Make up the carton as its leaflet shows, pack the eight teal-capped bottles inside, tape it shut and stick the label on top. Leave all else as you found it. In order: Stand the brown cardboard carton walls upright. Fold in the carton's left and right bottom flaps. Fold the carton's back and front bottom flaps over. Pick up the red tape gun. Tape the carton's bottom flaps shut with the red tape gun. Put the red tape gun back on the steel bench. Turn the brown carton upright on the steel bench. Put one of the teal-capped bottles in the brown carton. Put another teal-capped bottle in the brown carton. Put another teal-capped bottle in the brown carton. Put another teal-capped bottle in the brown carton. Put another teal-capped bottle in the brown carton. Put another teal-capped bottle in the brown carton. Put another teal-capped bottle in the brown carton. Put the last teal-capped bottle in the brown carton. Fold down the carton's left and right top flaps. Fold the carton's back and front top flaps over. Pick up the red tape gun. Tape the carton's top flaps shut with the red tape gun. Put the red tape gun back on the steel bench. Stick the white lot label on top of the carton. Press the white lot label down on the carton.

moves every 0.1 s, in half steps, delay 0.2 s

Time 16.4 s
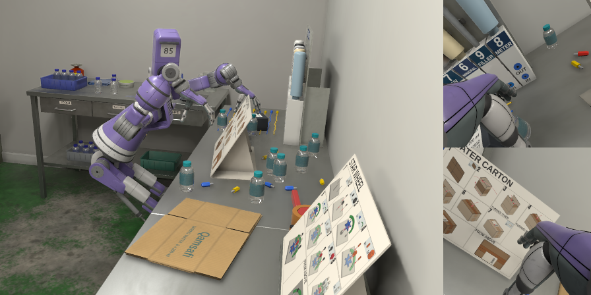C519 R481617672500600500600500496096t515488623i521606624m504606625r487607622e411626671 L540635790500600500400500504096t515512623i521394624m504394625r487393622e499608862

hold
Lm500502500
Li498500500m500519499r500511501
Li496500500m500544485r500542494
Li495500500m501554462r502563467
Lm502540457r503550448
Li498500500m502517470r502522457
Lm501504488r501502477
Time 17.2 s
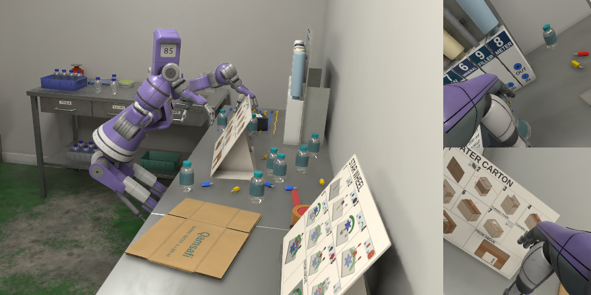C519 R481617672500600500600500496096t515488623i521606624m504606625r487607622e411626671 L540635790500600500400500504076t515512623i517395624m505448598r488451601e499608862

Lm500501494r500500492
Lm500500495r500499496
Rm500498500 Lr500500499
Ri498500500m500481499r500489501
Ri496500500m500456485r500458494
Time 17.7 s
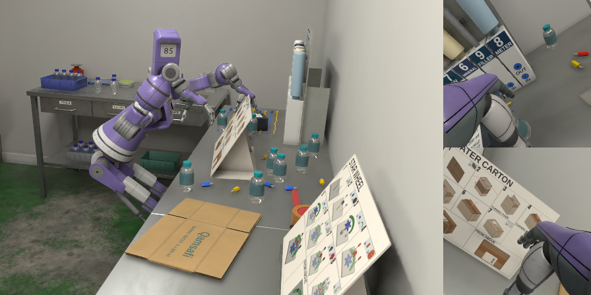C519 R481617672500600500600500496096t515488623i521606624m504606625r487607622e411626671 L540635790500600500400500504072t515512623i515394624m506457575r490460566e499608862

Ri495500500m502445462r502437467
Rm502460457r503451448
Ri498500500m502484470r502479458
Rm501496488r501497480
Rm500499494r500499493
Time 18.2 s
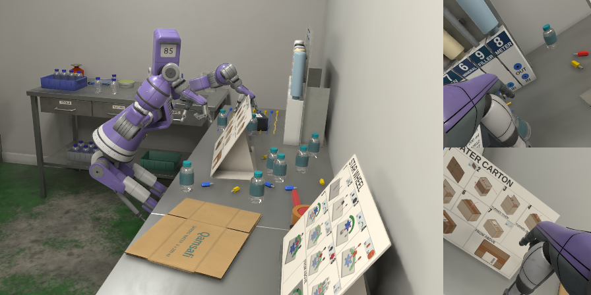C519 R481617672500600500600500496071t515488623i516604624m506545585r490540580e411626671 L540635790500600500400500504072t515512623i515394624m506456574r490460566e499608862

Rm500500495r500500495
R500496500 L500496500
R500488500e507496498 L500488500e504506495
R497478500e510488498 L498476499e505504491
R497468500e510478498 L500466500e503496490
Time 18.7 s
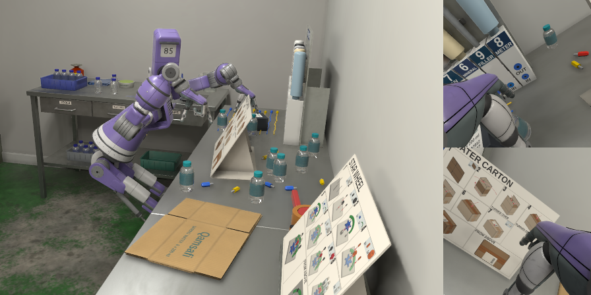C519 R481617672500600500600500497072t515488623i515606624m506544574r490540566e411626671 L540635790500600500400500504072t515512623i515394624m506456574r490460566e499608862

R500458500e517470496 L499458502e502486488
R500454500e517466498 L499454502e500480490
R500456500e511466499 L500458500e500478490
R500464500500500500500e504468498 L500462500e499480492
R500466500e500468500 L500466500501500498500e498478493
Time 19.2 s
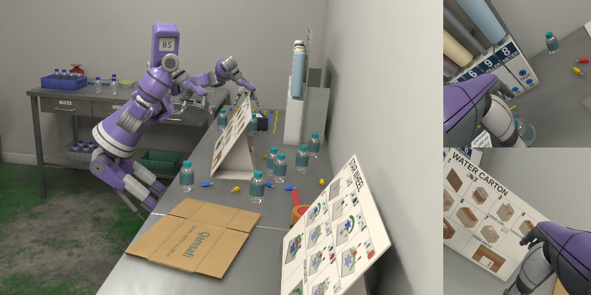C519 R481607672500600500600500497072t515488623i515606624m506544574r490540566e415620671 L540625790500600500400500504072t515512623i515394624m506456574r490460566e500606860

R500468500e498470499 L500468500e498478496
R500466500e500470500 L500468500e497476495
R500468500e500470500 L500468500e498476496
R500470500e501470498 L500468500e498476496
R500470500e500472500 L500470500e498478496
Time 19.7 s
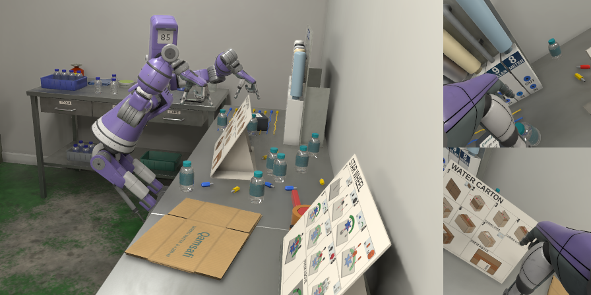C519 R480598672500600500600500496072t515488623i515606624m506544574r490540566e416612671 L540616790501600501400501504072t515512623i515394624m506456574r490460566e499600858

R500468500e500470500 L500468500e498478496
R500468500e497468500 L500468500e498476496
R500464500e497466500 L500464500e498472496
R500464500e497466500 L500466500e497472497
R500466500e498468499 L500468500e495474496
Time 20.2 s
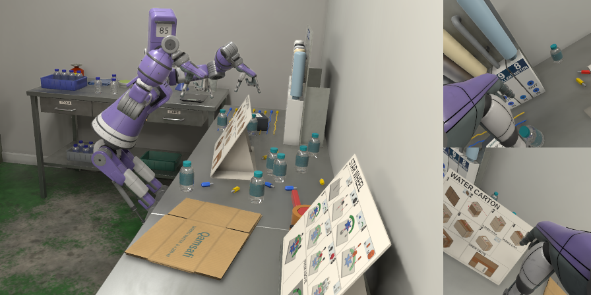C519 R480590672500600500600500496072t515488623i515606624m506544574r490540566e416604671 L540607790501600501400501504072t515512623i515394624m506456574r490460566e498594857

R500470500e498470499 L500468500e497476495
R500470500500500497500e497470500 L500468500e495478496
R500468500e496470499 L498468499498500499500e495476496
R500468500e496468499 L498468499e494476498
R500466500e497466500 L500468500e494472495
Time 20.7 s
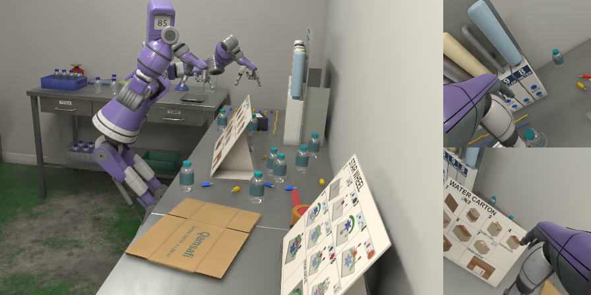C519 R480581672501600500600499497072t515488623i515606624m506544574r490540566e415595671 L540599790501600501400501504072t515512623i515394624m506456574r490460566e497588855

R500468500e497466500 L502468501e494472495
R500466500e497464500 L500466500e492472494
R500464500e497462500 L500464500e494470492
R498468499e494464501 L500468500e492474494
R500470500e493464499 L500468500e491474492
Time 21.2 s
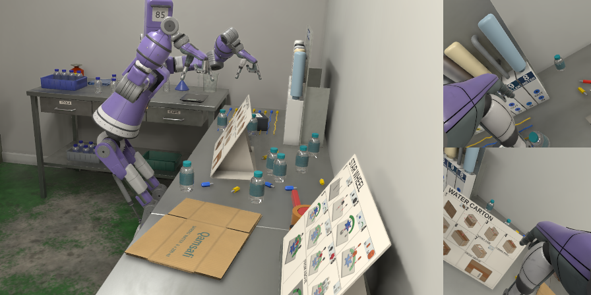C519 R480573672502600500600498497072t515488623i515606624m506544574r490540566e415586671 L539590790501600500400501504072t515512623i515394624m506456574r490460566e496581854

R500466500e492460501 L498466499e489472491
R502468501e490458500 L500470500e488472490
R502474501500500503500e487460500 L503478500502500501500e485476493
R503488500e490474500 Le489492491
R504498498 L503502500
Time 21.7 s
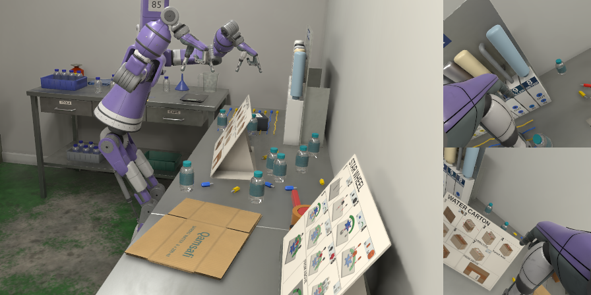C519 R480564672501600500600499497072t515488623i515606624m506544574r490540566e413576671 L539582790501600500400501504072t515512623i515394624m506456574r490460566e494574852

R503504500
L500498500500500500500
hold
hold
hold
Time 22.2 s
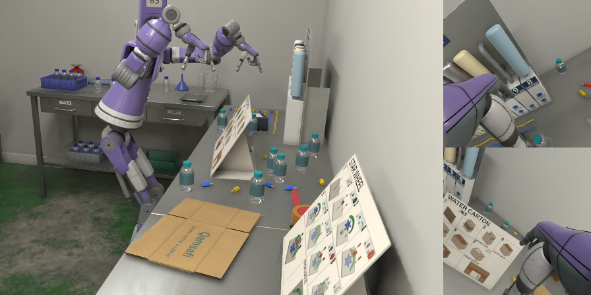C519 R481564672500600500600500496072t515488623i515606624m506544574r490540566e411573671 L540582790500600501400500504072t515512623i515394624m506456574r490460566e492573851

hold
R501502498
R503506500502502501500
R504510501504504501500
R506512502504504501500
R506516502504504501500
R510520503504504501500e506516499 Le500500500
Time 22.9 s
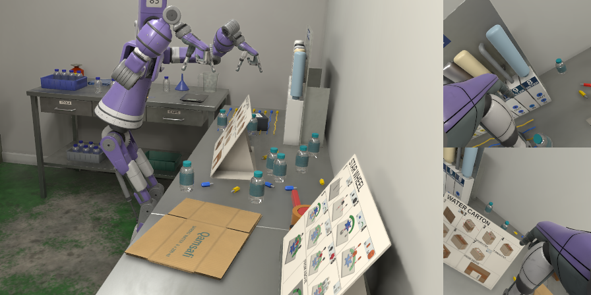C519 R482565672500600501600500495072t515488623i515606624m506544574r490540566e411574671 L540582790500600501400500504072t515512623i515394624m506456574r490460566e492573851

R513522506507506501500e509520502
R516524508507506501500e507520501
R518528513507504501500e512520502
R521530515509504502500e514522502
R526528522509504502500e514518502
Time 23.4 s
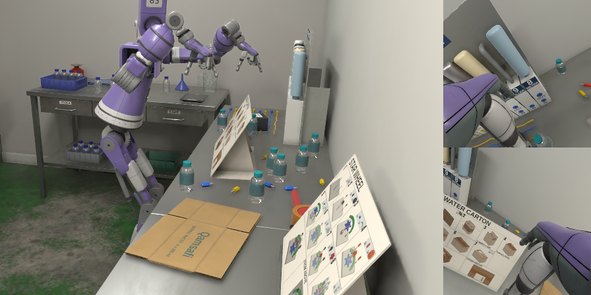C519 R484570674499600506600502491072t515488623i515606624m506544574r490540566e413577671 L540582790500600501400500504072t515512623i515394624m506456574r490460566e492573851

R531532526509504502500e519520503
R534528531507502501500e523520504
R536530538507500501500e527520505
R540528543507498501500e532518506
R542526550507498501500e536516507
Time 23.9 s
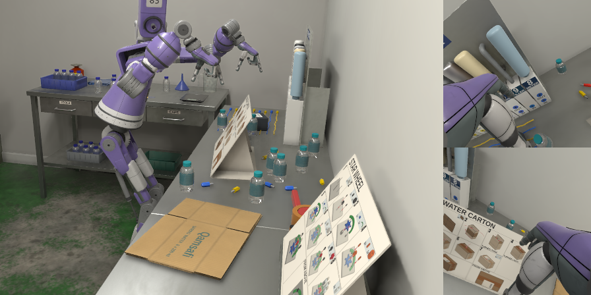C519 R491578680498599514599504488072t515488623i515606624m506544574r490540566e417582671 L540581790500600501400500504072t515512623i515394624m506456574r490460566e492573851

R544522557504498501500e540512508
R544518563504496501500e540504508
R545512568503494500500e542500509
R543510570500494500500e544496510
R539508572497494500500e545490511
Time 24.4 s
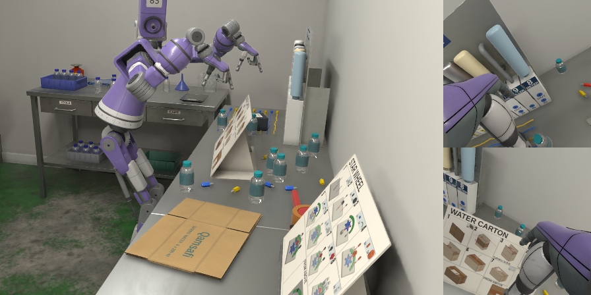C519 R502584693496598518599506490072t515488623i515606624m506544574r490540566e426585673 L540582790500600501400500504072t515512623i515394624m506456574r490460566e492573851

R537504575496494499500e542484512
R534502572494494498500e539480512
R529498571491494498500e539474512
R525498567491494498500e538470513
R521496562490496497500e535468514
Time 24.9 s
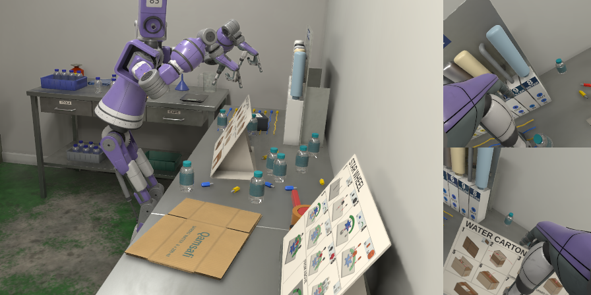C519 R512586711495599515600506495072t515488623i515606624m506544574r490540566e438582676 L540581790500600501400500504072t515512623i515394624m506456574r490460566e492573851

R517496555490496497500e528462513
R513498547488496498500e524462512
R511494543487498497500e523460514
R509498536487500497500e517462511
R506496531485500496500e512462510
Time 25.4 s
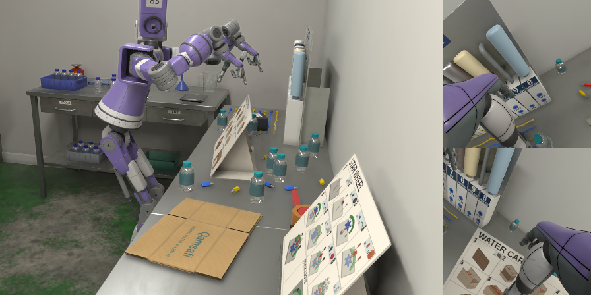C519 R517585726496600505600504499072t515488623i515606624m506544574r490540566e447573679 L540581790500600501400500504072t515512623i515394624m506456574r490460566e492573851

R505498522488500495500e508464509
R505496519490500497500e506466508
R504498514490502497500e505466509
R502496510490502497500e502470507
R502494507493502496500e501474506
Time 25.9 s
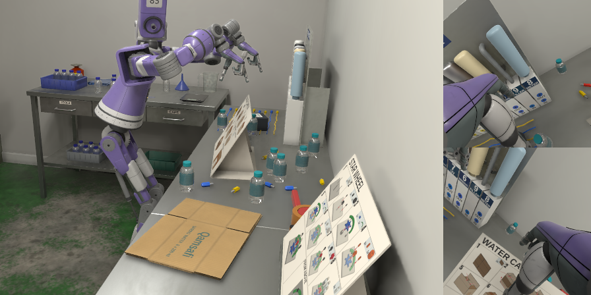C519 R519584733499600494600501499072t515488623i515606624m506544574r490540566e450564682 L540582790500600501400500504072t515512623i515394624m506456574r490460566e492573851

R499502504493502499500
R500498503e502486504
R502500501496500499500e499488502
Re498492499
R500502500
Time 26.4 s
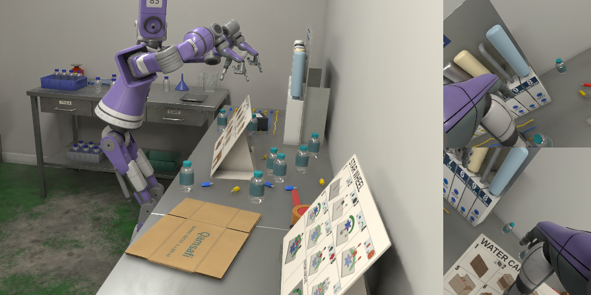C519 R520584734501599487600499497072t515488623i515606624m506544574r490540566e451558684 L540582790500600501400500504072t515512623i515394624m506456574r490460566e492573851

hold
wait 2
B500499500
B500497499
B500495499
B501494499
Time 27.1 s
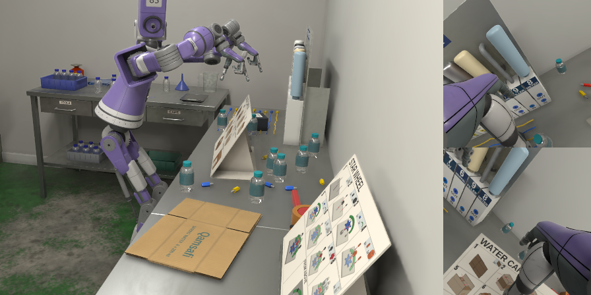C519 R520584734501599486600498497072t515488623i515606624m506544574r490540566e451557684 L540582790500600501400500504072t515512623i515394624m506456574r490460566e492573851

B501492499
B501491498
B501489497
B501487497
B501485497
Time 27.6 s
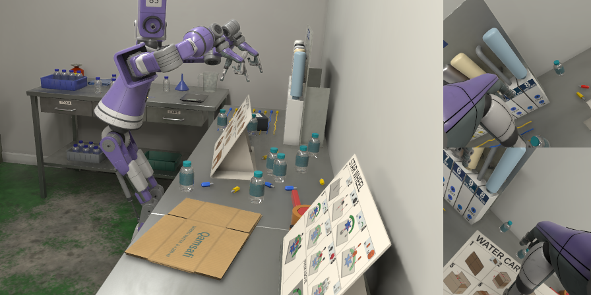C519 R520584730501599486600498497072t515488623i515606624m506544574r490540566e450557680 L540582786500600501400500504072t515512623i515394624m506456574r490460566e493573847

B501484497
B501482496
B501481496
B502479496
B502478496
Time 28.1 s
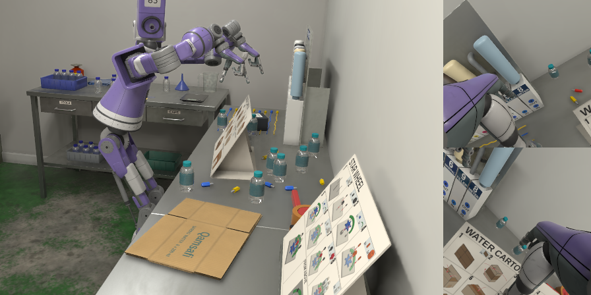C519 R519584721501599486600498496072t515488623i515606624m506544574r490540566e449557672 L540582777500600501400500506072t515512623i515394624m506456574r490460566e493573839

B502476495
B502474494
B502473494
B502472494
B502471494
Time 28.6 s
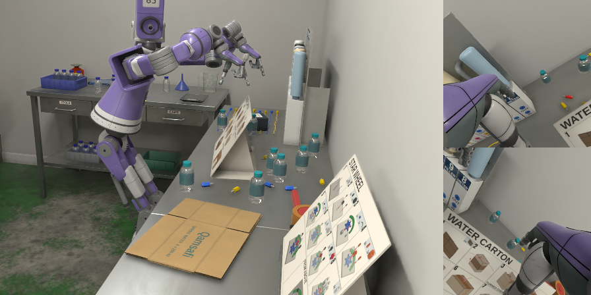C519 R519584707501599486600498494072t515488623i515606624m506544574r490540566e447557659 L540582763500600501400500507072t515512623i515394624m506456574r490460566e495573825

B502469494
B502468494
B502467493
B502466493
B503465493
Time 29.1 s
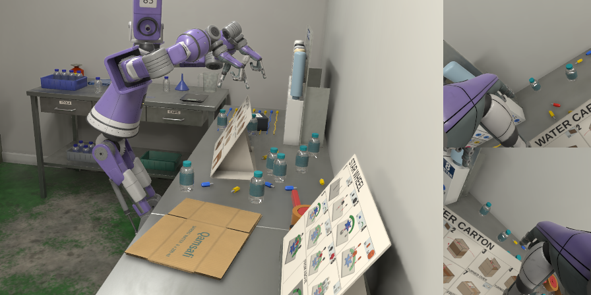C519 R517584690500599486600498492072t515488623i515606624m506544574r490540566e445557643 L540582744500600501400500509072t515512623i515394624m506456574r490460566e496573808

B503464492
B503463492
B503462492
B503461492
B502460492
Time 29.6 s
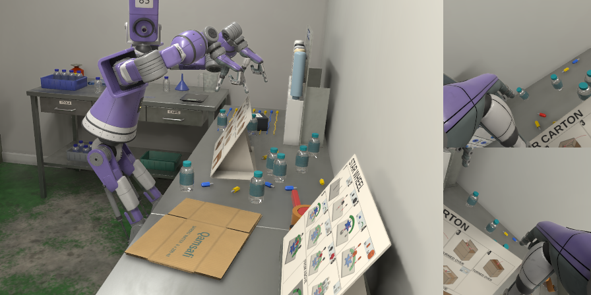C519 R515584668500599486599498489072t515488623i515606624m506544574r490540566e441557624 L539582722500600501401500512072t515512623i515394624m506456574r490460566e496573787

B502460492
B503459492
B503458491
B503458491
B503458491
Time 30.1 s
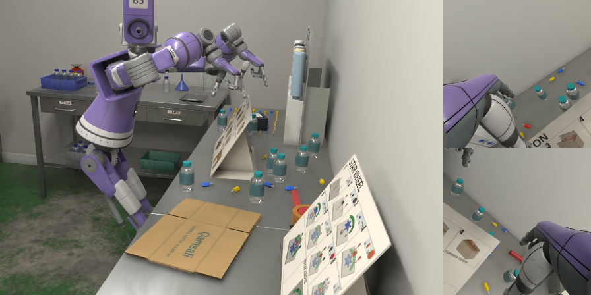C519 R511583644500599486599498486072t515488623i515606624m506544574r490540566e437557602 L537581698500600500401500515072t515512623i515394624m506456574r490460566e496573763

B503458491
B503457491
B503457491
B503456491
B503456491
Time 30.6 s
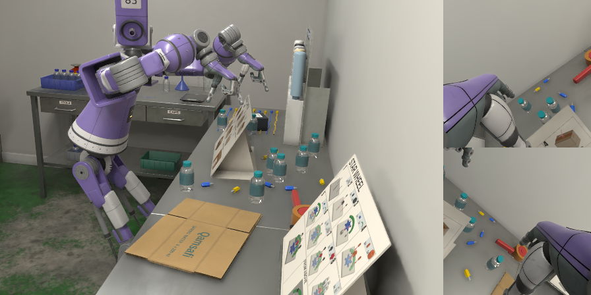C519 R507584619499599486599498483072t515488623i515606624m506544574r490540566e431557579 L534581671500600501402500518072t515512623i515394624m506456574r490460566e496573739

B503457491
B503457491
B503457491
B503457491
B503457491
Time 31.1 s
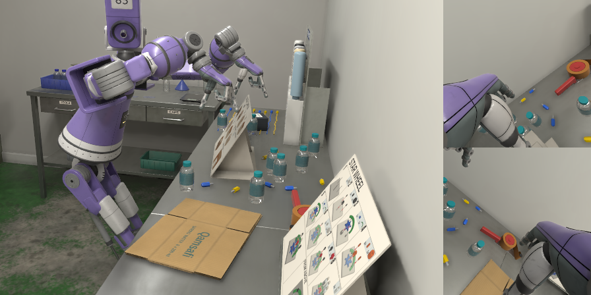C519 R501584593499599486598498480072t515488623i515606624m506544574r490540566e424557555 L531581644500600501402500521072t515512623i515394624m506456574r490460566e495573713

B503457491
B503458491
B503458491
B503459492
B503459492
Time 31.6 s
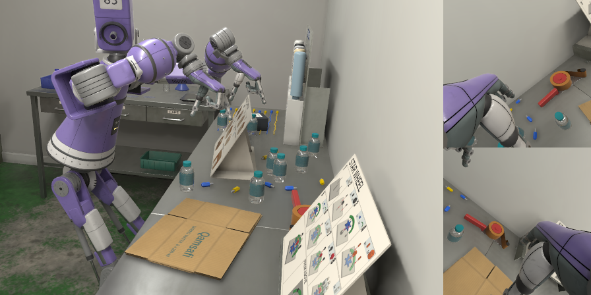C519 R495584568498599486597498477072t515488623i515606624m506544574r490540566e417557533 L526581618500600501403500525072t515512623i515394624m506456574r490460566e492573688

B503460492
B503461492
B503461492
B503462492
B503463492
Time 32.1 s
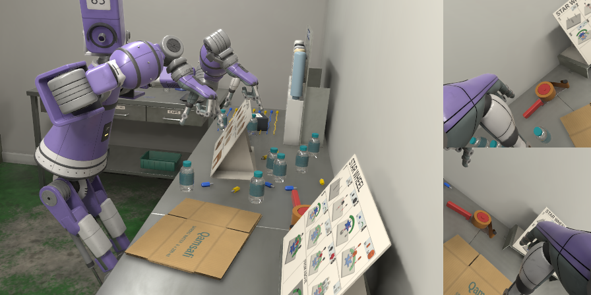C519 R489584544498599486596498474072t515488623i515606624m506544574r490540566e410557512 L522581594500600501404500527072t515512623i515394624m506456574r490460566e490573664

B502465493
B502466493
B502466493
B502467493
B502468493
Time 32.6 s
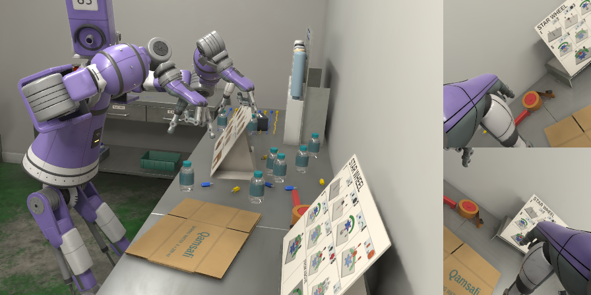C519 R483584523497599486596498471072t515488623i515606624m506544574r490540566e403557492 L517582572500600500405500530072t515512623i515394624m506456574r490460566e486573643

B503471494
B503471494
B502473494
B501474495
B502476495
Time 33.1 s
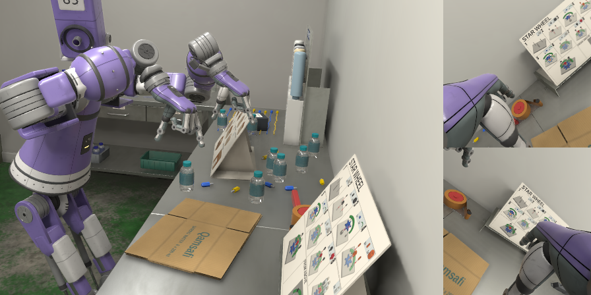C519 R477584505497599486595498469072t515488623i515606624m506544574r490540566e396557476 L512581553500600500405500532072t515512623i515394624m506456574r490460566e484573625

B502477495
B502479495
B501480496
B501481496
B501483497
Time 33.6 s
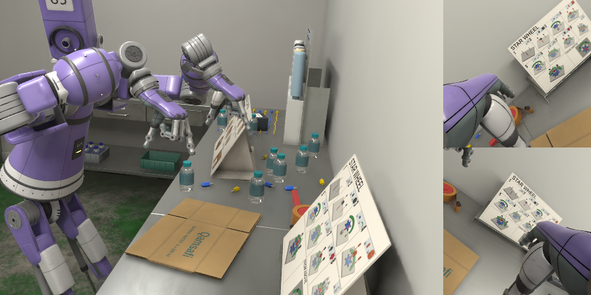C519 R472584491497599486594498467072t515488623i515606624m506544574r490540566e391557464 L508582538500600501406500534072t515512623i515394624m506456574r490460566e481573611

B501485497
B501487497
B501488497
B501490498
B501491499
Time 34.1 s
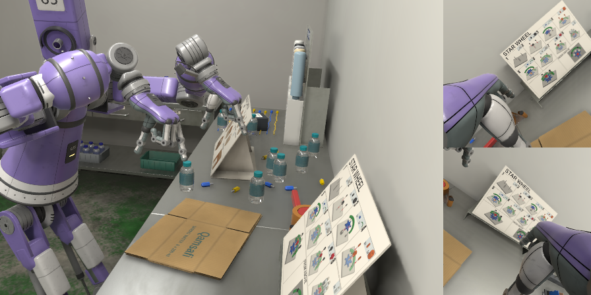C519 R468584482497599486594498466072t515488623i515606624m506544574r490540566e387557456 L505582528500600501406500535072t515512623i515394624m506456574r490460566e479573602

B501493499
B500495499
B500497499
hold
hold
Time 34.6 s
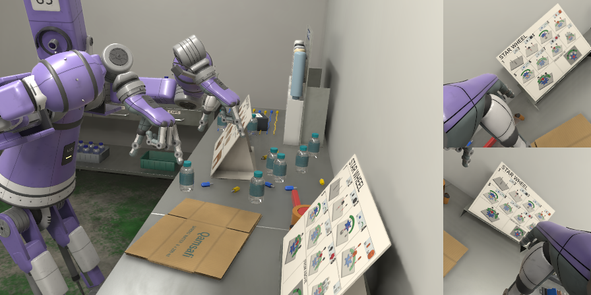C519 R467584477497599486594498465072t515488623i515606624m506544574r490540566e385557452 L503582524500600501407500536072t515512623i515394624m506456574r490460566e478573597

hold
R506548518t500504501i500497501 L531530538500498497500t500496501i500503501e511510553
R510594535t500509502i500491502 L557562578498496493500t500491502i500509502e516532597
R513622547500502500500t500506502i500493502 L565584606498494493500t500494502i500507502e512554617
R516618550t500517503i500484503m500500498r500500498 L557584610501496493500t500483503i500517503m500500498r500500498e501558615
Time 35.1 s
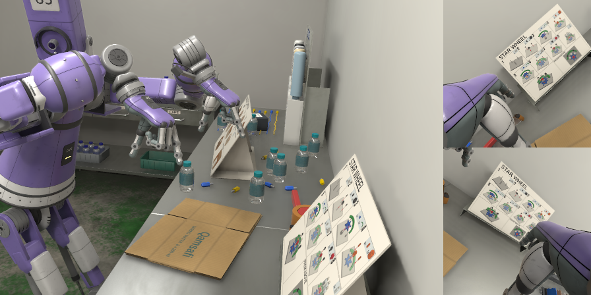C519 R467586478497599486594498465070t515489623i515605624m506544574r490540566e385558451 L505583525501600500407501535071t515511623i515395624m506456574r490460566e478573599

R513620547t500503500i500496500m500499500r500501500 L540586608505498494500t500497500i500504500m500500501r500500499
R511618543m500500501r500500501 L527586611507498495500m500500501r500500501
R511616543500502500500t500496498r500500501 L512586611505500497500t500504498r500500501
R512616541t500503500i500497500e546546517 L501588615507502498500t500497500i500503500
R508614525t500519501i500480501m500500497r500500497e531546513 L486584613508502499500t500481501i500520501m500500497r500500497
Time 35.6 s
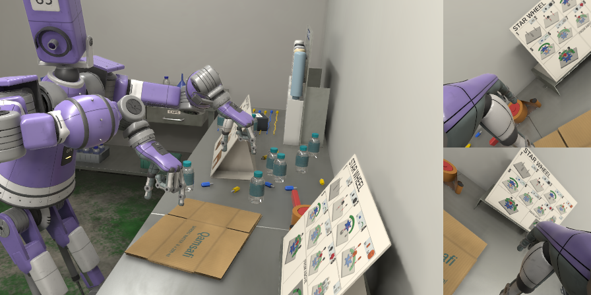C519 R470617489497599486593498464053t515500625i515592626m506543574r490540566e394569452 L518605553507600502406506533053t515500625i515408626m506457574r490460566e478587629

R501610506t500502500i500498500m500500499r500500499e512548507 L476582613510504500500t500498500i500502500m500500499r500500499
R497610495t500494499i500508499m500500501r500500501e502552504 L461580610510504503500t500506499i500492499m500500501r500500501
R498598493e501548506 L455576601510504503500
R497568497t500495499m500500501r500500501e502534504 L467590568507504504500m500500501r500500501
L490600528503502503500
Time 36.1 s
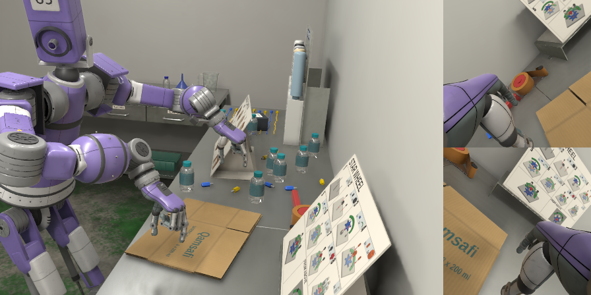C519 R472646494496599486593498463047t515504625i515589626m506544573r490540565e401581455 L514626582509599509407505535047t515496625i515411626m506457573r490460565e465594658

R500502497 L502608507
R500500497 L503604503
L500562503
L499526502
hold
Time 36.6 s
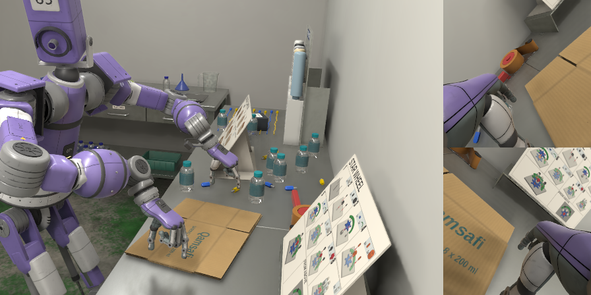C519 R472655494497599486593498463054t515499624i515594626m506544575r490540566e401586456 L511652592507599512407502537055t515501625i515406626m506457574r490460566e457600666

hold
hold
hold
R497528497512500495500 L497528500
R493554496523500491500 L496554502
R491558495523500491500 L493558502
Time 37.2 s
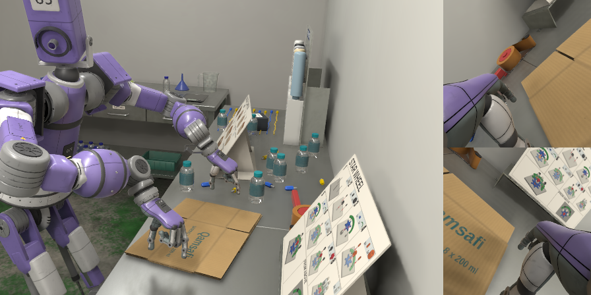C519 R472655494497599486593498463054t515499624i515594626m506544575r490540566e401586456 L510655592507599512407502537055t515501625i515406626m506457574r490460566e456601666

R497538497515500494500 L497538500
R501522498508500496500 L500522500
hold
hold
hold
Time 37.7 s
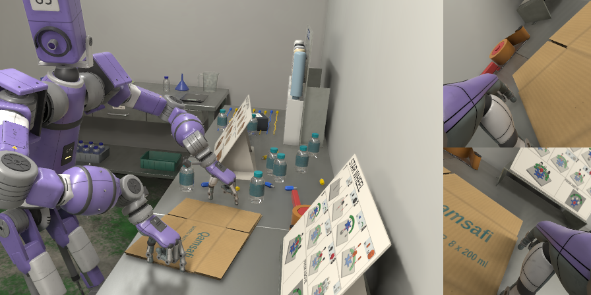C519 R471666494502600501593498463054t515499624i515594626m506544575r490540566e394591454 L509666592507599512407502537055t515501625i515406626m506457574r490460566e455605665

hold
R500504500 L500504500
R500506500 L500506500
R500508500 L500508500
R500508500 L500508500
R500508500503500500500 L499510502
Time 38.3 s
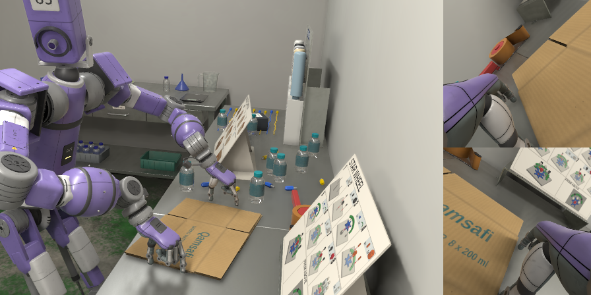C519 R471666494503600501593498463054t515499624i515594626m506544575r490540566e394592454 L510666592507599512407502537055t515501625i515406626m506457574r490460566e455606665

R500508500 L500508500
R498508499 L500508500
R499510502e504498501 L498508499
R500500500 L500500500t500499500
hold
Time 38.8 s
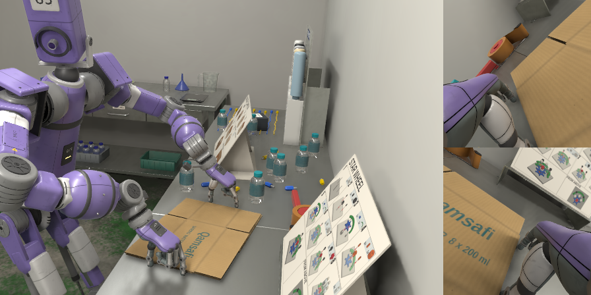C519 R471668494503600502593498463055t515499624i515594626m506544575r490540566e394593454 L510668592507599512407502537056t515502624i515406626m506457574r490460566e454606664

hold
hold
hold
hold
R499498504e497508500 L499502494
R501498508501502498500 L499504489
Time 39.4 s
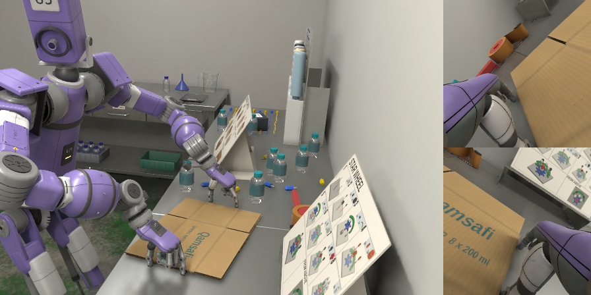C519 R471668494503600502593498463055t515499624i515594626m506544575r490540566e394592454 L510668592507599512407502537055t515501624i515406626m506457574r490460566e454606664

R504498514 L498504483t501499500
R508498515 L497504482497502500500
R511496512504500498500 L502502486485500506500
R516492506509500495500 L507502488473500511500t504497501
R519488505512498495500t505500501 L512502489463502513500t506497501
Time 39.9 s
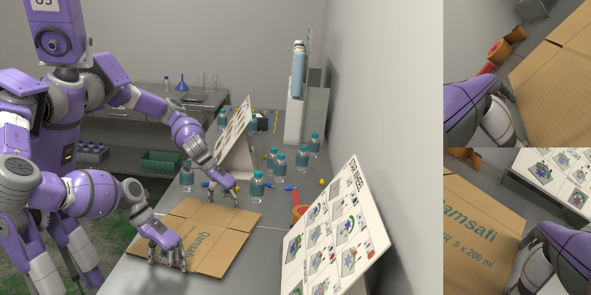C519 R472668496503600503593498462055t512499624i514594626m506544575r490540566e395594455 L510668590506599511407502537056t512502624i513406625m506457574r490460566e455608663

R519488505514498496500t506500501 L513502487460502514500t507497501i503500500
R520488507515498494500t508500501i503500500 L511502486460502514500t508496501i504500500
R521488509514498493500t507501501 L511502483463502513500t509496501i505500500
R516492516t506507501i503493501m500500499r500500499 L504502480474502510500t510496501
R512496523t507513501i504487502m500500497r500500497 L495504475t511495501i506501501
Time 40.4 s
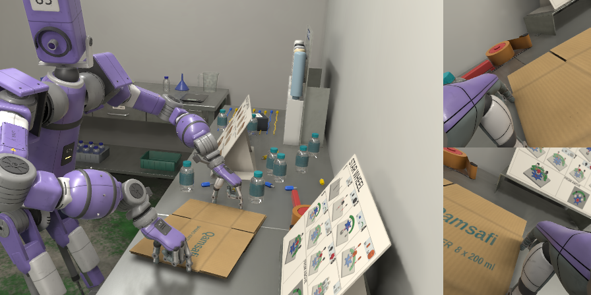C519 R476665495507599512592498462055t509499624i512595625m506544575r490540566e394593454 L513668588494598482407501536057t510502624i512405625m506457574r490460566e453605667

R510498526504498498500t507514501i504485502 L490504471493502499500t512495501i507501501
R510498529t508510501i504488501m500500497r500500497 L487502469t513494501
R509498530t509505501i504491501m500500497r500500497 Lt515494501i509502501
Rt510502501i504494501m500500497 L487504469t516494501i509502502
R507498529t510500501i504495501m500500497r500500497 Lt518494501i510503502
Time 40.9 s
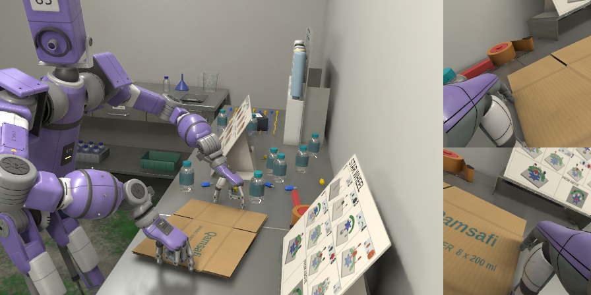C519 R477665495508599513591498459049t505505624i511594625m506544571r490540563e394593454 L514668588492597476406501535056t509502623i511405624m506457574r490460566e452605668

Rt511499501i504496501r500501498 Lt519493501i511503502
Rr500501500 Lt520493502
Rt511499501i504496501m500500501r500500502 Lt521493501i512504502
R507494529t511498501i504497501m500500503r500500503 Lt522493501i512504502
R505476528 L487504471t522493501i512505502
R507458526m500500503r500500502 L489504473t523493501i512505502
R506446524503492500500t511498501e505470497 L488502474t523493501
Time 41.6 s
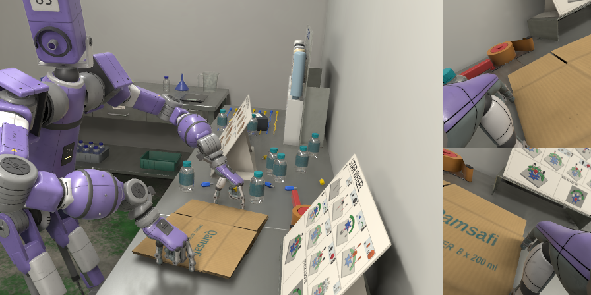C519 R477665495508599513591498459052t504503623i511596624m506544569r490541561e394593454 L514668588492597477406501535056t510501624i513404625m506457574r490460566e452605668

R503448521500492500500m500500502r500500502e508466496 L488502477t522493500i510506501
R502454520500492500500e507474498 L489502478t507495501i502505501
R500466518499492502500i504497501 L493500481t500491501i498509501m500500497r500500498
R501468514499494502500 L494500485t499485500i498515501r500500497
R502470510497496500500 Lt501486501i500513501m500500497r500500497
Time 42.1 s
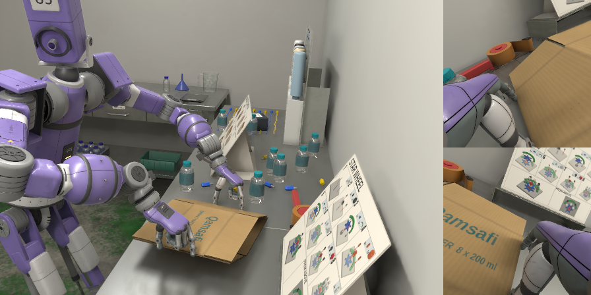C519 R477653496508599512592498460052t505502623i511596624m506544572r490541564e394587453 L514668587492597475407501536054t517500625i518406626m506457574r490460566e452604668

R502482507t506499501 Lm500500497r500500497
Rr500499500 L497504495t502497500i501503500m500500497r500500497
Lt503500500i501500500m500500497r500500497
Lt503503500i501498500m500500497r500500497
R502496507500498500500m500500501 Lt503504500i501496500r500499498
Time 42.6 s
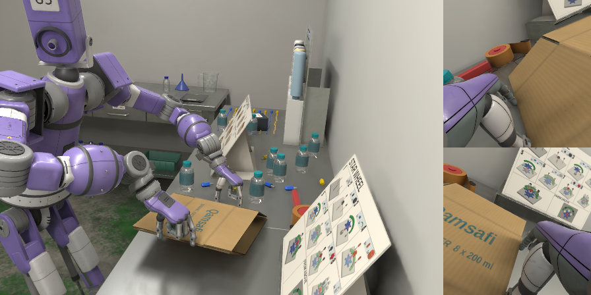C519 R477647497507599510592498462054t510500624i513594625m506544572r490541565e394584453 L513668586492596474407502536042t512492625i514414626m506456569r490460562e452605668

R504482511497498500500 L495504491t503505500i501495500m500499500r500499500
R506466518495500503500 L493504486m500500502r500499502
R509460523493500502500 L491504482i501495499m500500503r500500503
R510462526493498502500 L491504480t503505499m500501503r500500503
R510466526493498502500 L491504477m500500503r500501503
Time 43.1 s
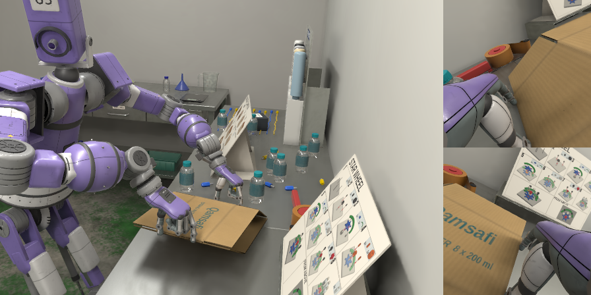C519 R478644498506600508592498462054t511500624i513593625m506544573r490540565e396583453 L513668586492596474407502536045t512494625i514412626m506456568r490459560e452605667

R510468526493500502500e533476514 L489504475t504505500
R511470527493500502500 L489504475
R511472527493498502500 L489502475m500500501r500500501
R511478527495498503500 L489504475497500500500i501497500
R511482527 L489504475493500502500m500500501
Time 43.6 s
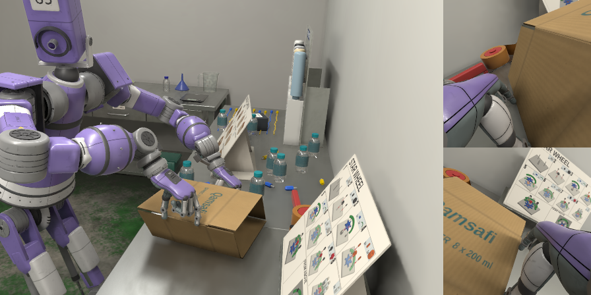C519 R480635503503600502592498462054t511500624i514593625m506544573r490540565e404578456 L512668581492596474407502536049t511497624i514410625m506456571r490460564e453607665

R511484527 L489506478481500507500
R513488529 L493506481469500513500
R513494534 L493508486462500515500t503501500e494494511
R515500538 L495508491460500514500
R517504542 L498508496463500513500r500500501
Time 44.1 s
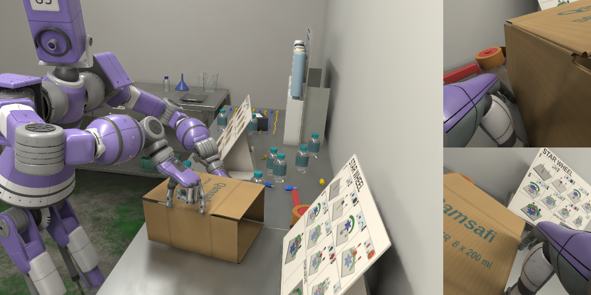C519 R482631510502600499593498463054t512500624i514593625m506544573r490540565e411576460 L509668576487592464407501536052t512499625i514408626m506456573r490460564e453608665

R518506544 L502506501464500512500e493502505
R515508538 L511478515479500506500
R511508530 L520442529500500500500
R508508525 L526408547511502496500
R509508523 L529390563514500496500t500501500i500499500m500500502r500500501
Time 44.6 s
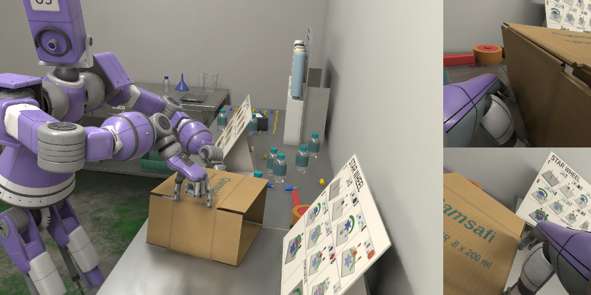C519 R486631520502600499593498463054t513500624i515593625m506544573r490540565e419577467 L509667576477576439407501537054t514500624i514407625m506456573r490460565e452606667

R511512527e523500522 L529384571511500496500
R509510520 L519418549507500498500
L509464520
R502502501
hold
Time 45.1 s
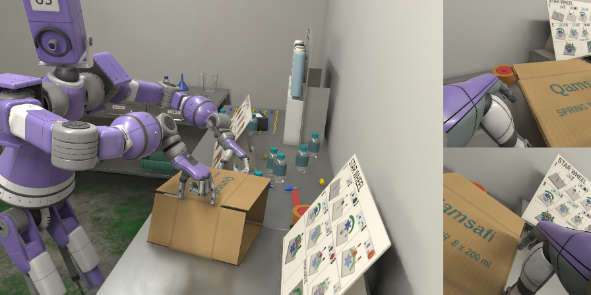C519 R489633526502600499593498463054t513500625i515593625m506544573r490540565e424577471 L516642590479582447407500537055t514501624i515406625m506456574r490460566e449592676

hold
hold
R503504505 L506478515503500500500
R507508514 L511458527504500498500
R512514526 L511456525504500498500
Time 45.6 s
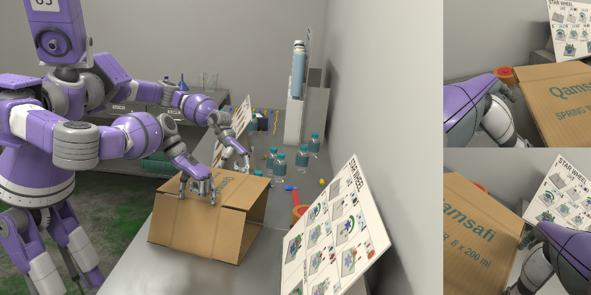C519 R489633526502600499593498463054t513500625i515593625m506544573r490540565e424577472 L516641590479582447407500537055t514501624i515406625m506456575r490460566e449592676

R516522537 L505468512
R516528540 L502480501
R515526536 L500488497
R511520525 L497492495
R506514515 L498492493
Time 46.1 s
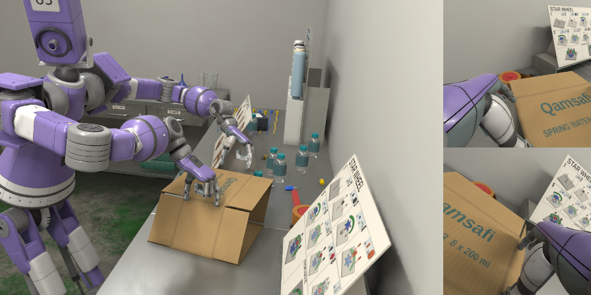C519 R492638534502600499593498463054t513500625i515593625m506544573r490540565e429580477 L518633594480584449407500537055t514501624i515406625m506456575r490460566e448588677

L498492493
R498500499t502500500i500501500m500500501r500500502 L498490493
R491480480 L498492493
R483460458r500500501e474470463 L498492493
R477450437e460462448 L496492492
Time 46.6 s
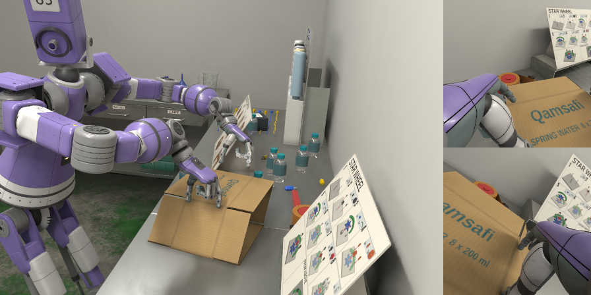C519 R493640536502600499593498463054t514500625i515594625m506544574r490540566e431582480 L517630593480584449407500537055t514501624i515406625m506456575r490460566e449588677

R472448427t502500500 L495492493
R469452422t501500500 L496496492
R468462419501500498500 L496500492498500496500
R470480418513498487500 L493510486494502492500
R469496415526496475500t499500500e372518420 L490522484492500488500
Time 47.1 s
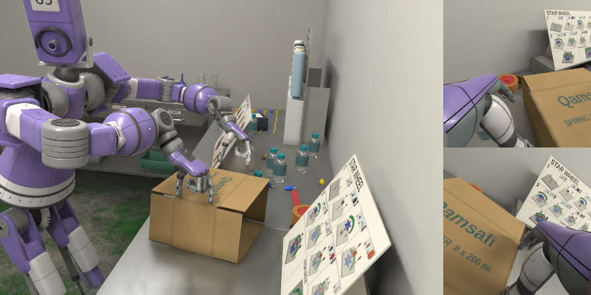C519 R486627519502600500593498463054t516499624i515594625m506544574r490540566e420575467 L516629591480584449407500537055t514501624i515406625m506456575r490460566e449588677

R468508419534494468500 L489534478489500485500
R472516425535494467500 L486542476488500483500
R481540448535494464500 L486546476487500481500
R489564470536494463500 L486546476484500482500
R492578488534494466500 L489542478486500483500
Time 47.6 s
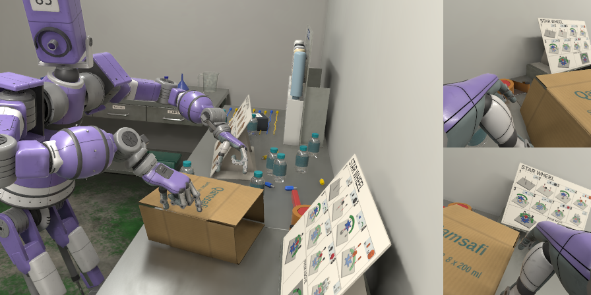C519 R480628500525594524592484465054t515499624i515594625m506544574r490540566e389580450 L514636586490581442408515537055t514501624i515406625m506456575r490460566e447590678

R495580496532494467500 L490538481487500484500
R494566501525494476500 L492528485492500488500
R496534502 L494514492
L498502499498500499500
R502500501
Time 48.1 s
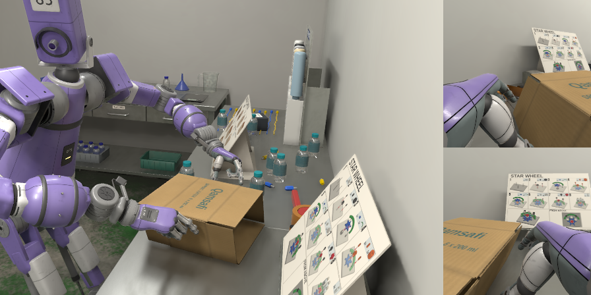C519 R478644498545575547588470464054t515499624i515594625m506544574r490540566e372595450 L512644580500575434411531534055t514501624i515406625m506456575r490460566e445597677

hold
hold
R505508509 L499516492
R512522526 L495540478
R516528534 L494552469
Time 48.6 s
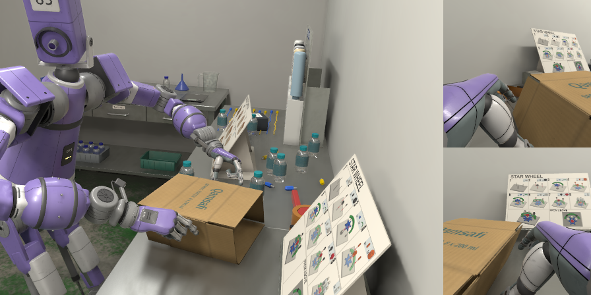C519 R479645499546575547588469463054t515499624i515594625m506544574r490540566e372596450 L512645580500575433411531534055t514501624i515406625m506456575r490460566e445597677

R516524534e527526512 L493544471
R514512527501502498500e524516509 L492526475
R509504520 L492508478
R506496518500500500500 L494498482t501499500
R505494519 L493498484t503498500
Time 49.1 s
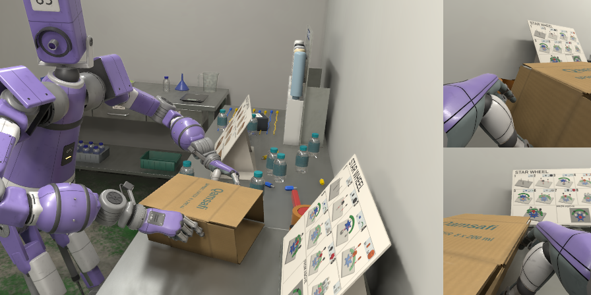C519 R482650506547575547587469462055t515499624i514596625m506544574r490540566e377602453 L510654574500575433411531534056t513502624i515406625m506456575r490460566e445608672

R503494515i502496502 L496498486
Rt501500500i503495502 Lt506496501
Ri503494502 Lt508495501
Rt503500500i503494501 L498502493t509495502
Ri503494501 Lt510494502i501500500
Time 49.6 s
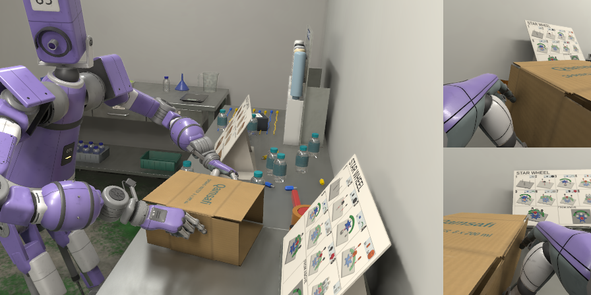C519 R483649508547575547587469462056t513500624i513597625m506544574r490540566e379602453 L509653572500575434411530535058t510504623i514406625m506456575r490460566e445610671

Ri503494501 Lt511494502
Rt504500500 Lt511494501
Lt511494501
R501502506t505500500 L498490493t511494500
R501504506i502495500 L498474493499500502500t511495501
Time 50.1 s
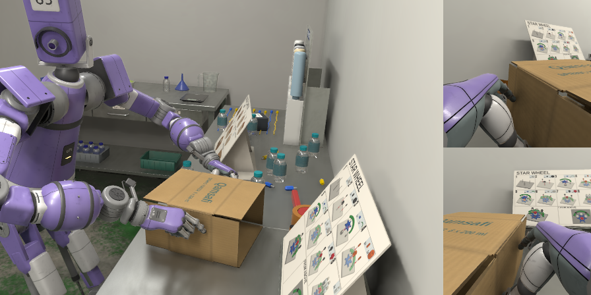C519 R483648508547575547587469462055t513499624i515595626m506544574r490540566e379602453 L509653572500575434411531535056t512501624i515404625m506456575r490460566e445610671

R502488504508498512500t506501501 L500456490501500514500t511495501i501502501
R503464500517498530500 L503444487507500532500t511496501i501503501
R505446497521498541500i501499500 L503440487513498544500
R504446495521498543500t507503501e539398488 L499444486514498548500t510498500i501502500e543464479
R502448494523498545500t508503501i500501501 L497448487513498550500
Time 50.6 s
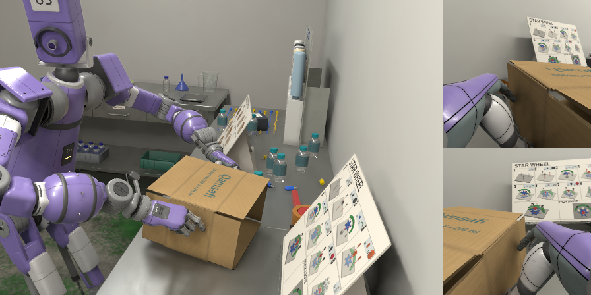C519 R483644507537577552591483461054t513498624i516591625m506544574r490540566e382596452 L509645571490577437408517536053t515499625i515406626m506456575r490460566e448605671

R504452493524500546500 L499452486513498550500i500499500
R504458493523502548500t509502500i500501500 L499460486513498550500t509500500
R505462494524502549500i499502499 L497464485513498553500i499499500
R504468493526500550500t510502500 L497470485515498554500t508501500
R505476494526502550500 L497478485517496555500
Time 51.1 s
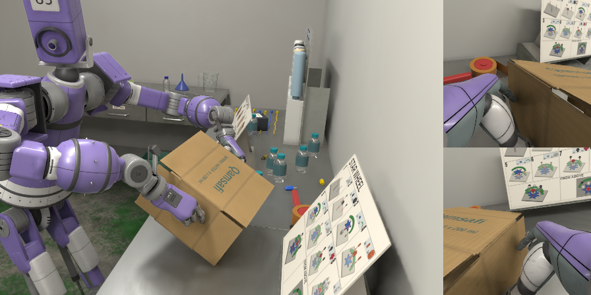C519 R482633505506574567589527463054t512499624i516592626m506544574r490540566e390576451 L508633569458574447410473535052t516498625i515406626m506456575r490460566e459599664

R504484495525502552500t510502501 L497484485517496555500t507502500
R504494495523502553500t511502501 L497494485518496554500
R503500497523504550500t511503501 L496502486518496554500
R501510496523504550500 L494510485518496554500t507502500i501500499
R501518496520504551500t512504501 L494516485518496551500
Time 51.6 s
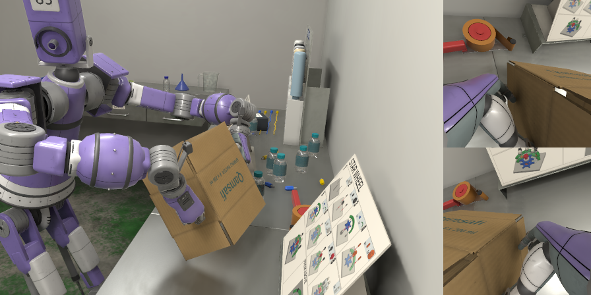C519 R482629502477553581567570473055t513498624i515594625m506544574r490540566e401575455 L507629567428553455432431525054t516500625i514406626m506456575r490460566e469597648

R501528496521504553500 L494526485519494552500t506502500
R503530497519506549500 L493530486517494548500i502500500
R508526499513504531500 L486526491510496532500
R514516502 L483514496t506502500i502500501
R512508505t512505500 L486506498502500501500
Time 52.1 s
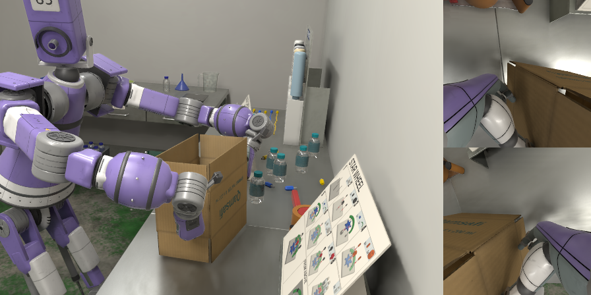C519 R481633500463524590530595488055t514498624i515594625m506544574r490540566e416582465 L506634565413524458469405511054t516500625i514406625m506456575r490460566e476598629

R507506504 L490502500
R499504492 L499500507
R495502481 L507498516t505503500
R493500484 L507498516t504503499
R496500492t497500500 Lt499501499i499500500
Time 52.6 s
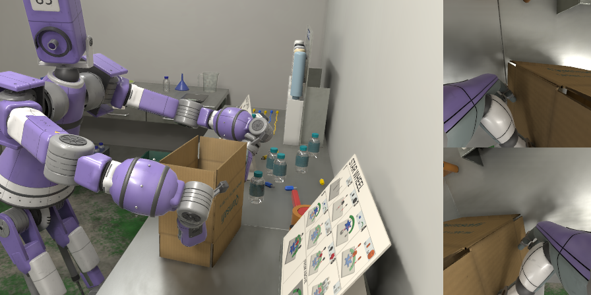C519 R482635498462521590528595489054t522500624i515594625m506544574r490540566e421585469 L504636567412522458471405510055t518501625i516406625m506456575r490460566e475599629

Rt491498500 Lt496499500
Rt491497500 Lt495498500
Rt494498500
R501496498498498496500t497503500i499496500 L502496501498502496500t498496500i500503500
R499476492491490480500t499510500i500490500e479470478 L506474508492508478500t499491500i500508500e499484533
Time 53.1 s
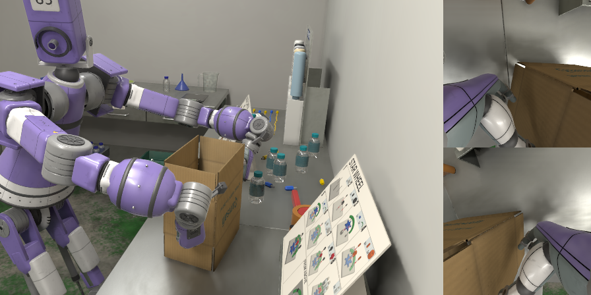C519 R482635496463522590528595488053t517500624i515594625m506544574r490540566e420585468 L505635569412522458471405510055t516501624i515405625m506456575r490460566e475599630

R498452483485482459500t500512500i500487500e456450459 L510450516486516457500t500487500i500512500e495474556
R495436478481478448500t500511500i500488500 L509438520482520446500t500487500i500512500e490472565
R494438479481478445500t500503500i500495500 L510438519482520443500t500497500i500503500
R495440481479476447500t500503500i500497500 L510440516482520446500t501486499i501514499m500500498r500500498
R497440485478476445500t500502500 L510440513482520446500t500498500i500504500m500500499r500501500
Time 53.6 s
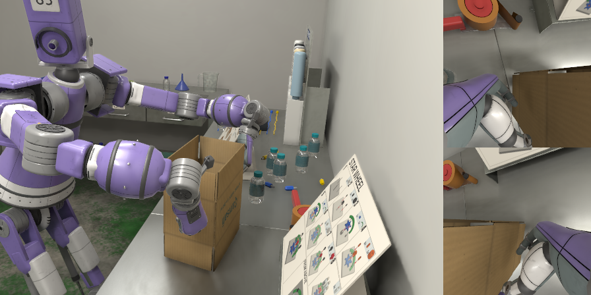C519 R481626493461543581556581483034t515513625i515579625m506544574r490540566e413577462 L507627572418544464446419523034t515487624i515419626m506456575r490460566e474595639

R498440490479478447500t500503500 L504440508482520446500i500503500r500500501
R497442497482478446500i500496500 L499442504482520446500t499503500i499497500m500500501r500500501
R497444503481478448500t501510499i501488499m500500498r500501498 L497446500484518448500
R499446507481478448500t500503500i500498500m500499500r500501500e452486483 L497448497482518449500
R499448507481478451500t500499500i500504500m500500501r500500501e455488486 L495448493482520449500
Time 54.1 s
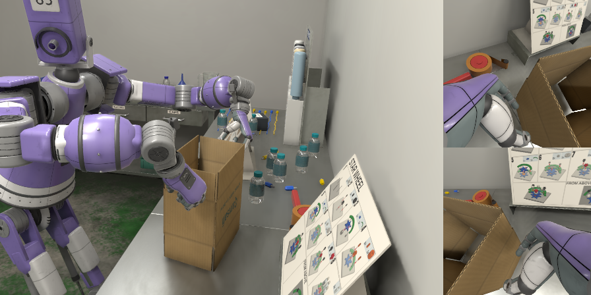C519 R481612490475573563590542487029t515516625i515576625m506544574r490540566e398570453 L509612574441574468422458546029t515484624i515424625m506456574r490460566e470590652

R499450507481478451500m500500501e456494487 L494448495482520449500
R499450507482478449500e458502488 L494450495484518450500
R498450509483478452500 L494450495484518453500
R498468506490486468500 L495468496490512468500
hold
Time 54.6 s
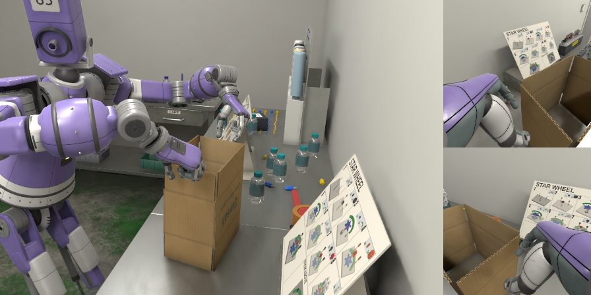C519 R482598491504589545600493505028t515517624i515577625m506543574r490540566e384568449 L509598573476589462423507564029t515484624i515423625m506456574r490460566e463588663

L501500498498500499500
hold
L500500500
R500504503t500504500i500498500 L498504499t500497500i500503500
R503528515t500506500i500496500 L494526485t500495500i500505500
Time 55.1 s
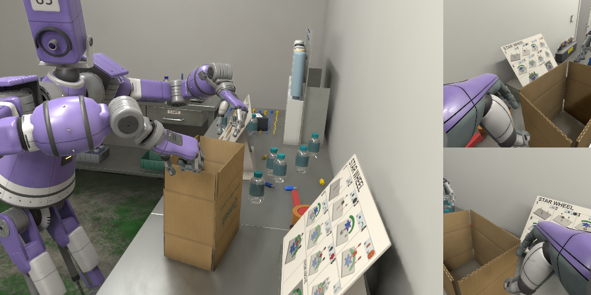C519 R482597491508590544599488507028t515517624i515577625m506543574r490540566e383569449 L509597572481590460425512565029t515484624i515423625m506456574r490460566e462588664

R507550532497500500500 L488550467t500495500i500505500
R515546551490500502500t500505500i500496500 L482546446507502498500t500496500i500505500
R520528563483500504500t500504500i500496500 L478528435515502494500t500497500i500505500e533504454
R520526563475498508500t500504500i500496500e563474521 L480526437526502490500t500497500i500505500
R517540558467498512500t500504500i500496500e571472528 L479540444535504490500t500497500i500504500
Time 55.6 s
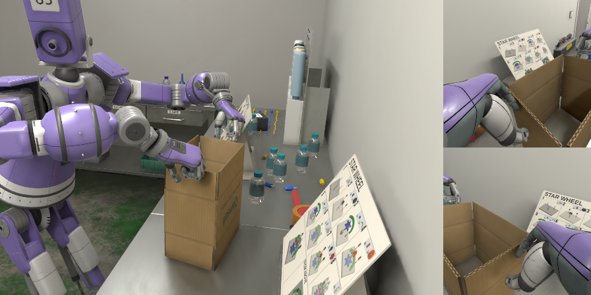C519 R484605499507591540599489507019t515524624i515572625m506543574r490540566e386570450 L506605565481591463425511566020t515478624i515430625m506456574r490460566e463591661

R512550541463496513500t500504500i500497501e567476529 L486552460539504488500t500497500i500503500
R507558526462496515500t500504500i500498501e561484530 L492558475540504489500t500496500i500502501
R503558513466498513500t500504500i500498501e549492525 L495556488535502493500t500496500i500501501
R502550504471498513500t499504500i499499501e539494522 L497550495529502493500t500496500i500502501
R500542497475498511500t499505500i499498501e532496518 L502544501526502493500t500496500i500504500
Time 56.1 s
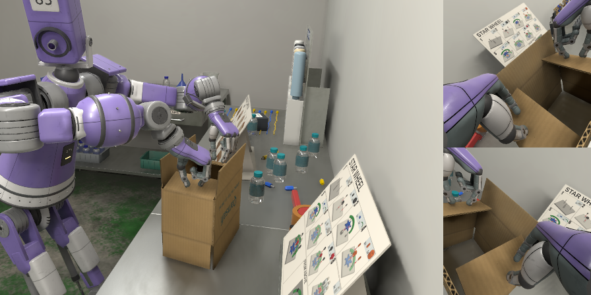C519 R487614509498599512599501511008t516529625i516563625m506543574r490540566e401564456 L503614555491599492428499569012t515473624i515437625m506456574r490460566e472590647

R496546492477498509500i500495500e524498515 L503542505525502495500t501498501i501505500
R497546485480500509500t501502501i501494500 L507540511522500495500i501505500
R498530480482500506500t499500501i501494500 L508526515518500494500t499500501i501505500
R497518485489500504500t497500501i501494500 L504516514t497499501i500505500
Rt496501501i501494500 Lt496498501i500505500
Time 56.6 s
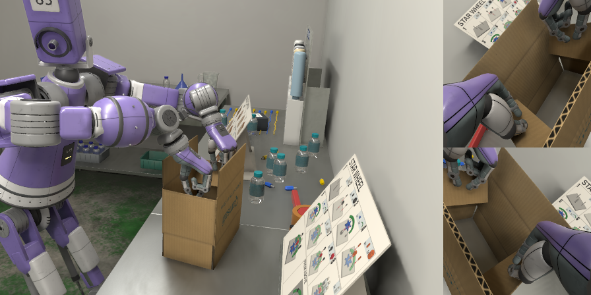C519 R487623507490599493599511511000t519540623i516558626m506543574r490540566e409562460 L504623557497599512428489568001t518465624i516443626m506456574r490460566e475590640

Rt496500501 Lt496498501i500505500
R499500494500500500500t495501501i500496499 L503500503499500502500t496497500
R502478504513502497500t496502499i501492497r500500499 L499478494489500504500t496496500
R504452511524502494500t497507497i502487496m500500497r500500497 L497452487478498508500t496499499i500502499
R504436511521502494500t498511495i503484494 L496436486479498506500t497494498i501507498m500500499r500500499
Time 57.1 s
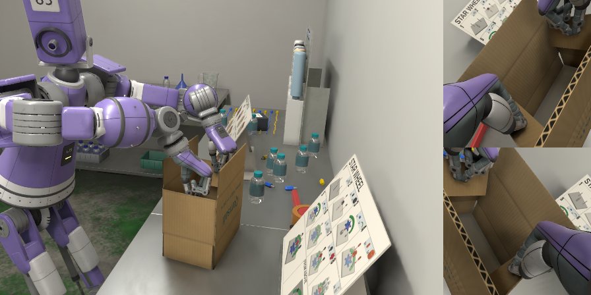C519 R486623507490599490599511511000t519543624i516554626m506543574r490540566e410562461 L504623557497599514428488569000t519460624i517449626m506456574r490460566e475590640

R504432511t498504499i501493498m500500497r500500497 L495432488t499495499i501504499m500500497r500500497
R504432511504500498500t498502499i501495498m500500497r500500497e499468507 L496432489496500502500t499494499
R504438508m500500497r500500497 L499438492t499494498i501504498m500500497r500500497
R501462506m500500497r500501498 L498460496t499495498i501504499m500500498r500499498
R500486503t498503499i500501500m500501500r500501500 Lm500500498r500499498
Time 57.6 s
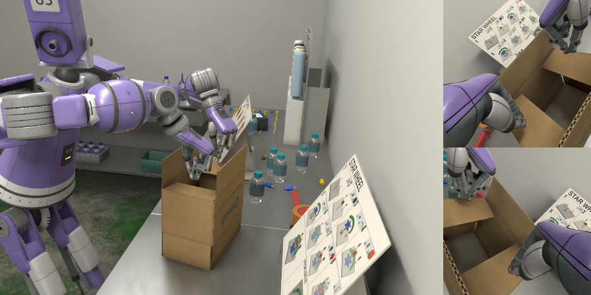C519 R488607510494600502599506511000t517540625i517551625m506543570r490540562e407558460 L502607554493600502428494569000t517460625i517449626m506456571r490460563e476586639

Ri500501500m500500502r500500502
R501500498m500500504r500499503 Lm500500499
Lm500500499r500500499
Rm500500502r500500502
Lt499496498
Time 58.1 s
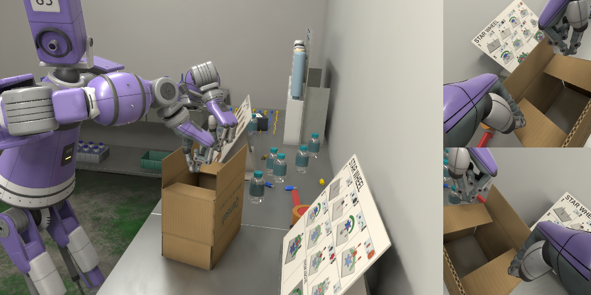C519 R488604511493600503599506511000t517539625i517550625m506544571r490540563e407556460 L502603553493600502428494569000t517460624i517449626m506456569r490459561e477584637

Rt498503499
hold
Ri500501500 Lt499496499
Li500503499
hold
hold
Lt499496498
hold
hold
hold
Lt499496499
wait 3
Rt498502498i500502500
Lt499496498i501502499
Rt499504499i500501500
R499498502t499505498i500499499m500500499r500500499 L501498498500502500500i500501499
R493482518502490491500m500500498r500500498 L504484485491518498500t499496499
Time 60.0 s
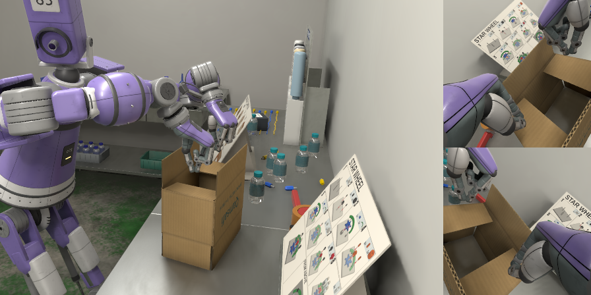C519 R488604510494600503599506511000t517538624i518550625m506544572r490541564e407556460 L502604553493600502428494569000t516461624i517450625m506456568r490459560e477584637

R487462538507476482500m500500497r500500497 L510462466481540497500
R479452550509468476500r500501498 L513452456476554498500e504496485
R477452553510466475500m500500498r500501498 L517450452473558498500
R467462558510464475500 L529462446473558498500t499496498
R452478564509466476500i500501500 L545478439473556498500i500499500
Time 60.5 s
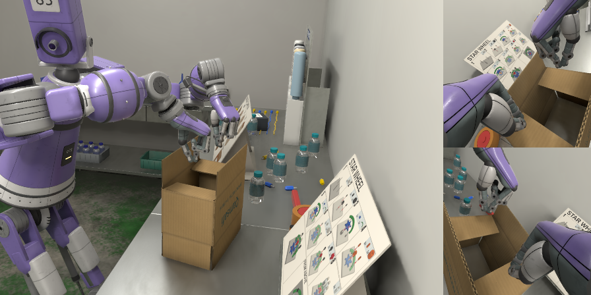C519 R486597517503600506597495525000t517538624i517549625m506544569r490541562e404556459 L504597547494600493446502584000t516463624i517451625m506456568r490459560e477584636

R444490565509468476500t499504499e472512484 L555490437474554497500
R440496562511470478500e473514485 L558496439477550496500
R447508555508474481500e479516488 L550508446480544496500
R461530543506478487500 L537530458484534497500
R484542526505486491500 L518542476487520497500
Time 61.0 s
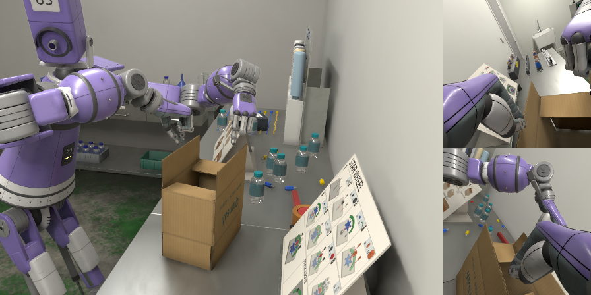C519 R475591533522596517582472550000t516538624i517550625m506544568r490542560e397559455 L514591531487596475492524597000t516463624i517451625m506456568r490459560e480584617

R505558509 L498562496496510499500
R526550493 L478552511498502499500
R544532485 L461530519t499497499
R553518479 L451516519
R555520478t499504498i500502500 L448520519
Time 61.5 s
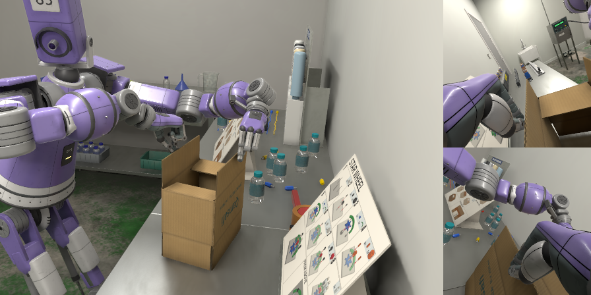C519 R472601539527594523574465557000t516538624i517550625m506544568r490542560e397566454 L517602526483594470509532594000t516463623i517451625m506456568r490459560e479588609

R550536477e519510508 L452534517t502495499i501501499
R543548479t499505498 L459548515t504490498i501507497m500500499
R531554484t499504498i500504500 L468556510t505489497i502510496m500500497r500499498
R520552491t498508497i501497498 L481556505t506490498r500499497e489528522
R512540495t499513497i502491496m500501498r500500499 L492546501i501509496m500500497
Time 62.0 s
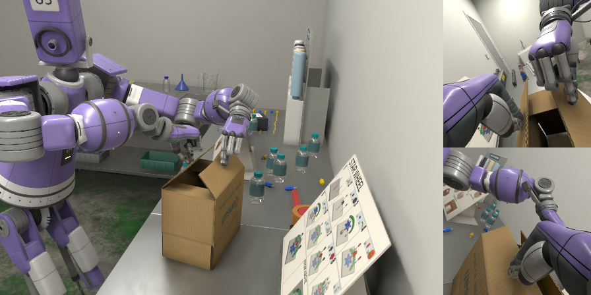C519 R484607535527594523574465557000t517538623i518549625m506544568r490542560e402569455 L505607531484594469509533594000t510458622i518451625m506456568r490459560e476598621

R507524498t499513497i501490496m500500497r500501497 Li500508496m500499498r500499498
R495500496t500514497i501490496m500500497 L507502501t506493498i499506497m500499498
R479470491i500490495m500500497r500501497 L525472508t506494499i500505498m500499499
R463448482i500490496m500501498 L541446516t506491498i501511496
R458436473t499503499i498499499 L543434523
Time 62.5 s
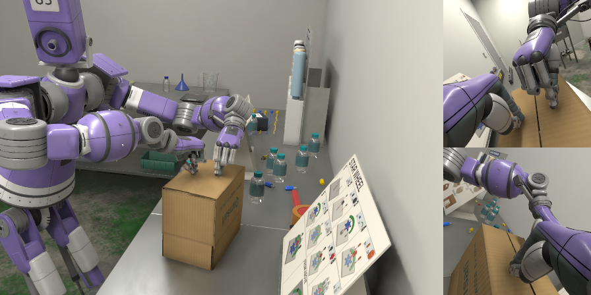C519 R486614533527594523574465557000t516541623i519550625m506544566r490542558e403572456 L503614532483594469509533594000t510456622i518451625m506455564r490457557e475602624

R461432460t499502499i499500500m500500503r500499503 L536432538t506493498i501510496r500500499
R470432439500498500500t500503499i500497499 L530434561t506498500i500503499m500500501r500500501
R477438424m500499503r500499503 L523438579t506497500m500501504r500501503
R481438414t500503499e439490486 L522436589t506493498i500508497m500501503
R483450429m500500501 L515450572t506495499i500506498
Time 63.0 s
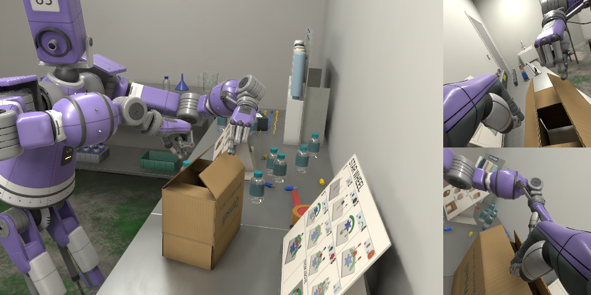C519 R477599525527594523574465557000t515541624i518553626m506544566r490542559e390567451 L512599540483594469509532594000t509456623i518451625m506455564r490457556e478592624

R492472462 L508474538t506497500i500504499m500500501r500501501
R500492487 L504492511t506499500i500501499m500500503r500501502
Lt505501501i500498501m500500504r500501503
Lt505501500i500497501m500500504r500501504
L498502499m500500504r500501504
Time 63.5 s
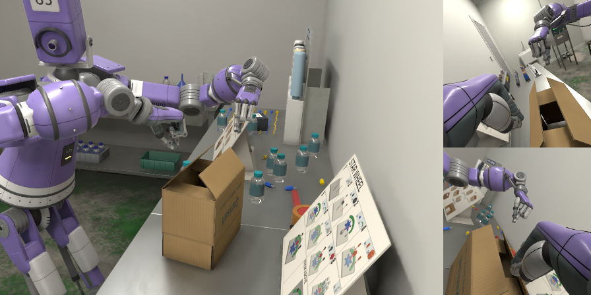C519 R474588511527594523574465558000t515541624i518553626m506544568r490542560e381566449 L515588554483594469509532594000t509458624i517452625m506456568r490459560e478587630

Rt500502499 Lt505498500i501500500
Lt504496499i501503499m500500501r500499500
Lt503503501i499493502m500500503r500499500
Lt502524503i498465503m499491521r500501510
Lt502556496i500437494m498459540r498481540
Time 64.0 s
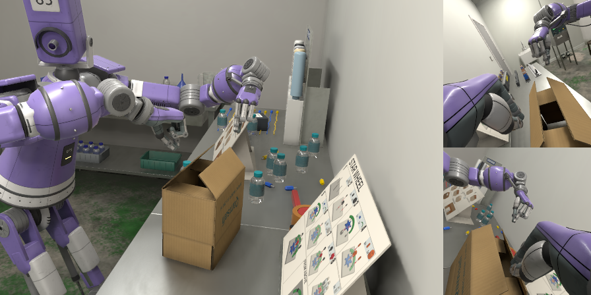C519 R474588511527594523574465558000t515541623i518552626m506544568r490542560e381565449 L515589554483594470509532594000t511459624i518451625m506456573r490459564e478587630

Lt501566485i504431482m499427533r496436548
Lt500548484i503453481m500432514r496418528
Lt500527484i503477486m499459497r500435501
Lt501511491i502490492m499485496r501468489
Rt500503499 Li502494493m499489495r501487493
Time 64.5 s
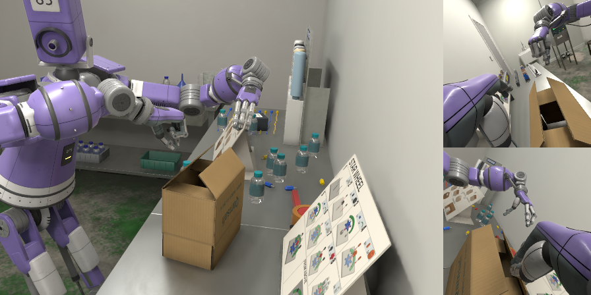C519 R474588511527594523574465558000t515541623i518552626m506544568r490542560e381565449 L515589554483594470509532594096t514529613i520377615m505384614r486391615e478587630

Li501495494r500494496
Lr500497498
Rt500499500i500502500m500499502r500500501 Li500499497
Rt500488502i499518503m500497514r500497508 Li499501499
Rt499467503i500538502m498515542r499501534
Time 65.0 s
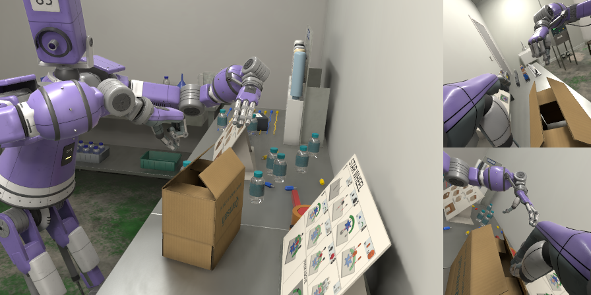C519 R474588511527594523574465558000t515541623i518552626m506544568r490542560e381565449 L515589554483594470509532594096t515537606i522369608m504370608r487370605e478587630

Rt500457501i503546498m498548552r498530556
Rt500459497m498561538r498559551
Ri503518496m500547514r499562525
Rm500520501
Rm500507500r500515497
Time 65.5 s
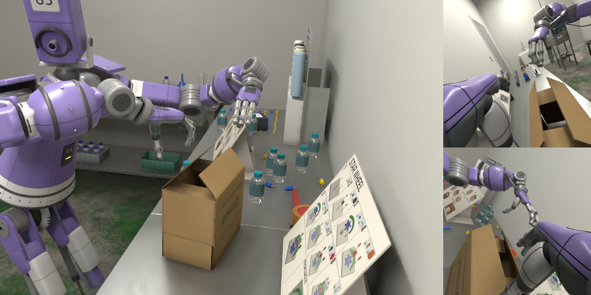C519 R474589511527594523574465558089t515493625i520602626m504593626r488581623e381566449 L515589554483594470509532594096t515537606i521371607m504369608r487369604e478587630

Rt501500500i500499500m500499500r500503498 L500500503t500499501i500501501m500501501r500501501
Rt500506502i500494501m500493500r500495499 L504502532504484501500t500493506i500506506m500507506r500507506
Rt500510502i500489501m500489500r500489500 L513506576507462504500t500488510i500511510m500512510r500512510e475504586
R499500502i500493499m500491500r500489500 L519508609511446506500t500495505i500501501m500501500r500505505
Rm500496500r500495500 L518508616511444506500t500502498i500501500m500501500r500502501
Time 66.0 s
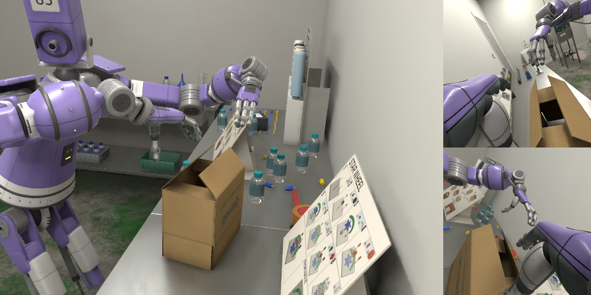C519 R474589510527594523574465558093t515490624i521597627m504600626r488601621e381566449 L516589558485594470502530595096t515533610i521374611m504374612r487373608e478587632

Rt500503500i500501499m500498500r500498500 L519510615512444505500t500501499i500504502m500504503r500503502
Rt500503500i500501500 L519508612512444505500t500499501m500504504
L519508612512444505500t500497502m500504504
Rt500499500 L520508613512442505500t500497502
Rt500503500i500497500m500498499 L520510613512444507500t500497502m500502501
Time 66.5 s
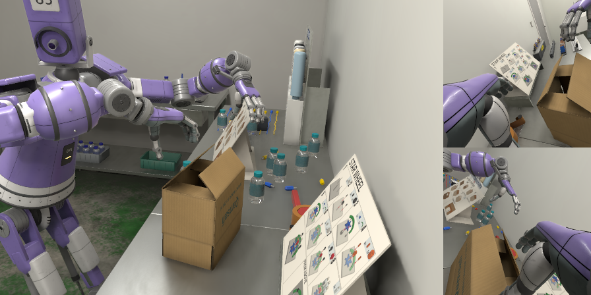C519 R474589511527594523574465558078t515500625i521593626m504593626r488593621e381565449 L522591587495597475454520586096t515529614i521381616m504380617r487381614e466587659

Rt500501500i500499500m500499500 L520510610511444506500t500499500i500501501
Rt500502500i500499500 L519510609512444505500t500501499i501500500
Rt500498499i500501500m500501500 L520508613513444506500t500498500i500501500m500501500
Rt500499500i501500500m500499500 L520508613513444506500t500494503i500503501m500502501
Rt500505500i500497500m500498500 L520510610512444505500t500490505i500505502m500503501
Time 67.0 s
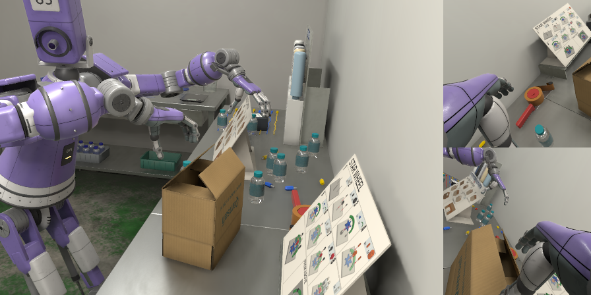C519 R474589511527594523574465558075t515501625i521591626m504592626r488593621e381565449 L527594617501599483416510554096t515526615i521382617m504382618r487381615e453582675

Rt500501500i500501500m500501500 L520510613512442505500t500501500i500499500m500499500
Rm500501500 L522510612513444506500
L522510612513444506500
L521510606512446505500
L514506577510460503500
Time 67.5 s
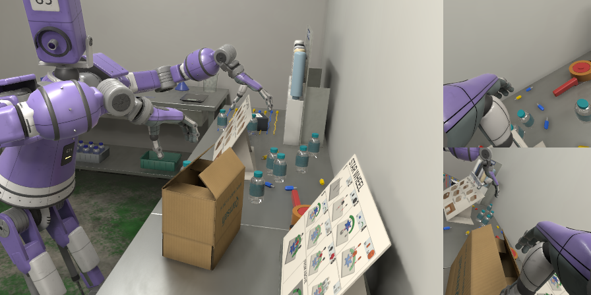C519 R474589511527594523574465558075t515502625i521592626m504592625r488593621e381565449 L533596646501600495400502507096t515523617i521383617m504382618r487381615e446578680

L507502535
L502500507
L501500498500500500500
hold
hold
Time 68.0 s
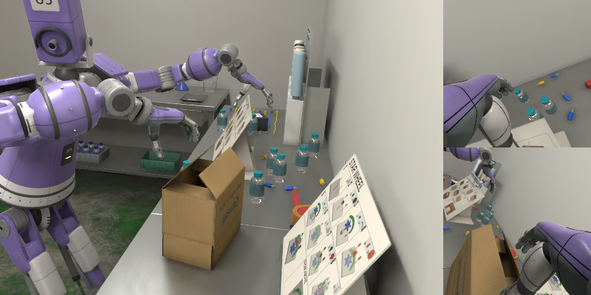C519 R474589511527594523574465558075t515502625i521592626m504592625r488593621e381565449 L535597659500600500401500484096t515524616i521383617m504382618r487381615e446578680

B501500495
B502499483
B504497467
L500500497 B507496452
B509495441
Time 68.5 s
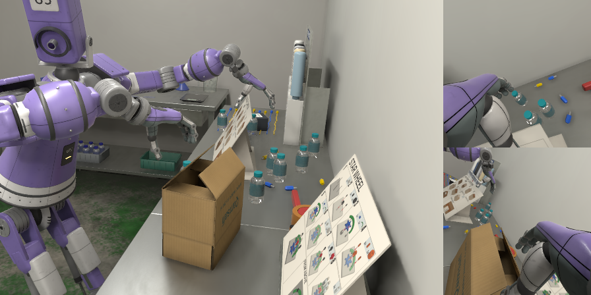C519 R472588508527594522575465556075t515502625i521592626m504592625r488593621e379565449 L538597654500600500401500487096t515524616i521383617m504382618r487381615e449578679

B509494432
B510494425
B510494424
B510494425
B509494431
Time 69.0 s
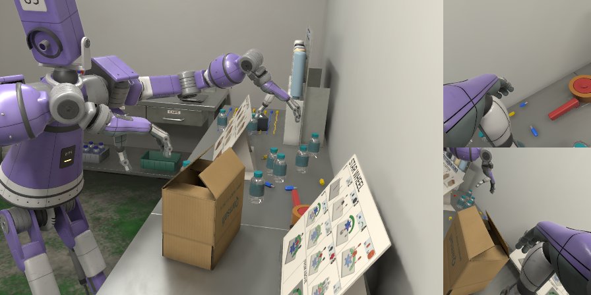C519 R457589482532594515586465537075t515502625i521592626m504592625r488593621e355565446 L555597610500600500400500510096t515524616i521383617m504382618r487381615e471578656

B508495441
B506496453
B504498469
B502499483
hold
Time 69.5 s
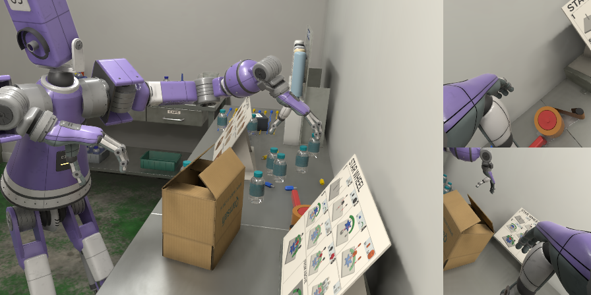C519 R438589462534594508592465518075t515502625i521592626m504592625r488593621e329565450 L561597566500600500405500531096t515524616i521383617m504382618r487381615e491578627

hold
hold
hold
hold
L511542496
L521584494
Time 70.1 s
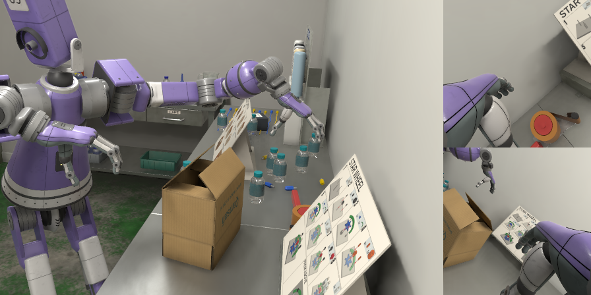C519 R437589461534594508592465516075t515502625i521592626m504592625r488593621e326565451 L561597563500600500405500532096t515524616i521383617m504382618r487381615e492578624

L526608493
L526604493
L528606492
L526608490500502500500
L526606490
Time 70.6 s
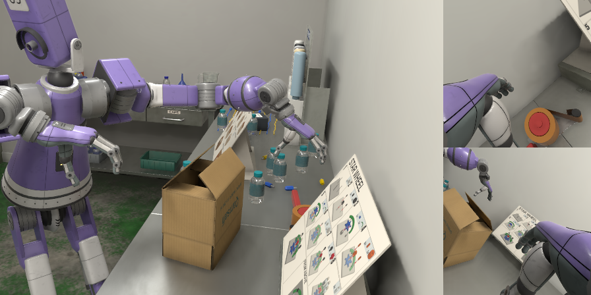C519 R437589461534594508592465516075t515502625i521592626m504592625r488593621e326565451 L566616562500600500405500532096t515524616i521383617m504382618r487381615e492582624

L524600494
L515566497
L506522499500500497500
hold
L500498500
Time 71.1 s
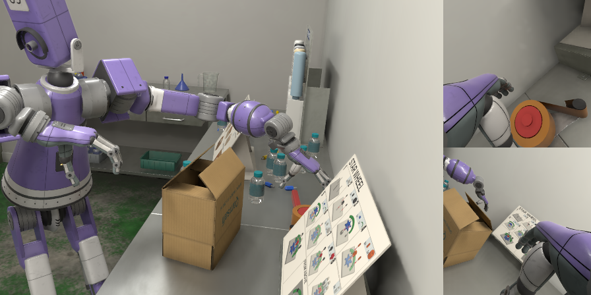C519 R437589461534594508592465516075t515502625i521592626m504592625r488593621e326565451 L572641560499600500406499533096t515524616i521383617m504382618r487381615e493590619

hold
L504506498
L515534497
L527564496500502500500
L528574495
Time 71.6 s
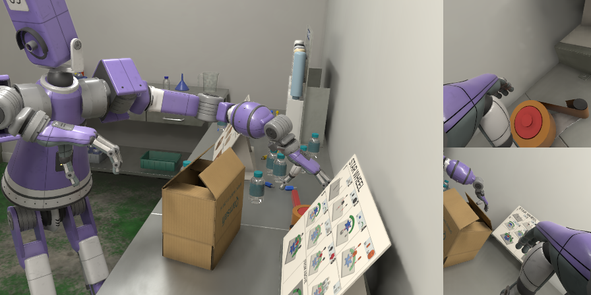C519 R437589461534594508592465516075t515502625i521592626m504592625r488593621e326565451 L572641560500600500406500533096t515524616i521383617m504382618r487381615e493590619

L519560495e504522470
L508546499
L503536500
L500534500
L500530500
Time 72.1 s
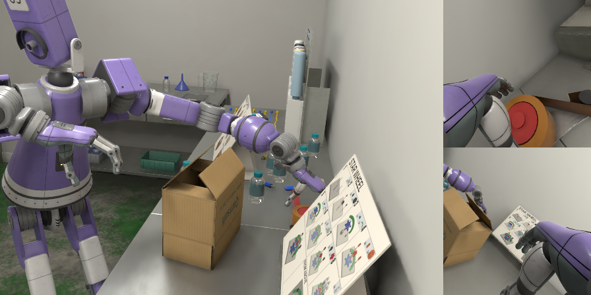C519 R437588461534594508592465516075t515502625i521592626m504592625r488593621e326565451 L577656559500600500406500534096t515524616i521383617m504382618r487381615e494597611

L500520500
hold
hold
Lt500499501i500502502m500503502r500503502
Lt500495503i500504503m500505503r500505503
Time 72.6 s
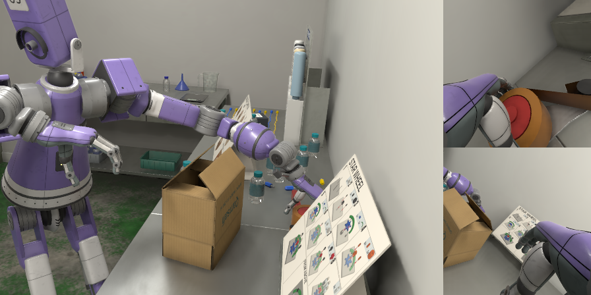C519 R437589461534594508592465516075t515502625i521592626m504592625r488593621e326565451 L577662559500600500406500534096t515524616i521383617m504382618r487381615e494599609

Li500506503m500505503r500505503
Lt500496502i500507504m500505503r500505503
Lt500498501m500505503r500504503
Li500504503m500505503r500504503
Lt500498501i500500499m500505502r500505502
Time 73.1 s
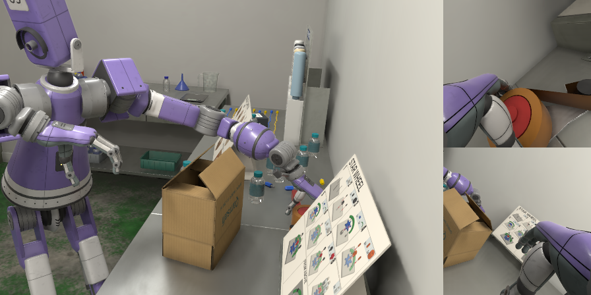C519 R437589461534594508592465516075t515502625i521592626m504592625r488593621e326565451 L577662559500600500406500534096t515519619i521389621m504388622r487388619e494599609

Lt500496502m500505501r500506501
Lt500498501i500500499m500505501r500506501
Lt500501500r500505501
Lm500506500r500506500
hold
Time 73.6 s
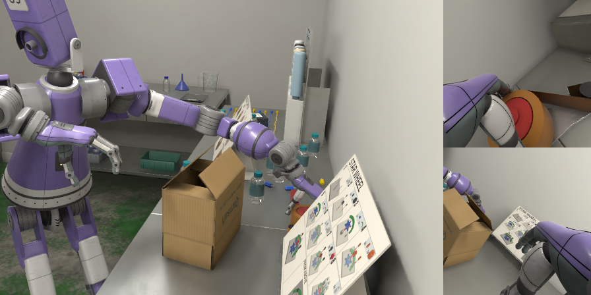C519 R437589461534594508592465516075t515502625i521592626m504592625r488593621e326565451 L577662559500600500406500534096t515518620i521389622m504396625r487396621e494599610

Lt500497501i500501500m500499500
Lt499482505i500511504m500502501
Lt499468507i500519506m500507501
Lt500458505i499525506m500513500
Lt500461504m500514500
Lr500504501
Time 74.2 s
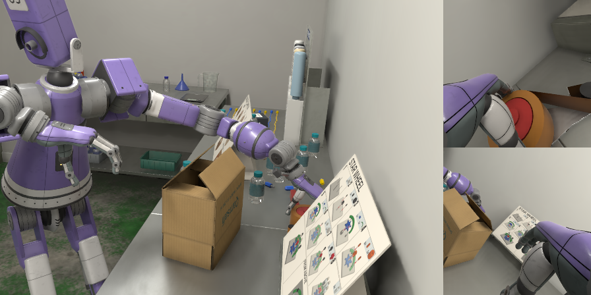C519 R437589461534594508592465516075t515502625i521592626m504592625r488593621e326565451 L577662559500600500406500534096t515516621i521392623m504398625r487401621e494599610

Li499525505m501515500r500505501
Lt500465503r500506501
Lt499466503i499527506m501517501r501508501
hold
hold
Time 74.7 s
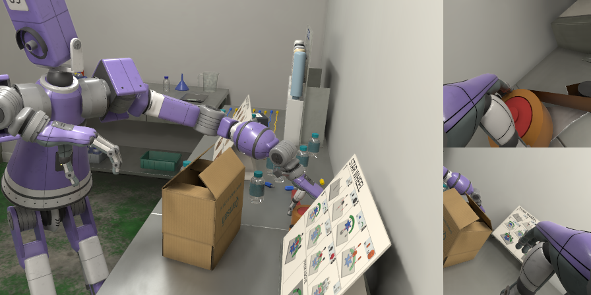C519 R437589461534594508592465516075t515502625i521592626m504592625r488593621e326565451 L577661559500600500406500534096t516512622i521392623m504396625r487400621e494599609

R507478467516512503500 L494490501
R515454435533522507500 L489474501
R517442420542526506500 L489450501t497467503m501520501
R515444419542528506500 L486436501
R514444418543530507500 L485426503
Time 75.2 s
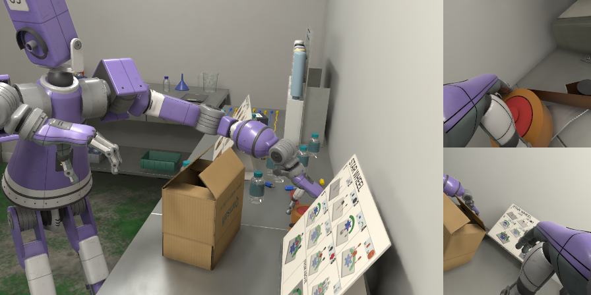C519 R438584455533593516594466505075t515502625i521592626m504592625r488593621e328565450 L576660559500600500406499534096t517513622i521390622m504395625r487399621e494598611

R515444419540528508500 L483424502501502498500
R518446419540528508500e549472497 L482398490507508495500t495467503
R516446418540528508500 L478372482513516490500
R514444418542530506500 L478354476517520486500
R511452424539528506500 L477356478517520486500
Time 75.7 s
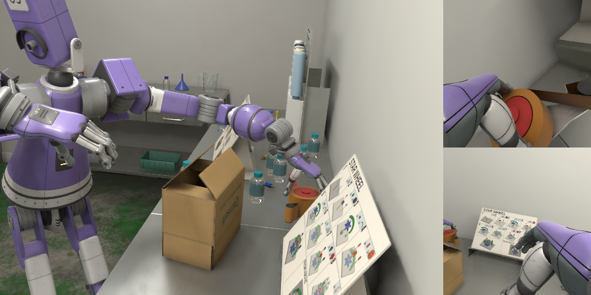C519 R442570436534584541593477471075t515502625i521592626m504592625r488593621e339560448 L572641559502600501407501536096t517514622i521390622m504395625r488400621e493590618

R508468450525518505500 L476352475517520486500
R504488480509508502500 L476354475517518486500t494468503
L476352475518520484500e518470463
L474354475518520484500e517464457
L474358475518520484500
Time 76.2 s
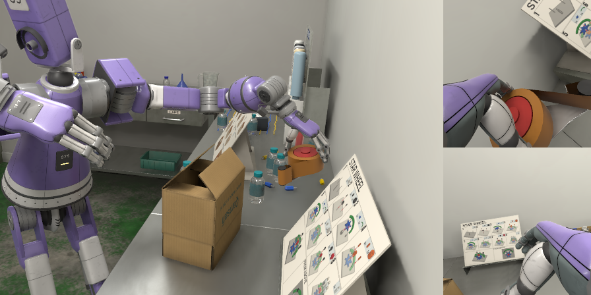C519 R445559422539573556587491451075t515502625i521592626m504592625r488593621e351555449 L567604554516598514415507552096t517514622i521390622m504395625r488400621e495583616

L470364470517520483500
L458392457521524481500
L440418440525528476500t494469503
L420454421529532475500
L403478404533536470500
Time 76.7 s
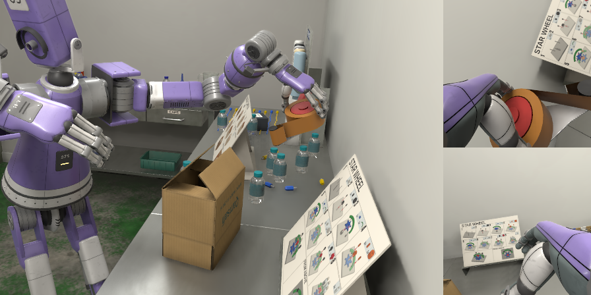C519 R445559421540573555586491450075t515502625i521592626m504592625r488593621e351555449 L560570547535591525427509568096t516514622i522390622m504395625r488399621e499574604

L395498398536538470500e506496453
L395502398536540470500
L391504397536540470500
L391504397534540468500t493470503i498529507
L392506398534540468500
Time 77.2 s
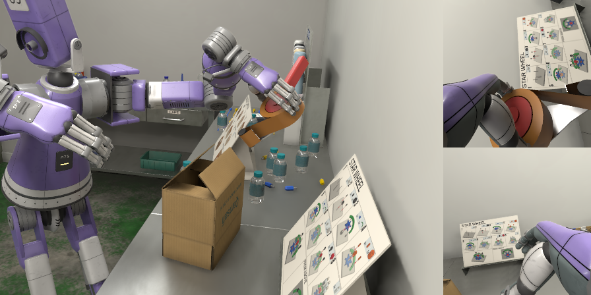C519 R445559421540573555586491450075t515502625i521592626m504592625r488593621e351555449 L538564524565569532454502589096t516514622i522390622m504395625r488400621e501571591

L394506399533538470500e488482414
L394506399536540470500
L397504402534538468500
L394504399534540468500
L397504402534540468500
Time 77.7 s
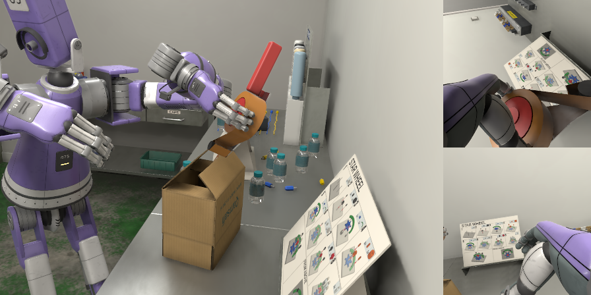C519 R445559421540573555586491450075t515502625i521592626m504592625r488593621e351555449 L511564498590538520485482597096t516515622i521390622m504396625r488400621e498568569

L399504403534540468500e455472416
L400504404534538468500t493470503i498529507r501508501e452470424
L402502408533538470500
L407502412533540470500
L425504427530536473500
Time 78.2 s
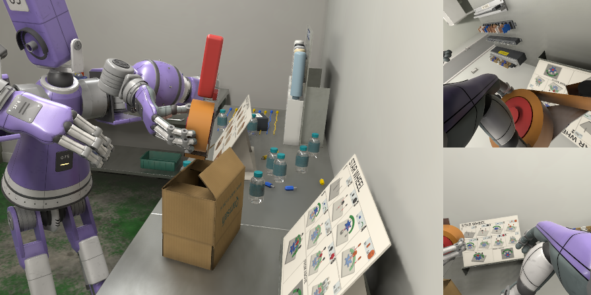C519 R445559421540573555586491450075t515502625i521592626m504592625r488593621e351556449 L485564471599508494509454588096t516515622i521390622m504396625r488400621e488562546

L439502442529532475500
L453500453528530476500
L461500462524530478500
L464498465522530479500
L467500468522526479500
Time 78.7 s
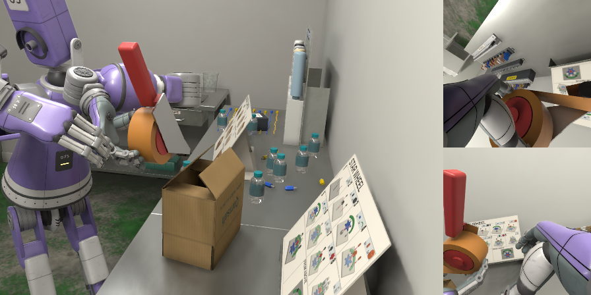C519 R445559421540573555586491450075t515502625i521592626m504592625r488593621e351555449 L465564452593490463519428567096t515515622i522389622m504396625r488400621e476558534

L480500481514516486500
hold
Lt496471504
L502498501
hold
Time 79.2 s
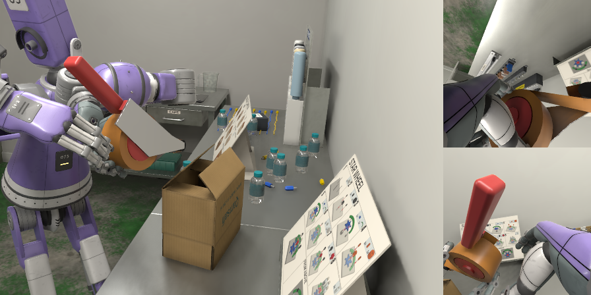C519 R445559421540573555586491450075t515502625i521592626m504592625r488593621e351555449 L458565445582484446518417552096t514515622i522389622m504396625r488400621e474556532

hold
B499501503
Lt497470504 B496505513
B491512528
B486518543
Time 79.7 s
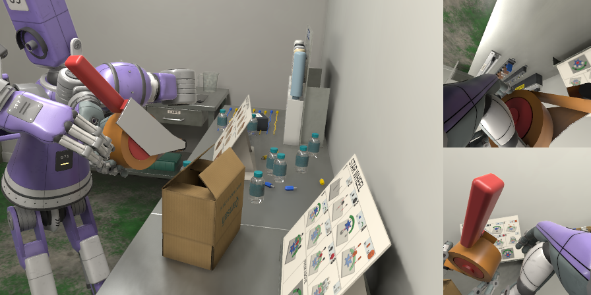C519 R446559422540573556586491451075t515502625i521592626m504592625r488593621e351555449 L459565445583484446518417552096t514516621i522391623m504396626r488401622e474556532

Lt498470504i497529506 B482523555
B479526564
B476529572
B475531576
B474531578
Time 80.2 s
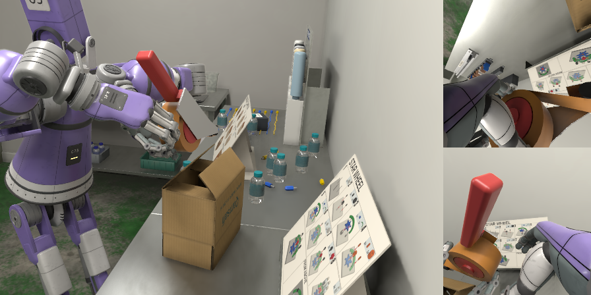C519 R473559450529573562594491467075t515502625i521592626m504592625r488593621e372555458 L481565475591484462508417555096t515516621i521389622m504397626r488401622e480556559

B475530575
R497500500 B477528571
B480525562
B483521552
B487516539
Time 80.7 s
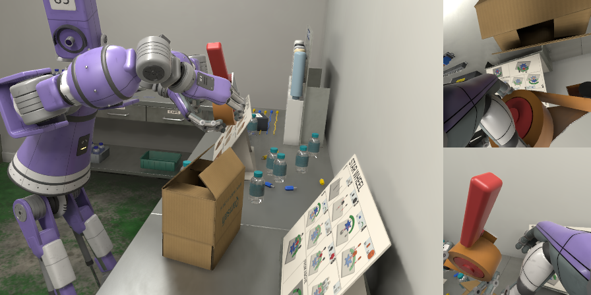C519 R502559500511573567599491494075t515502625i521592626m504592625r488593621e403555480 L503564527598484488494417555096t516516621i521389622m504397626r488401622e479556607

B492510526
B497504511
L499500494500500500500
hold
hold
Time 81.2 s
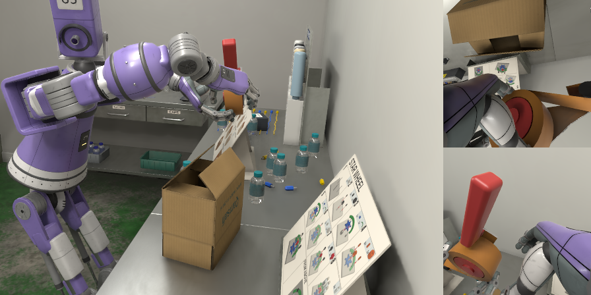C519 R509559520504573568600491504075t515502625i521592626m504592625r488593621e415555493 L508564547599484498488417554096t516516621i521389622m504397626r488401622e475556629

L500496503t498470504i498532507m501517501
hold
hold
hold
hold
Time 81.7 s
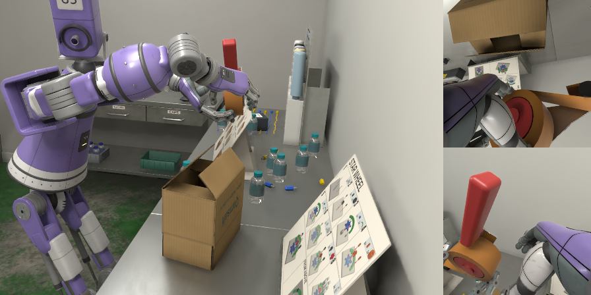C519 R509559519504573568600491503075t515502625i521592626m504592625r488593621e415555493 L508564546599484498488417555096t517516621i521390622m504397626r488401622e475556628

hold
R502502523500498500500
R506504546500496500500
R507506558497496500500 Lt496470504
R505504556497496500500
R502504551
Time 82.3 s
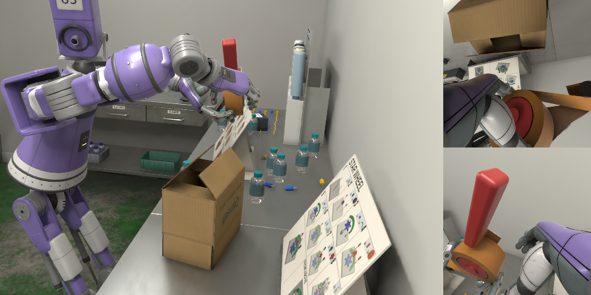C519 R510560524503573568599491505075t515502625i521592626m504592625r488593621e415556493 L508564546599484498488417554096t517516621i521390622m504397626r488401622e475556628

R500506547
R501508545
R500508544e499492502
R501508545
R500504541 Lt495469504r501507501
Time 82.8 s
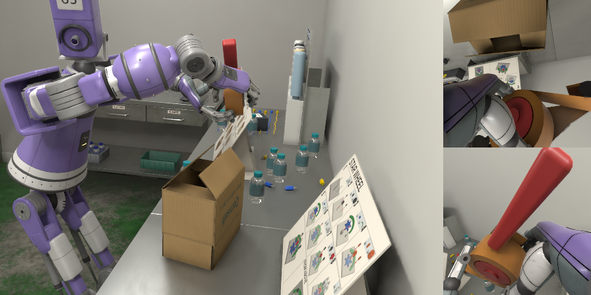C519 R511561537502574567599491507075t515502625i521592626m504592625r488593621e416556494 L508564546599484498488417554096t517516621i521390622m504397626r488401622e475556628

R498504527
hold
hold
Rt500502500i500501500m500497500r500497500
Rt500504500m500495500r500495500 Lt492469503i497532506m502516500r501506501
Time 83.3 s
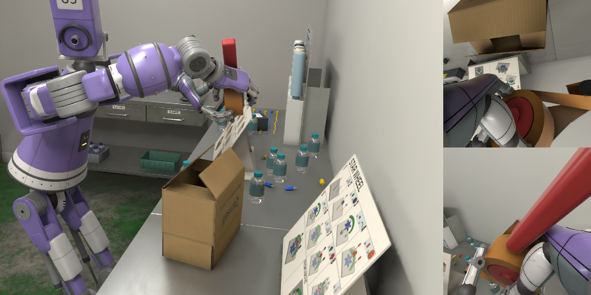C519 R511563544502574567599491506075t515502625i521592626m504592625r488593621e417554494 L508565547599484498488417555096t518517621i522390622m504397626r488402622e475556628

Rt500504500m500495500r500495500
Rt500504500i500501500m500495500r499495500
Rt500504500m500495500r499495500
Rt500504500m500495500r500495500
Rt500504500i500501500m500495500r500495500 Lt491469503i498533507r501505501
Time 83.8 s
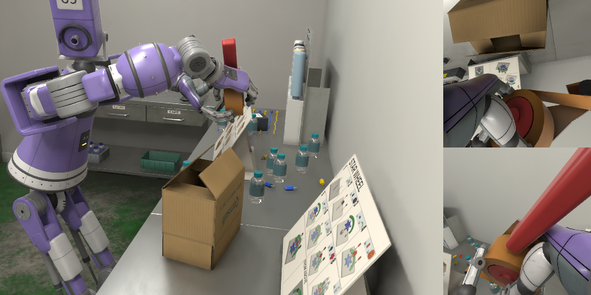C519 R511563544502574568599491506068t515506625i521594626m504586625r487587621e417554494 L508564546599484498488417555096t518516622i521389622m505397626r488401622e475556628

Rt500504500m500500499r500495500
Rt500504500m500501500r500495500
Rt500504500i500501500r500495500
Rt500504500r500495500
Rt500504500i500497501m500498500r500506500
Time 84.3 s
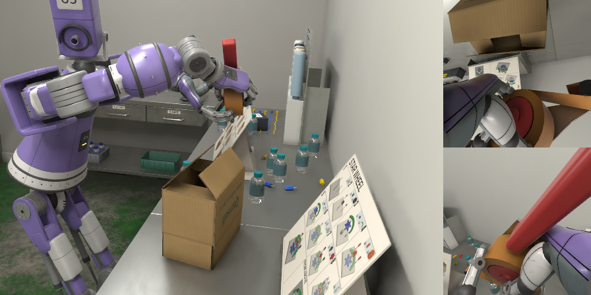C519 R511563544502574568599491506062t515512625i521595626m504584625r487579621e417554494 L508564546599484498488417555096t518516622i522389622m505397626r488401622e475556628

Rt501518497i500488501m500494499
Rt502532492i499481500m500490498
Rt503536490i499483499m500488497 Lt490469503i497534507r501505501
Rt503537489i500488499m500483497r500495500
R500502503t503537489i500488499
Rr500495500
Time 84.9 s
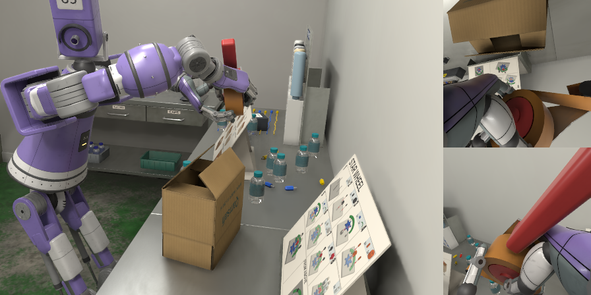C519 R511563544502574568599492507053t515516624i520584626m504584625r487584622e417554494 L508564547599484498488417555096t518516622i522389622m505397626r488401622e475556628

Rr500495499
Rr500498500
hold
Lt493477504i498525507m501513501r501503500
Lt497492502i499508503m500504500r500501500
Lt500501500i500499500m500499500r500499500
Li500498499m500499500r500499500
R499500502 L498498499t499500500i499498499m500498500r500498500
Lt498500500i499497498m500498499r500497500
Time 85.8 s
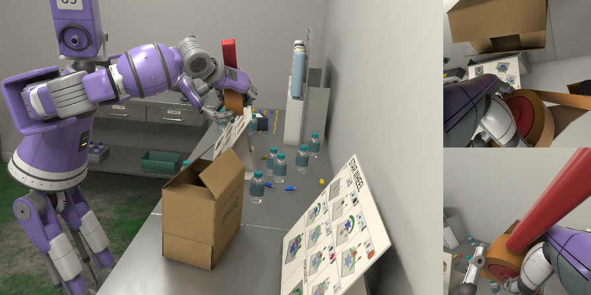C519 R511563545502574568599492507052t516516624i521584626m504583625r487580622e417555494 L508565547599484498488417555096t519520620i523388622m505395626r489400622e475556629

Rt502537489r501500500 Lt498502499i498495497m500494497r500492498
Lt497508494i498492493m499489493r500488495
Lt497509493i497487488m499486491r499485492
Rr500497500 Lt499505495i499489489m499491494r499488493
L494502501t499500499i500499499
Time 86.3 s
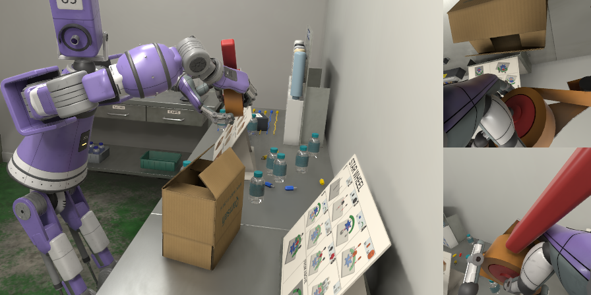C519 R511563545502574567599491507052t515516624i520584626m503583625r488580622e417554494 L508564546599484498488417555096t517525617i522382618m505386621r489389619e475555628

L472504500500498500500i500505505
Rr500500499 L444508498500496500500i500506505
L428508500499496502500
Rr500499500 L430506499500496503500
Rr500496500 L457504501
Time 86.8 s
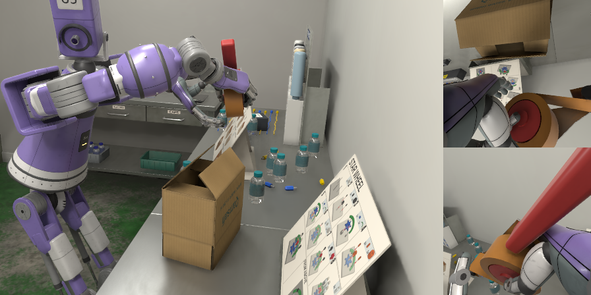C519 R511563545502574567599491507052t515516624i520584626m503583625r488580621e417555494 L500565546599484499487417554096t515527615i521379615m504379616r488380613e474555626

hold
Rr500498500
Rr499500500 L500500500
L497500503496498502500t500498501i500503502m500503502r500503502
Rr500499500 L499498520481490513500t500494504i500509506m500508506r500509506e503490515
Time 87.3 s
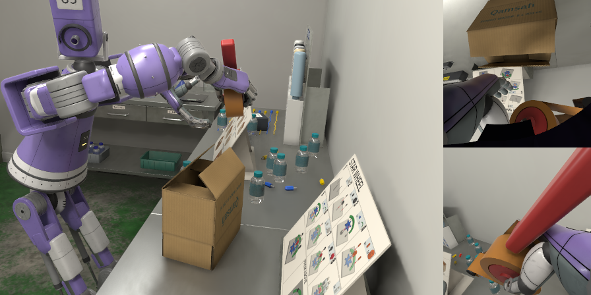C519 R511563545502574567599491507052t515516624i520584626m503583625r487580622e417555494 L493566547599485501487417554096t515527615i521380615m504379616r488380613e473555622

Rt502537489r501497500 L500498541465480526500t500489507i500512508m500512508r500512508e503472534
L502498554456474534500t500490506i500512507m500512506r500512506e503462549
L500498557454472537500t500493504i500514505m500513504r500513503e507474555
Rr500499500 L501500555454474537500t500492503i500514502m500512501r500513501e507482558
L501500555457474537500t500489503i500510501m500511501r500512500e509492562
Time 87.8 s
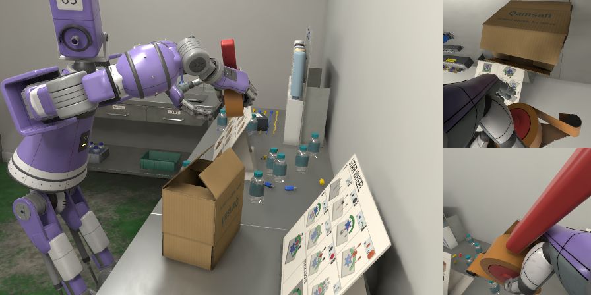C519 R511563545502574567599491507052t515516624i520584626m503583625r488580622e417555494 L493567555599506516493431572096t515516621i521393624m504393625r488393621e473550628

L502496557455474535500t500488502i500510500m500511500r500511500e510504563
L504498558454472537500i500512500m500512500r500511500e513520566
L504504558455474538500t500491500i500511500m500511500r500512500
L506498559454474537500t500490500i500509500m500511500r500505500
L505502556456474534500t500490500i500504500m500505500r500505500
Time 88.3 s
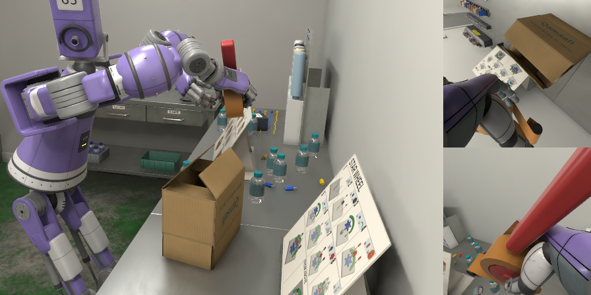C519 R511563545502574567599491507052t514516624i520584626m503583625r487580622e417555494 L493568570585546527491462592073t515501625i521414626m504412626r488413622e476550644

R495498491502502501500 L505500554455472535500t500490500i500503500m500504500
R472498449505510504500 L504502542458474535500t500498500i500503500
R447498398508518506500e426512454 L506504531458474535500t501487499i500510499m500506499
R430498369508520506500t504537489r500497500e412514450 L507508514458474535500t500498500i501500500m500500499
R426496363506516505500e417512459 L506512499456474534500t500492499i500502499m500501499
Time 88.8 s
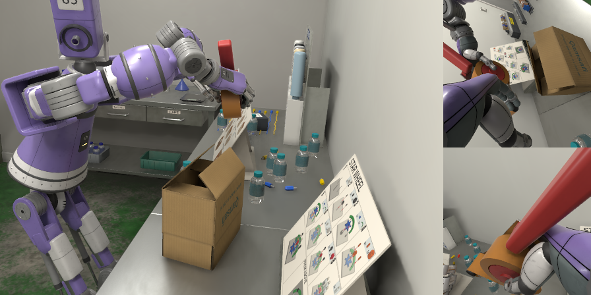C519 R508563539504573568600493502052t514516624i520584626m503583625r487580622e414555492 L494570583559579519476495597053t515489625i521422626m504421626r488420622e478560661

R430500369505514504500 L510516485456474534500t500502500i500495500m500497500
R433498371505514504500m501483497r499499500 L510518472458476532500t500502500
R432502369505514507500 L513522456459476534500e507552482
R431498367505514507500 L510522444459476534500
R433502374503512505500 L510524438459476534500
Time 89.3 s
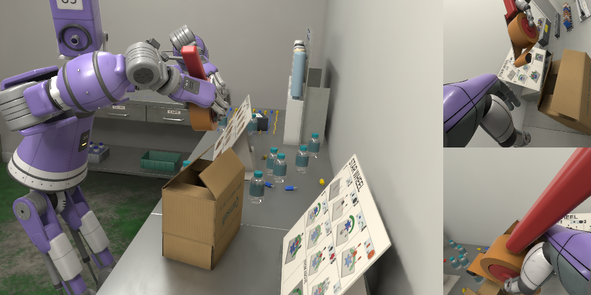C519 R490563505512569571599497487052t515516624i520584626m504583626r487580622e393560482 L495574579530595495453519586049t515485624i521422625m504421625r488420622e478570667

R437512385505512504500 L509524440459476531500
R445534400505510504500e470510493 L511526439458474532500
R459558421503508503500 L510526438458476532500
R472588443502508504500 L510528438458476532500
R481608461502506504500 L509526440459476531500
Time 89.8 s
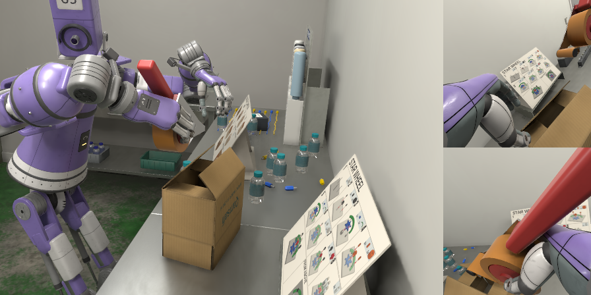C519 R474568476517567573597502476052t515516624i520584626m504583626r486580622e383563480 L496580562505593463428529563050t515485624i521421625m504420625r488420622e479583660

R483620470500506503500 L507528438458476532500
R483614473502506501500 L507526441460478529500
R488574483 L504518461473484520500
R496524492
hold
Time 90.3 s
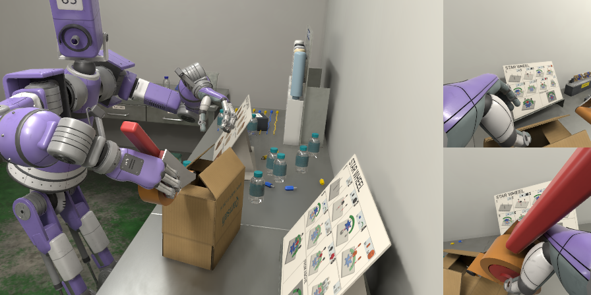C519 R469596466519566573596504471052t515516624i520584626m504583626r486580622e376572478 L498586545492574433410524537050t515485624i521421625m504420625r488420622e476599650

R500498503
hold
hold
hold
R498496499
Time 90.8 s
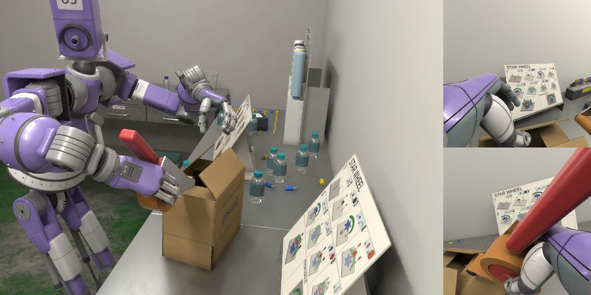C519 R469597466519566573596504471052t515516624i520584626m504583626r486580622e376573478 L498587545492572432409524535050t515485624i521421625m504420625r488420622e476601649

hold
R500496500
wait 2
R502528501506498499500 L498538499e494518511
R503558500513496497500 L497574497500498500500e483540517
R506578499518496497500 L498588499
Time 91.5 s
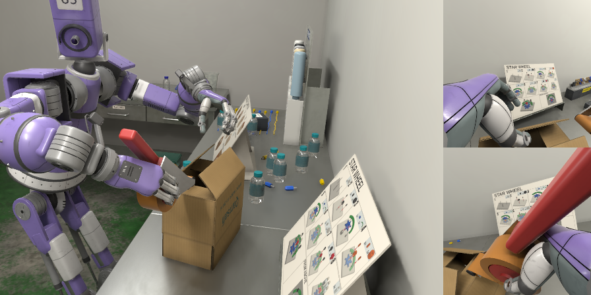C519 R469597466519566573596504471052t515516624i520584626m504583626r486580622e376573478 L498587545492572431409524535050t515485624i521421625m504420625r488420622e476601649

R506570499517498496500 L498564499
R504572501515498497500 L499558502
R503566503513498497500 L499554502
R505564504510498498500e525542508 L499554502
R505560507508498496500e519544508 L500548500t498500500r499501500
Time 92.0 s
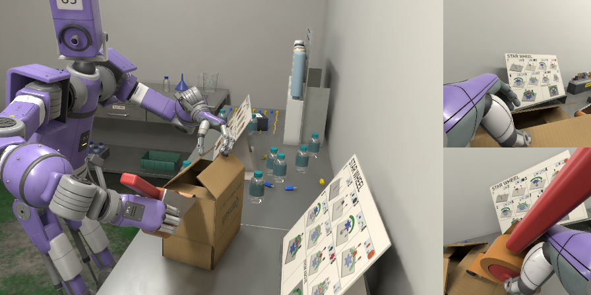C519 R470615466519554582597505474052t515516624i520584626m504583626r486580622e381579479 L498605545493572431409524534050t516486625i521421625m504420625r488419622e471611653

R502552507507500498500e513538506 L501540498t496501500r499502500
R505538507e508528506 L500534497
R505520507e500516503 L498528496t495504500r498502500
R504508508t502537489r501499499e496508499 L498528496t494505500
R504498508 L498524496t494506500
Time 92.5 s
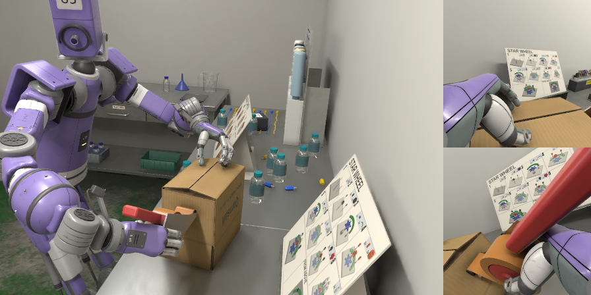C519 R471628468519549585597505475052t515516624i520584626m504583626r486580622e386589481 L497612545494572431409525534046t518482624i521421625m504420625r489420621e468616655

R502498507 Lt494507500r498500501
Rr500495500 Lt494508500
R503498505 L500518497t494509500
hold
Rt504537489r500499500 Lt493510500r499499501
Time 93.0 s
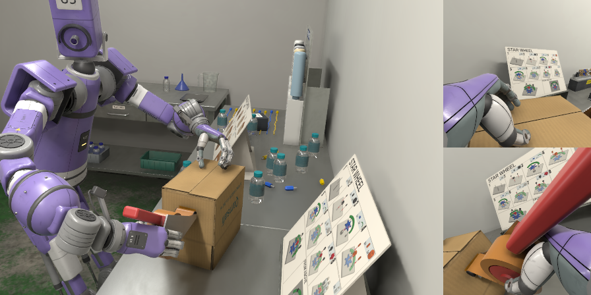C519 R471629469520549585597505475052t513516624i520584626m504583626r487580621e384590481 L497613544494572431409525534046t516482624i521421625m504420625r487421621e468617655

R505496504 Lt493511500
R506484505
R505472507t505537489r500497500e491500498 Lt493512500r499498501
R503462505e491500498 Lt492512500
R503462505e493498499 Lt492513500r499497501
R505458507 Lt492514500
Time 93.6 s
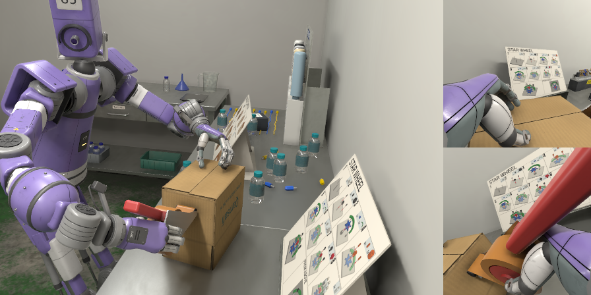C519 R471626469520550585597505475052t513516624i520584626m503583626r487580622e384590480 L497613544494572431409525534047t516483624i521421625m504420625r487422621e468617654

R503462505r501499500
R505460507500498500500 Lr499497501
R504460508496498502500 Lt492514499
R505462512492498504500r500498499 Lt491515499r499496501
R507462516489498504500
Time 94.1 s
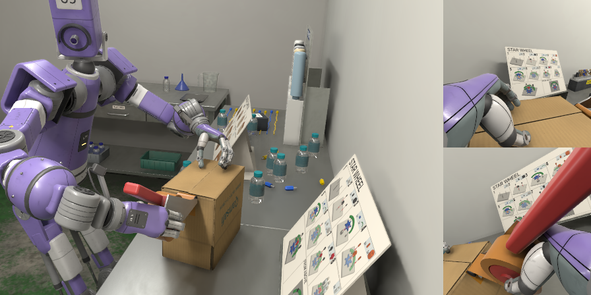C519 R471616469519551584597505475052t514516624i520584626m503583626r487580622e382588480 L497613544494572431409525534048t516484624i521421625m504420625r487421622e468616654

R507464514485500506500
R507466516482500506500r500497500 Lt491515499
R509468518479500506500
R511470522475500508500 Lt491516499
R511476525471500510500 Lt497503500i500502500m500501500r500500499
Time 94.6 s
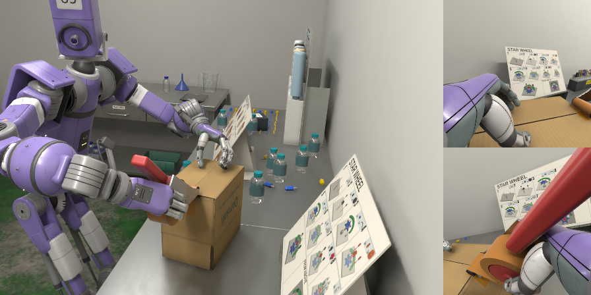C519 R473608473516561577597507475052t515516624i520584626m504583626r487580621e379583479 L497613544493572431409524534049t516485624i521421625m504420625r487420622e468616654

R510480529467500512500r500499500 Lt499492500i500506500m500503500
R513480531466500513500 Lt500483498i500511499m500505500r500501500
R514478533466500513500 Lt499483498m500505500
R515478536469500513500 Lt499493499i500502500m500502500
R515476538467498514500 Lt499511502i500493501m500499501r499508500
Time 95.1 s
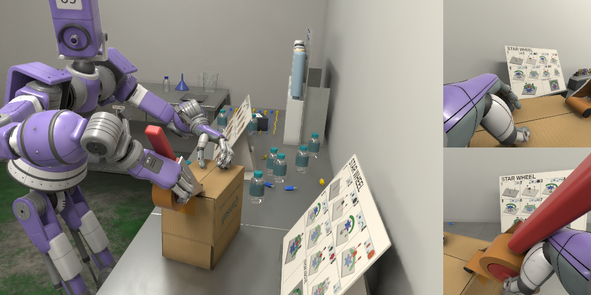C519 R475602479510580559596509472052t517516625i521584626m505583626r487580622e377578479 L497614544493572431409525534032t517474623i521429625m504424625r489416621e468616655

R517476542467498514500 L500512497t499517502i500489501m500495500r498505500
R520476545466500513500 Lt499515501
R520480548466500513500t499537489 Lt498514501i500496500m500497500r498504500
R517484548469500513500e543478507 L498510499t496514501r498504501
R519486552471500513500 L491488505503500503500t495513501
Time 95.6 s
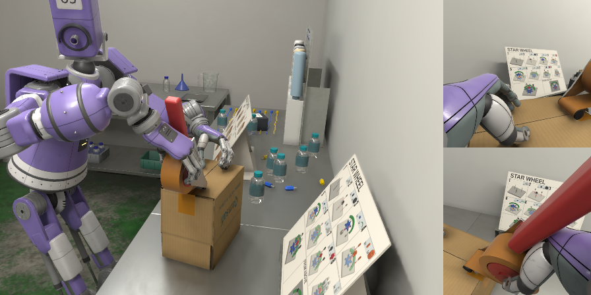C519 R479595489502593537595510470052t518516625i522584626m505583626r487580622e384575479 L497614544494572431410525534042t518479624i521421625m504421625r488419621e468617655

R520488551474500512500 L480468512505498497500t495513500
R519490552475498511500 L459464518510498485500t495510500e511482506
R518492551475498511500 L438478524516498472500t500498500r501498500e506488508
R516498547480498509500 L429494527518500466500t502494500e502496507
R514502543486500507500 L433500525518500466500t502493500
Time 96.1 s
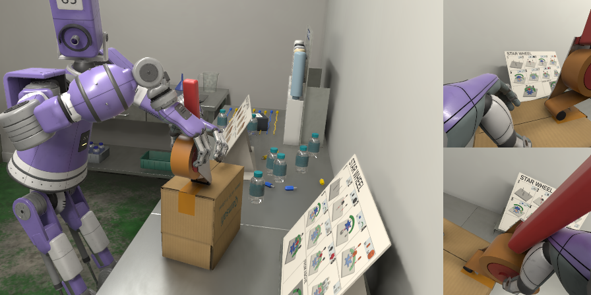C519 R483590501495598518594511468052t517516625i521584626m505583626r487580622e395570481 L492609547500576435411530535058t513493624i521420625m504421625r487423622e469615655

R512504539489500507500t499537489 L453506516518500466500
R513506534491500505500 L478512505517498470500
R513506534491498505500 L492516501517498470500
R512506536491498505500 L497516500516500472500
R513506537e528484516 L497516500516500472500
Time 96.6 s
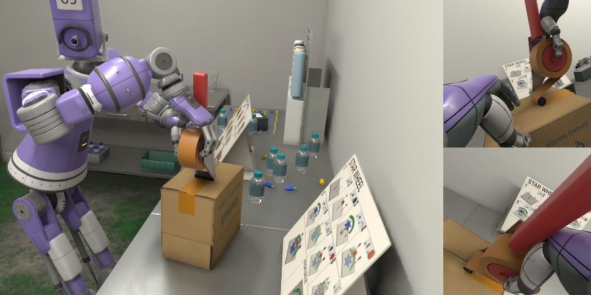C519 R487588510492599509593511466052t516516625i521584626m505583626r487580622e404567485 L481610552524581447422549539051t515486624i521421625m504421625r488421622e469615655

R513506537491500505500e526478516 L497516500516498472500
R512506536491500505500 L497516500516498472500
R512506536491500505500 L497518500515500473500
R513508537493498505500 L499512502510500482500e503494497
R513508534493498505500
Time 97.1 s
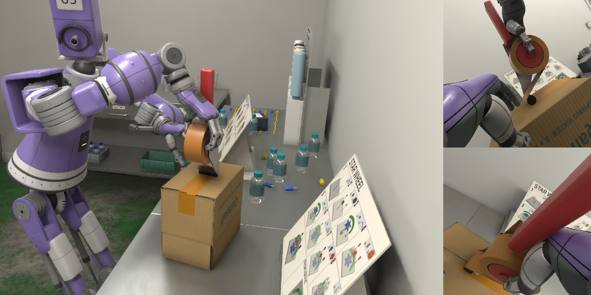C519 R490587519490599504593511466052t516516625i521584626m505583626r487580622e411563489 L480614553546578458437562546051t515486624i521421625m504421625r488421622e469614652

R506508521
R504508508495500503500t499536489i500489499r501498500
R500510500
hold
R500510503 L501502498
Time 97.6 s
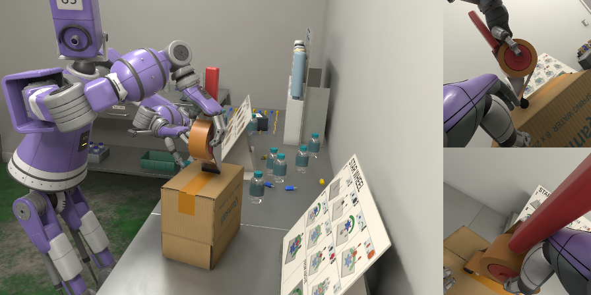C519 R492587525488599501593511466052t516516625i522584626m505583626r487580622e416562492 L480615553550577460440564548051t515486624i521421625m504421625r488421622e470614652

R506508518495500503500 L501512498
R512508536491500505500 L500522500
R517506548489500507500 L500526503
R518506551489498507500 L500526503
R517506548491498505500 L500528500
R517508548489500504500 L501526498
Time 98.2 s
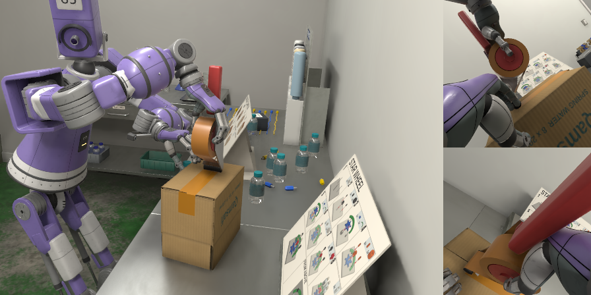C519 R494586530487599498593511465052t515516625i522584626m505583626r488580622e421560496 L480618553550577460440564548051t515486624i521421625m504421625r488421622e469616653

R519508552488500505500 L500520500
R521508556488500508500e540484549
R522508555488500508500e541480554 Li500503500m500505500
R522508555488500505500 Li500504500m500506500
R519508552486498507500 Li500505500m501507500r500500499
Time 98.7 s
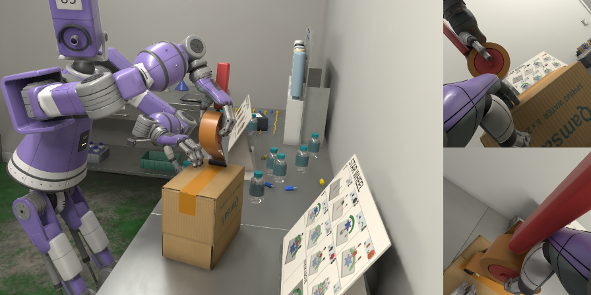C519 R499585543484598491593511464052t515516624i522584626m504583626r488580622e431557506 L480621553551576460441565547054t515486624i521418625m504416625r488420622e467618654

R517508548485498508500e531478560 Lm501508500
R517508542484500507500 Li500506500m501509500
R515510541484500507500t502537489
R515512536482500509500 Li500506500m501509500
R514504533480500509500 Lm500510499
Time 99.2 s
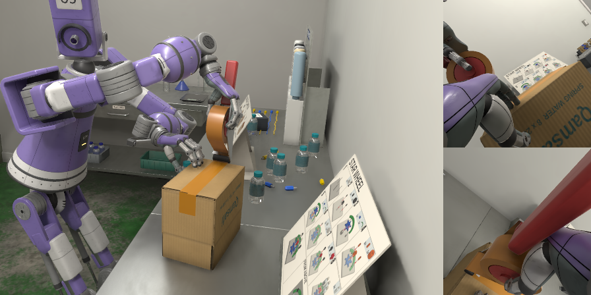C519 R503584555480596480592511463052t514516624i521584626m504583626r488580622e439551520 L480621553552576460441566547053t515486624i521419626m504417625r488420621e467618654

R513502534478500508500 Li500506499m500511499
R513504534478498508500 Li500506499
R513508534478498508500 Li500506499m501511499
R513512534475500508500 Lm501511499
R514516533474500510500 Lm501512499
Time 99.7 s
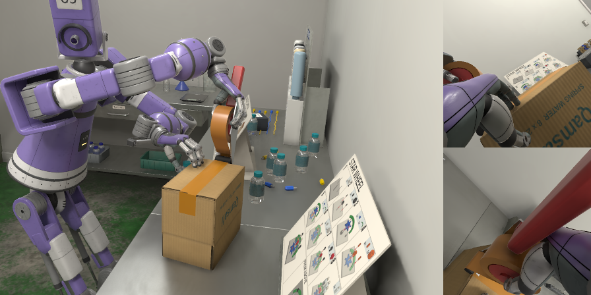C519 R506586564473589464591512461052t515516625i521584626m504583626r488580622e445550536 L480621553552575459441566547052t515486624i521420625m504418625r487420621e467618654

R513516531474500510500 L501516498i500506500
R510514526475500508500
R507512519479500506500 Lm500512498
R507512514482498506500 Lm500512498
R507510511483498504500
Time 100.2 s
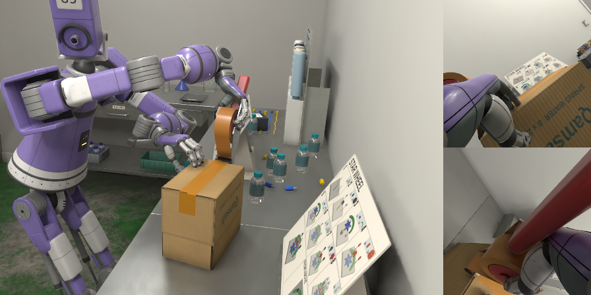C519 R509589571466577445590510458052t515516625i521584626m504583626r488580622e449552556 L480621553552575459441566547051t515486624i521421625m504419626r487420621e467618654

R505506507489500504500 Li500504499m500513498
hold
hold
hold
R496500492 Li500503500
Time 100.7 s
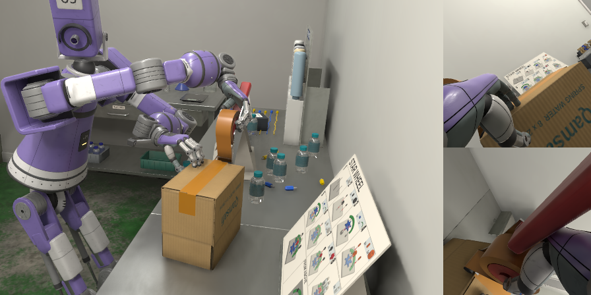C519 R510591574464569437590509458052t516516625i522584626m505583626r488580622e449555565 L480621553552575459441566547050t515486624i521422625m504419625r487420621e467618654

R496504489497500500500
R499514492493500502500 Lm500514498
R501524498492500504500r500499500
R502528501492500504500
R500526497
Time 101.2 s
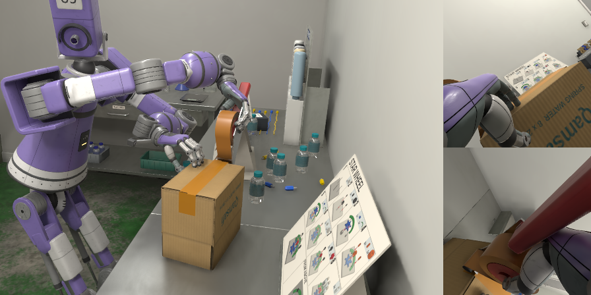C519 R510592573464569437590509458052t518516625i522584626m505583626r488579622e450556563 L480621553552575459441566547050t515486624i521422625m504420625r487420621e467618654

R499528494 Li499503501
R499524492500500500500
R495510481510500498500t497537489 Li500502500m501515498
R491494467522500492500
R488486459529500490500 Lm501515497
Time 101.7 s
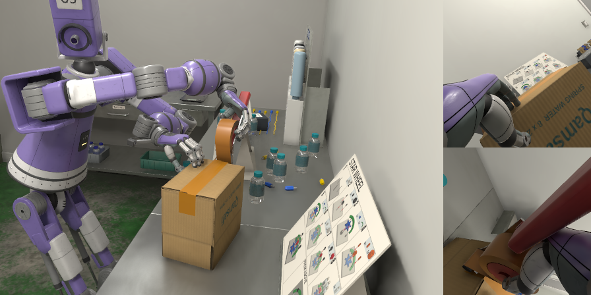C519 R510599574463567436590509458052t518516625i522584626m505583626r488580622e450560564 L480621553552575459441566547050t515486624i521421626m504420626r487420621e467618654

R488486464530500489500
R500486500533500488500t496536489
R515486536534500487500e497492487 Lm500515497
R521482553536500488500e498484506 Li500501500
R517476545533500488500 L500516500
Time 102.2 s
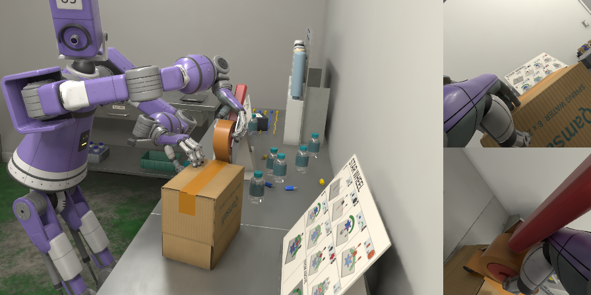C519 R508598568471584455591510460052t516516625i522584626m504583626r488580622e449557545 L481621553552575459441566547050t515486624i521422626m504420625r487420621e467618654

R513470531531500487500 L500502500
R511472525531500487500 L501486498e512484492
R508472525533500488500 L501472498e515478489
R508474525529500490500t500536489m501483496r500497500 L502466501i500499500m500507498e512478489
R506480515519500493500 L499474502i500498500m500494501
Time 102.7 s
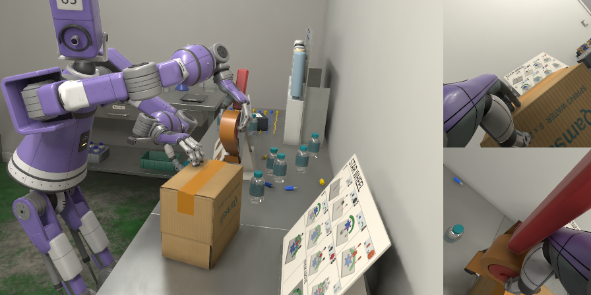C519 R513593580481596481592511464052t515516625i521584626m504584626r488580622e449555543 L480619553551576460441565548046t515486624i521422626m504427624r487420621e468617653

Lm500488502
L498500499m500488502
hold
hold
hold
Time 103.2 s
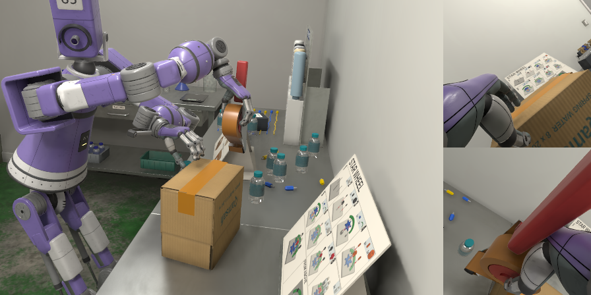C519 R514589584486599495593512466052t515516625i521584626m504584626r488580622e448555540 L480615553550577460440564548049t515486624i521421625m504423625r487420621e470614652

R497480466518492494500 Lt500505500i500495500m500495500r500495500
R494460432537484487500 Lt500511500i500489500m500489500r500489500
R491448407548480483500 Lt500515500i500485500m500485500r500486500
R489448407550478484500 L498492496503500500500t500517500i500484500m500483500r500484500
R492448413548478483500e440536393 L501442498514504493500t500517498i500487499m500483500r500483500
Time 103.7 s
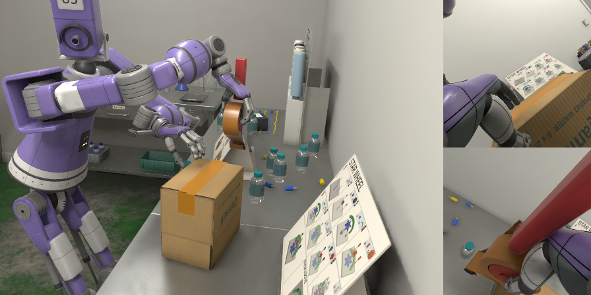C519 R514586579490599506595511472052t515516625i521584626m504584626r488580622e445556529 L481615553550577460440564548060t515490625i521415626m504416625r487415621e470614652

R493448414548478483500 L503386497527508486500t500517495i500484495m500483497r500482497
R492450413548480483500 L502356494535510480500t500517493i500483492m500484494r500483493e548380446
R492454410548480483500t501536489i499488499r500498499 L499356492538512479500t501515492i500485491m500487492r500490494e539370447
R493452411548478483500 L499362494538512479500t500509494i500491494m500491494r500492494e524370455
R494452420544480485500 L501372496539512481500t498503497e511376462
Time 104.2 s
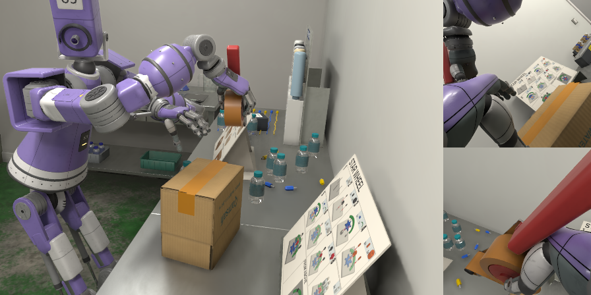C519 R512573557500589546600503494052t514516625i521584626m504584626r488580622e431566503 L481596552555578470448560560096t515518620i521389621m504388622r487387618e476599644

R498470449529488490500t502536489r500496500 L502402494542512478500t500501499r500497498e502386476
R500490482 L504436493546514476500e496390489
L505470491549516473500e492412494
R500500503500500500500r501499500 L508490491551516472500e491436492
R499498502 L506502489553516471500
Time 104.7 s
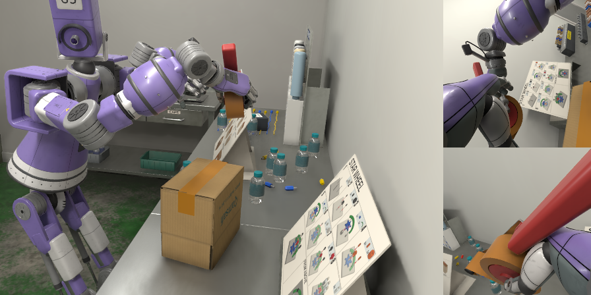C519 R511564542501572570599492507052t515516625i521584626m504584626r487580622e425573497 L482568551568573491466542584096t515526615i521380615m504380616r487379613e479568636

L508504491554516472500
Rr500497500 L508508491554518472500
L508506491553518471500
L506506492554518469500
L506504492553516471500
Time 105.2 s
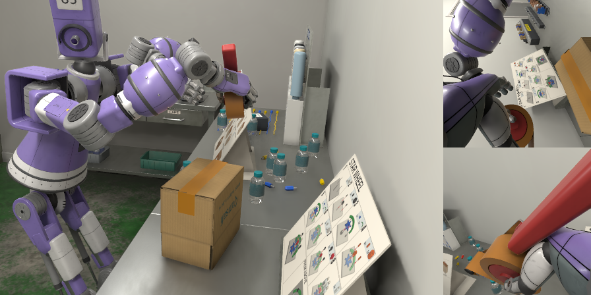C519 R511564543501572570599492507052t515516625i521584626m504584626r488580622e425574497 L485567550584553510486503599096t515526615i521380615m504380616r487379613e476555633

L508504494553516471500
L508506494554516472500
L509506495554516472500e484468484
L508506496553516471500e483470486
L507506498551516472500e483472489
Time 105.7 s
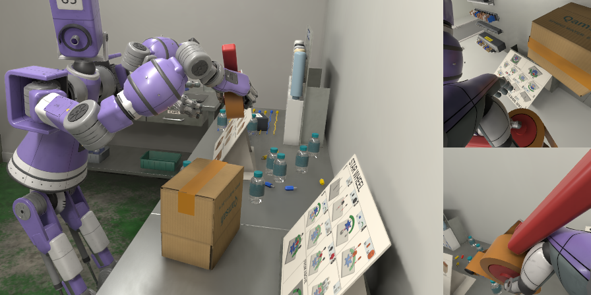C519 R511564543501572570599492507052t515516625i521584626m504584626r488580622e425574497 L487567548597521515495459591096t515526615i521380615m504380616r487379613e472547628

L505504497550516474500
L507506498550516474500
L506502499546514476500
L502502501531510484500
hold
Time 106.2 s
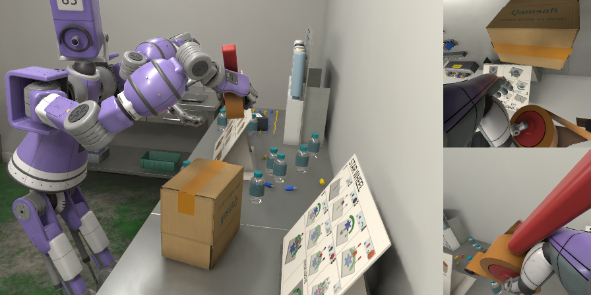C519 R511564543501572570599492507052t515516625i521584626m504584626r488580622e425574497 L490567546600492503492424564096t515526615i521380615m504380616r487379613e468540624

L500500500
Rt503536489r500498500
L506500499
L530498499507500498500
L555498499514500496500
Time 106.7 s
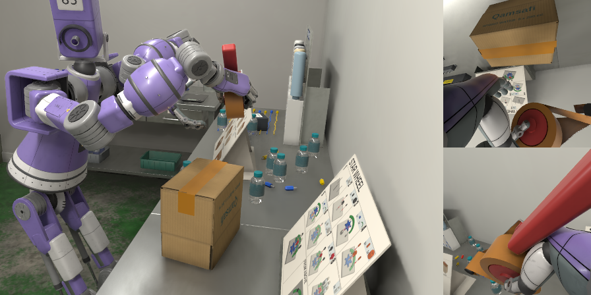C519 R511564543501572570599492507052t515516625i521584626m504584626r488580622e425574497 L490567546599485497489416554096t515526615i521380615m504380616r487379613e467539624

L561498499513498497500
L550496500507500498500
L537496499
L531496500
L531494500
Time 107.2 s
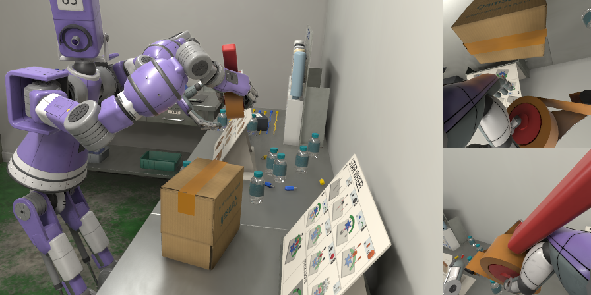C519 R511564543501572570599492507052t515516625i521584626m504584626r487580622e425574497 L501566546599483497487413547096t515526615i521380615m504380616r487379613e468540625

L528494500e500498503
L516496500
hold
L500500500
Lt500497502i500502502m500503502r500502502
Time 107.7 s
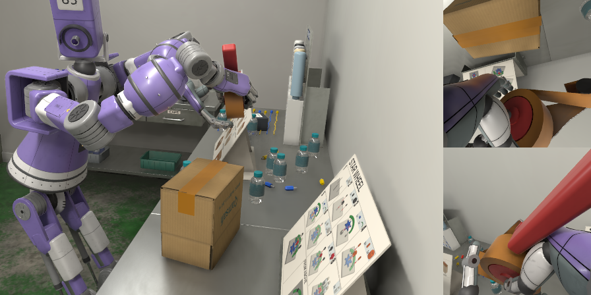C519 R511564543501572570599492507052t515516625i521584626m504584626r487580622e425574497 L508565545598483496486413547096t515526615i521380615m504380616r487379613e469540627

Lt500495503i500505504m500505504r500504503
Li500506504r500504503
Li500507504m500505503r500505503
Lt500498501i500507504m500506504r500505503
Lm500505503r500505503
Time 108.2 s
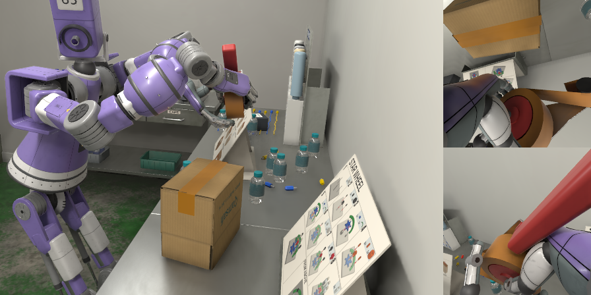C519 R511564543501572570599492507052t515516625i521584626m504584626r487580622e425574497 L508565545598483496487413547096t515522618i521386619m504384620r487383616e469541627

Lt500498501i500504502m500505503r500504503
Lt500497502i500501500m500506502r500504503
Lm500506502r500505503
Lt500495503m500505501r500506502
Lt500494503m500499500r500506501
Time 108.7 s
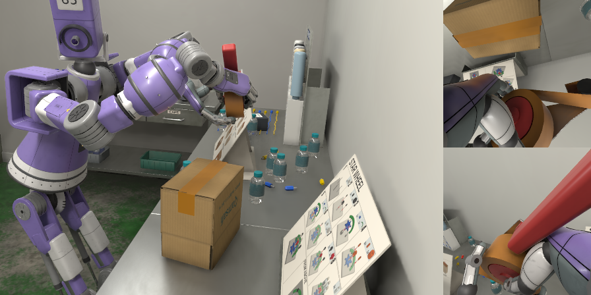C519 R511564543501572570599492507052t515516625i521584626m504583626r487580622e425574497 L508565545598483496487413547096t515518620i521390622m504393625r487390621e469541627

Lt500494503r500505500
Lt500486503i500507502m500506501r500502500
Lt500473504i499516504m500513501
Lt501461503i499523505m500517501r500506501
Lm500517502r500505501
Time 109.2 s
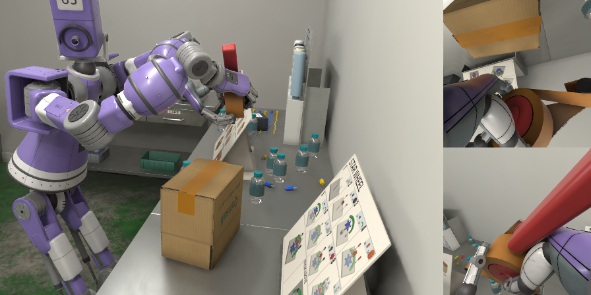C519 R511564543501572570599492507052t515516625i521584626m504584626r487580622e425574497 L508565545598483496486413547096t515513622i521391622m504393625r488397622e469541627

Lm501518501r500505501
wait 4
Rt501519497i500494500m500491499r500499500 Lt499465502
Rt499500500i500499500m500499500r500499500
Rt500499500i500501500m500501500r500501500
Rt500499500i500502500m501502500r500502500
Rt501499500i500502500m500502500r500503500
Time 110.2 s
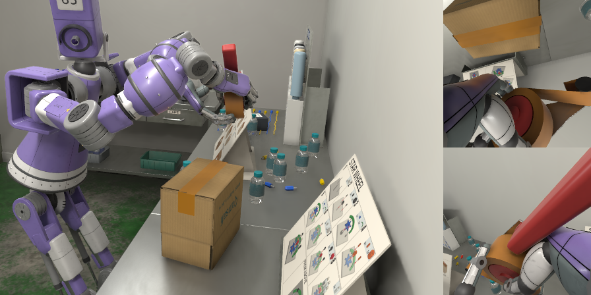C519 R511564543501572570599492506055t515514625i520585626m503584626r487580622e425574497 L508565545598483496486413547096t516511623i521392622m503393625r487398622e469540627

Rt501498500i500503500m500502500r500503500 Lt497466502i499522505r501505501
Rt501489499i500509500m500507500r500508500
Rt500483499i500514499m500510500r500510500 Lt495467502
Rt500484499i501513499m500506500
Rt500490499i501509498m500501499
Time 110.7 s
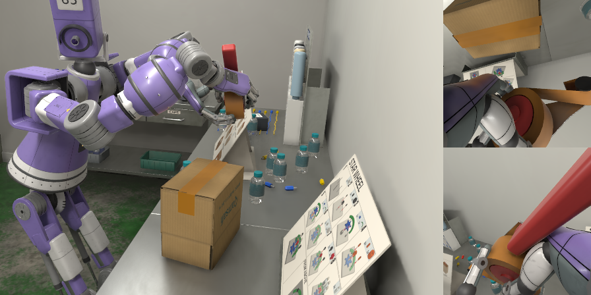C519 R511563543501571570599492507070t515507624i521594626m504591626r487587622e425574497 L508565545598483496487413547096t517510623i521392622m503393625r487398622e469541627

R497498487t500499499i500502499
R498496465t500512502i500493502r500501500
R496496445t501527501i499487503m500495500
R497496438t502538498i499481503m500491500
R497496438t502533495i500483501m500491500 Lt496468502i499523505m502520502
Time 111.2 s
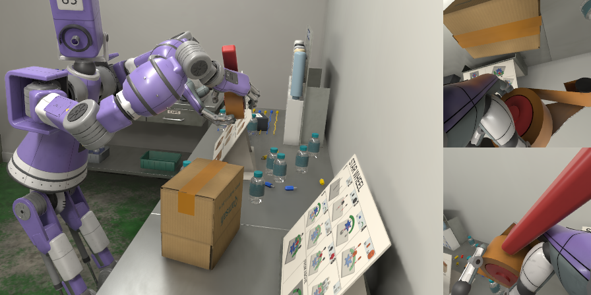C519 R511563538501571570599492507078t515502625i521597627m504594625r487593622e425573497 L508565545598483496487413547096t515510623i521391622m504392625r487397622e469541627

R497496441t499481499i501505497m500503500
R498494436t496474499i501512496 Lt500469502r501507501
R497496438t497474499i501512494
R497496453t499492499i500504498
Rt500501500i500499500
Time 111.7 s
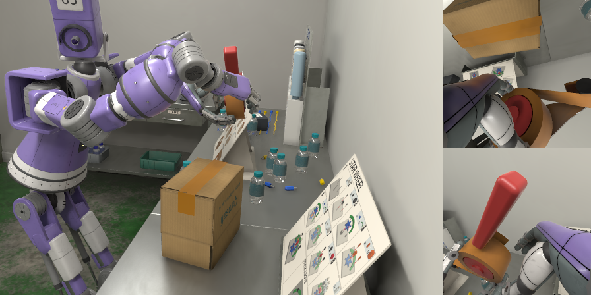C519 R510562522501571570599492507073t515503625i521592626m504591625r487593622e424571496 L508565545598483496487413547096t513510623i522391622m505392625r488396622e469541627

Lt500469502i498523505m501521501
R500500500
R500500500
hold
L502502523492492506500
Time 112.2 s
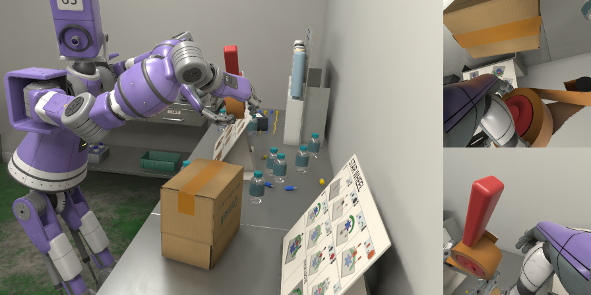C519 R510562518501572570599492507076t515501624i521592625m504592625r487593622e424569497 L508565545598483496487413547096t515510623i522391622m504392625r488397622e469541627

L509506562475482518500
L516510594463472526500
L518510606459468528500
L518510606459466528500e517516587
L517510602457466527500e511516587
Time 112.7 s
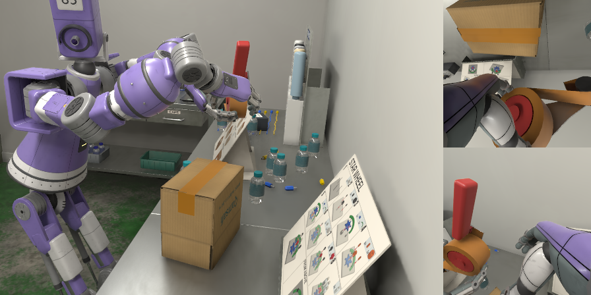C519 R510562518501572570599492507076t515501624i521592625m504592625r487593622e424569497 L510568559599497512490421561096t516510623i522391622m504392625r488397622e472542635

L517510602458464525500e505518588
L518514606458462525500
L520508608460460524500
L520512608460458524500t497470502i498524505r500507501
L520512605462460521500
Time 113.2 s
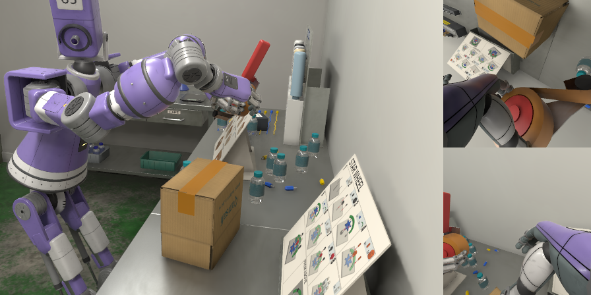C519 R510562518501572570599492507076t515501624i521592625m504592625r487593622e424569497 L515572587588529537484446582096t517510623i522391622m505392625r488397622e475548658

L520512605462460518500
L520510608462458518500e472524584
L521510609462456518500e466520581
L520510608463454516500t495470502
L521510606464454515500
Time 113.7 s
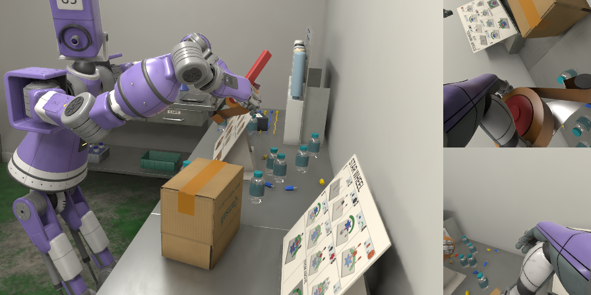C519 R510562518501572570599492507076t515501624i521592625m504592625r487593622e424569497 L520577616563560550460471587096t517510623i521392622m505393625r488398622e471556681

L520510608464454515500
L520512610464454515500
L521514609467454512500
L522514612468450510500t494471502r501507501e458516548
L520512610468450510500e456510544
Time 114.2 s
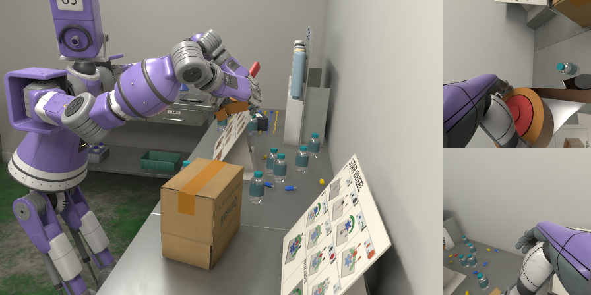C519 R510562518501572570599492507076t515501624i521592625m504592625r487593622e424569497 L524581644533583546429489570096t517510623i521392622m505393625r487398622e461563699

L519512612468448507500
L519512612469450506500
L519516615471448504500
L517512611472448503500
L519514612472446503500
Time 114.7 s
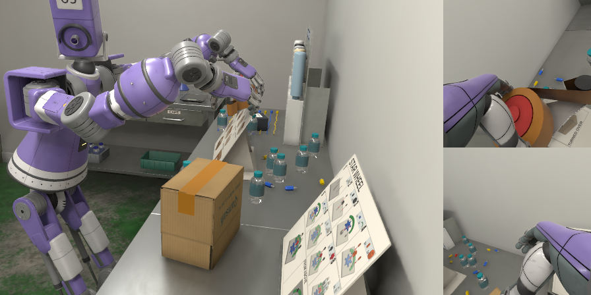C519 R510562518501572570599492507076t515501624i521592625m504592625r487593622e424569497 L529586672508595529406498534096t515511623i521392622m505393625r488398622e450567710

L518514613474446500500
L516516612476446498500
L511512587481456497500
L505504544
hold
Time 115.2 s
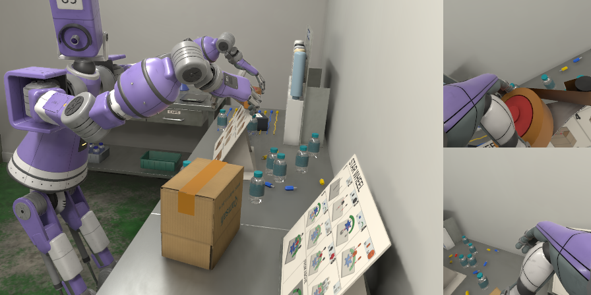C519 R510562518501572570599492507076t515501624i521592625m504592625r487593622e424569497 L533590700499600506401500486096t514511623i521392622m504393625r487398622e443570715

hold
Lt498471502m501521501
L500498497500500500500
B500500499
B502497493
L498496499 B506492481
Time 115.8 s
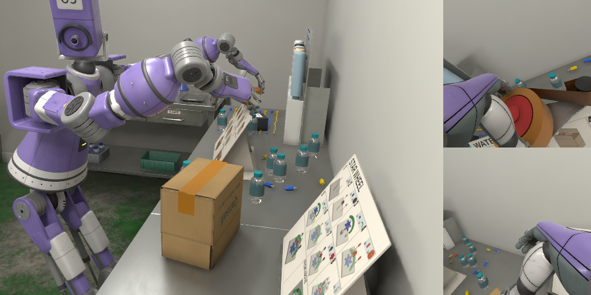C519 R510562518501572570599492507076t515501624i521592625m504592625r487593622e424569497 L534591703499600504402500481096t514511623i521392622m504393625r487398622e443570716

B510486466
B513480452
B516475440
B517472432
B519470426
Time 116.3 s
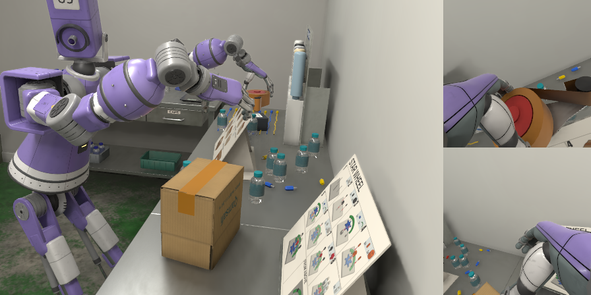C519 R503562501507572569600492498076t515501624i521592625m504592625r487593622e416569487 L543591683500600503400500490096t515511623i521392622m504393625r487398622e454570704

Lt499471503i498524505m500521502r501508502 B520468423
B520467422
B519469424
Lt498470503i499522505m501519501r501505501 B518471429
B516475438
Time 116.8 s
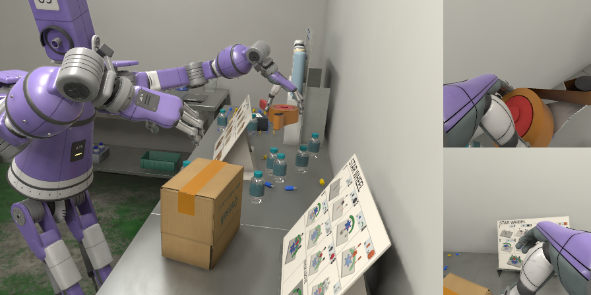C519 R476562454525572565596492472076t515501624i521592625m504592625r487593622e387569463 L561591619501600504401500516096t515512623i521393622m504394626r487399622e480570662

B514479448
B510484461
B507490475
B503496489
hold
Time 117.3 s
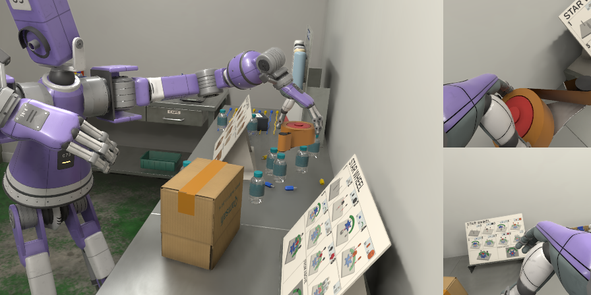C519 R445562421538571559588492453076t515501624i521592625m504592625r487593622e360569450 L563591565501600504407500536096t516512623i521393623m504394626r487399623e493570625

hold
hold
hold
hold
hold
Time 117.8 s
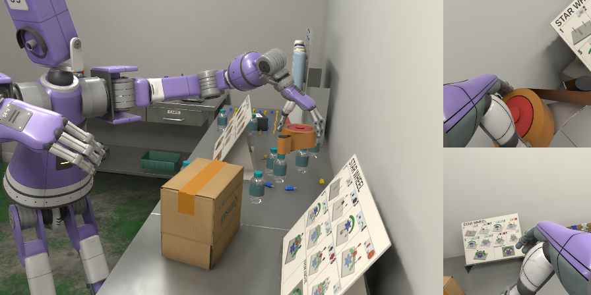C519 R442562420539572558587492451076t515501624i521592625m504592625r487593622e358569449 L563591562501600503408500538096t516512623i521393623m504394626r487399623e493570622

hold
L511554499
L524610496
L529642496t496469503
L529636496
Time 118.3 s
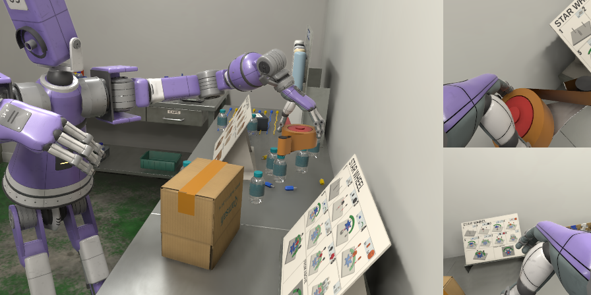C519 R441562420539572558587492451076t515501624i521592625m504592625r487593622e358569449 L563594561502600503408501538096t516512623i521393623m504394626r487399623e493571622

L528638497
L528636497498498499500
L529638496
L529636496e517532457
L525616498
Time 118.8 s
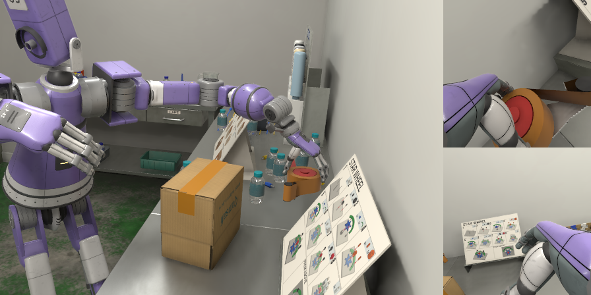C519 R441562420539572558587492451076t515501624i521592625m504592625r487593622e358569449 L571630560501600503408500538096t515512623i521393623m504394626r487399623e494578621

L520588498
L511560499
L508540499
L506526499
L503518500
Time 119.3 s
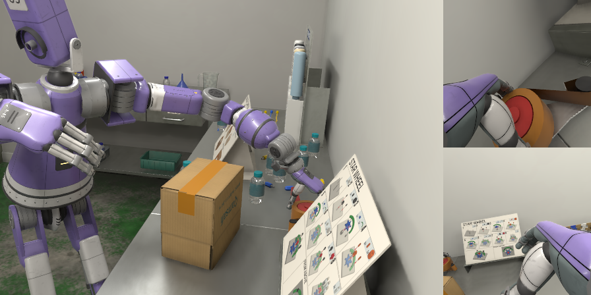C519 R442562420539572558587492451076t515501624i521592625m504592625r487593622e358569449 L576657559501600503407500538096t515512623i521393623m504394626r487399623e497586611

L502508501
hold
L499508502t499470503i498523504
L499508502
L500500500500500500500
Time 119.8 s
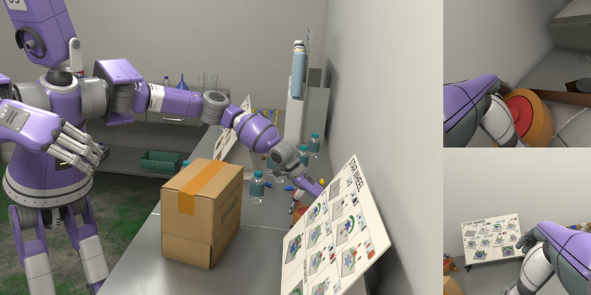C519 R441562420539572558587492451076t515501624i521592625m504592625r487593622e358569449 L577661559501600503407500538096t514512622i521393623m504394626r487399623e497588609

hold
hold
hold
Lt500470503i498522504
Lt500481503i499514503m501513501r501504501
Lt500496501i500503501m500503500r500501500
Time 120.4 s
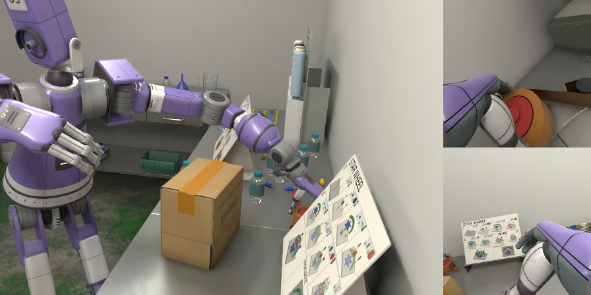C519 R441562420539572558587492451076t515501624i521592625m504592625r487593622e358569449 L577661559501600503407500538096t514512623i521394623m504394626r487399623e497588609

Lt499501500i500499500m500499500r500499500
Lt499502500m500499500r500499500
Lt499500500i500499499m500498499r500498500
Lt500500499i500499499m500498499r500497500
Lt500504498i500493495m500493495r500492496
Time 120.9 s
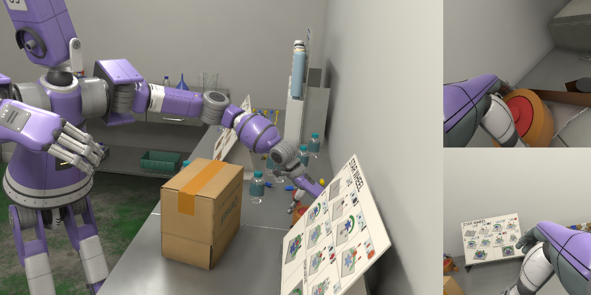C519 R441562420539572558587492451076t515501624i521592625m504592625r487593622e358569449 L577661559501600503407500538096t514516621i522391622m504392626r487397622e497588609

Lt501512493i499486490m500489492r500488494
Lt502511493i499487491m500492494r500489493
Lt502505496i500494496m500497497r500493495
Lt499500499i500500501r500496498
Lt499498500i500503503
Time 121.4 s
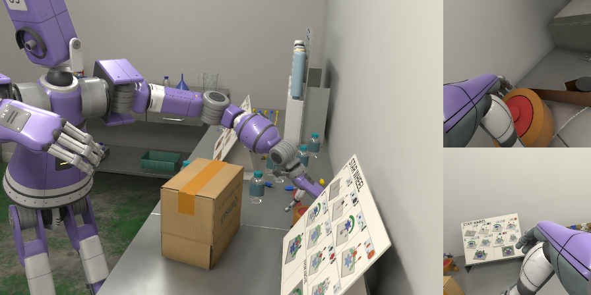C519 R441562420539572558587492451076t515501624i521592625m504592625r487593622e358569449 L577661559501600503407500538096t515527616i521377612m504381618r487384616e497588609

Lt499498501i500504504
Li500504503
L500494500
L499474502
L496452502
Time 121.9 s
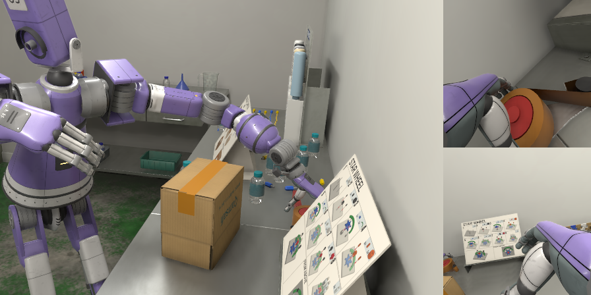C519 R441562420539572558587492451076t515501624i521592625m504592625r487593622e358569449 L577661559501600503407500538096t515525616i521381616m504382618r487381615e497588609

L490438502
L485432503
L481428505
L481436505
L489464501500500500500
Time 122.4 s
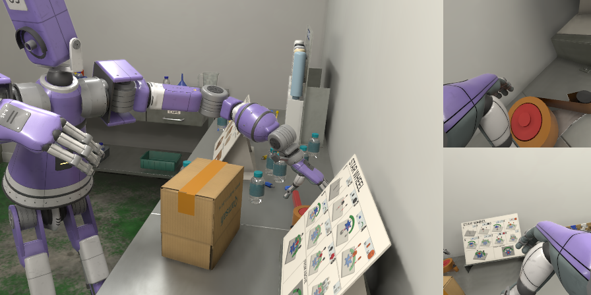C519 R441562420539572558587492451076t515501624i521592625m504592625r487593622e358569449 L575645560502600503407500538096t515524616i521382617m504382618r487381615e496582616

L497488500
hold
hold
hold
Lt501498501i499503502m500511502r500504501
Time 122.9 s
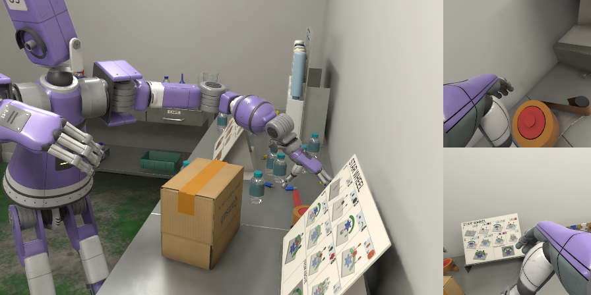C519 R441562420539572558587492451076t515501624i521592625m504592625r487593622e358569449 L573640560502600503407500538096t515524616i521382617m504382618r487381615e495580618

Lt501495504i497507505m500538499r500526504
Lt502491506i495510506m501563479r501567486
Lt502490506i495510505m502558460r502569462
Lt499492503m503532465r503545453
Li499503501m501510478r502513467
Lm500503491
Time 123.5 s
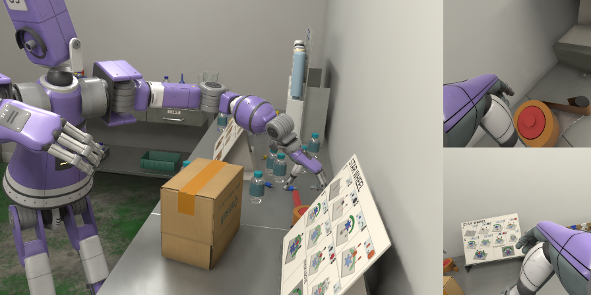C519 R441562420539572558587492451076t515501624i521592625m504592625r487593622e358569449 L573640560502600503407500538083t517516622i516391623m505446598r488447601e495580618

Lm500501495r501500494
Lr500500497
hold
Rt500499500i499502500m500496499r500499500
Rt500495500i497506500m500478493r500484497
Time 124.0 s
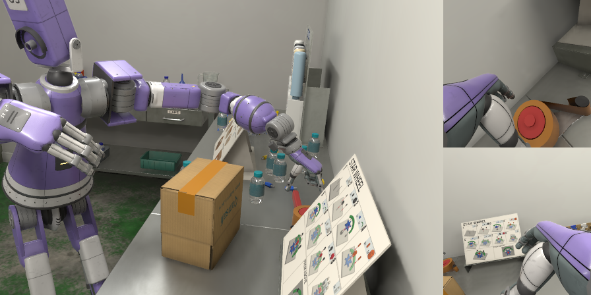C519 R441562420539572558587492451076t515501624i521592625m504592625r487593622e358569449 L573640560502600503407500538071t515512623i515396624m506456574r490460566e495580618

Rt500491500i495510500m501462476r501461484
Rt500489499i495510499m502462460r502452460
Rm502476460r503467450
Ri499502499m501491479
Rm500498493
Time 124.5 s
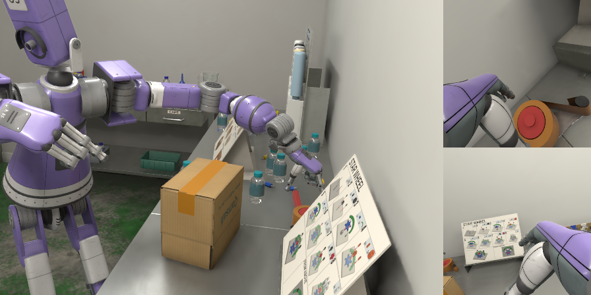C519 R441562420539572558587492451071t515490624i516604624m505549592r489545592e358569449 L573640560502600503407500538071t515512623i515396624m506456574r490460566e495580618

Rm500499496r500500495
Rr500500498
hold
hold
hold
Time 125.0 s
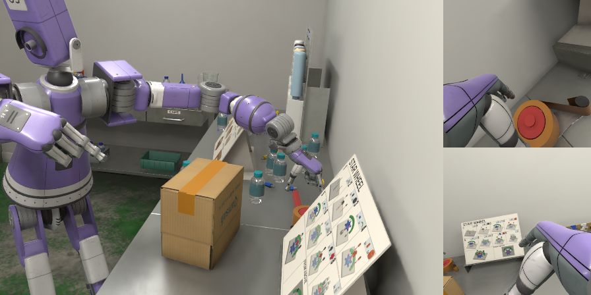C519 R441562420539572558587492451069t515488623i515602625m506543575r490540566e358569449 L573640560502600503407500538071t515512623i515396624m506456574r490460566e495580618

R487532518495508506500t501506501i500498500 L491454492497504503500t500492502i500502501
R474562538490518512500t501509501i500496500 L482406485495506503500t500490501i500505501
R461584551487524515500t500508501i500497500 L473374480492508504500t500491501i500505501
R458590556486526517500t500505500i500501499 L468366479492510506500t500495500i500506500
R461594559485524518500 L461380472492512506500i500502500
R463594560485524518500 L449402461491512508500t500490501i500509501m500500498r500500499
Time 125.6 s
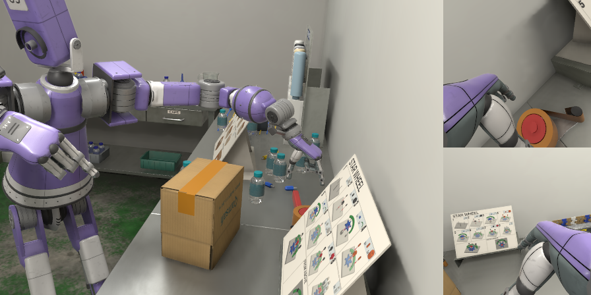C519 R437572425540578549582495442057t516497624i515594627m506543575r490540566e344577448 L570625557500600499409500541059t515502624i515401625m506456574r490460566e494577620

R461594559487524518500t500502500i500507498e427510520 L430434447489512507500t500500501i500502500m501500500r500501500e497482503
R461594559487524518500t500512501i500496501m500500498r500500499 L410460430488514508500t500502500r500500501
R470570545489518514500t499500500i500506498m500500499r500501500 L396482422487516510500m500500501r500500501
R485536524i500504498 L388498415487516510500
Rm500500501r500500501 L385502413487516510500
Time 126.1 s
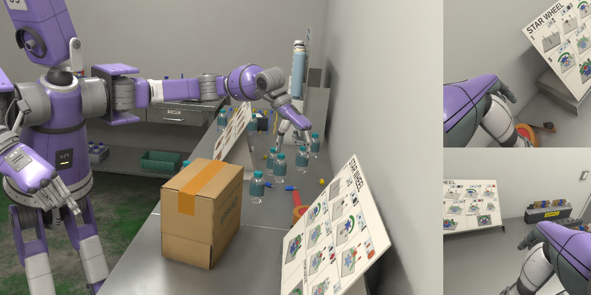C519 R427597439535589530567498426051t515502625i516593627m506543574r490540566e323583453 L554602546494599491414499551052t515499625i515407626m507456574r490460566e494573622

R503500500502500501500 L388502412487516510500
Rt500499500 L388500412485516511500
L387500414485516511500e513498469
Rt501507501i500501500r500500499 L385502413485518511500e515496463
Rt501522500i500486501m500500497r500500497 L388500415487518510500
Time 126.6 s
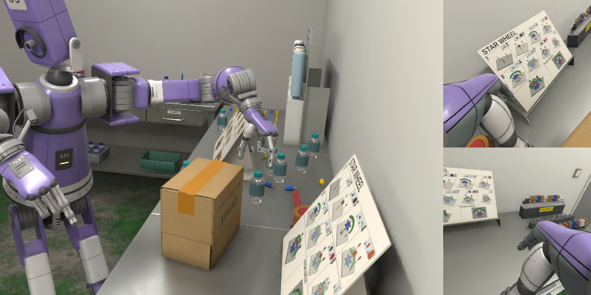C519 R425602442534591526564498423054t515500624i516593627m506543574r490540566e321583454 L525602523484597481422499562055t515501625i515406625m506456574r490460567e495574619

Rt502536497i501471500 L397502420485518511500
Rt502533495i502468498m500500497r500500497 L408498429484518510500
Rt499479500i499517497m500500502r500500502 L437502453488514508500
Rt499493502i499504498 L471500479493508505500
Rt499490501i499505498 L495500496
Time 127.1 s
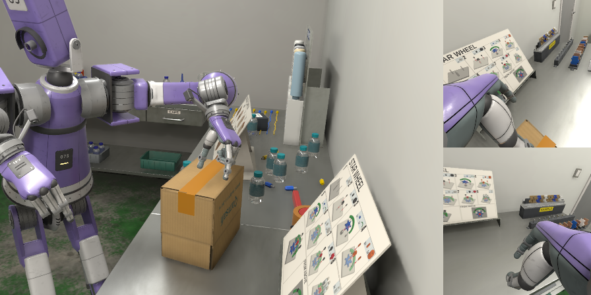C519 R425602442533591526564498423008t516532623i517567628m506543571r490540563e322584454 L497602502472592473432501574055t515501625i515406625m506456574r490460567e499574608

R500500500t500498499i500499498
Rt500489499i500510499
Rt500484500i500515500
Rt500485500i500515500
R500502500t500490500
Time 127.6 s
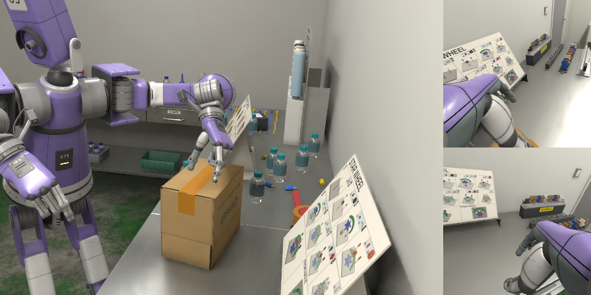C519 R425602442533591526564498423032t515515625i516580625m506543574r490540566e322584454 L493601500469591471435502576055t515501625i515406625m506456574r490460567e499575606

hold
hold
hold
hold
B500500504
B499502515
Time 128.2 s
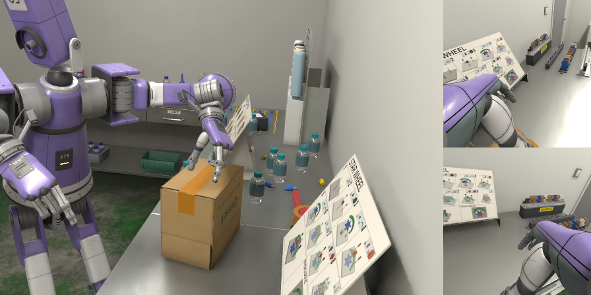C519 R425602442534591526564498423054t515499624i515594625m506543574r490540566e322584454 L493602500469591471435502576055t515501625i515406625m506456574r490460567e499575606

B497503531
R502500501 B496505547
B495506560
B494507569
B493507573
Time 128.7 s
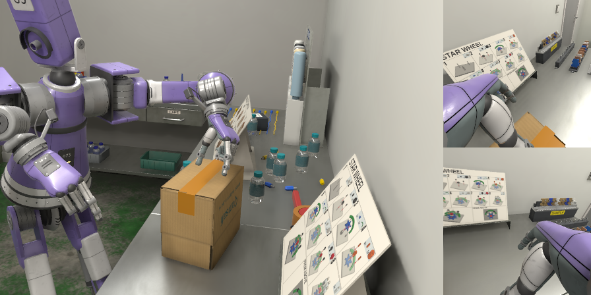C519 R438602449531591529571498430054t515499624i515594625m506543574r490540566e331584451 L499601513472591469428502569055t515501625i515406625m506456574r490460567e496575617

B493508576
B493508574
B494507569
B495506558
B496504546
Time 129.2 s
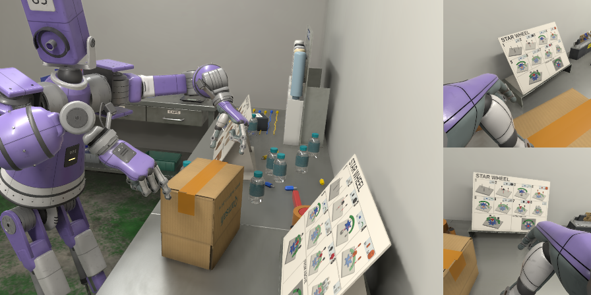C519 R466602474522591536587499451054t515499624i515594625m506543574r490540566e363584448 L509601552481591462412502548055t515501625i515406625m506456574r490460567e479575651

B498503530
B499501514
hold
hold
hold
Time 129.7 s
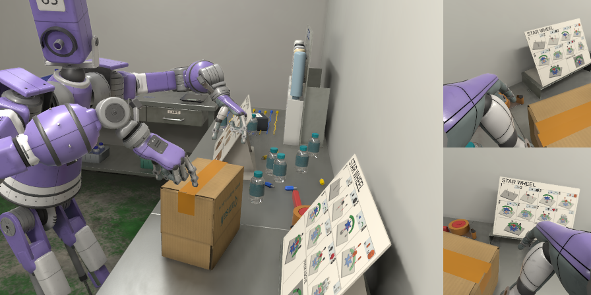C519 R477602488517591538592498462054t515499624i515594625m506543574r490540566e380584449 L510602570486591460407502537055t515501625i515406625m506456574r490460567e467575667

hold
hold
R503550503513496482500 L502552510478500495500
R503602505528494463500 L502602520455502491500
R499632507535492454500 L500634528442502488500
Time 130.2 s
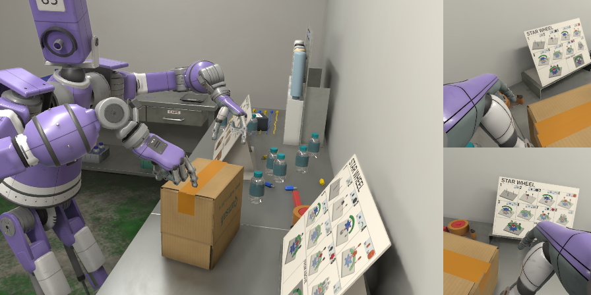C519 R477602487519590539592498462054t515499624i515594625m506543574r490540566e380584449 L511602569486590459407502537055t515501625i515406625m506456574r490460567e467575667

R499616507533492454500 L498618527443502487500
R500580503520494470500 L496582517464502493500
R500534500509498486500 L498534509
L502502501
hold
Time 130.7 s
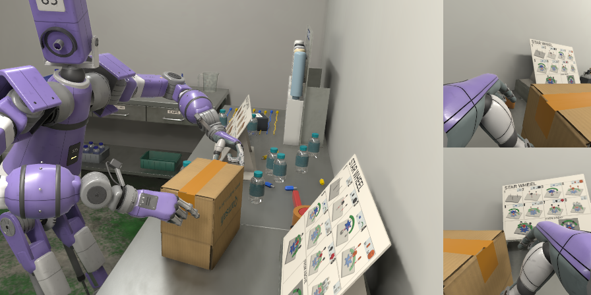C519 R479627490541569560591476465054t515499624i516594625m506543574r490540566e365594451 L511627573491568428409523534055t515501625i515406625m506456574r490460567e454584678

hold
hold
R507518519500496500500 L485518487500496500500
R515536538500494500500 L472536477500494500500
R519540547500494500500 L469540474500492500500
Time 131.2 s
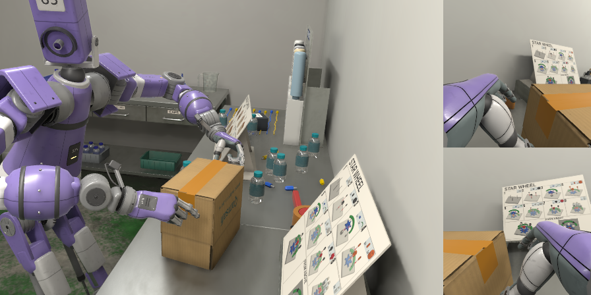C519 R479627489542569560590476464054t515499624i516594625m506543574r490540566e364594451 L511627573491569428409523533055t515501625i515406625m506456574r490460567e454584678

R518528538500494500500 L478528476
R511516530 L484516479498496499500
R507508519 L491506482
R504502514 L495500488
R503500513 L496500489
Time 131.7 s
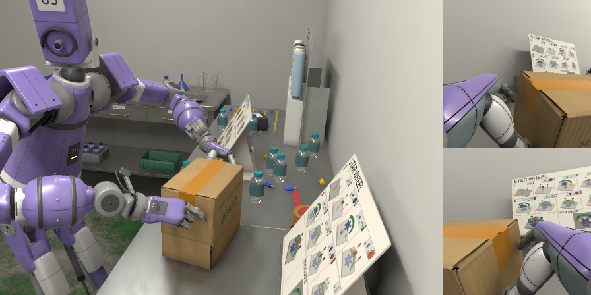C519 R483634499539569562592476469055t515499624i515595625m506543574r490540566e371602453 L505635567495568427407524529055t514501624i515406625m506456574r490460567e453593676

R501500511i501496501 Lt503498500
L498502493500500500500
Ri502494501 Lt506496501
hold
Rt502500500i503493502 L499500494t507495501
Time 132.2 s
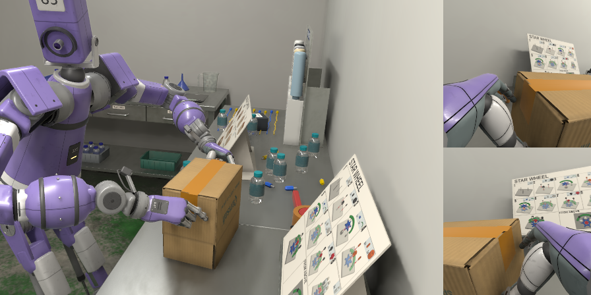C519 R483634500539569561592476468056t514500624i513598624m506543574r490540566e371603454 L504634566495569427407524529057t511503623i515406625m506456574r490460567e454594675

R499496507t503500500i504492502 L499496494t508495501
R499490507502498501500e505488497 L501488496499498502500t509495501
R503480505506498515500i504492502 L504478495504498517500t510494502
R506474505512498533500i504492501 L506472492509498533500t510493502
R506474505514498546500t503500500 L509472492513498544500t511492502
R506478505516498550500 L508478494515498551500t512491501
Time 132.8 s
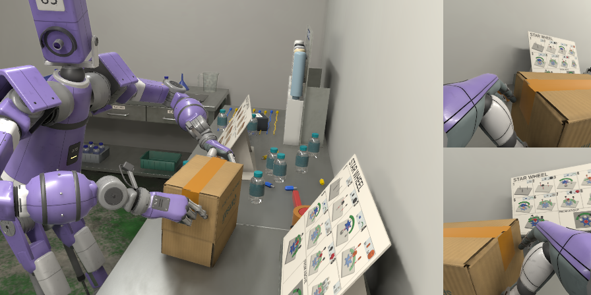C519 R484631500532570564594488467054t514499624i515594626m506543574r490540566e375599452 L504631566487570430405512530058t511504624i515406625m506456574r490460567e457590675

R505486507519498552500 L505484494515500554500
R508494506519498555500t504499500 L504492493517500555500t512492501
R508502506518498554500 L505502491516498552500t512493501
R508508506518498554500i502497501 L506508492518498554500t513493501
R505518507518498554500 L505518491517498555500
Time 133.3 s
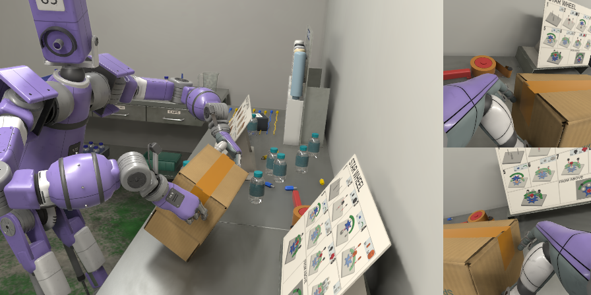C519 R484629500503568573590530468053t514500624i515592625m506543574r490540566e385596453 L505628566458568440409470529055t512501624i515406625m506456574r490460567e463587669

R506528508518498554500t505498500i502498501 L505526491517498555500t513493501
R506536508519498552500 L505536491516498552500t513493501
R506540508519498552500 L505542491516498552500
R504548508518498551500 L502548491518498551500t513494501
R504554508518500551500t506497500 L502556491519498552500
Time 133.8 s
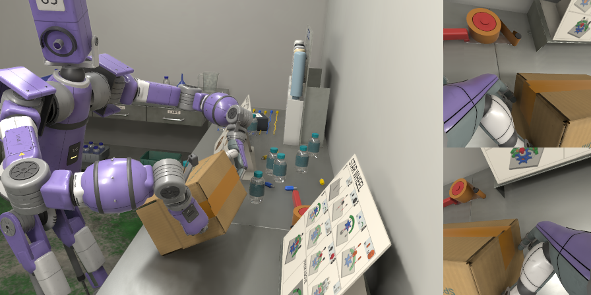C519 R484635499475550583566572477053t514500624i515593626m506543574r490540566e403597459 L506634566430550449433429522054t514500624i515406625m506456574r490460567e473590656

R504554508516500547500i502498500 L501556493517498548500
R505546509514500540500 L499550492514498540500
R505544509512498533500 L499546492513498534500t512495500
R504536508510500526500t507497501 L498538490511500525500
R502524510506500515500 L496526492507500514500
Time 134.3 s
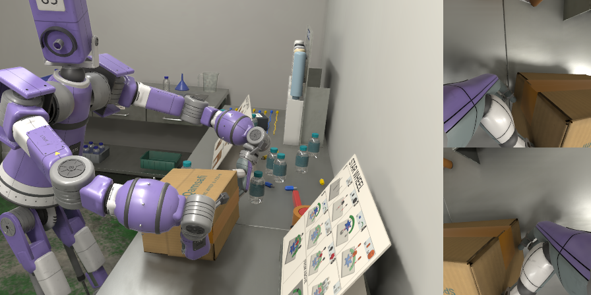C519 R484647499459525588531594488054t514500624i515594625m506543574r490540566e421600472 L506647566415523453468406510054t515500625i515406625m506456574r490460567e479597637

R502512510 L496516492t512495500
R502506510t507496500 L498508493
R500504503t503504501i501495501r500500499 L500506497
R498502490t501511501i500490501m500500497r500500497 L505502509t512493501
R494500482t501518501i501485501 L507500516
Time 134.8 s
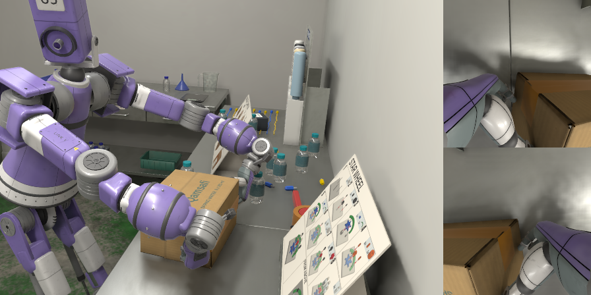C519 R484652500457518588522597491056t515496625i515592625m506543574r490540566e431599484 L506652566413516454478403508056t515502624i515406625m506456574r490460567e480601629

R496498486t500515500i501485500m500500497r500500497 L507498514t505495501
Rt500492498i500512499m500500503r500500503 Lt496501500
Rt499487498i499517499 L502500501t490504500
Rr500500503 Lt490505499
L500500500
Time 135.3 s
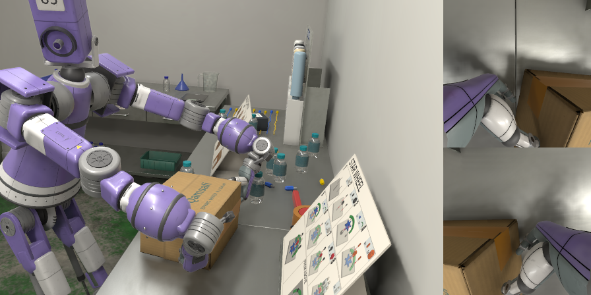C519 R483652497457518588522597491043t516507625i515586626m506543573r490540564e433599486 L507652569413517454477403507050t524496625i515406625m506456574r490460567e480601630

R501502498498500496500t500499500 L500498500500500497500
R500500500493498486500 L500498500497500485500
R497498500491498477500e433512421 L498496499495500475500e493486549
R497494500490500474500 L497496500493500474500
R497494500490500471500 L497496500491502470500
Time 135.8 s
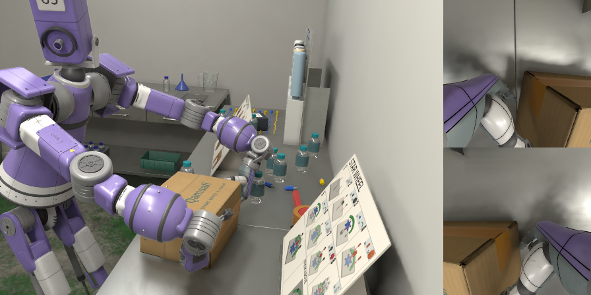C519 R484652497457523587528595489055t515499624i515594625m506543575r490540566e429600481 L507652569414523454470405508054t515500624i515406625m506456574r490460567e480600632

R499494502485498462500 L499496502490502458500
R496494502481498451500 L496492502488502449500
R493492502478498445500 L493492502486502444500
R492494504478498445500 L493494502486502444500
R493494505479496447500 L494494501486502444500
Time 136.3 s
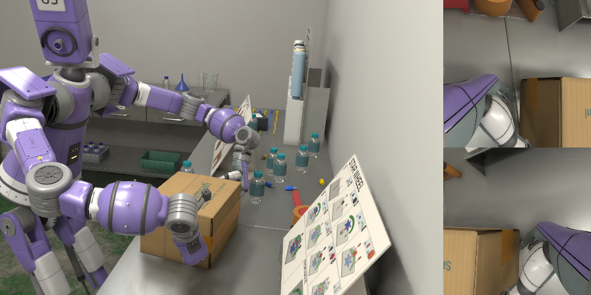C519 R483652497468548582558578477055t515499624i515595625m506543575r490540566e411601465 L507652569426548452439422516054t515501624i515406625m506456574r490460567e475597647

R495496506481496445500 L494494501485502443500
R493494505481498445500 L492496501486504442500e467486553
R492496504479498447500e433498478 L492496501488504443500
R492496504479498447500e437496485 L492496501486502444500
R495496503479496444500 L492498501486502444500
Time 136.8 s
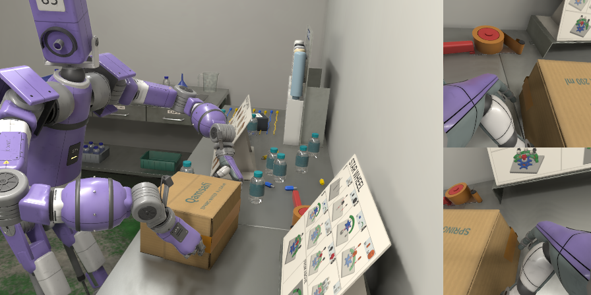C519 R483651497496572569587536468055t515499624i515595625m506543575r490540566e391602456 L506651569456572447410464526054t515501624i515406625m506456574r490460567e467594663

R493500505479496447500 L492500501486504444500
R495500506481498451500 L491500498487504447500
R497500513487498463500 L492500494491502461500e467540514
R500500516494498479500 L493500489495500478500e479538503
R504500517496500492500 L496500483498500490500
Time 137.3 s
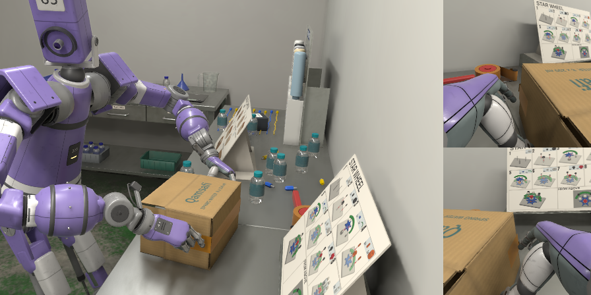C519 R482651498529578555594488468055t515499624i515595625m506543575r490540566e376604454 L505651568491578438405512530054t515501624i515406625m506456574r490460567e458596672

R507500514 L497500485
hold
Ri501499500
hold
Rt503500500i502499500 Lt504499501
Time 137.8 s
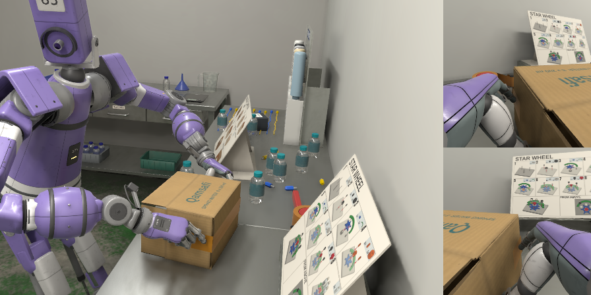C519 R483651500534578553593481468055t513499624i514595625m506543575r490540566e375608456 L504651566496577437406519530055t512501624i515406625m506456574r490460567e455602671

R501500506 L500500497t505499501
R501494506t504500501 L500494497
R502486504503500505500i502498501 L501486496501500506500t506499501
R503476503512500523500t505500501 L502476494505500525500i501499500
R503472500518500541500 L504472493510500545500t507498500
R501474498520500551500t506500500 L505474491512500554500t507500500
R500480500522500552500i502499501 L502480491514500556500t504497501i500504501m500500499r500500499
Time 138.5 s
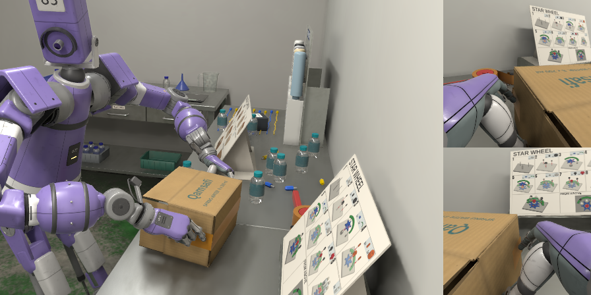C519 R483647500526578557594492467055t513499625i514594625m506543575r490540566e376606455 L504647566487578439405508530055t512501625i515406625m506456574r490460567e457599671

R499484502522502552500t506500500 L499482492512500554500t503491501i500509501m500500497r500500497
R499488502523502553500e556482508 L499486492512500557500
R499494502523502553500 L500494490514500556500t504489501i501509500m500500497r500500497
R500500503522502552500i502498500 L500500490514500556500t505494501i501504500m500500497r500500497
R499508504522502552500 L499506492514500556500t505497501i501500500m500500497r500500497
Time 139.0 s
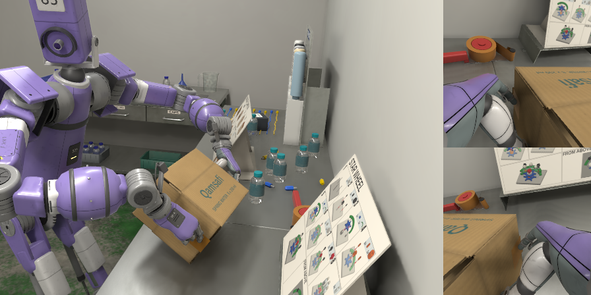C519 R481643500493570571586540469054t515499625i515595626m506543575r490540566e389599454 L504643565451570448413460528048t510497624i514412626m506456572r490460564e467593664

R499510504522502552500 L498510490514498556500t505500500i501497500m500500497r500500497
R497516503523504553500i502498500 L498518490515498554500t505502500i501496500m500500497r500499498
R497520503522504552500t505501500 L495524491515498554500i501495500m500500499r500499500
R497526503522504552500 L495528491515498554500t505502500m500500502r500499501
R497528503520504551500 L495530491516498552500t505502500i501497500m500500503r500500502
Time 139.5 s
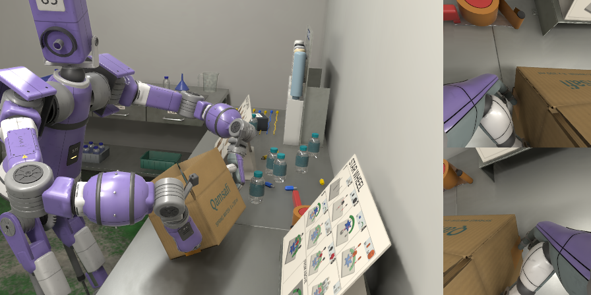C519 R480645499469546583557579478055t515499624i515594625m506543575r490540566e403599460 L503645565424546455441421519047t510496624i514412626m506456567r490459559e475596650

R496534505522504552500i501498500 L495536491516498552500i501497500m500500503r500500503
R495534506519504547500 L494536492514498548500m500500503r500501503
R496524507511502527500 L495526493508500528500
R499512507t505502500 L495514493502500510500t504501501
R502504507t506503500 L495506493i501498500m500500501r500500501
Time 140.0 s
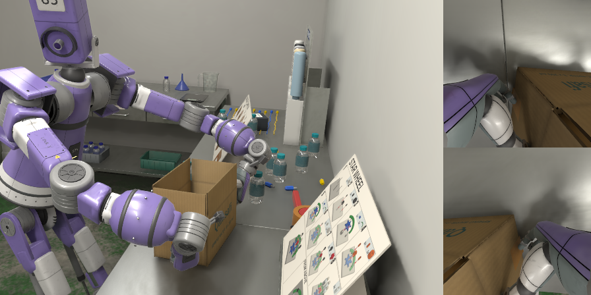C519 R478653499459515590519598492055t515498624i515594625m506543575r490540566e420603473 L502653564411515457481402506051t511498624i514409626m506456571r490459563e480602630

R500504503 L497504497
R498502490t507504501 L504502511t503496500i501500500e503492505
R495500481i500499501 L508500522t503491500i502505500m500500499r500500499
R496498483t502502501i499501501 Lt501501500i501497500m500501500
Rt496499500i499501500 L502498507m500500502r500500502
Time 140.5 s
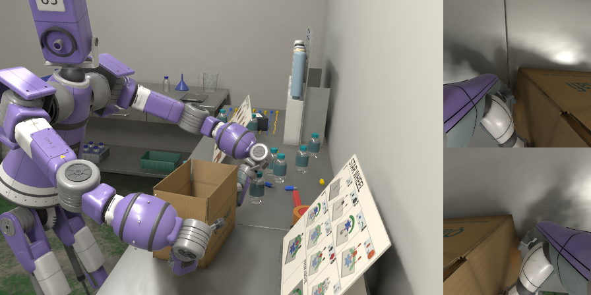C519 R477654497459514590517598493053t519500624i516593625m506543575r490540566e423603476 L502654565411514457482402505051t514498625i515409626m506456572r490460564e480603627

Rt495498500
Li500499499
R500496500498500496500t498503500i499498500 L502496501499502494500t500497500i500502500
R500482497488496480500t499510500i499492500 L502482501496506476500t500491500i500507500
R498468496480492465500t500511500i500488500e437478435 L500468503492508460500t500490500i500511500
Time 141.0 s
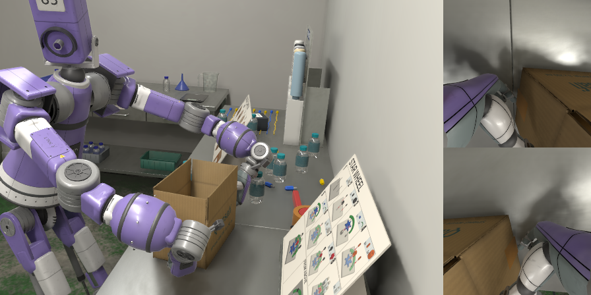C519 R477654496459515590518598492054t515499625i515594625m506543575r490540566e423603475 L503654567411514457482402506055t515501625i515406626m506456574r490460566e480602628

R495458496476488454500t500510500i500489500 L498458506491510448500t500490500i500510500
R494456498472486449500t500500499i500499500 L498456506490512443500t500491500i500510500
R494456498472486446500t500510499i501490499m500500498r500500499 L498454506487514440500t500495500i500505500
R493454499472486446500t500501500i500496500m501500500r499500500 L496454505487514440500t500503500i500500499
R493452499471486447500t500504500r500500501 L496452505489514441500t500499500i500501500
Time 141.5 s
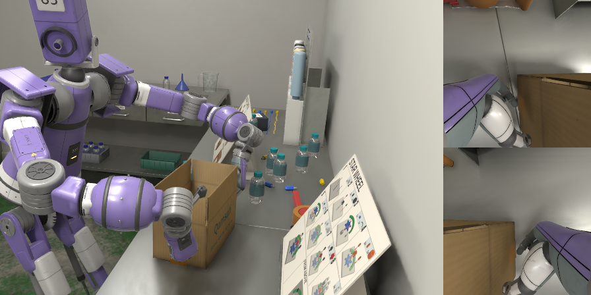C519 R476647495462546580552582477037t515511624i515582626m506543574r490540566e408598462 L503647568419546463445418515033t515486625i515420626m506456574r490460566e478596643

R493448499467486449500t501509499i501491499m500500499r500500499 L496448505493514440500t500492499i500510499r500500499
R492438501463486454500t500499500i500501500m499500500r500500499 L493438505499514442500t500501499i499500500r500501500
R492426504458486460500t500499500i500502500r501500500e463456479 L492426504506512443500t500499500i500499500r500500501
R492414504454488462500m500500501r500500501 L493414502513512441500r500500501
R492412504451488465500 L490412502517512442500e497458513
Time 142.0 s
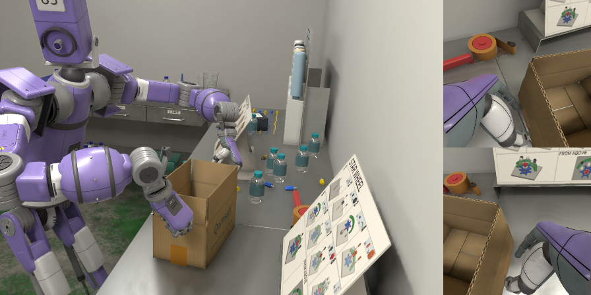C519 R475634493482581556584542466026t515518624i515574625m506543574r490540565e392592453 L503634570450580468414458529029t515485624i515424625m506456574r490460566e471588659

R493418505453484469500i500501500 L492418501516518446500
R498430509458480476500 L493432496516524453500
R501452511464474483500 L494452492514534465500
R504464514469468490500 L495462488512542473500
R503470515471466494500 L495470488511546478500
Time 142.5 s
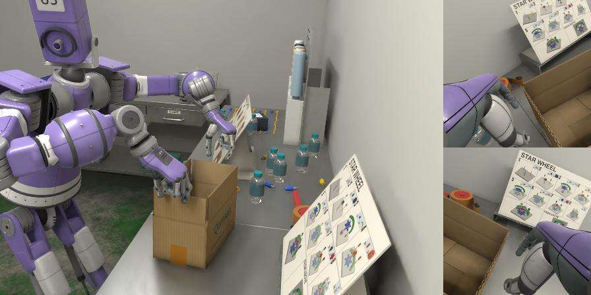C519 R475614493502598518595503470029t515516624i515577625m506543574r490540566e388582450 L503614570490598484409497541030t515484625i515423625m506456574r490460567e470579662

R503472515473466495500 L493472489511548478500
R501472514471464494500 L492472488509550476500
R501474514471464494500 L493472489509548476500
R501480511481476495500 L496482492508534484500
R501492506491488498500 L498492496504516493500
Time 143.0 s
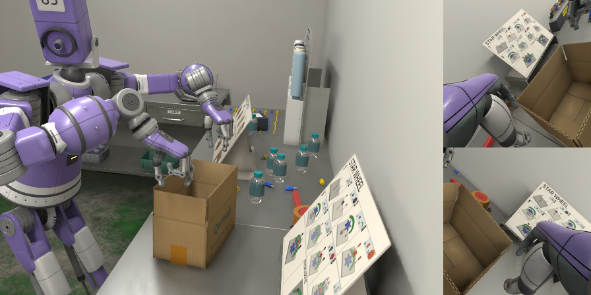C519 R475607496506600493600494501029t515516624i515577625m506543574r490540566e392579451 L502607568507600494434509575030t515484625i515423625m506456574r490460567e471577662

hold
hold
hold
hold
B499503498
B497506497
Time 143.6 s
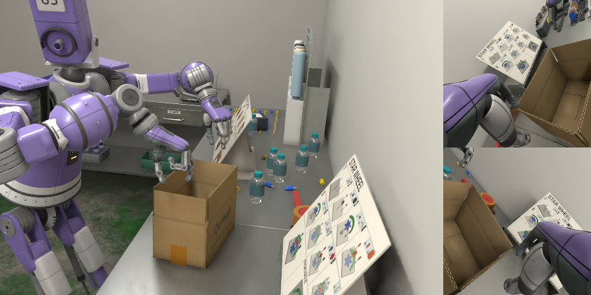C519 R476605497509599487599493510029t515516624i515577625m506543574r490540566e393577451 L501605567512599496443510582030t515484625i515423625m506456574r490460567e471576662

B495509496
R500498503 B494511495
B493514493
B492516492
B491518491
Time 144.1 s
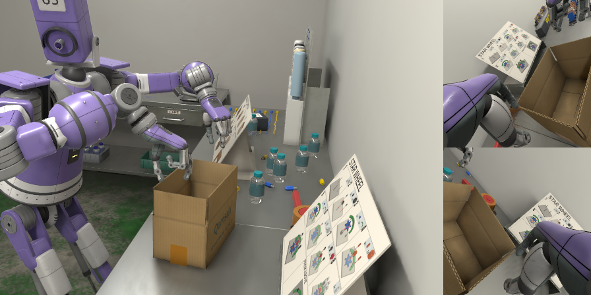C519 R474605500509599487599493509029t515516624i515577625m506543574r490540566e391578455 L501605570512599495444510582030t515484625i515423625m506456574r490460567e471576664

B489521489
B488524488
B487526488
B486528487
B485530485
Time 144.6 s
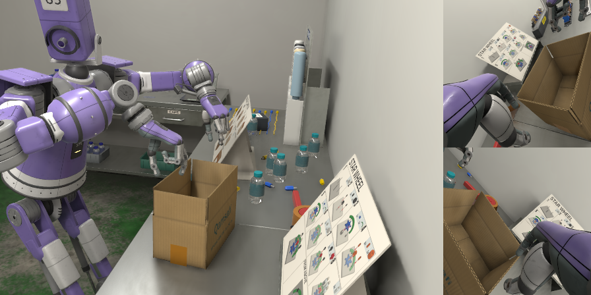C519 R471605508508599487600493505029t515516624i515577625m506543574r490540566e386577466 L500605577511599495447510584030t515484625i515423625m506456574r490460567e474576672

B484532484
B483533484
B482536483
B482537482
B481538481
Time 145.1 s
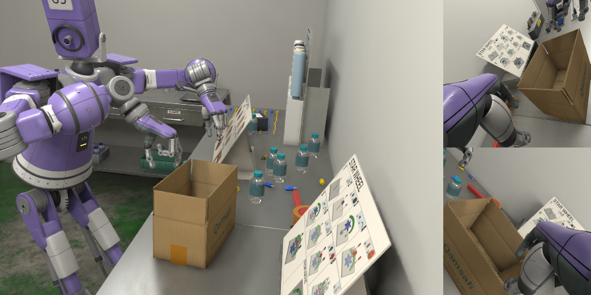C519 R466605521507599486600493500029t515516624i515577625m506543574r490540566e379577483 L499605588511599494452510587030t515484625i515423625m506456574r490460567e478576685

B481539481
B480541480
B479542479
B479541480
B479543479
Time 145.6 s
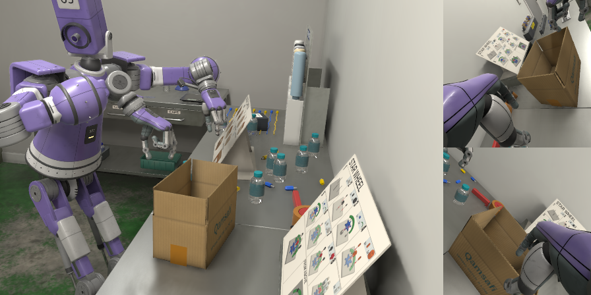C519 R461605538506599486599493493029t515516624i515577625m506543574r490540566e372577505 L498605602511599494458510590030t515484625i515423625m506456574r490460567e484576700

B479543479
B479544478
B479543479
B479542480
B479541480
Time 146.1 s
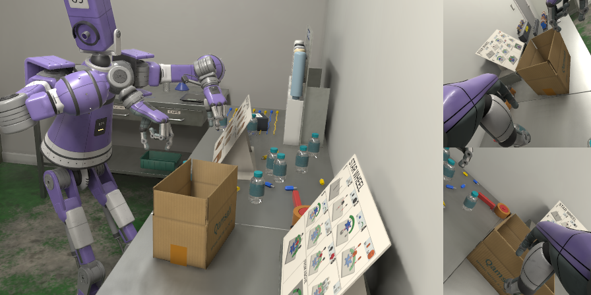C519 R456605556505599486599493485029t515516624i515577625m506543574r490540566e365577530 L499605618510599493465510593030t515484625i515423625m506456574r490460567e491576716

B479541480
B480541480
B481540481
B481538481
B482537482
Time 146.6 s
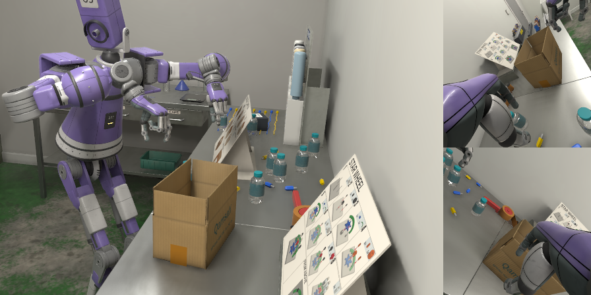C519 R453605574504599485597492478029t515516624i515577625m506543574r490540566e361577555 L500605633510599492472510595030t515484625i515423625m506456574r490460567e500576731

B482536482
B483535483
B484532484
B485531485
B485528486
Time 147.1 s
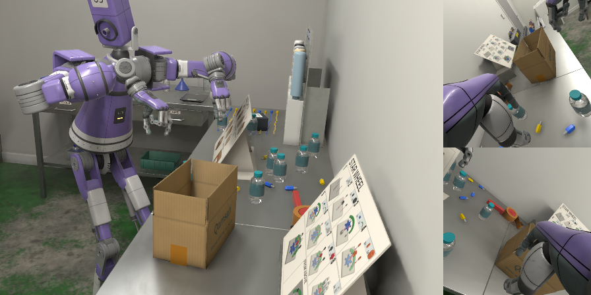C519 R452605591503599485596493472029t515516624i515577625m506543574r490540566e358577578 L503605646509599491478510597030t515484625i515423625m506456574r490460567e509576744

B486526487
B488524488
B489522489
B490520491
B491517492
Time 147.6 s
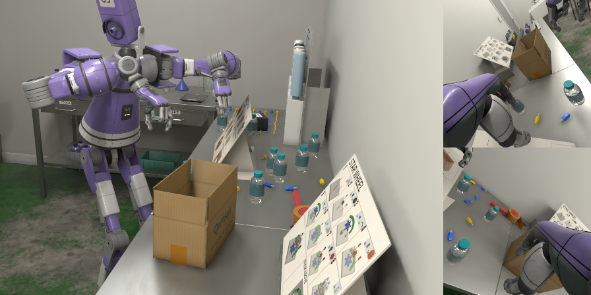C519 R452605602503599485594492467029t515516624i515577625m506543574r490540566e357577595 L505605656509599491483510598030t515484625i515423625m506456574r490460567e516576754

B493515493
B494512494
B495509495
B497506497
B498504498
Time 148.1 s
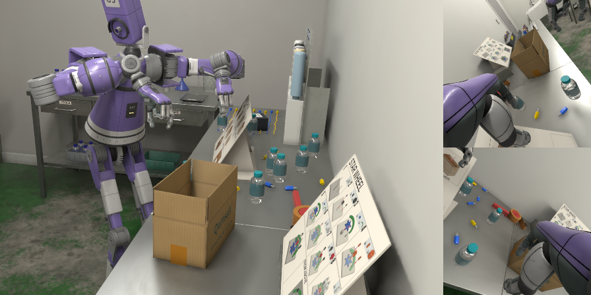C519 R452605609502599485593493465029t515516624i515577625m506543574r490540566e358577605 L506605661508599491485510598030t515484625i515423625m506456574r490460567e520576759

hold
hold
hold
R549514522503500497500 L536462522500490500500
R598528545504500493500 L575424544501478498500
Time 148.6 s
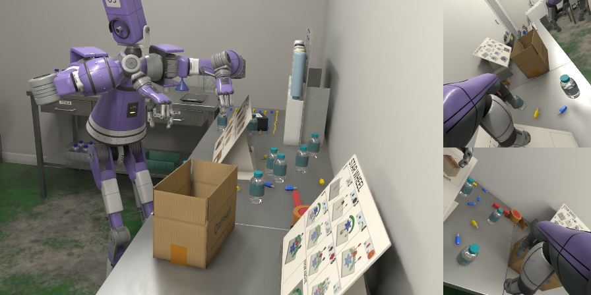C519 R452605610502599485593493464029t515516624i515577625m506543574r490540566e357577607 L506605662508599491486510598030t515484625i515423625m506456574r490460567e521576760

R616544555505500491500 L601414560501470498500
R598554545504500493500 L604432563503470500500
R556572526e549536507 L607458565503468500500
R522584511e513538506 L614478569501466498500
R506562502501500498500 L623494574503462497500
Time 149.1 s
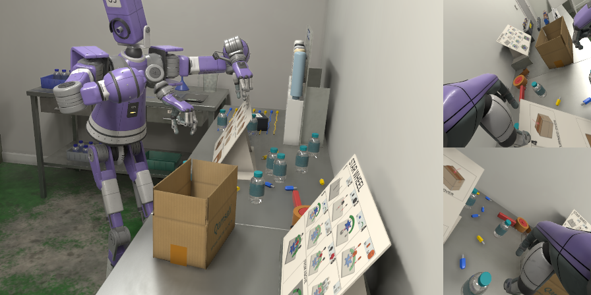C519 R474614620507599488593489464029t515516624i515577625m506543574r490540566e377583606 L527589674510599494466509594029t515484625i515423625m506456574r490460567e520572768

L622498572503464497500
L625500575503462497500
R500500500 L623504574503462497500e493496518
L620512571503464497500
L620522571503464497500
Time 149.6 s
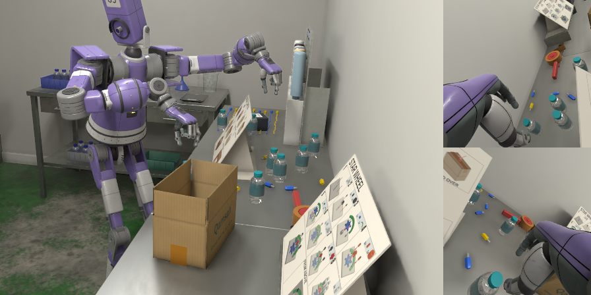C519 R475624621508599488593489464029t515516624i515577625m506543574r490540566e379589607 L559587693512599499438508578029t515484625i515423625m506456574r490460567e517572777

L617536569503466497500
L617546569503466497500
L616552567503466497500
L615556565503464497500
L612558562501466496500
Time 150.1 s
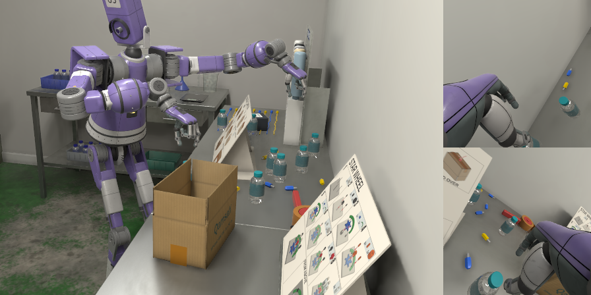C519 R475624621508599488593489464029t515516624i515577625m506543574r490540566e379589607 L590595711513599505417508555029t515484625i515423625m506456574r490460567e517573777

L608562561501468496500e516508446
L581568546503476497500e514508449
L558574530503484497500
L531584513503492497500
L510580500
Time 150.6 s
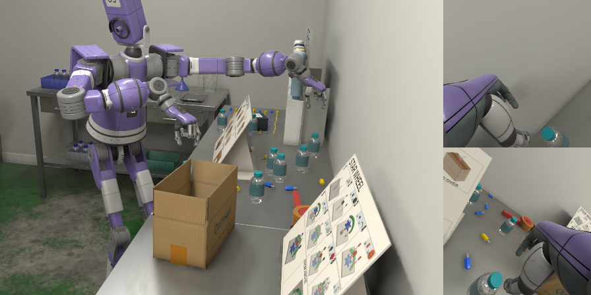C519 R475624621508599488593489464029t515516624i515577625m506543574r490540566e379588607 L615611727511599510405508532029t515484625i515423625m506456574r490460567e520575765

L500556497
hold
hold
hold
hold
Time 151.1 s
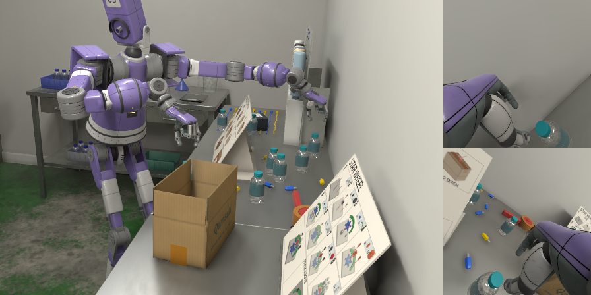C519 R475624621508599488593489464029t515516624i515577625m506543574r490540566e379589607 L617624728512599511405509530029t515484625i515423625m506456574r490460567e521580762

hold
R498538499 L499538494
R498574499 L498574493
R498582499 L498580493
R501556498 L500556497
R500544500 L498544499
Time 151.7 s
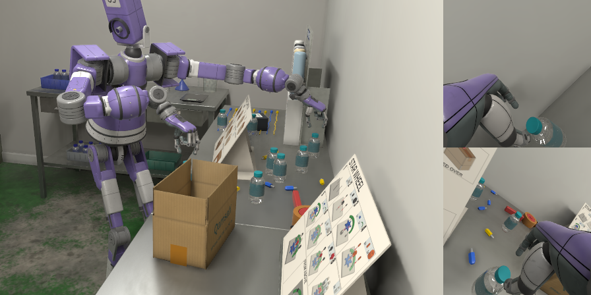C519 R475634621507599489593489464029t515516624i515577625m506543574r490540566e378593608 L617634726512599511405508530029t515484625i515423625m506456574r490460567e521583762

R497538500t500503500i500498500 L498538499t500496500i500503500
R500524500t500505500i500495500 L501522498t500494500i500505500
L500510500t500494500
R500500500t500504500i500495500 Lt500495500i500505500
Rt500503500i500495500 Lt500495500i500505500
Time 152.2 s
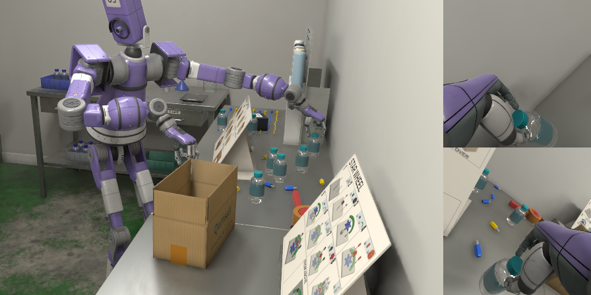C519 R475643620508599488593489464024t515519624i515574625m506543574r490540566e377599610 L617643726512599511405509530024t515480625i515426625m506456574r490460567e520588760

Rt500503500 Lt500495500i500505500
Rt500503500i500495500 Lt500495500i500505500
Rt500504500i500495500 Lt500500499i500505500
Ri499500500 Lt500493498i500507498r500500499
Rt499500500i500498500 Lt501484496i501513496m500500497r500500497
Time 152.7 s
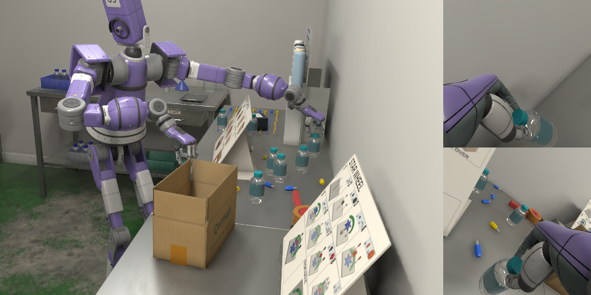C519 R475643621508599488593489464017t515524624i515568626m506543574r490540566e377599610 L616643726512599511405509530016t515475625i515432626m506456574r490460567e520588760

Rt500507499i501490498m500500499r500500499 Lt502477493i503518494
Rt501514496i503482495m500500497r500500497 Lt502478494m500500497r500500497
Rt502519494i503480493 Li503519494m500500497r500500497
Rm500500497r500500497 Lm500500497r500500497
Rt502520495i502481494m500500497r500500497 Lm500500497r500500497
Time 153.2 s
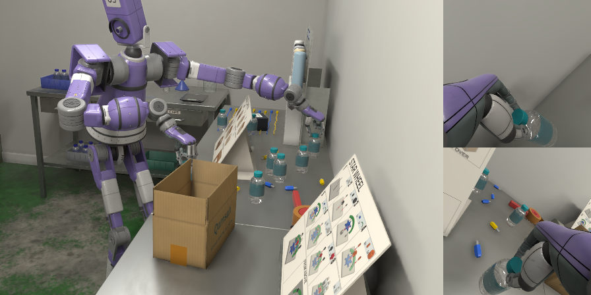C519 R475643621508599488593489464014t515525624i516566625m506543572r490540564e377599610 L617643726512599511405509530013t515473624i516433625m506456571r490460563e520588760

Rm500500497
R500496500t502521494m500500497r500500497 L500494500m500500497r500499497
R499472502 L498470499
R496440507500498500500m500500497r500501497e500466490 L493440496m500500497r500499498
R488404521500494500500e500446487 L475402487e497456541
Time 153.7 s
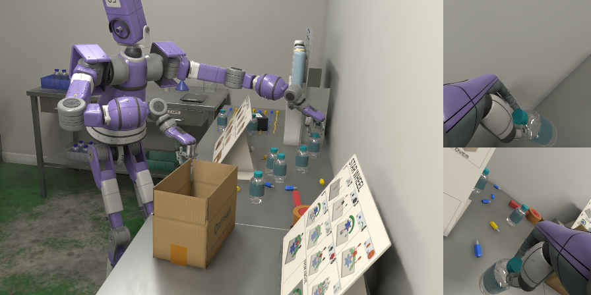C519 R475643621507599489593489464013t515526624i515566625m506544568r490540560e377599610 L616643726512599511405508530014t515473624i516433625m506456566r490459558e520588760

R481382536500490500500t501520494m500500497r500501498e499438486 L455380479m500499498r500499499
R477368543500488500500e502436488 L445366472
R474368546502488501500e505432491 L443364471
R476372545502490501500i503480493m500501499r500501499e512432495 L445366470
R476368545502488501500e513428497 L445364470
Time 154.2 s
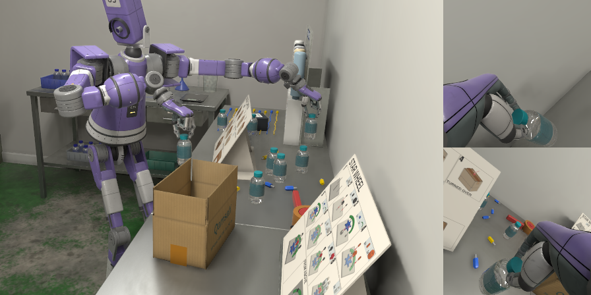C519 R471616628509599489595488470013t515526624i515566625m507544564r490542557e377586607 L608616722513599511405509530014t515473624i516433625m506455563r490458557e519578769

R476370545502488501500e517428501 L443366471
R477378541502490501500e515430504 L445366470
R485422527502494501500 L443368468
R495466512 L440370466499502502500
L428394461502508501500
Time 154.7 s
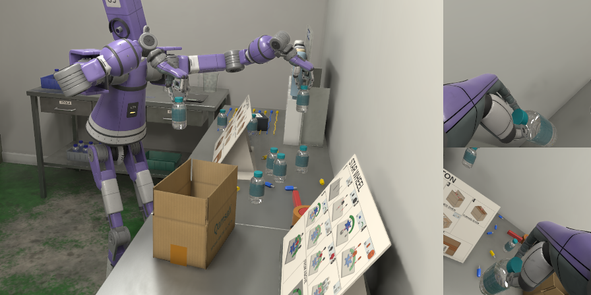C519 R465584639509599490597489479014t515526624i515566625m507545563r490543556e380569607 L594582715513599511405509529014t515473624i516433625m506455563r490458557e519569769

L416414454502514501500
L402444450502522501500
L387464442500528500500
L378486438499534502500e499494504
L372496432500536503500e499494502
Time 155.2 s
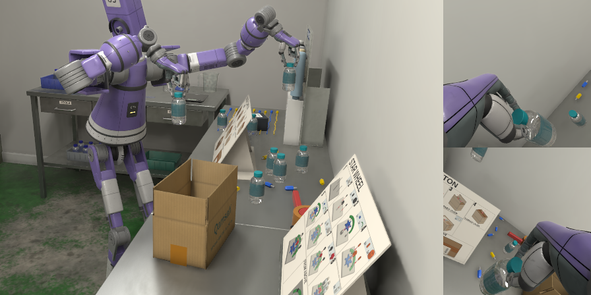C519 R465583639509599491597490480014t515526624i515566625m507545563r490543556e381566607 L573560704514599509409509540014t515473624i516433625m506455563r490458557e520561762

L372500432500538503500
L370500431500538503500
L372500432500538503500t503479494r500499499
L369502433500538503500
L367500431500538503500e501476452
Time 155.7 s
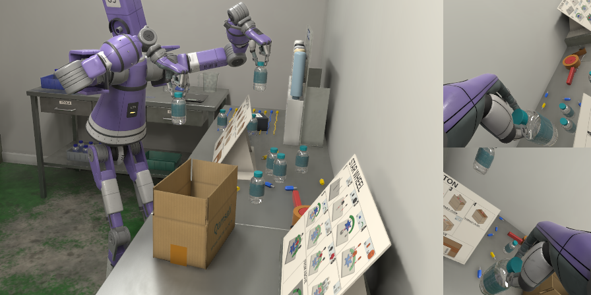C519 R465583639509599491597490480014t515526624i515566625m507545563r490543556e381566607 L540558687516599505426509567014t515473624i516433625m506455563r490458556e520560761

L368500430500538503500e497464451
L368500430500538503500e495464444
L369500433500538503500e493474430
L372502432499538504500e490478419
L377500435500536503500e485476418
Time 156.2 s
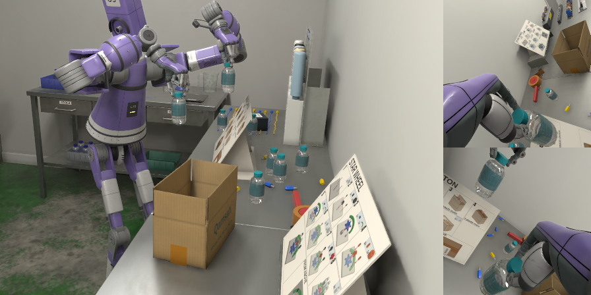C519 R465583639509599491597490480014t515526624i515566625m507545563r490543556e381566607 L507558670517599500452508587014t516473624i516433625m506455563r490457556e520553748

L422498459500522503500e488484449
L466498485e495494478
Le498504499
L503500503
hold
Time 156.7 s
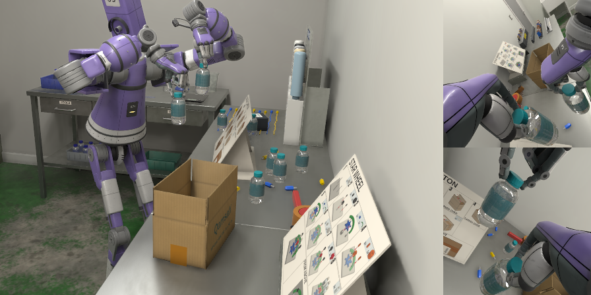C519 R465583639509599491597490480014t515526624i515566625m507545563r490543556e380566607 L486558660515599497470507595014t516473624i516433625m506455563r490457556e517549733

hold
hold
hold
B501498501
B503495502
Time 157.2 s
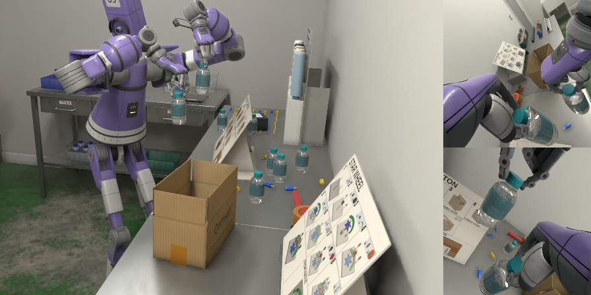C519 R465583639509599491597490480014t515526624i515566625m507545563r490543556e381566607 L487559660515599497470507595014t516473624i516433625m506455563r490457556e517549733

B504492504
B505489505
B507487507
B508484508
B509482509
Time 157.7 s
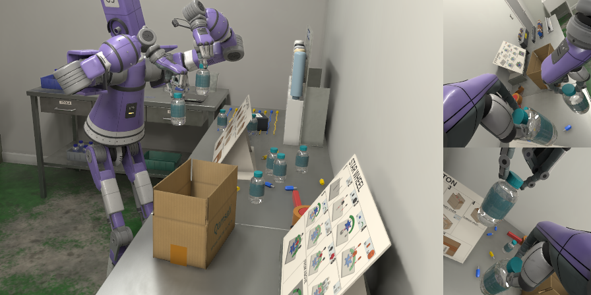C519 R464583636509599491598490481014t515526624i515566625m507545563r490543556e381566604 L486559657515599497469507595014t516473624i516433625m506455563r490457556e516549731

B510479510
B512477511
B513475512
B515473513
B516471514
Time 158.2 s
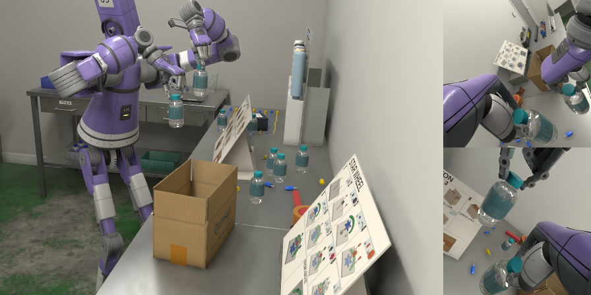C519 R463583628509599491598490484014t515526624i515566625m507545563r490543556e381566593 L484559650515599498465507593014t516473624i516433625m506455563r490457556e511549725

B517468515
B517466516
B518465517
B518465518
B519464518
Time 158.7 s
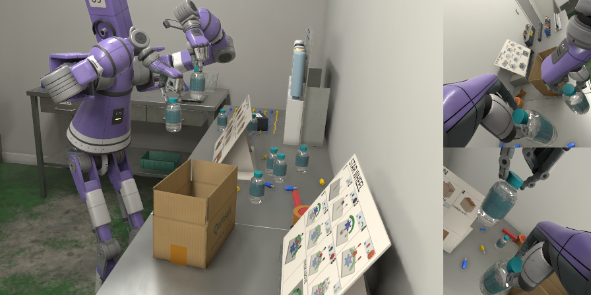C519 R462583615509599492599490489014t515526624i515566625m507545563r490543556e381566576 L482559637515599498460507592014t516473624i516433625m506455563r490457556e505549714

B520461519
B521460519
B522459520
B522459520
B522458521
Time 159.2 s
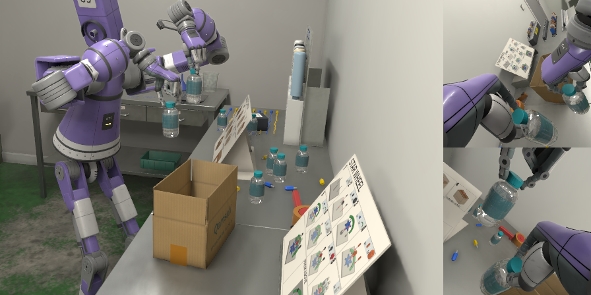C519 R461583598510599492599490496014t515526624i515566625m507545563r490543556e384566555 L479559622515599499454507589014t516473624i516433625m506455563r490457556e498549701

B522458521
B522459520
B522458520
B522458520
B522458521
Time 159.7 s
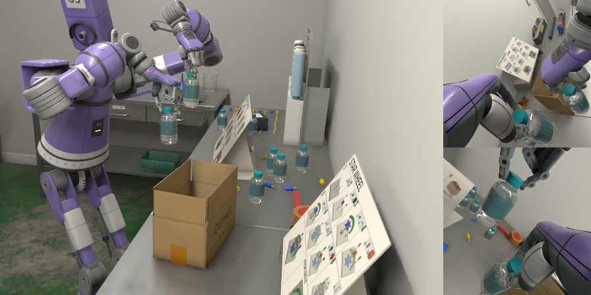C519 R462583581511599493599490503014t515526624i515566625m507545563r490543556e388566531 L478559605515599501448507585014t516473624i516433625m506455563r490457556e491549685

B522459520
B521461519
B520462519
B520462519
B519463518
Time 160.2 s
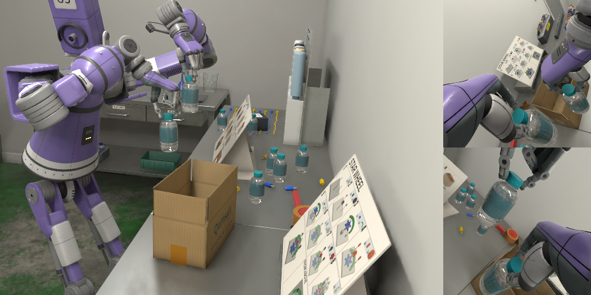C519 R464583563511599494599490511014t515526624i515566625m507545563r490543556e394566508 L479559589515599502442507581014t516473624i516433625m506455563r490457556e485549669

B518465517
B518465517
B517467516
B516470515
B515471514
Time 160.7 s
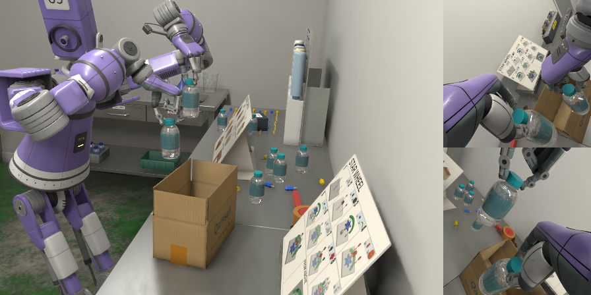C519 R467583548511599495598490517014t515526624i515566625m507545563r490543556e400566488 L480559575515599503437507577014t516473624i516433625m506455563r490457556e481549655

B514473513
B513476512
B511478511
B510480510
B509482508
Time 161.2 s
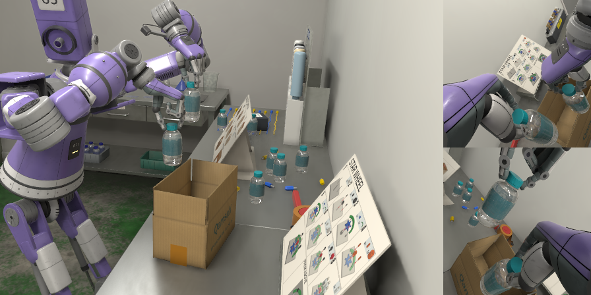C519 R470583536512599495597490521014t515526624i515566625m507545563r490543556e406566473 L481559564514599503433507574014t516473624i516433625m506455563r490457556e479549644

B508485507
B506488506
B505490505
B504493504
B502495502
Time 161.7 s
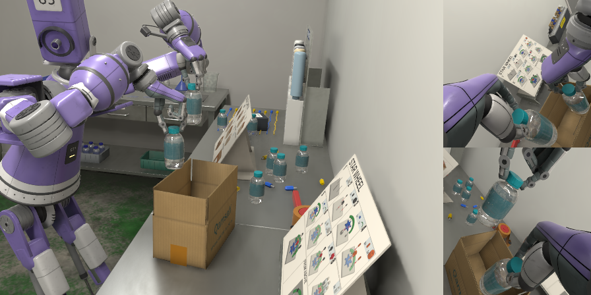C519 R471583530512599496597490524014t515526624i515566625m507545563r490543556e410566465 L482559558514599504431507572014t516473624i516433625m506455563r490457556e477549637

hold
Rt500520494i503480494r500501500
hold
hold
hold
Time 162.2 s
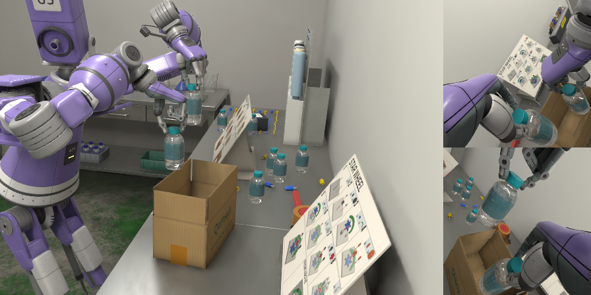C519 R472583529512599496596490525014t515526624i515566625m507545563r490543556e410566462 L482559557514599504431507572014t516473624i516433625m506455563r490457556e477549636

hold
hold
R508498499 L506506499
R556498489500498500500 L538540492
R604504478 L575580484500498500500
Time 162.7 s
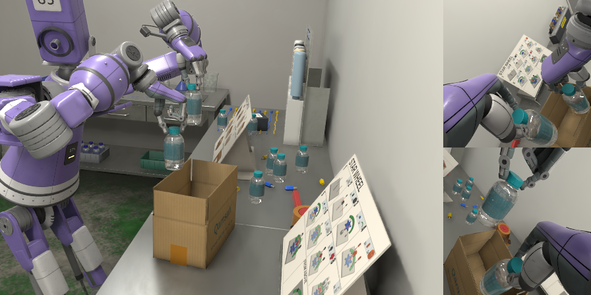C519 R472583529512599496596490525014t514526624i515566626m507545563r490543556e410566462 L482559557514599504431507572014t516473624i516433625m506455563r490457556e477549636

R617526475500498500500 L598604480
R595554480500498500500 L596612481
R551594488e507550504 L568618487498498499500e506564515
R517624496e489564491 L536626491e502562520
R500646500e479576488 L514638496e498568522
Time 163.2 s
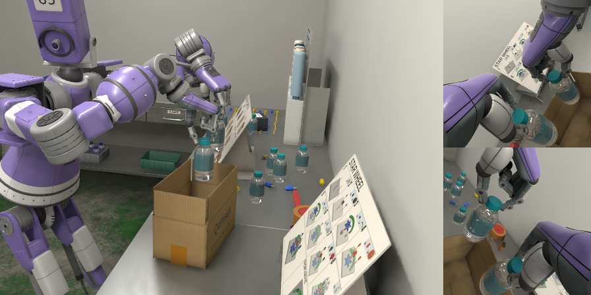C519 R494590524511599496596491526014t514526624i515566626m507545563r490543556e417571467 L502581552514599504430507571014t516473624i516433625m506455563r490457556e480562637

R497646500e478576492 L504642498e495570522
R499638502e478572498 L500640500e492566516
R497634500t503520494e482570503 L499644502e491568514
R497606500e486554504 L500632500e491562508
R500574500 L500612500e490552502
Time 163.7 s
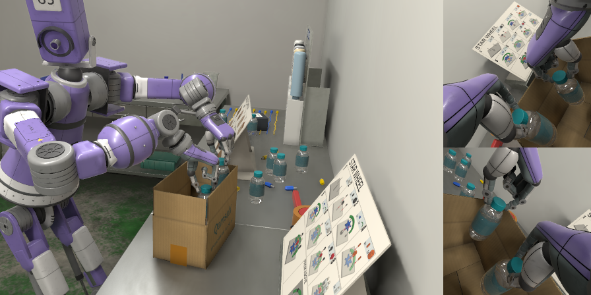C519 R495627524511599496596490526014t514526624i515566626m507545563r490543556e414589466 L505617551514599504430507571014t516473624i516433625m506455563r490457556e479579642

R500544500 L500578500
R499530502 L499552502
R499514502 L499530502
R500506500t502515496i503485495 L500520500t500484496i501514496
Rt501505499i501495499 Lt500495499i500505499
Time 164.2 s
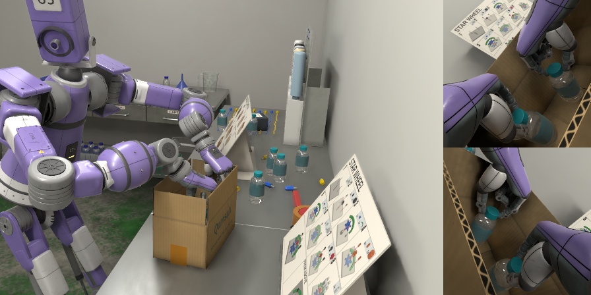C519 R495642524512599496596490526014t514526624i515566626m507545563r490543556e411598467 L505640552514599504430508571014t516473624i516433625m506455563r490457556e477591643

Rt500499500i500501500 L500502500t500501500i500499500
Rt500498500 L500502500i501499500
R500502500t500498500i500501500 Lt501502500i501499500
Rt500498500i500502500 Lt500502500i500498500
Rt500495500i500506500m500500502r500499501 Lt500506500i500495500m500500502r500501502
Rt500496500m500499506r500498505 Lt499505500m500501505r500501505
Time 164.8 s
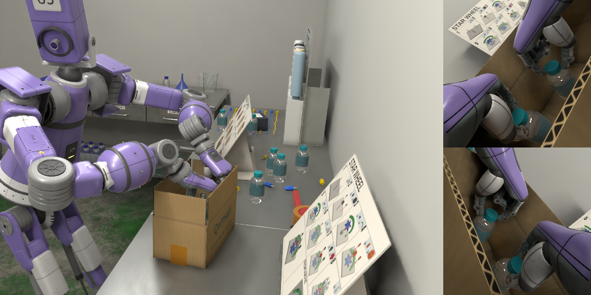C519 R495643524511599496596490526017t515524624i515568626m507545563r490543556e411599467 L505642551514599503430508571017t516475625i516431625m506455563r490457556e477593643

Rt500498500m500498507r500499505 Lt499503500i499498500m500502507r500501505
Ri500500499m500499507r500499505 Lm500501507r500501505
Rm500500505r500499505 Lm500500506r500501505
Lt500499500r500501504
R500496500t500497500i500504500m500501502r500499503 L500494500t500502500i500498500r500501503
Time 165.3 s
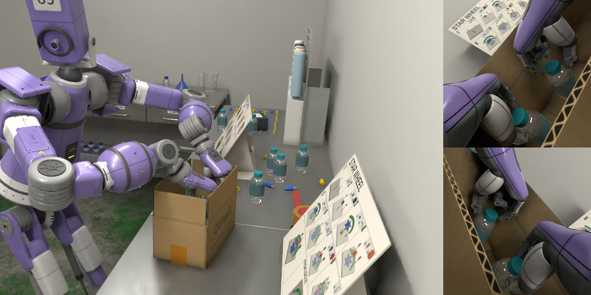C519 R495643524511599496596490526023t514520624i515574626m507543571r490542561e411599467 L505642551514599503430508571024t515480625i515427625m506457570r490458561e477593643

R500476500t500496500 L500470500t500503500i500496500m500500501
R500448500 L500438500
R500408500 L500398500t500502500e511448499
R500374500 L499370502e512434495
R500362500 L500356500e510430491
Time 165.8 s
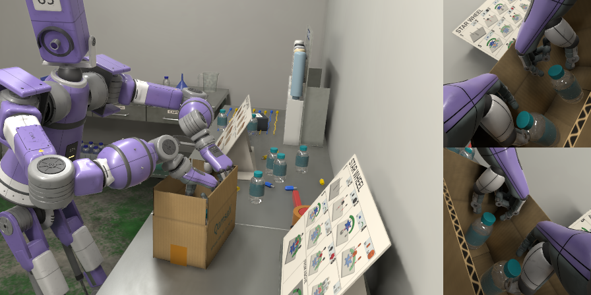C519 R495638524511599496596490526028t514517624i515577625m507544574r490540566e412597466 L505636551514599503430508571028t515483625i515423625m506457574r490460566e477591643

R499376502 L498362499e509434486
R500392500 L500364500
R500404500 L500374500
R502410501 L500418500
R502420501 L500470500
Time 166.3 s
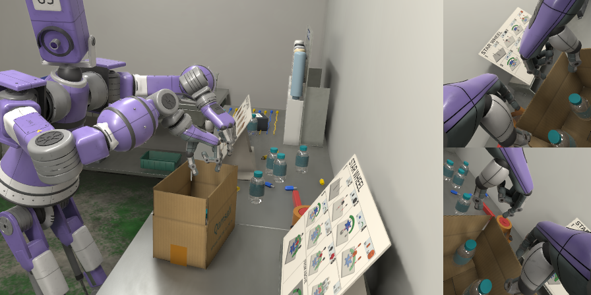C519 R494607524512599496596490526029t514516624i515577625m507544574r490540566e416581466 L505601552514599503430508571029t515483625i515423625m506457574r490460566e480574641

R500448500
Re500482500
hold
L498500499
hold
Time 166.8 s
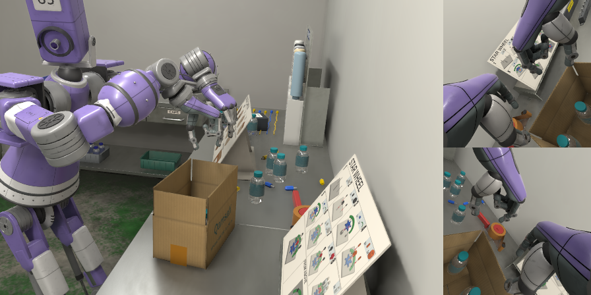C519 R494591524511599496596490526029t514516624i515577625m507544574r490540566e418572467 L505591552514599504430508571029t515483625i515423625m506457574r490460566e480569639

B501502504
B502504511
B504508520
R503500503 B505511528
B507515536
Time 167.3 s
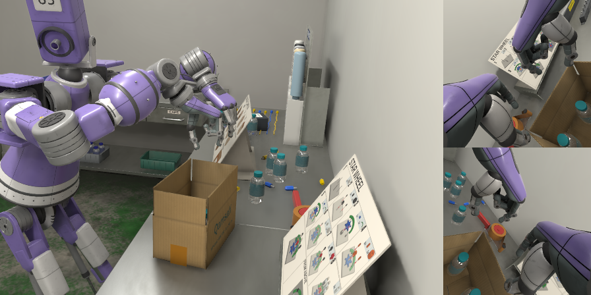C519 R495591525512599496596490527029t514516624i515577625m507544574r490540566e420572468 L505591553515599504429508570029t515483625i515423625m506457574r490460566e480569641

B508518543
B509520550
B510523557
B511526565
B512528568
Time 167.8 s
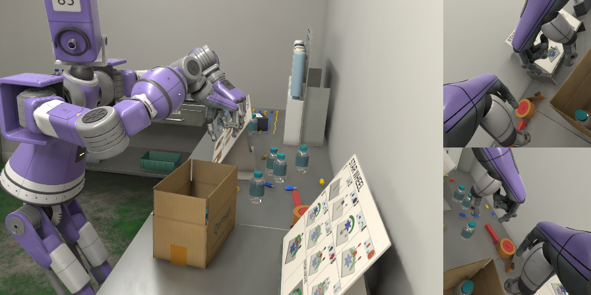C519 R508591548512599498591490540029t514516624i515577625m507544574r490540566e440572481 L513591577514599506420508560029t515483625i515423625m506457574r490460566e477569660

B513530573
B513531577
B513533582
B514535586
B515536587
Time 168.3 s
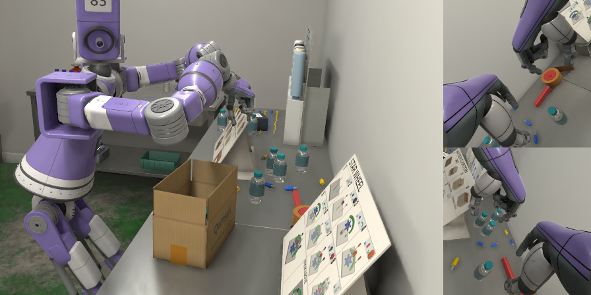C519 R521591593512599501578490561029t514516624i515577625m507544574r490540566e472572512 L520591623512599509408508538029t515483625i515423625m506457574r490460566e464569694

L500500503 B515536588
B514536588
B514536587
B514535585
B514534584
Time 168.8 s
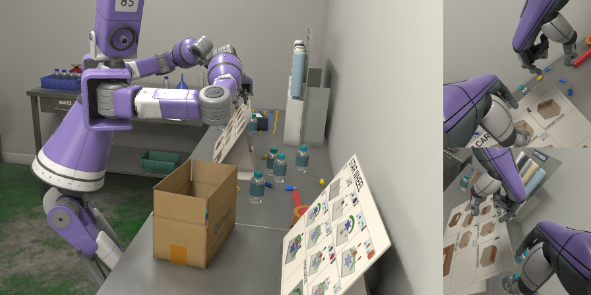C519 R522591653511599504556490583029t514516624i515577625m507544574r490540566e501572560 L512591680509599512401508508029t515483625i515423625m506457574r490460566e436569731

B514533582
B513532580
B512530575
B512528568
B511526563
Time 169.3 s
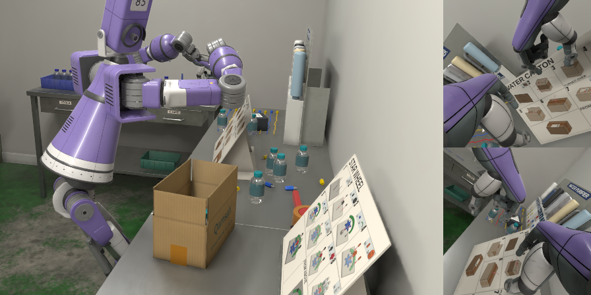C519 R506591707509599507529490595029t514516624i515577625m507544574r490540566e512572612 L487591730505599514403508478029t515483625i515423625m506457574r490460566e400569756

B510524558
B509520550
B508517544
B507514537
B505511527
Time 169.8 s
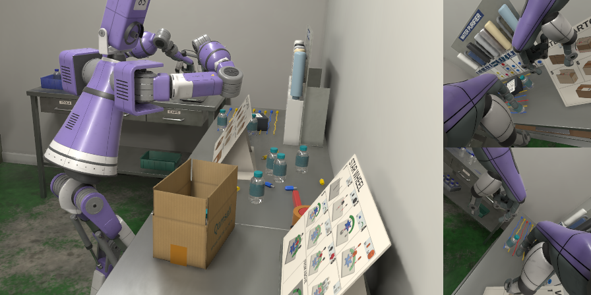C519 R483591742508599509507490599029t514516624i515577625m507544574r490540566e511572651 L460591761502599515410508457029t515483625i515423625m506457574r490460566e370569767

B504508519
B502505511
hold
hold
hold
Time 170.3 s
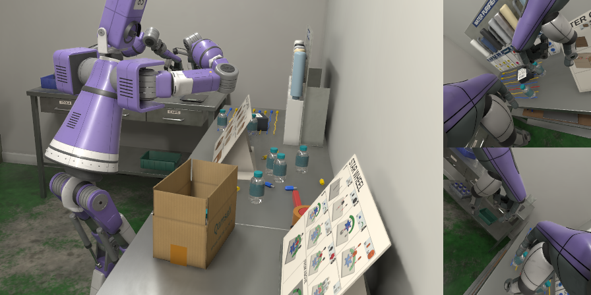C519 R471591756507599510498490599029t514516624i515577625m507544574r490540566e508572667 L447591772500599515414508449029t515483625i515423625m506457574r490460566e356569770

hold
hold
R550500471500508500500
R601500441498516499500
R632500422498520499500
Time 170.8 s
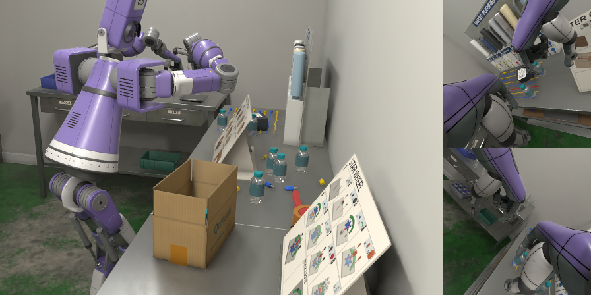C519 R472591755507599510498490599029t514516624i515577625m507544574r490540566e508572667 L447591772500599515414508449029t515483625i515423625m506457574r490460566e356569770

R628500424498520499500e527504398
R623500428500520497500e519500402
R624500429498520496500
R625500427497520497500
R625500427498520499500
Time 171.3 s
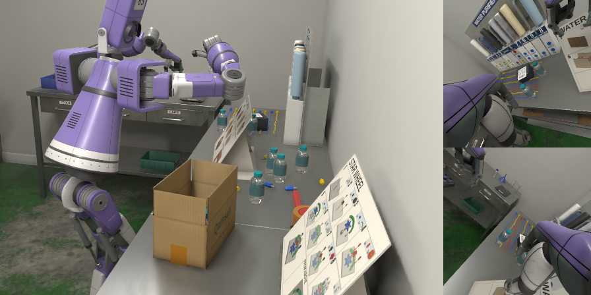C519 R501591738509599509514490599029t514516624i515577625m507544574r490540566e515574644 L447591772500599515414508449029t515483625i515423625m506457574r490460566e356569770

R625500427498520499500
R623502428500520497500
R620510431498520496500e493496445
R621520429498520496500
R621530429498518499500
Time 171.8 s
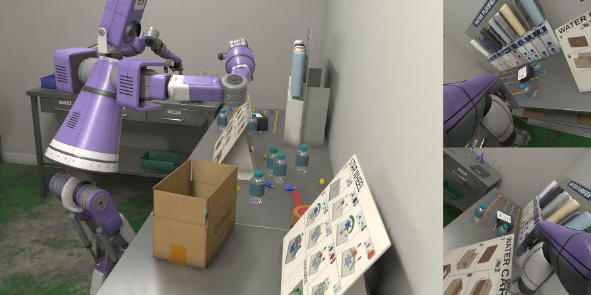C519 R533591719512599506531491595029t514516624i515577625m507544574r490540566e515575625 L447591772500599515414508449029t515483625i515423625m506457574r490460566e356569770

R620540431498518499500
R619546432500520497500
R615548434498520496500
R615550434498518496500
R615550434500518497500
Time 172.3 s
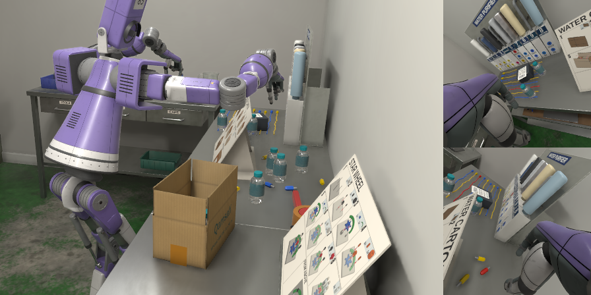C519 R564599700514599502546491588029t514516624i515577625m507544574r490540566e513576616 L447591772500599515414508449029t515483625i515423625m506457574r490460566e356569770

R596558444500516497500
R574566458500512497500e504512517
R541576479500506497500e502512507
R516576493e500516500
R503552500e498516499
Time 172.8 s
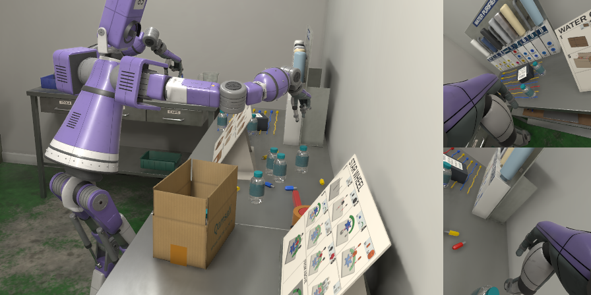C519 R590614685516599499558491581029t514516624i515577625m507544574r490540566e514580618 L447591772500599515414508449029t515483625i515423625m506457574r490460566e356569770

hold
R499502502
hold
hold
hold
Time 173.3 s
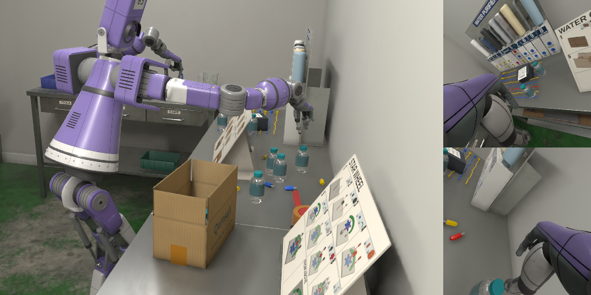C519 R592624684517599499559491580029t514516624i515577625m507544574r490540566e513582618 L447591772500599515414508449029t515483625i515423625m506457574r490460566e356569770

R504534485
R507568472
R507578472
R504560485
R501548496
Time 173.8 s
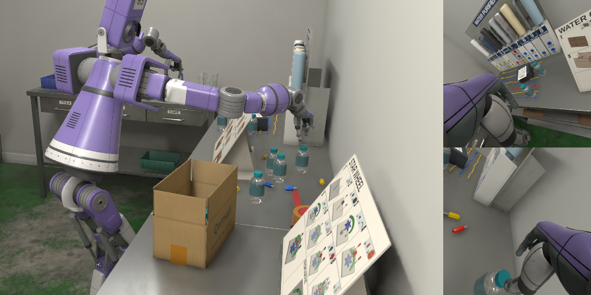C519 R593633680516599499559491580029t514516624i515577625m507544574r490540566e513584617 L447591772500599515414508449029t515483625i515423625m506457574r490460566e356569770

R500540500t500503500i500498500
R502524501t500506500i500496500
R500510500i500496500
Rt500504500i500496500
Rt500503500i500496500
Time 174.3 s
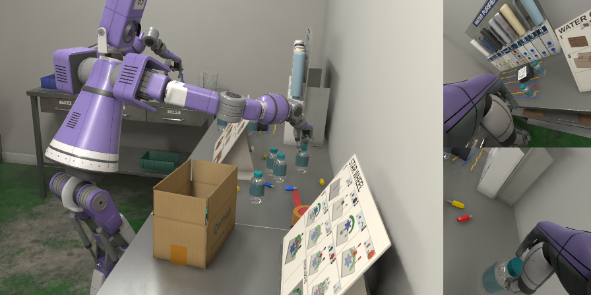C519 R593643679516599499559491580024t515520624i515574625m507544574r490540566e512589618 L447591772500599515414508449029t515483625i515423625m506457574r490460566e356569770

Rt500503500i500496500
Rt500503500i500496500
Rt500503500i500496500
Rt500501500i500496500
Rt500499500i500501500
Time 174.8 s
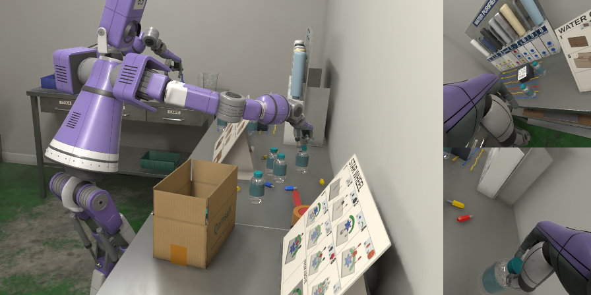C519 R593643679517599499559491580017t515524624i515569625m507544574r490540566e512589618 L447591772500599515414508449029t515483625i515423625m506457574r490460566e356569770

Rt501507499i501494499m500500499r500500499
Rt502515496i502487496m500500497r500500497
Rt502520494i503481494
Rm500500497r500500497
Rt501519495m500500497r500500497
Ri502481494m500500497
R500494500m500500497r500500497
R499472502
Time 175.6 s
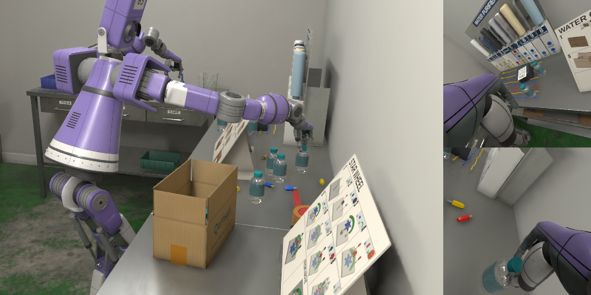C519 R593643679517599499559491580013t515527624i516567625m507544570r490540562e512589618 L447591772500599515414508449029t515483625i515423625m506457574r490460566e356569770

R492440504i502482494m500500497r500501497
R475402511
R459374515t502519494m500500497r500501498
R449362518
R448362519
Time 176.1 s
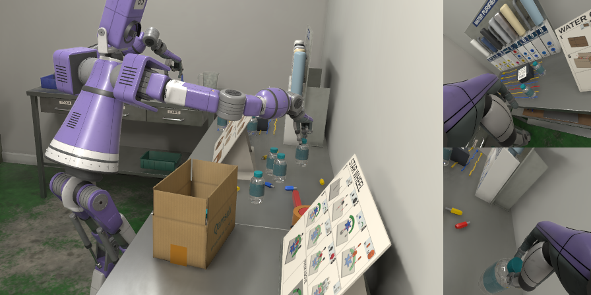C519 R591632680517599499559491580013t515527624i515566625m507544565r490541557e512585615 L447591772500599515414508449029t515483625i515423625m506457574r490460566e356569770

R448362519499500502500m500501499r500502499e501462498
R449362520e504462511
R448362519
R447364521
R445366522
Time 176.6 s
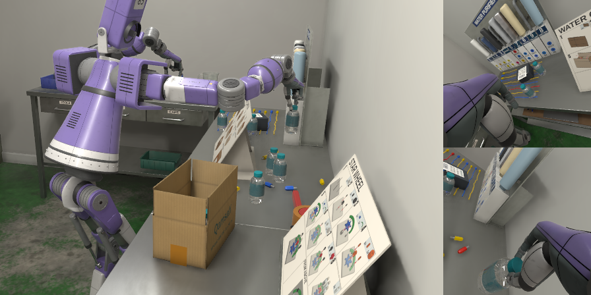C519 R578597685517599499559491580014t515527624i515566625m507545563r490543556e512575611 L447591772500599515414508449029t515483625i515423625m506457574r490460566e356569770

R441378524
R430400528500496500500
R414418532500490500500e501464527
R396450538499486502500e498478514
R379472545499484502500e500488513
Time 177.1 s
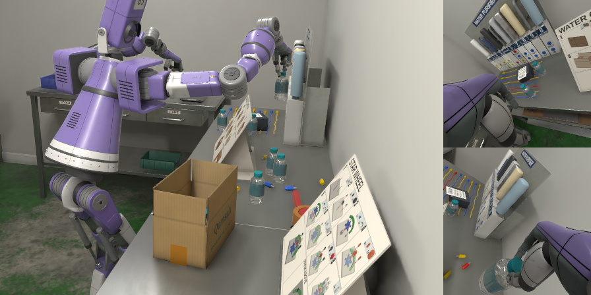C519 R563565691517599499558491581014t515527624i515566625m507545563r490543556e514566621 L447591772500599515414508449029t515483625i515423625m506457574r490460566e356569770

R373490550499480502500e501496514
R370500550499480502500e502498523
R367500551500480503500e501492530
R364498551500478503500
R367502551499478502500
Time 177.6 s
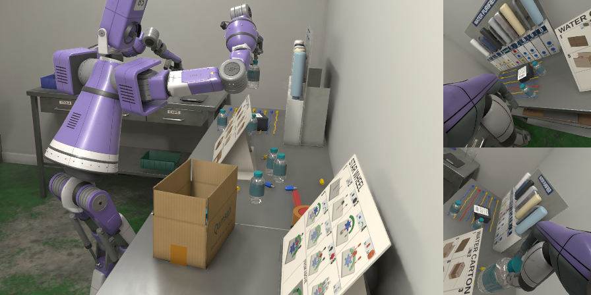C519 R533559702517599501546492588014t515527624i515566625m507545563r490543556e514563625 L447591772500599515414507449029t515483625i515423625m506457574r490460566e357570770

R363502553499478502500
R363500553500480503500
R364500551500480503500e488476574
R368498549499480502500e482470578
R376498546499480502500e475468580
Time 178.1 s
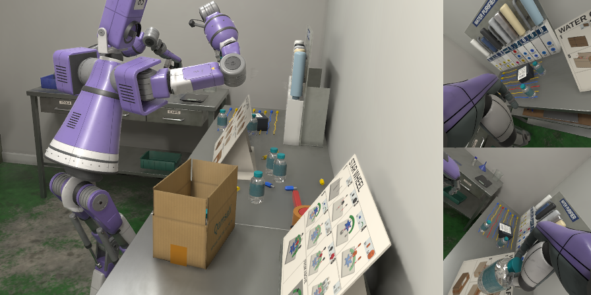C519 R498559716516599504529492595014t515527624i515566625m507545563r490543556e513559639 L447591772500599515414508449029t515483625i515423625m506457574r490460566e356569770

R419502529499486502500
R467498512
hold
hold
hold
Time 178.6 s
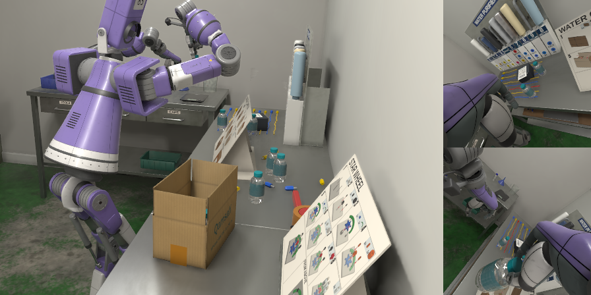C519 R474559725515599505516493598014t515527624i515566625m507545563r490543556e509553655 L447591772500599515414508449029t515483625i515423625m506457574r490460566e356569770

hold
hold
R500498500
hold
hold
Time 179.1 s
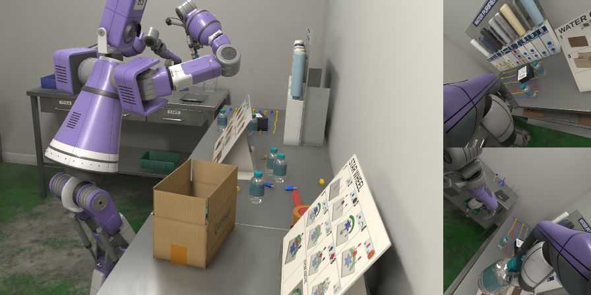C519 R474559725514599505516493598014t515527624i515566625m507545563r490543556e509553654 L447591772500599515414508449029t515483625i515423625m506457574r490460566e356569770

hold
B499498496
B498496489
B496492480
B494489472
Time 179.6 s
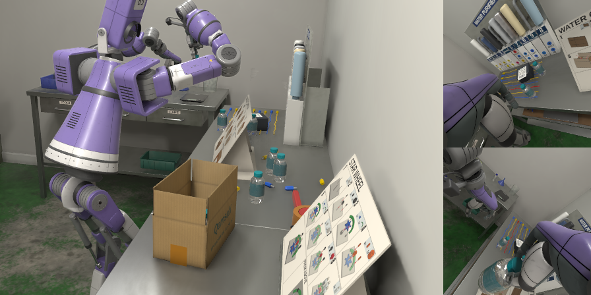C519 R475559725514599505516493598014t515527624i515566625m507545563r490543556e509553654 L447591772500599515414508449029t515483625i515423625m506457574r490460566e357569770

B493486464
B491483456
Rt500519495 B490481450
B488478443
B487476437
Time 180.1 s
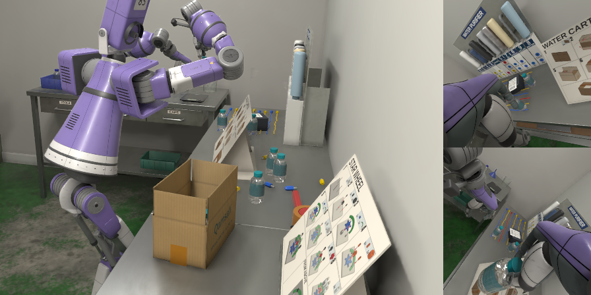C519 R485558709515599503527493596014t515527624i515566625m507545563r490543556e511553635 L463591759502599515409508459029t515483625i515423625m506457574r490460566e372569766

B486474431
B485472426
B483471422
B482469417
B482469416
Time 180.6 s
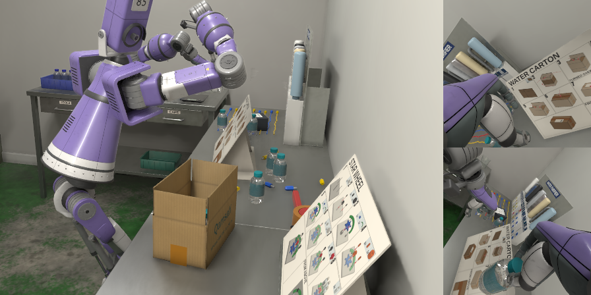C519 R500559673515599500548493587014t514527624i515566625m507545563r490543556e509553595 L490591726505599514402508481029t515483625i515423625m506457574r490460566e404569755

B481467413
B481467413
B481467412
B481468413
Rt503519494i503482495 B481468414
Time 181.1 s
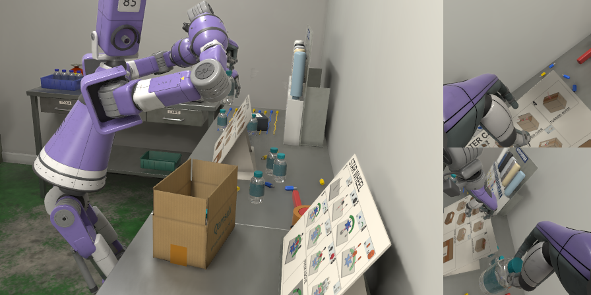C519 R507559621514599495572493569014t514527624i515566625m507545563r490543556e492553544 L514591675509599512401507511029t515483625i515423625m506457574r490460566e440569728

B482469417
B483470420
B484472424
B485473427
B486474431
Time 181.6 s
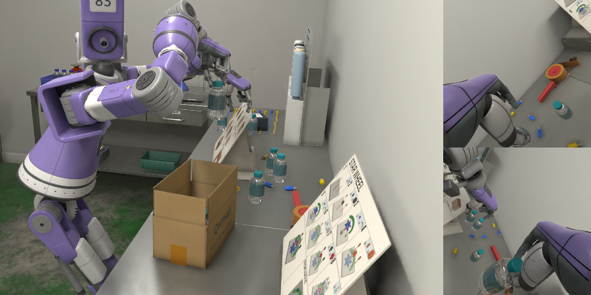C519 R498559569512599491590493544014t514527624i515567625m507545563r490543556e461553501 L521591619512599509409507541029t515483625i515423625m506457574r490460566e466569692

B487476438
B488478444
R500498503 B490482452
B492485459
B494488467
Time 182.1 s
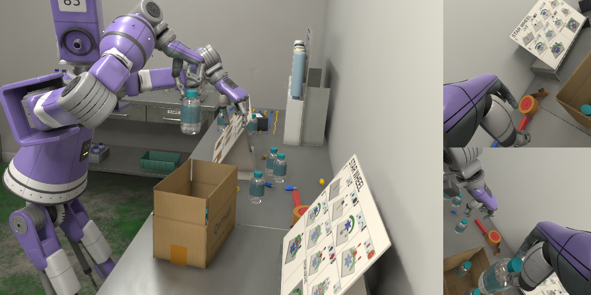C519 R480559532510599489597493521014t514527624i515567625m507545563r490543556e428553475 L514591575514599506421507561029t515483625i515423625m506457574r490460566e479569659

B495490475
B497493483
B498496491
hold
hold
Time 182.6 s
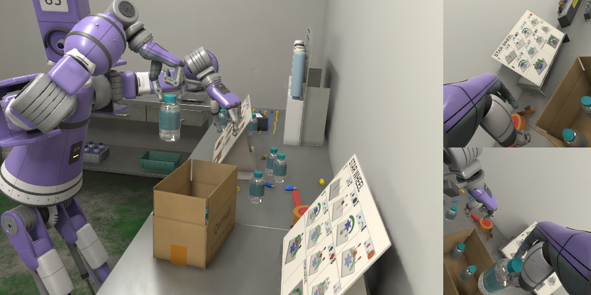C519 R469558517509599488599493510014t514527624i515567625m507545563r490543556e411553465 L507591556514599504428508569029t515483625i515423625m506457574r490460566e482569643

hold
hold
hold
L529518547497498500500
L560538594
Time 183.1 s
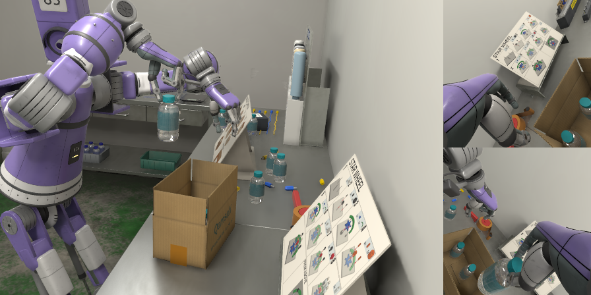C519 R469558517508599487599493510014t514527624i515567625m507545563r490543556e410553465 L507591555514599504429508570029t515483625i515423625m506457574r490460566e482569642

L577548624497496500500
L575546622496496499500
L575548619496496499500e445518585
L575546617496496499500e448510569
L572548614497496500500
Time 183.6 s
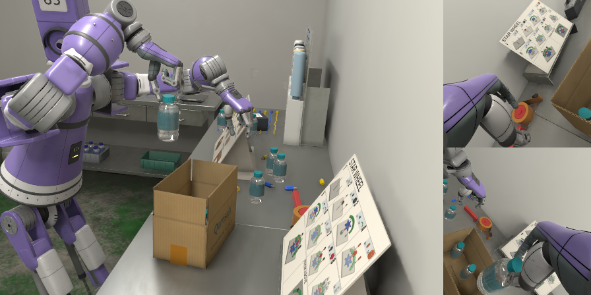C519 R469558517508599487599493510014t515527624i515567625m507545563r490543556e410553465 L521599576514599502427509568029t515483625i515423625m506457574r490460566e474576660

L564548605497496500500
L545558577
L530560548498498499500
L513564519
L505566507
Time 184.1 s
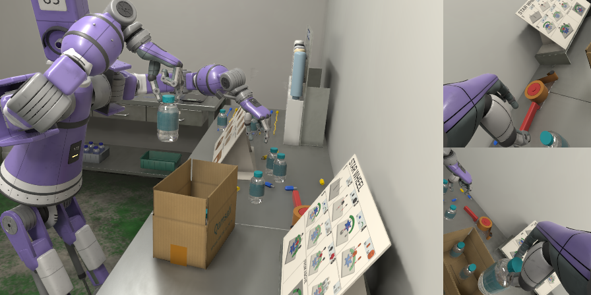C519 R469559517508599487599493510014t515527624i515567625m507545563r490543556e410553465 L538612603514599499425511566029t515483625i515423625m506457574r490460566e463579673

L500542500
L500516500
hold
hold
L500536487
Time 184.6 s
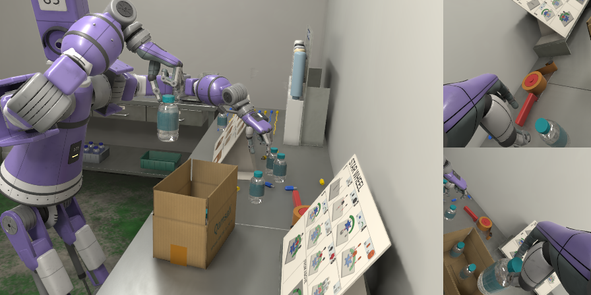C519 R469558517508599487599493510014t515527624i515567625m507545563r490543556e410553465 L539624605514599499425511565029t515483625i515423625m506457574r490460566e462582674

L501570477
L499578479
L499558489
L498546496e503508497
L500538500t500496500i500503500
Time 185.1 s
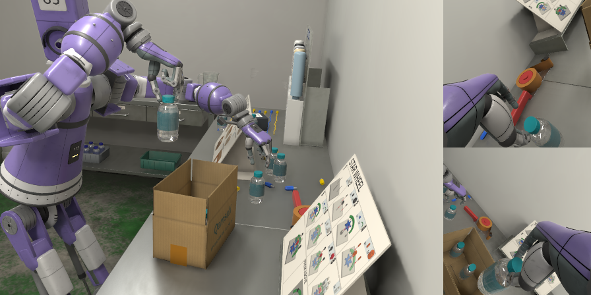C519 R469559517508599487599493510014t515527624i515567625m507545563r490543556e410553465 L540635602514599499425511565029t515483625i515423625m506457574r490460566e463586672

L499524502t500494500i500505500
L500508500t500494500i500505500
Lt500495500i500505500
Lt500495500i500505500
Lt500495500i500505500
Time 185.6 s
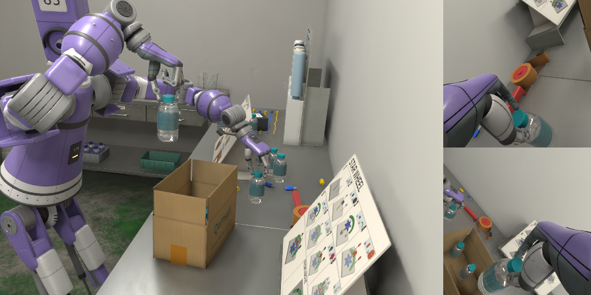C519 R469558517509599487599493510014t515527624i515567625m507545563r490543556e410553465 L539643602514599499425512565022t515478625i515427625m506457574r490460566e463588672

Lt500495500i500506500
Lt500498499i500502499
Lt500491498i501508498m500500499r500500499
Lt501483495i502515495m500500497r500500497
Lt502479494i503520494
Lm500500497r500500497
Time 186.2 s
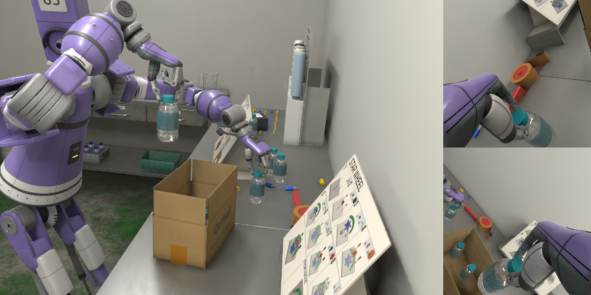C519 R469558517508599487599493510014t515527624i515567625m507545563r490543556e410553465 L539643602514599499425511565015t515474625i515432625m506457574r490460566e463588672

Lt502480494m500500497r500500497
Lm500500497
L500494500m500500497r500500497
L498470499
L494438495m500500497r500499497
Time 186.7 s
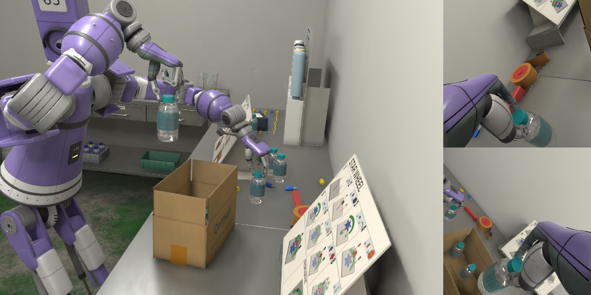C519 R469558517508599487599493510014t515527624i515567625m507545563r490543556e410553465 L539643602514599499425511565013t515473624i516433625m507456569r490460561e464588672

L483402483
L469376472m500500497r500499498
L463364464
L461362462499500502500e513460490
L461364462m500499499r500498499
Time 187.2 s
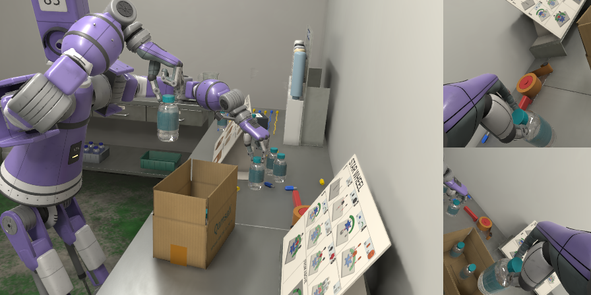C519 R469558517508599487599493510014t515527624i515567625m507545563r490543556e410553465 L536625599515599499425512565013t515473624i516433625m507456565r490459557e463583673

L458372463
L450388453502504501500
L439406442500506500500
L427438429500510500500
L416464420500512503500e526478462
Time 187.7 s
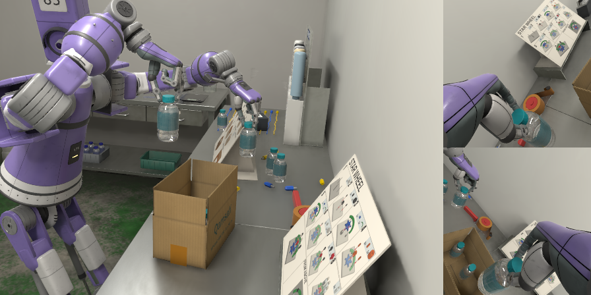C519 R469558517508599487599493510014t515527624i515567625m507545563r490543556e410553465 L525592589514599498426512566014t515473624i516433625m507455563r490457556e468574668

L404484410500514503500e530478452
L400494407500516503500e532480443
L400500404500516503500e534484437
L400500404500516503500
L397498404500516500500
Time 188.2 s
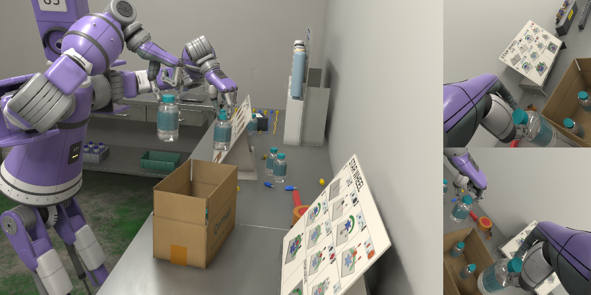C519 R469558517508599487599493510014t515527624i515567625m507545563r490543556e410553465 L503583568513599497433511573014t515473624i516433625m507455563r490457556e476568656

L402500408500516500500
L436498442499510502500
L475498477
hold
hold
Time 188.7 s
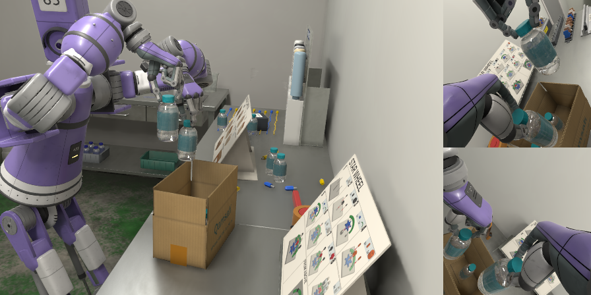C519 R469558517508599487599493510014t515527624i515567625m507545563r490543556e410553465 L479583546512599496443510581014t516473624i516433625m507455563r490457556e483563635

hold
hold
R534542484 L555498478500502500500
R571586471 L603504458e506512477
R591612459 L611532454e508522475
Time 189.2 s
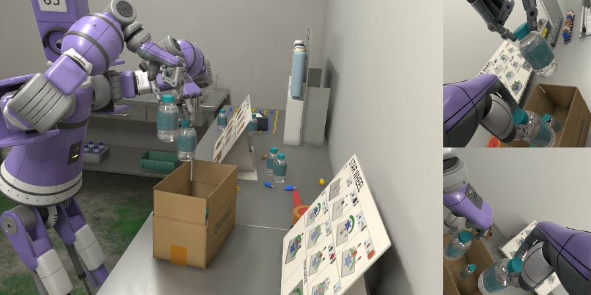C519 R469558517508599487599493510014t515527624i515567625m507545563r490543556e410553465 L479583546511599496443510581014t516473624i516433625m507455563r490457556e483563635

R587612461501502498500 L585562464e506532487
R559618473 L541600482
R531628487 L512626495
R512638495 L499644502
R504646498e475568487 L499648502
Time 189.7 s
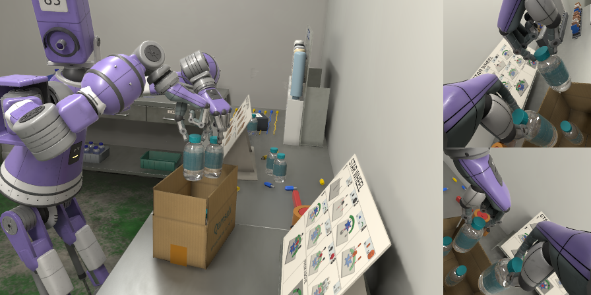C519 R488585509508599488599493509014t515527624i515567625m507545563r490543556e412569463 L500595537511599496443510582014t515473624i516433625m507455563r490457556e484571631

R500644500e475564492 L500640500
R497644500e477566496 L497632500
R499628502e480560502 L497600500
R499612502 L497574500
R500576500 L499542494
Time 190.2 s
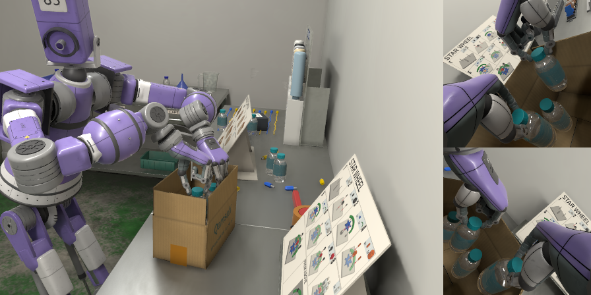C519 R489621508509599488599492509014t515527624i515567625m507545563r490543556e406587460 L500630537511599495444510582014t516473624i516433625m507455563r490457556e482590635

R498550499 L496528492
R500528500 L498510493
R500518500t502514496i502486496 L498506499t502485496i502514496
Rt501505499i501495499 Lt500495499i500505499
R500502500t500499500i500501500 Lt500501500i500499500
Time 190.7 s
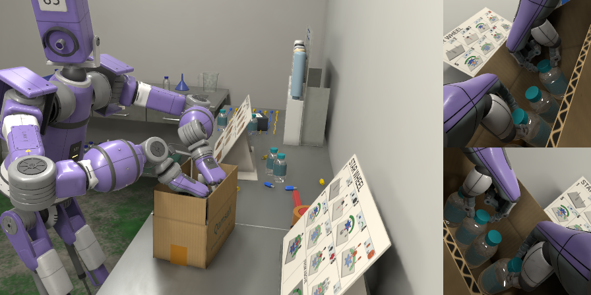C519 R489640508509599488599492509014t515527624i515567625m507545563r490543556e403596462 L499642535511599495444510582014t516473624i516433625m507455563r490457556e481596634

Rt500499500 Lt500502500
R500502500t500499500i500502500 Lt500503500i501499500
Rt500498500i500502500 Lt500503500i500499500
Rt500496500i500505500m500499502r500499502 Lt500505500i500496500m500500502r500501502
Rt500495500i500504500m500499505r500499505 Lm500501506r500501505
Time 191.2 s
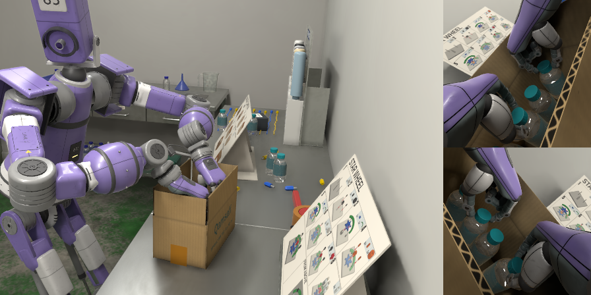C519 R489642508509599488599492509017t515524624i515569625m507545563r490543556e403597462 L499643536511599495444510582017t516475624i516431625m507455563r490457556e481597634

Rt500497500m500498507r500499505 Lt499502500m500502507r500501505
Rm500499507r500499505 Li499499500m500501507r500501505
Rm499500506r500499505 Lm500500505r500501505
Rr500499504 Lr500501504
R500496500t501497500i500503500r500499503 L500496500t500503500i500498500m500499502r500501503
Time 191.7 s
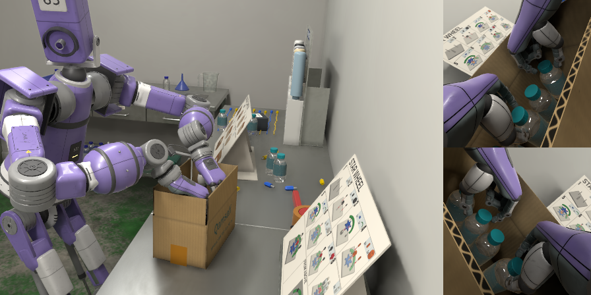C519 R489642508509599488599492509023t515520624i515573625m507543570r490542561e403597462 L499643536511599495443510582023t515480624i515427625m507457570r490458561e481597634

R500470500i500504500 L500476500t500504500i500496500
R500438500t500497500 L500448500
R500398500e514448493 L500408500r500500501e514446496
R500374500e518436494 L500378500
R501354498e520428498 L501362498
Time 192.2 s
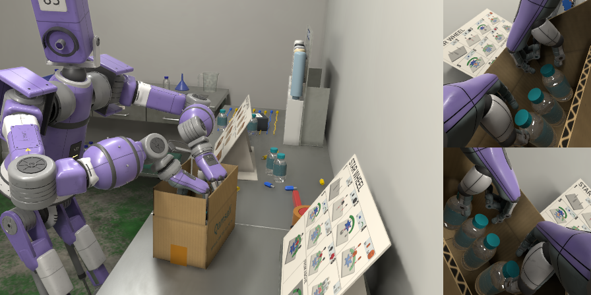C519 R489635508509599488599492509028t515517624i515577625m506543574r490540566e404594461 L499638536511599495443510582028t515483624i515423625m507456574r490460565e482594634

R500360500e522432502 L498374499
R500366500 L498392499
R500376500 L500404500
R499418502 L500410500
R499468502 L500418500
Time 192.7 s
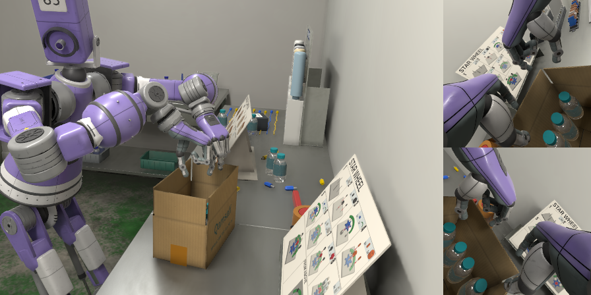C519 R489601508509599488599492509029t515516624i515577625m506543574r490540566e409578461 L499607536511599495444510582029t515483624i515423625m507456574r490460566e484578632

L500448500
hold
hold
hold
hold
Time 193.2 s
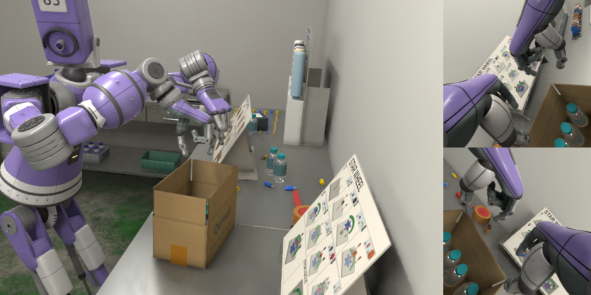C519 R489591508509599488599492509029t515516624i515577625m506543574r490540566e411573462 L499591536511599496444510582029t515483624i515423625m507456574r490460566e485570629

hold
B500501500
B500503501
B499505502
B498508502
B497512503
B497515504
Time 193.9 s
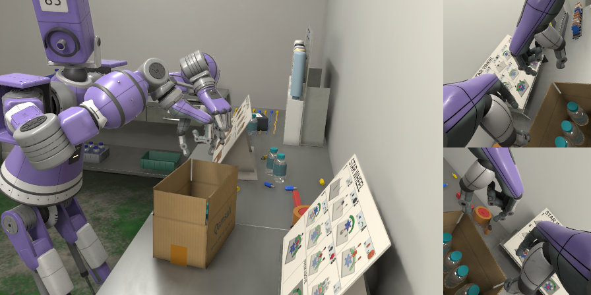C519 R489591510509599488599492509029t515516624i515577625m506543574r490540566e411573463 L500591537511599496443510582029t515483624i515423625m507456574r490460566e485570631

B497517505
B496519505
B495522506
B495525506
R500498503 B494527507
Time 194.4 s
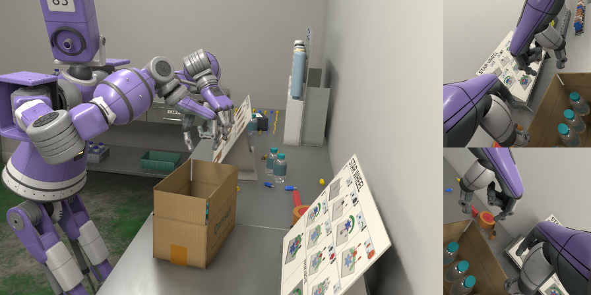C519 R492591520509599488599492511029t515516624i515577625m506543574r490540566e414573471 L502591548511599496442510581029t515483624i515423625m507456574r490460566e485570640

B494529508
B493531509
B493533509
B493535509
B492536509
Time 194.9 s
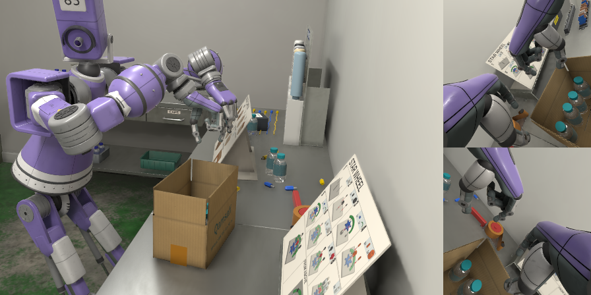C519 R496591538509599488599492514029t515516624i515577625m506543574r490540566e420573487 L505591566511599496440510579029t515483624i515423625m507456574r490460566e486570657

B492538510
B491540511
B491540511
B491541511
B492541511
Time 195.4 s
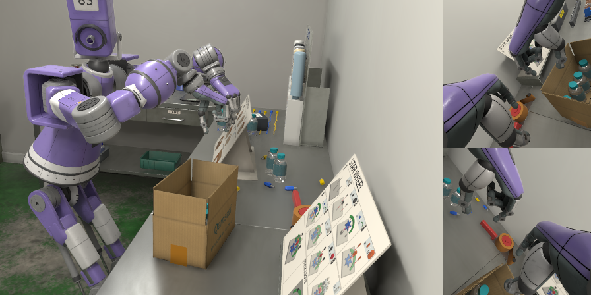C519 R501591562510599489598492517029t515516624i515577625m506543574r490540566e426573507 L509591590512599496437510577029t515483624i515423625m507456574r490460566e487570680

L500500497 B491542511
B491542511
B491542511
B491542511
B491542511
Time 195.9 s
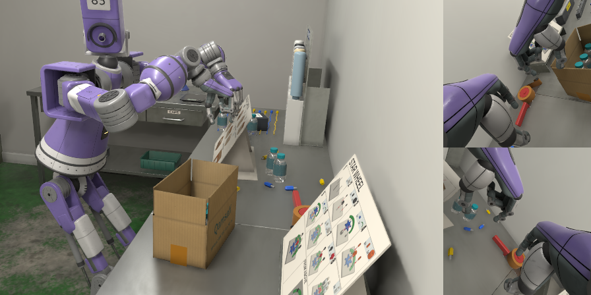C519 R505591589510599489597492521029t515516624i515577625m506543574r490540566e432573531 L512591617512599497434510574029t515483624i515423625m507456574r490460566e486570706

B491540511
B491540511
B492538511
B492537510
B492536510
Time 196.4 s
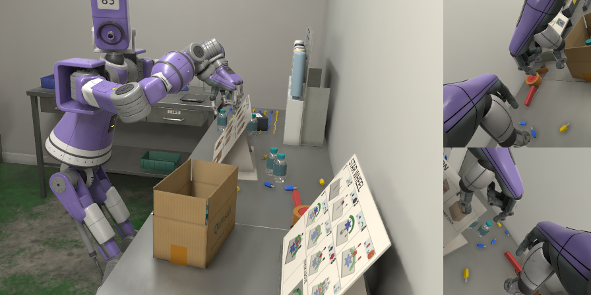C519 R508591615511599489597492525029t515516624i515577625m506543574r490540566e438573555 L514591644512599497431510572029t515483624i515423625m507456574r490460566e484570731

B493534509
B493533509
R500500500 B494530508
B494529507
B495526507
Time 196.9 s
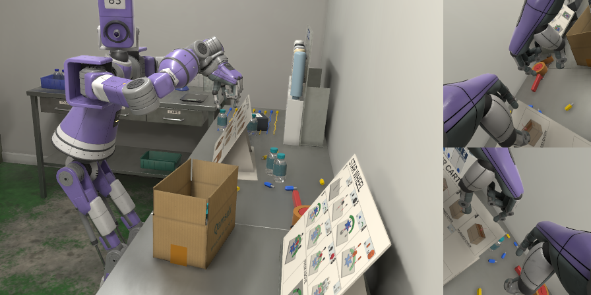C519 R510591637511599490596492528029t515516624i515577625m506543574r490540566e442573575 L514591666512599498429510569029t515483624i515423625m507456574r490460566e482570753

B495524506
B495521506
B496518505
B497516504
B497513503
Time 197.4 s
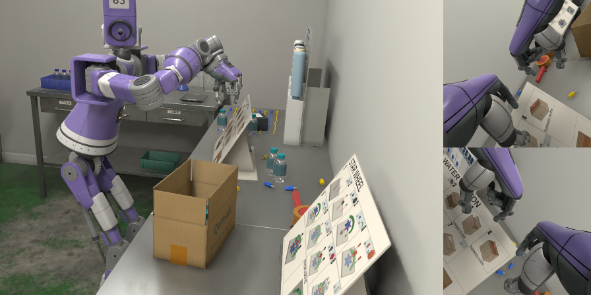C519 R510591653511599490595492530029t515516624i515577625m506543574r490540566e444573590 L514591682512599498427510568029t515483624i515423625m507456574r490460566e480570769

B498510503
B498507502
B499505501
hold
hold
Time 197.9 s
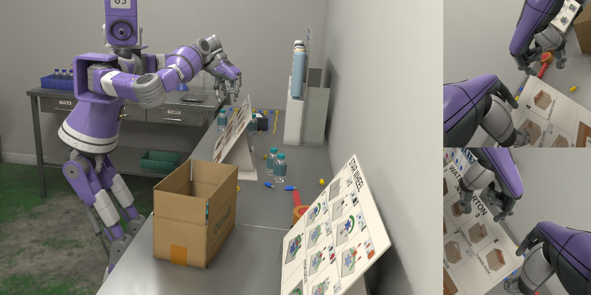C519 R511591660511599490595492531029t515516624i515577625m506543574r490540566e445573597 L514591689512599498426510567029t515483624i515423625m507456574r490460566e479570777

hold
hold
hold
L516482552502494504500
L535466605502488507500
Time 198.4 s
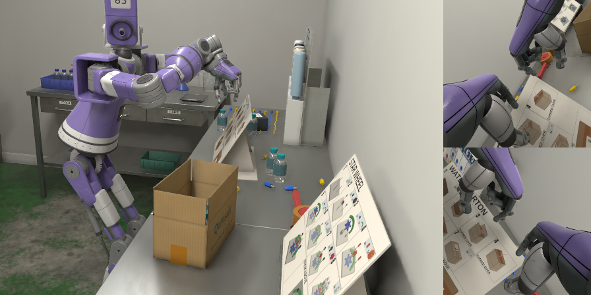C519 R511591660511599490595492531029t515516624i515577625m506543574r490540566e445573598 L514591689512599498426510567029t515483624i515423625m507456574r490460566e479570777

L546464639502482510500
L544478641504482511500
L544490638504484511500e458498566
L545496636504484511500e460500558
L547500638502482510500e463500547
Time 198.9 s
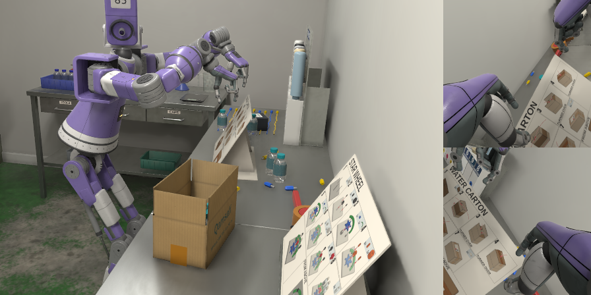C519 R511591660511599490595492531029t515516624i515577625m506543574r490540566e445573598 L523585717505600501418503558029t515483624i515423625m507456574r490460566e473569790

L546500639502482510500e469500537
L545512636504484511500e473502530
L545524634504484511500e478504523
L545536631505484509500
L540550627505484509500
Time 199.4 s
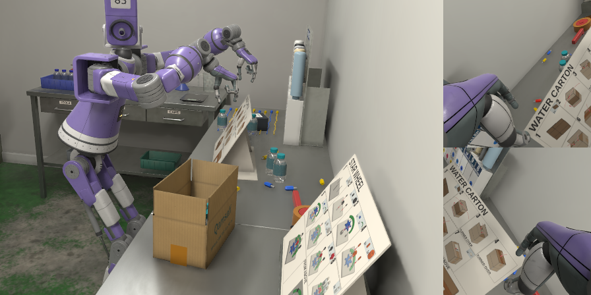C519 R511591660511599490595492531029t515516624i515577625m506543574r490540566e445573598 L535586752495600503411494545029t515483624i515423625m507456574r490460566e464569802

L540558627504484508500
L540564624504484508500
L540566621504484508500
L539570613505486507500
L531572585503488505500
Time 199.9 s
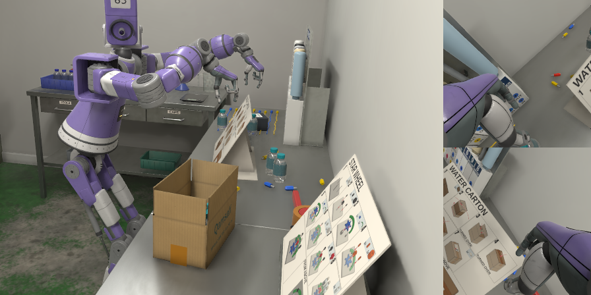C519 R511591660511599490595492531029t515516624i515577625m506543574r490540566e445573598 L545600785485599505407485532029t515483624i515423625m507456574r490460566e461572805

L521580556503492503500
L511584527
L504582511e496528507
L500554500
hold
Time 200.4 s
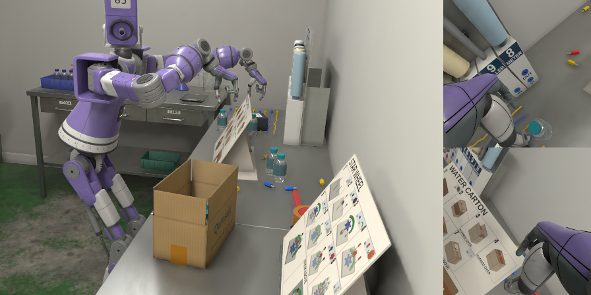C519 R511591660511599490595492531029t515516624i515577625m506543574r490540566e445573598 L551620801482598505405481525029t515483624i515423625m507456574r490460566e465578801

L501500498500500500500
hold
L501500498
hold
hold
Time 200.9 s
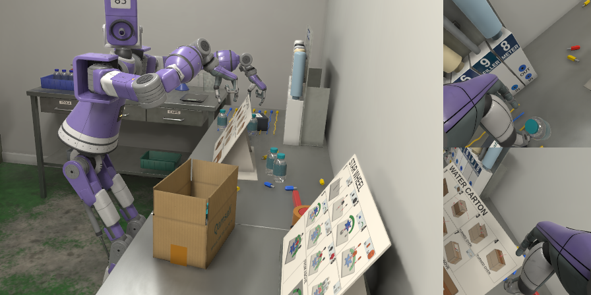C519 R511591660511599490595492531029t515516624i515577625m506543574r490540566e445573598 L551624801482598505405481525029t515483624i515423625m507456574r490460566e464580801

L498538506
L498574512
L498580512
L501558506
L499542502
L498538499t500497500i500503500
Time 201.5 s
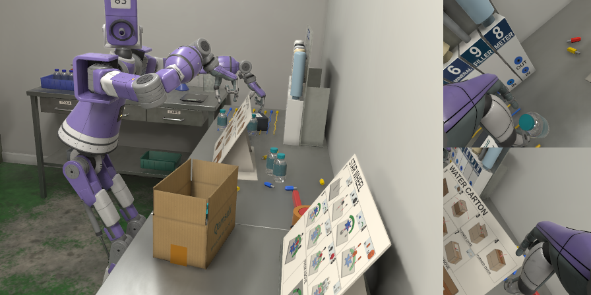C519 R511591660511599490595492531029t515516624i515577625m506543574r490540566e445573598 L550636803481598505405481525029t515483624i515423625m507456574r490460566e464584801

L500524500t500494500i500505500
Li500505500
Lt500496500i500505500
Lt500496500i500505500
Lt500496500i500505500
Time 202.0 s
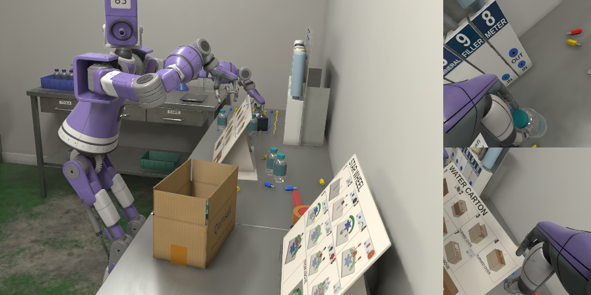C519 R511591660511599490595492531029t515516624i515577625m506543574r490540566e445573598 L550643803482598505405481525021t515478624i515427625m507456574r490460566e464588801

Lt500496500i500506500
Lt500501500i500506500
Lt501493498i501507498m500500499r500500499
Lt501484496i502513496m500500497r500500497
Lt502477494i503517494
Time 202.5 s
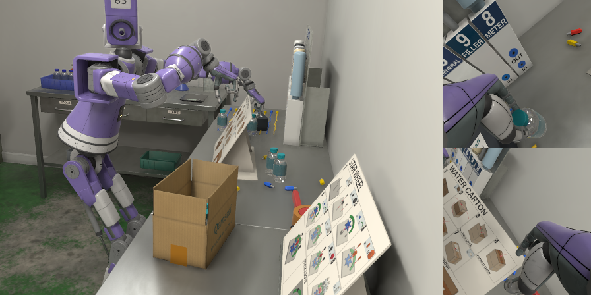C519 R511591660511599490595492531029t515516624i515577625m506543574r490540566e445573598 L550643803482598505405481525017t515477625i515433626m507456574r490460566e464588801

Li503518494m500500497r500500497
Li503519494m500500497r500500497
Lm500500497r500500497
L500496500m500500497r500500497
L500472497
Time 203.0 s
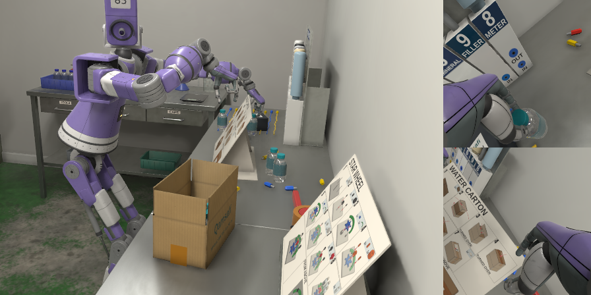C519 R511591660511599490595492531029t515516624i515577625m506543574r490540566e445573598 L550643803482598505405481525015t515474624i516434625m507456570r490459562e464588801

L496440492m500500497r500499497
L488402477
L477376462m500500497r500499498e480452527
L473360454e482446522
L470364454m500499498r500499499e491450511
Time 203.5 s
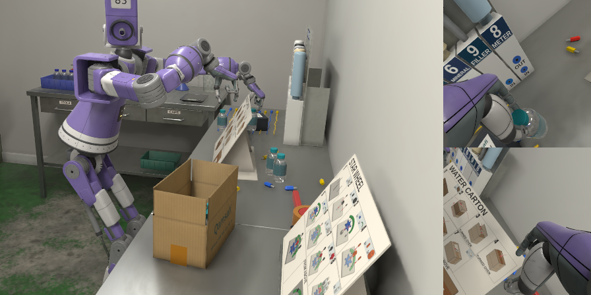C519 R511591660511599490595492531029t515516624i515577625m506543574r490540566e445573598 L549633801482598505405481525015t515474624i516434625m507456566r490459558e462584803

L471364453e500452500
L473362451e504450493
L473364451
L470370449
L466386441500502500500
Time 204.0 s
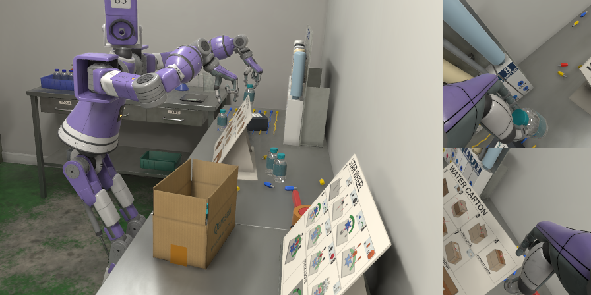C519 R511591660511599490595492531029t515516624i515577625m506543574r490540566e445573598 L542598790482598505405481525015t515474624i516434625m507455563r490457556e460571806

L461412431500506500500
L453442419500508500500
L444464407500510500500
L441484399500512500500e497496500
L437494391498514499500e503498497
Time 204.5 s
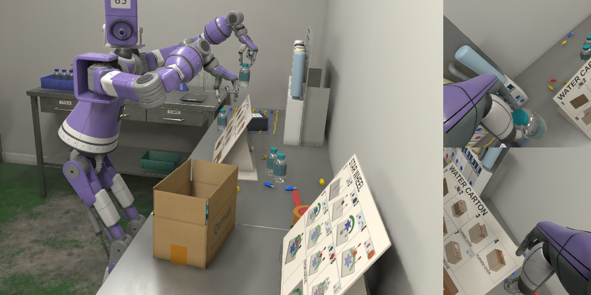C519 R511591660511599490595492531029t515516624i515577625m506543574r490540566e445573598 L532572773483598506406482528015t515474624i516434625m507455563r490457556e462562802

L437498391498512499500e508496491
L434502388500512500500e513496485
L436496392498514499500
L434500391498514499500
L436502390498514499500
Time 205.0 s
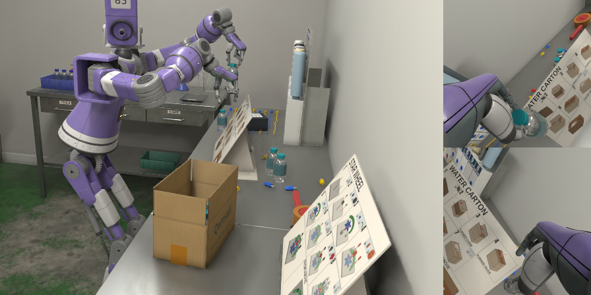C519 R511591660511599490595492531029t515516624i515577625m506543574r490540566e445573598 L516570747486599508409483537015t515474624i516434625m507455563r490457556e464560800

L436500390498514499500
L437498391498512499500
L440498401500512500500e528476445
L460498436
L485498474
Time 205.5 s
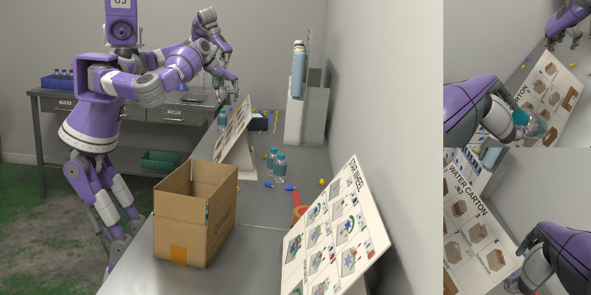C519 R511591660511599490595492531029t515516624i515577625m506543574r490540566e445573598 L500570719489599510414485548015t515474624i516434625m507455563r490457556e471557789

hold
hold
hold
hold
B500499503
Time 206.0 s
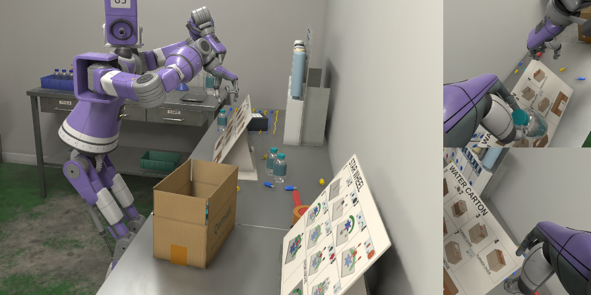C519 R511591660511599490595492531029t515516624i515577625m506543574r490540566e445573598 L495570711489599510415485551015t515474624i516434625m507455563r490457556e473555784

B500495511
B500490524
B501484538
B501479550
B501475560
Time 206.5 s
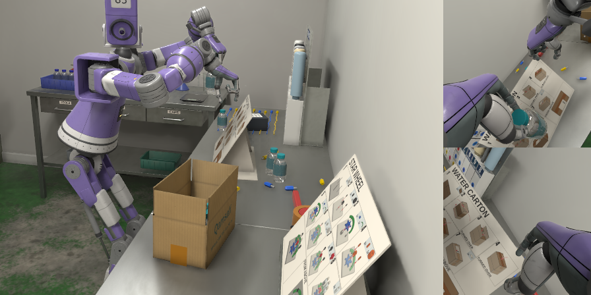C519 R512591663512599491593492535029t515516624i515577625m506543574r490540566e451573598 L494570713488599509413485547015t515474624i516434625m507455563r490457556e468555786

B502472569
B502469576
B502467580
B502466582
B503467580
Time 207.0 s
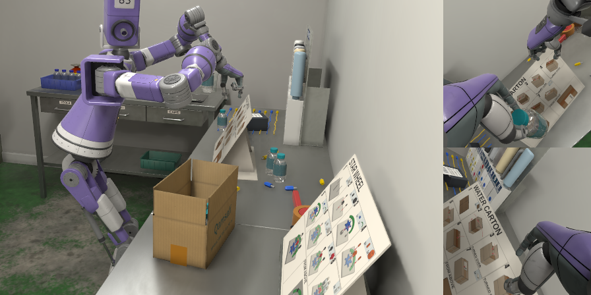C519 R517591678513599493584492554029t515516624i515577625m506543574r490540566e469573601 L489570723487599507405485528015t515474624i516434625m507455563r490457556e450555788

B503469576
B502471572
B502474563
B501478553
B501483544
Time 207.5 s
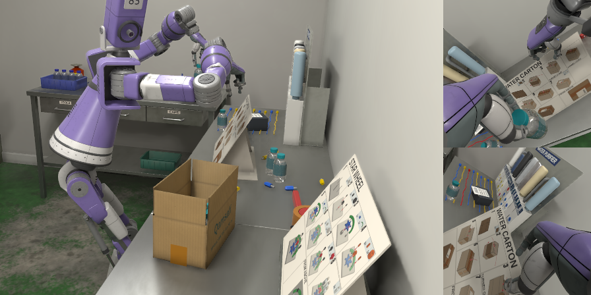C519 R519591698515599497566492575029t515516624i515577625m506543574r490540566e494573611 L480570734485599503401485501015t515474624i516434625m507455563r490457556e424555786

B500488532
B500493517
hold
hold
hold
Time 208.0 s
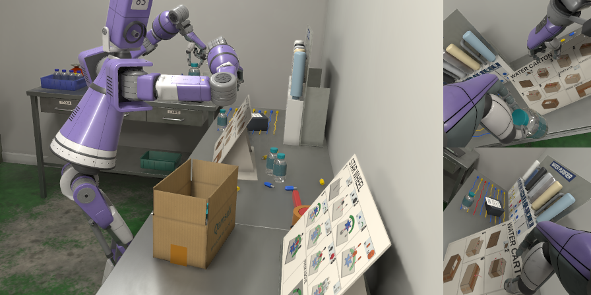C519 R518591709515599499555492583029t515516624i515577625m506543574r490540566e505573619 L474570738485599501402485487015t515474624i516434625m507455563r490457556e411555782

hold
hold
hold
R539500457502524507500
R578500412504548514500
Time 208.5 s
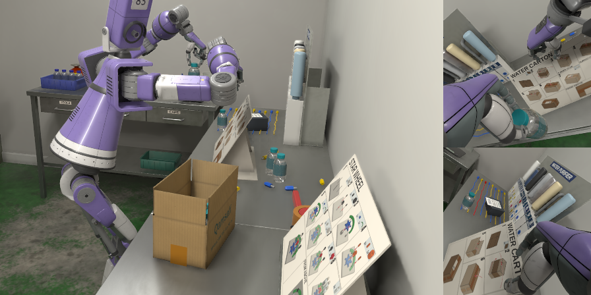C519 R518591709515599499555492583029t515516624i515577625m506543574r490540566e505573619 L474570738485599501402485487015t515474624i516434625m507455563r490457556e411555782

R602500387506562518500
R599502387507560516500
R596508390507560516500e482500443
R594518393507560516500e482500449
R589536399506556515500e485506462
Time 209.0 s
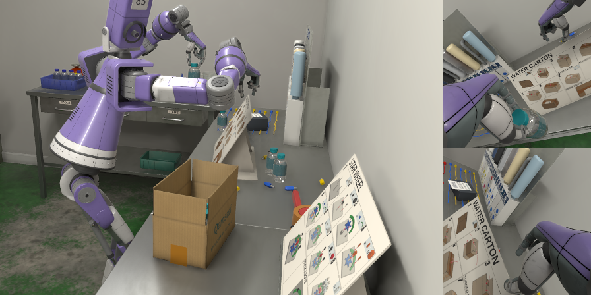C519 R535591689504600500582497557029t515516624i515577625m506543574r490540566e503574606 L474570738485599501402485487015t515474624i516434625m507455563r490457556e411555782

R587556401503554515500e487516469
R584566406504550514500e489518475
R577578413504548514500
R559578432504538508500
R542580452502526507500 Lt503480494r500499499
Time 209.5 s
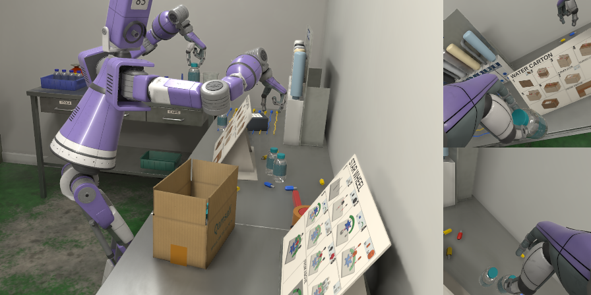C519 R557602662490599507599509511029t515516624i515577625m506543574r490540566e499576596 L474570738485599501402485487015t515474624i516434625m507455563r490457556e411555782

R520580475500514503500
R508576491
R500550500
hold
hold
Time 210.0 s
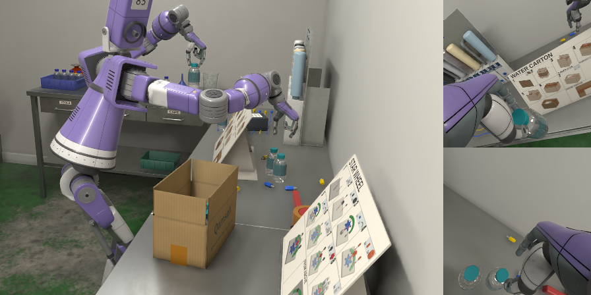C519 R567622651486598511598515490029t515516624i515577625m506543574r490540566e497583594 L474570738485599501402485487015t516474624i516434625m507455563r490457555e411555782

hold
R500538500
R499574502
R497580500e495520496
R499558502
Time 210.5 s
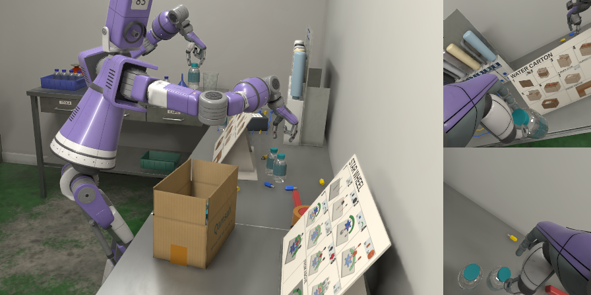C519 R567626652487599511599514491029t515516624i515577625m506543574r490540566e497585594 L474570738485599501402485487015t517474624i516433625m507455563r490457555e411555782

R500542500
R500538500t500504500i500497500
R500524500t500506500i500495500 Lt500481494
hold
Rt500504500i500495500
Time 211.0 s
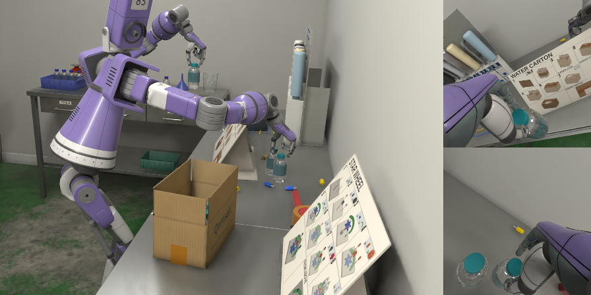C519 R567642652487598511599514491028t515517624i515577625m506543574r490540566e496589594 L474570738485599501402485487015t517474624i516433625m507455563r490457555e411555782

Rt500504500i500495500
Ri500495500
Rt500504500i499495500
Rt500504500i500495500
Rt500499500i500498500
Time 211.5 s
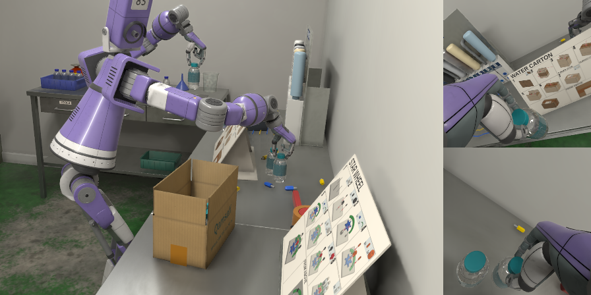C519 R566643652487598511599514491017t515525624i516570626m506543574r490540566e496590594 L474570738485599501402485487015t516474624i516433625m507455563r490457555e411555782

Rt500506499i501492498r500500499
Rt501514496i502484495m500500497r500500497
Rt502521494i503480493
Rm500500497r500500497
Ri502481494m500500497r500500497
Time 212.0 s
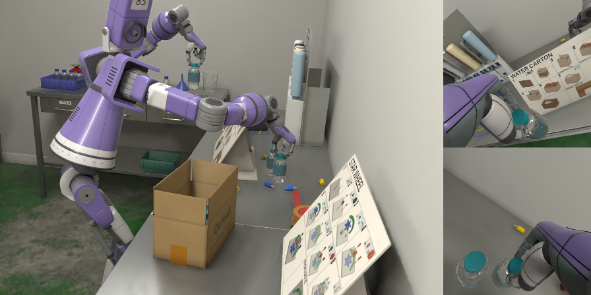C519 R567643652487598511599514491014t515526624i516567625m506543573r490540565e496590594 L474570738485599501402485487015t516474624i516433625m507455563r490457555e411555782

Rm501500497
Rm501500497r500500497
R500494500
R500470500m500500497r500501497
R500438500
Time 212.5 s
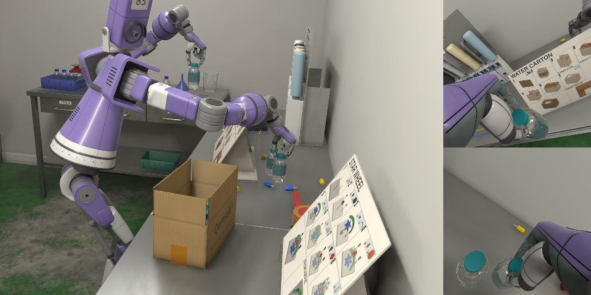C519 R567643652487598511599514491013t515527624i515566625m507544568r490540560e496590594 L474570738485599501402485487015t516474624i516433625m507455563r490457555e411555782

R500396500m500500497r500501498
R500368500
R500354500e509448510
R500352500m500501499r500501499e513444519
R500356500e515446528
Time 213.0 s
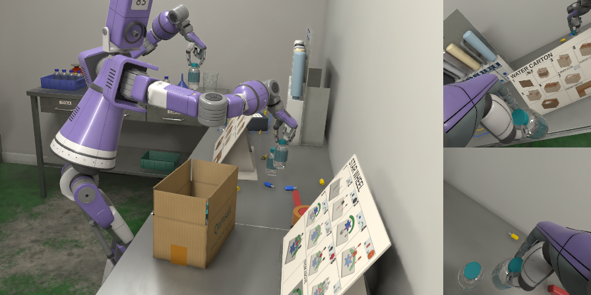C519 R567624652487599511599514490013t515527624i515566625m507544564r490542557e497584594 L474570738485599501402485487015t516474624i516433625m507455563r490457555e411555782

R500358500e516446537
R499352502e512436539
R499352502
R495360503500498500500
R485372511500494500500
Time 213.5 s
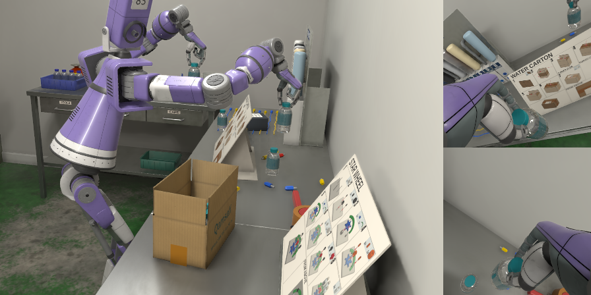C519 R567587652487598512599514491013t515527624i515566625m507544563r490543556e500569601 L474570738485599501402485487015t516474624i516433625m507455563r490457555e411555782

R459408531498480499500
R431444555500468497500
R409476572500456497500e496496492
R397492581500452497500t500519494e494494485
R391498584500448497500e493486486
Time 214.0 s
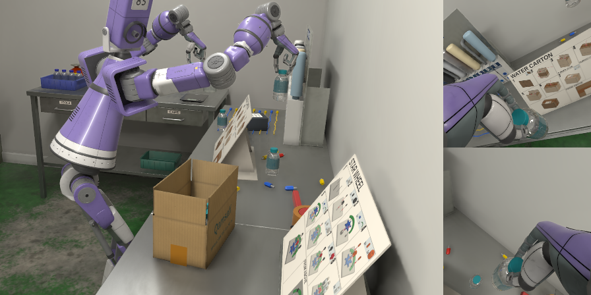C519 R559559658486599510599513503013t515527624i515566625m507545563r490543556e501556610 L474570738485599501402485487015t516474624i516433625m507455563r490457555e412555782

R388502589500446500500e497490500
R388500589502448501500e503494518
R386502590500448500500e507498532
R390502588500448500500e508496540
R389502587500448500500e507494548
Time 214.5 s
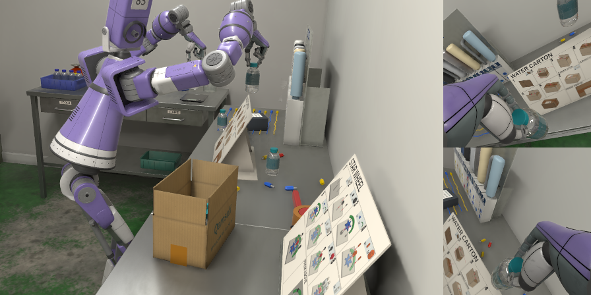C519 R532558679486599503588511546013t514527624i515567625m507545563r490543556e501554610 L474570738485599501402485487015t516474624i516433625m507455563r490457555e411555782

R389502587500448500500e507492558
R389498587501448498500
R386500590501446498500
R397498581502452501500
R432502550502468501500
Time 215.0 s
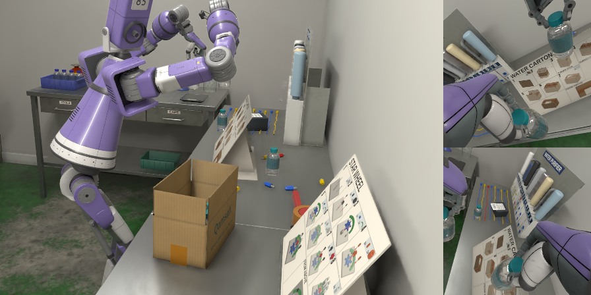C519 R503558701488599496558510580013t514527624i515567625m507545563r490543556e502552623 L474570738485599501402485487015t516474624i516433625m507455563r490457555e412555782

R473500520
hold
hold
hold
hold
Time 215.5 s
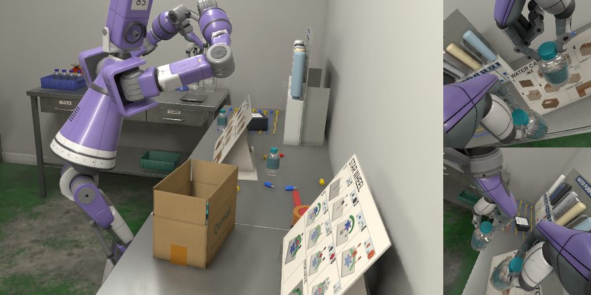C519 R489558713490599494538510592013t514527624i515567625m507545563r490543556e502551634 L474570738485599501402485487015t516474624i516433625m507455563r490457555e412555782

R500500500t503519495 B500500499
B499497495
B498493489
B497489483
B496485478
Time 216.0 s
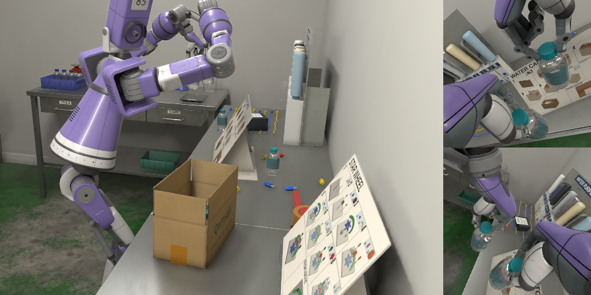C519 R489559712490599494539510592013t515527624i515567625m507545563r490543556e502551633 L474570738485599501402485488015t516474624i516433625m507455563r490457555e412555782

Lt501481495i503520493 B495481472
B494478467
R500498497 B493475462
B493472458
B492469454
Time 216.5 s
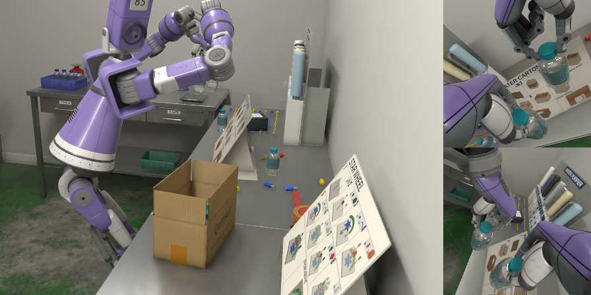C519 R495559695489599495547510588013t515527624i515567625m507545563r490543556e501551616 L482570722485599502401485496015t515474624i516434625m507455563r490457555e424555771

B491467451
B489464446
B489463444
B489462442
B488461441
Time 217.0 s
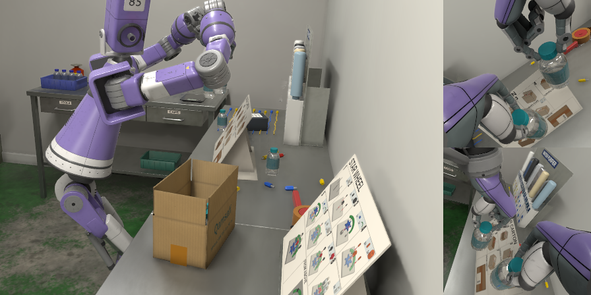C519 R502559661488599497561510579013t515527624i515567625m507545563r490543556e494551582 L494570690485599505402485513015t515474624i516434625m507455563r490457555e445555748

B488460439
B488460439
B488460439
B488460439
B488461441
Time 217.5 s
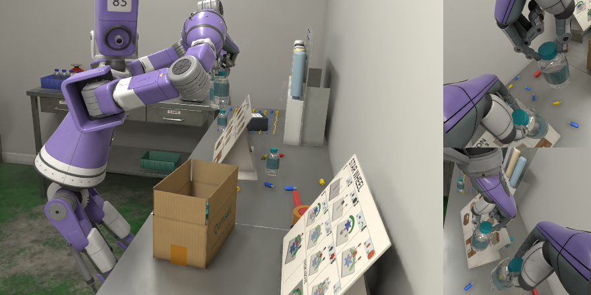C519 R502559617488599500576509564013t515527624i515567625m507545563r490543556e478551541 L500570647487599508407485533015t515474624i516434625m507455563r490457555e465555715

B489463443
B489464445
B490466447
B491468452
B492470455
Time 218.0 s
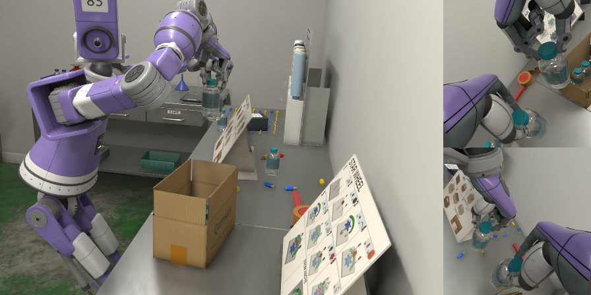C519 R493559575488599502588510547013t515527624i515567625m507545563r490543556e454551506 L498570605489599510416485552015t515474624i516434625m507455563r490457555e477555678

Rt501519494 B493473460
B494476464
B495480470
B495484475
B496487480
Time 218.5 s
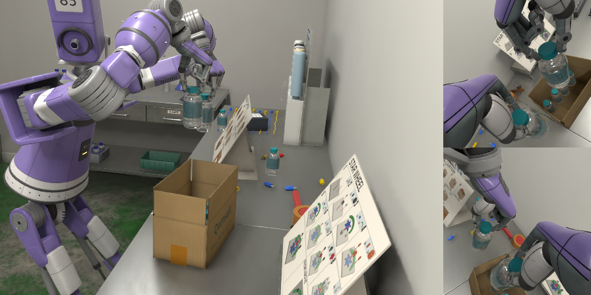C519 R481559546489599504594509533013t515527624i515567625m507545563r490543556e431551484 L490570574491599512425485564015t515474624i516434625m507455563r490457555e482555650

B497490486
B499494492
hold
hold
hold
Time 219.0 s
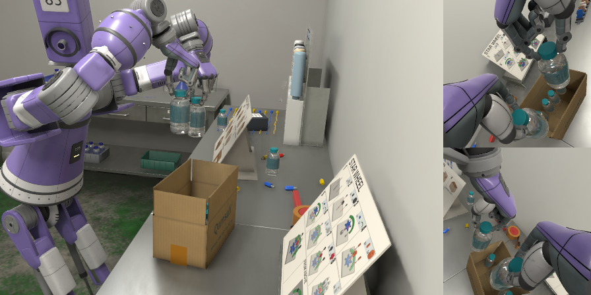C519 R475558534489599505596509527013t514527624i515567625m507545563r490543556e421551475 L485570562491599513429485569015t515474624i516434625m507455563r490457555e482555638

hold
hold
hold
hold
hold
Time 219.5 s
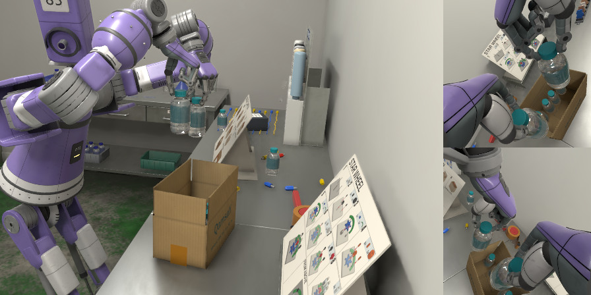C519 R475559534489599504596510526013t514527624i515567625m507545563r490543556e421551475 L485570562491599512429485569015t515474624i516434625m507455563r490457555e482555638

R509554486 L509552479500498500500
R516610472500498500500 L516604462500496500500
R519644464 L515640463t502480494
R517642470500498500500 L509642479
R509642486e473576473 L503644497e501572524
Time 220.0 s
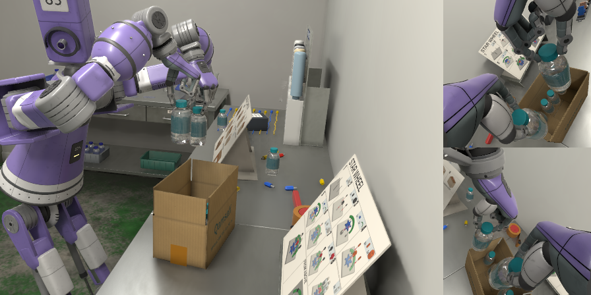C519 R476569532489599504596510527013t514527624i515567625m507545563r490543556e420558472 L487580559491599513428485568015t515474624i516434625m507455563r490457555e483560637

R501644498e474572478 L497644503e497570526
R497644500e474572484 L499644502e492570522
R498646499e476576491 L500644500e492572516
R501640498e478570495 L500620500e491560511
R500640500e480568499 L499598502e492550506
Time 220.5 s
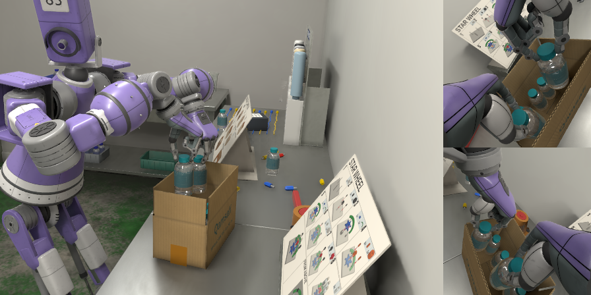C519 R478607528488599504596510528013t514527624i515567625m507545563r490543556e413579465 L488617556491599512428485568015t516474624i516434625m507455563r490457555e484579641

R499610502 L500560500e495530503
R497582500 L500538500
R498552499 L500522500
R500538500t501514496i503485496 L499516502t502485496i501515495
R500520500t500505499i501495499 L499508502t500495499i500505499
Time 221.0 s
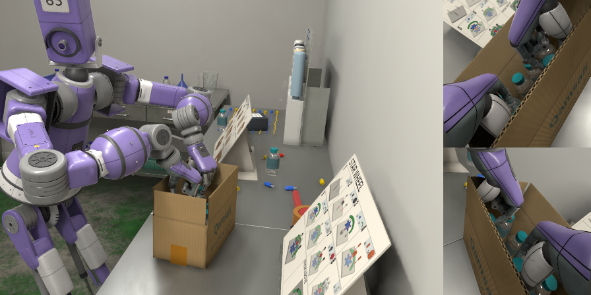C519 R479637528489599504596510528013t514527624i515567625m507545563r490543556e409594465 L488639556491599512428485568015t516474624i516434625m507455563r490457555e482590643

R500508500t500499500i500501500 Lt500501500i500499500
R498506499499500502500t500499500i499501500 Lt500501500i501499500
Rt500498500i500502500 Lt500502500i501499500
Rt500498500i500502500 Lt500502500i501498500
Rt500495500i500504500m500500502r500499502 Lt500504500i500496500
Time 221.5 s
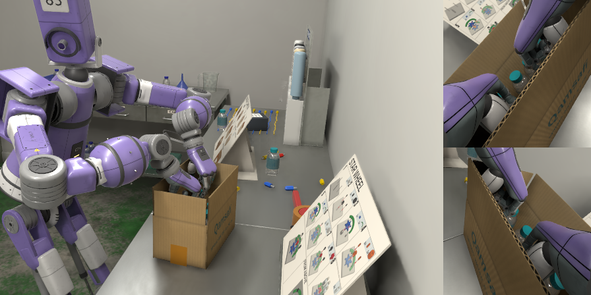C519 R479643528489599504596510528016t514526624i515569625m507545563r490543556e408597465 L488641556491599512428485568018t516476624i516432625m507455563r490457555e482591643

Ri500504500m500499506r500499505 Lt500505500
Ri500502500m500498507r500499505 Li500498500
Rm499499507r500499506
Rm499500505r500499505 Lt500503499
Rt501500500r500499504
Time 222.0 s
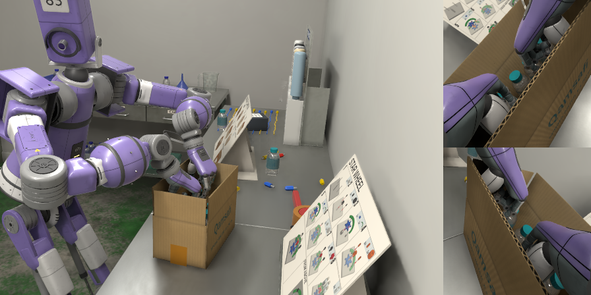C519 R479643528488599504596510528022t514521624i515574625m507543568r490541560e408597465 L488642556491599512428485568023t515479624i516428625m507455563r490457555e482591643

R500494500t501497500i500502500m500501502 L499494502t500505500i500497500m500501502r500501502
R500476500t500496500i500504500r500500501 L497470500t500508500i499495500m500501506r500502506
R500448500t500496500i500503500 L498436499r500503506
R500408500 L498396499t500507500m499500506r500502506
R497378500e517438496 L497370500m499500505r500501505e509432492
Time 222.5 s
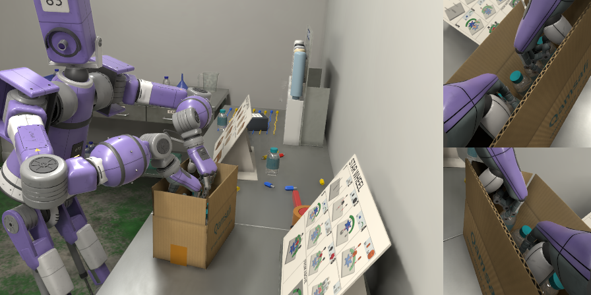C519 R479641528488599504596510528026t515518624i515576626m506544574r490540565e408596465 L488640556491599512428485568026t515482624i516425625m507456565r490458558e482590643

R499362502e520428498 L499354502m500500505e509422489
R499370502e520432504 L500356500t501501501r500500502e506424484
R500392500e519446505 L500366500t501497501e504432480
R500404500e516450508 L501374498t500496500e501434480
R500416500e515458507 L500424500t500496500
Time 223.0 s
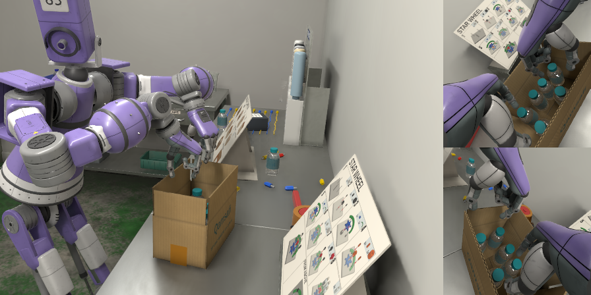C519 R478612528489599504596510528029t515516624i515577626m506544574r490540566e412582465 L488608556491599512428485568034t515488624i515423625m506456574r490460565e484575640

R502418501e514456509 L500468500
R502450501
hold
hold
hold
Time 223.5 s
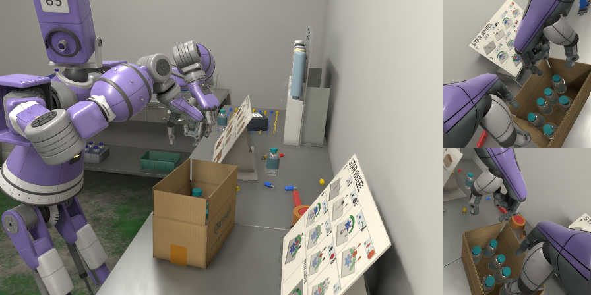C519 R478591528489599504596510528029t515516624i515577626m506544574r490540566e416571467 L488591556491599512428485568029t515484624i515423625m507456574r490460566e484566637

R500500500
hold
B500501501
B501504506
L500500500 B501508512
B502513518
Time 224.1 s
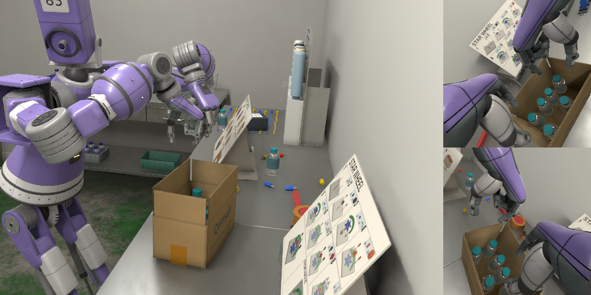C519 R479591528488599504595510528029t515516624i515577626m506544574r490540566e416571467 L488591556491599512428485568029t515484625i515423625m507456574r490460566e484566637

B502518525
B503522531
B504525536
B504528540
B504532545
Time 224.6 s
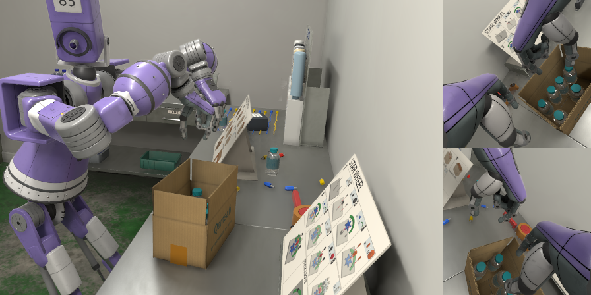C519 R487591544488599503593510536029t515516624i515577626m506544574r490540566e428571476 L494591573490599512423485562029t515484625i515423625m507456574r490460566e483566651

B504534549
B504537553
B504538555
B504539556
B505541558
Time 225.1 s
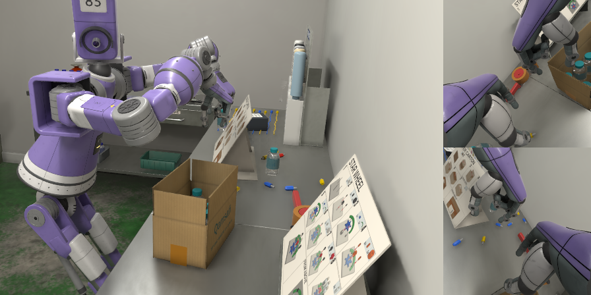C519 R499591579488599501585510551029t515516624i515577626m506544574r490540566e452571500 L501591608488599510413485547029t515484625i515423625m507456574r490460566e478566682

B505541558
B505540557
B504539556
B504538555
B504536551
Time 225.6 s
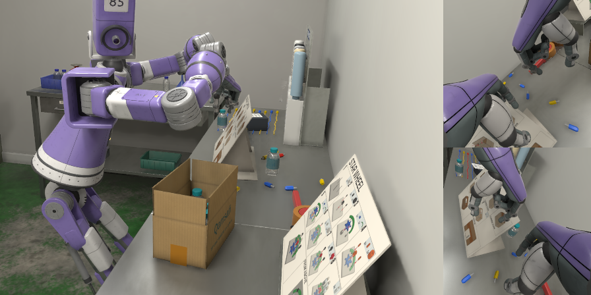C519 R507591622488599498573510568029t515516624i515577626m506544574r490540566e476571535 L502591651486599507405485529029t515484625i515423625m507456574r490460566e464566719

B504533548
B504531544
B504527539
B503524534
R500500497 B503520529
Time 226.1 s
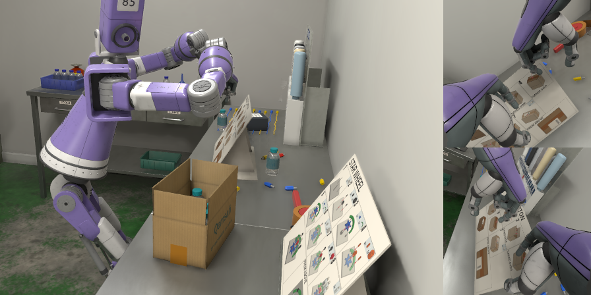C519 R505591659488599496560510579029t515516624i515577626m506544574r490540566e490571570 L496591688486599504402485512029t515484625i515423625m507456574r490460566e446566748

B502516523
B502512517
B501507510
B501503505
B503505509
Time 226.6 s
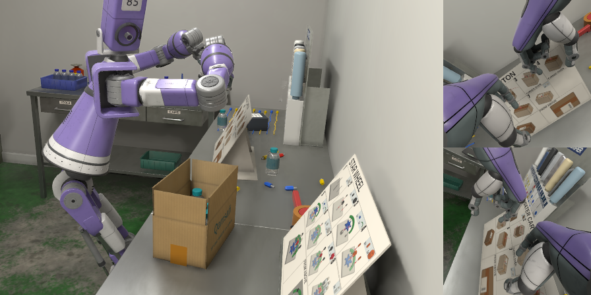C519 R502591678489599495553510584029t515516624i515577626m506544574r490540566e496571590 L490591705485599503401485503029t515484625i515423625m507456574r490460566e434566763

B507513520
B511522533
B515529543
B516532547
B516532547
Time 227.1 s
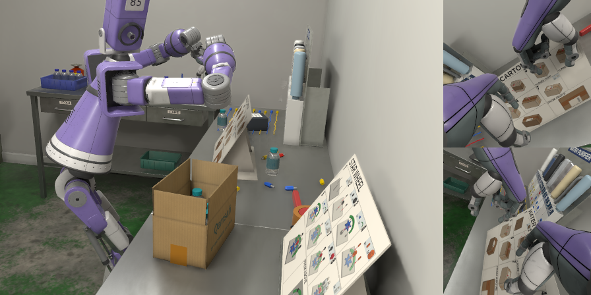C519 R501591692489599495547510588029t515516624i515577626m506544574r490540566e499571601 L487591718485599503401485496029t515484625i515423625m507456574r490460566e428566771

B514528542
B511522534
B507513521
hold
hold
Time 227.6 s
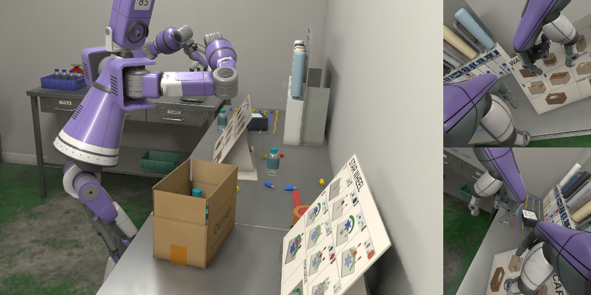C519 R495591724490599492534510594029t515516624i515577626m506544574r490540566e507571635 L478591748485599500403485482029t515484625i515423625m507456574r490460566e411566791

hold
hold
hold
hold
hold
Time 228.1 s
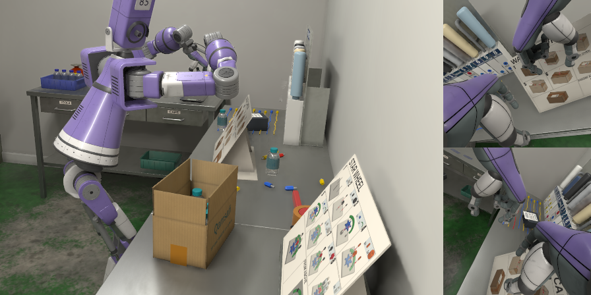C519 R495591724490599493533510594029t515516624i515577626m506544574r490540566e508571638 L478591748485599500403485481029t515484625i515423625m507456574r490460566e409566793

hold
hold
hold
R545500465498490499500 L519514555498484499500
R590500426497482497500 L538528607495468496500
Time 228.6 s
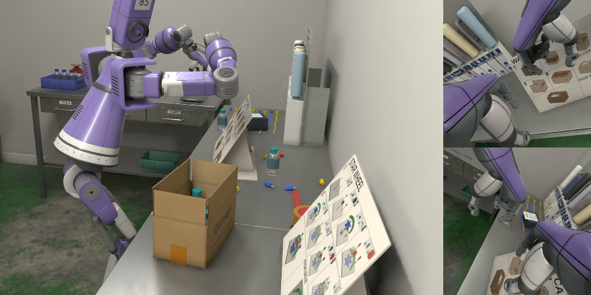C519 R495591724490599493533510594029t515516624i515577626m506544574r490540566e508571638 L478591748485599500403485481029t515484625i515423625m507456574r490460566e409566793

R614500407494478498500 L548538633495462496500
R615500408494476498500 L549538635495460496500
R611502410495476496500 L547538638495460496500
R612506409495476496500e489500457 L547538640494458495500e503514500
R610520412494478495500 L548538636495460493500e514510496
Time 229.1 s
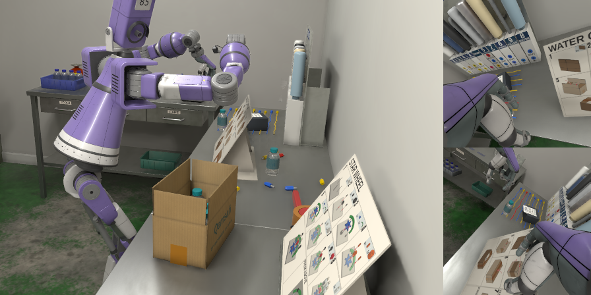C519 R518591705494599488517513598029t515516624i515577626m506544574r490540566e507574624 L488598775488599492411486456029t515484625i515423625m507456574r490460566e405571795

R604532415494478495500 L548538633497460495500e526508490
R603554417493478496500 L547544635497460495500
R596560421495480496500 L544540622497464495500
R593572426495480496500 L535550599498470496500
R583574431495482496500 L525558567500480497500
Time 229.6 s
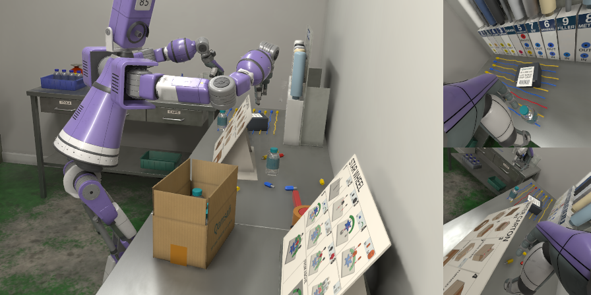C519 R545599683499599483499517599029t515516624i515577626m506544574r490540566e505576617 L500608809496599484431485429029t515484625i515423625m507456574r490460566e410574793

R558570452495486496500 L512566533501490498500
R534568471 L504570514
R516570490e497520497 L500546503
R504562498 L500516500
R500538500
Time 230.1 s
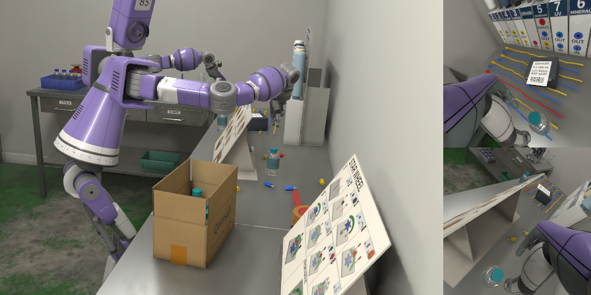C519 R561617670503598481488519597029t515516624i515577626m506544574r490540566e505581619 L505624821499598482440485421029t515484625i515423625m507456574r490460566e418580789

hold
L500500500
hold
R500506500500498500500 L503506500
R501538498 L517534501
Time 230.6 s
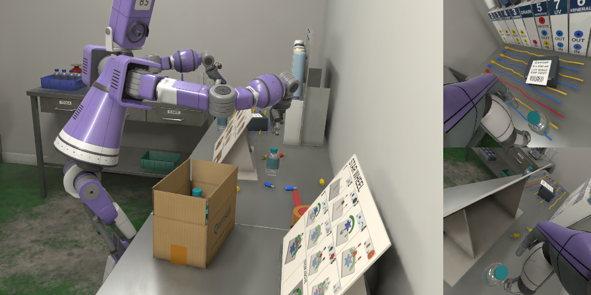C519 R561624670503598481488519597029t515516624i515577626m506544574r490540566e505584618 L505624821499598483440486421029t515484625i515423625m507456574r490460566e418581789

R501572496 L530566504
R501578496 L529576503
R503558497 L517560501
R500544500 L504548501
R497536500t500504500i500497500 L500540500t500498500i500503500
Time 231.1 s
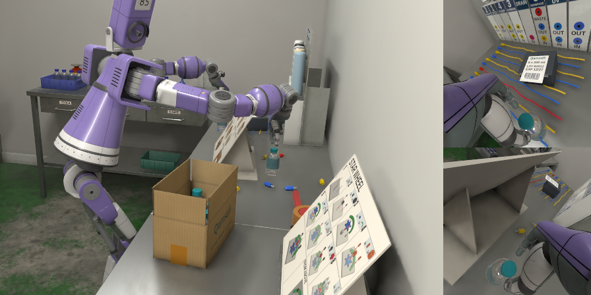C519 R561637669503598481487519597029t515516624i515577626m506544574r490540566e504588618 L509636821499598482440485421029t515484625i515423625m507456574r490460566e423585785

R500522500t500506500i500495500 L500526500t500495500i500505500
R501508498i500494500 Li500505500
Rt500504500i500494500 Lt500495500i500505500
Rt500503500i500494500 Lt500496500i500505500
Rt500503500i500494500 Lt500496500i500505500
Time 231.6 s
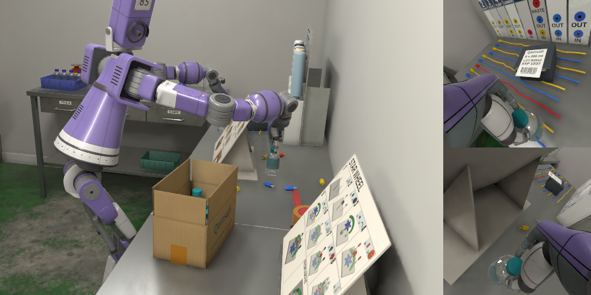C519 R561643669503598481487519597021t515522624i515572626m506544574r490540566e503591619 L510643821499598482440486421022t516479625i515428625m507456574r490460566e425589783

Rt500503500i500494500 Lt500495500i500505500
R500500500t500499500i500498499 Lt499495500i499501500
Rt500507499i501491498m500500499r500500499 Lt500496499i500505499
Rt501516496i502485495m500500497r500500497 Lt501489497i502512497m500500498r500500498
Rt502521494i503481494 Lt501482495i503520494m500500497r500500497
Rm500500497r500500497 Lt502480494i503520493m500500497r500500497
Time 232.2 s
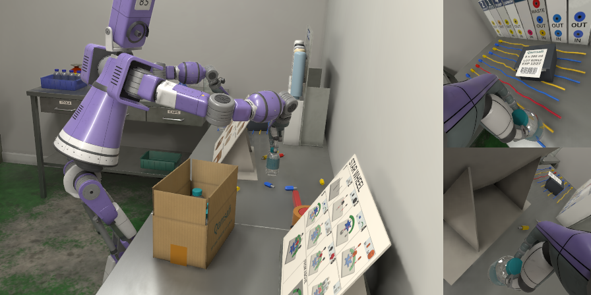C519 R561643669503598481487519597017t515523624i515567625m506544574r490540565e503591618 L510643821499598482440486421016t515475625i515432626m507456574r490460566e425589783

Rt502520495i503481494m500500497r500500497 Lt502479494i503521493m500500497r500500497
Rm500500497 Lm500500497r500500497
Rm500500497r500500497 Lm500500497r500500497
Lm500500497r500499497
R499496502m500500497r500501497 L500496500
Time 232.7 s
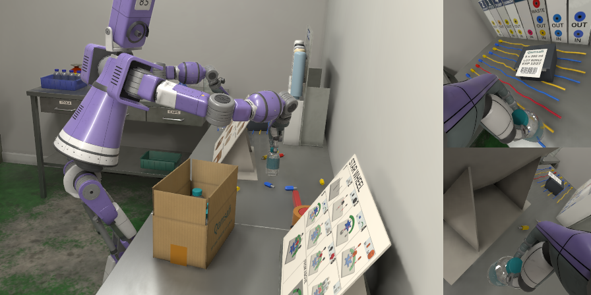C519 R561643669503598481487519597014t515526624i516566625m506544569r490540561e503591618 L510643821499598483440486421014t515474624i515434625m507456570r490460561e425589783

R499472502 L499474494500502500500m500500497r500499498e492482509
R497440503m500500497r500501498 L496450483500504500500
R488404508 L483432452501514498500m500500497r500499498
R477384512e503454490 L470432418501526498500
R470372517m500501499r500502499e504448493 L461430397501534498500
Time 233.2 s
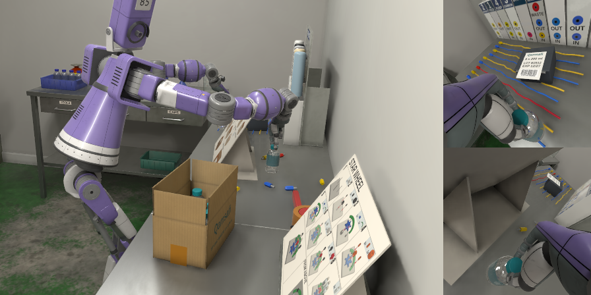C519 R561637669503598481487519597014t515526624i516566625m506544565r490541557e504589618 L510638820499598483439486422014t515474624i516434625m507456565r490459557e423586785

R470362517e506444502 L458426385500536500500
R471360520e504446514 L458426382500536500500
R471356520e507442526 L459422380500538500500
R469360519e504438529 L458424382500538500500
R469360519 L458426382500538500500
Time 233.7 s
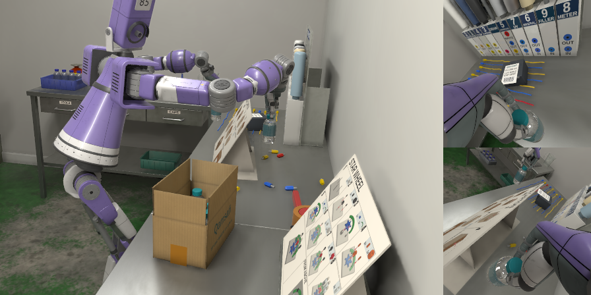C519 R554605673503598481487519597014t515526624i516566625m506545563r490544555e505577617 L500621795496599486420488441014t515474624i516434625m507456563r490458556e407582794

R468368520500502500500 L459424380500538500500
R461372525500506500500e495426537 L459420377500538500500
R450396532500512500500e491436521 L457422379502538501500
R437420539501518498500e489454504 L457422379502538501500e525456489
R424456548501526498500e494484492 L459424380500538500500e531456484
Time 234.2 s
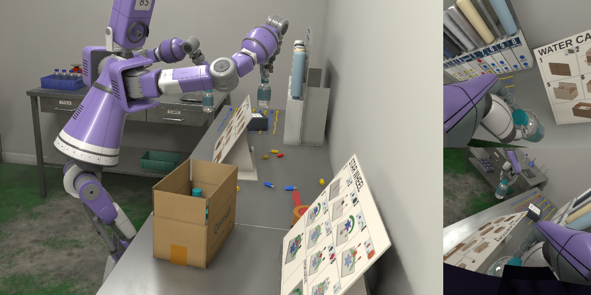C519 R546570679503598481489519598014t515526624i516566625m506545563r490544555e505560626 L489602765493599489405490470014t515474624i516434625m507456563r490458556e405575795

R409474557503532500500e496494486 L460420379500538500500e538452479
R401494563503538500500 L470444410500530500500e534466481
R397498565503540500500 L486472457
R399498565504540498500
R398500566504538498500 L500498503
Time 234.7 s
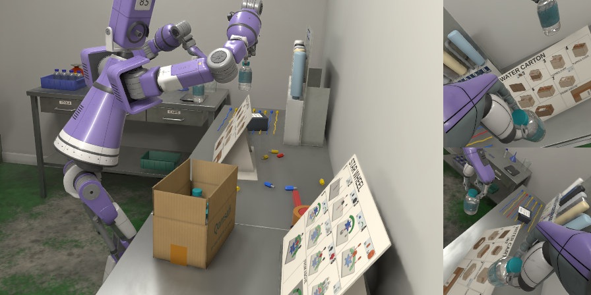C519 R525558692500598482513518597014t515526624i516566625m506545563r490544555e504554625 L479584737491599494400491500014t515474624i516434625m507456563r490458556e412564791

R399500565503538500500
R401498560503540500500e491462545
R426498545503530500500
R466500522t503519495
hold
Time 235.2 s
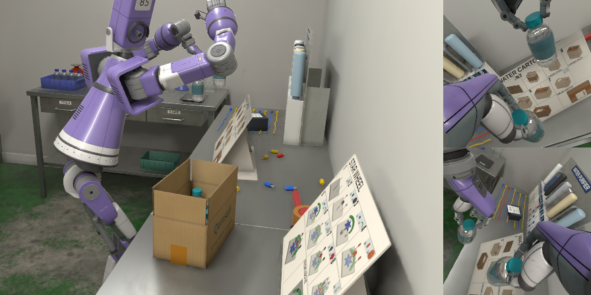C519 R499558708496599485546515588014t515526624i516566625m506545563r490544555e503548633 L478583736490599493400490501014t515474624i516434625m507456563r490458556e413564791

R504500498502500501500
R501498498
hold
hold
R498498499 L498498499
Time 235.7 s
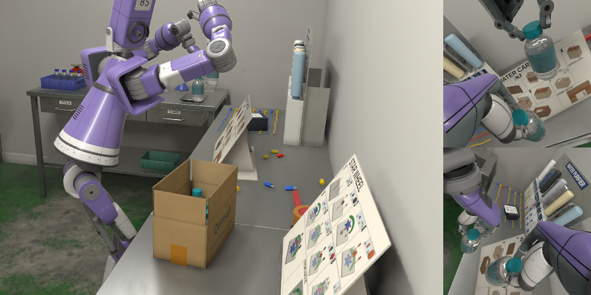C519 R495559711495599486551514585014t516526624i516566625m506545563r490544555e502546635 L478583736490599493400490501014t515474624i516434625m507456563r490458556e413564791

hold
hold
hold
hold
R500498500 B499498497
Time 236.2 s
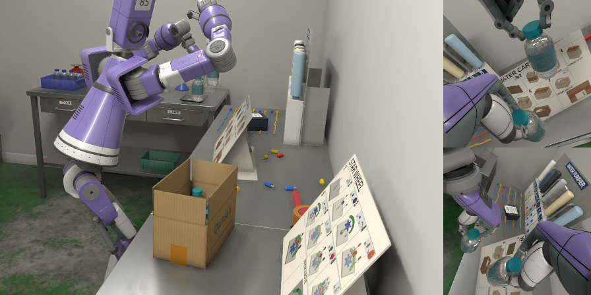C519 R495559711495599486551514585014t516526624i516566625m506545563r490544555e502546635 L478583736490599493400490501014t515474624i516434625m507456563r490458556e413564791

B499495493
B498491488
B497487483
B496484479
B495481475
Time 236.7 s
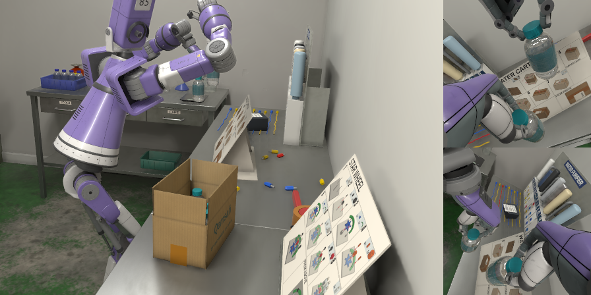C519 R496558708495599486552515584014t516526624i516566625m506545563r490544555e502546632 L479583733490599493401490503014t515474624i516434625m507456563r490458556e415564789

B494478470
B493475466
B493472463
B492470459
B491468456
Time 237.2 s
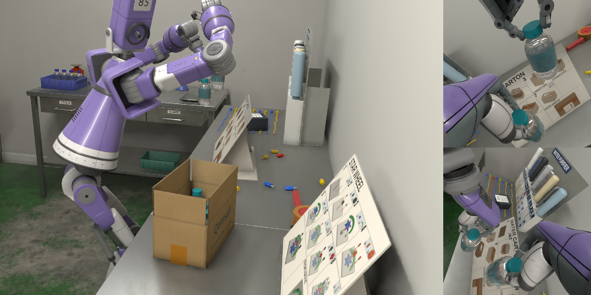C519 R502558688494599487560515579014t516526624i516566625m506545563r490544555e500546611 L488583714490599494401490513014t515474624i516434625m507456563r490458556e429564777

B490466453
B490464452
B490462449
B489461447
Lt503479494i502519494m500499499r500499500 B489460445
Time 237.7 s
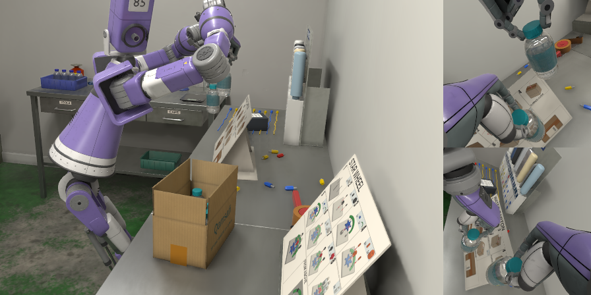C519 R507558654492599488572514568014t516526624i516566625m506545563r490544555e493546578 L497583682489599496404490528014t515474624i516434625m507456563r490458556e449564753

B488459444
B488459445
B488460445
B489460445
B489460445
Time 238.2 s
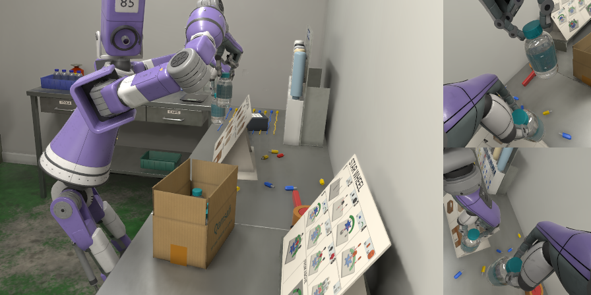C519 R506558611489599490584514553014t516526624i516566625m506545563r490544555e478546540 L502583640488599498412490546014t516474624i515434625m507455562r490457556e468564720

B489461447
B489461447
B490463450
B490465452
B491466454
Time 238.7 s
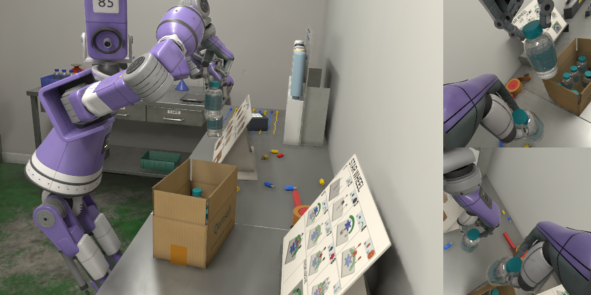C519 R496559569488599492592514536014t516526624i516566625m506545563r490544555e455546505 L498583599488599501422490562014t517474624i515434625m507455562r490457556e481564684

B491468457
B492471461
Lt500480494i503520494 B493473464
B494476468
B495480472
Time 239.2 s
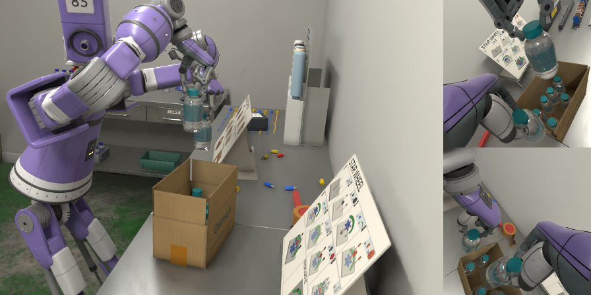C519 R482559537486599494597514520014t516526624i516566625m506545563r490544555e432546481 L489583566488599503433490574014t517473624i515434625m507455562r490457556e485564652

B495482475
B496485480
B497489485
B498492489
hold
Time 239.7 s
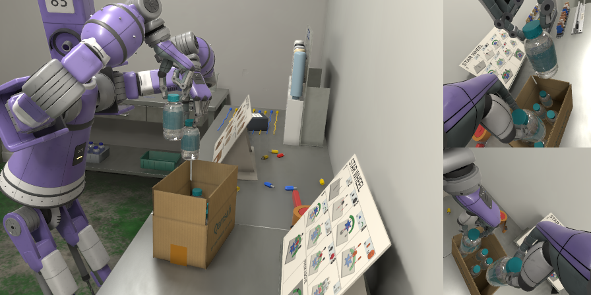C519 R471558519486599495598514511014t516526624i516566625m506545563r490544555e415546468 L481583547489599504441490580014t515473624i515433626m507455562r490457556e486564633

hold
hold
hold
hold
hold
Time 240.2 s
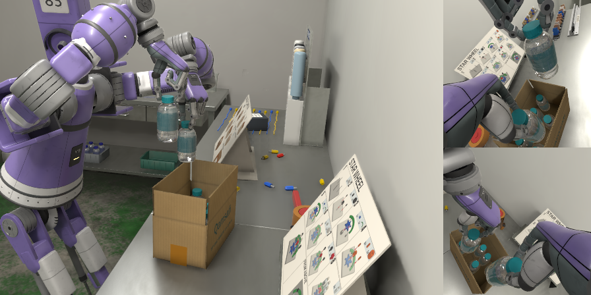C519 R469558516486599496599514509014t516526624i516566625m506545563r490544555e412546465 L479583544489599504443490581014t515473624i515433626m507455562r490457556e486564630

R509554492 L522532489
R521612487500502500500 L541570485500502500500
R525644482 L537612487502502501500i504521493
R521644484e485570472 L516632493
R509644492 L500644500
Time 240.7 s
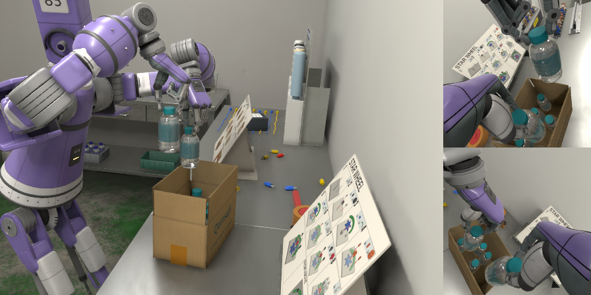C519 R471569515486599495599515508014t516526624i516566625m506545563r490544555e412552462 L483590543489599504443490582014t515473624i515433626m507455562r490457556e486568630

R501642498 L496642502
R499644502 L497638503e490568518
R500642500 L500624500e489558514
R500646500 L500598500e491548508
R500632500t501519494 L498562499e492532504
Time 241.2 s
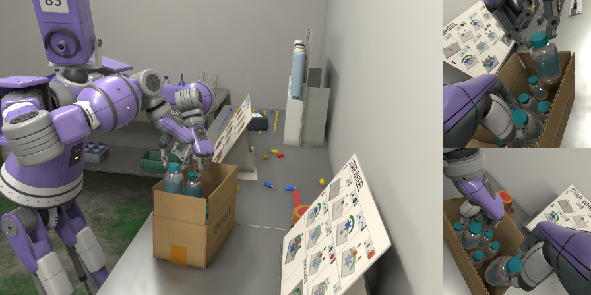C519 R474606513486599496599515508014t516526624i516566625m506545563r490544555e408571457 L485625542489599504443490582014t515473624i516433626m507455562r490457556e485587634

R497612500 L497542495e495522496
R500576500 L496524492
R500548500 L498510493
R499530502t501514496i501485495 L498506499t502485496i501516495
R500514500t500505499i500495499 Lt500495499i500506499
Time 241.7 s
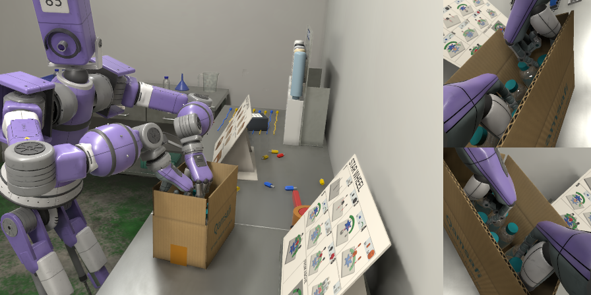C519 R474637512486599496599515508014t516526624i516566626m506545563r490544555e406586456 L485642541489599504443490582014t515473624i516433626m507455562r490457556e483595634

R500504500t500499500i500501500 Lt500501500i501500500
Ri501502500 Lt499501500i501499500
Rt500499500i501502500 Lt500502500i501498500
Rt500498500i500502500 Lt500502500i500498500
Rt500496500i500505500m500499502r500499502 Lt500505500i500495500m500501502r500501501
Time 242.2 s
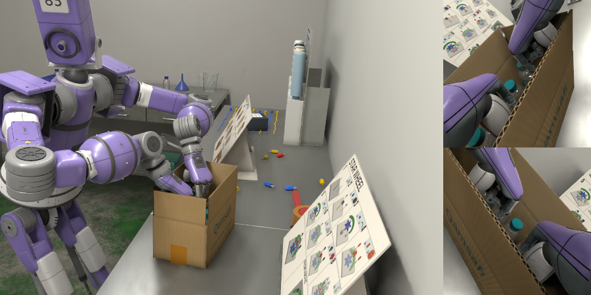C519 R474642513486599496599514508017t516524624i516568625m506545563r490544555e405588456 L484642540489599504443490582017t515475624i516432626m507455562r490457556e483595634

Rt499496500i499504500m500499506r500499505 Lt500504500i499496500m500501506r500501505
Rt499498500m500498507r500499505 Lr500503506
Rm500499507r500499505 Lm500500506r500502507
Rm500500505r500499505 Lm499500506r500501505
Rm500501504r500499504
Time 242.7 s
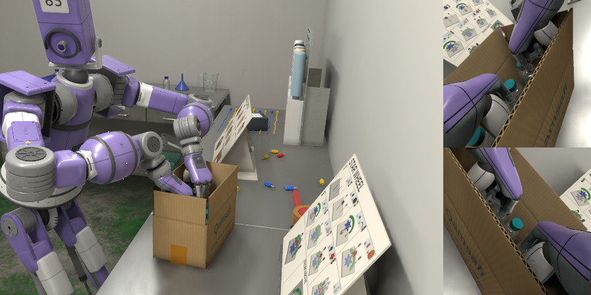C519 R474642513486599496599515508023t515520624i515573625m506543568r490542560e405588456 L484643540489599504443490582023t515480624i516426626m507456567r490459560e483595634

R500496500t500498500i500503500r500499503 L500496500t500502500i500498500m500500503r500500502
R500474500t500496500i500504500 L500478500t500504500i500497500
R500446500e504470498 L500452500
R500418500t500498500e505454497 L500418500
R500402500e507448498 L498396499
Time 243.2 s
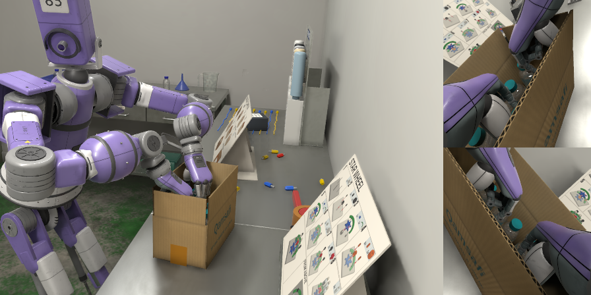C519 R474640513486599496599514508026t515518624i515575625m506544574r490541565e405587456 L484641540488599504443490582026t515481624i516425626m506456574r490460566e483595634

R500390500 L498382499
R500400500 L498392499
R500432500 L500426500
R500474500 L500470500
hold
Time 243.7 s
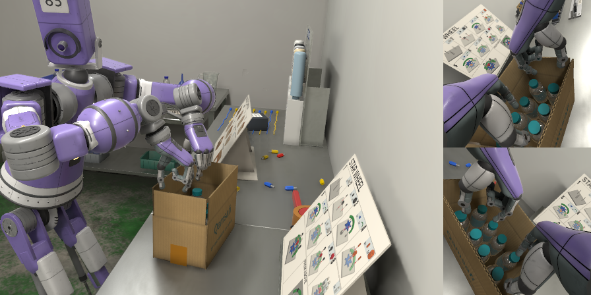C519 R474616513486599496599514508029t515516624i515577625m506544574r490541566e407575456 L484616540489599504443490582029t515484624i515423626m507456574r490460566e486582632

hold
hold
hold
L501502498
R503502500
hold
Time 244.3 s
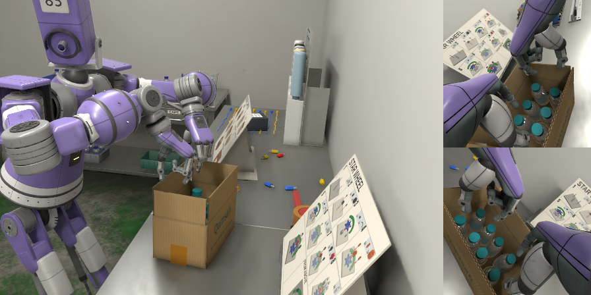C519 R474612513486599496599514508029t515516624i515577625m506544574r490541566e407574456 L484612540489599504443490582029t515484624i515423626m507456574r490460566e486581631

hold
hold
Lt500502500i500496499m500500501
Lt500514501i500483498m499496513r500500506
Lt500533496i502469494m498474535r498491529
Lt500544486i505456484m497436537r497453547
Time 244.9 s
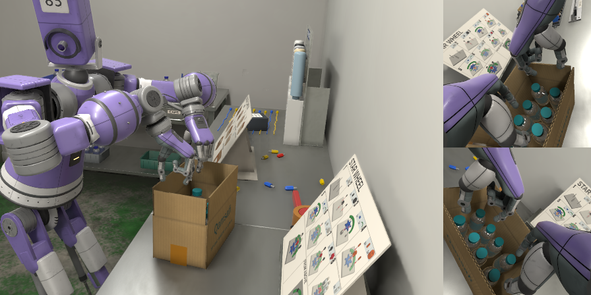C519 R474613513486599496599514508029t515516624i515577625m506544574r490541566e408574456 L484612540489599504443490582032t515485624i515421625m506456575r490460566e486581631

Lt500535484i505468486m499423519r496419533
Lt499520487i504479488m500445500r498424507
Lt500508493m500476494r502460493
Lt500504496m500490495r502484492
Lr501493496
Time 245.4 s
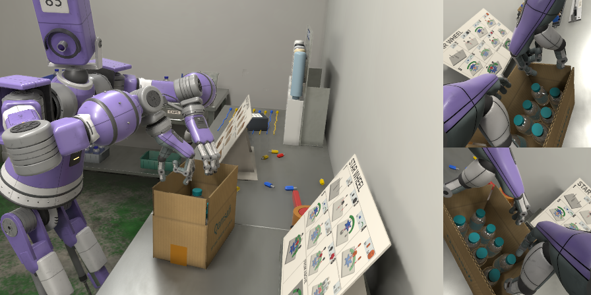C519 R474613513486599496599514508029t515516624i515577625m506544574r490541566e408574456 L484612540489599504443490582096t514534609i521372609m504377612r486380610e486581631

R499500489508504496500t500505500i500495500 L509500505498514499500t500495505i500507506m500503504r500502503
R497498472523512491500 L524500512495538496500t500489508i500507505m500509508r500504504
R496496458536518485500t500505500i500495500 L536502519494554495500t500491506i500507505m500505504r500505504e491508539
R496496452538518482500t500504500i500495500 L539502522492562494500t500497502i500506504m500505504r500505504
R496498452538518482500t500504500i500495500 L541502523492564494500r500505504
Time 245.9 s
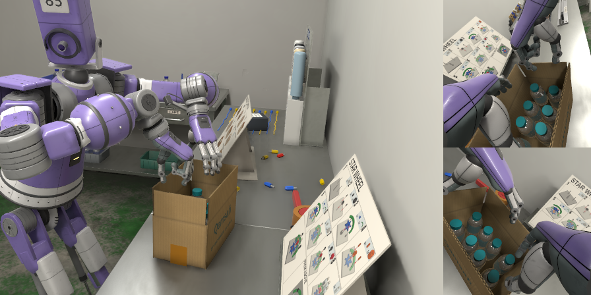C519 R474612509490599506599510504023t515520624i515573626m506544574r490541566e403576454 L488612542491600504458492590096t515529613i521376612m504377615r488375610e485582633

R497498453538518482500t500504500i500495500 L539500522492562494500
R497500456538518482500t500504500i500495500 L537502521494560495500t500499501
R496500455537518484500t500504500i500495500 L537504521494560495500i500499500
R497514463530516486500t500504500i500494500 L530512514495552493500t500498501i500502501m500502501
R501534480520510491500t500504500i500494500e462504499 L519526508497534495500i500501500m500501500
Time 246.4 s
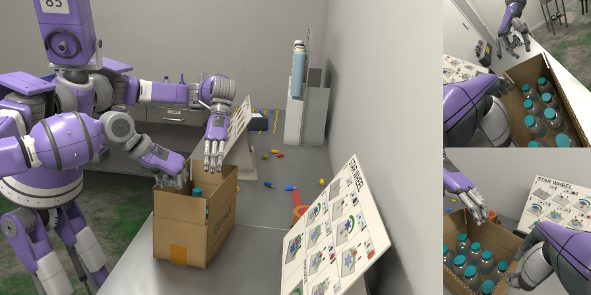C519 R474611499509591539599495489013t515526624i516565626m506544574r490541566e380581449 L498613547497600501511499599096t515527615i521381616m504380617r488380614e484585638

R501554498509504495500t500504500i501494500 L508538499498518496500
R503566505504502498500t500504500i501494500 L502546494i500499500
R501558508t500504500i501494500 L498538493500502500500m500499500
R501530506t499504500i500494500 L498520496
Rt499505500i500495499
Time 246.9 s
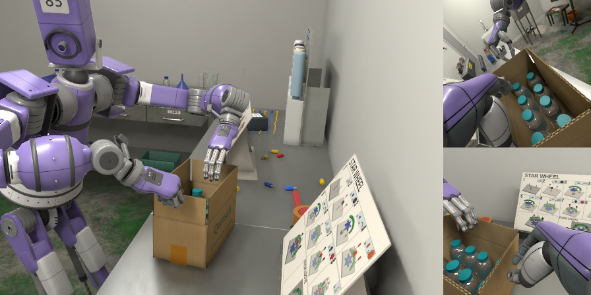C519 R474623496517585550598491481003t515532624i516556626m506544574r490541566e371584449 L501621548500600499533501594096t515525615i521381616m504381617r488380614e484589636

Rt500505500
Rt500505500
R505500512t500505500 L495502488
R513504534 L488502464e506494474
R519512549t501506498i501494498m500500499 L482506446
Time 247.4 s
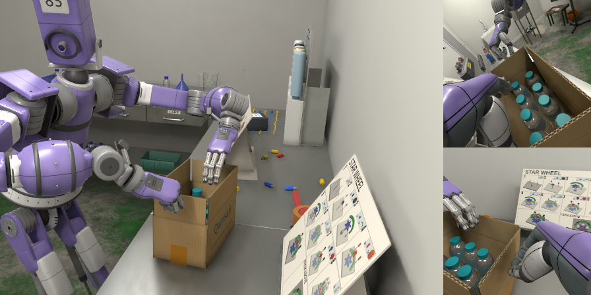C519 R474625497518585550598491481000t515538625i517551625m506544574r490541566e372585449 L501622547500600499533501594096t515525615i521381616m504380617r488380614e484591635

R519524552t501505498i501494498m500500497r500500498 L482512441
R514538546r500500497 L482526446
R509548536m500500497r500500497 L483536452
R506546521t501508497i501493498m500500498r500500498 L485546459
R504534508t502515494i503485494m500500497r500501498 L489552470
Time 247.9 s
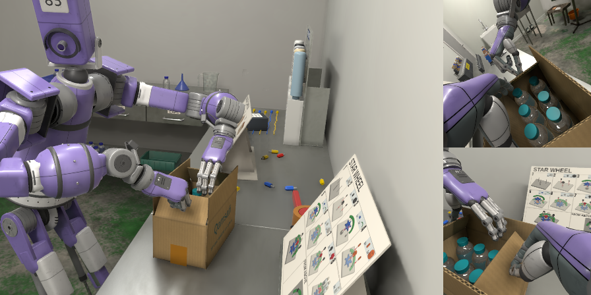C519 R478629508518585550598491481000t515539624i517550625m506544571r490541563e380589450 L497626535500600499533501594096t515526615i521381616m504380617r488380614e485591626

R500524503t503520492i504480491m500500497r500500497 L493550481
Rt502520492m500500497r500500497 L498538490t502499501
Rm500500497r500500497 L498526496
Rm500500497r500501497 L498512499
Rt502516494i503485494m500500497 Lt502498501
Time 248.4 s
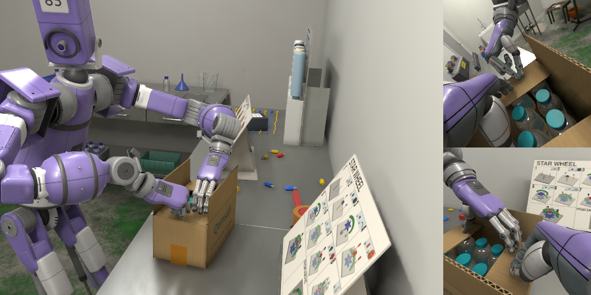C519 R479634510518585550598491481000t515540624i517549625m506544567r490541559e382592450 L495636529500600499533501594096t514526615i521381616m504380617r488380614e485597621

Rt501507498i501494498m500500497r500501497 L500504500
Rt501502499i501498499m500501498r500501499
R498486496491488498500t500503499i501499500m500500501r500500501
R491448492480470493500t500503499m500500504r500499503 Lt502497501
R487412487469454487500t500504498m500499504r500499504
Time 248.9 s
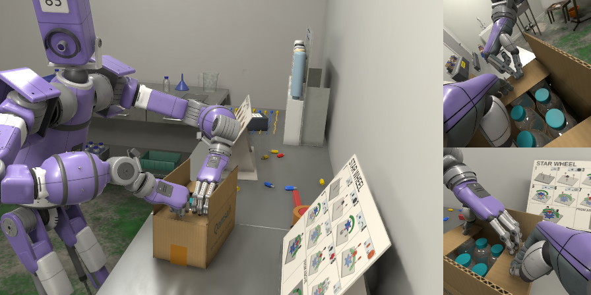C519 R479634509517585550598491482000t515540624i517550625m506545563r490542556e382592450 L495637529500600499533501594096t515526615i521381616m504380617r488380614e484597621

R485400487467448486500i500498499m500500503
R473412504467446486500
R451434534467448486500m500500501 Lm500501500
R428460565466450488500e497474497
R413480586468452489500e504478498
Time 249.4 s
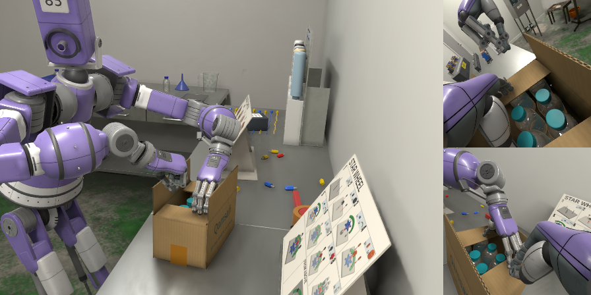C519 R473614508510594531595481526000t514538624i518549625m506544567r490541560e381583449 L495637529500600498533502594096t515526615i521381616m504380617r488380614e484597621

R427508575476462491500 Le502496501
R466544542488478495500
R502556510i501501500
R529548493498498499500t501504499 Lm500501501
R547526484498500493500i500501500
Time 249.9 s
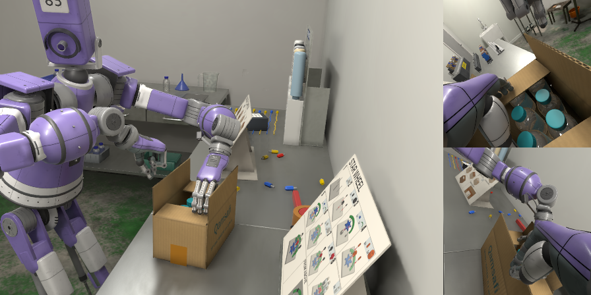C519 R458616523511598514580483557000t514538624i518549625m506544568r490541560e381580449 L495637529500600498533502594096t515525615i521381616m504380617r488380614e485597621

R554516482498500490500
R552516481496500486500t500504498 Lm500501501
R551528480494500485500 Lt501498501
R548542480493502484500i500504501
R541552482493502484500 Lm501502501
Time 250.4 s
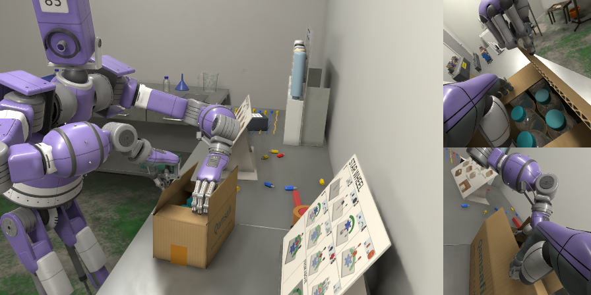C519 R469622520518598512578478558000t514536624i518546624m506544568r490541560e386584450 L494637529500600498533502594096t515525615i521381616m503380617r488380614e485597622

R529552487494502485500t500513496i501496497
R518544491496500486500t500520493i502487493m500500499r500500499
R509532495498500490500t501521493i502484492m500500497r500501498 Lm501501501
Rr500501497
R501510498t503518494i504482492m500500497
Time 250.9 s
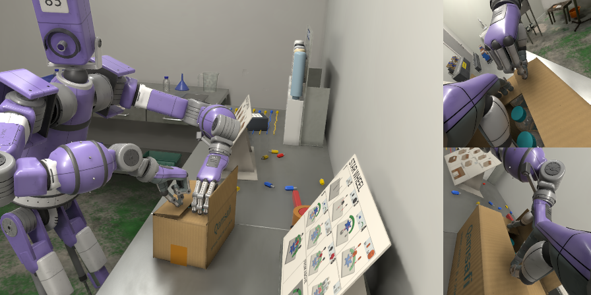C519 R477632517530595508575471559000t515541622i517550625m506544567r490542559e387590451 L495637529500600498533502594096t515525615i521381616m504380617r488380614e485597622

Ri504480491m500501498r500501498
Rt503513495i504484493m500501498r500501498
Rt502504498i502493497m500501497r499501498 Lm501502501
Rt501500499i501497499m500501499r500500499 L503476503
Rt501499499m500500502r500499502 L506420508
Rt502502499i502494498m500499505r500498504 L519378508t500499501m501500500
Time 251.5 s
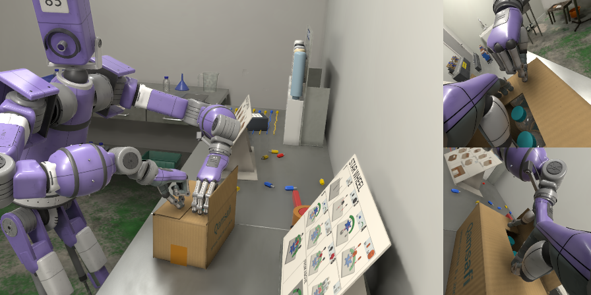C519 R477633517532595507575470559000t513543623i516552625m506545562r490543555e387591451 L495637529500600498533502594096t515525615i521381616m504380617r488380614e485597622

Rt502509496i503486494m500499504 L536382507t499501500m500499500
Rt503515493i504481491m500500501r500500501 L567416498m499499499
Ri502483492m500500498r500501498 L601462488
Rt502506498i502491497m500500497 L601506485t500501499e501478439
Rt501491502i501504502m500499509r500498508 L562542491
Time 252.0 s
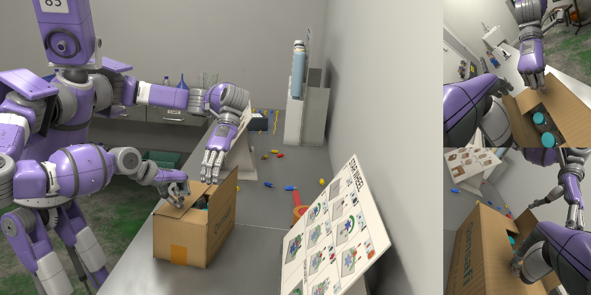C519 R477633517532595507575470559000t513543621i518551625m506544566r490542559e387591451 L502613530500600499533501594096t515524616i521381616m505381618r488380614e487586618

Ri501504502 L513556503
L477546512
Rt501492502i499500500 L458530517
Rt501492503i500499500 L446520518
Ri500499500 L443522518
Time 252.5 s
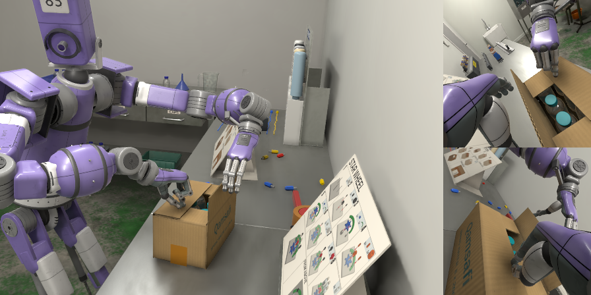C519 R478633517532595507575470559000t513542621i518555627m506543574r490540565e387591451 L514621529499600499533501594096t515525615i521381616m504381617r488380614e487587612

Rt501494502i501492498m500500499 L446532518
Rt502502499i502484494m500500497r500500497 L450546516
Rt503509496i503479490 L459558512t503500500i504501501e493524528
Ri502482491m500500497r500500497 L472558508t504500500i504502501
Rt503506498i502485493m500500497r500500497 L483548504i504502501
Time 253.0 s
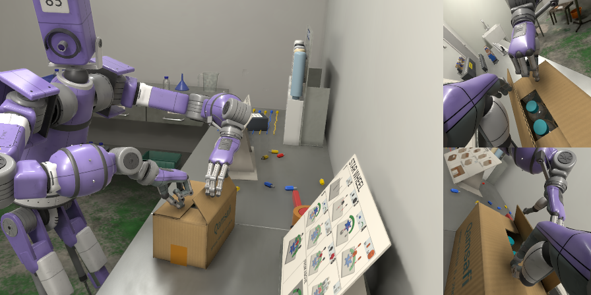C519 R478633517532594507575470559000t514541621i519550625m506544573r490540565e387591451 L501627534500600498533502595096t513525615i518380615m504381617r488380614e485593623

Rt504509497i504483492m500500497 L493534502i503502501
Rm500500497r500500497 Lt503500501
Rm500500497r500501497
Rm500500497 Li498500500
Rt504510498i503482492m500500497r500501498 L500508500i498499500
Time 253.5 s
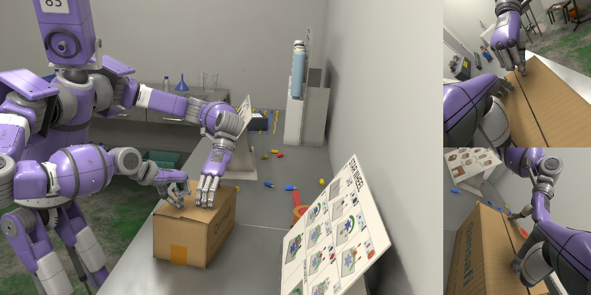C519 R477633517532595507575470559000t512542620i517549625m506544568r490540560e387591451 L497635535500600498533502594096t515526615i523382616m504381617r488380614e484596626

Rm500500497r500501498 Lm501499501
R496490499m500501498 L504494498t502499500
R486462504t503496503i499502500m500500510r500498509 L515464494
R475438505t503497503e486464491 L524438494
R477450502i499501500 L518450497t501499500
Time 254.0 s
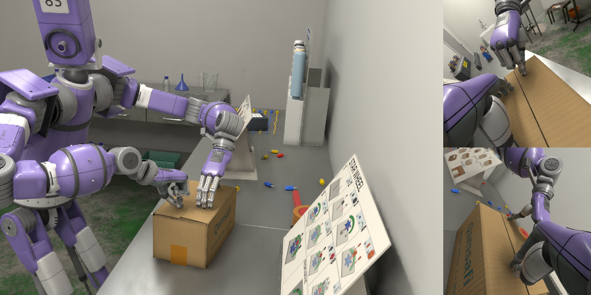C519 R477632517532595507575470559000t512543621i518549625m506544564r490542557e387591451 L497635535500600499533501594096t515526616i521381616m504380617r488380614e484596626

Rt502502501 L506478499m500501500
Rt501504500 Lt499500500
Rt501507498i501492498m500500499r500501499
R498496499t502514494i502484494m500500497r500500497 L502496501
R490478500t503517493i503482492 L509476502
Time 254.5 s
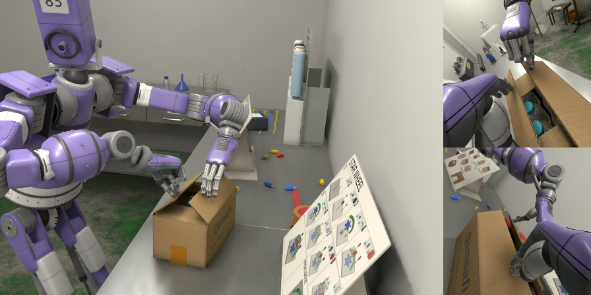C519 R473624517532595507575470559000t514540624i517552626m506544574r490540566e385586450 L500626534500600499533501594096t517525615i521381616m504381618r488380614e486592624

R481456497t503518492i504480491m500500497r500500497 L515452504i500501500
R471440491t504519492m500500497r500500497 L517434511
R467440486m500500497r500500497 L516434516
R479464491m500500497r500500497 L509460510
Rm500500497r500501497 L505484504
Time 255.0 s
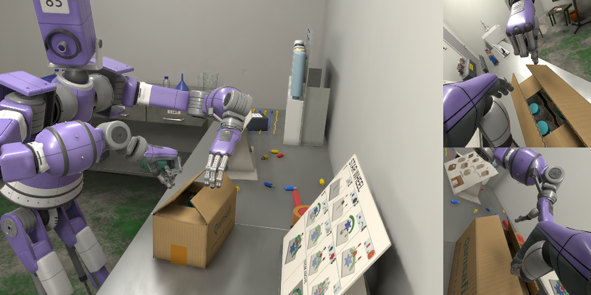C519 R470616516532595507575470559000t513542624i517550625m507544570r490540562e381583449 L503618535500600499533501594096t516525615i521382616m504381618r488380614e487588623

R500500500m500500497r500501497
Rt503509496i502490496m500500497r500501497
R500500500t502505498i502495498
Rt502498500i500505501m500499503r500499500
Rt501481503i500527504m499500526r501493513
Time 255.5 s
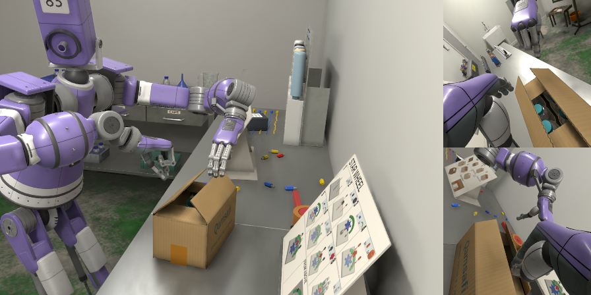C519 R467611515531595507575470559000t513541623i517550625m507544565r490541557e378580448 L504612537500600499533501594096t516525615i521382616m504381618r488380614e487585623

Rt499464503i500539502m498521551r499506547
Rt500452499i504547497m498557553r497544563
Rt501464496r497572546
Ri503516496
Rm500516499r500523501
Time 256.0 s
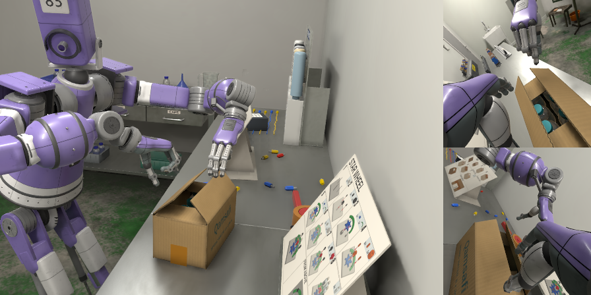C519 R467611515531595507575470559055t513507627i518590628m504564617r489547605e378580448 L504612537500600499533501594096t516525615i521382616m504381618r488380614e487585623

Rm500510499r500508499
Rm500507500
hold
hold
Ri500501500
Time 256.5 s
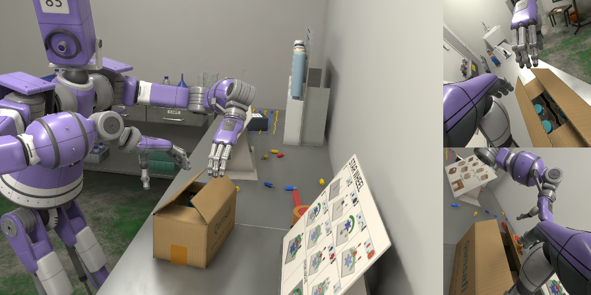C519 R467611515531595507575470559096t515487623i521605624m504606625r487606622e378580448 L504612537500600499533501594096t516525615i521382616m504381618r488380614e487585623

hold
R501496496t500508502i500498501m500498500r500498500 L501500506500498500500r500501500
R504474467502498504500t500511502i500492501m500492500r500492500 L514494546500478500500t500499500m500501500
R507446433505498509500i500487501m500488500r500489500 L531488594500454500500e481492604
R505430416507498511500t500506500m500489500r500490499 L541484625500440500500e468486627
R506424411508498509500t500504500i500498499m500495500r500496500 L544484632500436503500e456486625
R507426410508496509500i500500499m500497500r500497500 L542482628500438503500e451482613
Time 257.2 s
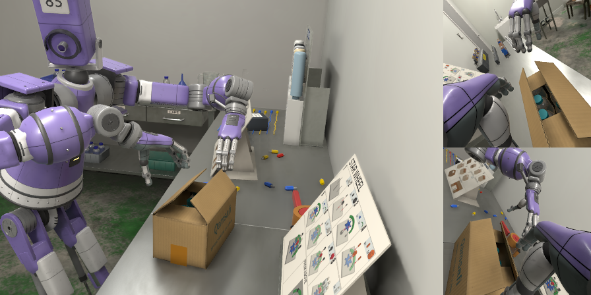C519 R468604506528596510576472559082t515498625i521594627m504597625r487597622e376578448 L509611549500600499513501599096t516524616i521382616m504382618r488381614e485585633

R506432411508496512500t500504501i500499500r500499500 L542486628502436501500
R503454443t500501500i500500499 L542484628500436500500
R501478480t500504500i500499500 L543482627500438500500
Rt500509500i500496501m500497500 L542484628502438501500
R502500501500500500500t500498500i500500501m499500500 L543484629502438501500
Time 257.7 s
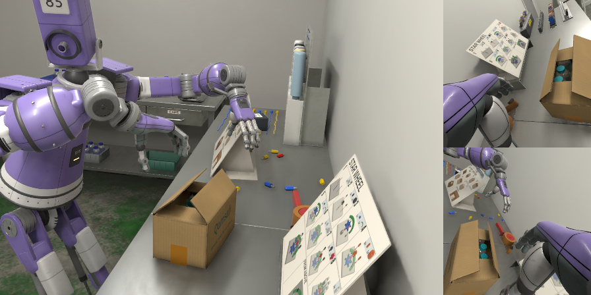C519 R469589488520597516576474559075t515502625i521592625m504592625r487593622e375575448 L520606582500600498457502590096t516524616i521382616m504382618r488381614e473581662

R500502500i500501500m500501500 L543484627502438501500
L543484629503438500500
L541484625503438500500
L541484625503438500500
L543484629502438501500
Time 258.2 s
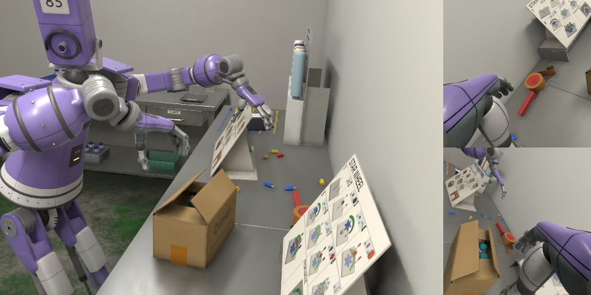C519 R469588488520597516576474559075t515501625i521592626m504592625r487593622e375574448 L531602615500600499416500554096t516524616i521382616m504382618r488381614e459577676

L542484628500438500500
L543484627501438498500
L540484621503440500500e500492500
L527490580503460500500
L511496530
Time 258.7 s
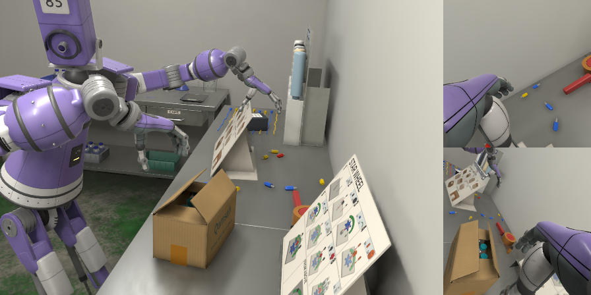C519 R469589488520597516576474559076t515501625i521592626m504592625r487593622e375575448 L542598649500600499400500500096t516524616i521382616m504382618r488381614e454576680

hold
hold
hold
L500500500500500500500
B500500497
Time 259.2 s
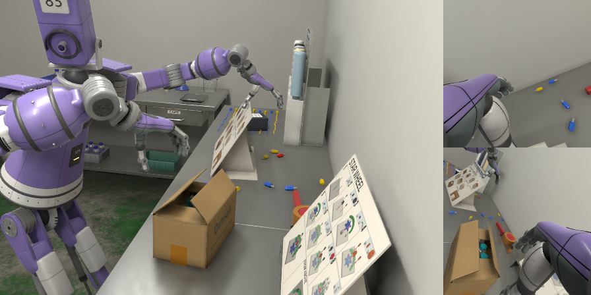C519 R469589488520597516576474559076t515501625i521592626m504592625r487593622e375574448 L544597656500600500401500488096t516524616i521382616m504382618r488381614e455575680

B501498487
B502496472
B503495457
B504493444
B504492433
B504491427
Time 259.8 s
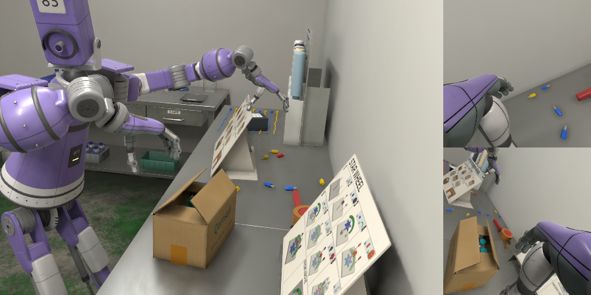C519 R463589480521597514580474554076t515501625i521592626m504592625r487593622e366574447 L550597643500600500400500495096t516524616i521382616m504382618r488381614e462575673

B505491423
B505491426
B504491431
B504492440
B503494450
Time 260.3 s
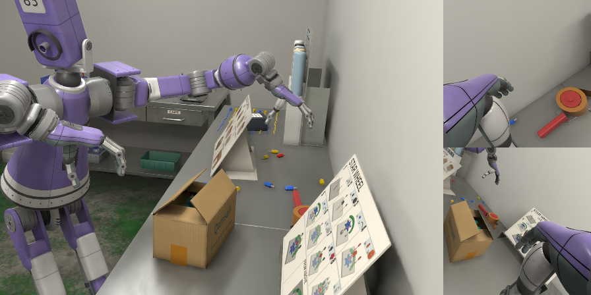C519 R436589457525597509591474532076t515501625i521592626m504592625r487593622e334574450 L561597592500600500402500521096t516524616i521382616m504382618r488381614e484575643

B502496464
B501498481
hold
hold
hold
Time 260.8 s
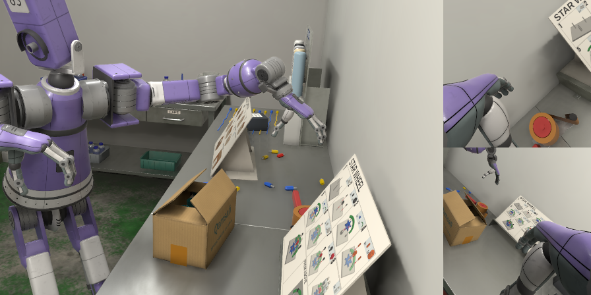C519 R416589447526597505595474517076t515501625i521592626m504592625r487593622e315574456 L562597560500600500407500536096t516524616i521382616m504382618r488381614e494575623

hold
hold
L515540492
L531582484
L537606484499500502500
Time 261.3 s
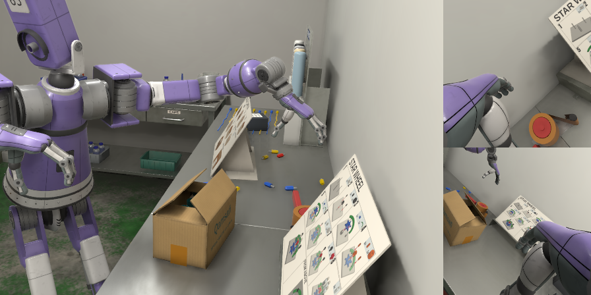C519 R416589447525597505595474517076t515501625i521592626m504592625r487593622e315574456 L562597560500600500407500536096t516524616i521382616m504382618r488381614e494575623

L534606487
L528606495
L524606499
L520608507
L515600510501500498500
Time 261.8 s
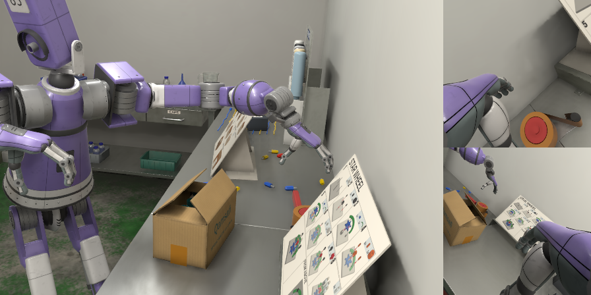C519 R417589447525597505595474517076t515501625i521592626m504592625r487593622e315574456 L570621557499600500407499536096t516524616i521382616m504382618r488381614e495580620

L506564508
hold
hold
L500498500
L503506500
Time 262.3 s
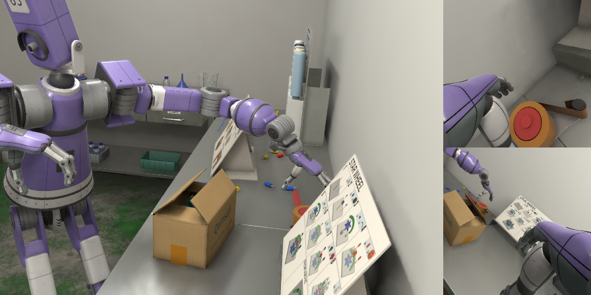C519 R417589447525597505595474517076t515501625i521592626m504592625r487593622e315574456 L573641558499600500407499536096t516524616i521382616m504382618r488381614e495585618

L516536500
L527566499500498500500e507520470
L525574498
L517558498
L507546501
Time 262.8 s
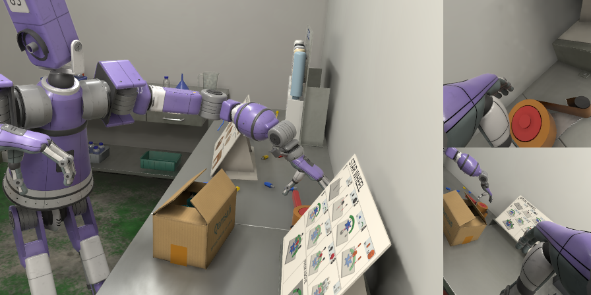C519 R416589447526597505595474517076t515501625i521592626m504592625r487593622e315574456 L575648558499600500407499536096t516524616i521382616m504382618r488381614e496587615

L503536503
L500532500
L500530500
L500518500
L500508500
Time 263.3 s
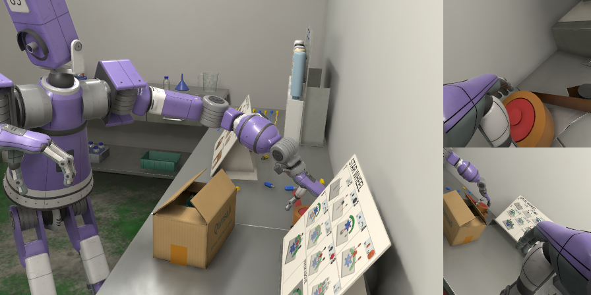C519 R416589447525597505595474517076t515501625i521592626m504592625r487593622e315574456 L577660558499600500406499535096t516524616i521382616m504382618r488381614e497592610

hold
Lt500499502i500502502m500502502r500501501
Lt500496503i500504503m500504503r500503503
Li500505504m500505504r500503503
Lt500496502i500506504m500505503r500505503
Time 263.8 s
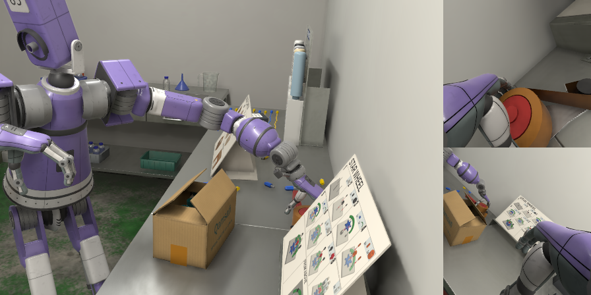C519 R416589447526597505595474517076t515501625i521592626m504592625r487593622e315574456 L578662558500600500406500535096t515524616i521382617m504382618r488382614e497593610

Li500507504m500505503r500506503
Li500507504m500506503r500505503
Lt500498501i500503501m500505503r500504503
Lm500505501r500504502
Lt500501500m500505501r500506502
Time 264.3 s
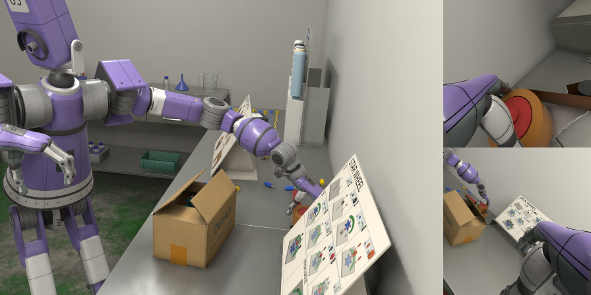C519 R416589447525597505595474517076t515501625i521592626m504592625r487593622e315574456 L578662558500600500406500535096t515519619i521389622m504390624r488389619e497593610

Lm499505500r500506501
Lm499506501
Lm500505500r500505500
Lm500505500r500505500
Lt499495502i500502501m500499500
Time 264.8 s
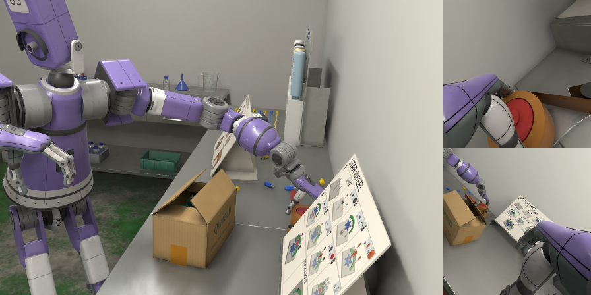C519 R416589447526597505595474517076t515501625i521592626m504592625r487593622e315574456 L578662558500600500406500535096t516521619i521392623m504399625r488397622e497593610

Lt499482505i500510503m500503500
Lt500468507i500517505m500508501
Lt500461505i499524505m500514500
Lt500465504i499526505m501517500r500506501
Li499527506m501516500
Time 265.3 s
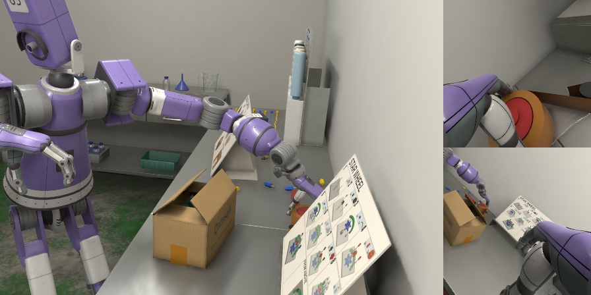C519 R416589447526597505595474517076t515501625i521592626m504592625r487593622e315574456 L577662558500600500406500535096t516515621i521392623m504398625r488401622e497593610

Li499525506
Lt499465504r500504500
hold
hold
R522478477517512501500 L497490500
R541456456533524501500 L492472501
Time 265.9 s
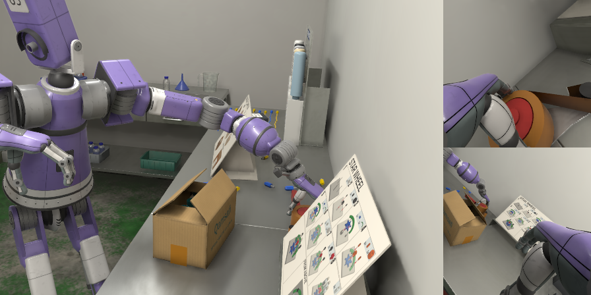C519 R416589447526597505595474517076t515501625i521592626m504592625r487593622e315574456 L578661558500600500406500535096t517516621i521392623m504399625r488403622e497593610

R552442444543532502500 L490450502
R552442444543532502500 L487434503t497466503i498526506m501517500
R549444444543532502500 L483428504
R549446447541532500500 L482424500501502498500t495466503m501518500
R550446446543532502500 L481398492507508495500
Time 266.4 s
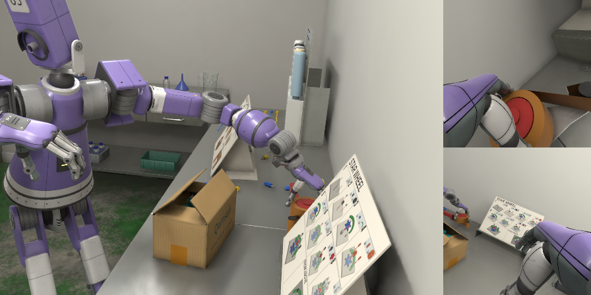C519 R427577437528592528596475488076t515501625i521592626m504592625r487593622e328572451 L575652559500600500406500535096t518516622i521391623m503397625r487402622e496589614

R550446446543532502500e566464495 L478372482512514489500
R549446444540532502500e572460498 L478354476516518484500
R543450448537530502500e568464502 L475354477518520484500t494467503i499528506r501506501e501468498
R528470469524520502500 L475352477517520486500
R510488488508510499500 L476352475517520486500
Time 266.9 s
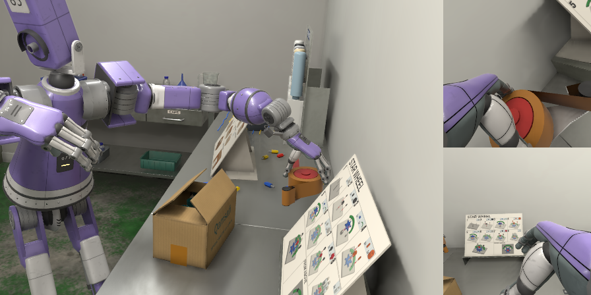C519 R440562423537577551588487455076t515501625i521592626m504592625r487593622e346564448 L570623556509599508410505544096t518516622i521391623m503397625r487401622e495581620

R500500497 L475358477517520486500
L474352475517520483500t493468503r501505501
L472358474518520484500
L470368470518520484500e515460447
L456388456521524481500e511460452
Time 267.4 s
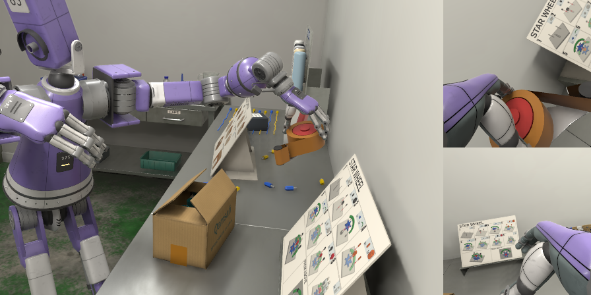C519 R443559421541573554585491448076t515501625i521592626m504592625r487593622e352561449 L565586551525595519420509560096t516516621i521390622m504397625r488401622e497575615

L439416442525528476500e508468460
L419454422530532473500e508484460
L405480408531536472500t494469503i498530506m501519500e507490457
L394496396534538468500e508492447
L391504397534538468500e507492438
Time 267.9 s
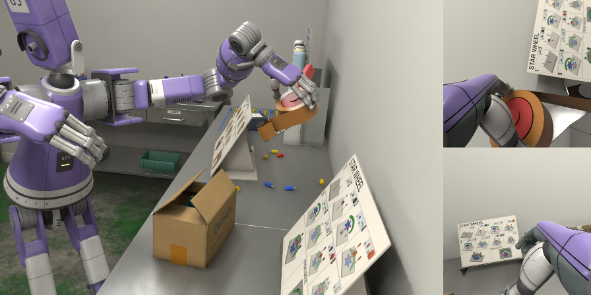C519 R443559421541573554585491448076t515501625i521592626m504592625r487593622e351562449 L551564537549582529439508579096t516516621i522390622m504397625r488401622e500567603

L391504397534540468500e505490429
L389504395534540468500t494470503e501486418
L391504399534538468500e495478412
L393506401534538468500
L393504401534540468500
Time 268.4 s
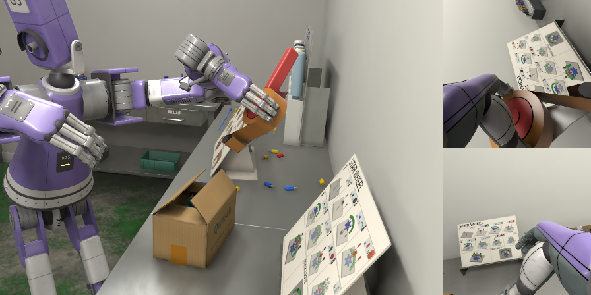C519 R443559421541573554585491448076t515501625i521592626m504592625r487593622e351561449 L524564510579555527471495596096t516516621i521390622m504397625r488401622e501564587

L391504399534540468500
L393504401534540468500t494471503i498531506e467474405
L394504402534540468500e460470410
L397504404534540468500e453474412
L397506404534540468500e446480411
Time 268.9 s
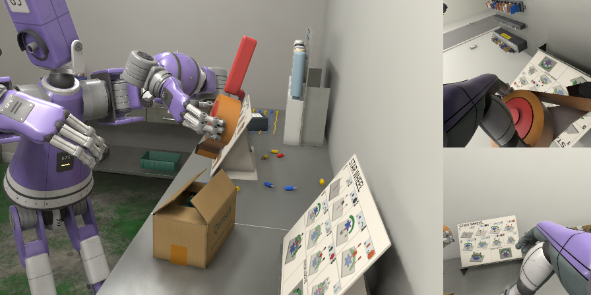C519 R443559421541573554585491448076t515501625i521592626m504592625r487593622e351561449 L497564484597523508500470595096t516516621i522390622m504397625r488401622e496559562

L402498408531538469500e443478422
L408502413533538470500e444480433
L420502424531536472500t495472503i498532506e450480448
L433502437527534473500e458480463
L447502451525532476500
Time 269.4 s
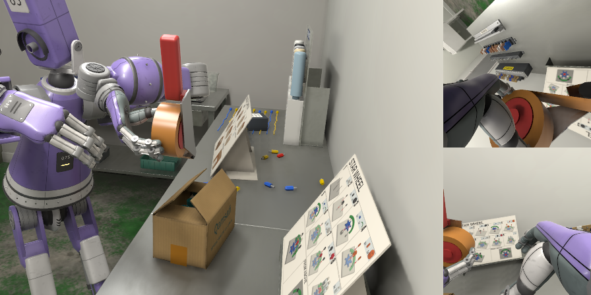C519 R443559421541573554585491448076t515501625i521592626m504592625r487593622e351561449 L471564459597498476518440578096t516516621i522390622m504397625r488401622e482553540

L456500459525532476500
L463498464525530476500
L464500468524528478500
L475500480514518486500
hold
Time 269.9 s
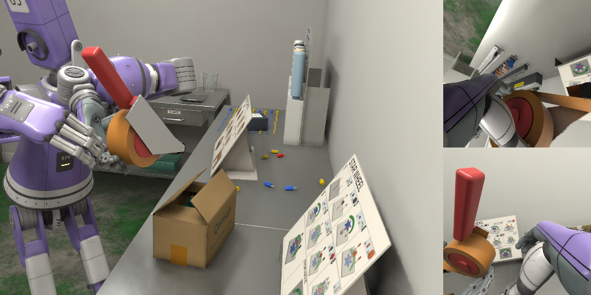C519 R443559421541573554585491448076t515501625i521592626m504592625r487593622e351561449 L458564446585486449521420557096t516516621i522390622m504397625r488401622e473549534

Lt496472503i498533506
hold
hold
L500498500
B499501503
Li497534506 B496503512
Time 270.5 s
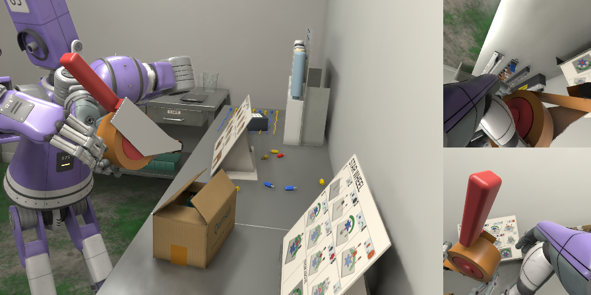C519 R443559421541573554585491448076t515501625i521592626m504592625r487593622e351561449 L456564444581485444520417552096t516516621i522390622m504397625r488401622e472548533

B491507526
B486511541
B482515553
B478517563
Lt497472504i498535507 B476518570
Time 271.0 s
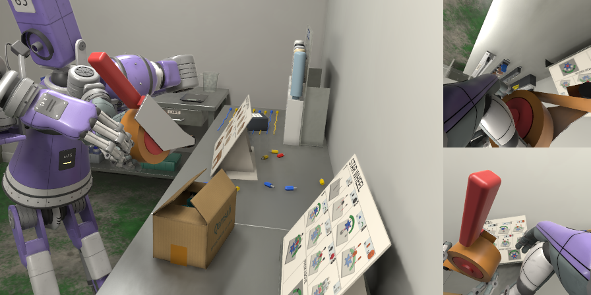C519 R454560431536573558589491456076t515501625i521592626m504592625r487593622e359561451 L466564456586485451516417554096t516516621i521390622m504397625r488401622e474548543

B473520577
R497498503500500500500 B473520578
B472521580
B473520578
B475518572
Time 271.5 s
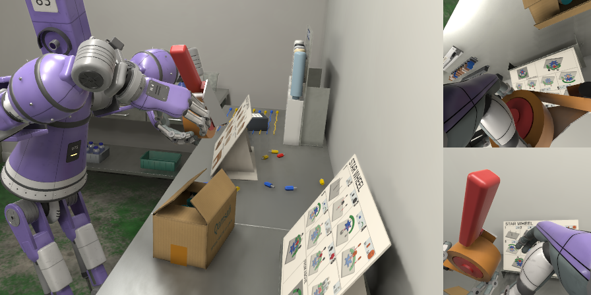C519 R485559472520573565598491480076t515501625i521592626m504592625r487593622e387561466 L489564499596485475502417556096t517517621i521392623m504397625r488401622e475548583

B478516564
B482514553
B486511542
B490508529
B496504514
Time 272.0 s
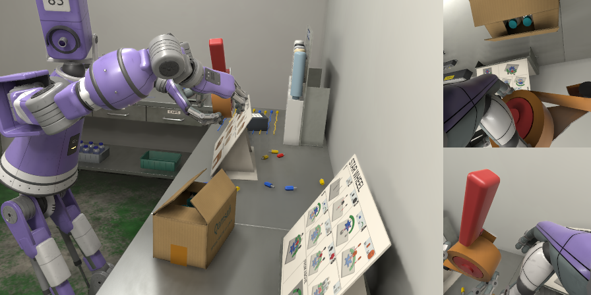C519 R502559513504573568600491503076t515501625i521592626m504592625r487593622e409561485 L500564540599485497489417555096t517517621i521392623m504397625r488401622e466548621

hold
Lt495471504m502519501r501504500
hold
hold
hold
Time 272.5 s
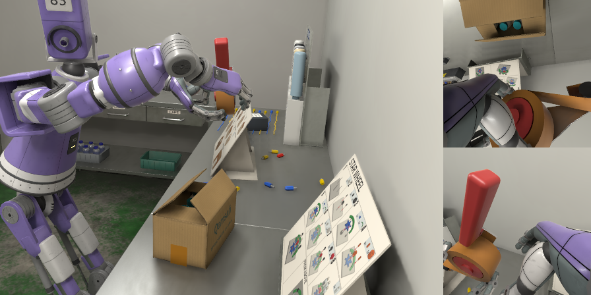C519 R504560520502573568599491507076t515501625i521592626m504592625r487593622e414561490 L502564547599485501487417554096t517517621i522392623m504397626r488401622e463548629

hold
hold
R502502523500498500500
R503502547499496502500
R504502561499494502500
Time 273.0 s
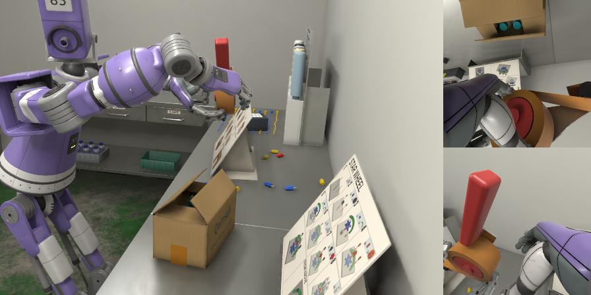C519 R504559520502573568599491507076t515501625i521592626m504592625r487593622e414561490 L501564547599485501487417554096t517517621i522392623m505397626r489401622e463548629

R502504557499496502500
R501506552
R499506546
R497508544
R497508544
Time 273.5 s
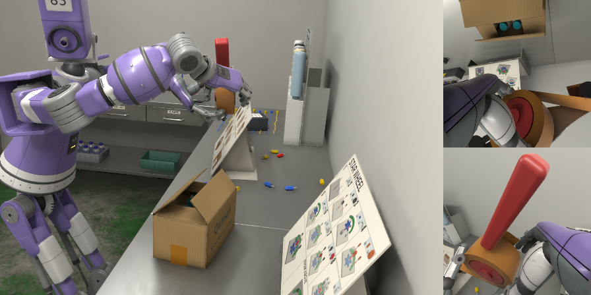C519 R505561534499574567599492510076t515501625i521592626m504592625r487593622e416562492 L501564547599485501487417554096t517517621i522392623m505397626r489401622e463548629

R499508546e502496501
R500506541
R498502527
R498500512
hold
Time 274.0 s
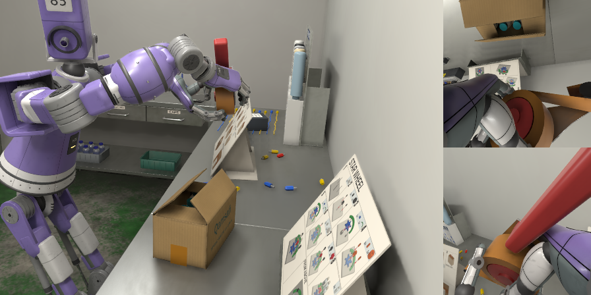C519 R505562545499574567599492510076t515501625i521592626m504592625r487593622e416562492 L501564547599485501487417554096t518517621i522392623m505397626r489401622e463549629

Rt500501500i500501500m500497500r500497500
Rt500503500m500495500r500495500
Rm500495500r500495500
Rt500503500i500501500m500495500r500495500
Rt500503500m500495500r500495500
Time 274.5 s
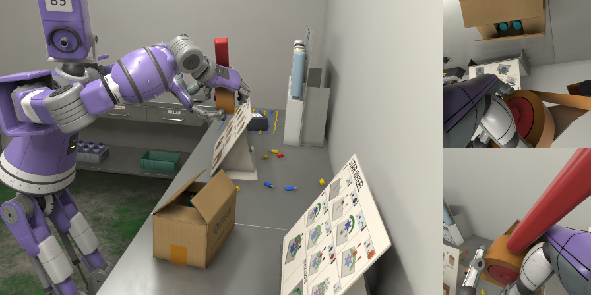C519 R505562546499574568599492510073t515503625i521593626m504589625r487589622e416562492 L501564547599485502486417555096t518517621i522392623m505397626r489401622e463548629

Rm500495500r500495500
Rt500503500i500501500m500495500r500495500
Rt500503500m500495500r500495500
Rm499500500r500495500 Lt493470504m501518500r500505501
Rt500503500i500501500m500501500r500495500
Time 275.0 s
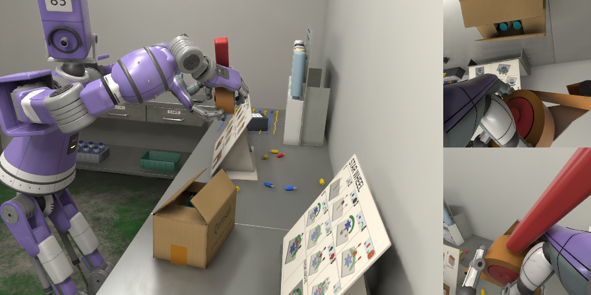C519 R505562546499574568599492510066t515507625i521594626m504582626r487582622e416562492 L501564547599485502486417555096t518517621i522392623m505397626r489401622e463549629

Rt500503500r500495500
Rt500503500r500495500
Rt500503500i500501500r500501500
Rt500503500r500501500
Rt500499500r500507500 Lt492470504r501504501
Rt500512499i500492501m500495499
Rt501527495i499484501m500491498
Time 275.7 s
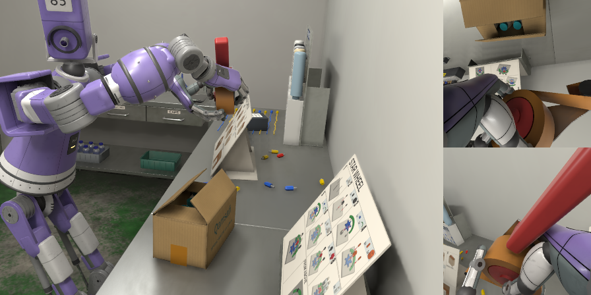C519 R505562546499574568599492510063t515511625i521596626m504583626r487578622e416562492 L501564547599485502486417555096t518517621i522392623m505397626r489402622e463549629

Rt503536490i499479500m500488497
Ri500488500m500487497r500498500
Rt503537489i500490499m500482497r500495499
Rr500495499
Rr500495499
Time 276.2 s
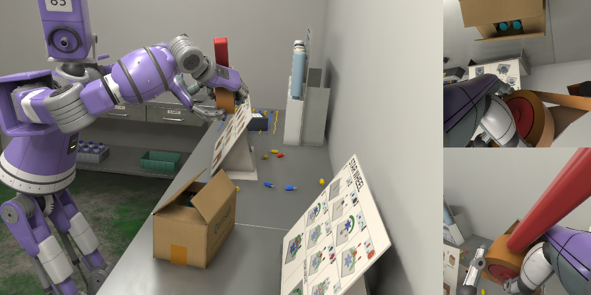C519 R505562546499574568599492510053t516516624i521584627m504583625r487583622e416562492 L501564547599484502486417555096t518517621i522392623m505397626r489401622e464549629

Rm500482496r500495500
Rr500497500
Rr500500501 Lt491470503r501503500
L500498500500500500500
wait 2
R499502502
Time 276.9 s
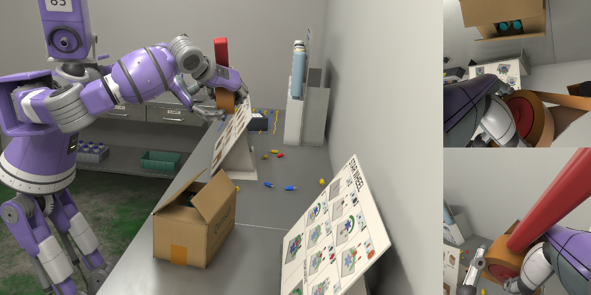C519 R505562546499574568599492510052t516516625i521584626m504582625r487579622e416562492 L501564547599484501486418555096t518517621i522392623m505397626r489401622e464549629

L498500499t492474504i498527505m501516500
Lt497490503i499511504m501507501r500502500
Lt501500500i499500500m500499500r500499500
Lt500499500i500499500
Lt499499500i500498499m500498500r500497500
Rt501537489r500499499 Lt500501500i499497498m500498499r500497500
Lt500503499i499497498m500496498r500495500
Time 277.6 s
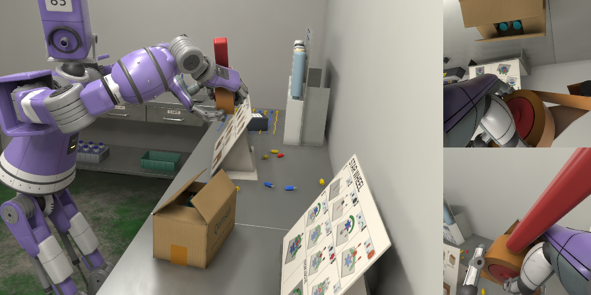C519 R504563546499574567599492511052t516515625i521584626m504582625r487579622e416562492 L501565547599485501486418555096t520519620i523389622m505396626r489400622e464549629

L500498500t499507495i498492493m500490494r499487495
Lt496510493i498487489m499485491r499484492
Rr501498500 Lt496506496i498490490m499489494
L497502500t497501499i500496497m499495497r499493495
L477502499502498501500t499498500i500503503m500499499
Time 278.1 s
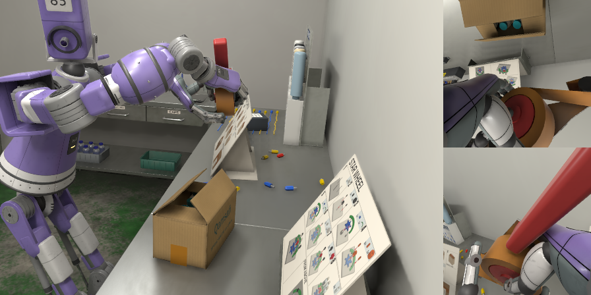C519 R505563546499574567599492510052t514516625i520584626m503583625r487579621e416562492 L501564547599484501486417555096t518526616i521381616m505385620r488387618e464548629

L450504498502496501500
L433506496499496502500r500499500
L430508497499496502500
L450504500
hold
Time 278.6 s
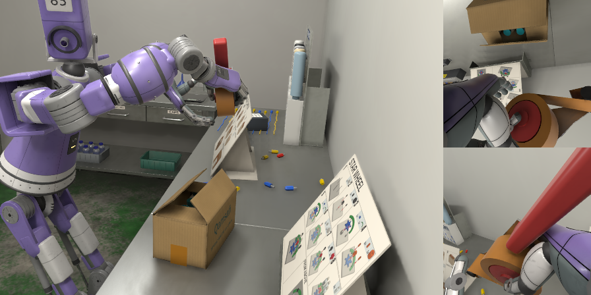C519 R505563546499574567599492510052t514516625i520584626m503583625r488579621e416562492 L493565547599485503486417554096t516527615i521380615m504380617r487380613e462548626

hold
hold
L499500520483488514500t500498501i500502501m500501501r500502501
L497500541464478527500t500494504i500508505m500507505r500508505
L498500556453474534500t500488507i500512508m500512508r500512508e515512541
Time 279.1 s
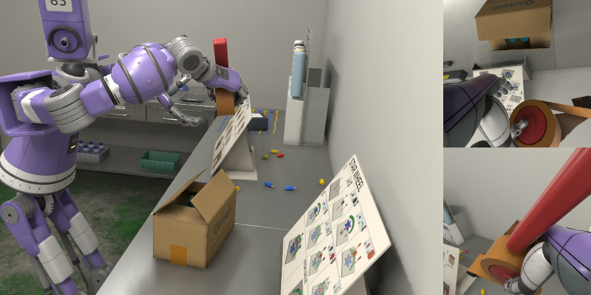C519 R505563546499574567599492510052t514516625i520584626m503583625r488579621e416562492 L487565547599486504486417554096t516527615i521380615m504380617r488379613e461547624

L500500557453474534500i500511507m500512507r500512507e511496553
L498500556453472534500t500493504i500512505m500513504r500512504e508494553
L498500556453472534500i500514503m500513501r500513501
L500498557452472536500t500494502m500511500r500512500
L503498559452474536500t500489502i500509500m500512500r500512500
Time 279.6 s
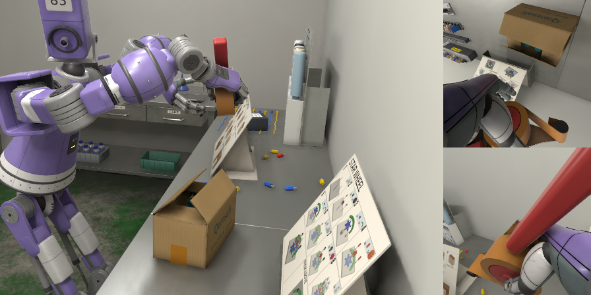C519 R505563546499574567599492510052t514516625i520584626m503583625r488579621e416562492 L486567560595518524492439579096t515515622i521394624m504394625r488394622e464548634

Rt503537489i501490499m501482496r499498500 L502500557455474533500t500489502i500510500m500513501r500512500
R495498491 L503500559453472534500t500492501i500511500m500512500r500512500
R474498447502510504500 L503500559453472534500t499491500i500512500m500510500r500505500
R451498397506518508500 L501500558453474534500t500489500i500504500m500505500r500505500
R436496367506520508500 L501504545456474534500t500489500i500504500m500503500
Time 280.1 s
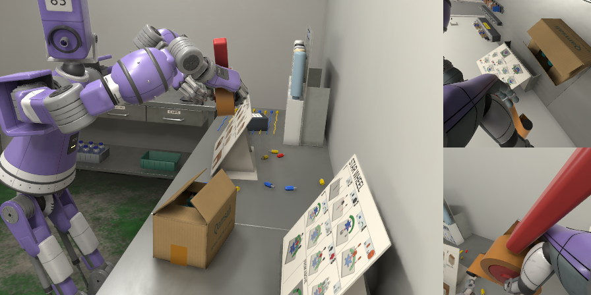C519 R504563545499574567599492510052t515515625i521583626m504583625r487579621e416562492 L486568575576558529485473595074t515502625i521413625m504415626r488415622e468556650

R435498365505516507500e422508456 L503510531458474532500i501500500m500501500r500503500
R436498367503514505500e426504464 L507518516458474532500t500493500i500507499m500504499
R438498368503514505500e435506472 L509526502456476531500t500499500i500502500m500501500
R436498367503514505500e443506478 L510534482456476531500t500498500i500501500
R436500367503512505500e450502485 L511540465458474532500t500498499i500498500
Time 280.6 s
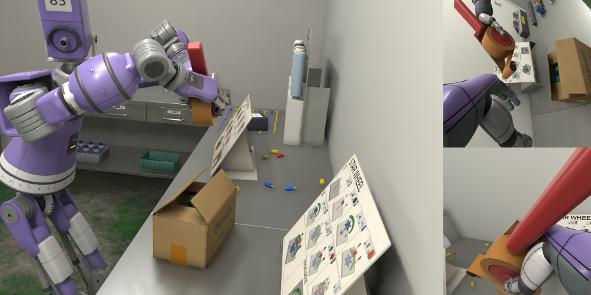C519 R490563515505571570600498495052t515515625i521583626m504582625r487579621e397565481 L486571585549586514466504594053t515489625i521421625m504421625r488420622e468567664

R440502372503512505500 L514546449458476532500t500498500m500499500
R443512380503512505500 L513550441459476531500i500499500
R451536399503510505500 L513552438457476530500
R460566420502508504500 L512554435457476530500
R474600444500508503500 L514554436456476531500
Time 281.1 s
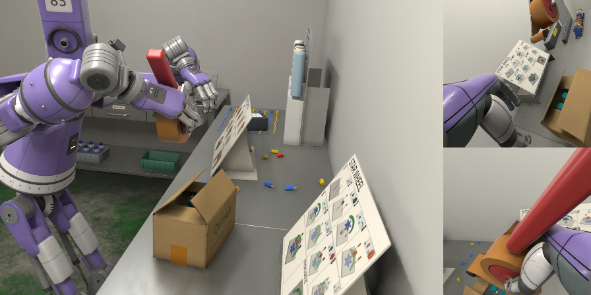C519 R474564482511569572599502483052t515516625i521583626m504582625r487579621e385567477 L488582575522597486442524578050t515486624i521421625m504421625r488420622e468581664

R485620464502506501500 L511552439457476530500
R488636474502504501500 L511556439457476530500
R488636477502504501500e470528496 L513556438457476530500
R488638480500504503500 L511556436459476531500
R488630480500504503500 L509554440460476529500
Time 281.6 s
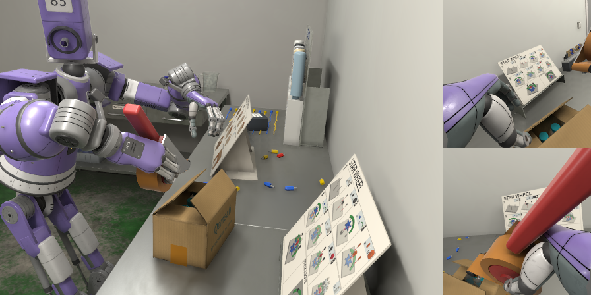C519 R468590468514568572597505477052t515516625i521583626m504582625r487579622e376576475 L490596557502588453420530552050t515486625i521421625m504421625r488420622e466601657

R492586485 L504536461473484520500
R498530493500502500500
hold
hold
hold
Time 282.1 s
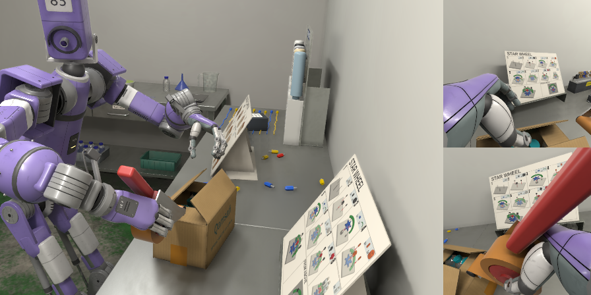C519 R466615464514567573597506475052t515516625i521583626m504583625r487579622e373581474 L492605544495573431408523532050t515486625i521421625m504421625r488420622e460615650

hold
R498496499 L500500500
R498494499
hold
hold
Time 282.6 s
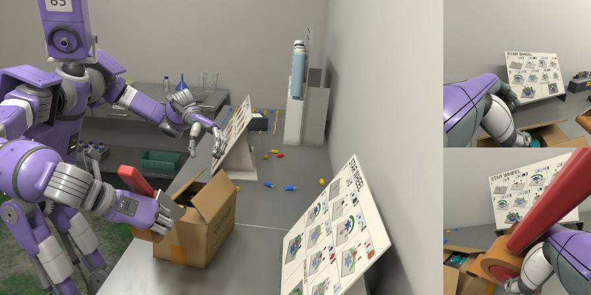C519 R466615464514567572597506475052t515516625i521583626m504583625r487579622e373581474 L492605544495573432408523532050t515486625i521421625m504421625r488420622e460615650

hold
R500528500508500496500 L500538500
R500558500515500494500 L500574500500502500500
R500578500518500494500 L501586498
R502572501516500493500t504537489i500490499 L500566500
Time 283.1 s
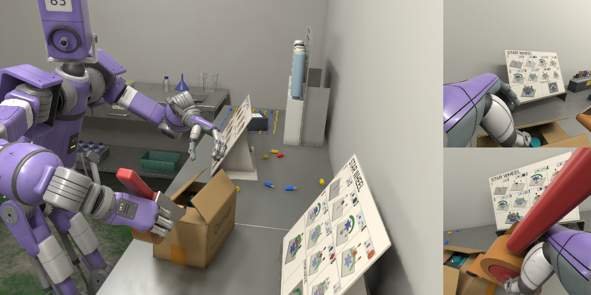C519 R465618464515565575597506475052t515516625i521583626m504583625r487579622e373581475 L492610544495573432408523532050t515486625i521421625m504421625r488420622e459616650

R500570503515500494500e527550512 L499558502
R499568504515498494500e530556517 L500554503
R501566506511498496500e529554519 L502550501
R502560507507500498500e526546516 L500550500r499502500
R504548508504500498500e520536517 L498540499t497500500
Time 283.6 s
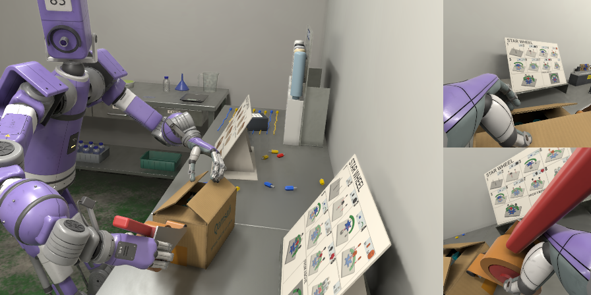C519 R466637465518552583597504476052t515516625i521583626m504582625r487579622e380593477 L492626544494572431409524533050t517486625i521421625m504421625r488419622e453625653

R504538508504500498500e517530514 L498534499
R504524508e506522508 L498530496t496504500
R505506507e496508502 L498528496t495505500
R505498507e490502500 Lt495506500r498501501
R505498507e492502501 L498520496t495507500r498500501
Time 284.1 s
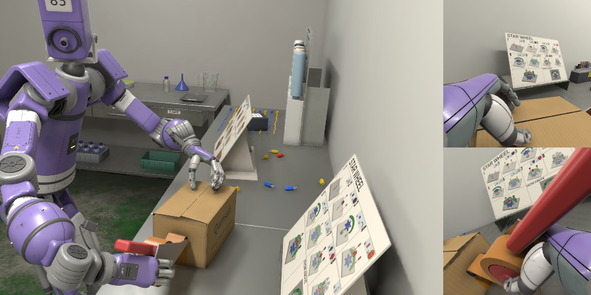C519 R466647467519549585597503477052t515516625i521583626m504582625r487579622e385603481 L492631544495572431409525533046t517482624i521421625m504421625r488421621e451628654

R502498504 Lt494508500
Lt494509500
Lt493509500
Lt493510500
Lr499499501
R503498503 Lt493511500r499498501
R505498504 Lt492512500
hold
Lt492513500
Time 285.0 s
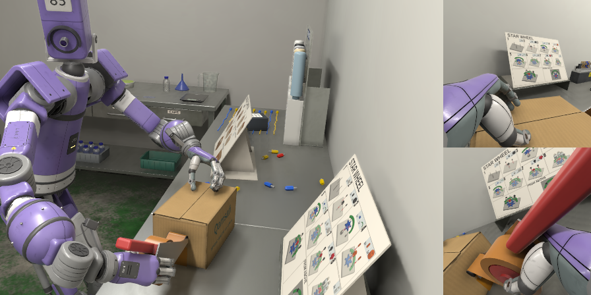C519 R467647468519549585597504476052t515515625i521583626m504582625r487579622e383603481 L492632544495572431409525532047t517482624i521421625m504421625r487422621e450628654

Lt492514500r499498501
Lt491514499r499497501
R503496503 Lt491515499
R505486504e492502501
R503472505e484500497 Lt491515500
R502464504 Lt491516500
R502462504 Lt497505501i500502500m500501500r500499500
R505462504 Lt499497500i500505500m500502500
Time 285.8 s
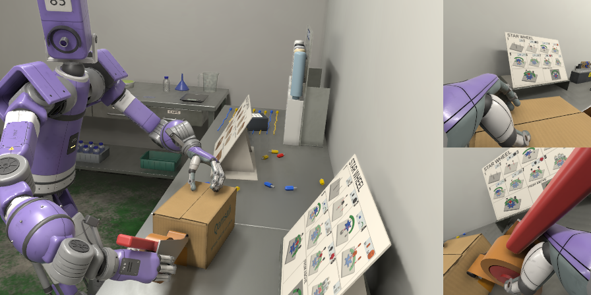C519 R467644469519550585597504476052t514515625i521583626m503582625r487579622e382603481 L492631544495572431409525532048t516483624i521421625m504421625r487421622e450628654

R505460504 Lt500495500
R505460504499500502500 Lt499498500i500501500
R503462505496500502500 Lt498501500
R505462509493500502500 Lt497503500i500498500m500499500
R505466509489500504500 Li500498500
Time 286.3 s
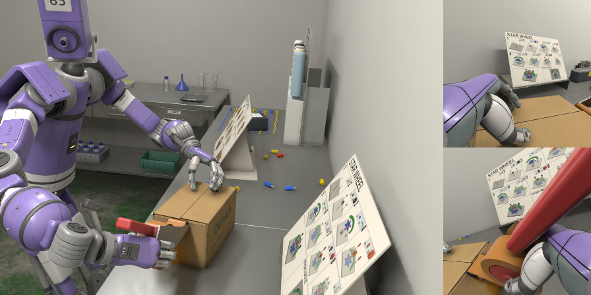C519 R467635469519550584597504476052t514515625i521583626m503582625r487579622e378600479 L492632544495572431409525533041t518479624i521425625m504422625r488419621e450628654

R504466511485500506500 Lt497504500
R506466515482500506500
R509468518479500506500 Lt497504501i500499500
R511470522478500508500 Lt497505501
R510478526473500511500
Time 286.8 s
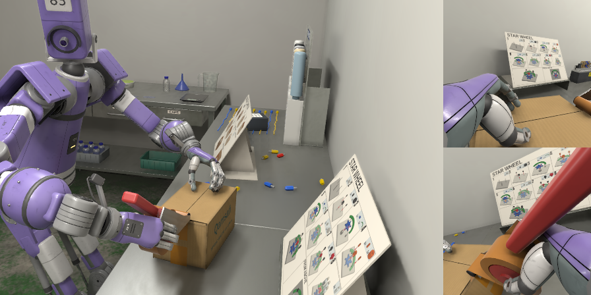C519 R468627472516560578597505476052t515516625i521583626m504582625r487579622e373593476 L492632544495572431409525532043t518480624i521422625m504422625r489419621e450628654

R513480529467500512500
R513478529465500510500 Lm500499500
R513478531467500512500
R513476534467500512500
R515476538467500512500
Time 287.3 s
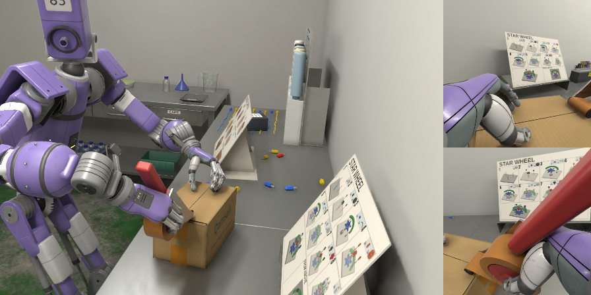C519 R470621478510579561596507474052t516515625i522583626m504582625r487579622e371587475 L492632544495572431409525533043t518480624i521422625m504421625r489419621e450628654

R517476542467500512500t500537489m500483497r500500499
R517476545469500513500
R517478548469498513500e546492504
R519480549470498511500i498490499r501497500e552492507 L498510499
R520484551473500511500e555494509 L492490504502500501500
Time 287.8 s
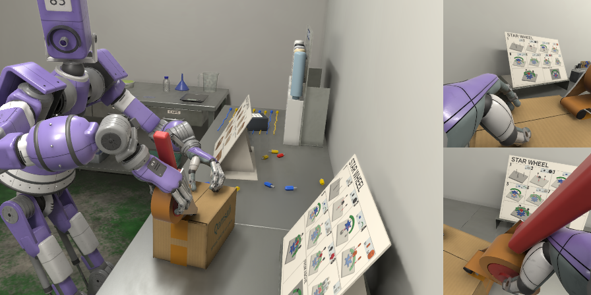C519 R473614487503592539596509472052t517516625i522584626m505583626r487579621e376585475 L492632544495572431409525533043t518480624i521422625m504421625r489419621e450628654

R520488551475500511500 L480468509504500495500
R518490551475500511500r500499500 L459464518508500484500
R515490551477498509500 L438480524516498472500t499502500i500499500
R514494546481498507500 L429496527520498467500e484512516
R512498539486500507500 L432500522518498466500e487510513
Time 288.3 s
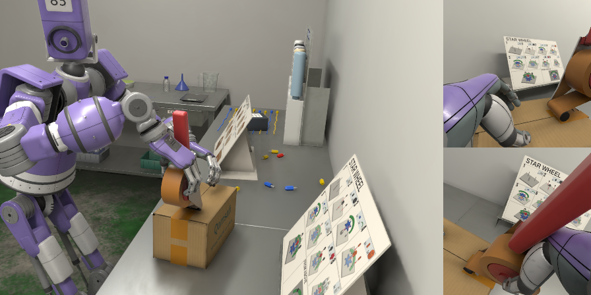C519 R479608500495598517595510469052t517515625i521583626m505582626r487578621e391583478 L486627547501576435411530534048t515484625i521422625m504421625r487420622e449629656

R512502533491500505500 L454506514517500467500e491508505
R510504532492498504500t499537489 L476512506517500470500
R510504532492498504500 L493514502517500473500
R510504532493500505500 L496516499516498472500
R510504532493500505500e528490513 L497516500517498470500
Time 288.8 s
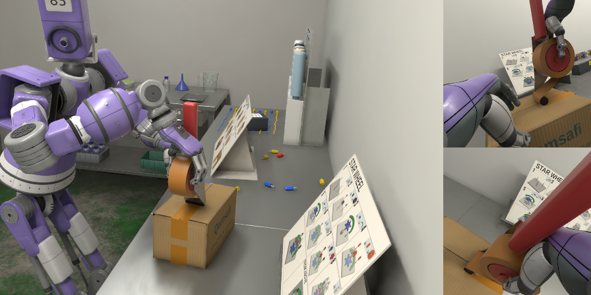C519 R481607508493599509595510469052t516515625i521583626m505582626r487578621e398583480 L475628552523581446421548538050t515485625i521421625m504421625r487420622e447631657

R510504532493500505500e527488512 L497516500516498472500
R509504530492498504500 L497516500516500472500
R510504532 L496518502515500473500
R510504532493498505500 L497510500510500482500
R511504530493500505500
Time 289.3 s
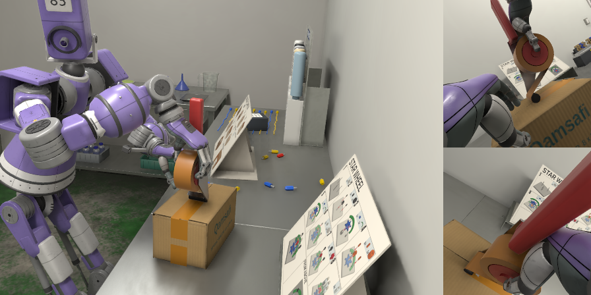C519 R484606516491599505594510468052t516515625i521583626m505582626r487579621e405581483 L475632552545579458435561545050t515485625i521421625m504421625r487420622e446633656

R510504532492500504500
R510504529
R505506519
hold
R499506502
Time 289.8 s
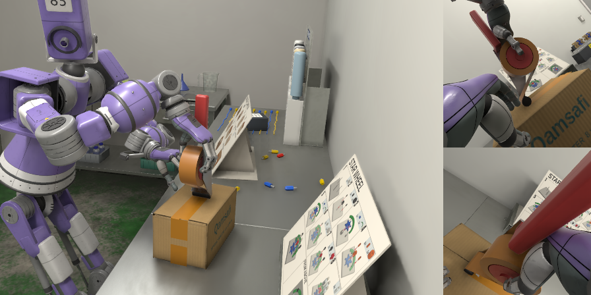C519 R487605523490599501594510468052t515515625i521583626m505582626r487579621e412580488 L475633552551577461440564547050t515485625i521421625m504421625r487420622e445633656

hold
R502506504497498503500 L502502501
R507506519495498503500 L502512501
R512504536491500505500 L500522500e495502506
R516504547491500505500 L500528500
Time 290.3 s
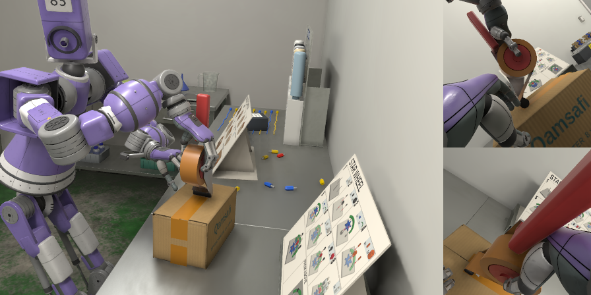C519 R487605525489599500594510468052t515515625i521583626m505582626r487579621e413580488 L475633552551577461440564547050t515485625i521421625m504421625r487420622e445633656

R516504550491500505500 L502528501
R516504550491500505500 L502528501
R516504550489500504500 L500526500
R518504554489498504500 L500520500
R519504555489498507500e541482547
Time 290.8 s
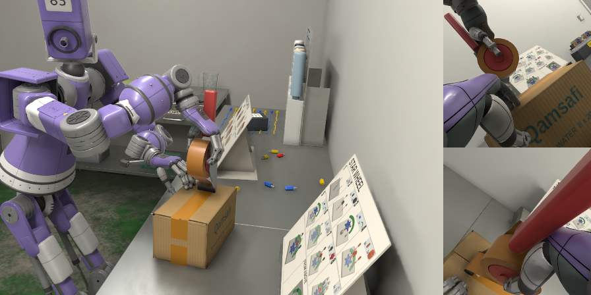C519 R491604536487599493594510467052t515515625i521583626m505583626r487579621e422578496 L475639552551576461440565547051t515485625i521420625m504419625r487420622e443634657

R521504556489498507500e540472552 Lm500504500
R521504556488500505500e536464551 Li500503501m500505501
R519504552488500505500e532464550 Li500503500m500506501
R517506548486500507500e531472554 Li500504500m500506501
R515506541486500507500t502536490i501491500m500482496r501497499
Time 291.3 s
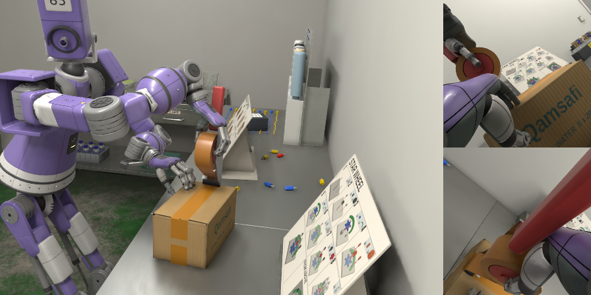C519 R496603550484597484594510466052t514515625i521583626m504583626r487579621e432572508 L474640553552575460441566546053t515486625i521419626m504417625r487420622e442635658

R515506541484500507500 L504516498503500505500m500507500
R515508536482500509500 L503516500i500504500m500507500
R513504534481500507500 Lm500508500
R513502534479498506500 Li500505500
R513504534479498506500 Lm500509500
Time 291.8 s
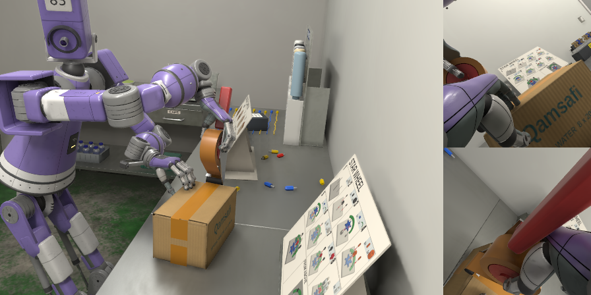C519 R499604560478593471593511464052t516516625i522584626m504582626r488578621e440568522 L474639553552575460441566546052t515486625i521420626m504418625r487420622e442635658

R515508536478500508500
R514512533477500509500 Li501504499
R513514531474500510500 Lm501509499
R511516530474500510500t499537489r500498500 Lm501510499
R510516526476500506500
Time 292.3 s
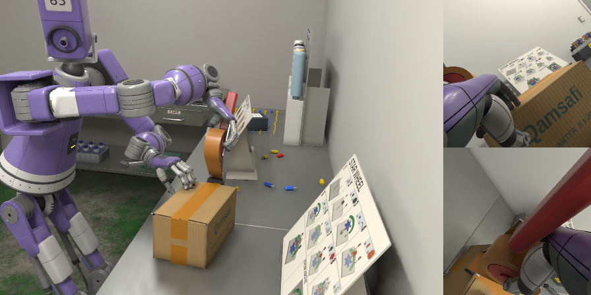C519 R502606568472584453592510463052t516516625i522584626m504582626r488578621e445566539 L474639552552575460441566546051t515486625i521421625m504419626r487420622e442635658

R507514519479498506500
R506512515479498506500 Li499504500m500510499
R505510512482500506500
R505506507489500504500 Lm500511499
hold
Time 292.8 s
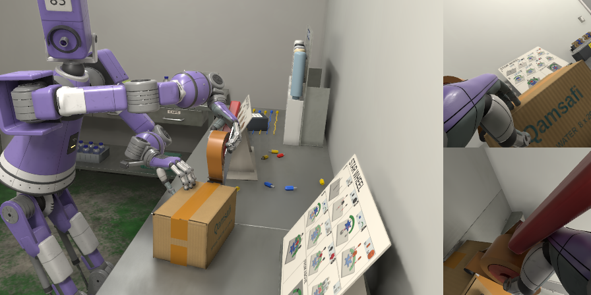C519 R504609573467571438592509461052t516516625i522584626m505583626r488579621e446568557 L475639553552575460441566546051t515486625i521421625m504419625r487420622e442635658

hold
Li500503500
R499498494 Lm500512499
R499500492 Lm500512498
R499504489497502500500
R501514493493502502500
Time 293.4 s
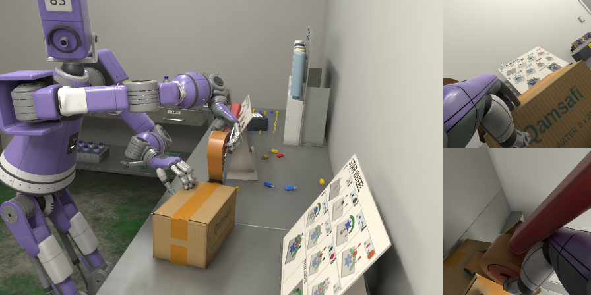C519 R504610574466569436592509461052t516516625i522584626m505583626r488579621e446569561 L475639553552575460441566546051t515486625i521421625m504419626r487420622e442635658

R501524498490502502500 Lm500513498
R501528498
R499528494
R501526493496500502500 Li499503500
R499524492499500502500 Lm500513498
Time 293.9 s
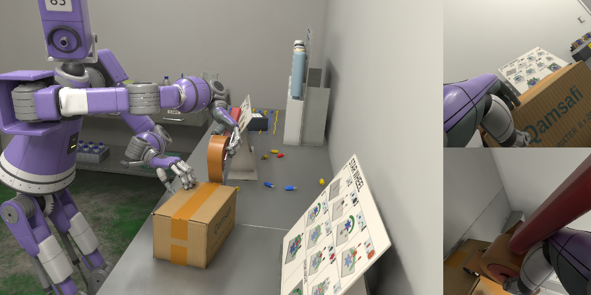C519 R504614574466567434592508461052t516516625i522584626m505583626r488579621e446572563 L475639552552575460441566546051t515486625i521421625m504419625r487420622e442635657

R495512478508500496500e505494457
R491496464522502492500 Lm500514498
R489484457529502490500
R488484464529502490500e494478410 Li500502500
R500484497532502490500e495476446
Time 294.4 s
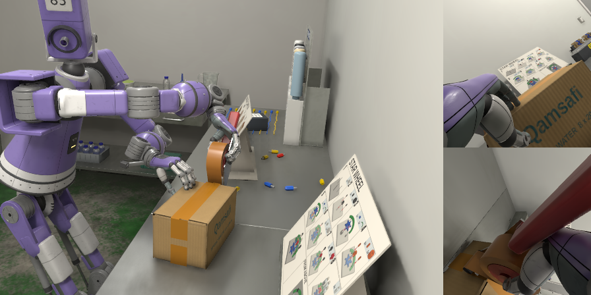C519 R503617571469575442592509462052t516516625i522584626m505583626r488579621e446572549 L475639552552575460441566546050t515486625i520421626m504420626r487420622e442635658

R513484534535502490500e497482485 Lm501514497
R518480551536502488500
R517474542533500488500 L502516501i501502500
R513470531533500488500 L500502500i501502499
R510470526533500488500 L500486500m500515497
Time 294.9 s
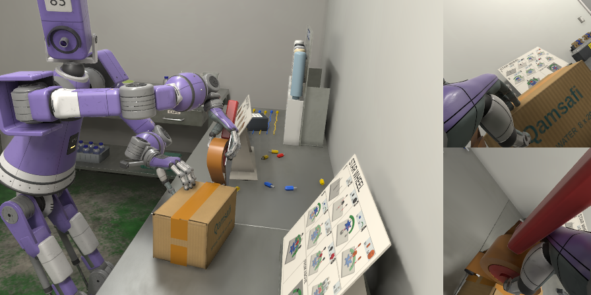C519 R505615575476590464593511464052t515516625i522584626m504583626r488579621e445569542 L475639552552575460441566546050t515486625i521421626m504420625r487420622e442635657

R508472525532500490500 L500472500e518484491
R508472522529500490500 L500466500i500498501m500508498
R506482515519500493500 L500476500m500493502
Lm500488503
Lm500489502
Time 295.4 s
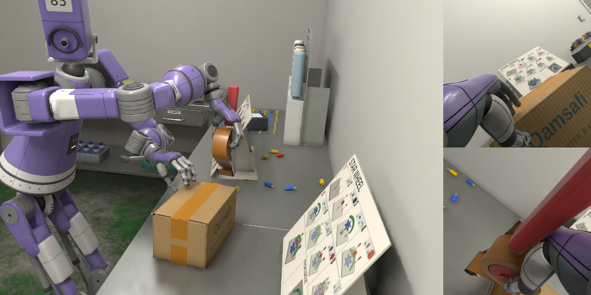C519 R508608583485598491594511467052t515516625i522584626m504583626r487579621e444568537 L475635552551577461440564547043t515486625i522422625m504434623r487420622e445633656

R500498500
hold
L498500499m500499500
R499500502
hold
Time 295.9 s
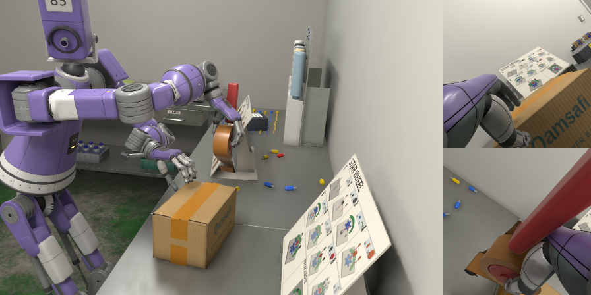C519 R508607584487599494594511468052t515516625i522584626m504583626r487579621e444569536 L475633552551577461439564547050t515486625i522421626m504421625r487420622e445632656

hold
hold
R496464468518492494500 Lt500502500i499497500m500497500r500498500
R492430434539482488500 L500490500501500498500t500508500i499492500m500492500r500493500
R490408409550478484500 L500442497509502495500t500513500i500487500m500487500r500487500
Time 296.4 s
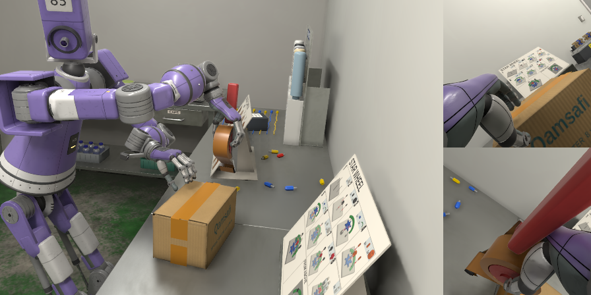C519 R508607584487599495594511469052t515516625i521584626m504583626r487579621e444569536 L475633552551577461439564547050t515486625i521421626m504421625r487420622e445633656

R490410411550478484500t501536490i499490500e442508382 L501388493520506491500t500517500i500484500m500484500r500485500e560442456
R492408416548478483500 L501354496526508488500t500517499i500483499m500483500r500486499e575414440
R492412418547478484500 L500354497527508486500t500517496i500484496m500483498r500483498e572402435
R492414416548478486500 L500354497527508486500t500517493i500485493m500483494r500483495e562392435
R492414413548476486500 L499354494527508486500t500516492i500485491m500487493r500483492e557378438
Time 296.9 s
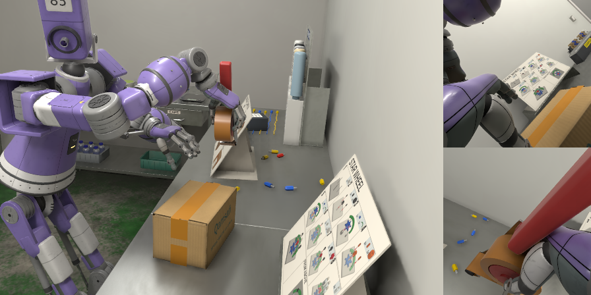C519 R506585565498594533599505491052t515515625i521583626m504582626r487579621e432571508 L475611552555578469446561558094t515507624i521398625m504399626r487400622e455623648

R493412414550476484500 L499356494527508486500t497511494m500489494r500488493e553344458
R494422422546480486500 L501366496530508486500t498506496m500493496e542316483
R497448451529488490500 L503386497534510484500t501502498e523326498
R498478483512494495500 L503416497539512481500m500499499e504358501
Rt502537489r500498500 L504454495545514477500e494392501
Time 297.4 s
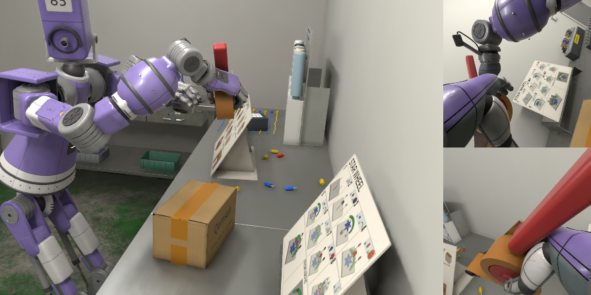C519 R504564545500573568599492510052t514515625i521583626m504582626r487579621e422575496 L476575551563576485458550576096t513526615i521381616m504380617r487379613e469587636

L505482494549514476500e491422495
L506496492553516474500
L505502491553516474500
L506504492554516472500
L506506492554516472500
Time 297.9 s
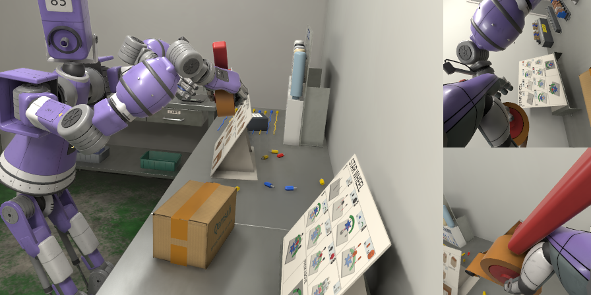C519 R504563545499572570599490511052t514515625i520583626m504582626r487579621e422576496 L478566551578563506477520595096t515526615i521380616m504380616r487379613e468561635

L508506494554518472500
L507506495554518472500
L507504495554516472500
L507504495553516474500e483462483
L507506495553516474500e483466486
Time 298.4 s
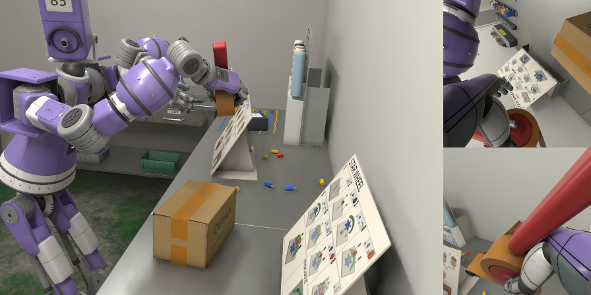C519 R504563545499572570599490511052t514515625i520583626m504582626r487579621e422576496 L480567549592534518491476597096t515526615i521380616m504380616r487379613e465552630

Rt503537489 L507506498553516474500
L506506499549514476500
L506502499545514477500
L506504499539512481500
L503504500538510482500
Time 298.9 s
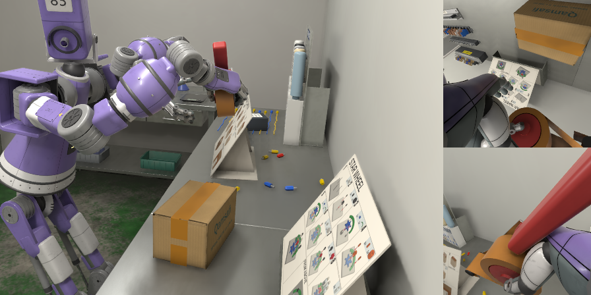C519 R505563545499572570599490511052t514515625i520583626m504582626r487579621e422576496 L482567548599504513492437577096t515526615i521380616m504380616r487379613e461544626

L502504501535510483500
L502502501531510484500
L502502501522506489500
hold
hold
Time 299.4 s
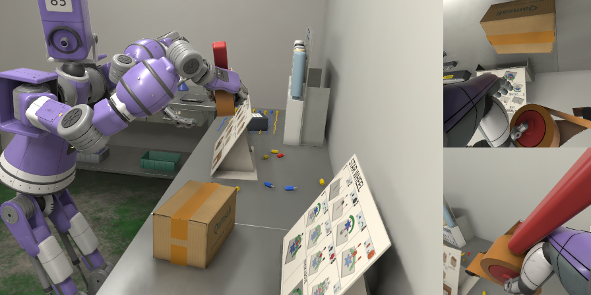C519 R504563545499572570599490511052t514515625i520583626m504582626r487579621e422576496 L483567548599485502487417555096t515526615i521380616m504380616r487379613e459541625

hold
L531498497501500498500
L559496497503502497500
L567496498504502498500e507504516
L552494499
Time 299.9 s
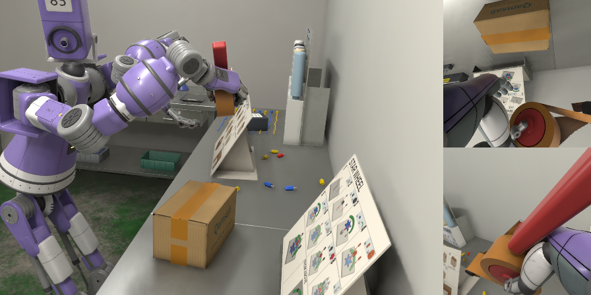C519 R504563545499572570599490511052t514515625i520583626m504582626r487579621e422576496 L487567547599484502485416552096t515526615i521380616m504380616r487379613e459540624

R498498499 L540494499501500498500
L533496501
L531494500
L530494501
Rt504537489r500499500 L517498501
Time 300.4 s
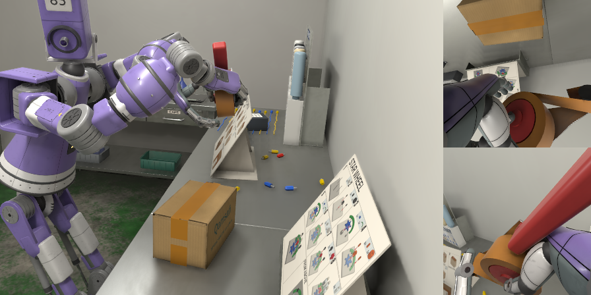C519 R504563545499572570599490511052t514515625i520583626m504582626r487579621e422576496 L499565547598483501485416551096t515526615i521380616m504380616r487379613e460542627

hold
hold
Lt500498502i500504503m500502502r500503502
L500498500t500495503i500506504m500505504r500505504
Li500507504r500505504
Li500507504m500506504r500506504
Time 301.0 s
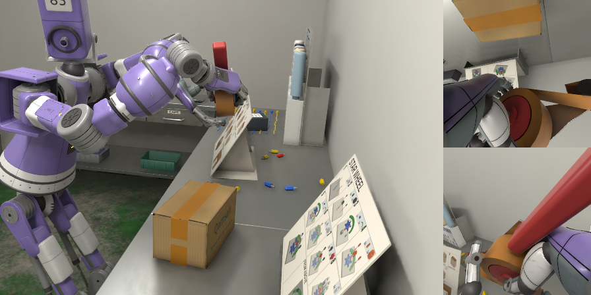C519 R504563545499572570599490511052t515515625i520583626m504582626r487579621e422576495 L503565547598483501485416551096t515526615i521381616m504380617r487380613e461542628

Li500505503m500506503r500507504
Lt500499501i500505503m500506503r500507503
Lt500498502i500500499m500505503r500506503
Lt500497502i500499499m500505502r500505502
Lt500496502i500499499m500505501r500504501
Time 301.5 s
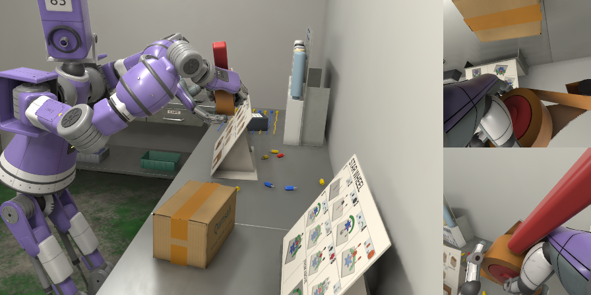C519 R504563545499572570599490511052t515515625i521584626m504582626r487579621e422576496 L503565547598483501485416551096t515521618i521389622m504389623r487390620e461542628

Lt500494503i500499499m500505500r500505500
Lt500495503i500499500m500499500r500505500
Lt500494502i500502501m500500501r500499500
Lt500478504i500511503m500506501r500497500
R499496502500500500500 Lt500471505i499514504m500509501
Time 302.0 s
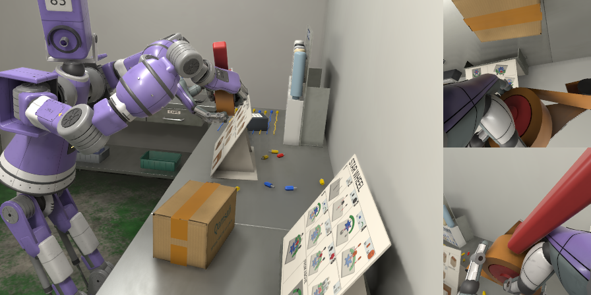C519 R505563545499572570599490511052t516515625i520584626m504582626r487579621e422576496 L503565547598483501485416551096t515518621i521388620m504393624r487398621e461542628

Lt500480504i499509503m500508501r500502501
Lt499484503i499509504m500511502r500503501
Lt499485503i500511504m501512502
Lt499483504i500512504r500502500
L500500500t499480503m501510501
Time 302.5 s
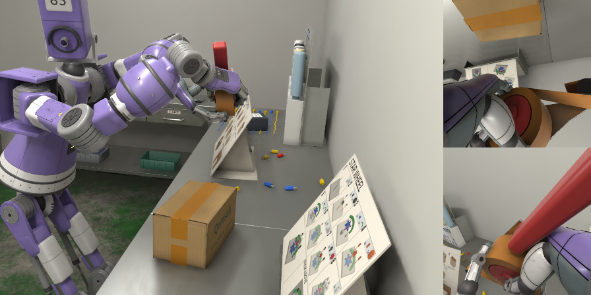C519 R505563545499572570599490511052t515516625i520584626m504583626r487579621e422576496 L503565547598483501485416551096t516511622i521390622m503394625r487397622e461542628

Lt499478504i499512503r500502500
Lt499476504r500502500
Rt502528494i500493499m501486497 Lt499476504i499513504m501511501r500503500
Rt500510499i500498500m500495499r500499500 Lt499474504r500504501
Rt500499500i500501500m500501500r500501500 Lt499473503i499514504m501512501r500503501
Rt500499500i500501500m500501500r500502500 Lt499471503i499516504m501513501
Rt500499500i500502500m500502500r500503500 Lt498471503i499517504m501514501r501505501
Rt501498500i500502500m500502500r500503500 Lt496472502i499520505m501516501
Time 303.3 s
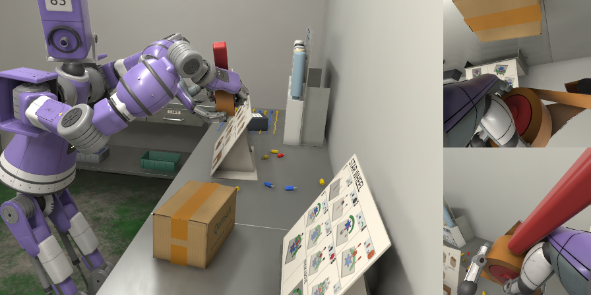C519 R505563545499572570599491511056t514513625i520585626m503584626r487579621e422576496 L502565547598483501485416552096t517511623i521390621m504393625r487397622e461542628

Rt501494499i500506500m500505500r500505500 Lt495471502m501517501
Rt501485499i500513500m500509500r500510500 Lt494470502i499520505r501506501
Rt501484499i501513500r500510500 Lt494469502i499521506m502518502r501507501
Rt501488499i501513497m501503499 Lt494468502i499522506m502519502
R498498496t500501500i501505498r500502500
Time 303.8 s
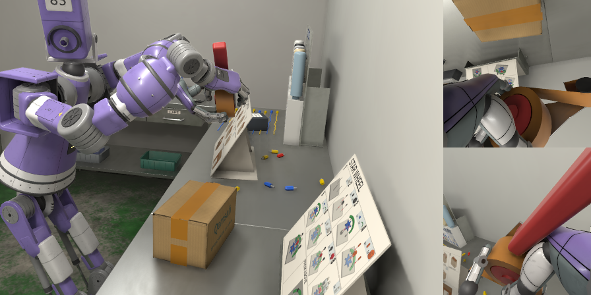C519 R505563545499571570599491511077t515503624i520597626m503592626r487589621e422576496 L502565547598482501485416552096t518510623i521390621m503392625r487396622e461542628

R499496476t500518501i500494501m500496499 Lt493467502r501508501
R499494455t501532499i499485503m500493500
R497494441t502540495i499480503m500490500
R499494439t500488500i500503498m500503501
R499492432t498479500i501508496m500506500 Lt501469502r501511502
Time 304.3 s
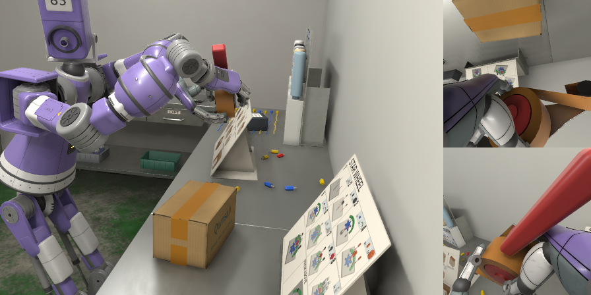C519 R504562539499572570599490511055t516518624i520588628m504588625r487593621e421575495 L502565547598483501485416551096t513510623i522389621m504391625r487395621e461543628

R499490432t496477499i501509495 Lt505469502
R500490438t499492499i501507496
R499494445t500501500i500500499
R500496466
Rt500502500
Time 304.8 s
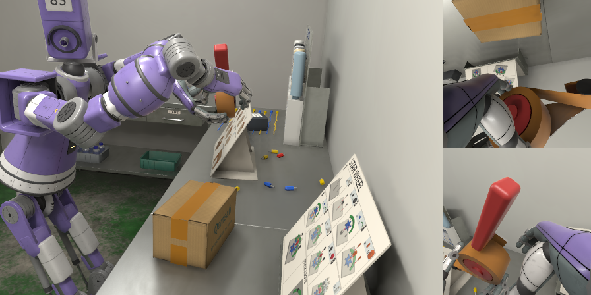C519 R504560523499572570599490511081t515498624i522596624m504592625r487593621e420572494 L503565547598483501485415551096t516509623i522389621m504391625r487396621e461542628

Ri500498501 Lt497470502
hold
L503496505497498500500
L527490536485486508500
L553482570470472517500
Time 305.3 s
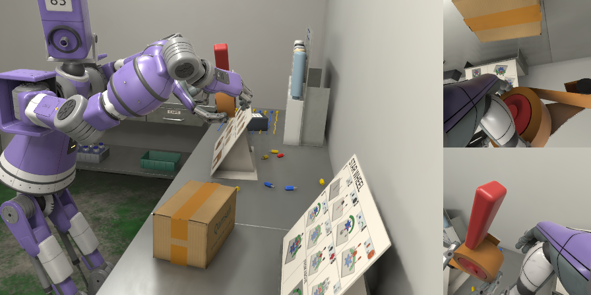C519 R504560520499572570599490511076t515501624i521592626m504592625r487593621e421570495 L503565547599483501485416551096t516509623i522389621m504391625r487396621e461542628

L569478596459464521500
L568480600458462520500t496471502r501511502e512510564
L561482602459462518500e508508566
L557484607458460517500e503506568
L550488609459460515500
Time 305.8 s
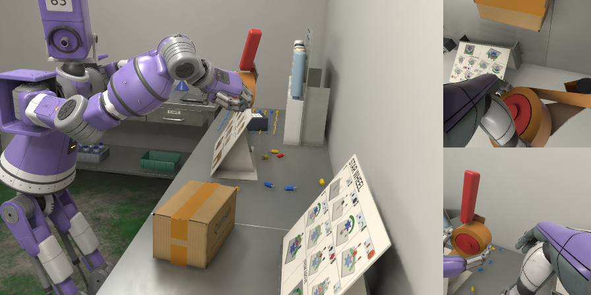C519 R504560520499572570599490511076t515501624i521592626m504592625r487593621e421570495 L517562568596502529480430569096t516510623i522389621m504391625r488396621e464545640

L547492612459460515500
L543494614459460515500
L541496617457460514500
L532498618460460511500e491514568
L528500622460458511500e486514567
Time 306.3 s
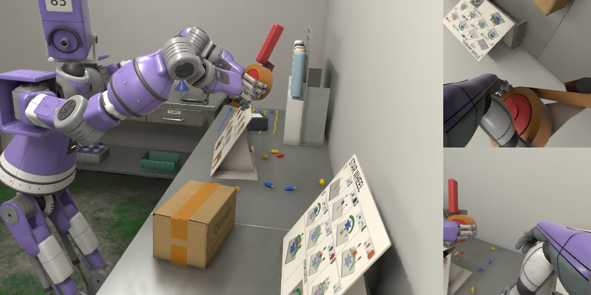C519 R504560520499572570599490511076t515501624i521592626m504592625r487593621e421570495 L529561598578531554462455581096t516510623i522389621m504391625r488396622e464548657

L521502622460458511500e483514567
L519508625460456511500e482520566
L512504624461456509500t495472502i498524505r501511502e478518565
L506506624461458509500e475518562
L500504622462458508500e470516561
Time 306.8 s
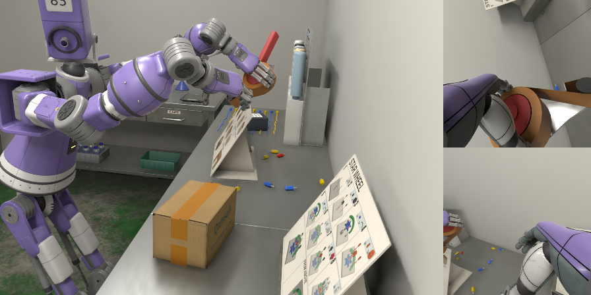C519 R504560520499572570599490511076t515501624i521592626m504592625r487593621e421570495 L535563629550560562435478573096t516510623i522389621m504392625r488396622e461553675

L494508623464456506500e467518561
L489510623462454505500e464518559
L483510627462454505500e460518558
L477506621463456503500
L472508622463454503500
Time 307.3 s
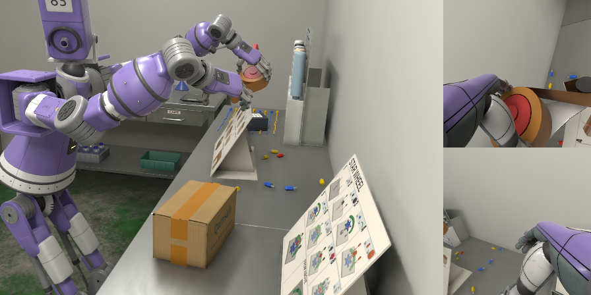C519 R504560520499572570599491511076t515501624i521592626m504592625r487593621e421570495 L533567661523583551412495547096t516510623i521391621m504392625r488397622e453558691

L466510622463454503500
L460508620465454502500
L452508621466452500500
L447506617466452500500
L441504618467452499500
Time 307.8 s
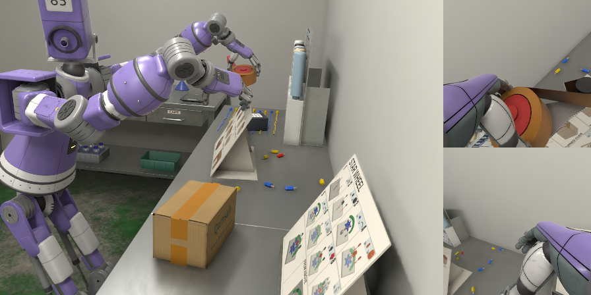C519 R504560520499572570599490511076t515501624i521592626m504592625r487593621e421570495 L524570692504596526400502509096t516510623i521391621m504392625r488397622e442563705

L443502606470456499500
R498500499 L459500568480470499500
L485498524
hold
Li499521505r501512502
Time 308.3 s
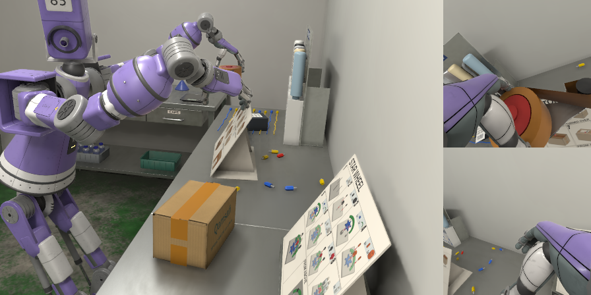C519 R504560521499572570599490511076t515501624i521592626m504592625r487593621e421570495 L511572715500600502404501474096t515510623i521391621m504392625r488397622e429568715

L500498497
hold
B501499497
B505495488
B510489474
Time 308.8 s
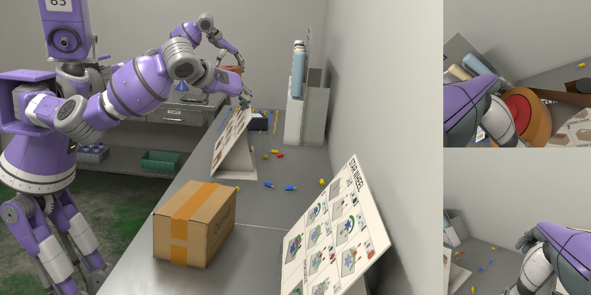C519 R504560520499572570599490511076t515501624i521592626m504592625r487593621e420570495 L512572715500600503403501474096t515510623i521391621m504392625r488397622e429568715

L502496494 B515482460
B520477447
B524472436
B527468429
B528466425
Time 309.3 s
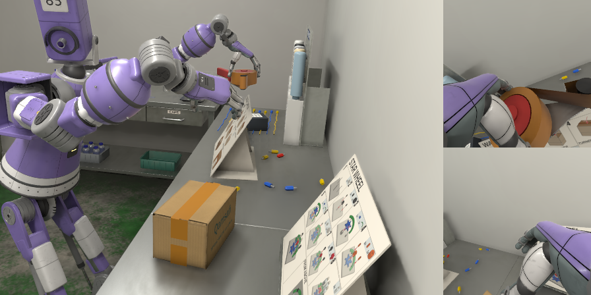C519 R497560494508572569600490498076t515501624i521592626m504592625r487593621e413570482 L529572687500600503401501487096t515510623i521391621m504392625r488397622e444568700

B529465422
B528465421
B528465423
B526468430
B523472438
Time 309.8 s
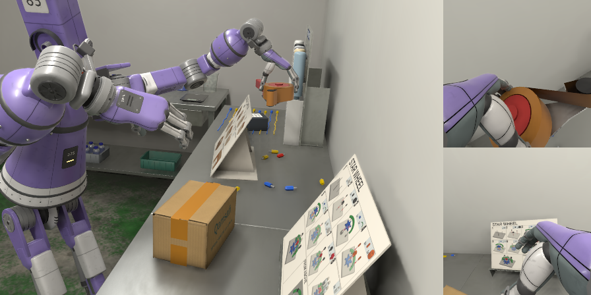C519 R471560441527572564595490471076t515501624i521592626m504592625r487593621e387570453 L555572618501600503401500514096t515510623i521391621m504392625r488397622e475567655

B519477447
B515483460
B510489473
Lt497472502 B505495487
hold
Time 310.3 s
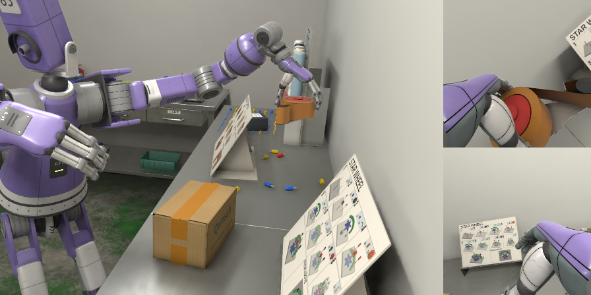C519 R444560409539572558588490453076t515501624i521592626m504592625r487593621e362570437 L560572566501600503406500533096t515510623i521391621m504392625r488397622e491567615

hold
hold
hold
L498496496500500500500
hold
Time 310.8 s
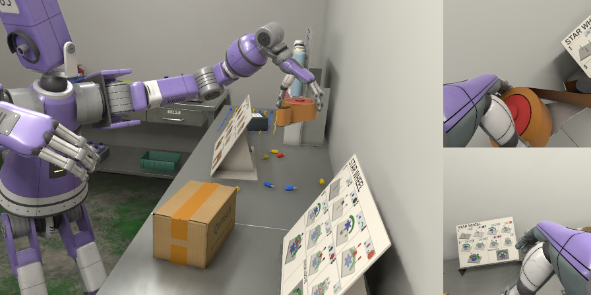C519 R442560409539572557587490452076t515501624i521592626m504592625r487593621e359570435 L560572564501600502406501534096t515510623i521391621m504392625r488397622e492568611

hold
L521542484
L542588468
L552618463
L547616469500502500500
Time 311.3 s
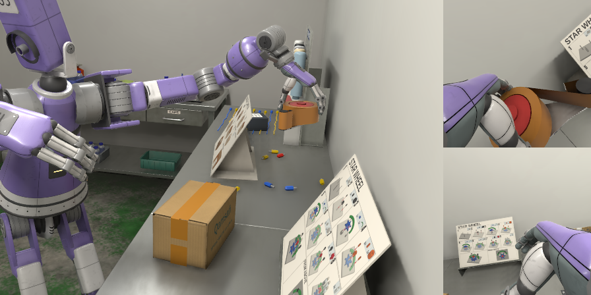C519 R442560408539572557587490452076t515501624i521592626m504592625r487593621e359570435 L564580560501600502406500534096t515510623i521391621m504392625r488397622e492569610

L540622476
L531626484
L525626492
L520630498
L515628507
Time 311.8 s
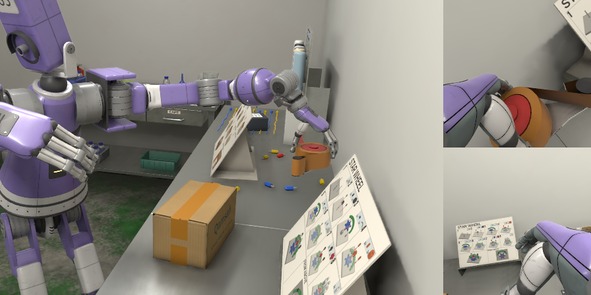C519 R442560408539572557587490452076t515501624i521592626m504592625r487593621e359570435 L573609555501600502406500535096t515510623i521391621m504392625r488397622e493574609

L508626515498500499500
L501628524e495518506
L497626529e499518502
L502606520e505520488
L508586506
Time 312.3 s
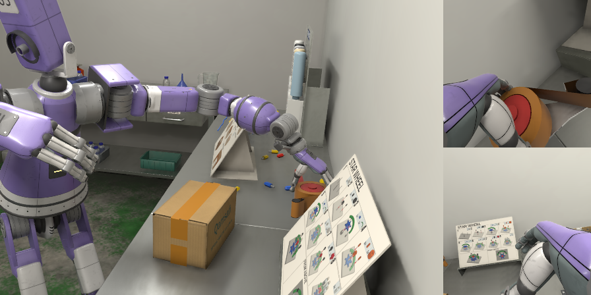C519 R442560408539572557587490452076t515501624i521592626m504592625r487593621e359570435 L576642558501600502406500535096t515510623i521391621m504392625r488397622e493581609

L511560496
L508540499
L506526499
L504516501
L502508501
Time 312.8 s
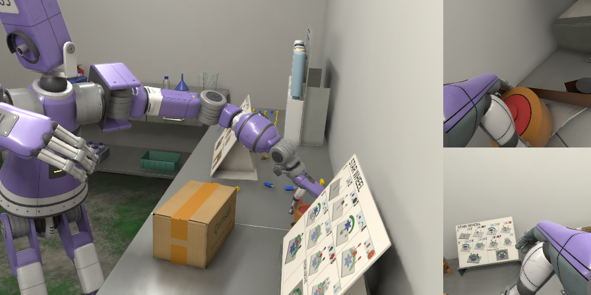C519 R442560408539572557587490452076t515501624i521592626m504592625r487593621e359570435 L578661559501600502406500535096t515511623i521391621m504392625r488397622e495586604

hold
hold
hold
L500498500
hold
hold
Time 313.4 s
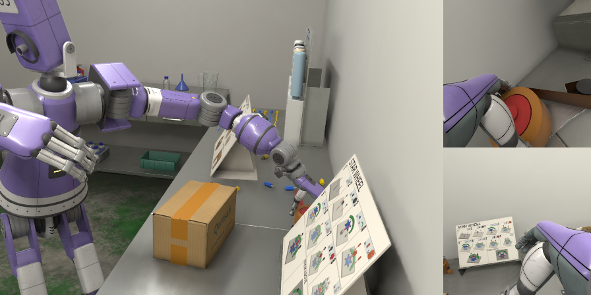C519 R442560408539572557587490452076t515501624i521592626m504592625r487593621e359570435 L578661559501600502406500535096t515510623i522391621m504392625r487397622e495587603

hold
hold
L500498500500500500500
hold
Lt498472502i498521505m501520501
hold
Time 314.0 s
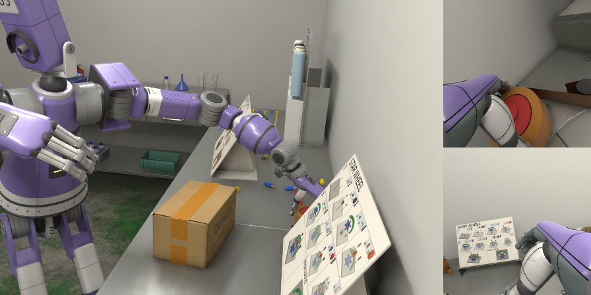C519 R442560408539572557587490452076t515501624i521592626m504592625r487593621e359570435 L578661559501600502406500535096t515510623i522391621m504392625r487397622e495587603

L500500500t498480503i498516504m501515501r501508502
Lt499493502i500505502m500505501r500503501
Lt499500500i500499500m500499500r500499500
Lt500499500i500499499m500498499r500498500
Lt500499501i500499499m500498499r500498500
Lt500501500i500499498m500498498r500498499
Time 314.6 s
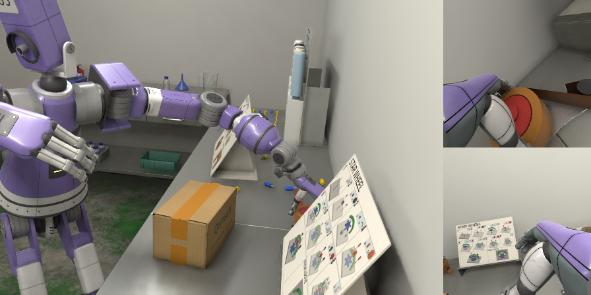C519 R442560408539572557587490452076t515501624i521592626m504592625r487593621e359570435 L578661559501600502406500535096t516514622i522390621m504392625r487396622e495587603

Lt500505499i500493496m500495497r500494497
Lt500513493i500486491m500491493r500489493
L500500500t498514491r500489493
Lt498507495i499495496m500496497
Lt498500499i499501501
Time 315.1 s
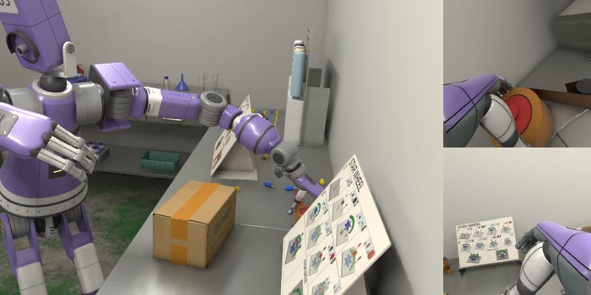C519 R442560408539572557587490452076t515501624i521592626m504592625r487593621e359570435 L578661559501600502406500535096t516520620i522382616m504385621r487389619e495587603

Lt501497501i500503503
Li500503503m500501500
Li500504503
L500496500i500504503
L499480502
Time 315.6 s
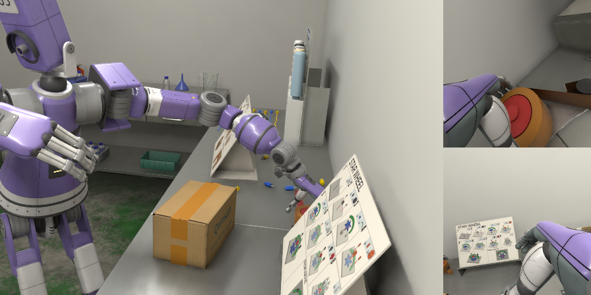C519 R442560408539572557587490452076t515501624i521592626m504592625r487593621e359570435 L578661559501600502406500535096t515525616i521378614m504381618r487382614e495587603

L497460500
L490442502
L485432503
L481428505
L482432503
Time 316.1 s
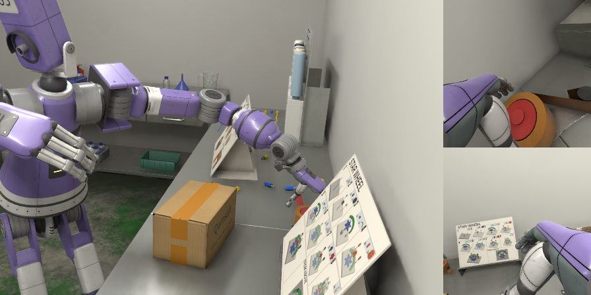C519 R442560408539572557587490452076t515501624i521592626m504592625r487593621e359570435 L578654559501600502406500535096t515524616i521382617m504382618r487382614e494584606

L487456503
L494484501
hold
hold
hold
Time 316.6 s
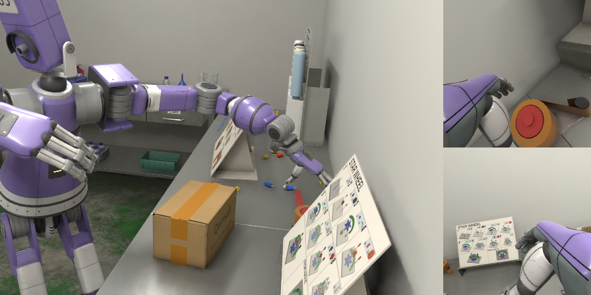C519 R442560408539572557587490452076t515501624i521592626m504592625r487593621e359570435 L574641560501600502406500535096t515524616i521382617m504382618r487381614e492580612

Rt500499500i500502500m500501500r500499500
Rt500495500i501507500m501504500r500484497
Rt500490500i502510500m501509501r502457480
Rt500489499i502508499m502512500r503451456
Rt500492499i501506499m502510500r502470453
Rr501491467
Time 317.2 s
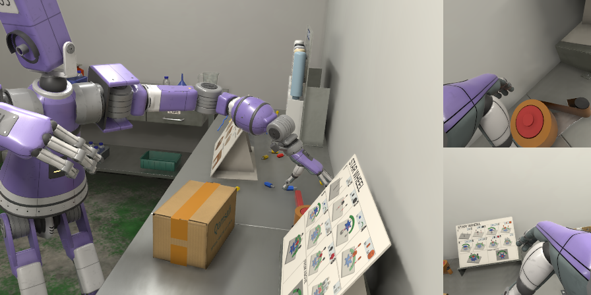C519 R442560408539572557587490452092t515493624i523601625m505599626r489559609e359570435 L574641560501600502406500535096t515524616i521382617m504382618r487381614e492580612

Rr500501489
Rr500500496
hold
Lt500499501i500501501m500500501
Lt501496503i500505504m500503503r500502502
Lt500492505i500510506m500508505r500506504
Lt501490506i500511506m500510506r500507505
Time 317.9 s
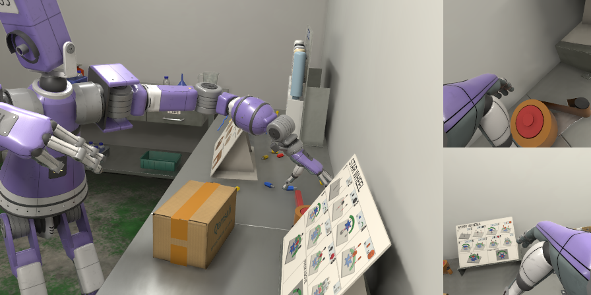C519 R442560408539572557587490452096t515488623i523606624m507607626r490540566e359570435 L574641560501600502406500535096t515524616i521382617m504382618r487381614e492580612

Lm500509504r500508505
Lt500496502m500505502r500507504
hold
Lr500502501
R503502503497498500500t500507502i500495501m500497500 Lt500497501i500502501m500504500r500503500
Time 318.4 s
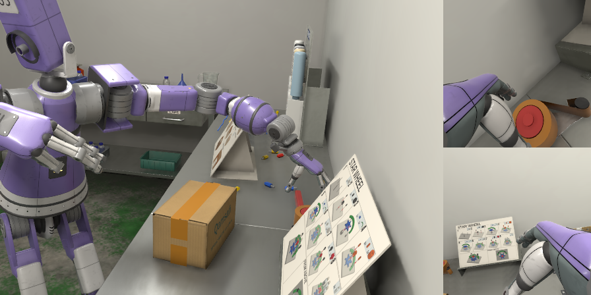C519 R442560408539572557587490452096t515488623i523606624m507607626r490540566e359570435 L574641560501600502406500535096t516513623i521394624m504393625r487391621e492580612

R519506524479488506500t500512502i500489501m500491500 Lt500495501i500504501m500506500r500505500
R537512546460476511500t500514502i500486501m500488500 Li500504501m500506500r500505500
R545514558449470515500t500510500i500488500m500489500 Lt499494500i500506500m500506500r500505500
R542518556447468513500i500489500m500489500 Lt499493500i500505500m500506500r500505500
R539518553447466513500i500489500m500488500 Lt500493501i500504500m500506501r500505500
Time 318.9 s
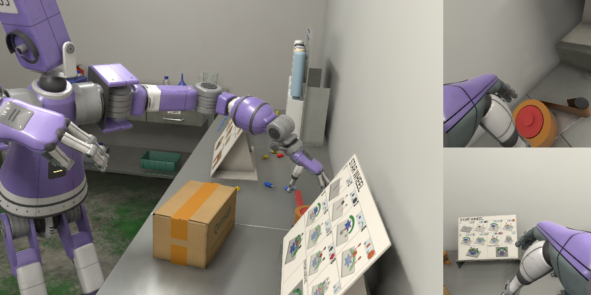C519 R445561412532581550591488461083t515498624i523594626m507598626r490540566e362569436 L574641560501600502406500535094t516508624i521398625m504399625r487398622e492580612

R534518549449466515500t500502499i500489500m500488500 Lt500493500i500505500m500506500r500505500
R533516548449466515500t500508500i500489500m500488500 Lt500494500i500505500m500505500r500505500
R530516548449464515500t500511500i500488500m500488500 L494498495500502500500i500505500m500505500r500505500
R527516546450464513500t500510500i500489500m500487500 L468478466497512503500t500495500i500505500m500505500r500505500
R527516543452464514500t500510500i500494500m500494500 L441456433496526507500t500495500i500505500m500505500r500505500
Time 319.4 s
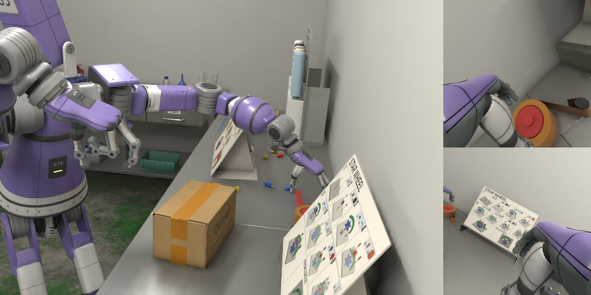C519 R455567425509599509600491499052t515509625i523575626m506578626r490540566e372565439 L574641560501600502406500535073t515497624i521408625m504409625r487407622e492580612

R525514542452464514500t500511500i500497500m500494500e525480513 L425444415495534509500t500495500i500505500m500505500r500505500
R524514540452462514500t500511500e525480513 L422444412495536509500t500495500i500505500m500505500r500505500
R521514538453464516500t501507498i500495498m500493498r500500499e525482513 L424444413496536507500t500495500i500505500m500505500r500505500
R518516538452464517500t500502500i500499500m500499500r501500500e525486513 L421444411496538507500t500495500i500505500m500505500r500505500
R517514535453464516500t500504499i500499499m500499499e525486513 L422446412496538507500t500496500i500505500m500505500r500505500
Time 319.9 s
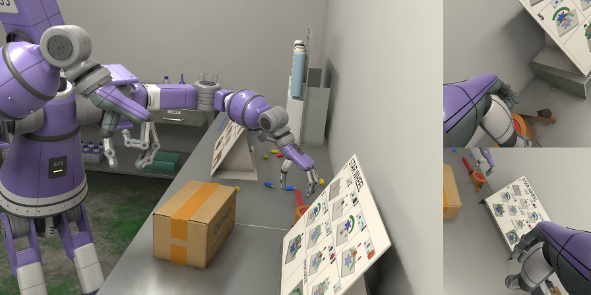C519 R461570434500596471596508528027t515524625i523566626m506567626r490540566e377561441 L560631545496600499416497554060t515491624i521415625m504416625r488414622e491578613

R517510535455462517500t501513497i500495499m499495498r500500498e524488515 L422444412498540506500t500496500i500505500m500505500r500505500
R516512534453462519500t500501500i500501500m500501500r499500500e526484516 L422444412496542505500t500496500i500505500m500505500r500505500
R514512533453462519500e521484515 L424442413497542503500t500496500i500505500m500505500r500505500
R514512533455462520500r500500501 L422444412497544503500t500496500i500505500m500505500r500505500
R513510531455462520500 L422444412496546502500t500496500i500505500m500505500r500505500e519486446
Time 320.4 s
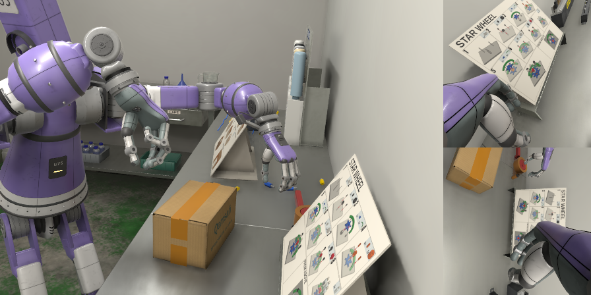C519 R466573441502576435579539548012t516534623i523561624m506561624r490540565e384558445 L540617522491600499439495579046t515484624i521423625m504424625r488422622e494577607

R513510531457462521500 L422444412497548500500t500496500i500505500m500505500r500505500
R510510532455464523500 L421444414497548497500t500496500i500505500m500505500r500505500
R509512530455464523500 L421446414497548497500t500496500i500505500m500505500r500505500
R509510530455464523500 L421444411495550496500t500496500i500505500m500505500r500505500
R508510528457464524500 L421444414497552495500t500496500i500505500m500505500r500505500e507476407
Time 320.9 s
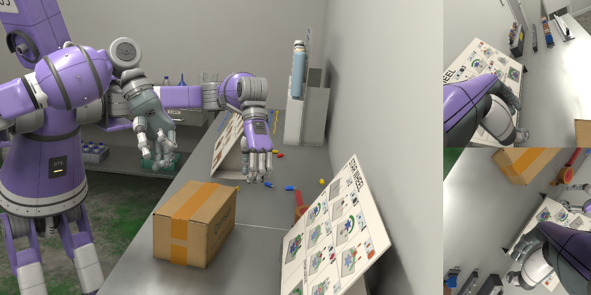C519 R470575449517546413551571548022t515528624i523565625m506565625r490540566e389554449 L519602500491600501477497597032t515478624i521431625m504432625r488430622e499574591

R507512529455464525500 L421444414498554493500t500496500i500505500m500505500r500505500e500472403
R507512529455464525500 L421444414496556492500t500495500i500505500m500505500r500505500e493470396
R505512528457466527500 L426450420496552492500t500495500i500506500m500505500r500505500e486474398
R505514528456466528500 L453468448497534495500t500495500i500506500m500505500r500505500e488482433
R504510527458470525500 L481486479t500495500i500506500m500505500r500505500
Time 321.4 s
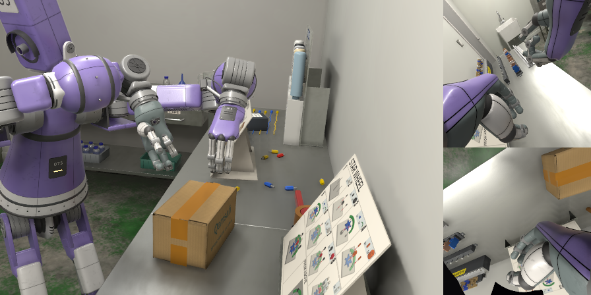C519 R473576456540515410520595525022t515528624i523565625m506565625r490540566e393551453 L499588478497600501524499597018t515472624i521439626m504440625r488438622e500568567

R502508517473482517500 Lt500495500i500506500m500505500r500505500
R501504508491492508500 L502500504500500500500t500495500i500505500m500505500r500505500
Lt500495500r500505500
Lt500495500
Lt500495500
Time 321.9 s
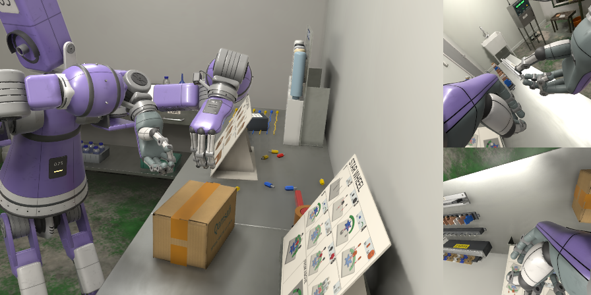C519 R474578462557500418500600499022t515528624i523565625m506565625r490540566e395548456 L493583471500600500538500592002t515464624i521447626m504448626r488446622e498566558

Lt500499499i500502499
Lt501491496i500507497m500503498
Lt502479491i499513494m500506497
Lt503475489i498515493m500507496
Lt502485494i499510496m500503498
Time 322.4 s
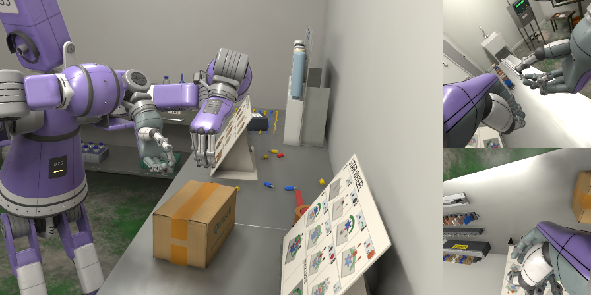C519 R474578462557500418500600500022t515528624i523565625m506565625r490540566e395548456 L493583471500600500538500592000t515460624i521450625m504450625r488449622e498566558

Lt501496499i498504499m501500500
Lt500504501i496499500m500499500
B500501501
Li499501499 B499503503
R502500501 Lm500499501 B498506507
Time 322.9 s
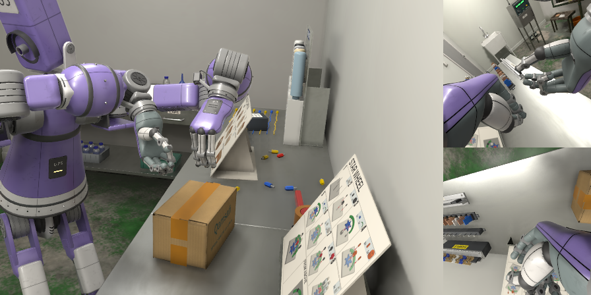C519 R474578462557500418500600500022t515528624i523565625m506565625r490540566e395548455 L493583471500600500538500592000t514455623i522450626m504451625r488449622e498566558

Lt501500500i501499500 B496510510
B495514514
B494518518
Lt501500499 B493520521
B491523524
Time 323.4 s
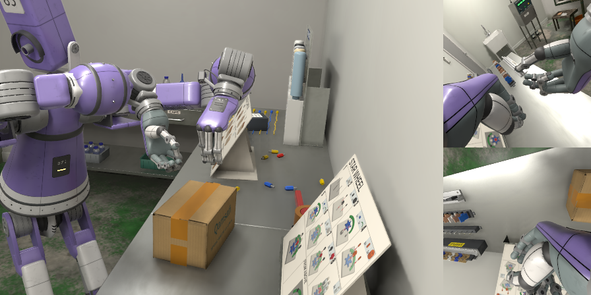C519 R478578468560500420500600500022t515528624i523565625m506565625r490540566e400548460 L497583478500600500536500593000t513458623i522452625m504450625r488449622e500566565

L500500500i500498500 B490526527
Lt501500500m500501500 B489529530
Li501497501 B488532533
Lm500501499 B488533534
B487536537
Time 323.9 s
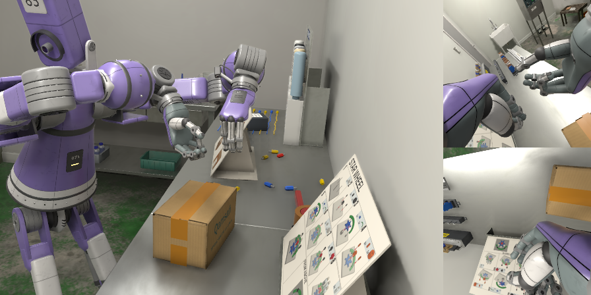C519 R492578489567500425500600500022t515528624i523565625m506565625r490540566e415548474 L509583500500600500527500596000t513459622i522452625m504450625r488449622e505566588

B486537539
B485539541
B485539541
R499500502 L499500502 B485540541
B484540542
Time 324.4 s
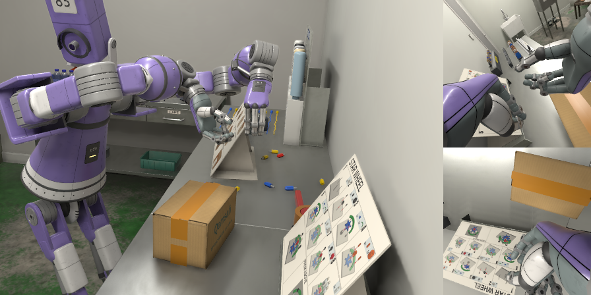C519 R509578522576500435500600500022t515528624i523565625m506565625r490540566e434548497 L524583536500600500514500599000t513459622i522452625m504450625r488449622e508566622

Li500498500 B484540542
B484540542
Lt501499500 B485541542
B485540542
B485538540
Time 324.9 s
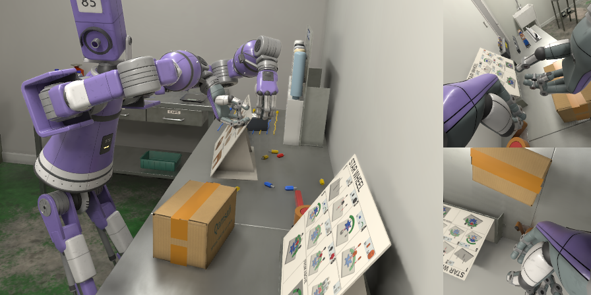C519 R521578562585500447500600500022t515528624i523565625m506565625r490540566e451548526 L535583578500600500499500600000t513459622i522452625m504450625r488449622e506566661

B486537539
B487535536
B488533534
B488530532
B489529530
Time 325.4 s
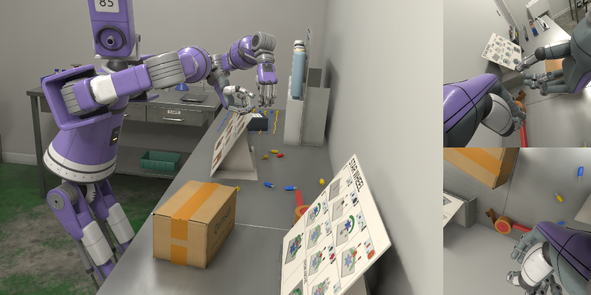C519 R528578602591500460500600500022t515528624i523565625m506565625r490540566e464548555 L539583619500600500485500599000t513459623i522452625m504450625r488449622e499566697

B490526527
Lt501500500 B492522523
B493519521
B494516517
B496513513
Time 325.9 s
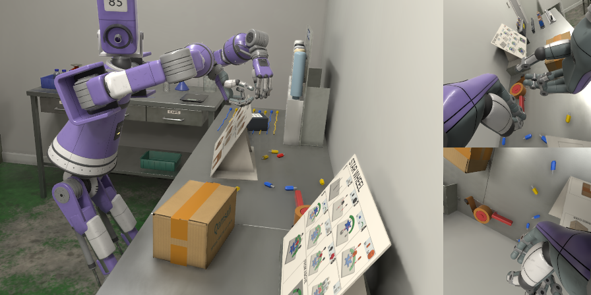C519 R529578630595500469500600500022t515528624i523565625m506565625r490540566e470548578 L539583649500600500475500597000t513459623i522452625m504450625r488449622e490566722

B497510510
B498506506
B499503503
B500504503
Li501497501 B501508508
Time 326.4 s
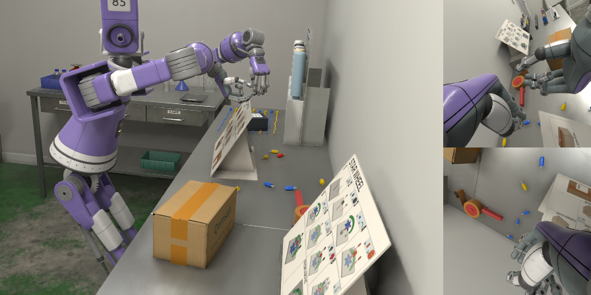C519 R529578643596500474500600500022t515528624i523565625m506565625r490540566e472548587 L538583662500600500470500596000t513459623i522452625m504450625r488449622e486566732

B503515514
B504521520
B504527526
Lt501499500i500498500 B504531530
B505534533
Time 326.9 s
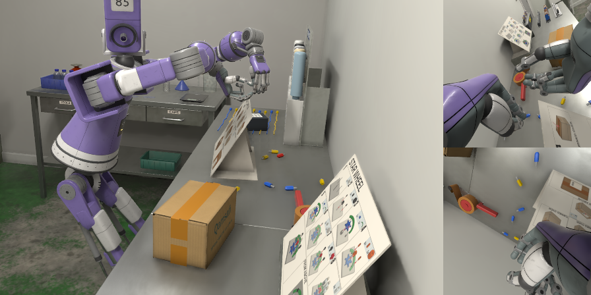C519 R531578652597500477500600500022t515528624i523565625m506565625r490540566e477548595 L539583671500600500467500594000t513459623i523451625m504450625r488449622e485566741

B506536535
B506537536
B505538536
B505536535
B505534533
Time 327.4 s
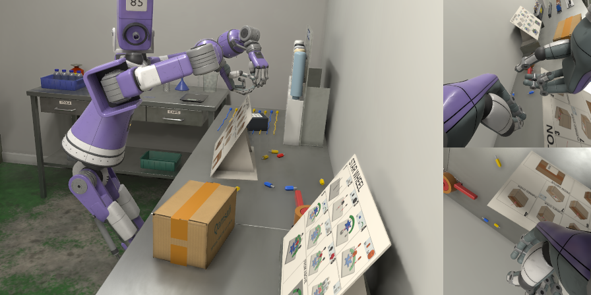C519 R535578685599500489500600500022t515528624i523565625m506565625r490540566e488548622 L541583706500600500456500590000t513459623i522452625m504450625r488449622e479566768

B505531530
B504528527
B503522522
B503517517
B502511510
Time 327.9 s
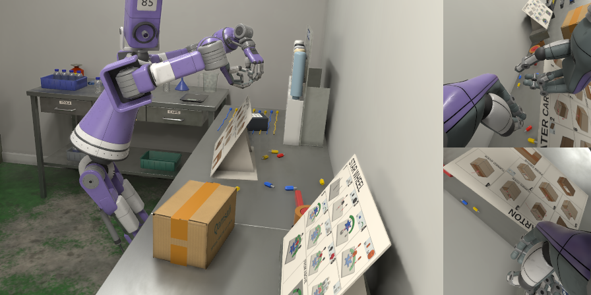C519 R535578718600500500500600500022t515528624i523565625m506565625r490540566e495548649 L538583738500600500446500584000t513459623i522452625m504450625r488449622e470566793

B501505504
B502503504
B504507509
B507514516
B510521523
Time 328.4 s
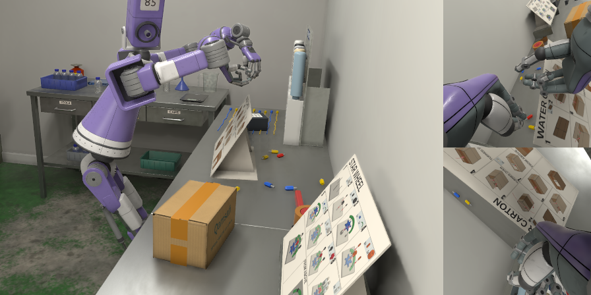C519 R535578728600500504500600500022t515528624i523565625m506565625r490540566e497548658 L537583748500600500443500582000t513459623i522452625m504450625r488449622e466566800

B513527529
B515531533
B517534537
B518536540
B518538542
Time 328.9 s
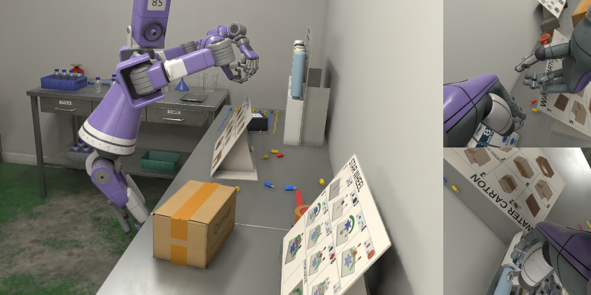C519 R535578754599500514500600500022t515528624i523565625m506565625r490540566e506548684 L535583774500600500435500576000t513459623i522452625m504450625r488449622e459566822

B518539542
B518537541
B517535539
B517534538
B515529532
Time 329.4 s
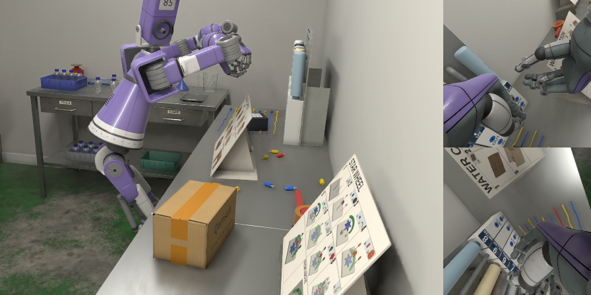C519 R532578790596500527500600500022t515528624i523565625m506565625r490540566e511548713 L529583810500600500426500567000t513459623i522452625m504450625r488449622e449566844

B512524527
B509519522
B507514515
B504508508
hold
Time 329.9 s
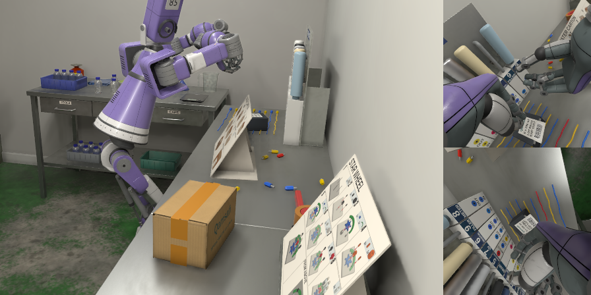C519 R525578819593500537500600500022t515528624i523565625m506565625r490540566e514548740 L521583839500600500419500558000t513459623i522452625m504450625r488449622e437566864

hold
hold
hold
hold
R503552513
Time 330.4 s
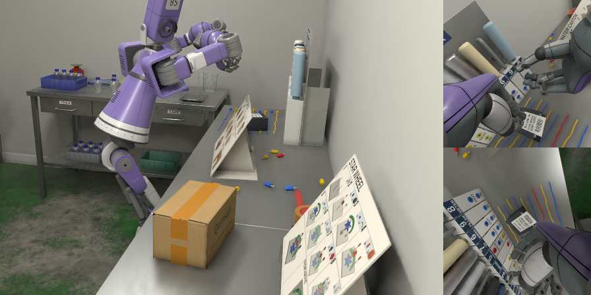C519 R524578821592500539500600500022t515528624i523565625m506565625r490540566e514548743 L519583841500600500418500557000t513459623i522452625m504450625r488449622e435566866

R505604519500498500500
R506634524
R505634525500496500500
R504632527
R505634525500496500500
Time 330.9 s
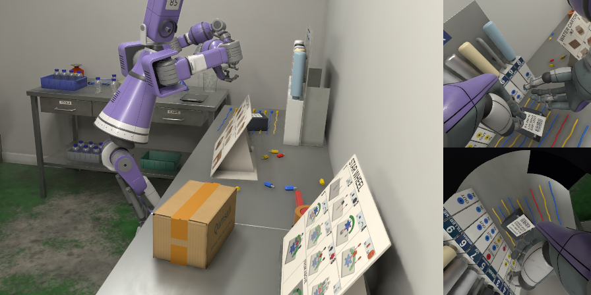C519 R525595825592500539500600500022t515528624i523565625m506565625r490540566e515558747 L519583842500600500418500557000t513459623i522452625m504450625r488449622e435566866

R505632525500496500500e489572529
R505632525e486588523
R505630525500496500500e484620510
R505622522e480634496
R503584513e482594493
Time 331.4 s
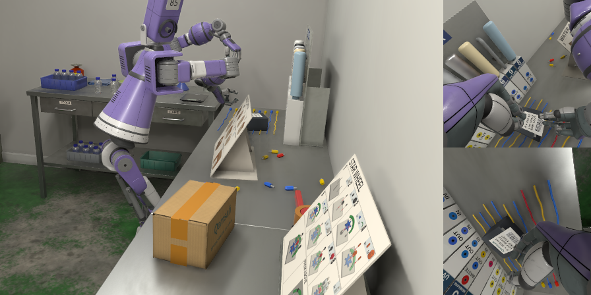C519 R527629832591500541500600500022t515528624i523565625m506565625r490540566e513578755 L519583842500600500418500557000t513459623i522452625m504450625r488449622e435566866

Re491538495
hold
hold
hold
R500500500
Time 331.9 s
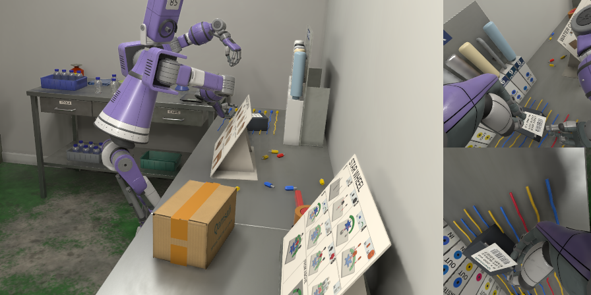C519 R527645835590500543500600500022t515528624i523565625m506565625r490540566e509597755 L519583842500600500418500557000t513459623i522452625m504450625r488449622e435566866

R500500500
R501500498
hold
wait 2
R514524499
R529546496
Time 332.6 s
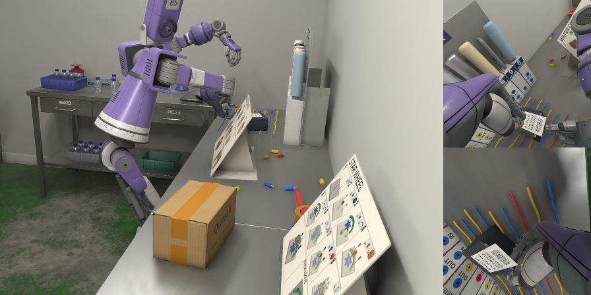C519 R527646835590500543500600500022t515528624i523565625m506565625r490540566e510597754 L519583842500600500418500557000t513459623i522452625m504450625r488449622e435566866

R535544495500502500500
R531524500
R526508503
R525502505
R526500503
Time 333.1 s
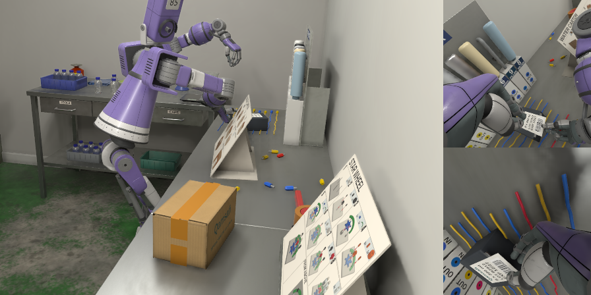C519 R534653834591500542500600500022t515528624i523565625m506565625r490540566e509600753 L519583842500600500418500557000t513459623i522452625m504450625r488449622e435566866

R526500503
hold
R504500501
hold
Rt500505500i500496500m500496500
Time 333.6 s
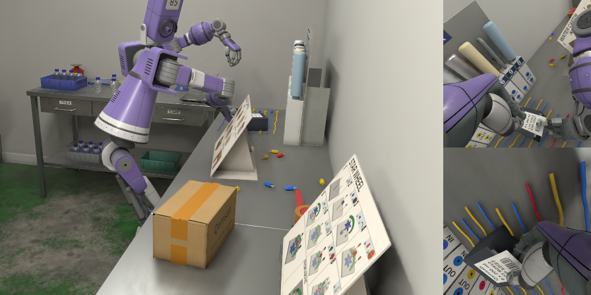C519 R539653835591500542500600500022t515528624i523565625m506565625r490540566e509600753 L519583842500600500418500557000t513459623i522452625m504450625r488449622e435566866

R500500500
Ri500496500m500495500
Rt500504500i500496500m500495500
Ri500496500m500495500
Rt500504500i500496500m500495500
Rt500504500i500496500m500495500
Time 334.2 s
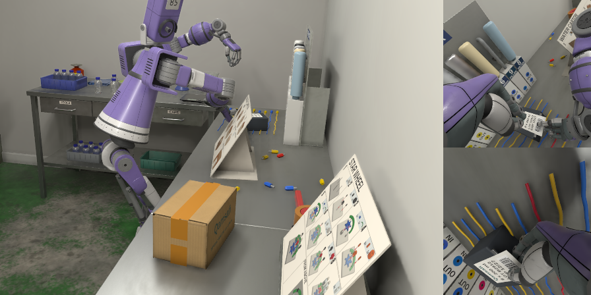C519 R539653835591500542500600500010t515534624i523559625m506559625r490540566e509600753 L519583842500600500418500557000t513459623i522452625m504450625r488449622e435566866

Rt500504500i500496500m500495500
Rt500504500i500495500m500496500
Rt500504500i500495500m500497500
Rt500503499i500499499m500499499
Rt500507497i499498498m499496497r500500498
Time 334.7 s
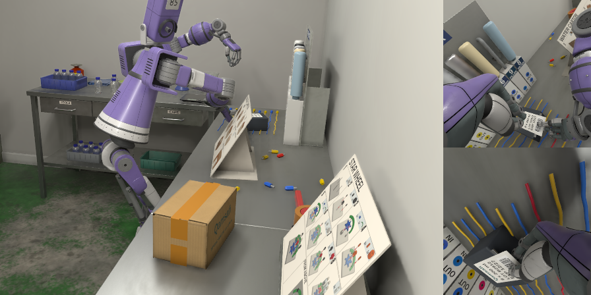C519 R539653835591500542500600500000t515538625i524554626m507552626r490540566e509600753 L519583842500600500418500557000t513459623i522452625m504450625r488449622e435566866

Rt501512495i499496497m499494496r500500497
Ri499495498m499493497r500500497
Rr500500497
Rr500500497
Rr500500497
Rr500500497
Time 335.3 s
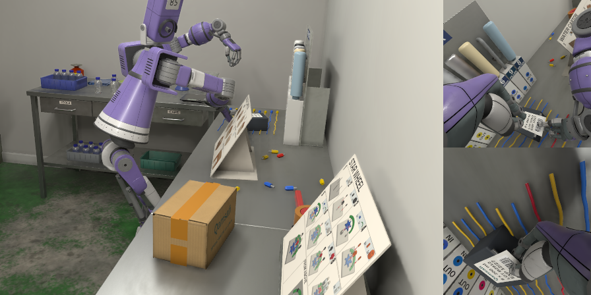C519 R539653835591500542500600500000t515540624i524552624m506552625r490541562e509600753 L519583842500600500418500557000t513459623i522451625m504450625r488449622e435566866

Rr500501497
R497500500
R491500498
R484496497t501511496m500493496r500501498
R473488495
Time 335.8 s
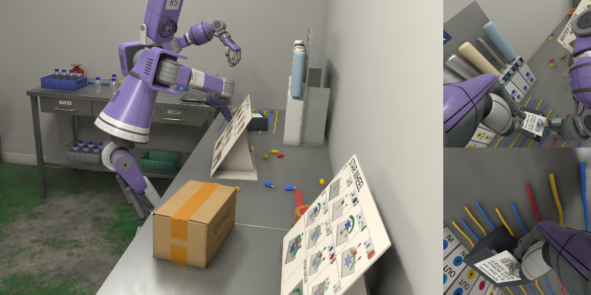C519 R539653835591500542500600500000t515540624i524552625m506552626r490541557e509600753 L519583842500600500418500557000t513459623i522451625m504450625r488449622e435566866

R464478493
R464466493
R477440496
R487402500e520442498
R484376497 Li500499500
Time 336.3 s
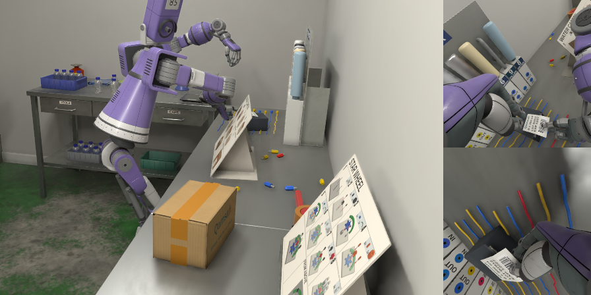C519 R533648834591500542500600500000t516541623i524553625m507551625r490542556e510598753 L519583842500600500418500557000t513459623i522451625m504450625r488449622e435566866

R471376494
R457384493
R447390492
R442394491
R444398490
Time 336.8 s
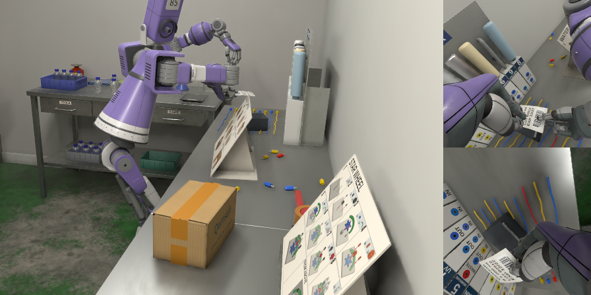C519 R525618833591500542500600500000t516541623i524553625m507551625r490542556e514583752 L519583842500600500418500557000t513459623i522452625m504450625r488449622e435566866

R467424483505510507500
R504470470513528519500e504486493
R538512461520542529500e512494479
R546524457523548532500e517488473 Li501497501
R541524456524548530500e517492473
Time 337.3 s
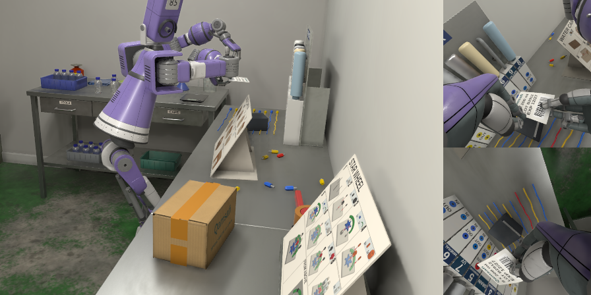C519 R518601827595506531492599506000t516541623i524553625m507551625r490542556e513573754 L519583842500600500418500557000t513459623i522452625m504450625r488449622e435566866

R534522456523548529500e516504474
R531518456521548528500e516496469
R527522455521550528500e514500470 Li500499500
R526518456520552527500e513496472
R522518458520550527500e513498472
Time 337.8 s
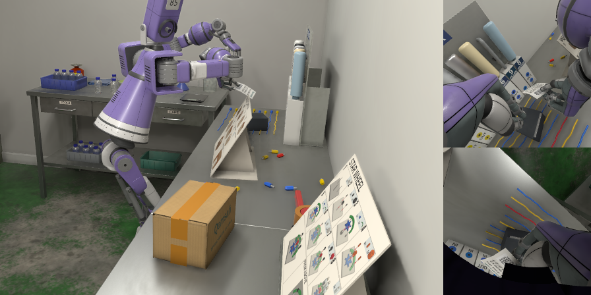C519 R528608814595529493475591534000t516541623i524553625m507551625r490542556e517572747 L519583842500600500418500557000t513459623i523451625m504450625r488449622e435566866

R518514460519552524500e514498470
R515514460519552524500e513492469
R512514463518552522500e511496471
R512508463519554524500e511502468
R508510465516554524500
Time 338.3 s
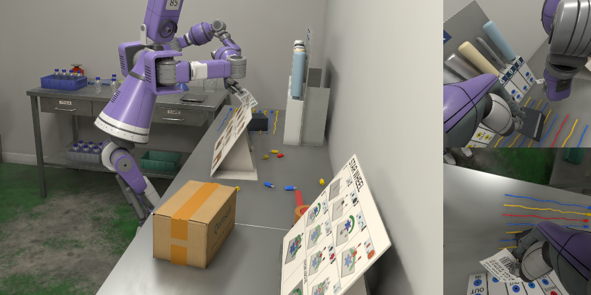C519 R532613802575553460478577560000t516541623i524553625m507551625r490542556e521572739 L519583842500600500418500557000t513459623i522452625m504450625r488449622e435566866

R507506467516554521500
R507504470516556521500
R505504473513554521500
R503500474513556521500
R502500476512554520500e508492468
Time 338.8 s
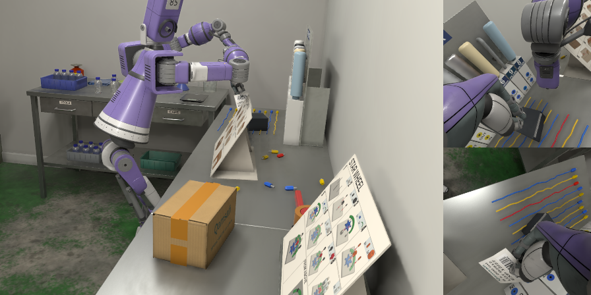C519 R532616793538572442498563577000t516541623i524553625m507551625r490542556e523574732 L519583842500600500418500557000t513459623i522452625m504450625r488449622e435566866

R504496477512556520500e507486467
R502492478511556522500e506494468
R503490481511556522500e504506470
R503494481509554520500e506510471
R506488484508556522500e504508470
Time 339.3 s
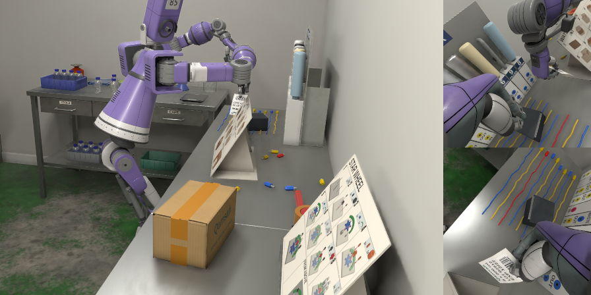C519 R531615787494581442526558578000t516541623i524553625m507551625r490542556e525574724 L519583842500600500418500557000t513459623i522452625m504450625r488449622e435566866

R504486485508556522500
R506482487508556522500
R507482485506556524500
R509480486504554524500
R511478486502554525500
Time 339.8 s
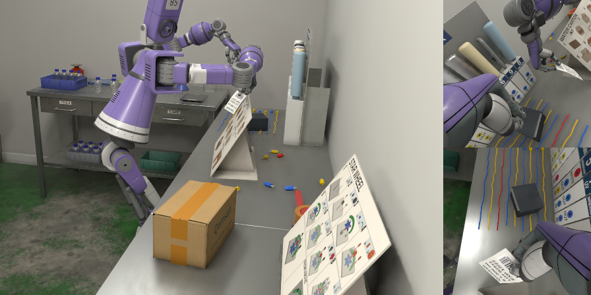C519 R530612784453579462550560563000t516541623i524553625m507551625r490542556e526576716 L519583842500600500418500557000t513459623i522452625m504450625r488449622e435566866

R513476487502554525500
R513476487502554525500
R515474489502554525500e498498465
R516472487503554528500 Li501497501
R520470485501554530500
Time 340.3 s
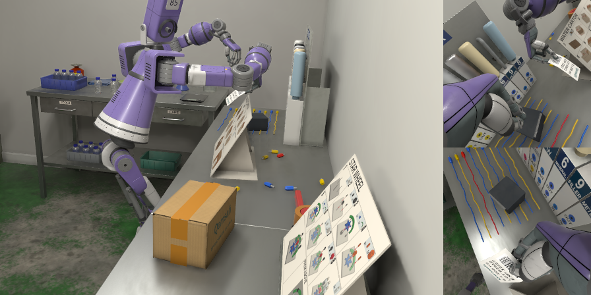C519 R532605782425566494560571537000t516541623i524553625m507551625r490542556e526578709 L519583842500600500418500557000t513459623i522452625m504450625r488449622e435566866

R521470484501552530500
R524468484500552531500
R525466482500550531500 Li500499500
R527466480499550533500
R526466478499550533500
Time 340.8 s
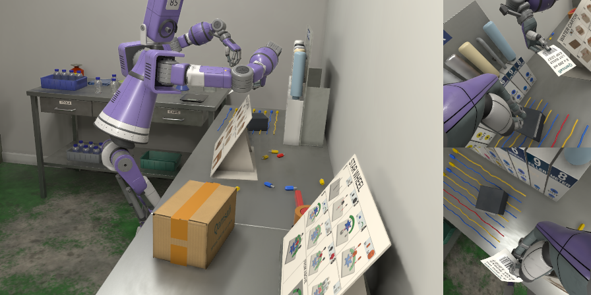C519 R537596779417544534550586511000t516541623i524553625m507551625r490542556e526578701 L519583842500600500418500557000t513459623i523451625m504450625r488449622e435566866

R528464476499548536500
R530462473501548537500e493492465
R531462472499548538500
R531462469499546538500
R525472474500534531500
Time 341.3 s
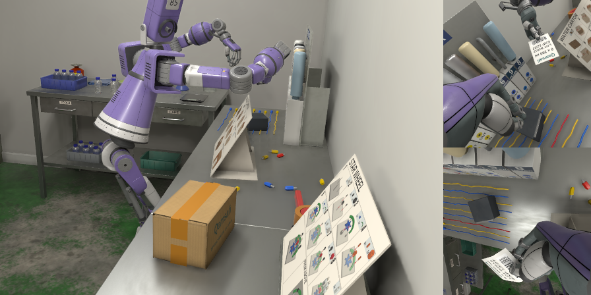C519 R545586775430520568522597494000t516541623i524553625m507551625r490542556e524577693 L519583842500600500418500557000t513459623i522452625m504450625r488449622e435566866

R513484487502518517500t501509497i499495498m498492496r500501500
hold
R499500502
hold
B499498499
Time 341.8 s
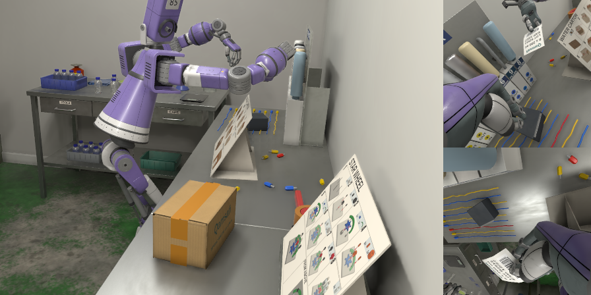C519 R550580771443508582503600492000t515541624i524553625m506551625r490543556e523577687 L519583842500600500418500557000t513459623i522452625m504450625r488449622e435566866

B496494496
B491488492
B486481487
B482475483
R499498494500500500500 B479471480
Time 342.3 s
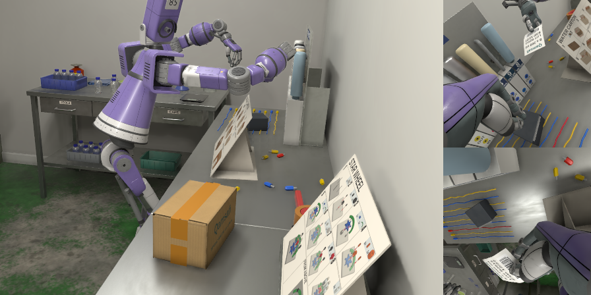C519 R550581766444508582503600492000t515541624i524553625m505551625r490543556e522577683 L520584837500600500419500558000t513459623i522452625m504450625r488449622e436566863

B476468478
B475465476
B473464475
R500500497 B474464475
B474465476
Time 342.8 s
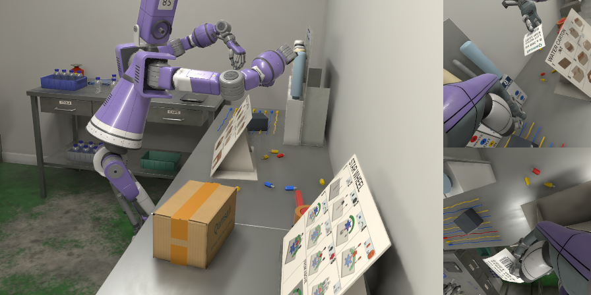C519 R547580735450508586502600492000t515541624i524553625m505551625r490543556e514577657 L524583809500600500423500564000t513459623i522452625m504450625r488449622e441566843

B476467477
B479471480
B482476483
B486482487
B490487490
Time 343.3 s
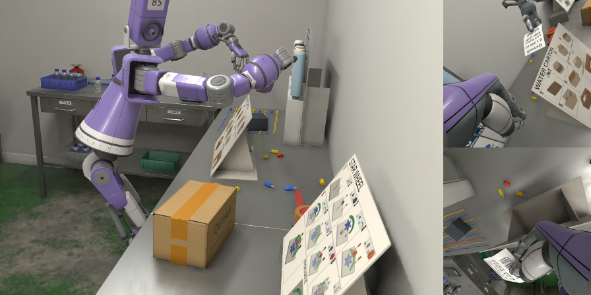C519 R543580703457508590501600492000t515541624i524553625m505551625r490543556e503577628 L525583778500600500429500570000t513459623i522452625m504450625r488449622e446566819

B495493495
B499497498
B499497498
B498494496
B496490494
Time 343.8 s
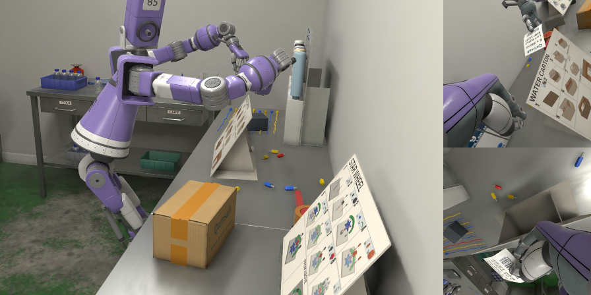C519 R541581694460508591501600492000t515541624i524553625m505551625r490543556e498577618 L525583770500600500431500572000t513459623i522452625m504450625r488449622e447566810

B494487492
B492484491
B491481489
B490478487
B489476485
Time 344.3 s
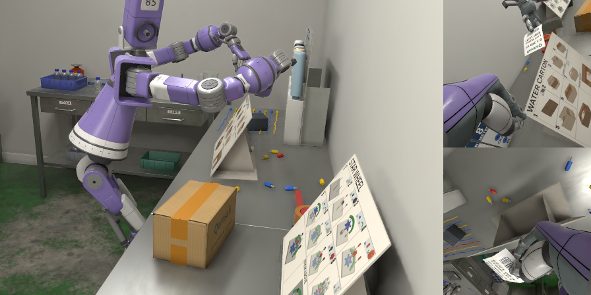C519 R540581685462508592501600491000t515541624i524553625m505551625r490543556e496577610 L526583761500600500432500574000t513459623i522452625m504450625r488449622e449566804

Rt501510497i498494498m500494496 B488473484
B486471482
B485469481
B484467479
B484465478
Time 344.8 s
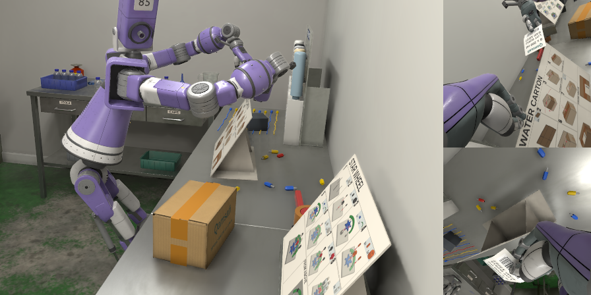C519 R537581662467508594500600491000t515541624i523553625m506551625r490543556e489577592 L527583739500600500437500578000t513459623i522452625m504450625r488449622e452566787

B483464478
B482462477
B481460476
B481459475
B480458474
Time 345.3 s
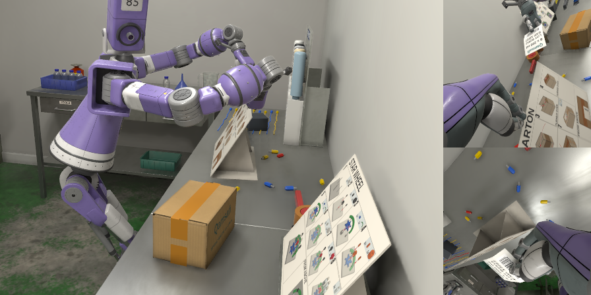C519 R530581632475508596500600491000t515541624i523553625m506551625r490543556e477577566 L527583709500600500443500582000t513459623i522452625m504450625r488449622e456566763

B480459474
B480459475
B480458474
B481459474
B481459474
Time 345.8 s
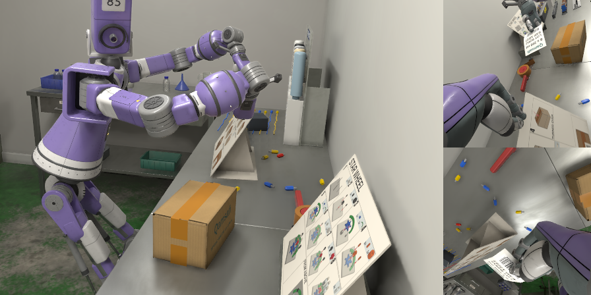C519 R518580594485508598499600491000t515541624i523553625m506551625r490543556e457577531 L522583671500600500452500588000t513459623i522452625m504450625r488449622e458566730

Rt500509497 B481460475
B482461477
B482463478
B483464478
B484466478
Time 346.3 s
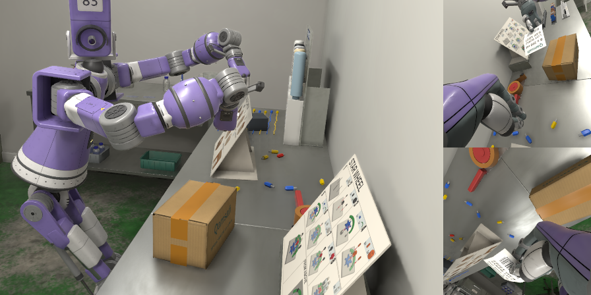C519 R506580564493508599498600492000t515541624i523553625m506551625r490543556e442577509 L516583641500600500459500591000t513459623i522452625m504450625r488449622e457566707

B485467479
B486470482
B487472483
B488474484
B489476485
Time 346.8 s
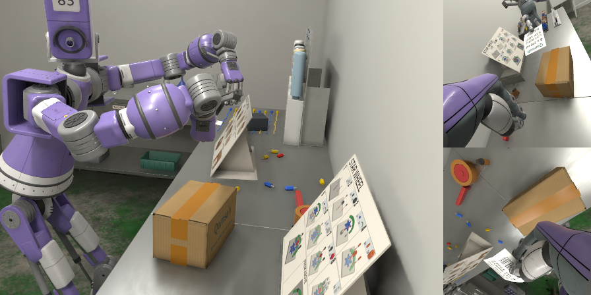C519 R493581538500508600498600492000t515541624i523553625m506551625r490543556e424577488 L509583614500600500466500594000t513459623i522452625m504450625r488449622e454566684

B490479487
B492482489
B493485491
B495488493
B496491495
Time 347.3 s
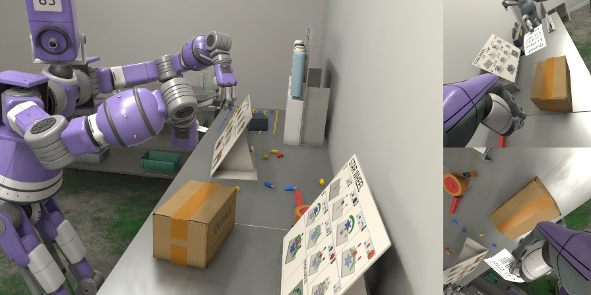C519 R484580522505508600497600492000t515541624i523553625m506551625r490543556e412577474 L503583597500600500470500595000t513459623i522452625m504450625r488449622e452566669

B497495497
hold
hold
hold
hold
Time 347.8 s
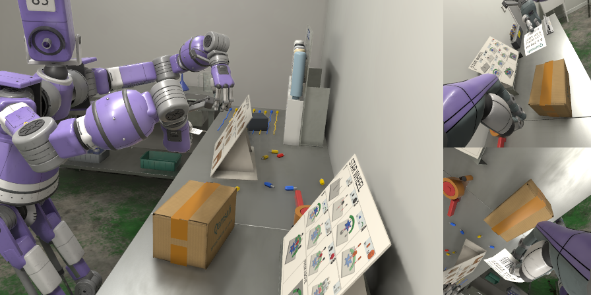C519 R481580518506508599497600492000t515541624i523553625m506551625r490543556e407577470 L501583593500600500471500596000t513459623i522452625m504450625r488449622e450566664

hold
hold
hold
hold
R494556513 L487522469
R490612528 L474546434
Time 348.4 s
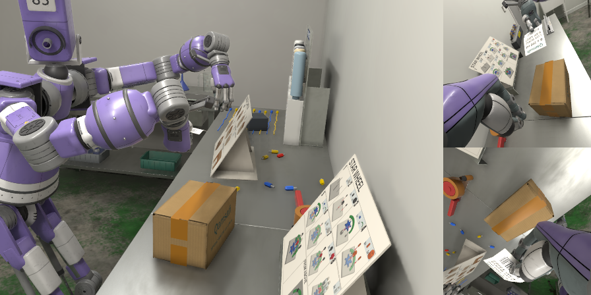C519 R481581518506508599497600492000t515541624i523553625m506551625r490543556e408577470 L501583593500600500471500596000t513459623i522452625m504450625r488449622e450566664

R486644533t499510496m500494497 L467560415500502500500
R487628528500502500500 L467556418i500499500
R491586521 L466558419e514518470
R496532507 L469552428e513514469
L481532453
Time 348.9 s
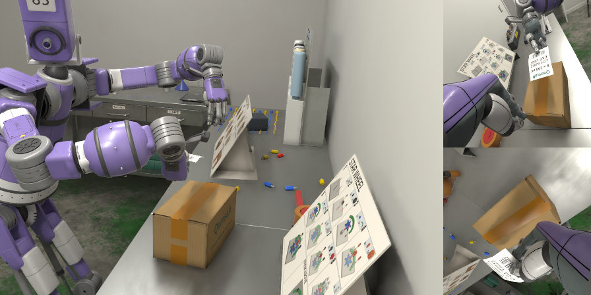C519 R478608525506508599497600492000t515541624i523553625m507551625r490543556e401590467 L494595576500600500472500596000t513459623i522452625m504450625r488449622e454571658

R500500500 L493514481
hold
hold
hold
hold
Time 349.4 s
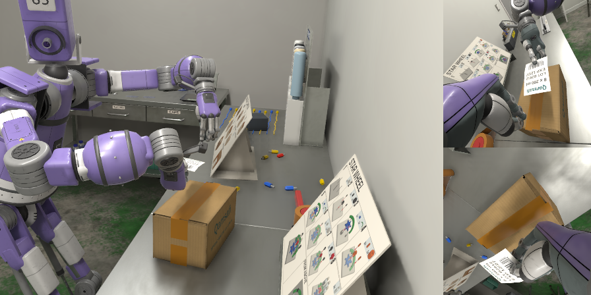C519 R478609525507508599497600492000t515541624i523552625m507551625r490543556e401590467 L491601568500600500472500596000t513459623i522452625m504450625r488449622e455572655

R499528502498506493500 L494520485500502500500i500498501
R499556504496512486500 L490540468
R497566503494512485500e467516486 L485552459
R499556502495510488500 L483550458
R500544500 L485552459500502500500
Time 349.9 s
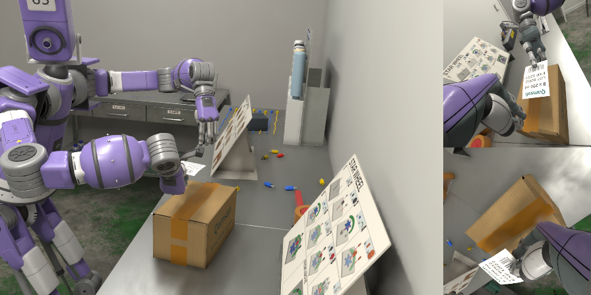C519 R478615526511509599501600490000t515541624i523552625m507551625r490543556e398592466 L490605565500600500473500596000t513459623i522451625m504450625r488449622e455574654

R502530501 L485552459
R501520498 L486552460t501498500
R500520500 L487554463e504518477
L488554467
R499504502 L490552474
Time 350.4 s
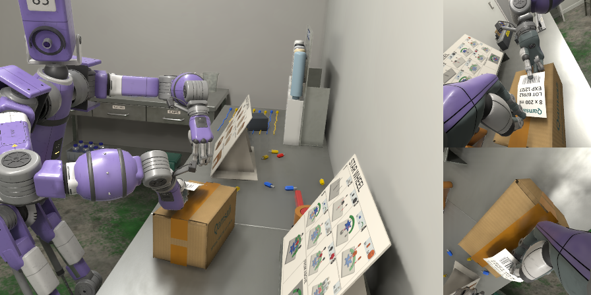C519 R478625526516511598506599488000t515541624i523552625m507551625r490543556e395595465 L486618554500600500474500597000t513459623i522450626m504450625r488449622e457581647

L493544484
L496530492i499501500
L498522496
L500520497
L500518497
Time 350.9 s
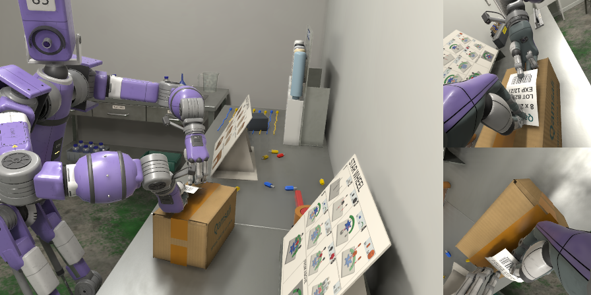C519 R478627526516511598506599488000t515541624i523552625m507551625r490543556e395595466 L484630548500600500474500597000t513458623i522450626m504450625r488449622e457586643

L500516497i500502499
Rt500510496 L498512499
L499510502
R501500498501502498500
hold
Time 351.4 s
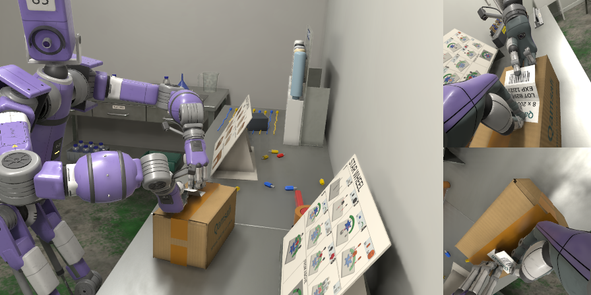C519 R478627526516512598506599487000t515540624i523553625m507551625r490543556e395595466 L484633547500600499474501597000t513458623i522451625m504450625r488449622e457588642

hold
Rt500508497i499495498m499497498
Rt500503499i500498499m500499499
Rt500499500i500501500m500501500
Rt500499500i500502500
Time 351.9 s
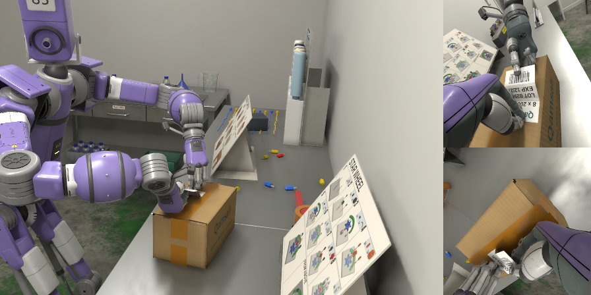C519 R478627526517512598506599487000t515540624i523553625m507551625r490543556e395595465 L484633547500600499474501596000t513458623i522451625m504450625r488449622e457588642

Rt500499500i500502500m500502500
Rt500498500i500503500m500503500 Li500501500
Rt500495500i500506500m500509500r500499502
Rt499492500i500508500m500513500r500499505
Ri500506500m500514500r500497506
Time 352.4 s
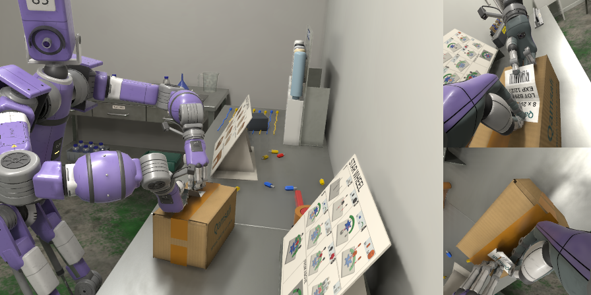C519 R478627526517511598507599487001t515537624i523555625m507552625r490543556e395595465 L484633547500600499474501596000t513458623i522450625m504450625r488449622e457588642

Rt500497500m500514501r500498507
R498512493t500501500m500515502
R492512475m500516503r500500503
R485514456m500517503r500500502
R480514439m500518504
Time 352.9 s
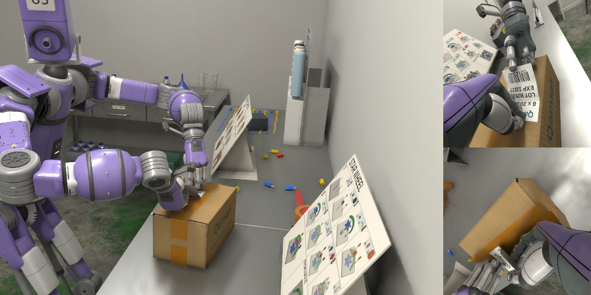C519 R478625527517511598507599487014t515530624i523563625m506556622r490540564e395595465 L484633548500600499474501596000t513458623i522450626m504450625r488449622e457588642

R477510434500504503500t500497500i500503500m499522503
R466488412500518503500t500493500i500506500m499527502
R456462390502534501500m499526501 L500508497
R451440381502544501500m499521500 L493508484
R455424395501542498500t500496500i500504500m501497500 L486508467
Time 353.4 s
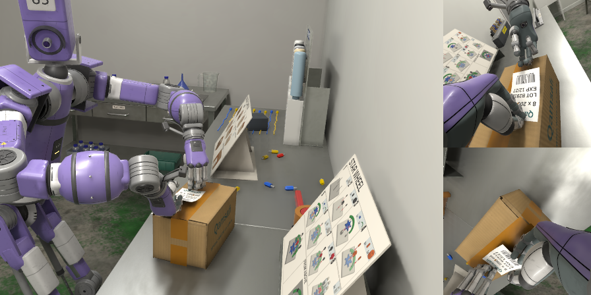C519 R474624514521511597506599487023t515528624i523566625m506568625r490540566e387592462 L484633548500600499474501596000t513458623i522450625m504450625r488449622e457588642

R471416432500528500500t500493500i500508500 L482508456t503485494i499506497m501504498
R485416464500514500500m501491500 L481508451t508469486i498517492m501509496r500504500
R497442485 L482510446t511459480i497518490m501510495e505498457
Rm500498500 L482508449t510463481i498514492
R501498498 L481508451
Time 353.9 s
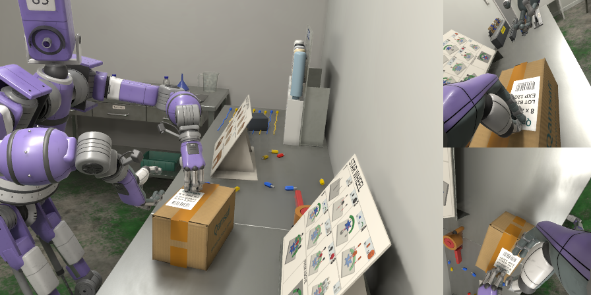C519 R465604492548511587502599486042t515519624i523575625m506578625r490540566e366580457 L481633540500600500474500596000t509462624i520458622m504452624r487450622e458588636

L480508449i499510494
L481508448t510464482
L483508455
L496508483
L512508517
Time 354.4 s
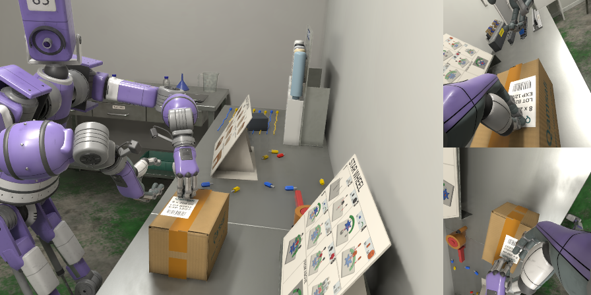C519 R465601491549511587502599486043t515518624i523576625m506576625r490540566e366580456 L477633529501600500474500596000t509460623i520462621m504452624r488453622e458587625

L522508539
L526508547i499509494m500510494r500496500
R502502501 L524508549m500511494
L524508549t508476489i499505497m502508497e500498541
L526506547t509474486i499508495m503509496
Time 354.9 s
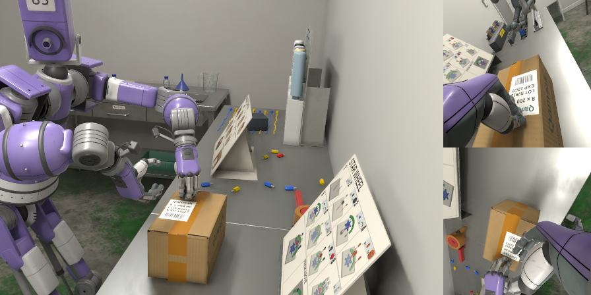C519 R465602491549511587502599486043t515518624i523576625m506576625r490540566e366580456 L479633532500600500474501597000t510456623i520460622m503450625r488452622e458588628

L527508549
L524508549t507474484i497509494m502512494
L523508548t507477487i498509495m502511495
L516508531t505485492i500505498m501508496
Lt503493497i501500501m500506498
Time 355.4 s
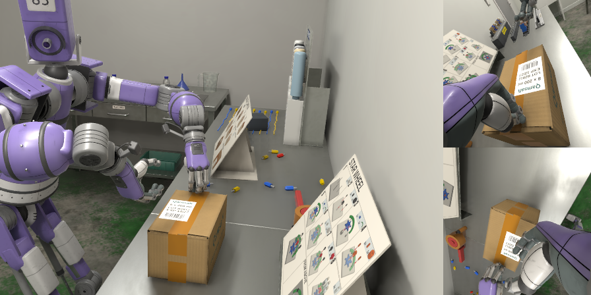C519 R465602491549511587502599486043t515518624i523576625m506576625r490540566e366580456 L485633543500600499474501597000t512451621i521458622m503448625r488449622e458588638

Lt502502500i501495502m501503499
Lt500506502i499494503m501502500
Lt500505501i500495502
Li501496502
R502502501 Lm500502499
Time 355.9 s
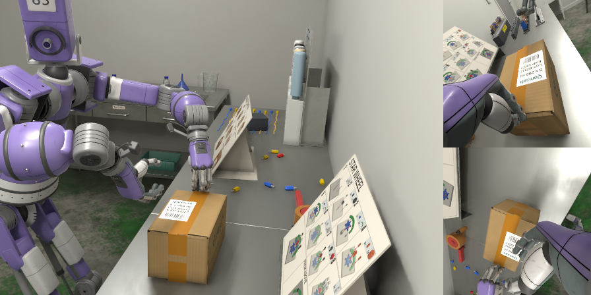C519 R465602491548511587502599486043t515518624i523576625m506576625r490540566e366580456 L487634547500600500474500597000t512453621i522455624m503448626r488449622e458588640

Lm500501499
Li502496501
hold
Lt500504501
Li502495502
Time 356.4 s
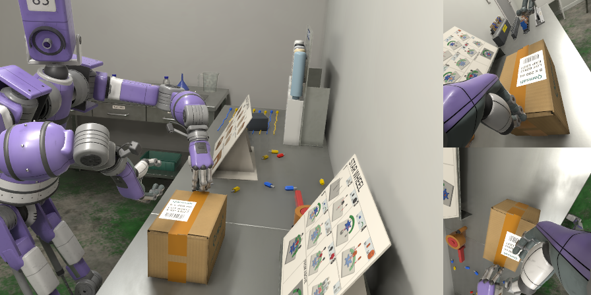C519 R465602491548511587502599486043t515518624i523576625m506576625r490540566e366580456 L487634547500600500474500597000t512454621i523455624m503448626r488449622e458588640

L500486503t500503500m500501500
L499462507
L498430512t499505501i501494502m499499500r500498500
L494408516t499512502i501490502m499490501r500491501e503450515
L493392520t499519502i500481502m499486501r500483501e500440518
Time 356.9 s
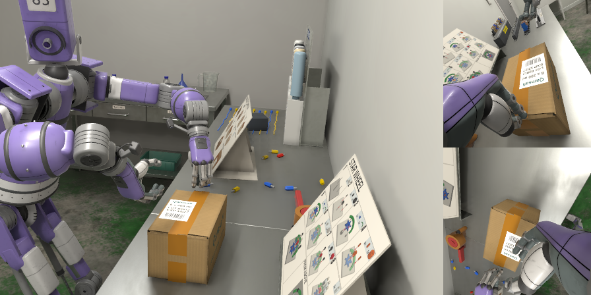C519 R465602491548511587502599486043t515518624i523576625m506576625r490540566e366580456 L487629548500600500474500597000t512456621i525451625m503448626r488449622e458586641

L492382522t500519501i499481500m500485500r500482500e498438514
L493406518t501512501m501488499r500489499
L495450509t502505500i499493498m500493499
Li498498499m501497499r500498500
Lt502500501r500499500
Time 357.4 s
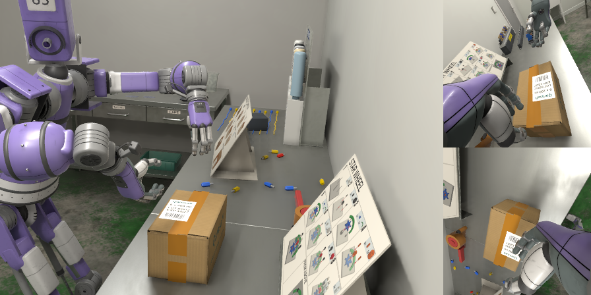C519 R465602491548511587502599486043t515518624i523576625m506576625r490540566e366580456 L485604552500600500474500597034t512478623i524429627m502430626r487429622e458573645

Lt501500501m501500500
R500496474500506500500t500494500i500506500m500506500 L498510490t501496501i499506500m501505500r500505500
R501492430500512500500t500491500i500508500m500508500 L493528471500496500500
R500490396500518500500 L487544456500492500500t501495500i500506500m500505500r500505500
R501488383500520500500 L484548448500490500500t501495500i500507500m500505500r500506500
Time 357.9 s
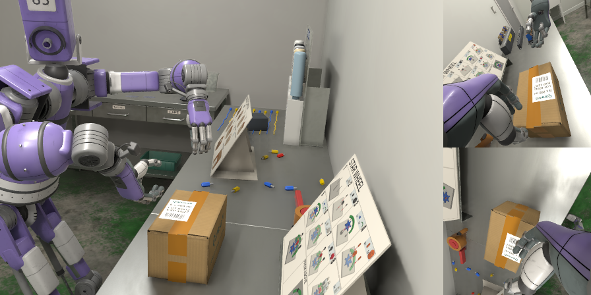C519 R465601488551511585502599486050t514515624i523580625m506580625r490540566e366580456 L485605551500600500474500596030t514477624i521432626m504431626r487431622e458573644

R500490409500516500500 L484548450500490500500t501495500i500507500m500505500r500505500
R501496454 L484546450500492500500t501496500i499507500m500506500r500506500
R500500490 L484546453500492500500t500496500i500507500m500506500r500506500
L486546452498492499500t500496500i500507500m500506500r500506500e502514460
L486546452498492499500t500495500i500507499m500506500r500506500e501512462
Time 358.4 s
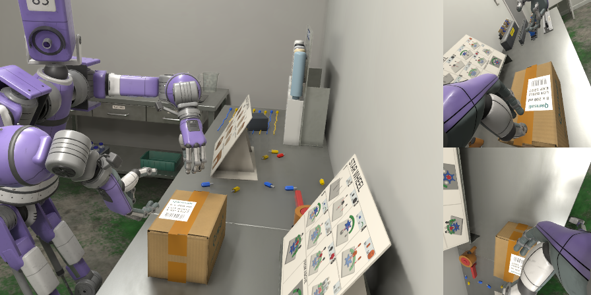C519 R466600467560511579500599486060t514509624i523584625m506584625r490540566e365579456 L481616538500600500466500594014t515470624i521442626m504439626r487440622e459577635

L486546452500492500500t500495500m500506500r500506500
L488544461500492500500t500495500m500506500r500505500
L492544472t500495500
L496534483t500495500
L498524493t500496500
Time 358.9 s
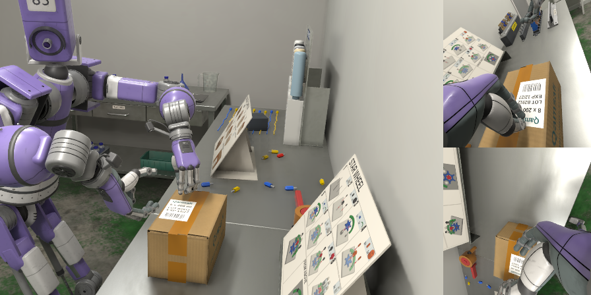C519 R466600467560511579500599486060t514509624i523584625m506584625r490540566e365579456 L477628527500600500459500591000t515463625i521449625m504449626r487448622e459581624

L500516497t501490496i499506498m500503498
L500510497t502479491i499512495m501506497
L500506497t503477490i499514494m501506497
L500504500t503478490i499515494m501505497
Lt505469482i497520490m501508495
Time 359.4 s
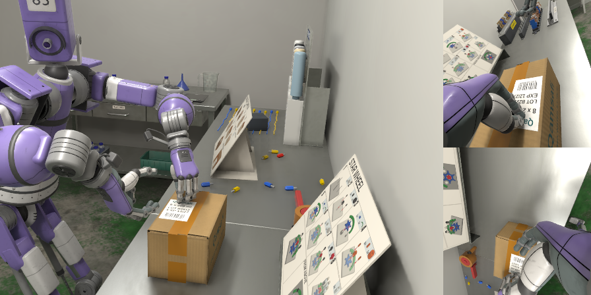C519 R466599467560511579500599486060t514509624i523584625m506584625r490540566e365579456 L477633525500600500459500591000t515457623i521450625m504452625r487449622e459585622

Li494517491
Lt504478488i495512494m500508496
Lt505474485i497516491m499510495
L498502499
L499504494m499510495
L497504485t504481489i499512494m498507496
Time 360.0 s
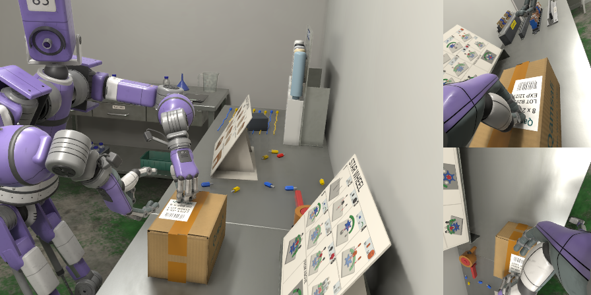C519 R466599467560511579500599486060t514509624i523584625m506584625r490540566e365579456 L477633525500600500459500591000t513451621i521453624m506450625r487449622e458585622

L495504475t502489493i500507497m498504498
L494502469t502498498i502502500m499501501
L493502465t501506501i503496502m499498502
L494502464t500506501
L494504464
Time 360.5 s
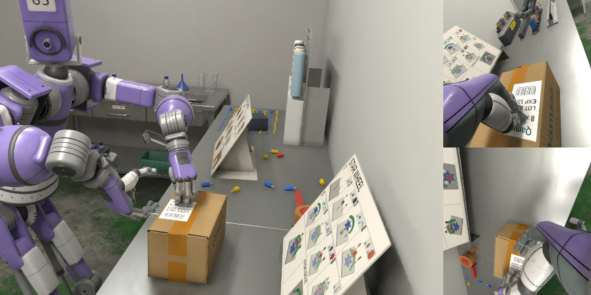C519 R466599467560511579500599486060t514509624i523584625m506584625r490540566e365579456 L476633520500600500459500591000t513452621i523453624m503451624r487449622e458585616

L493504465i501497501
L493504465t499504500
L493504465m499496502
L494504466i501496501e490494465
L494504464
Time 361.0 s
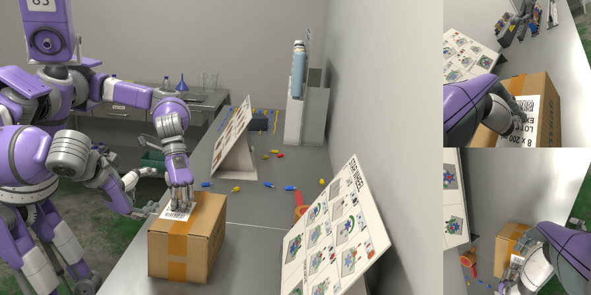C519 R466599467560511579500599486060t514509624i523584625m506584625r490540566e365579456 L474633512500600500459500591000t513454620i523453625m503451624r487449622e456585609

L494504464t499503501
L495504472t499503501
L497502485i502495502m499496503
hold
hold
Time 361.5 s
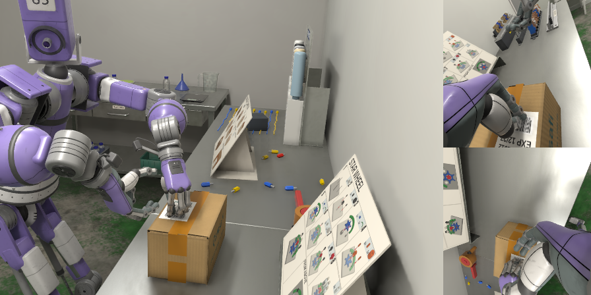C519 R466600467560511579500599486060t514509624i523584625m506584625r490540566e365579456 L473633504500600500459500591000t512456620i523453625m503451624r487449622e453584601

L500504500i501497501
R501500498 L500492503
L502470504
L503444515t499504501i500498501m499495502r500497500
L506426534t500513502i500489502m500488501r500488501
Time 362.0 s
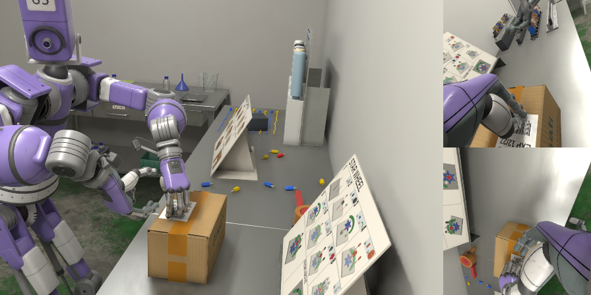C519 R466600467560511579500599486060t514509624i523584625m506584625r490540566e365579456 L473632504500600500459500591000t512458620i525449626m502448627r487449622e453584600

L506420549t501522502i499479501m500481500r500478500
L508418556t501522502i499476501m500482500r500483500e516454552
L508416559t501514501m501486499r501491499e515452554
L508414559i498492498r500493499e511454553
L506434546t501502500m502497498
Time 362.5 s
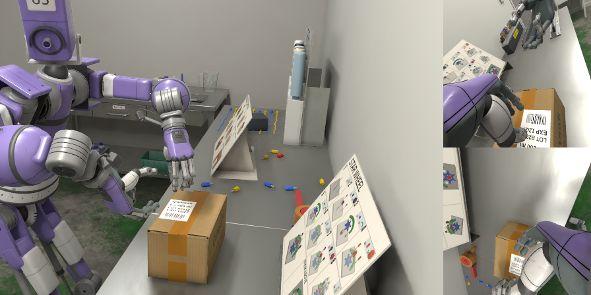C519 R466599467560511579500599486060t514509624i523584625m506584625r490540566e365579456 L474613514500600500459500591038t513480623i523428628m502428628r487429622e457576609

L503466521m501499499
L501494506
Lt501499501
Lt502499501i499501499m501501499
hold
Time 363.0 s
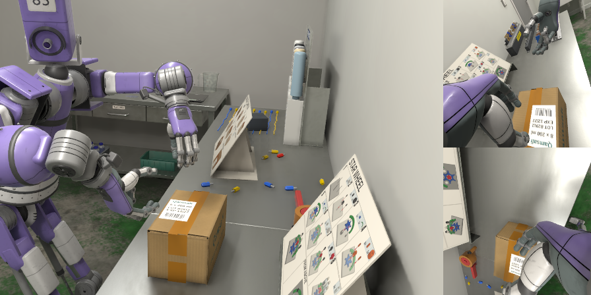C519 R466599467560511579500599486060t514509624i523584625m506584625r490540566e365579456 L475602522500600500459500591046t513484623i522423626m503423626r487423621e458569617

hold
hold
hold
hold
hold
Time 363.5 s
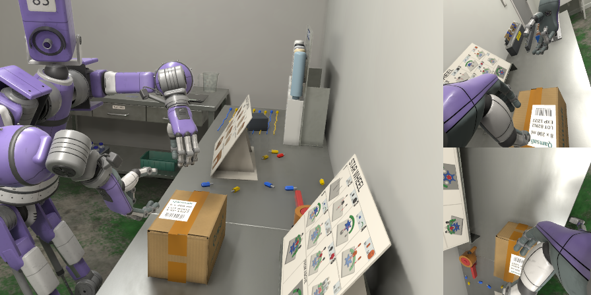C519 R466599467560511579500599486060t514509624i523584625m506584625r490540566e365579456 L475602522500600500459500591044t515483624i521424625m504424625r487423621e458569617

hold
hold
hold
hold
hold
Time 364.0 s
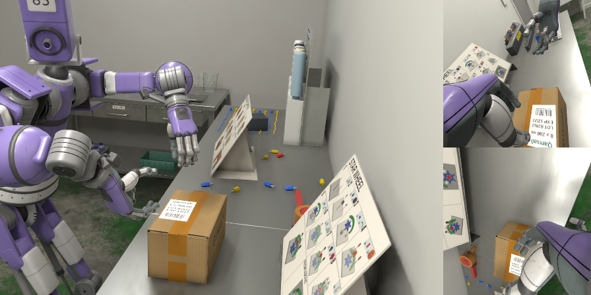C519 R466599467560511579500599486060t514509624i523584625m506584625r490540566e365579456 L475602522500600500459500591044t515483624i521424625m504424625r487423621e458569617

done
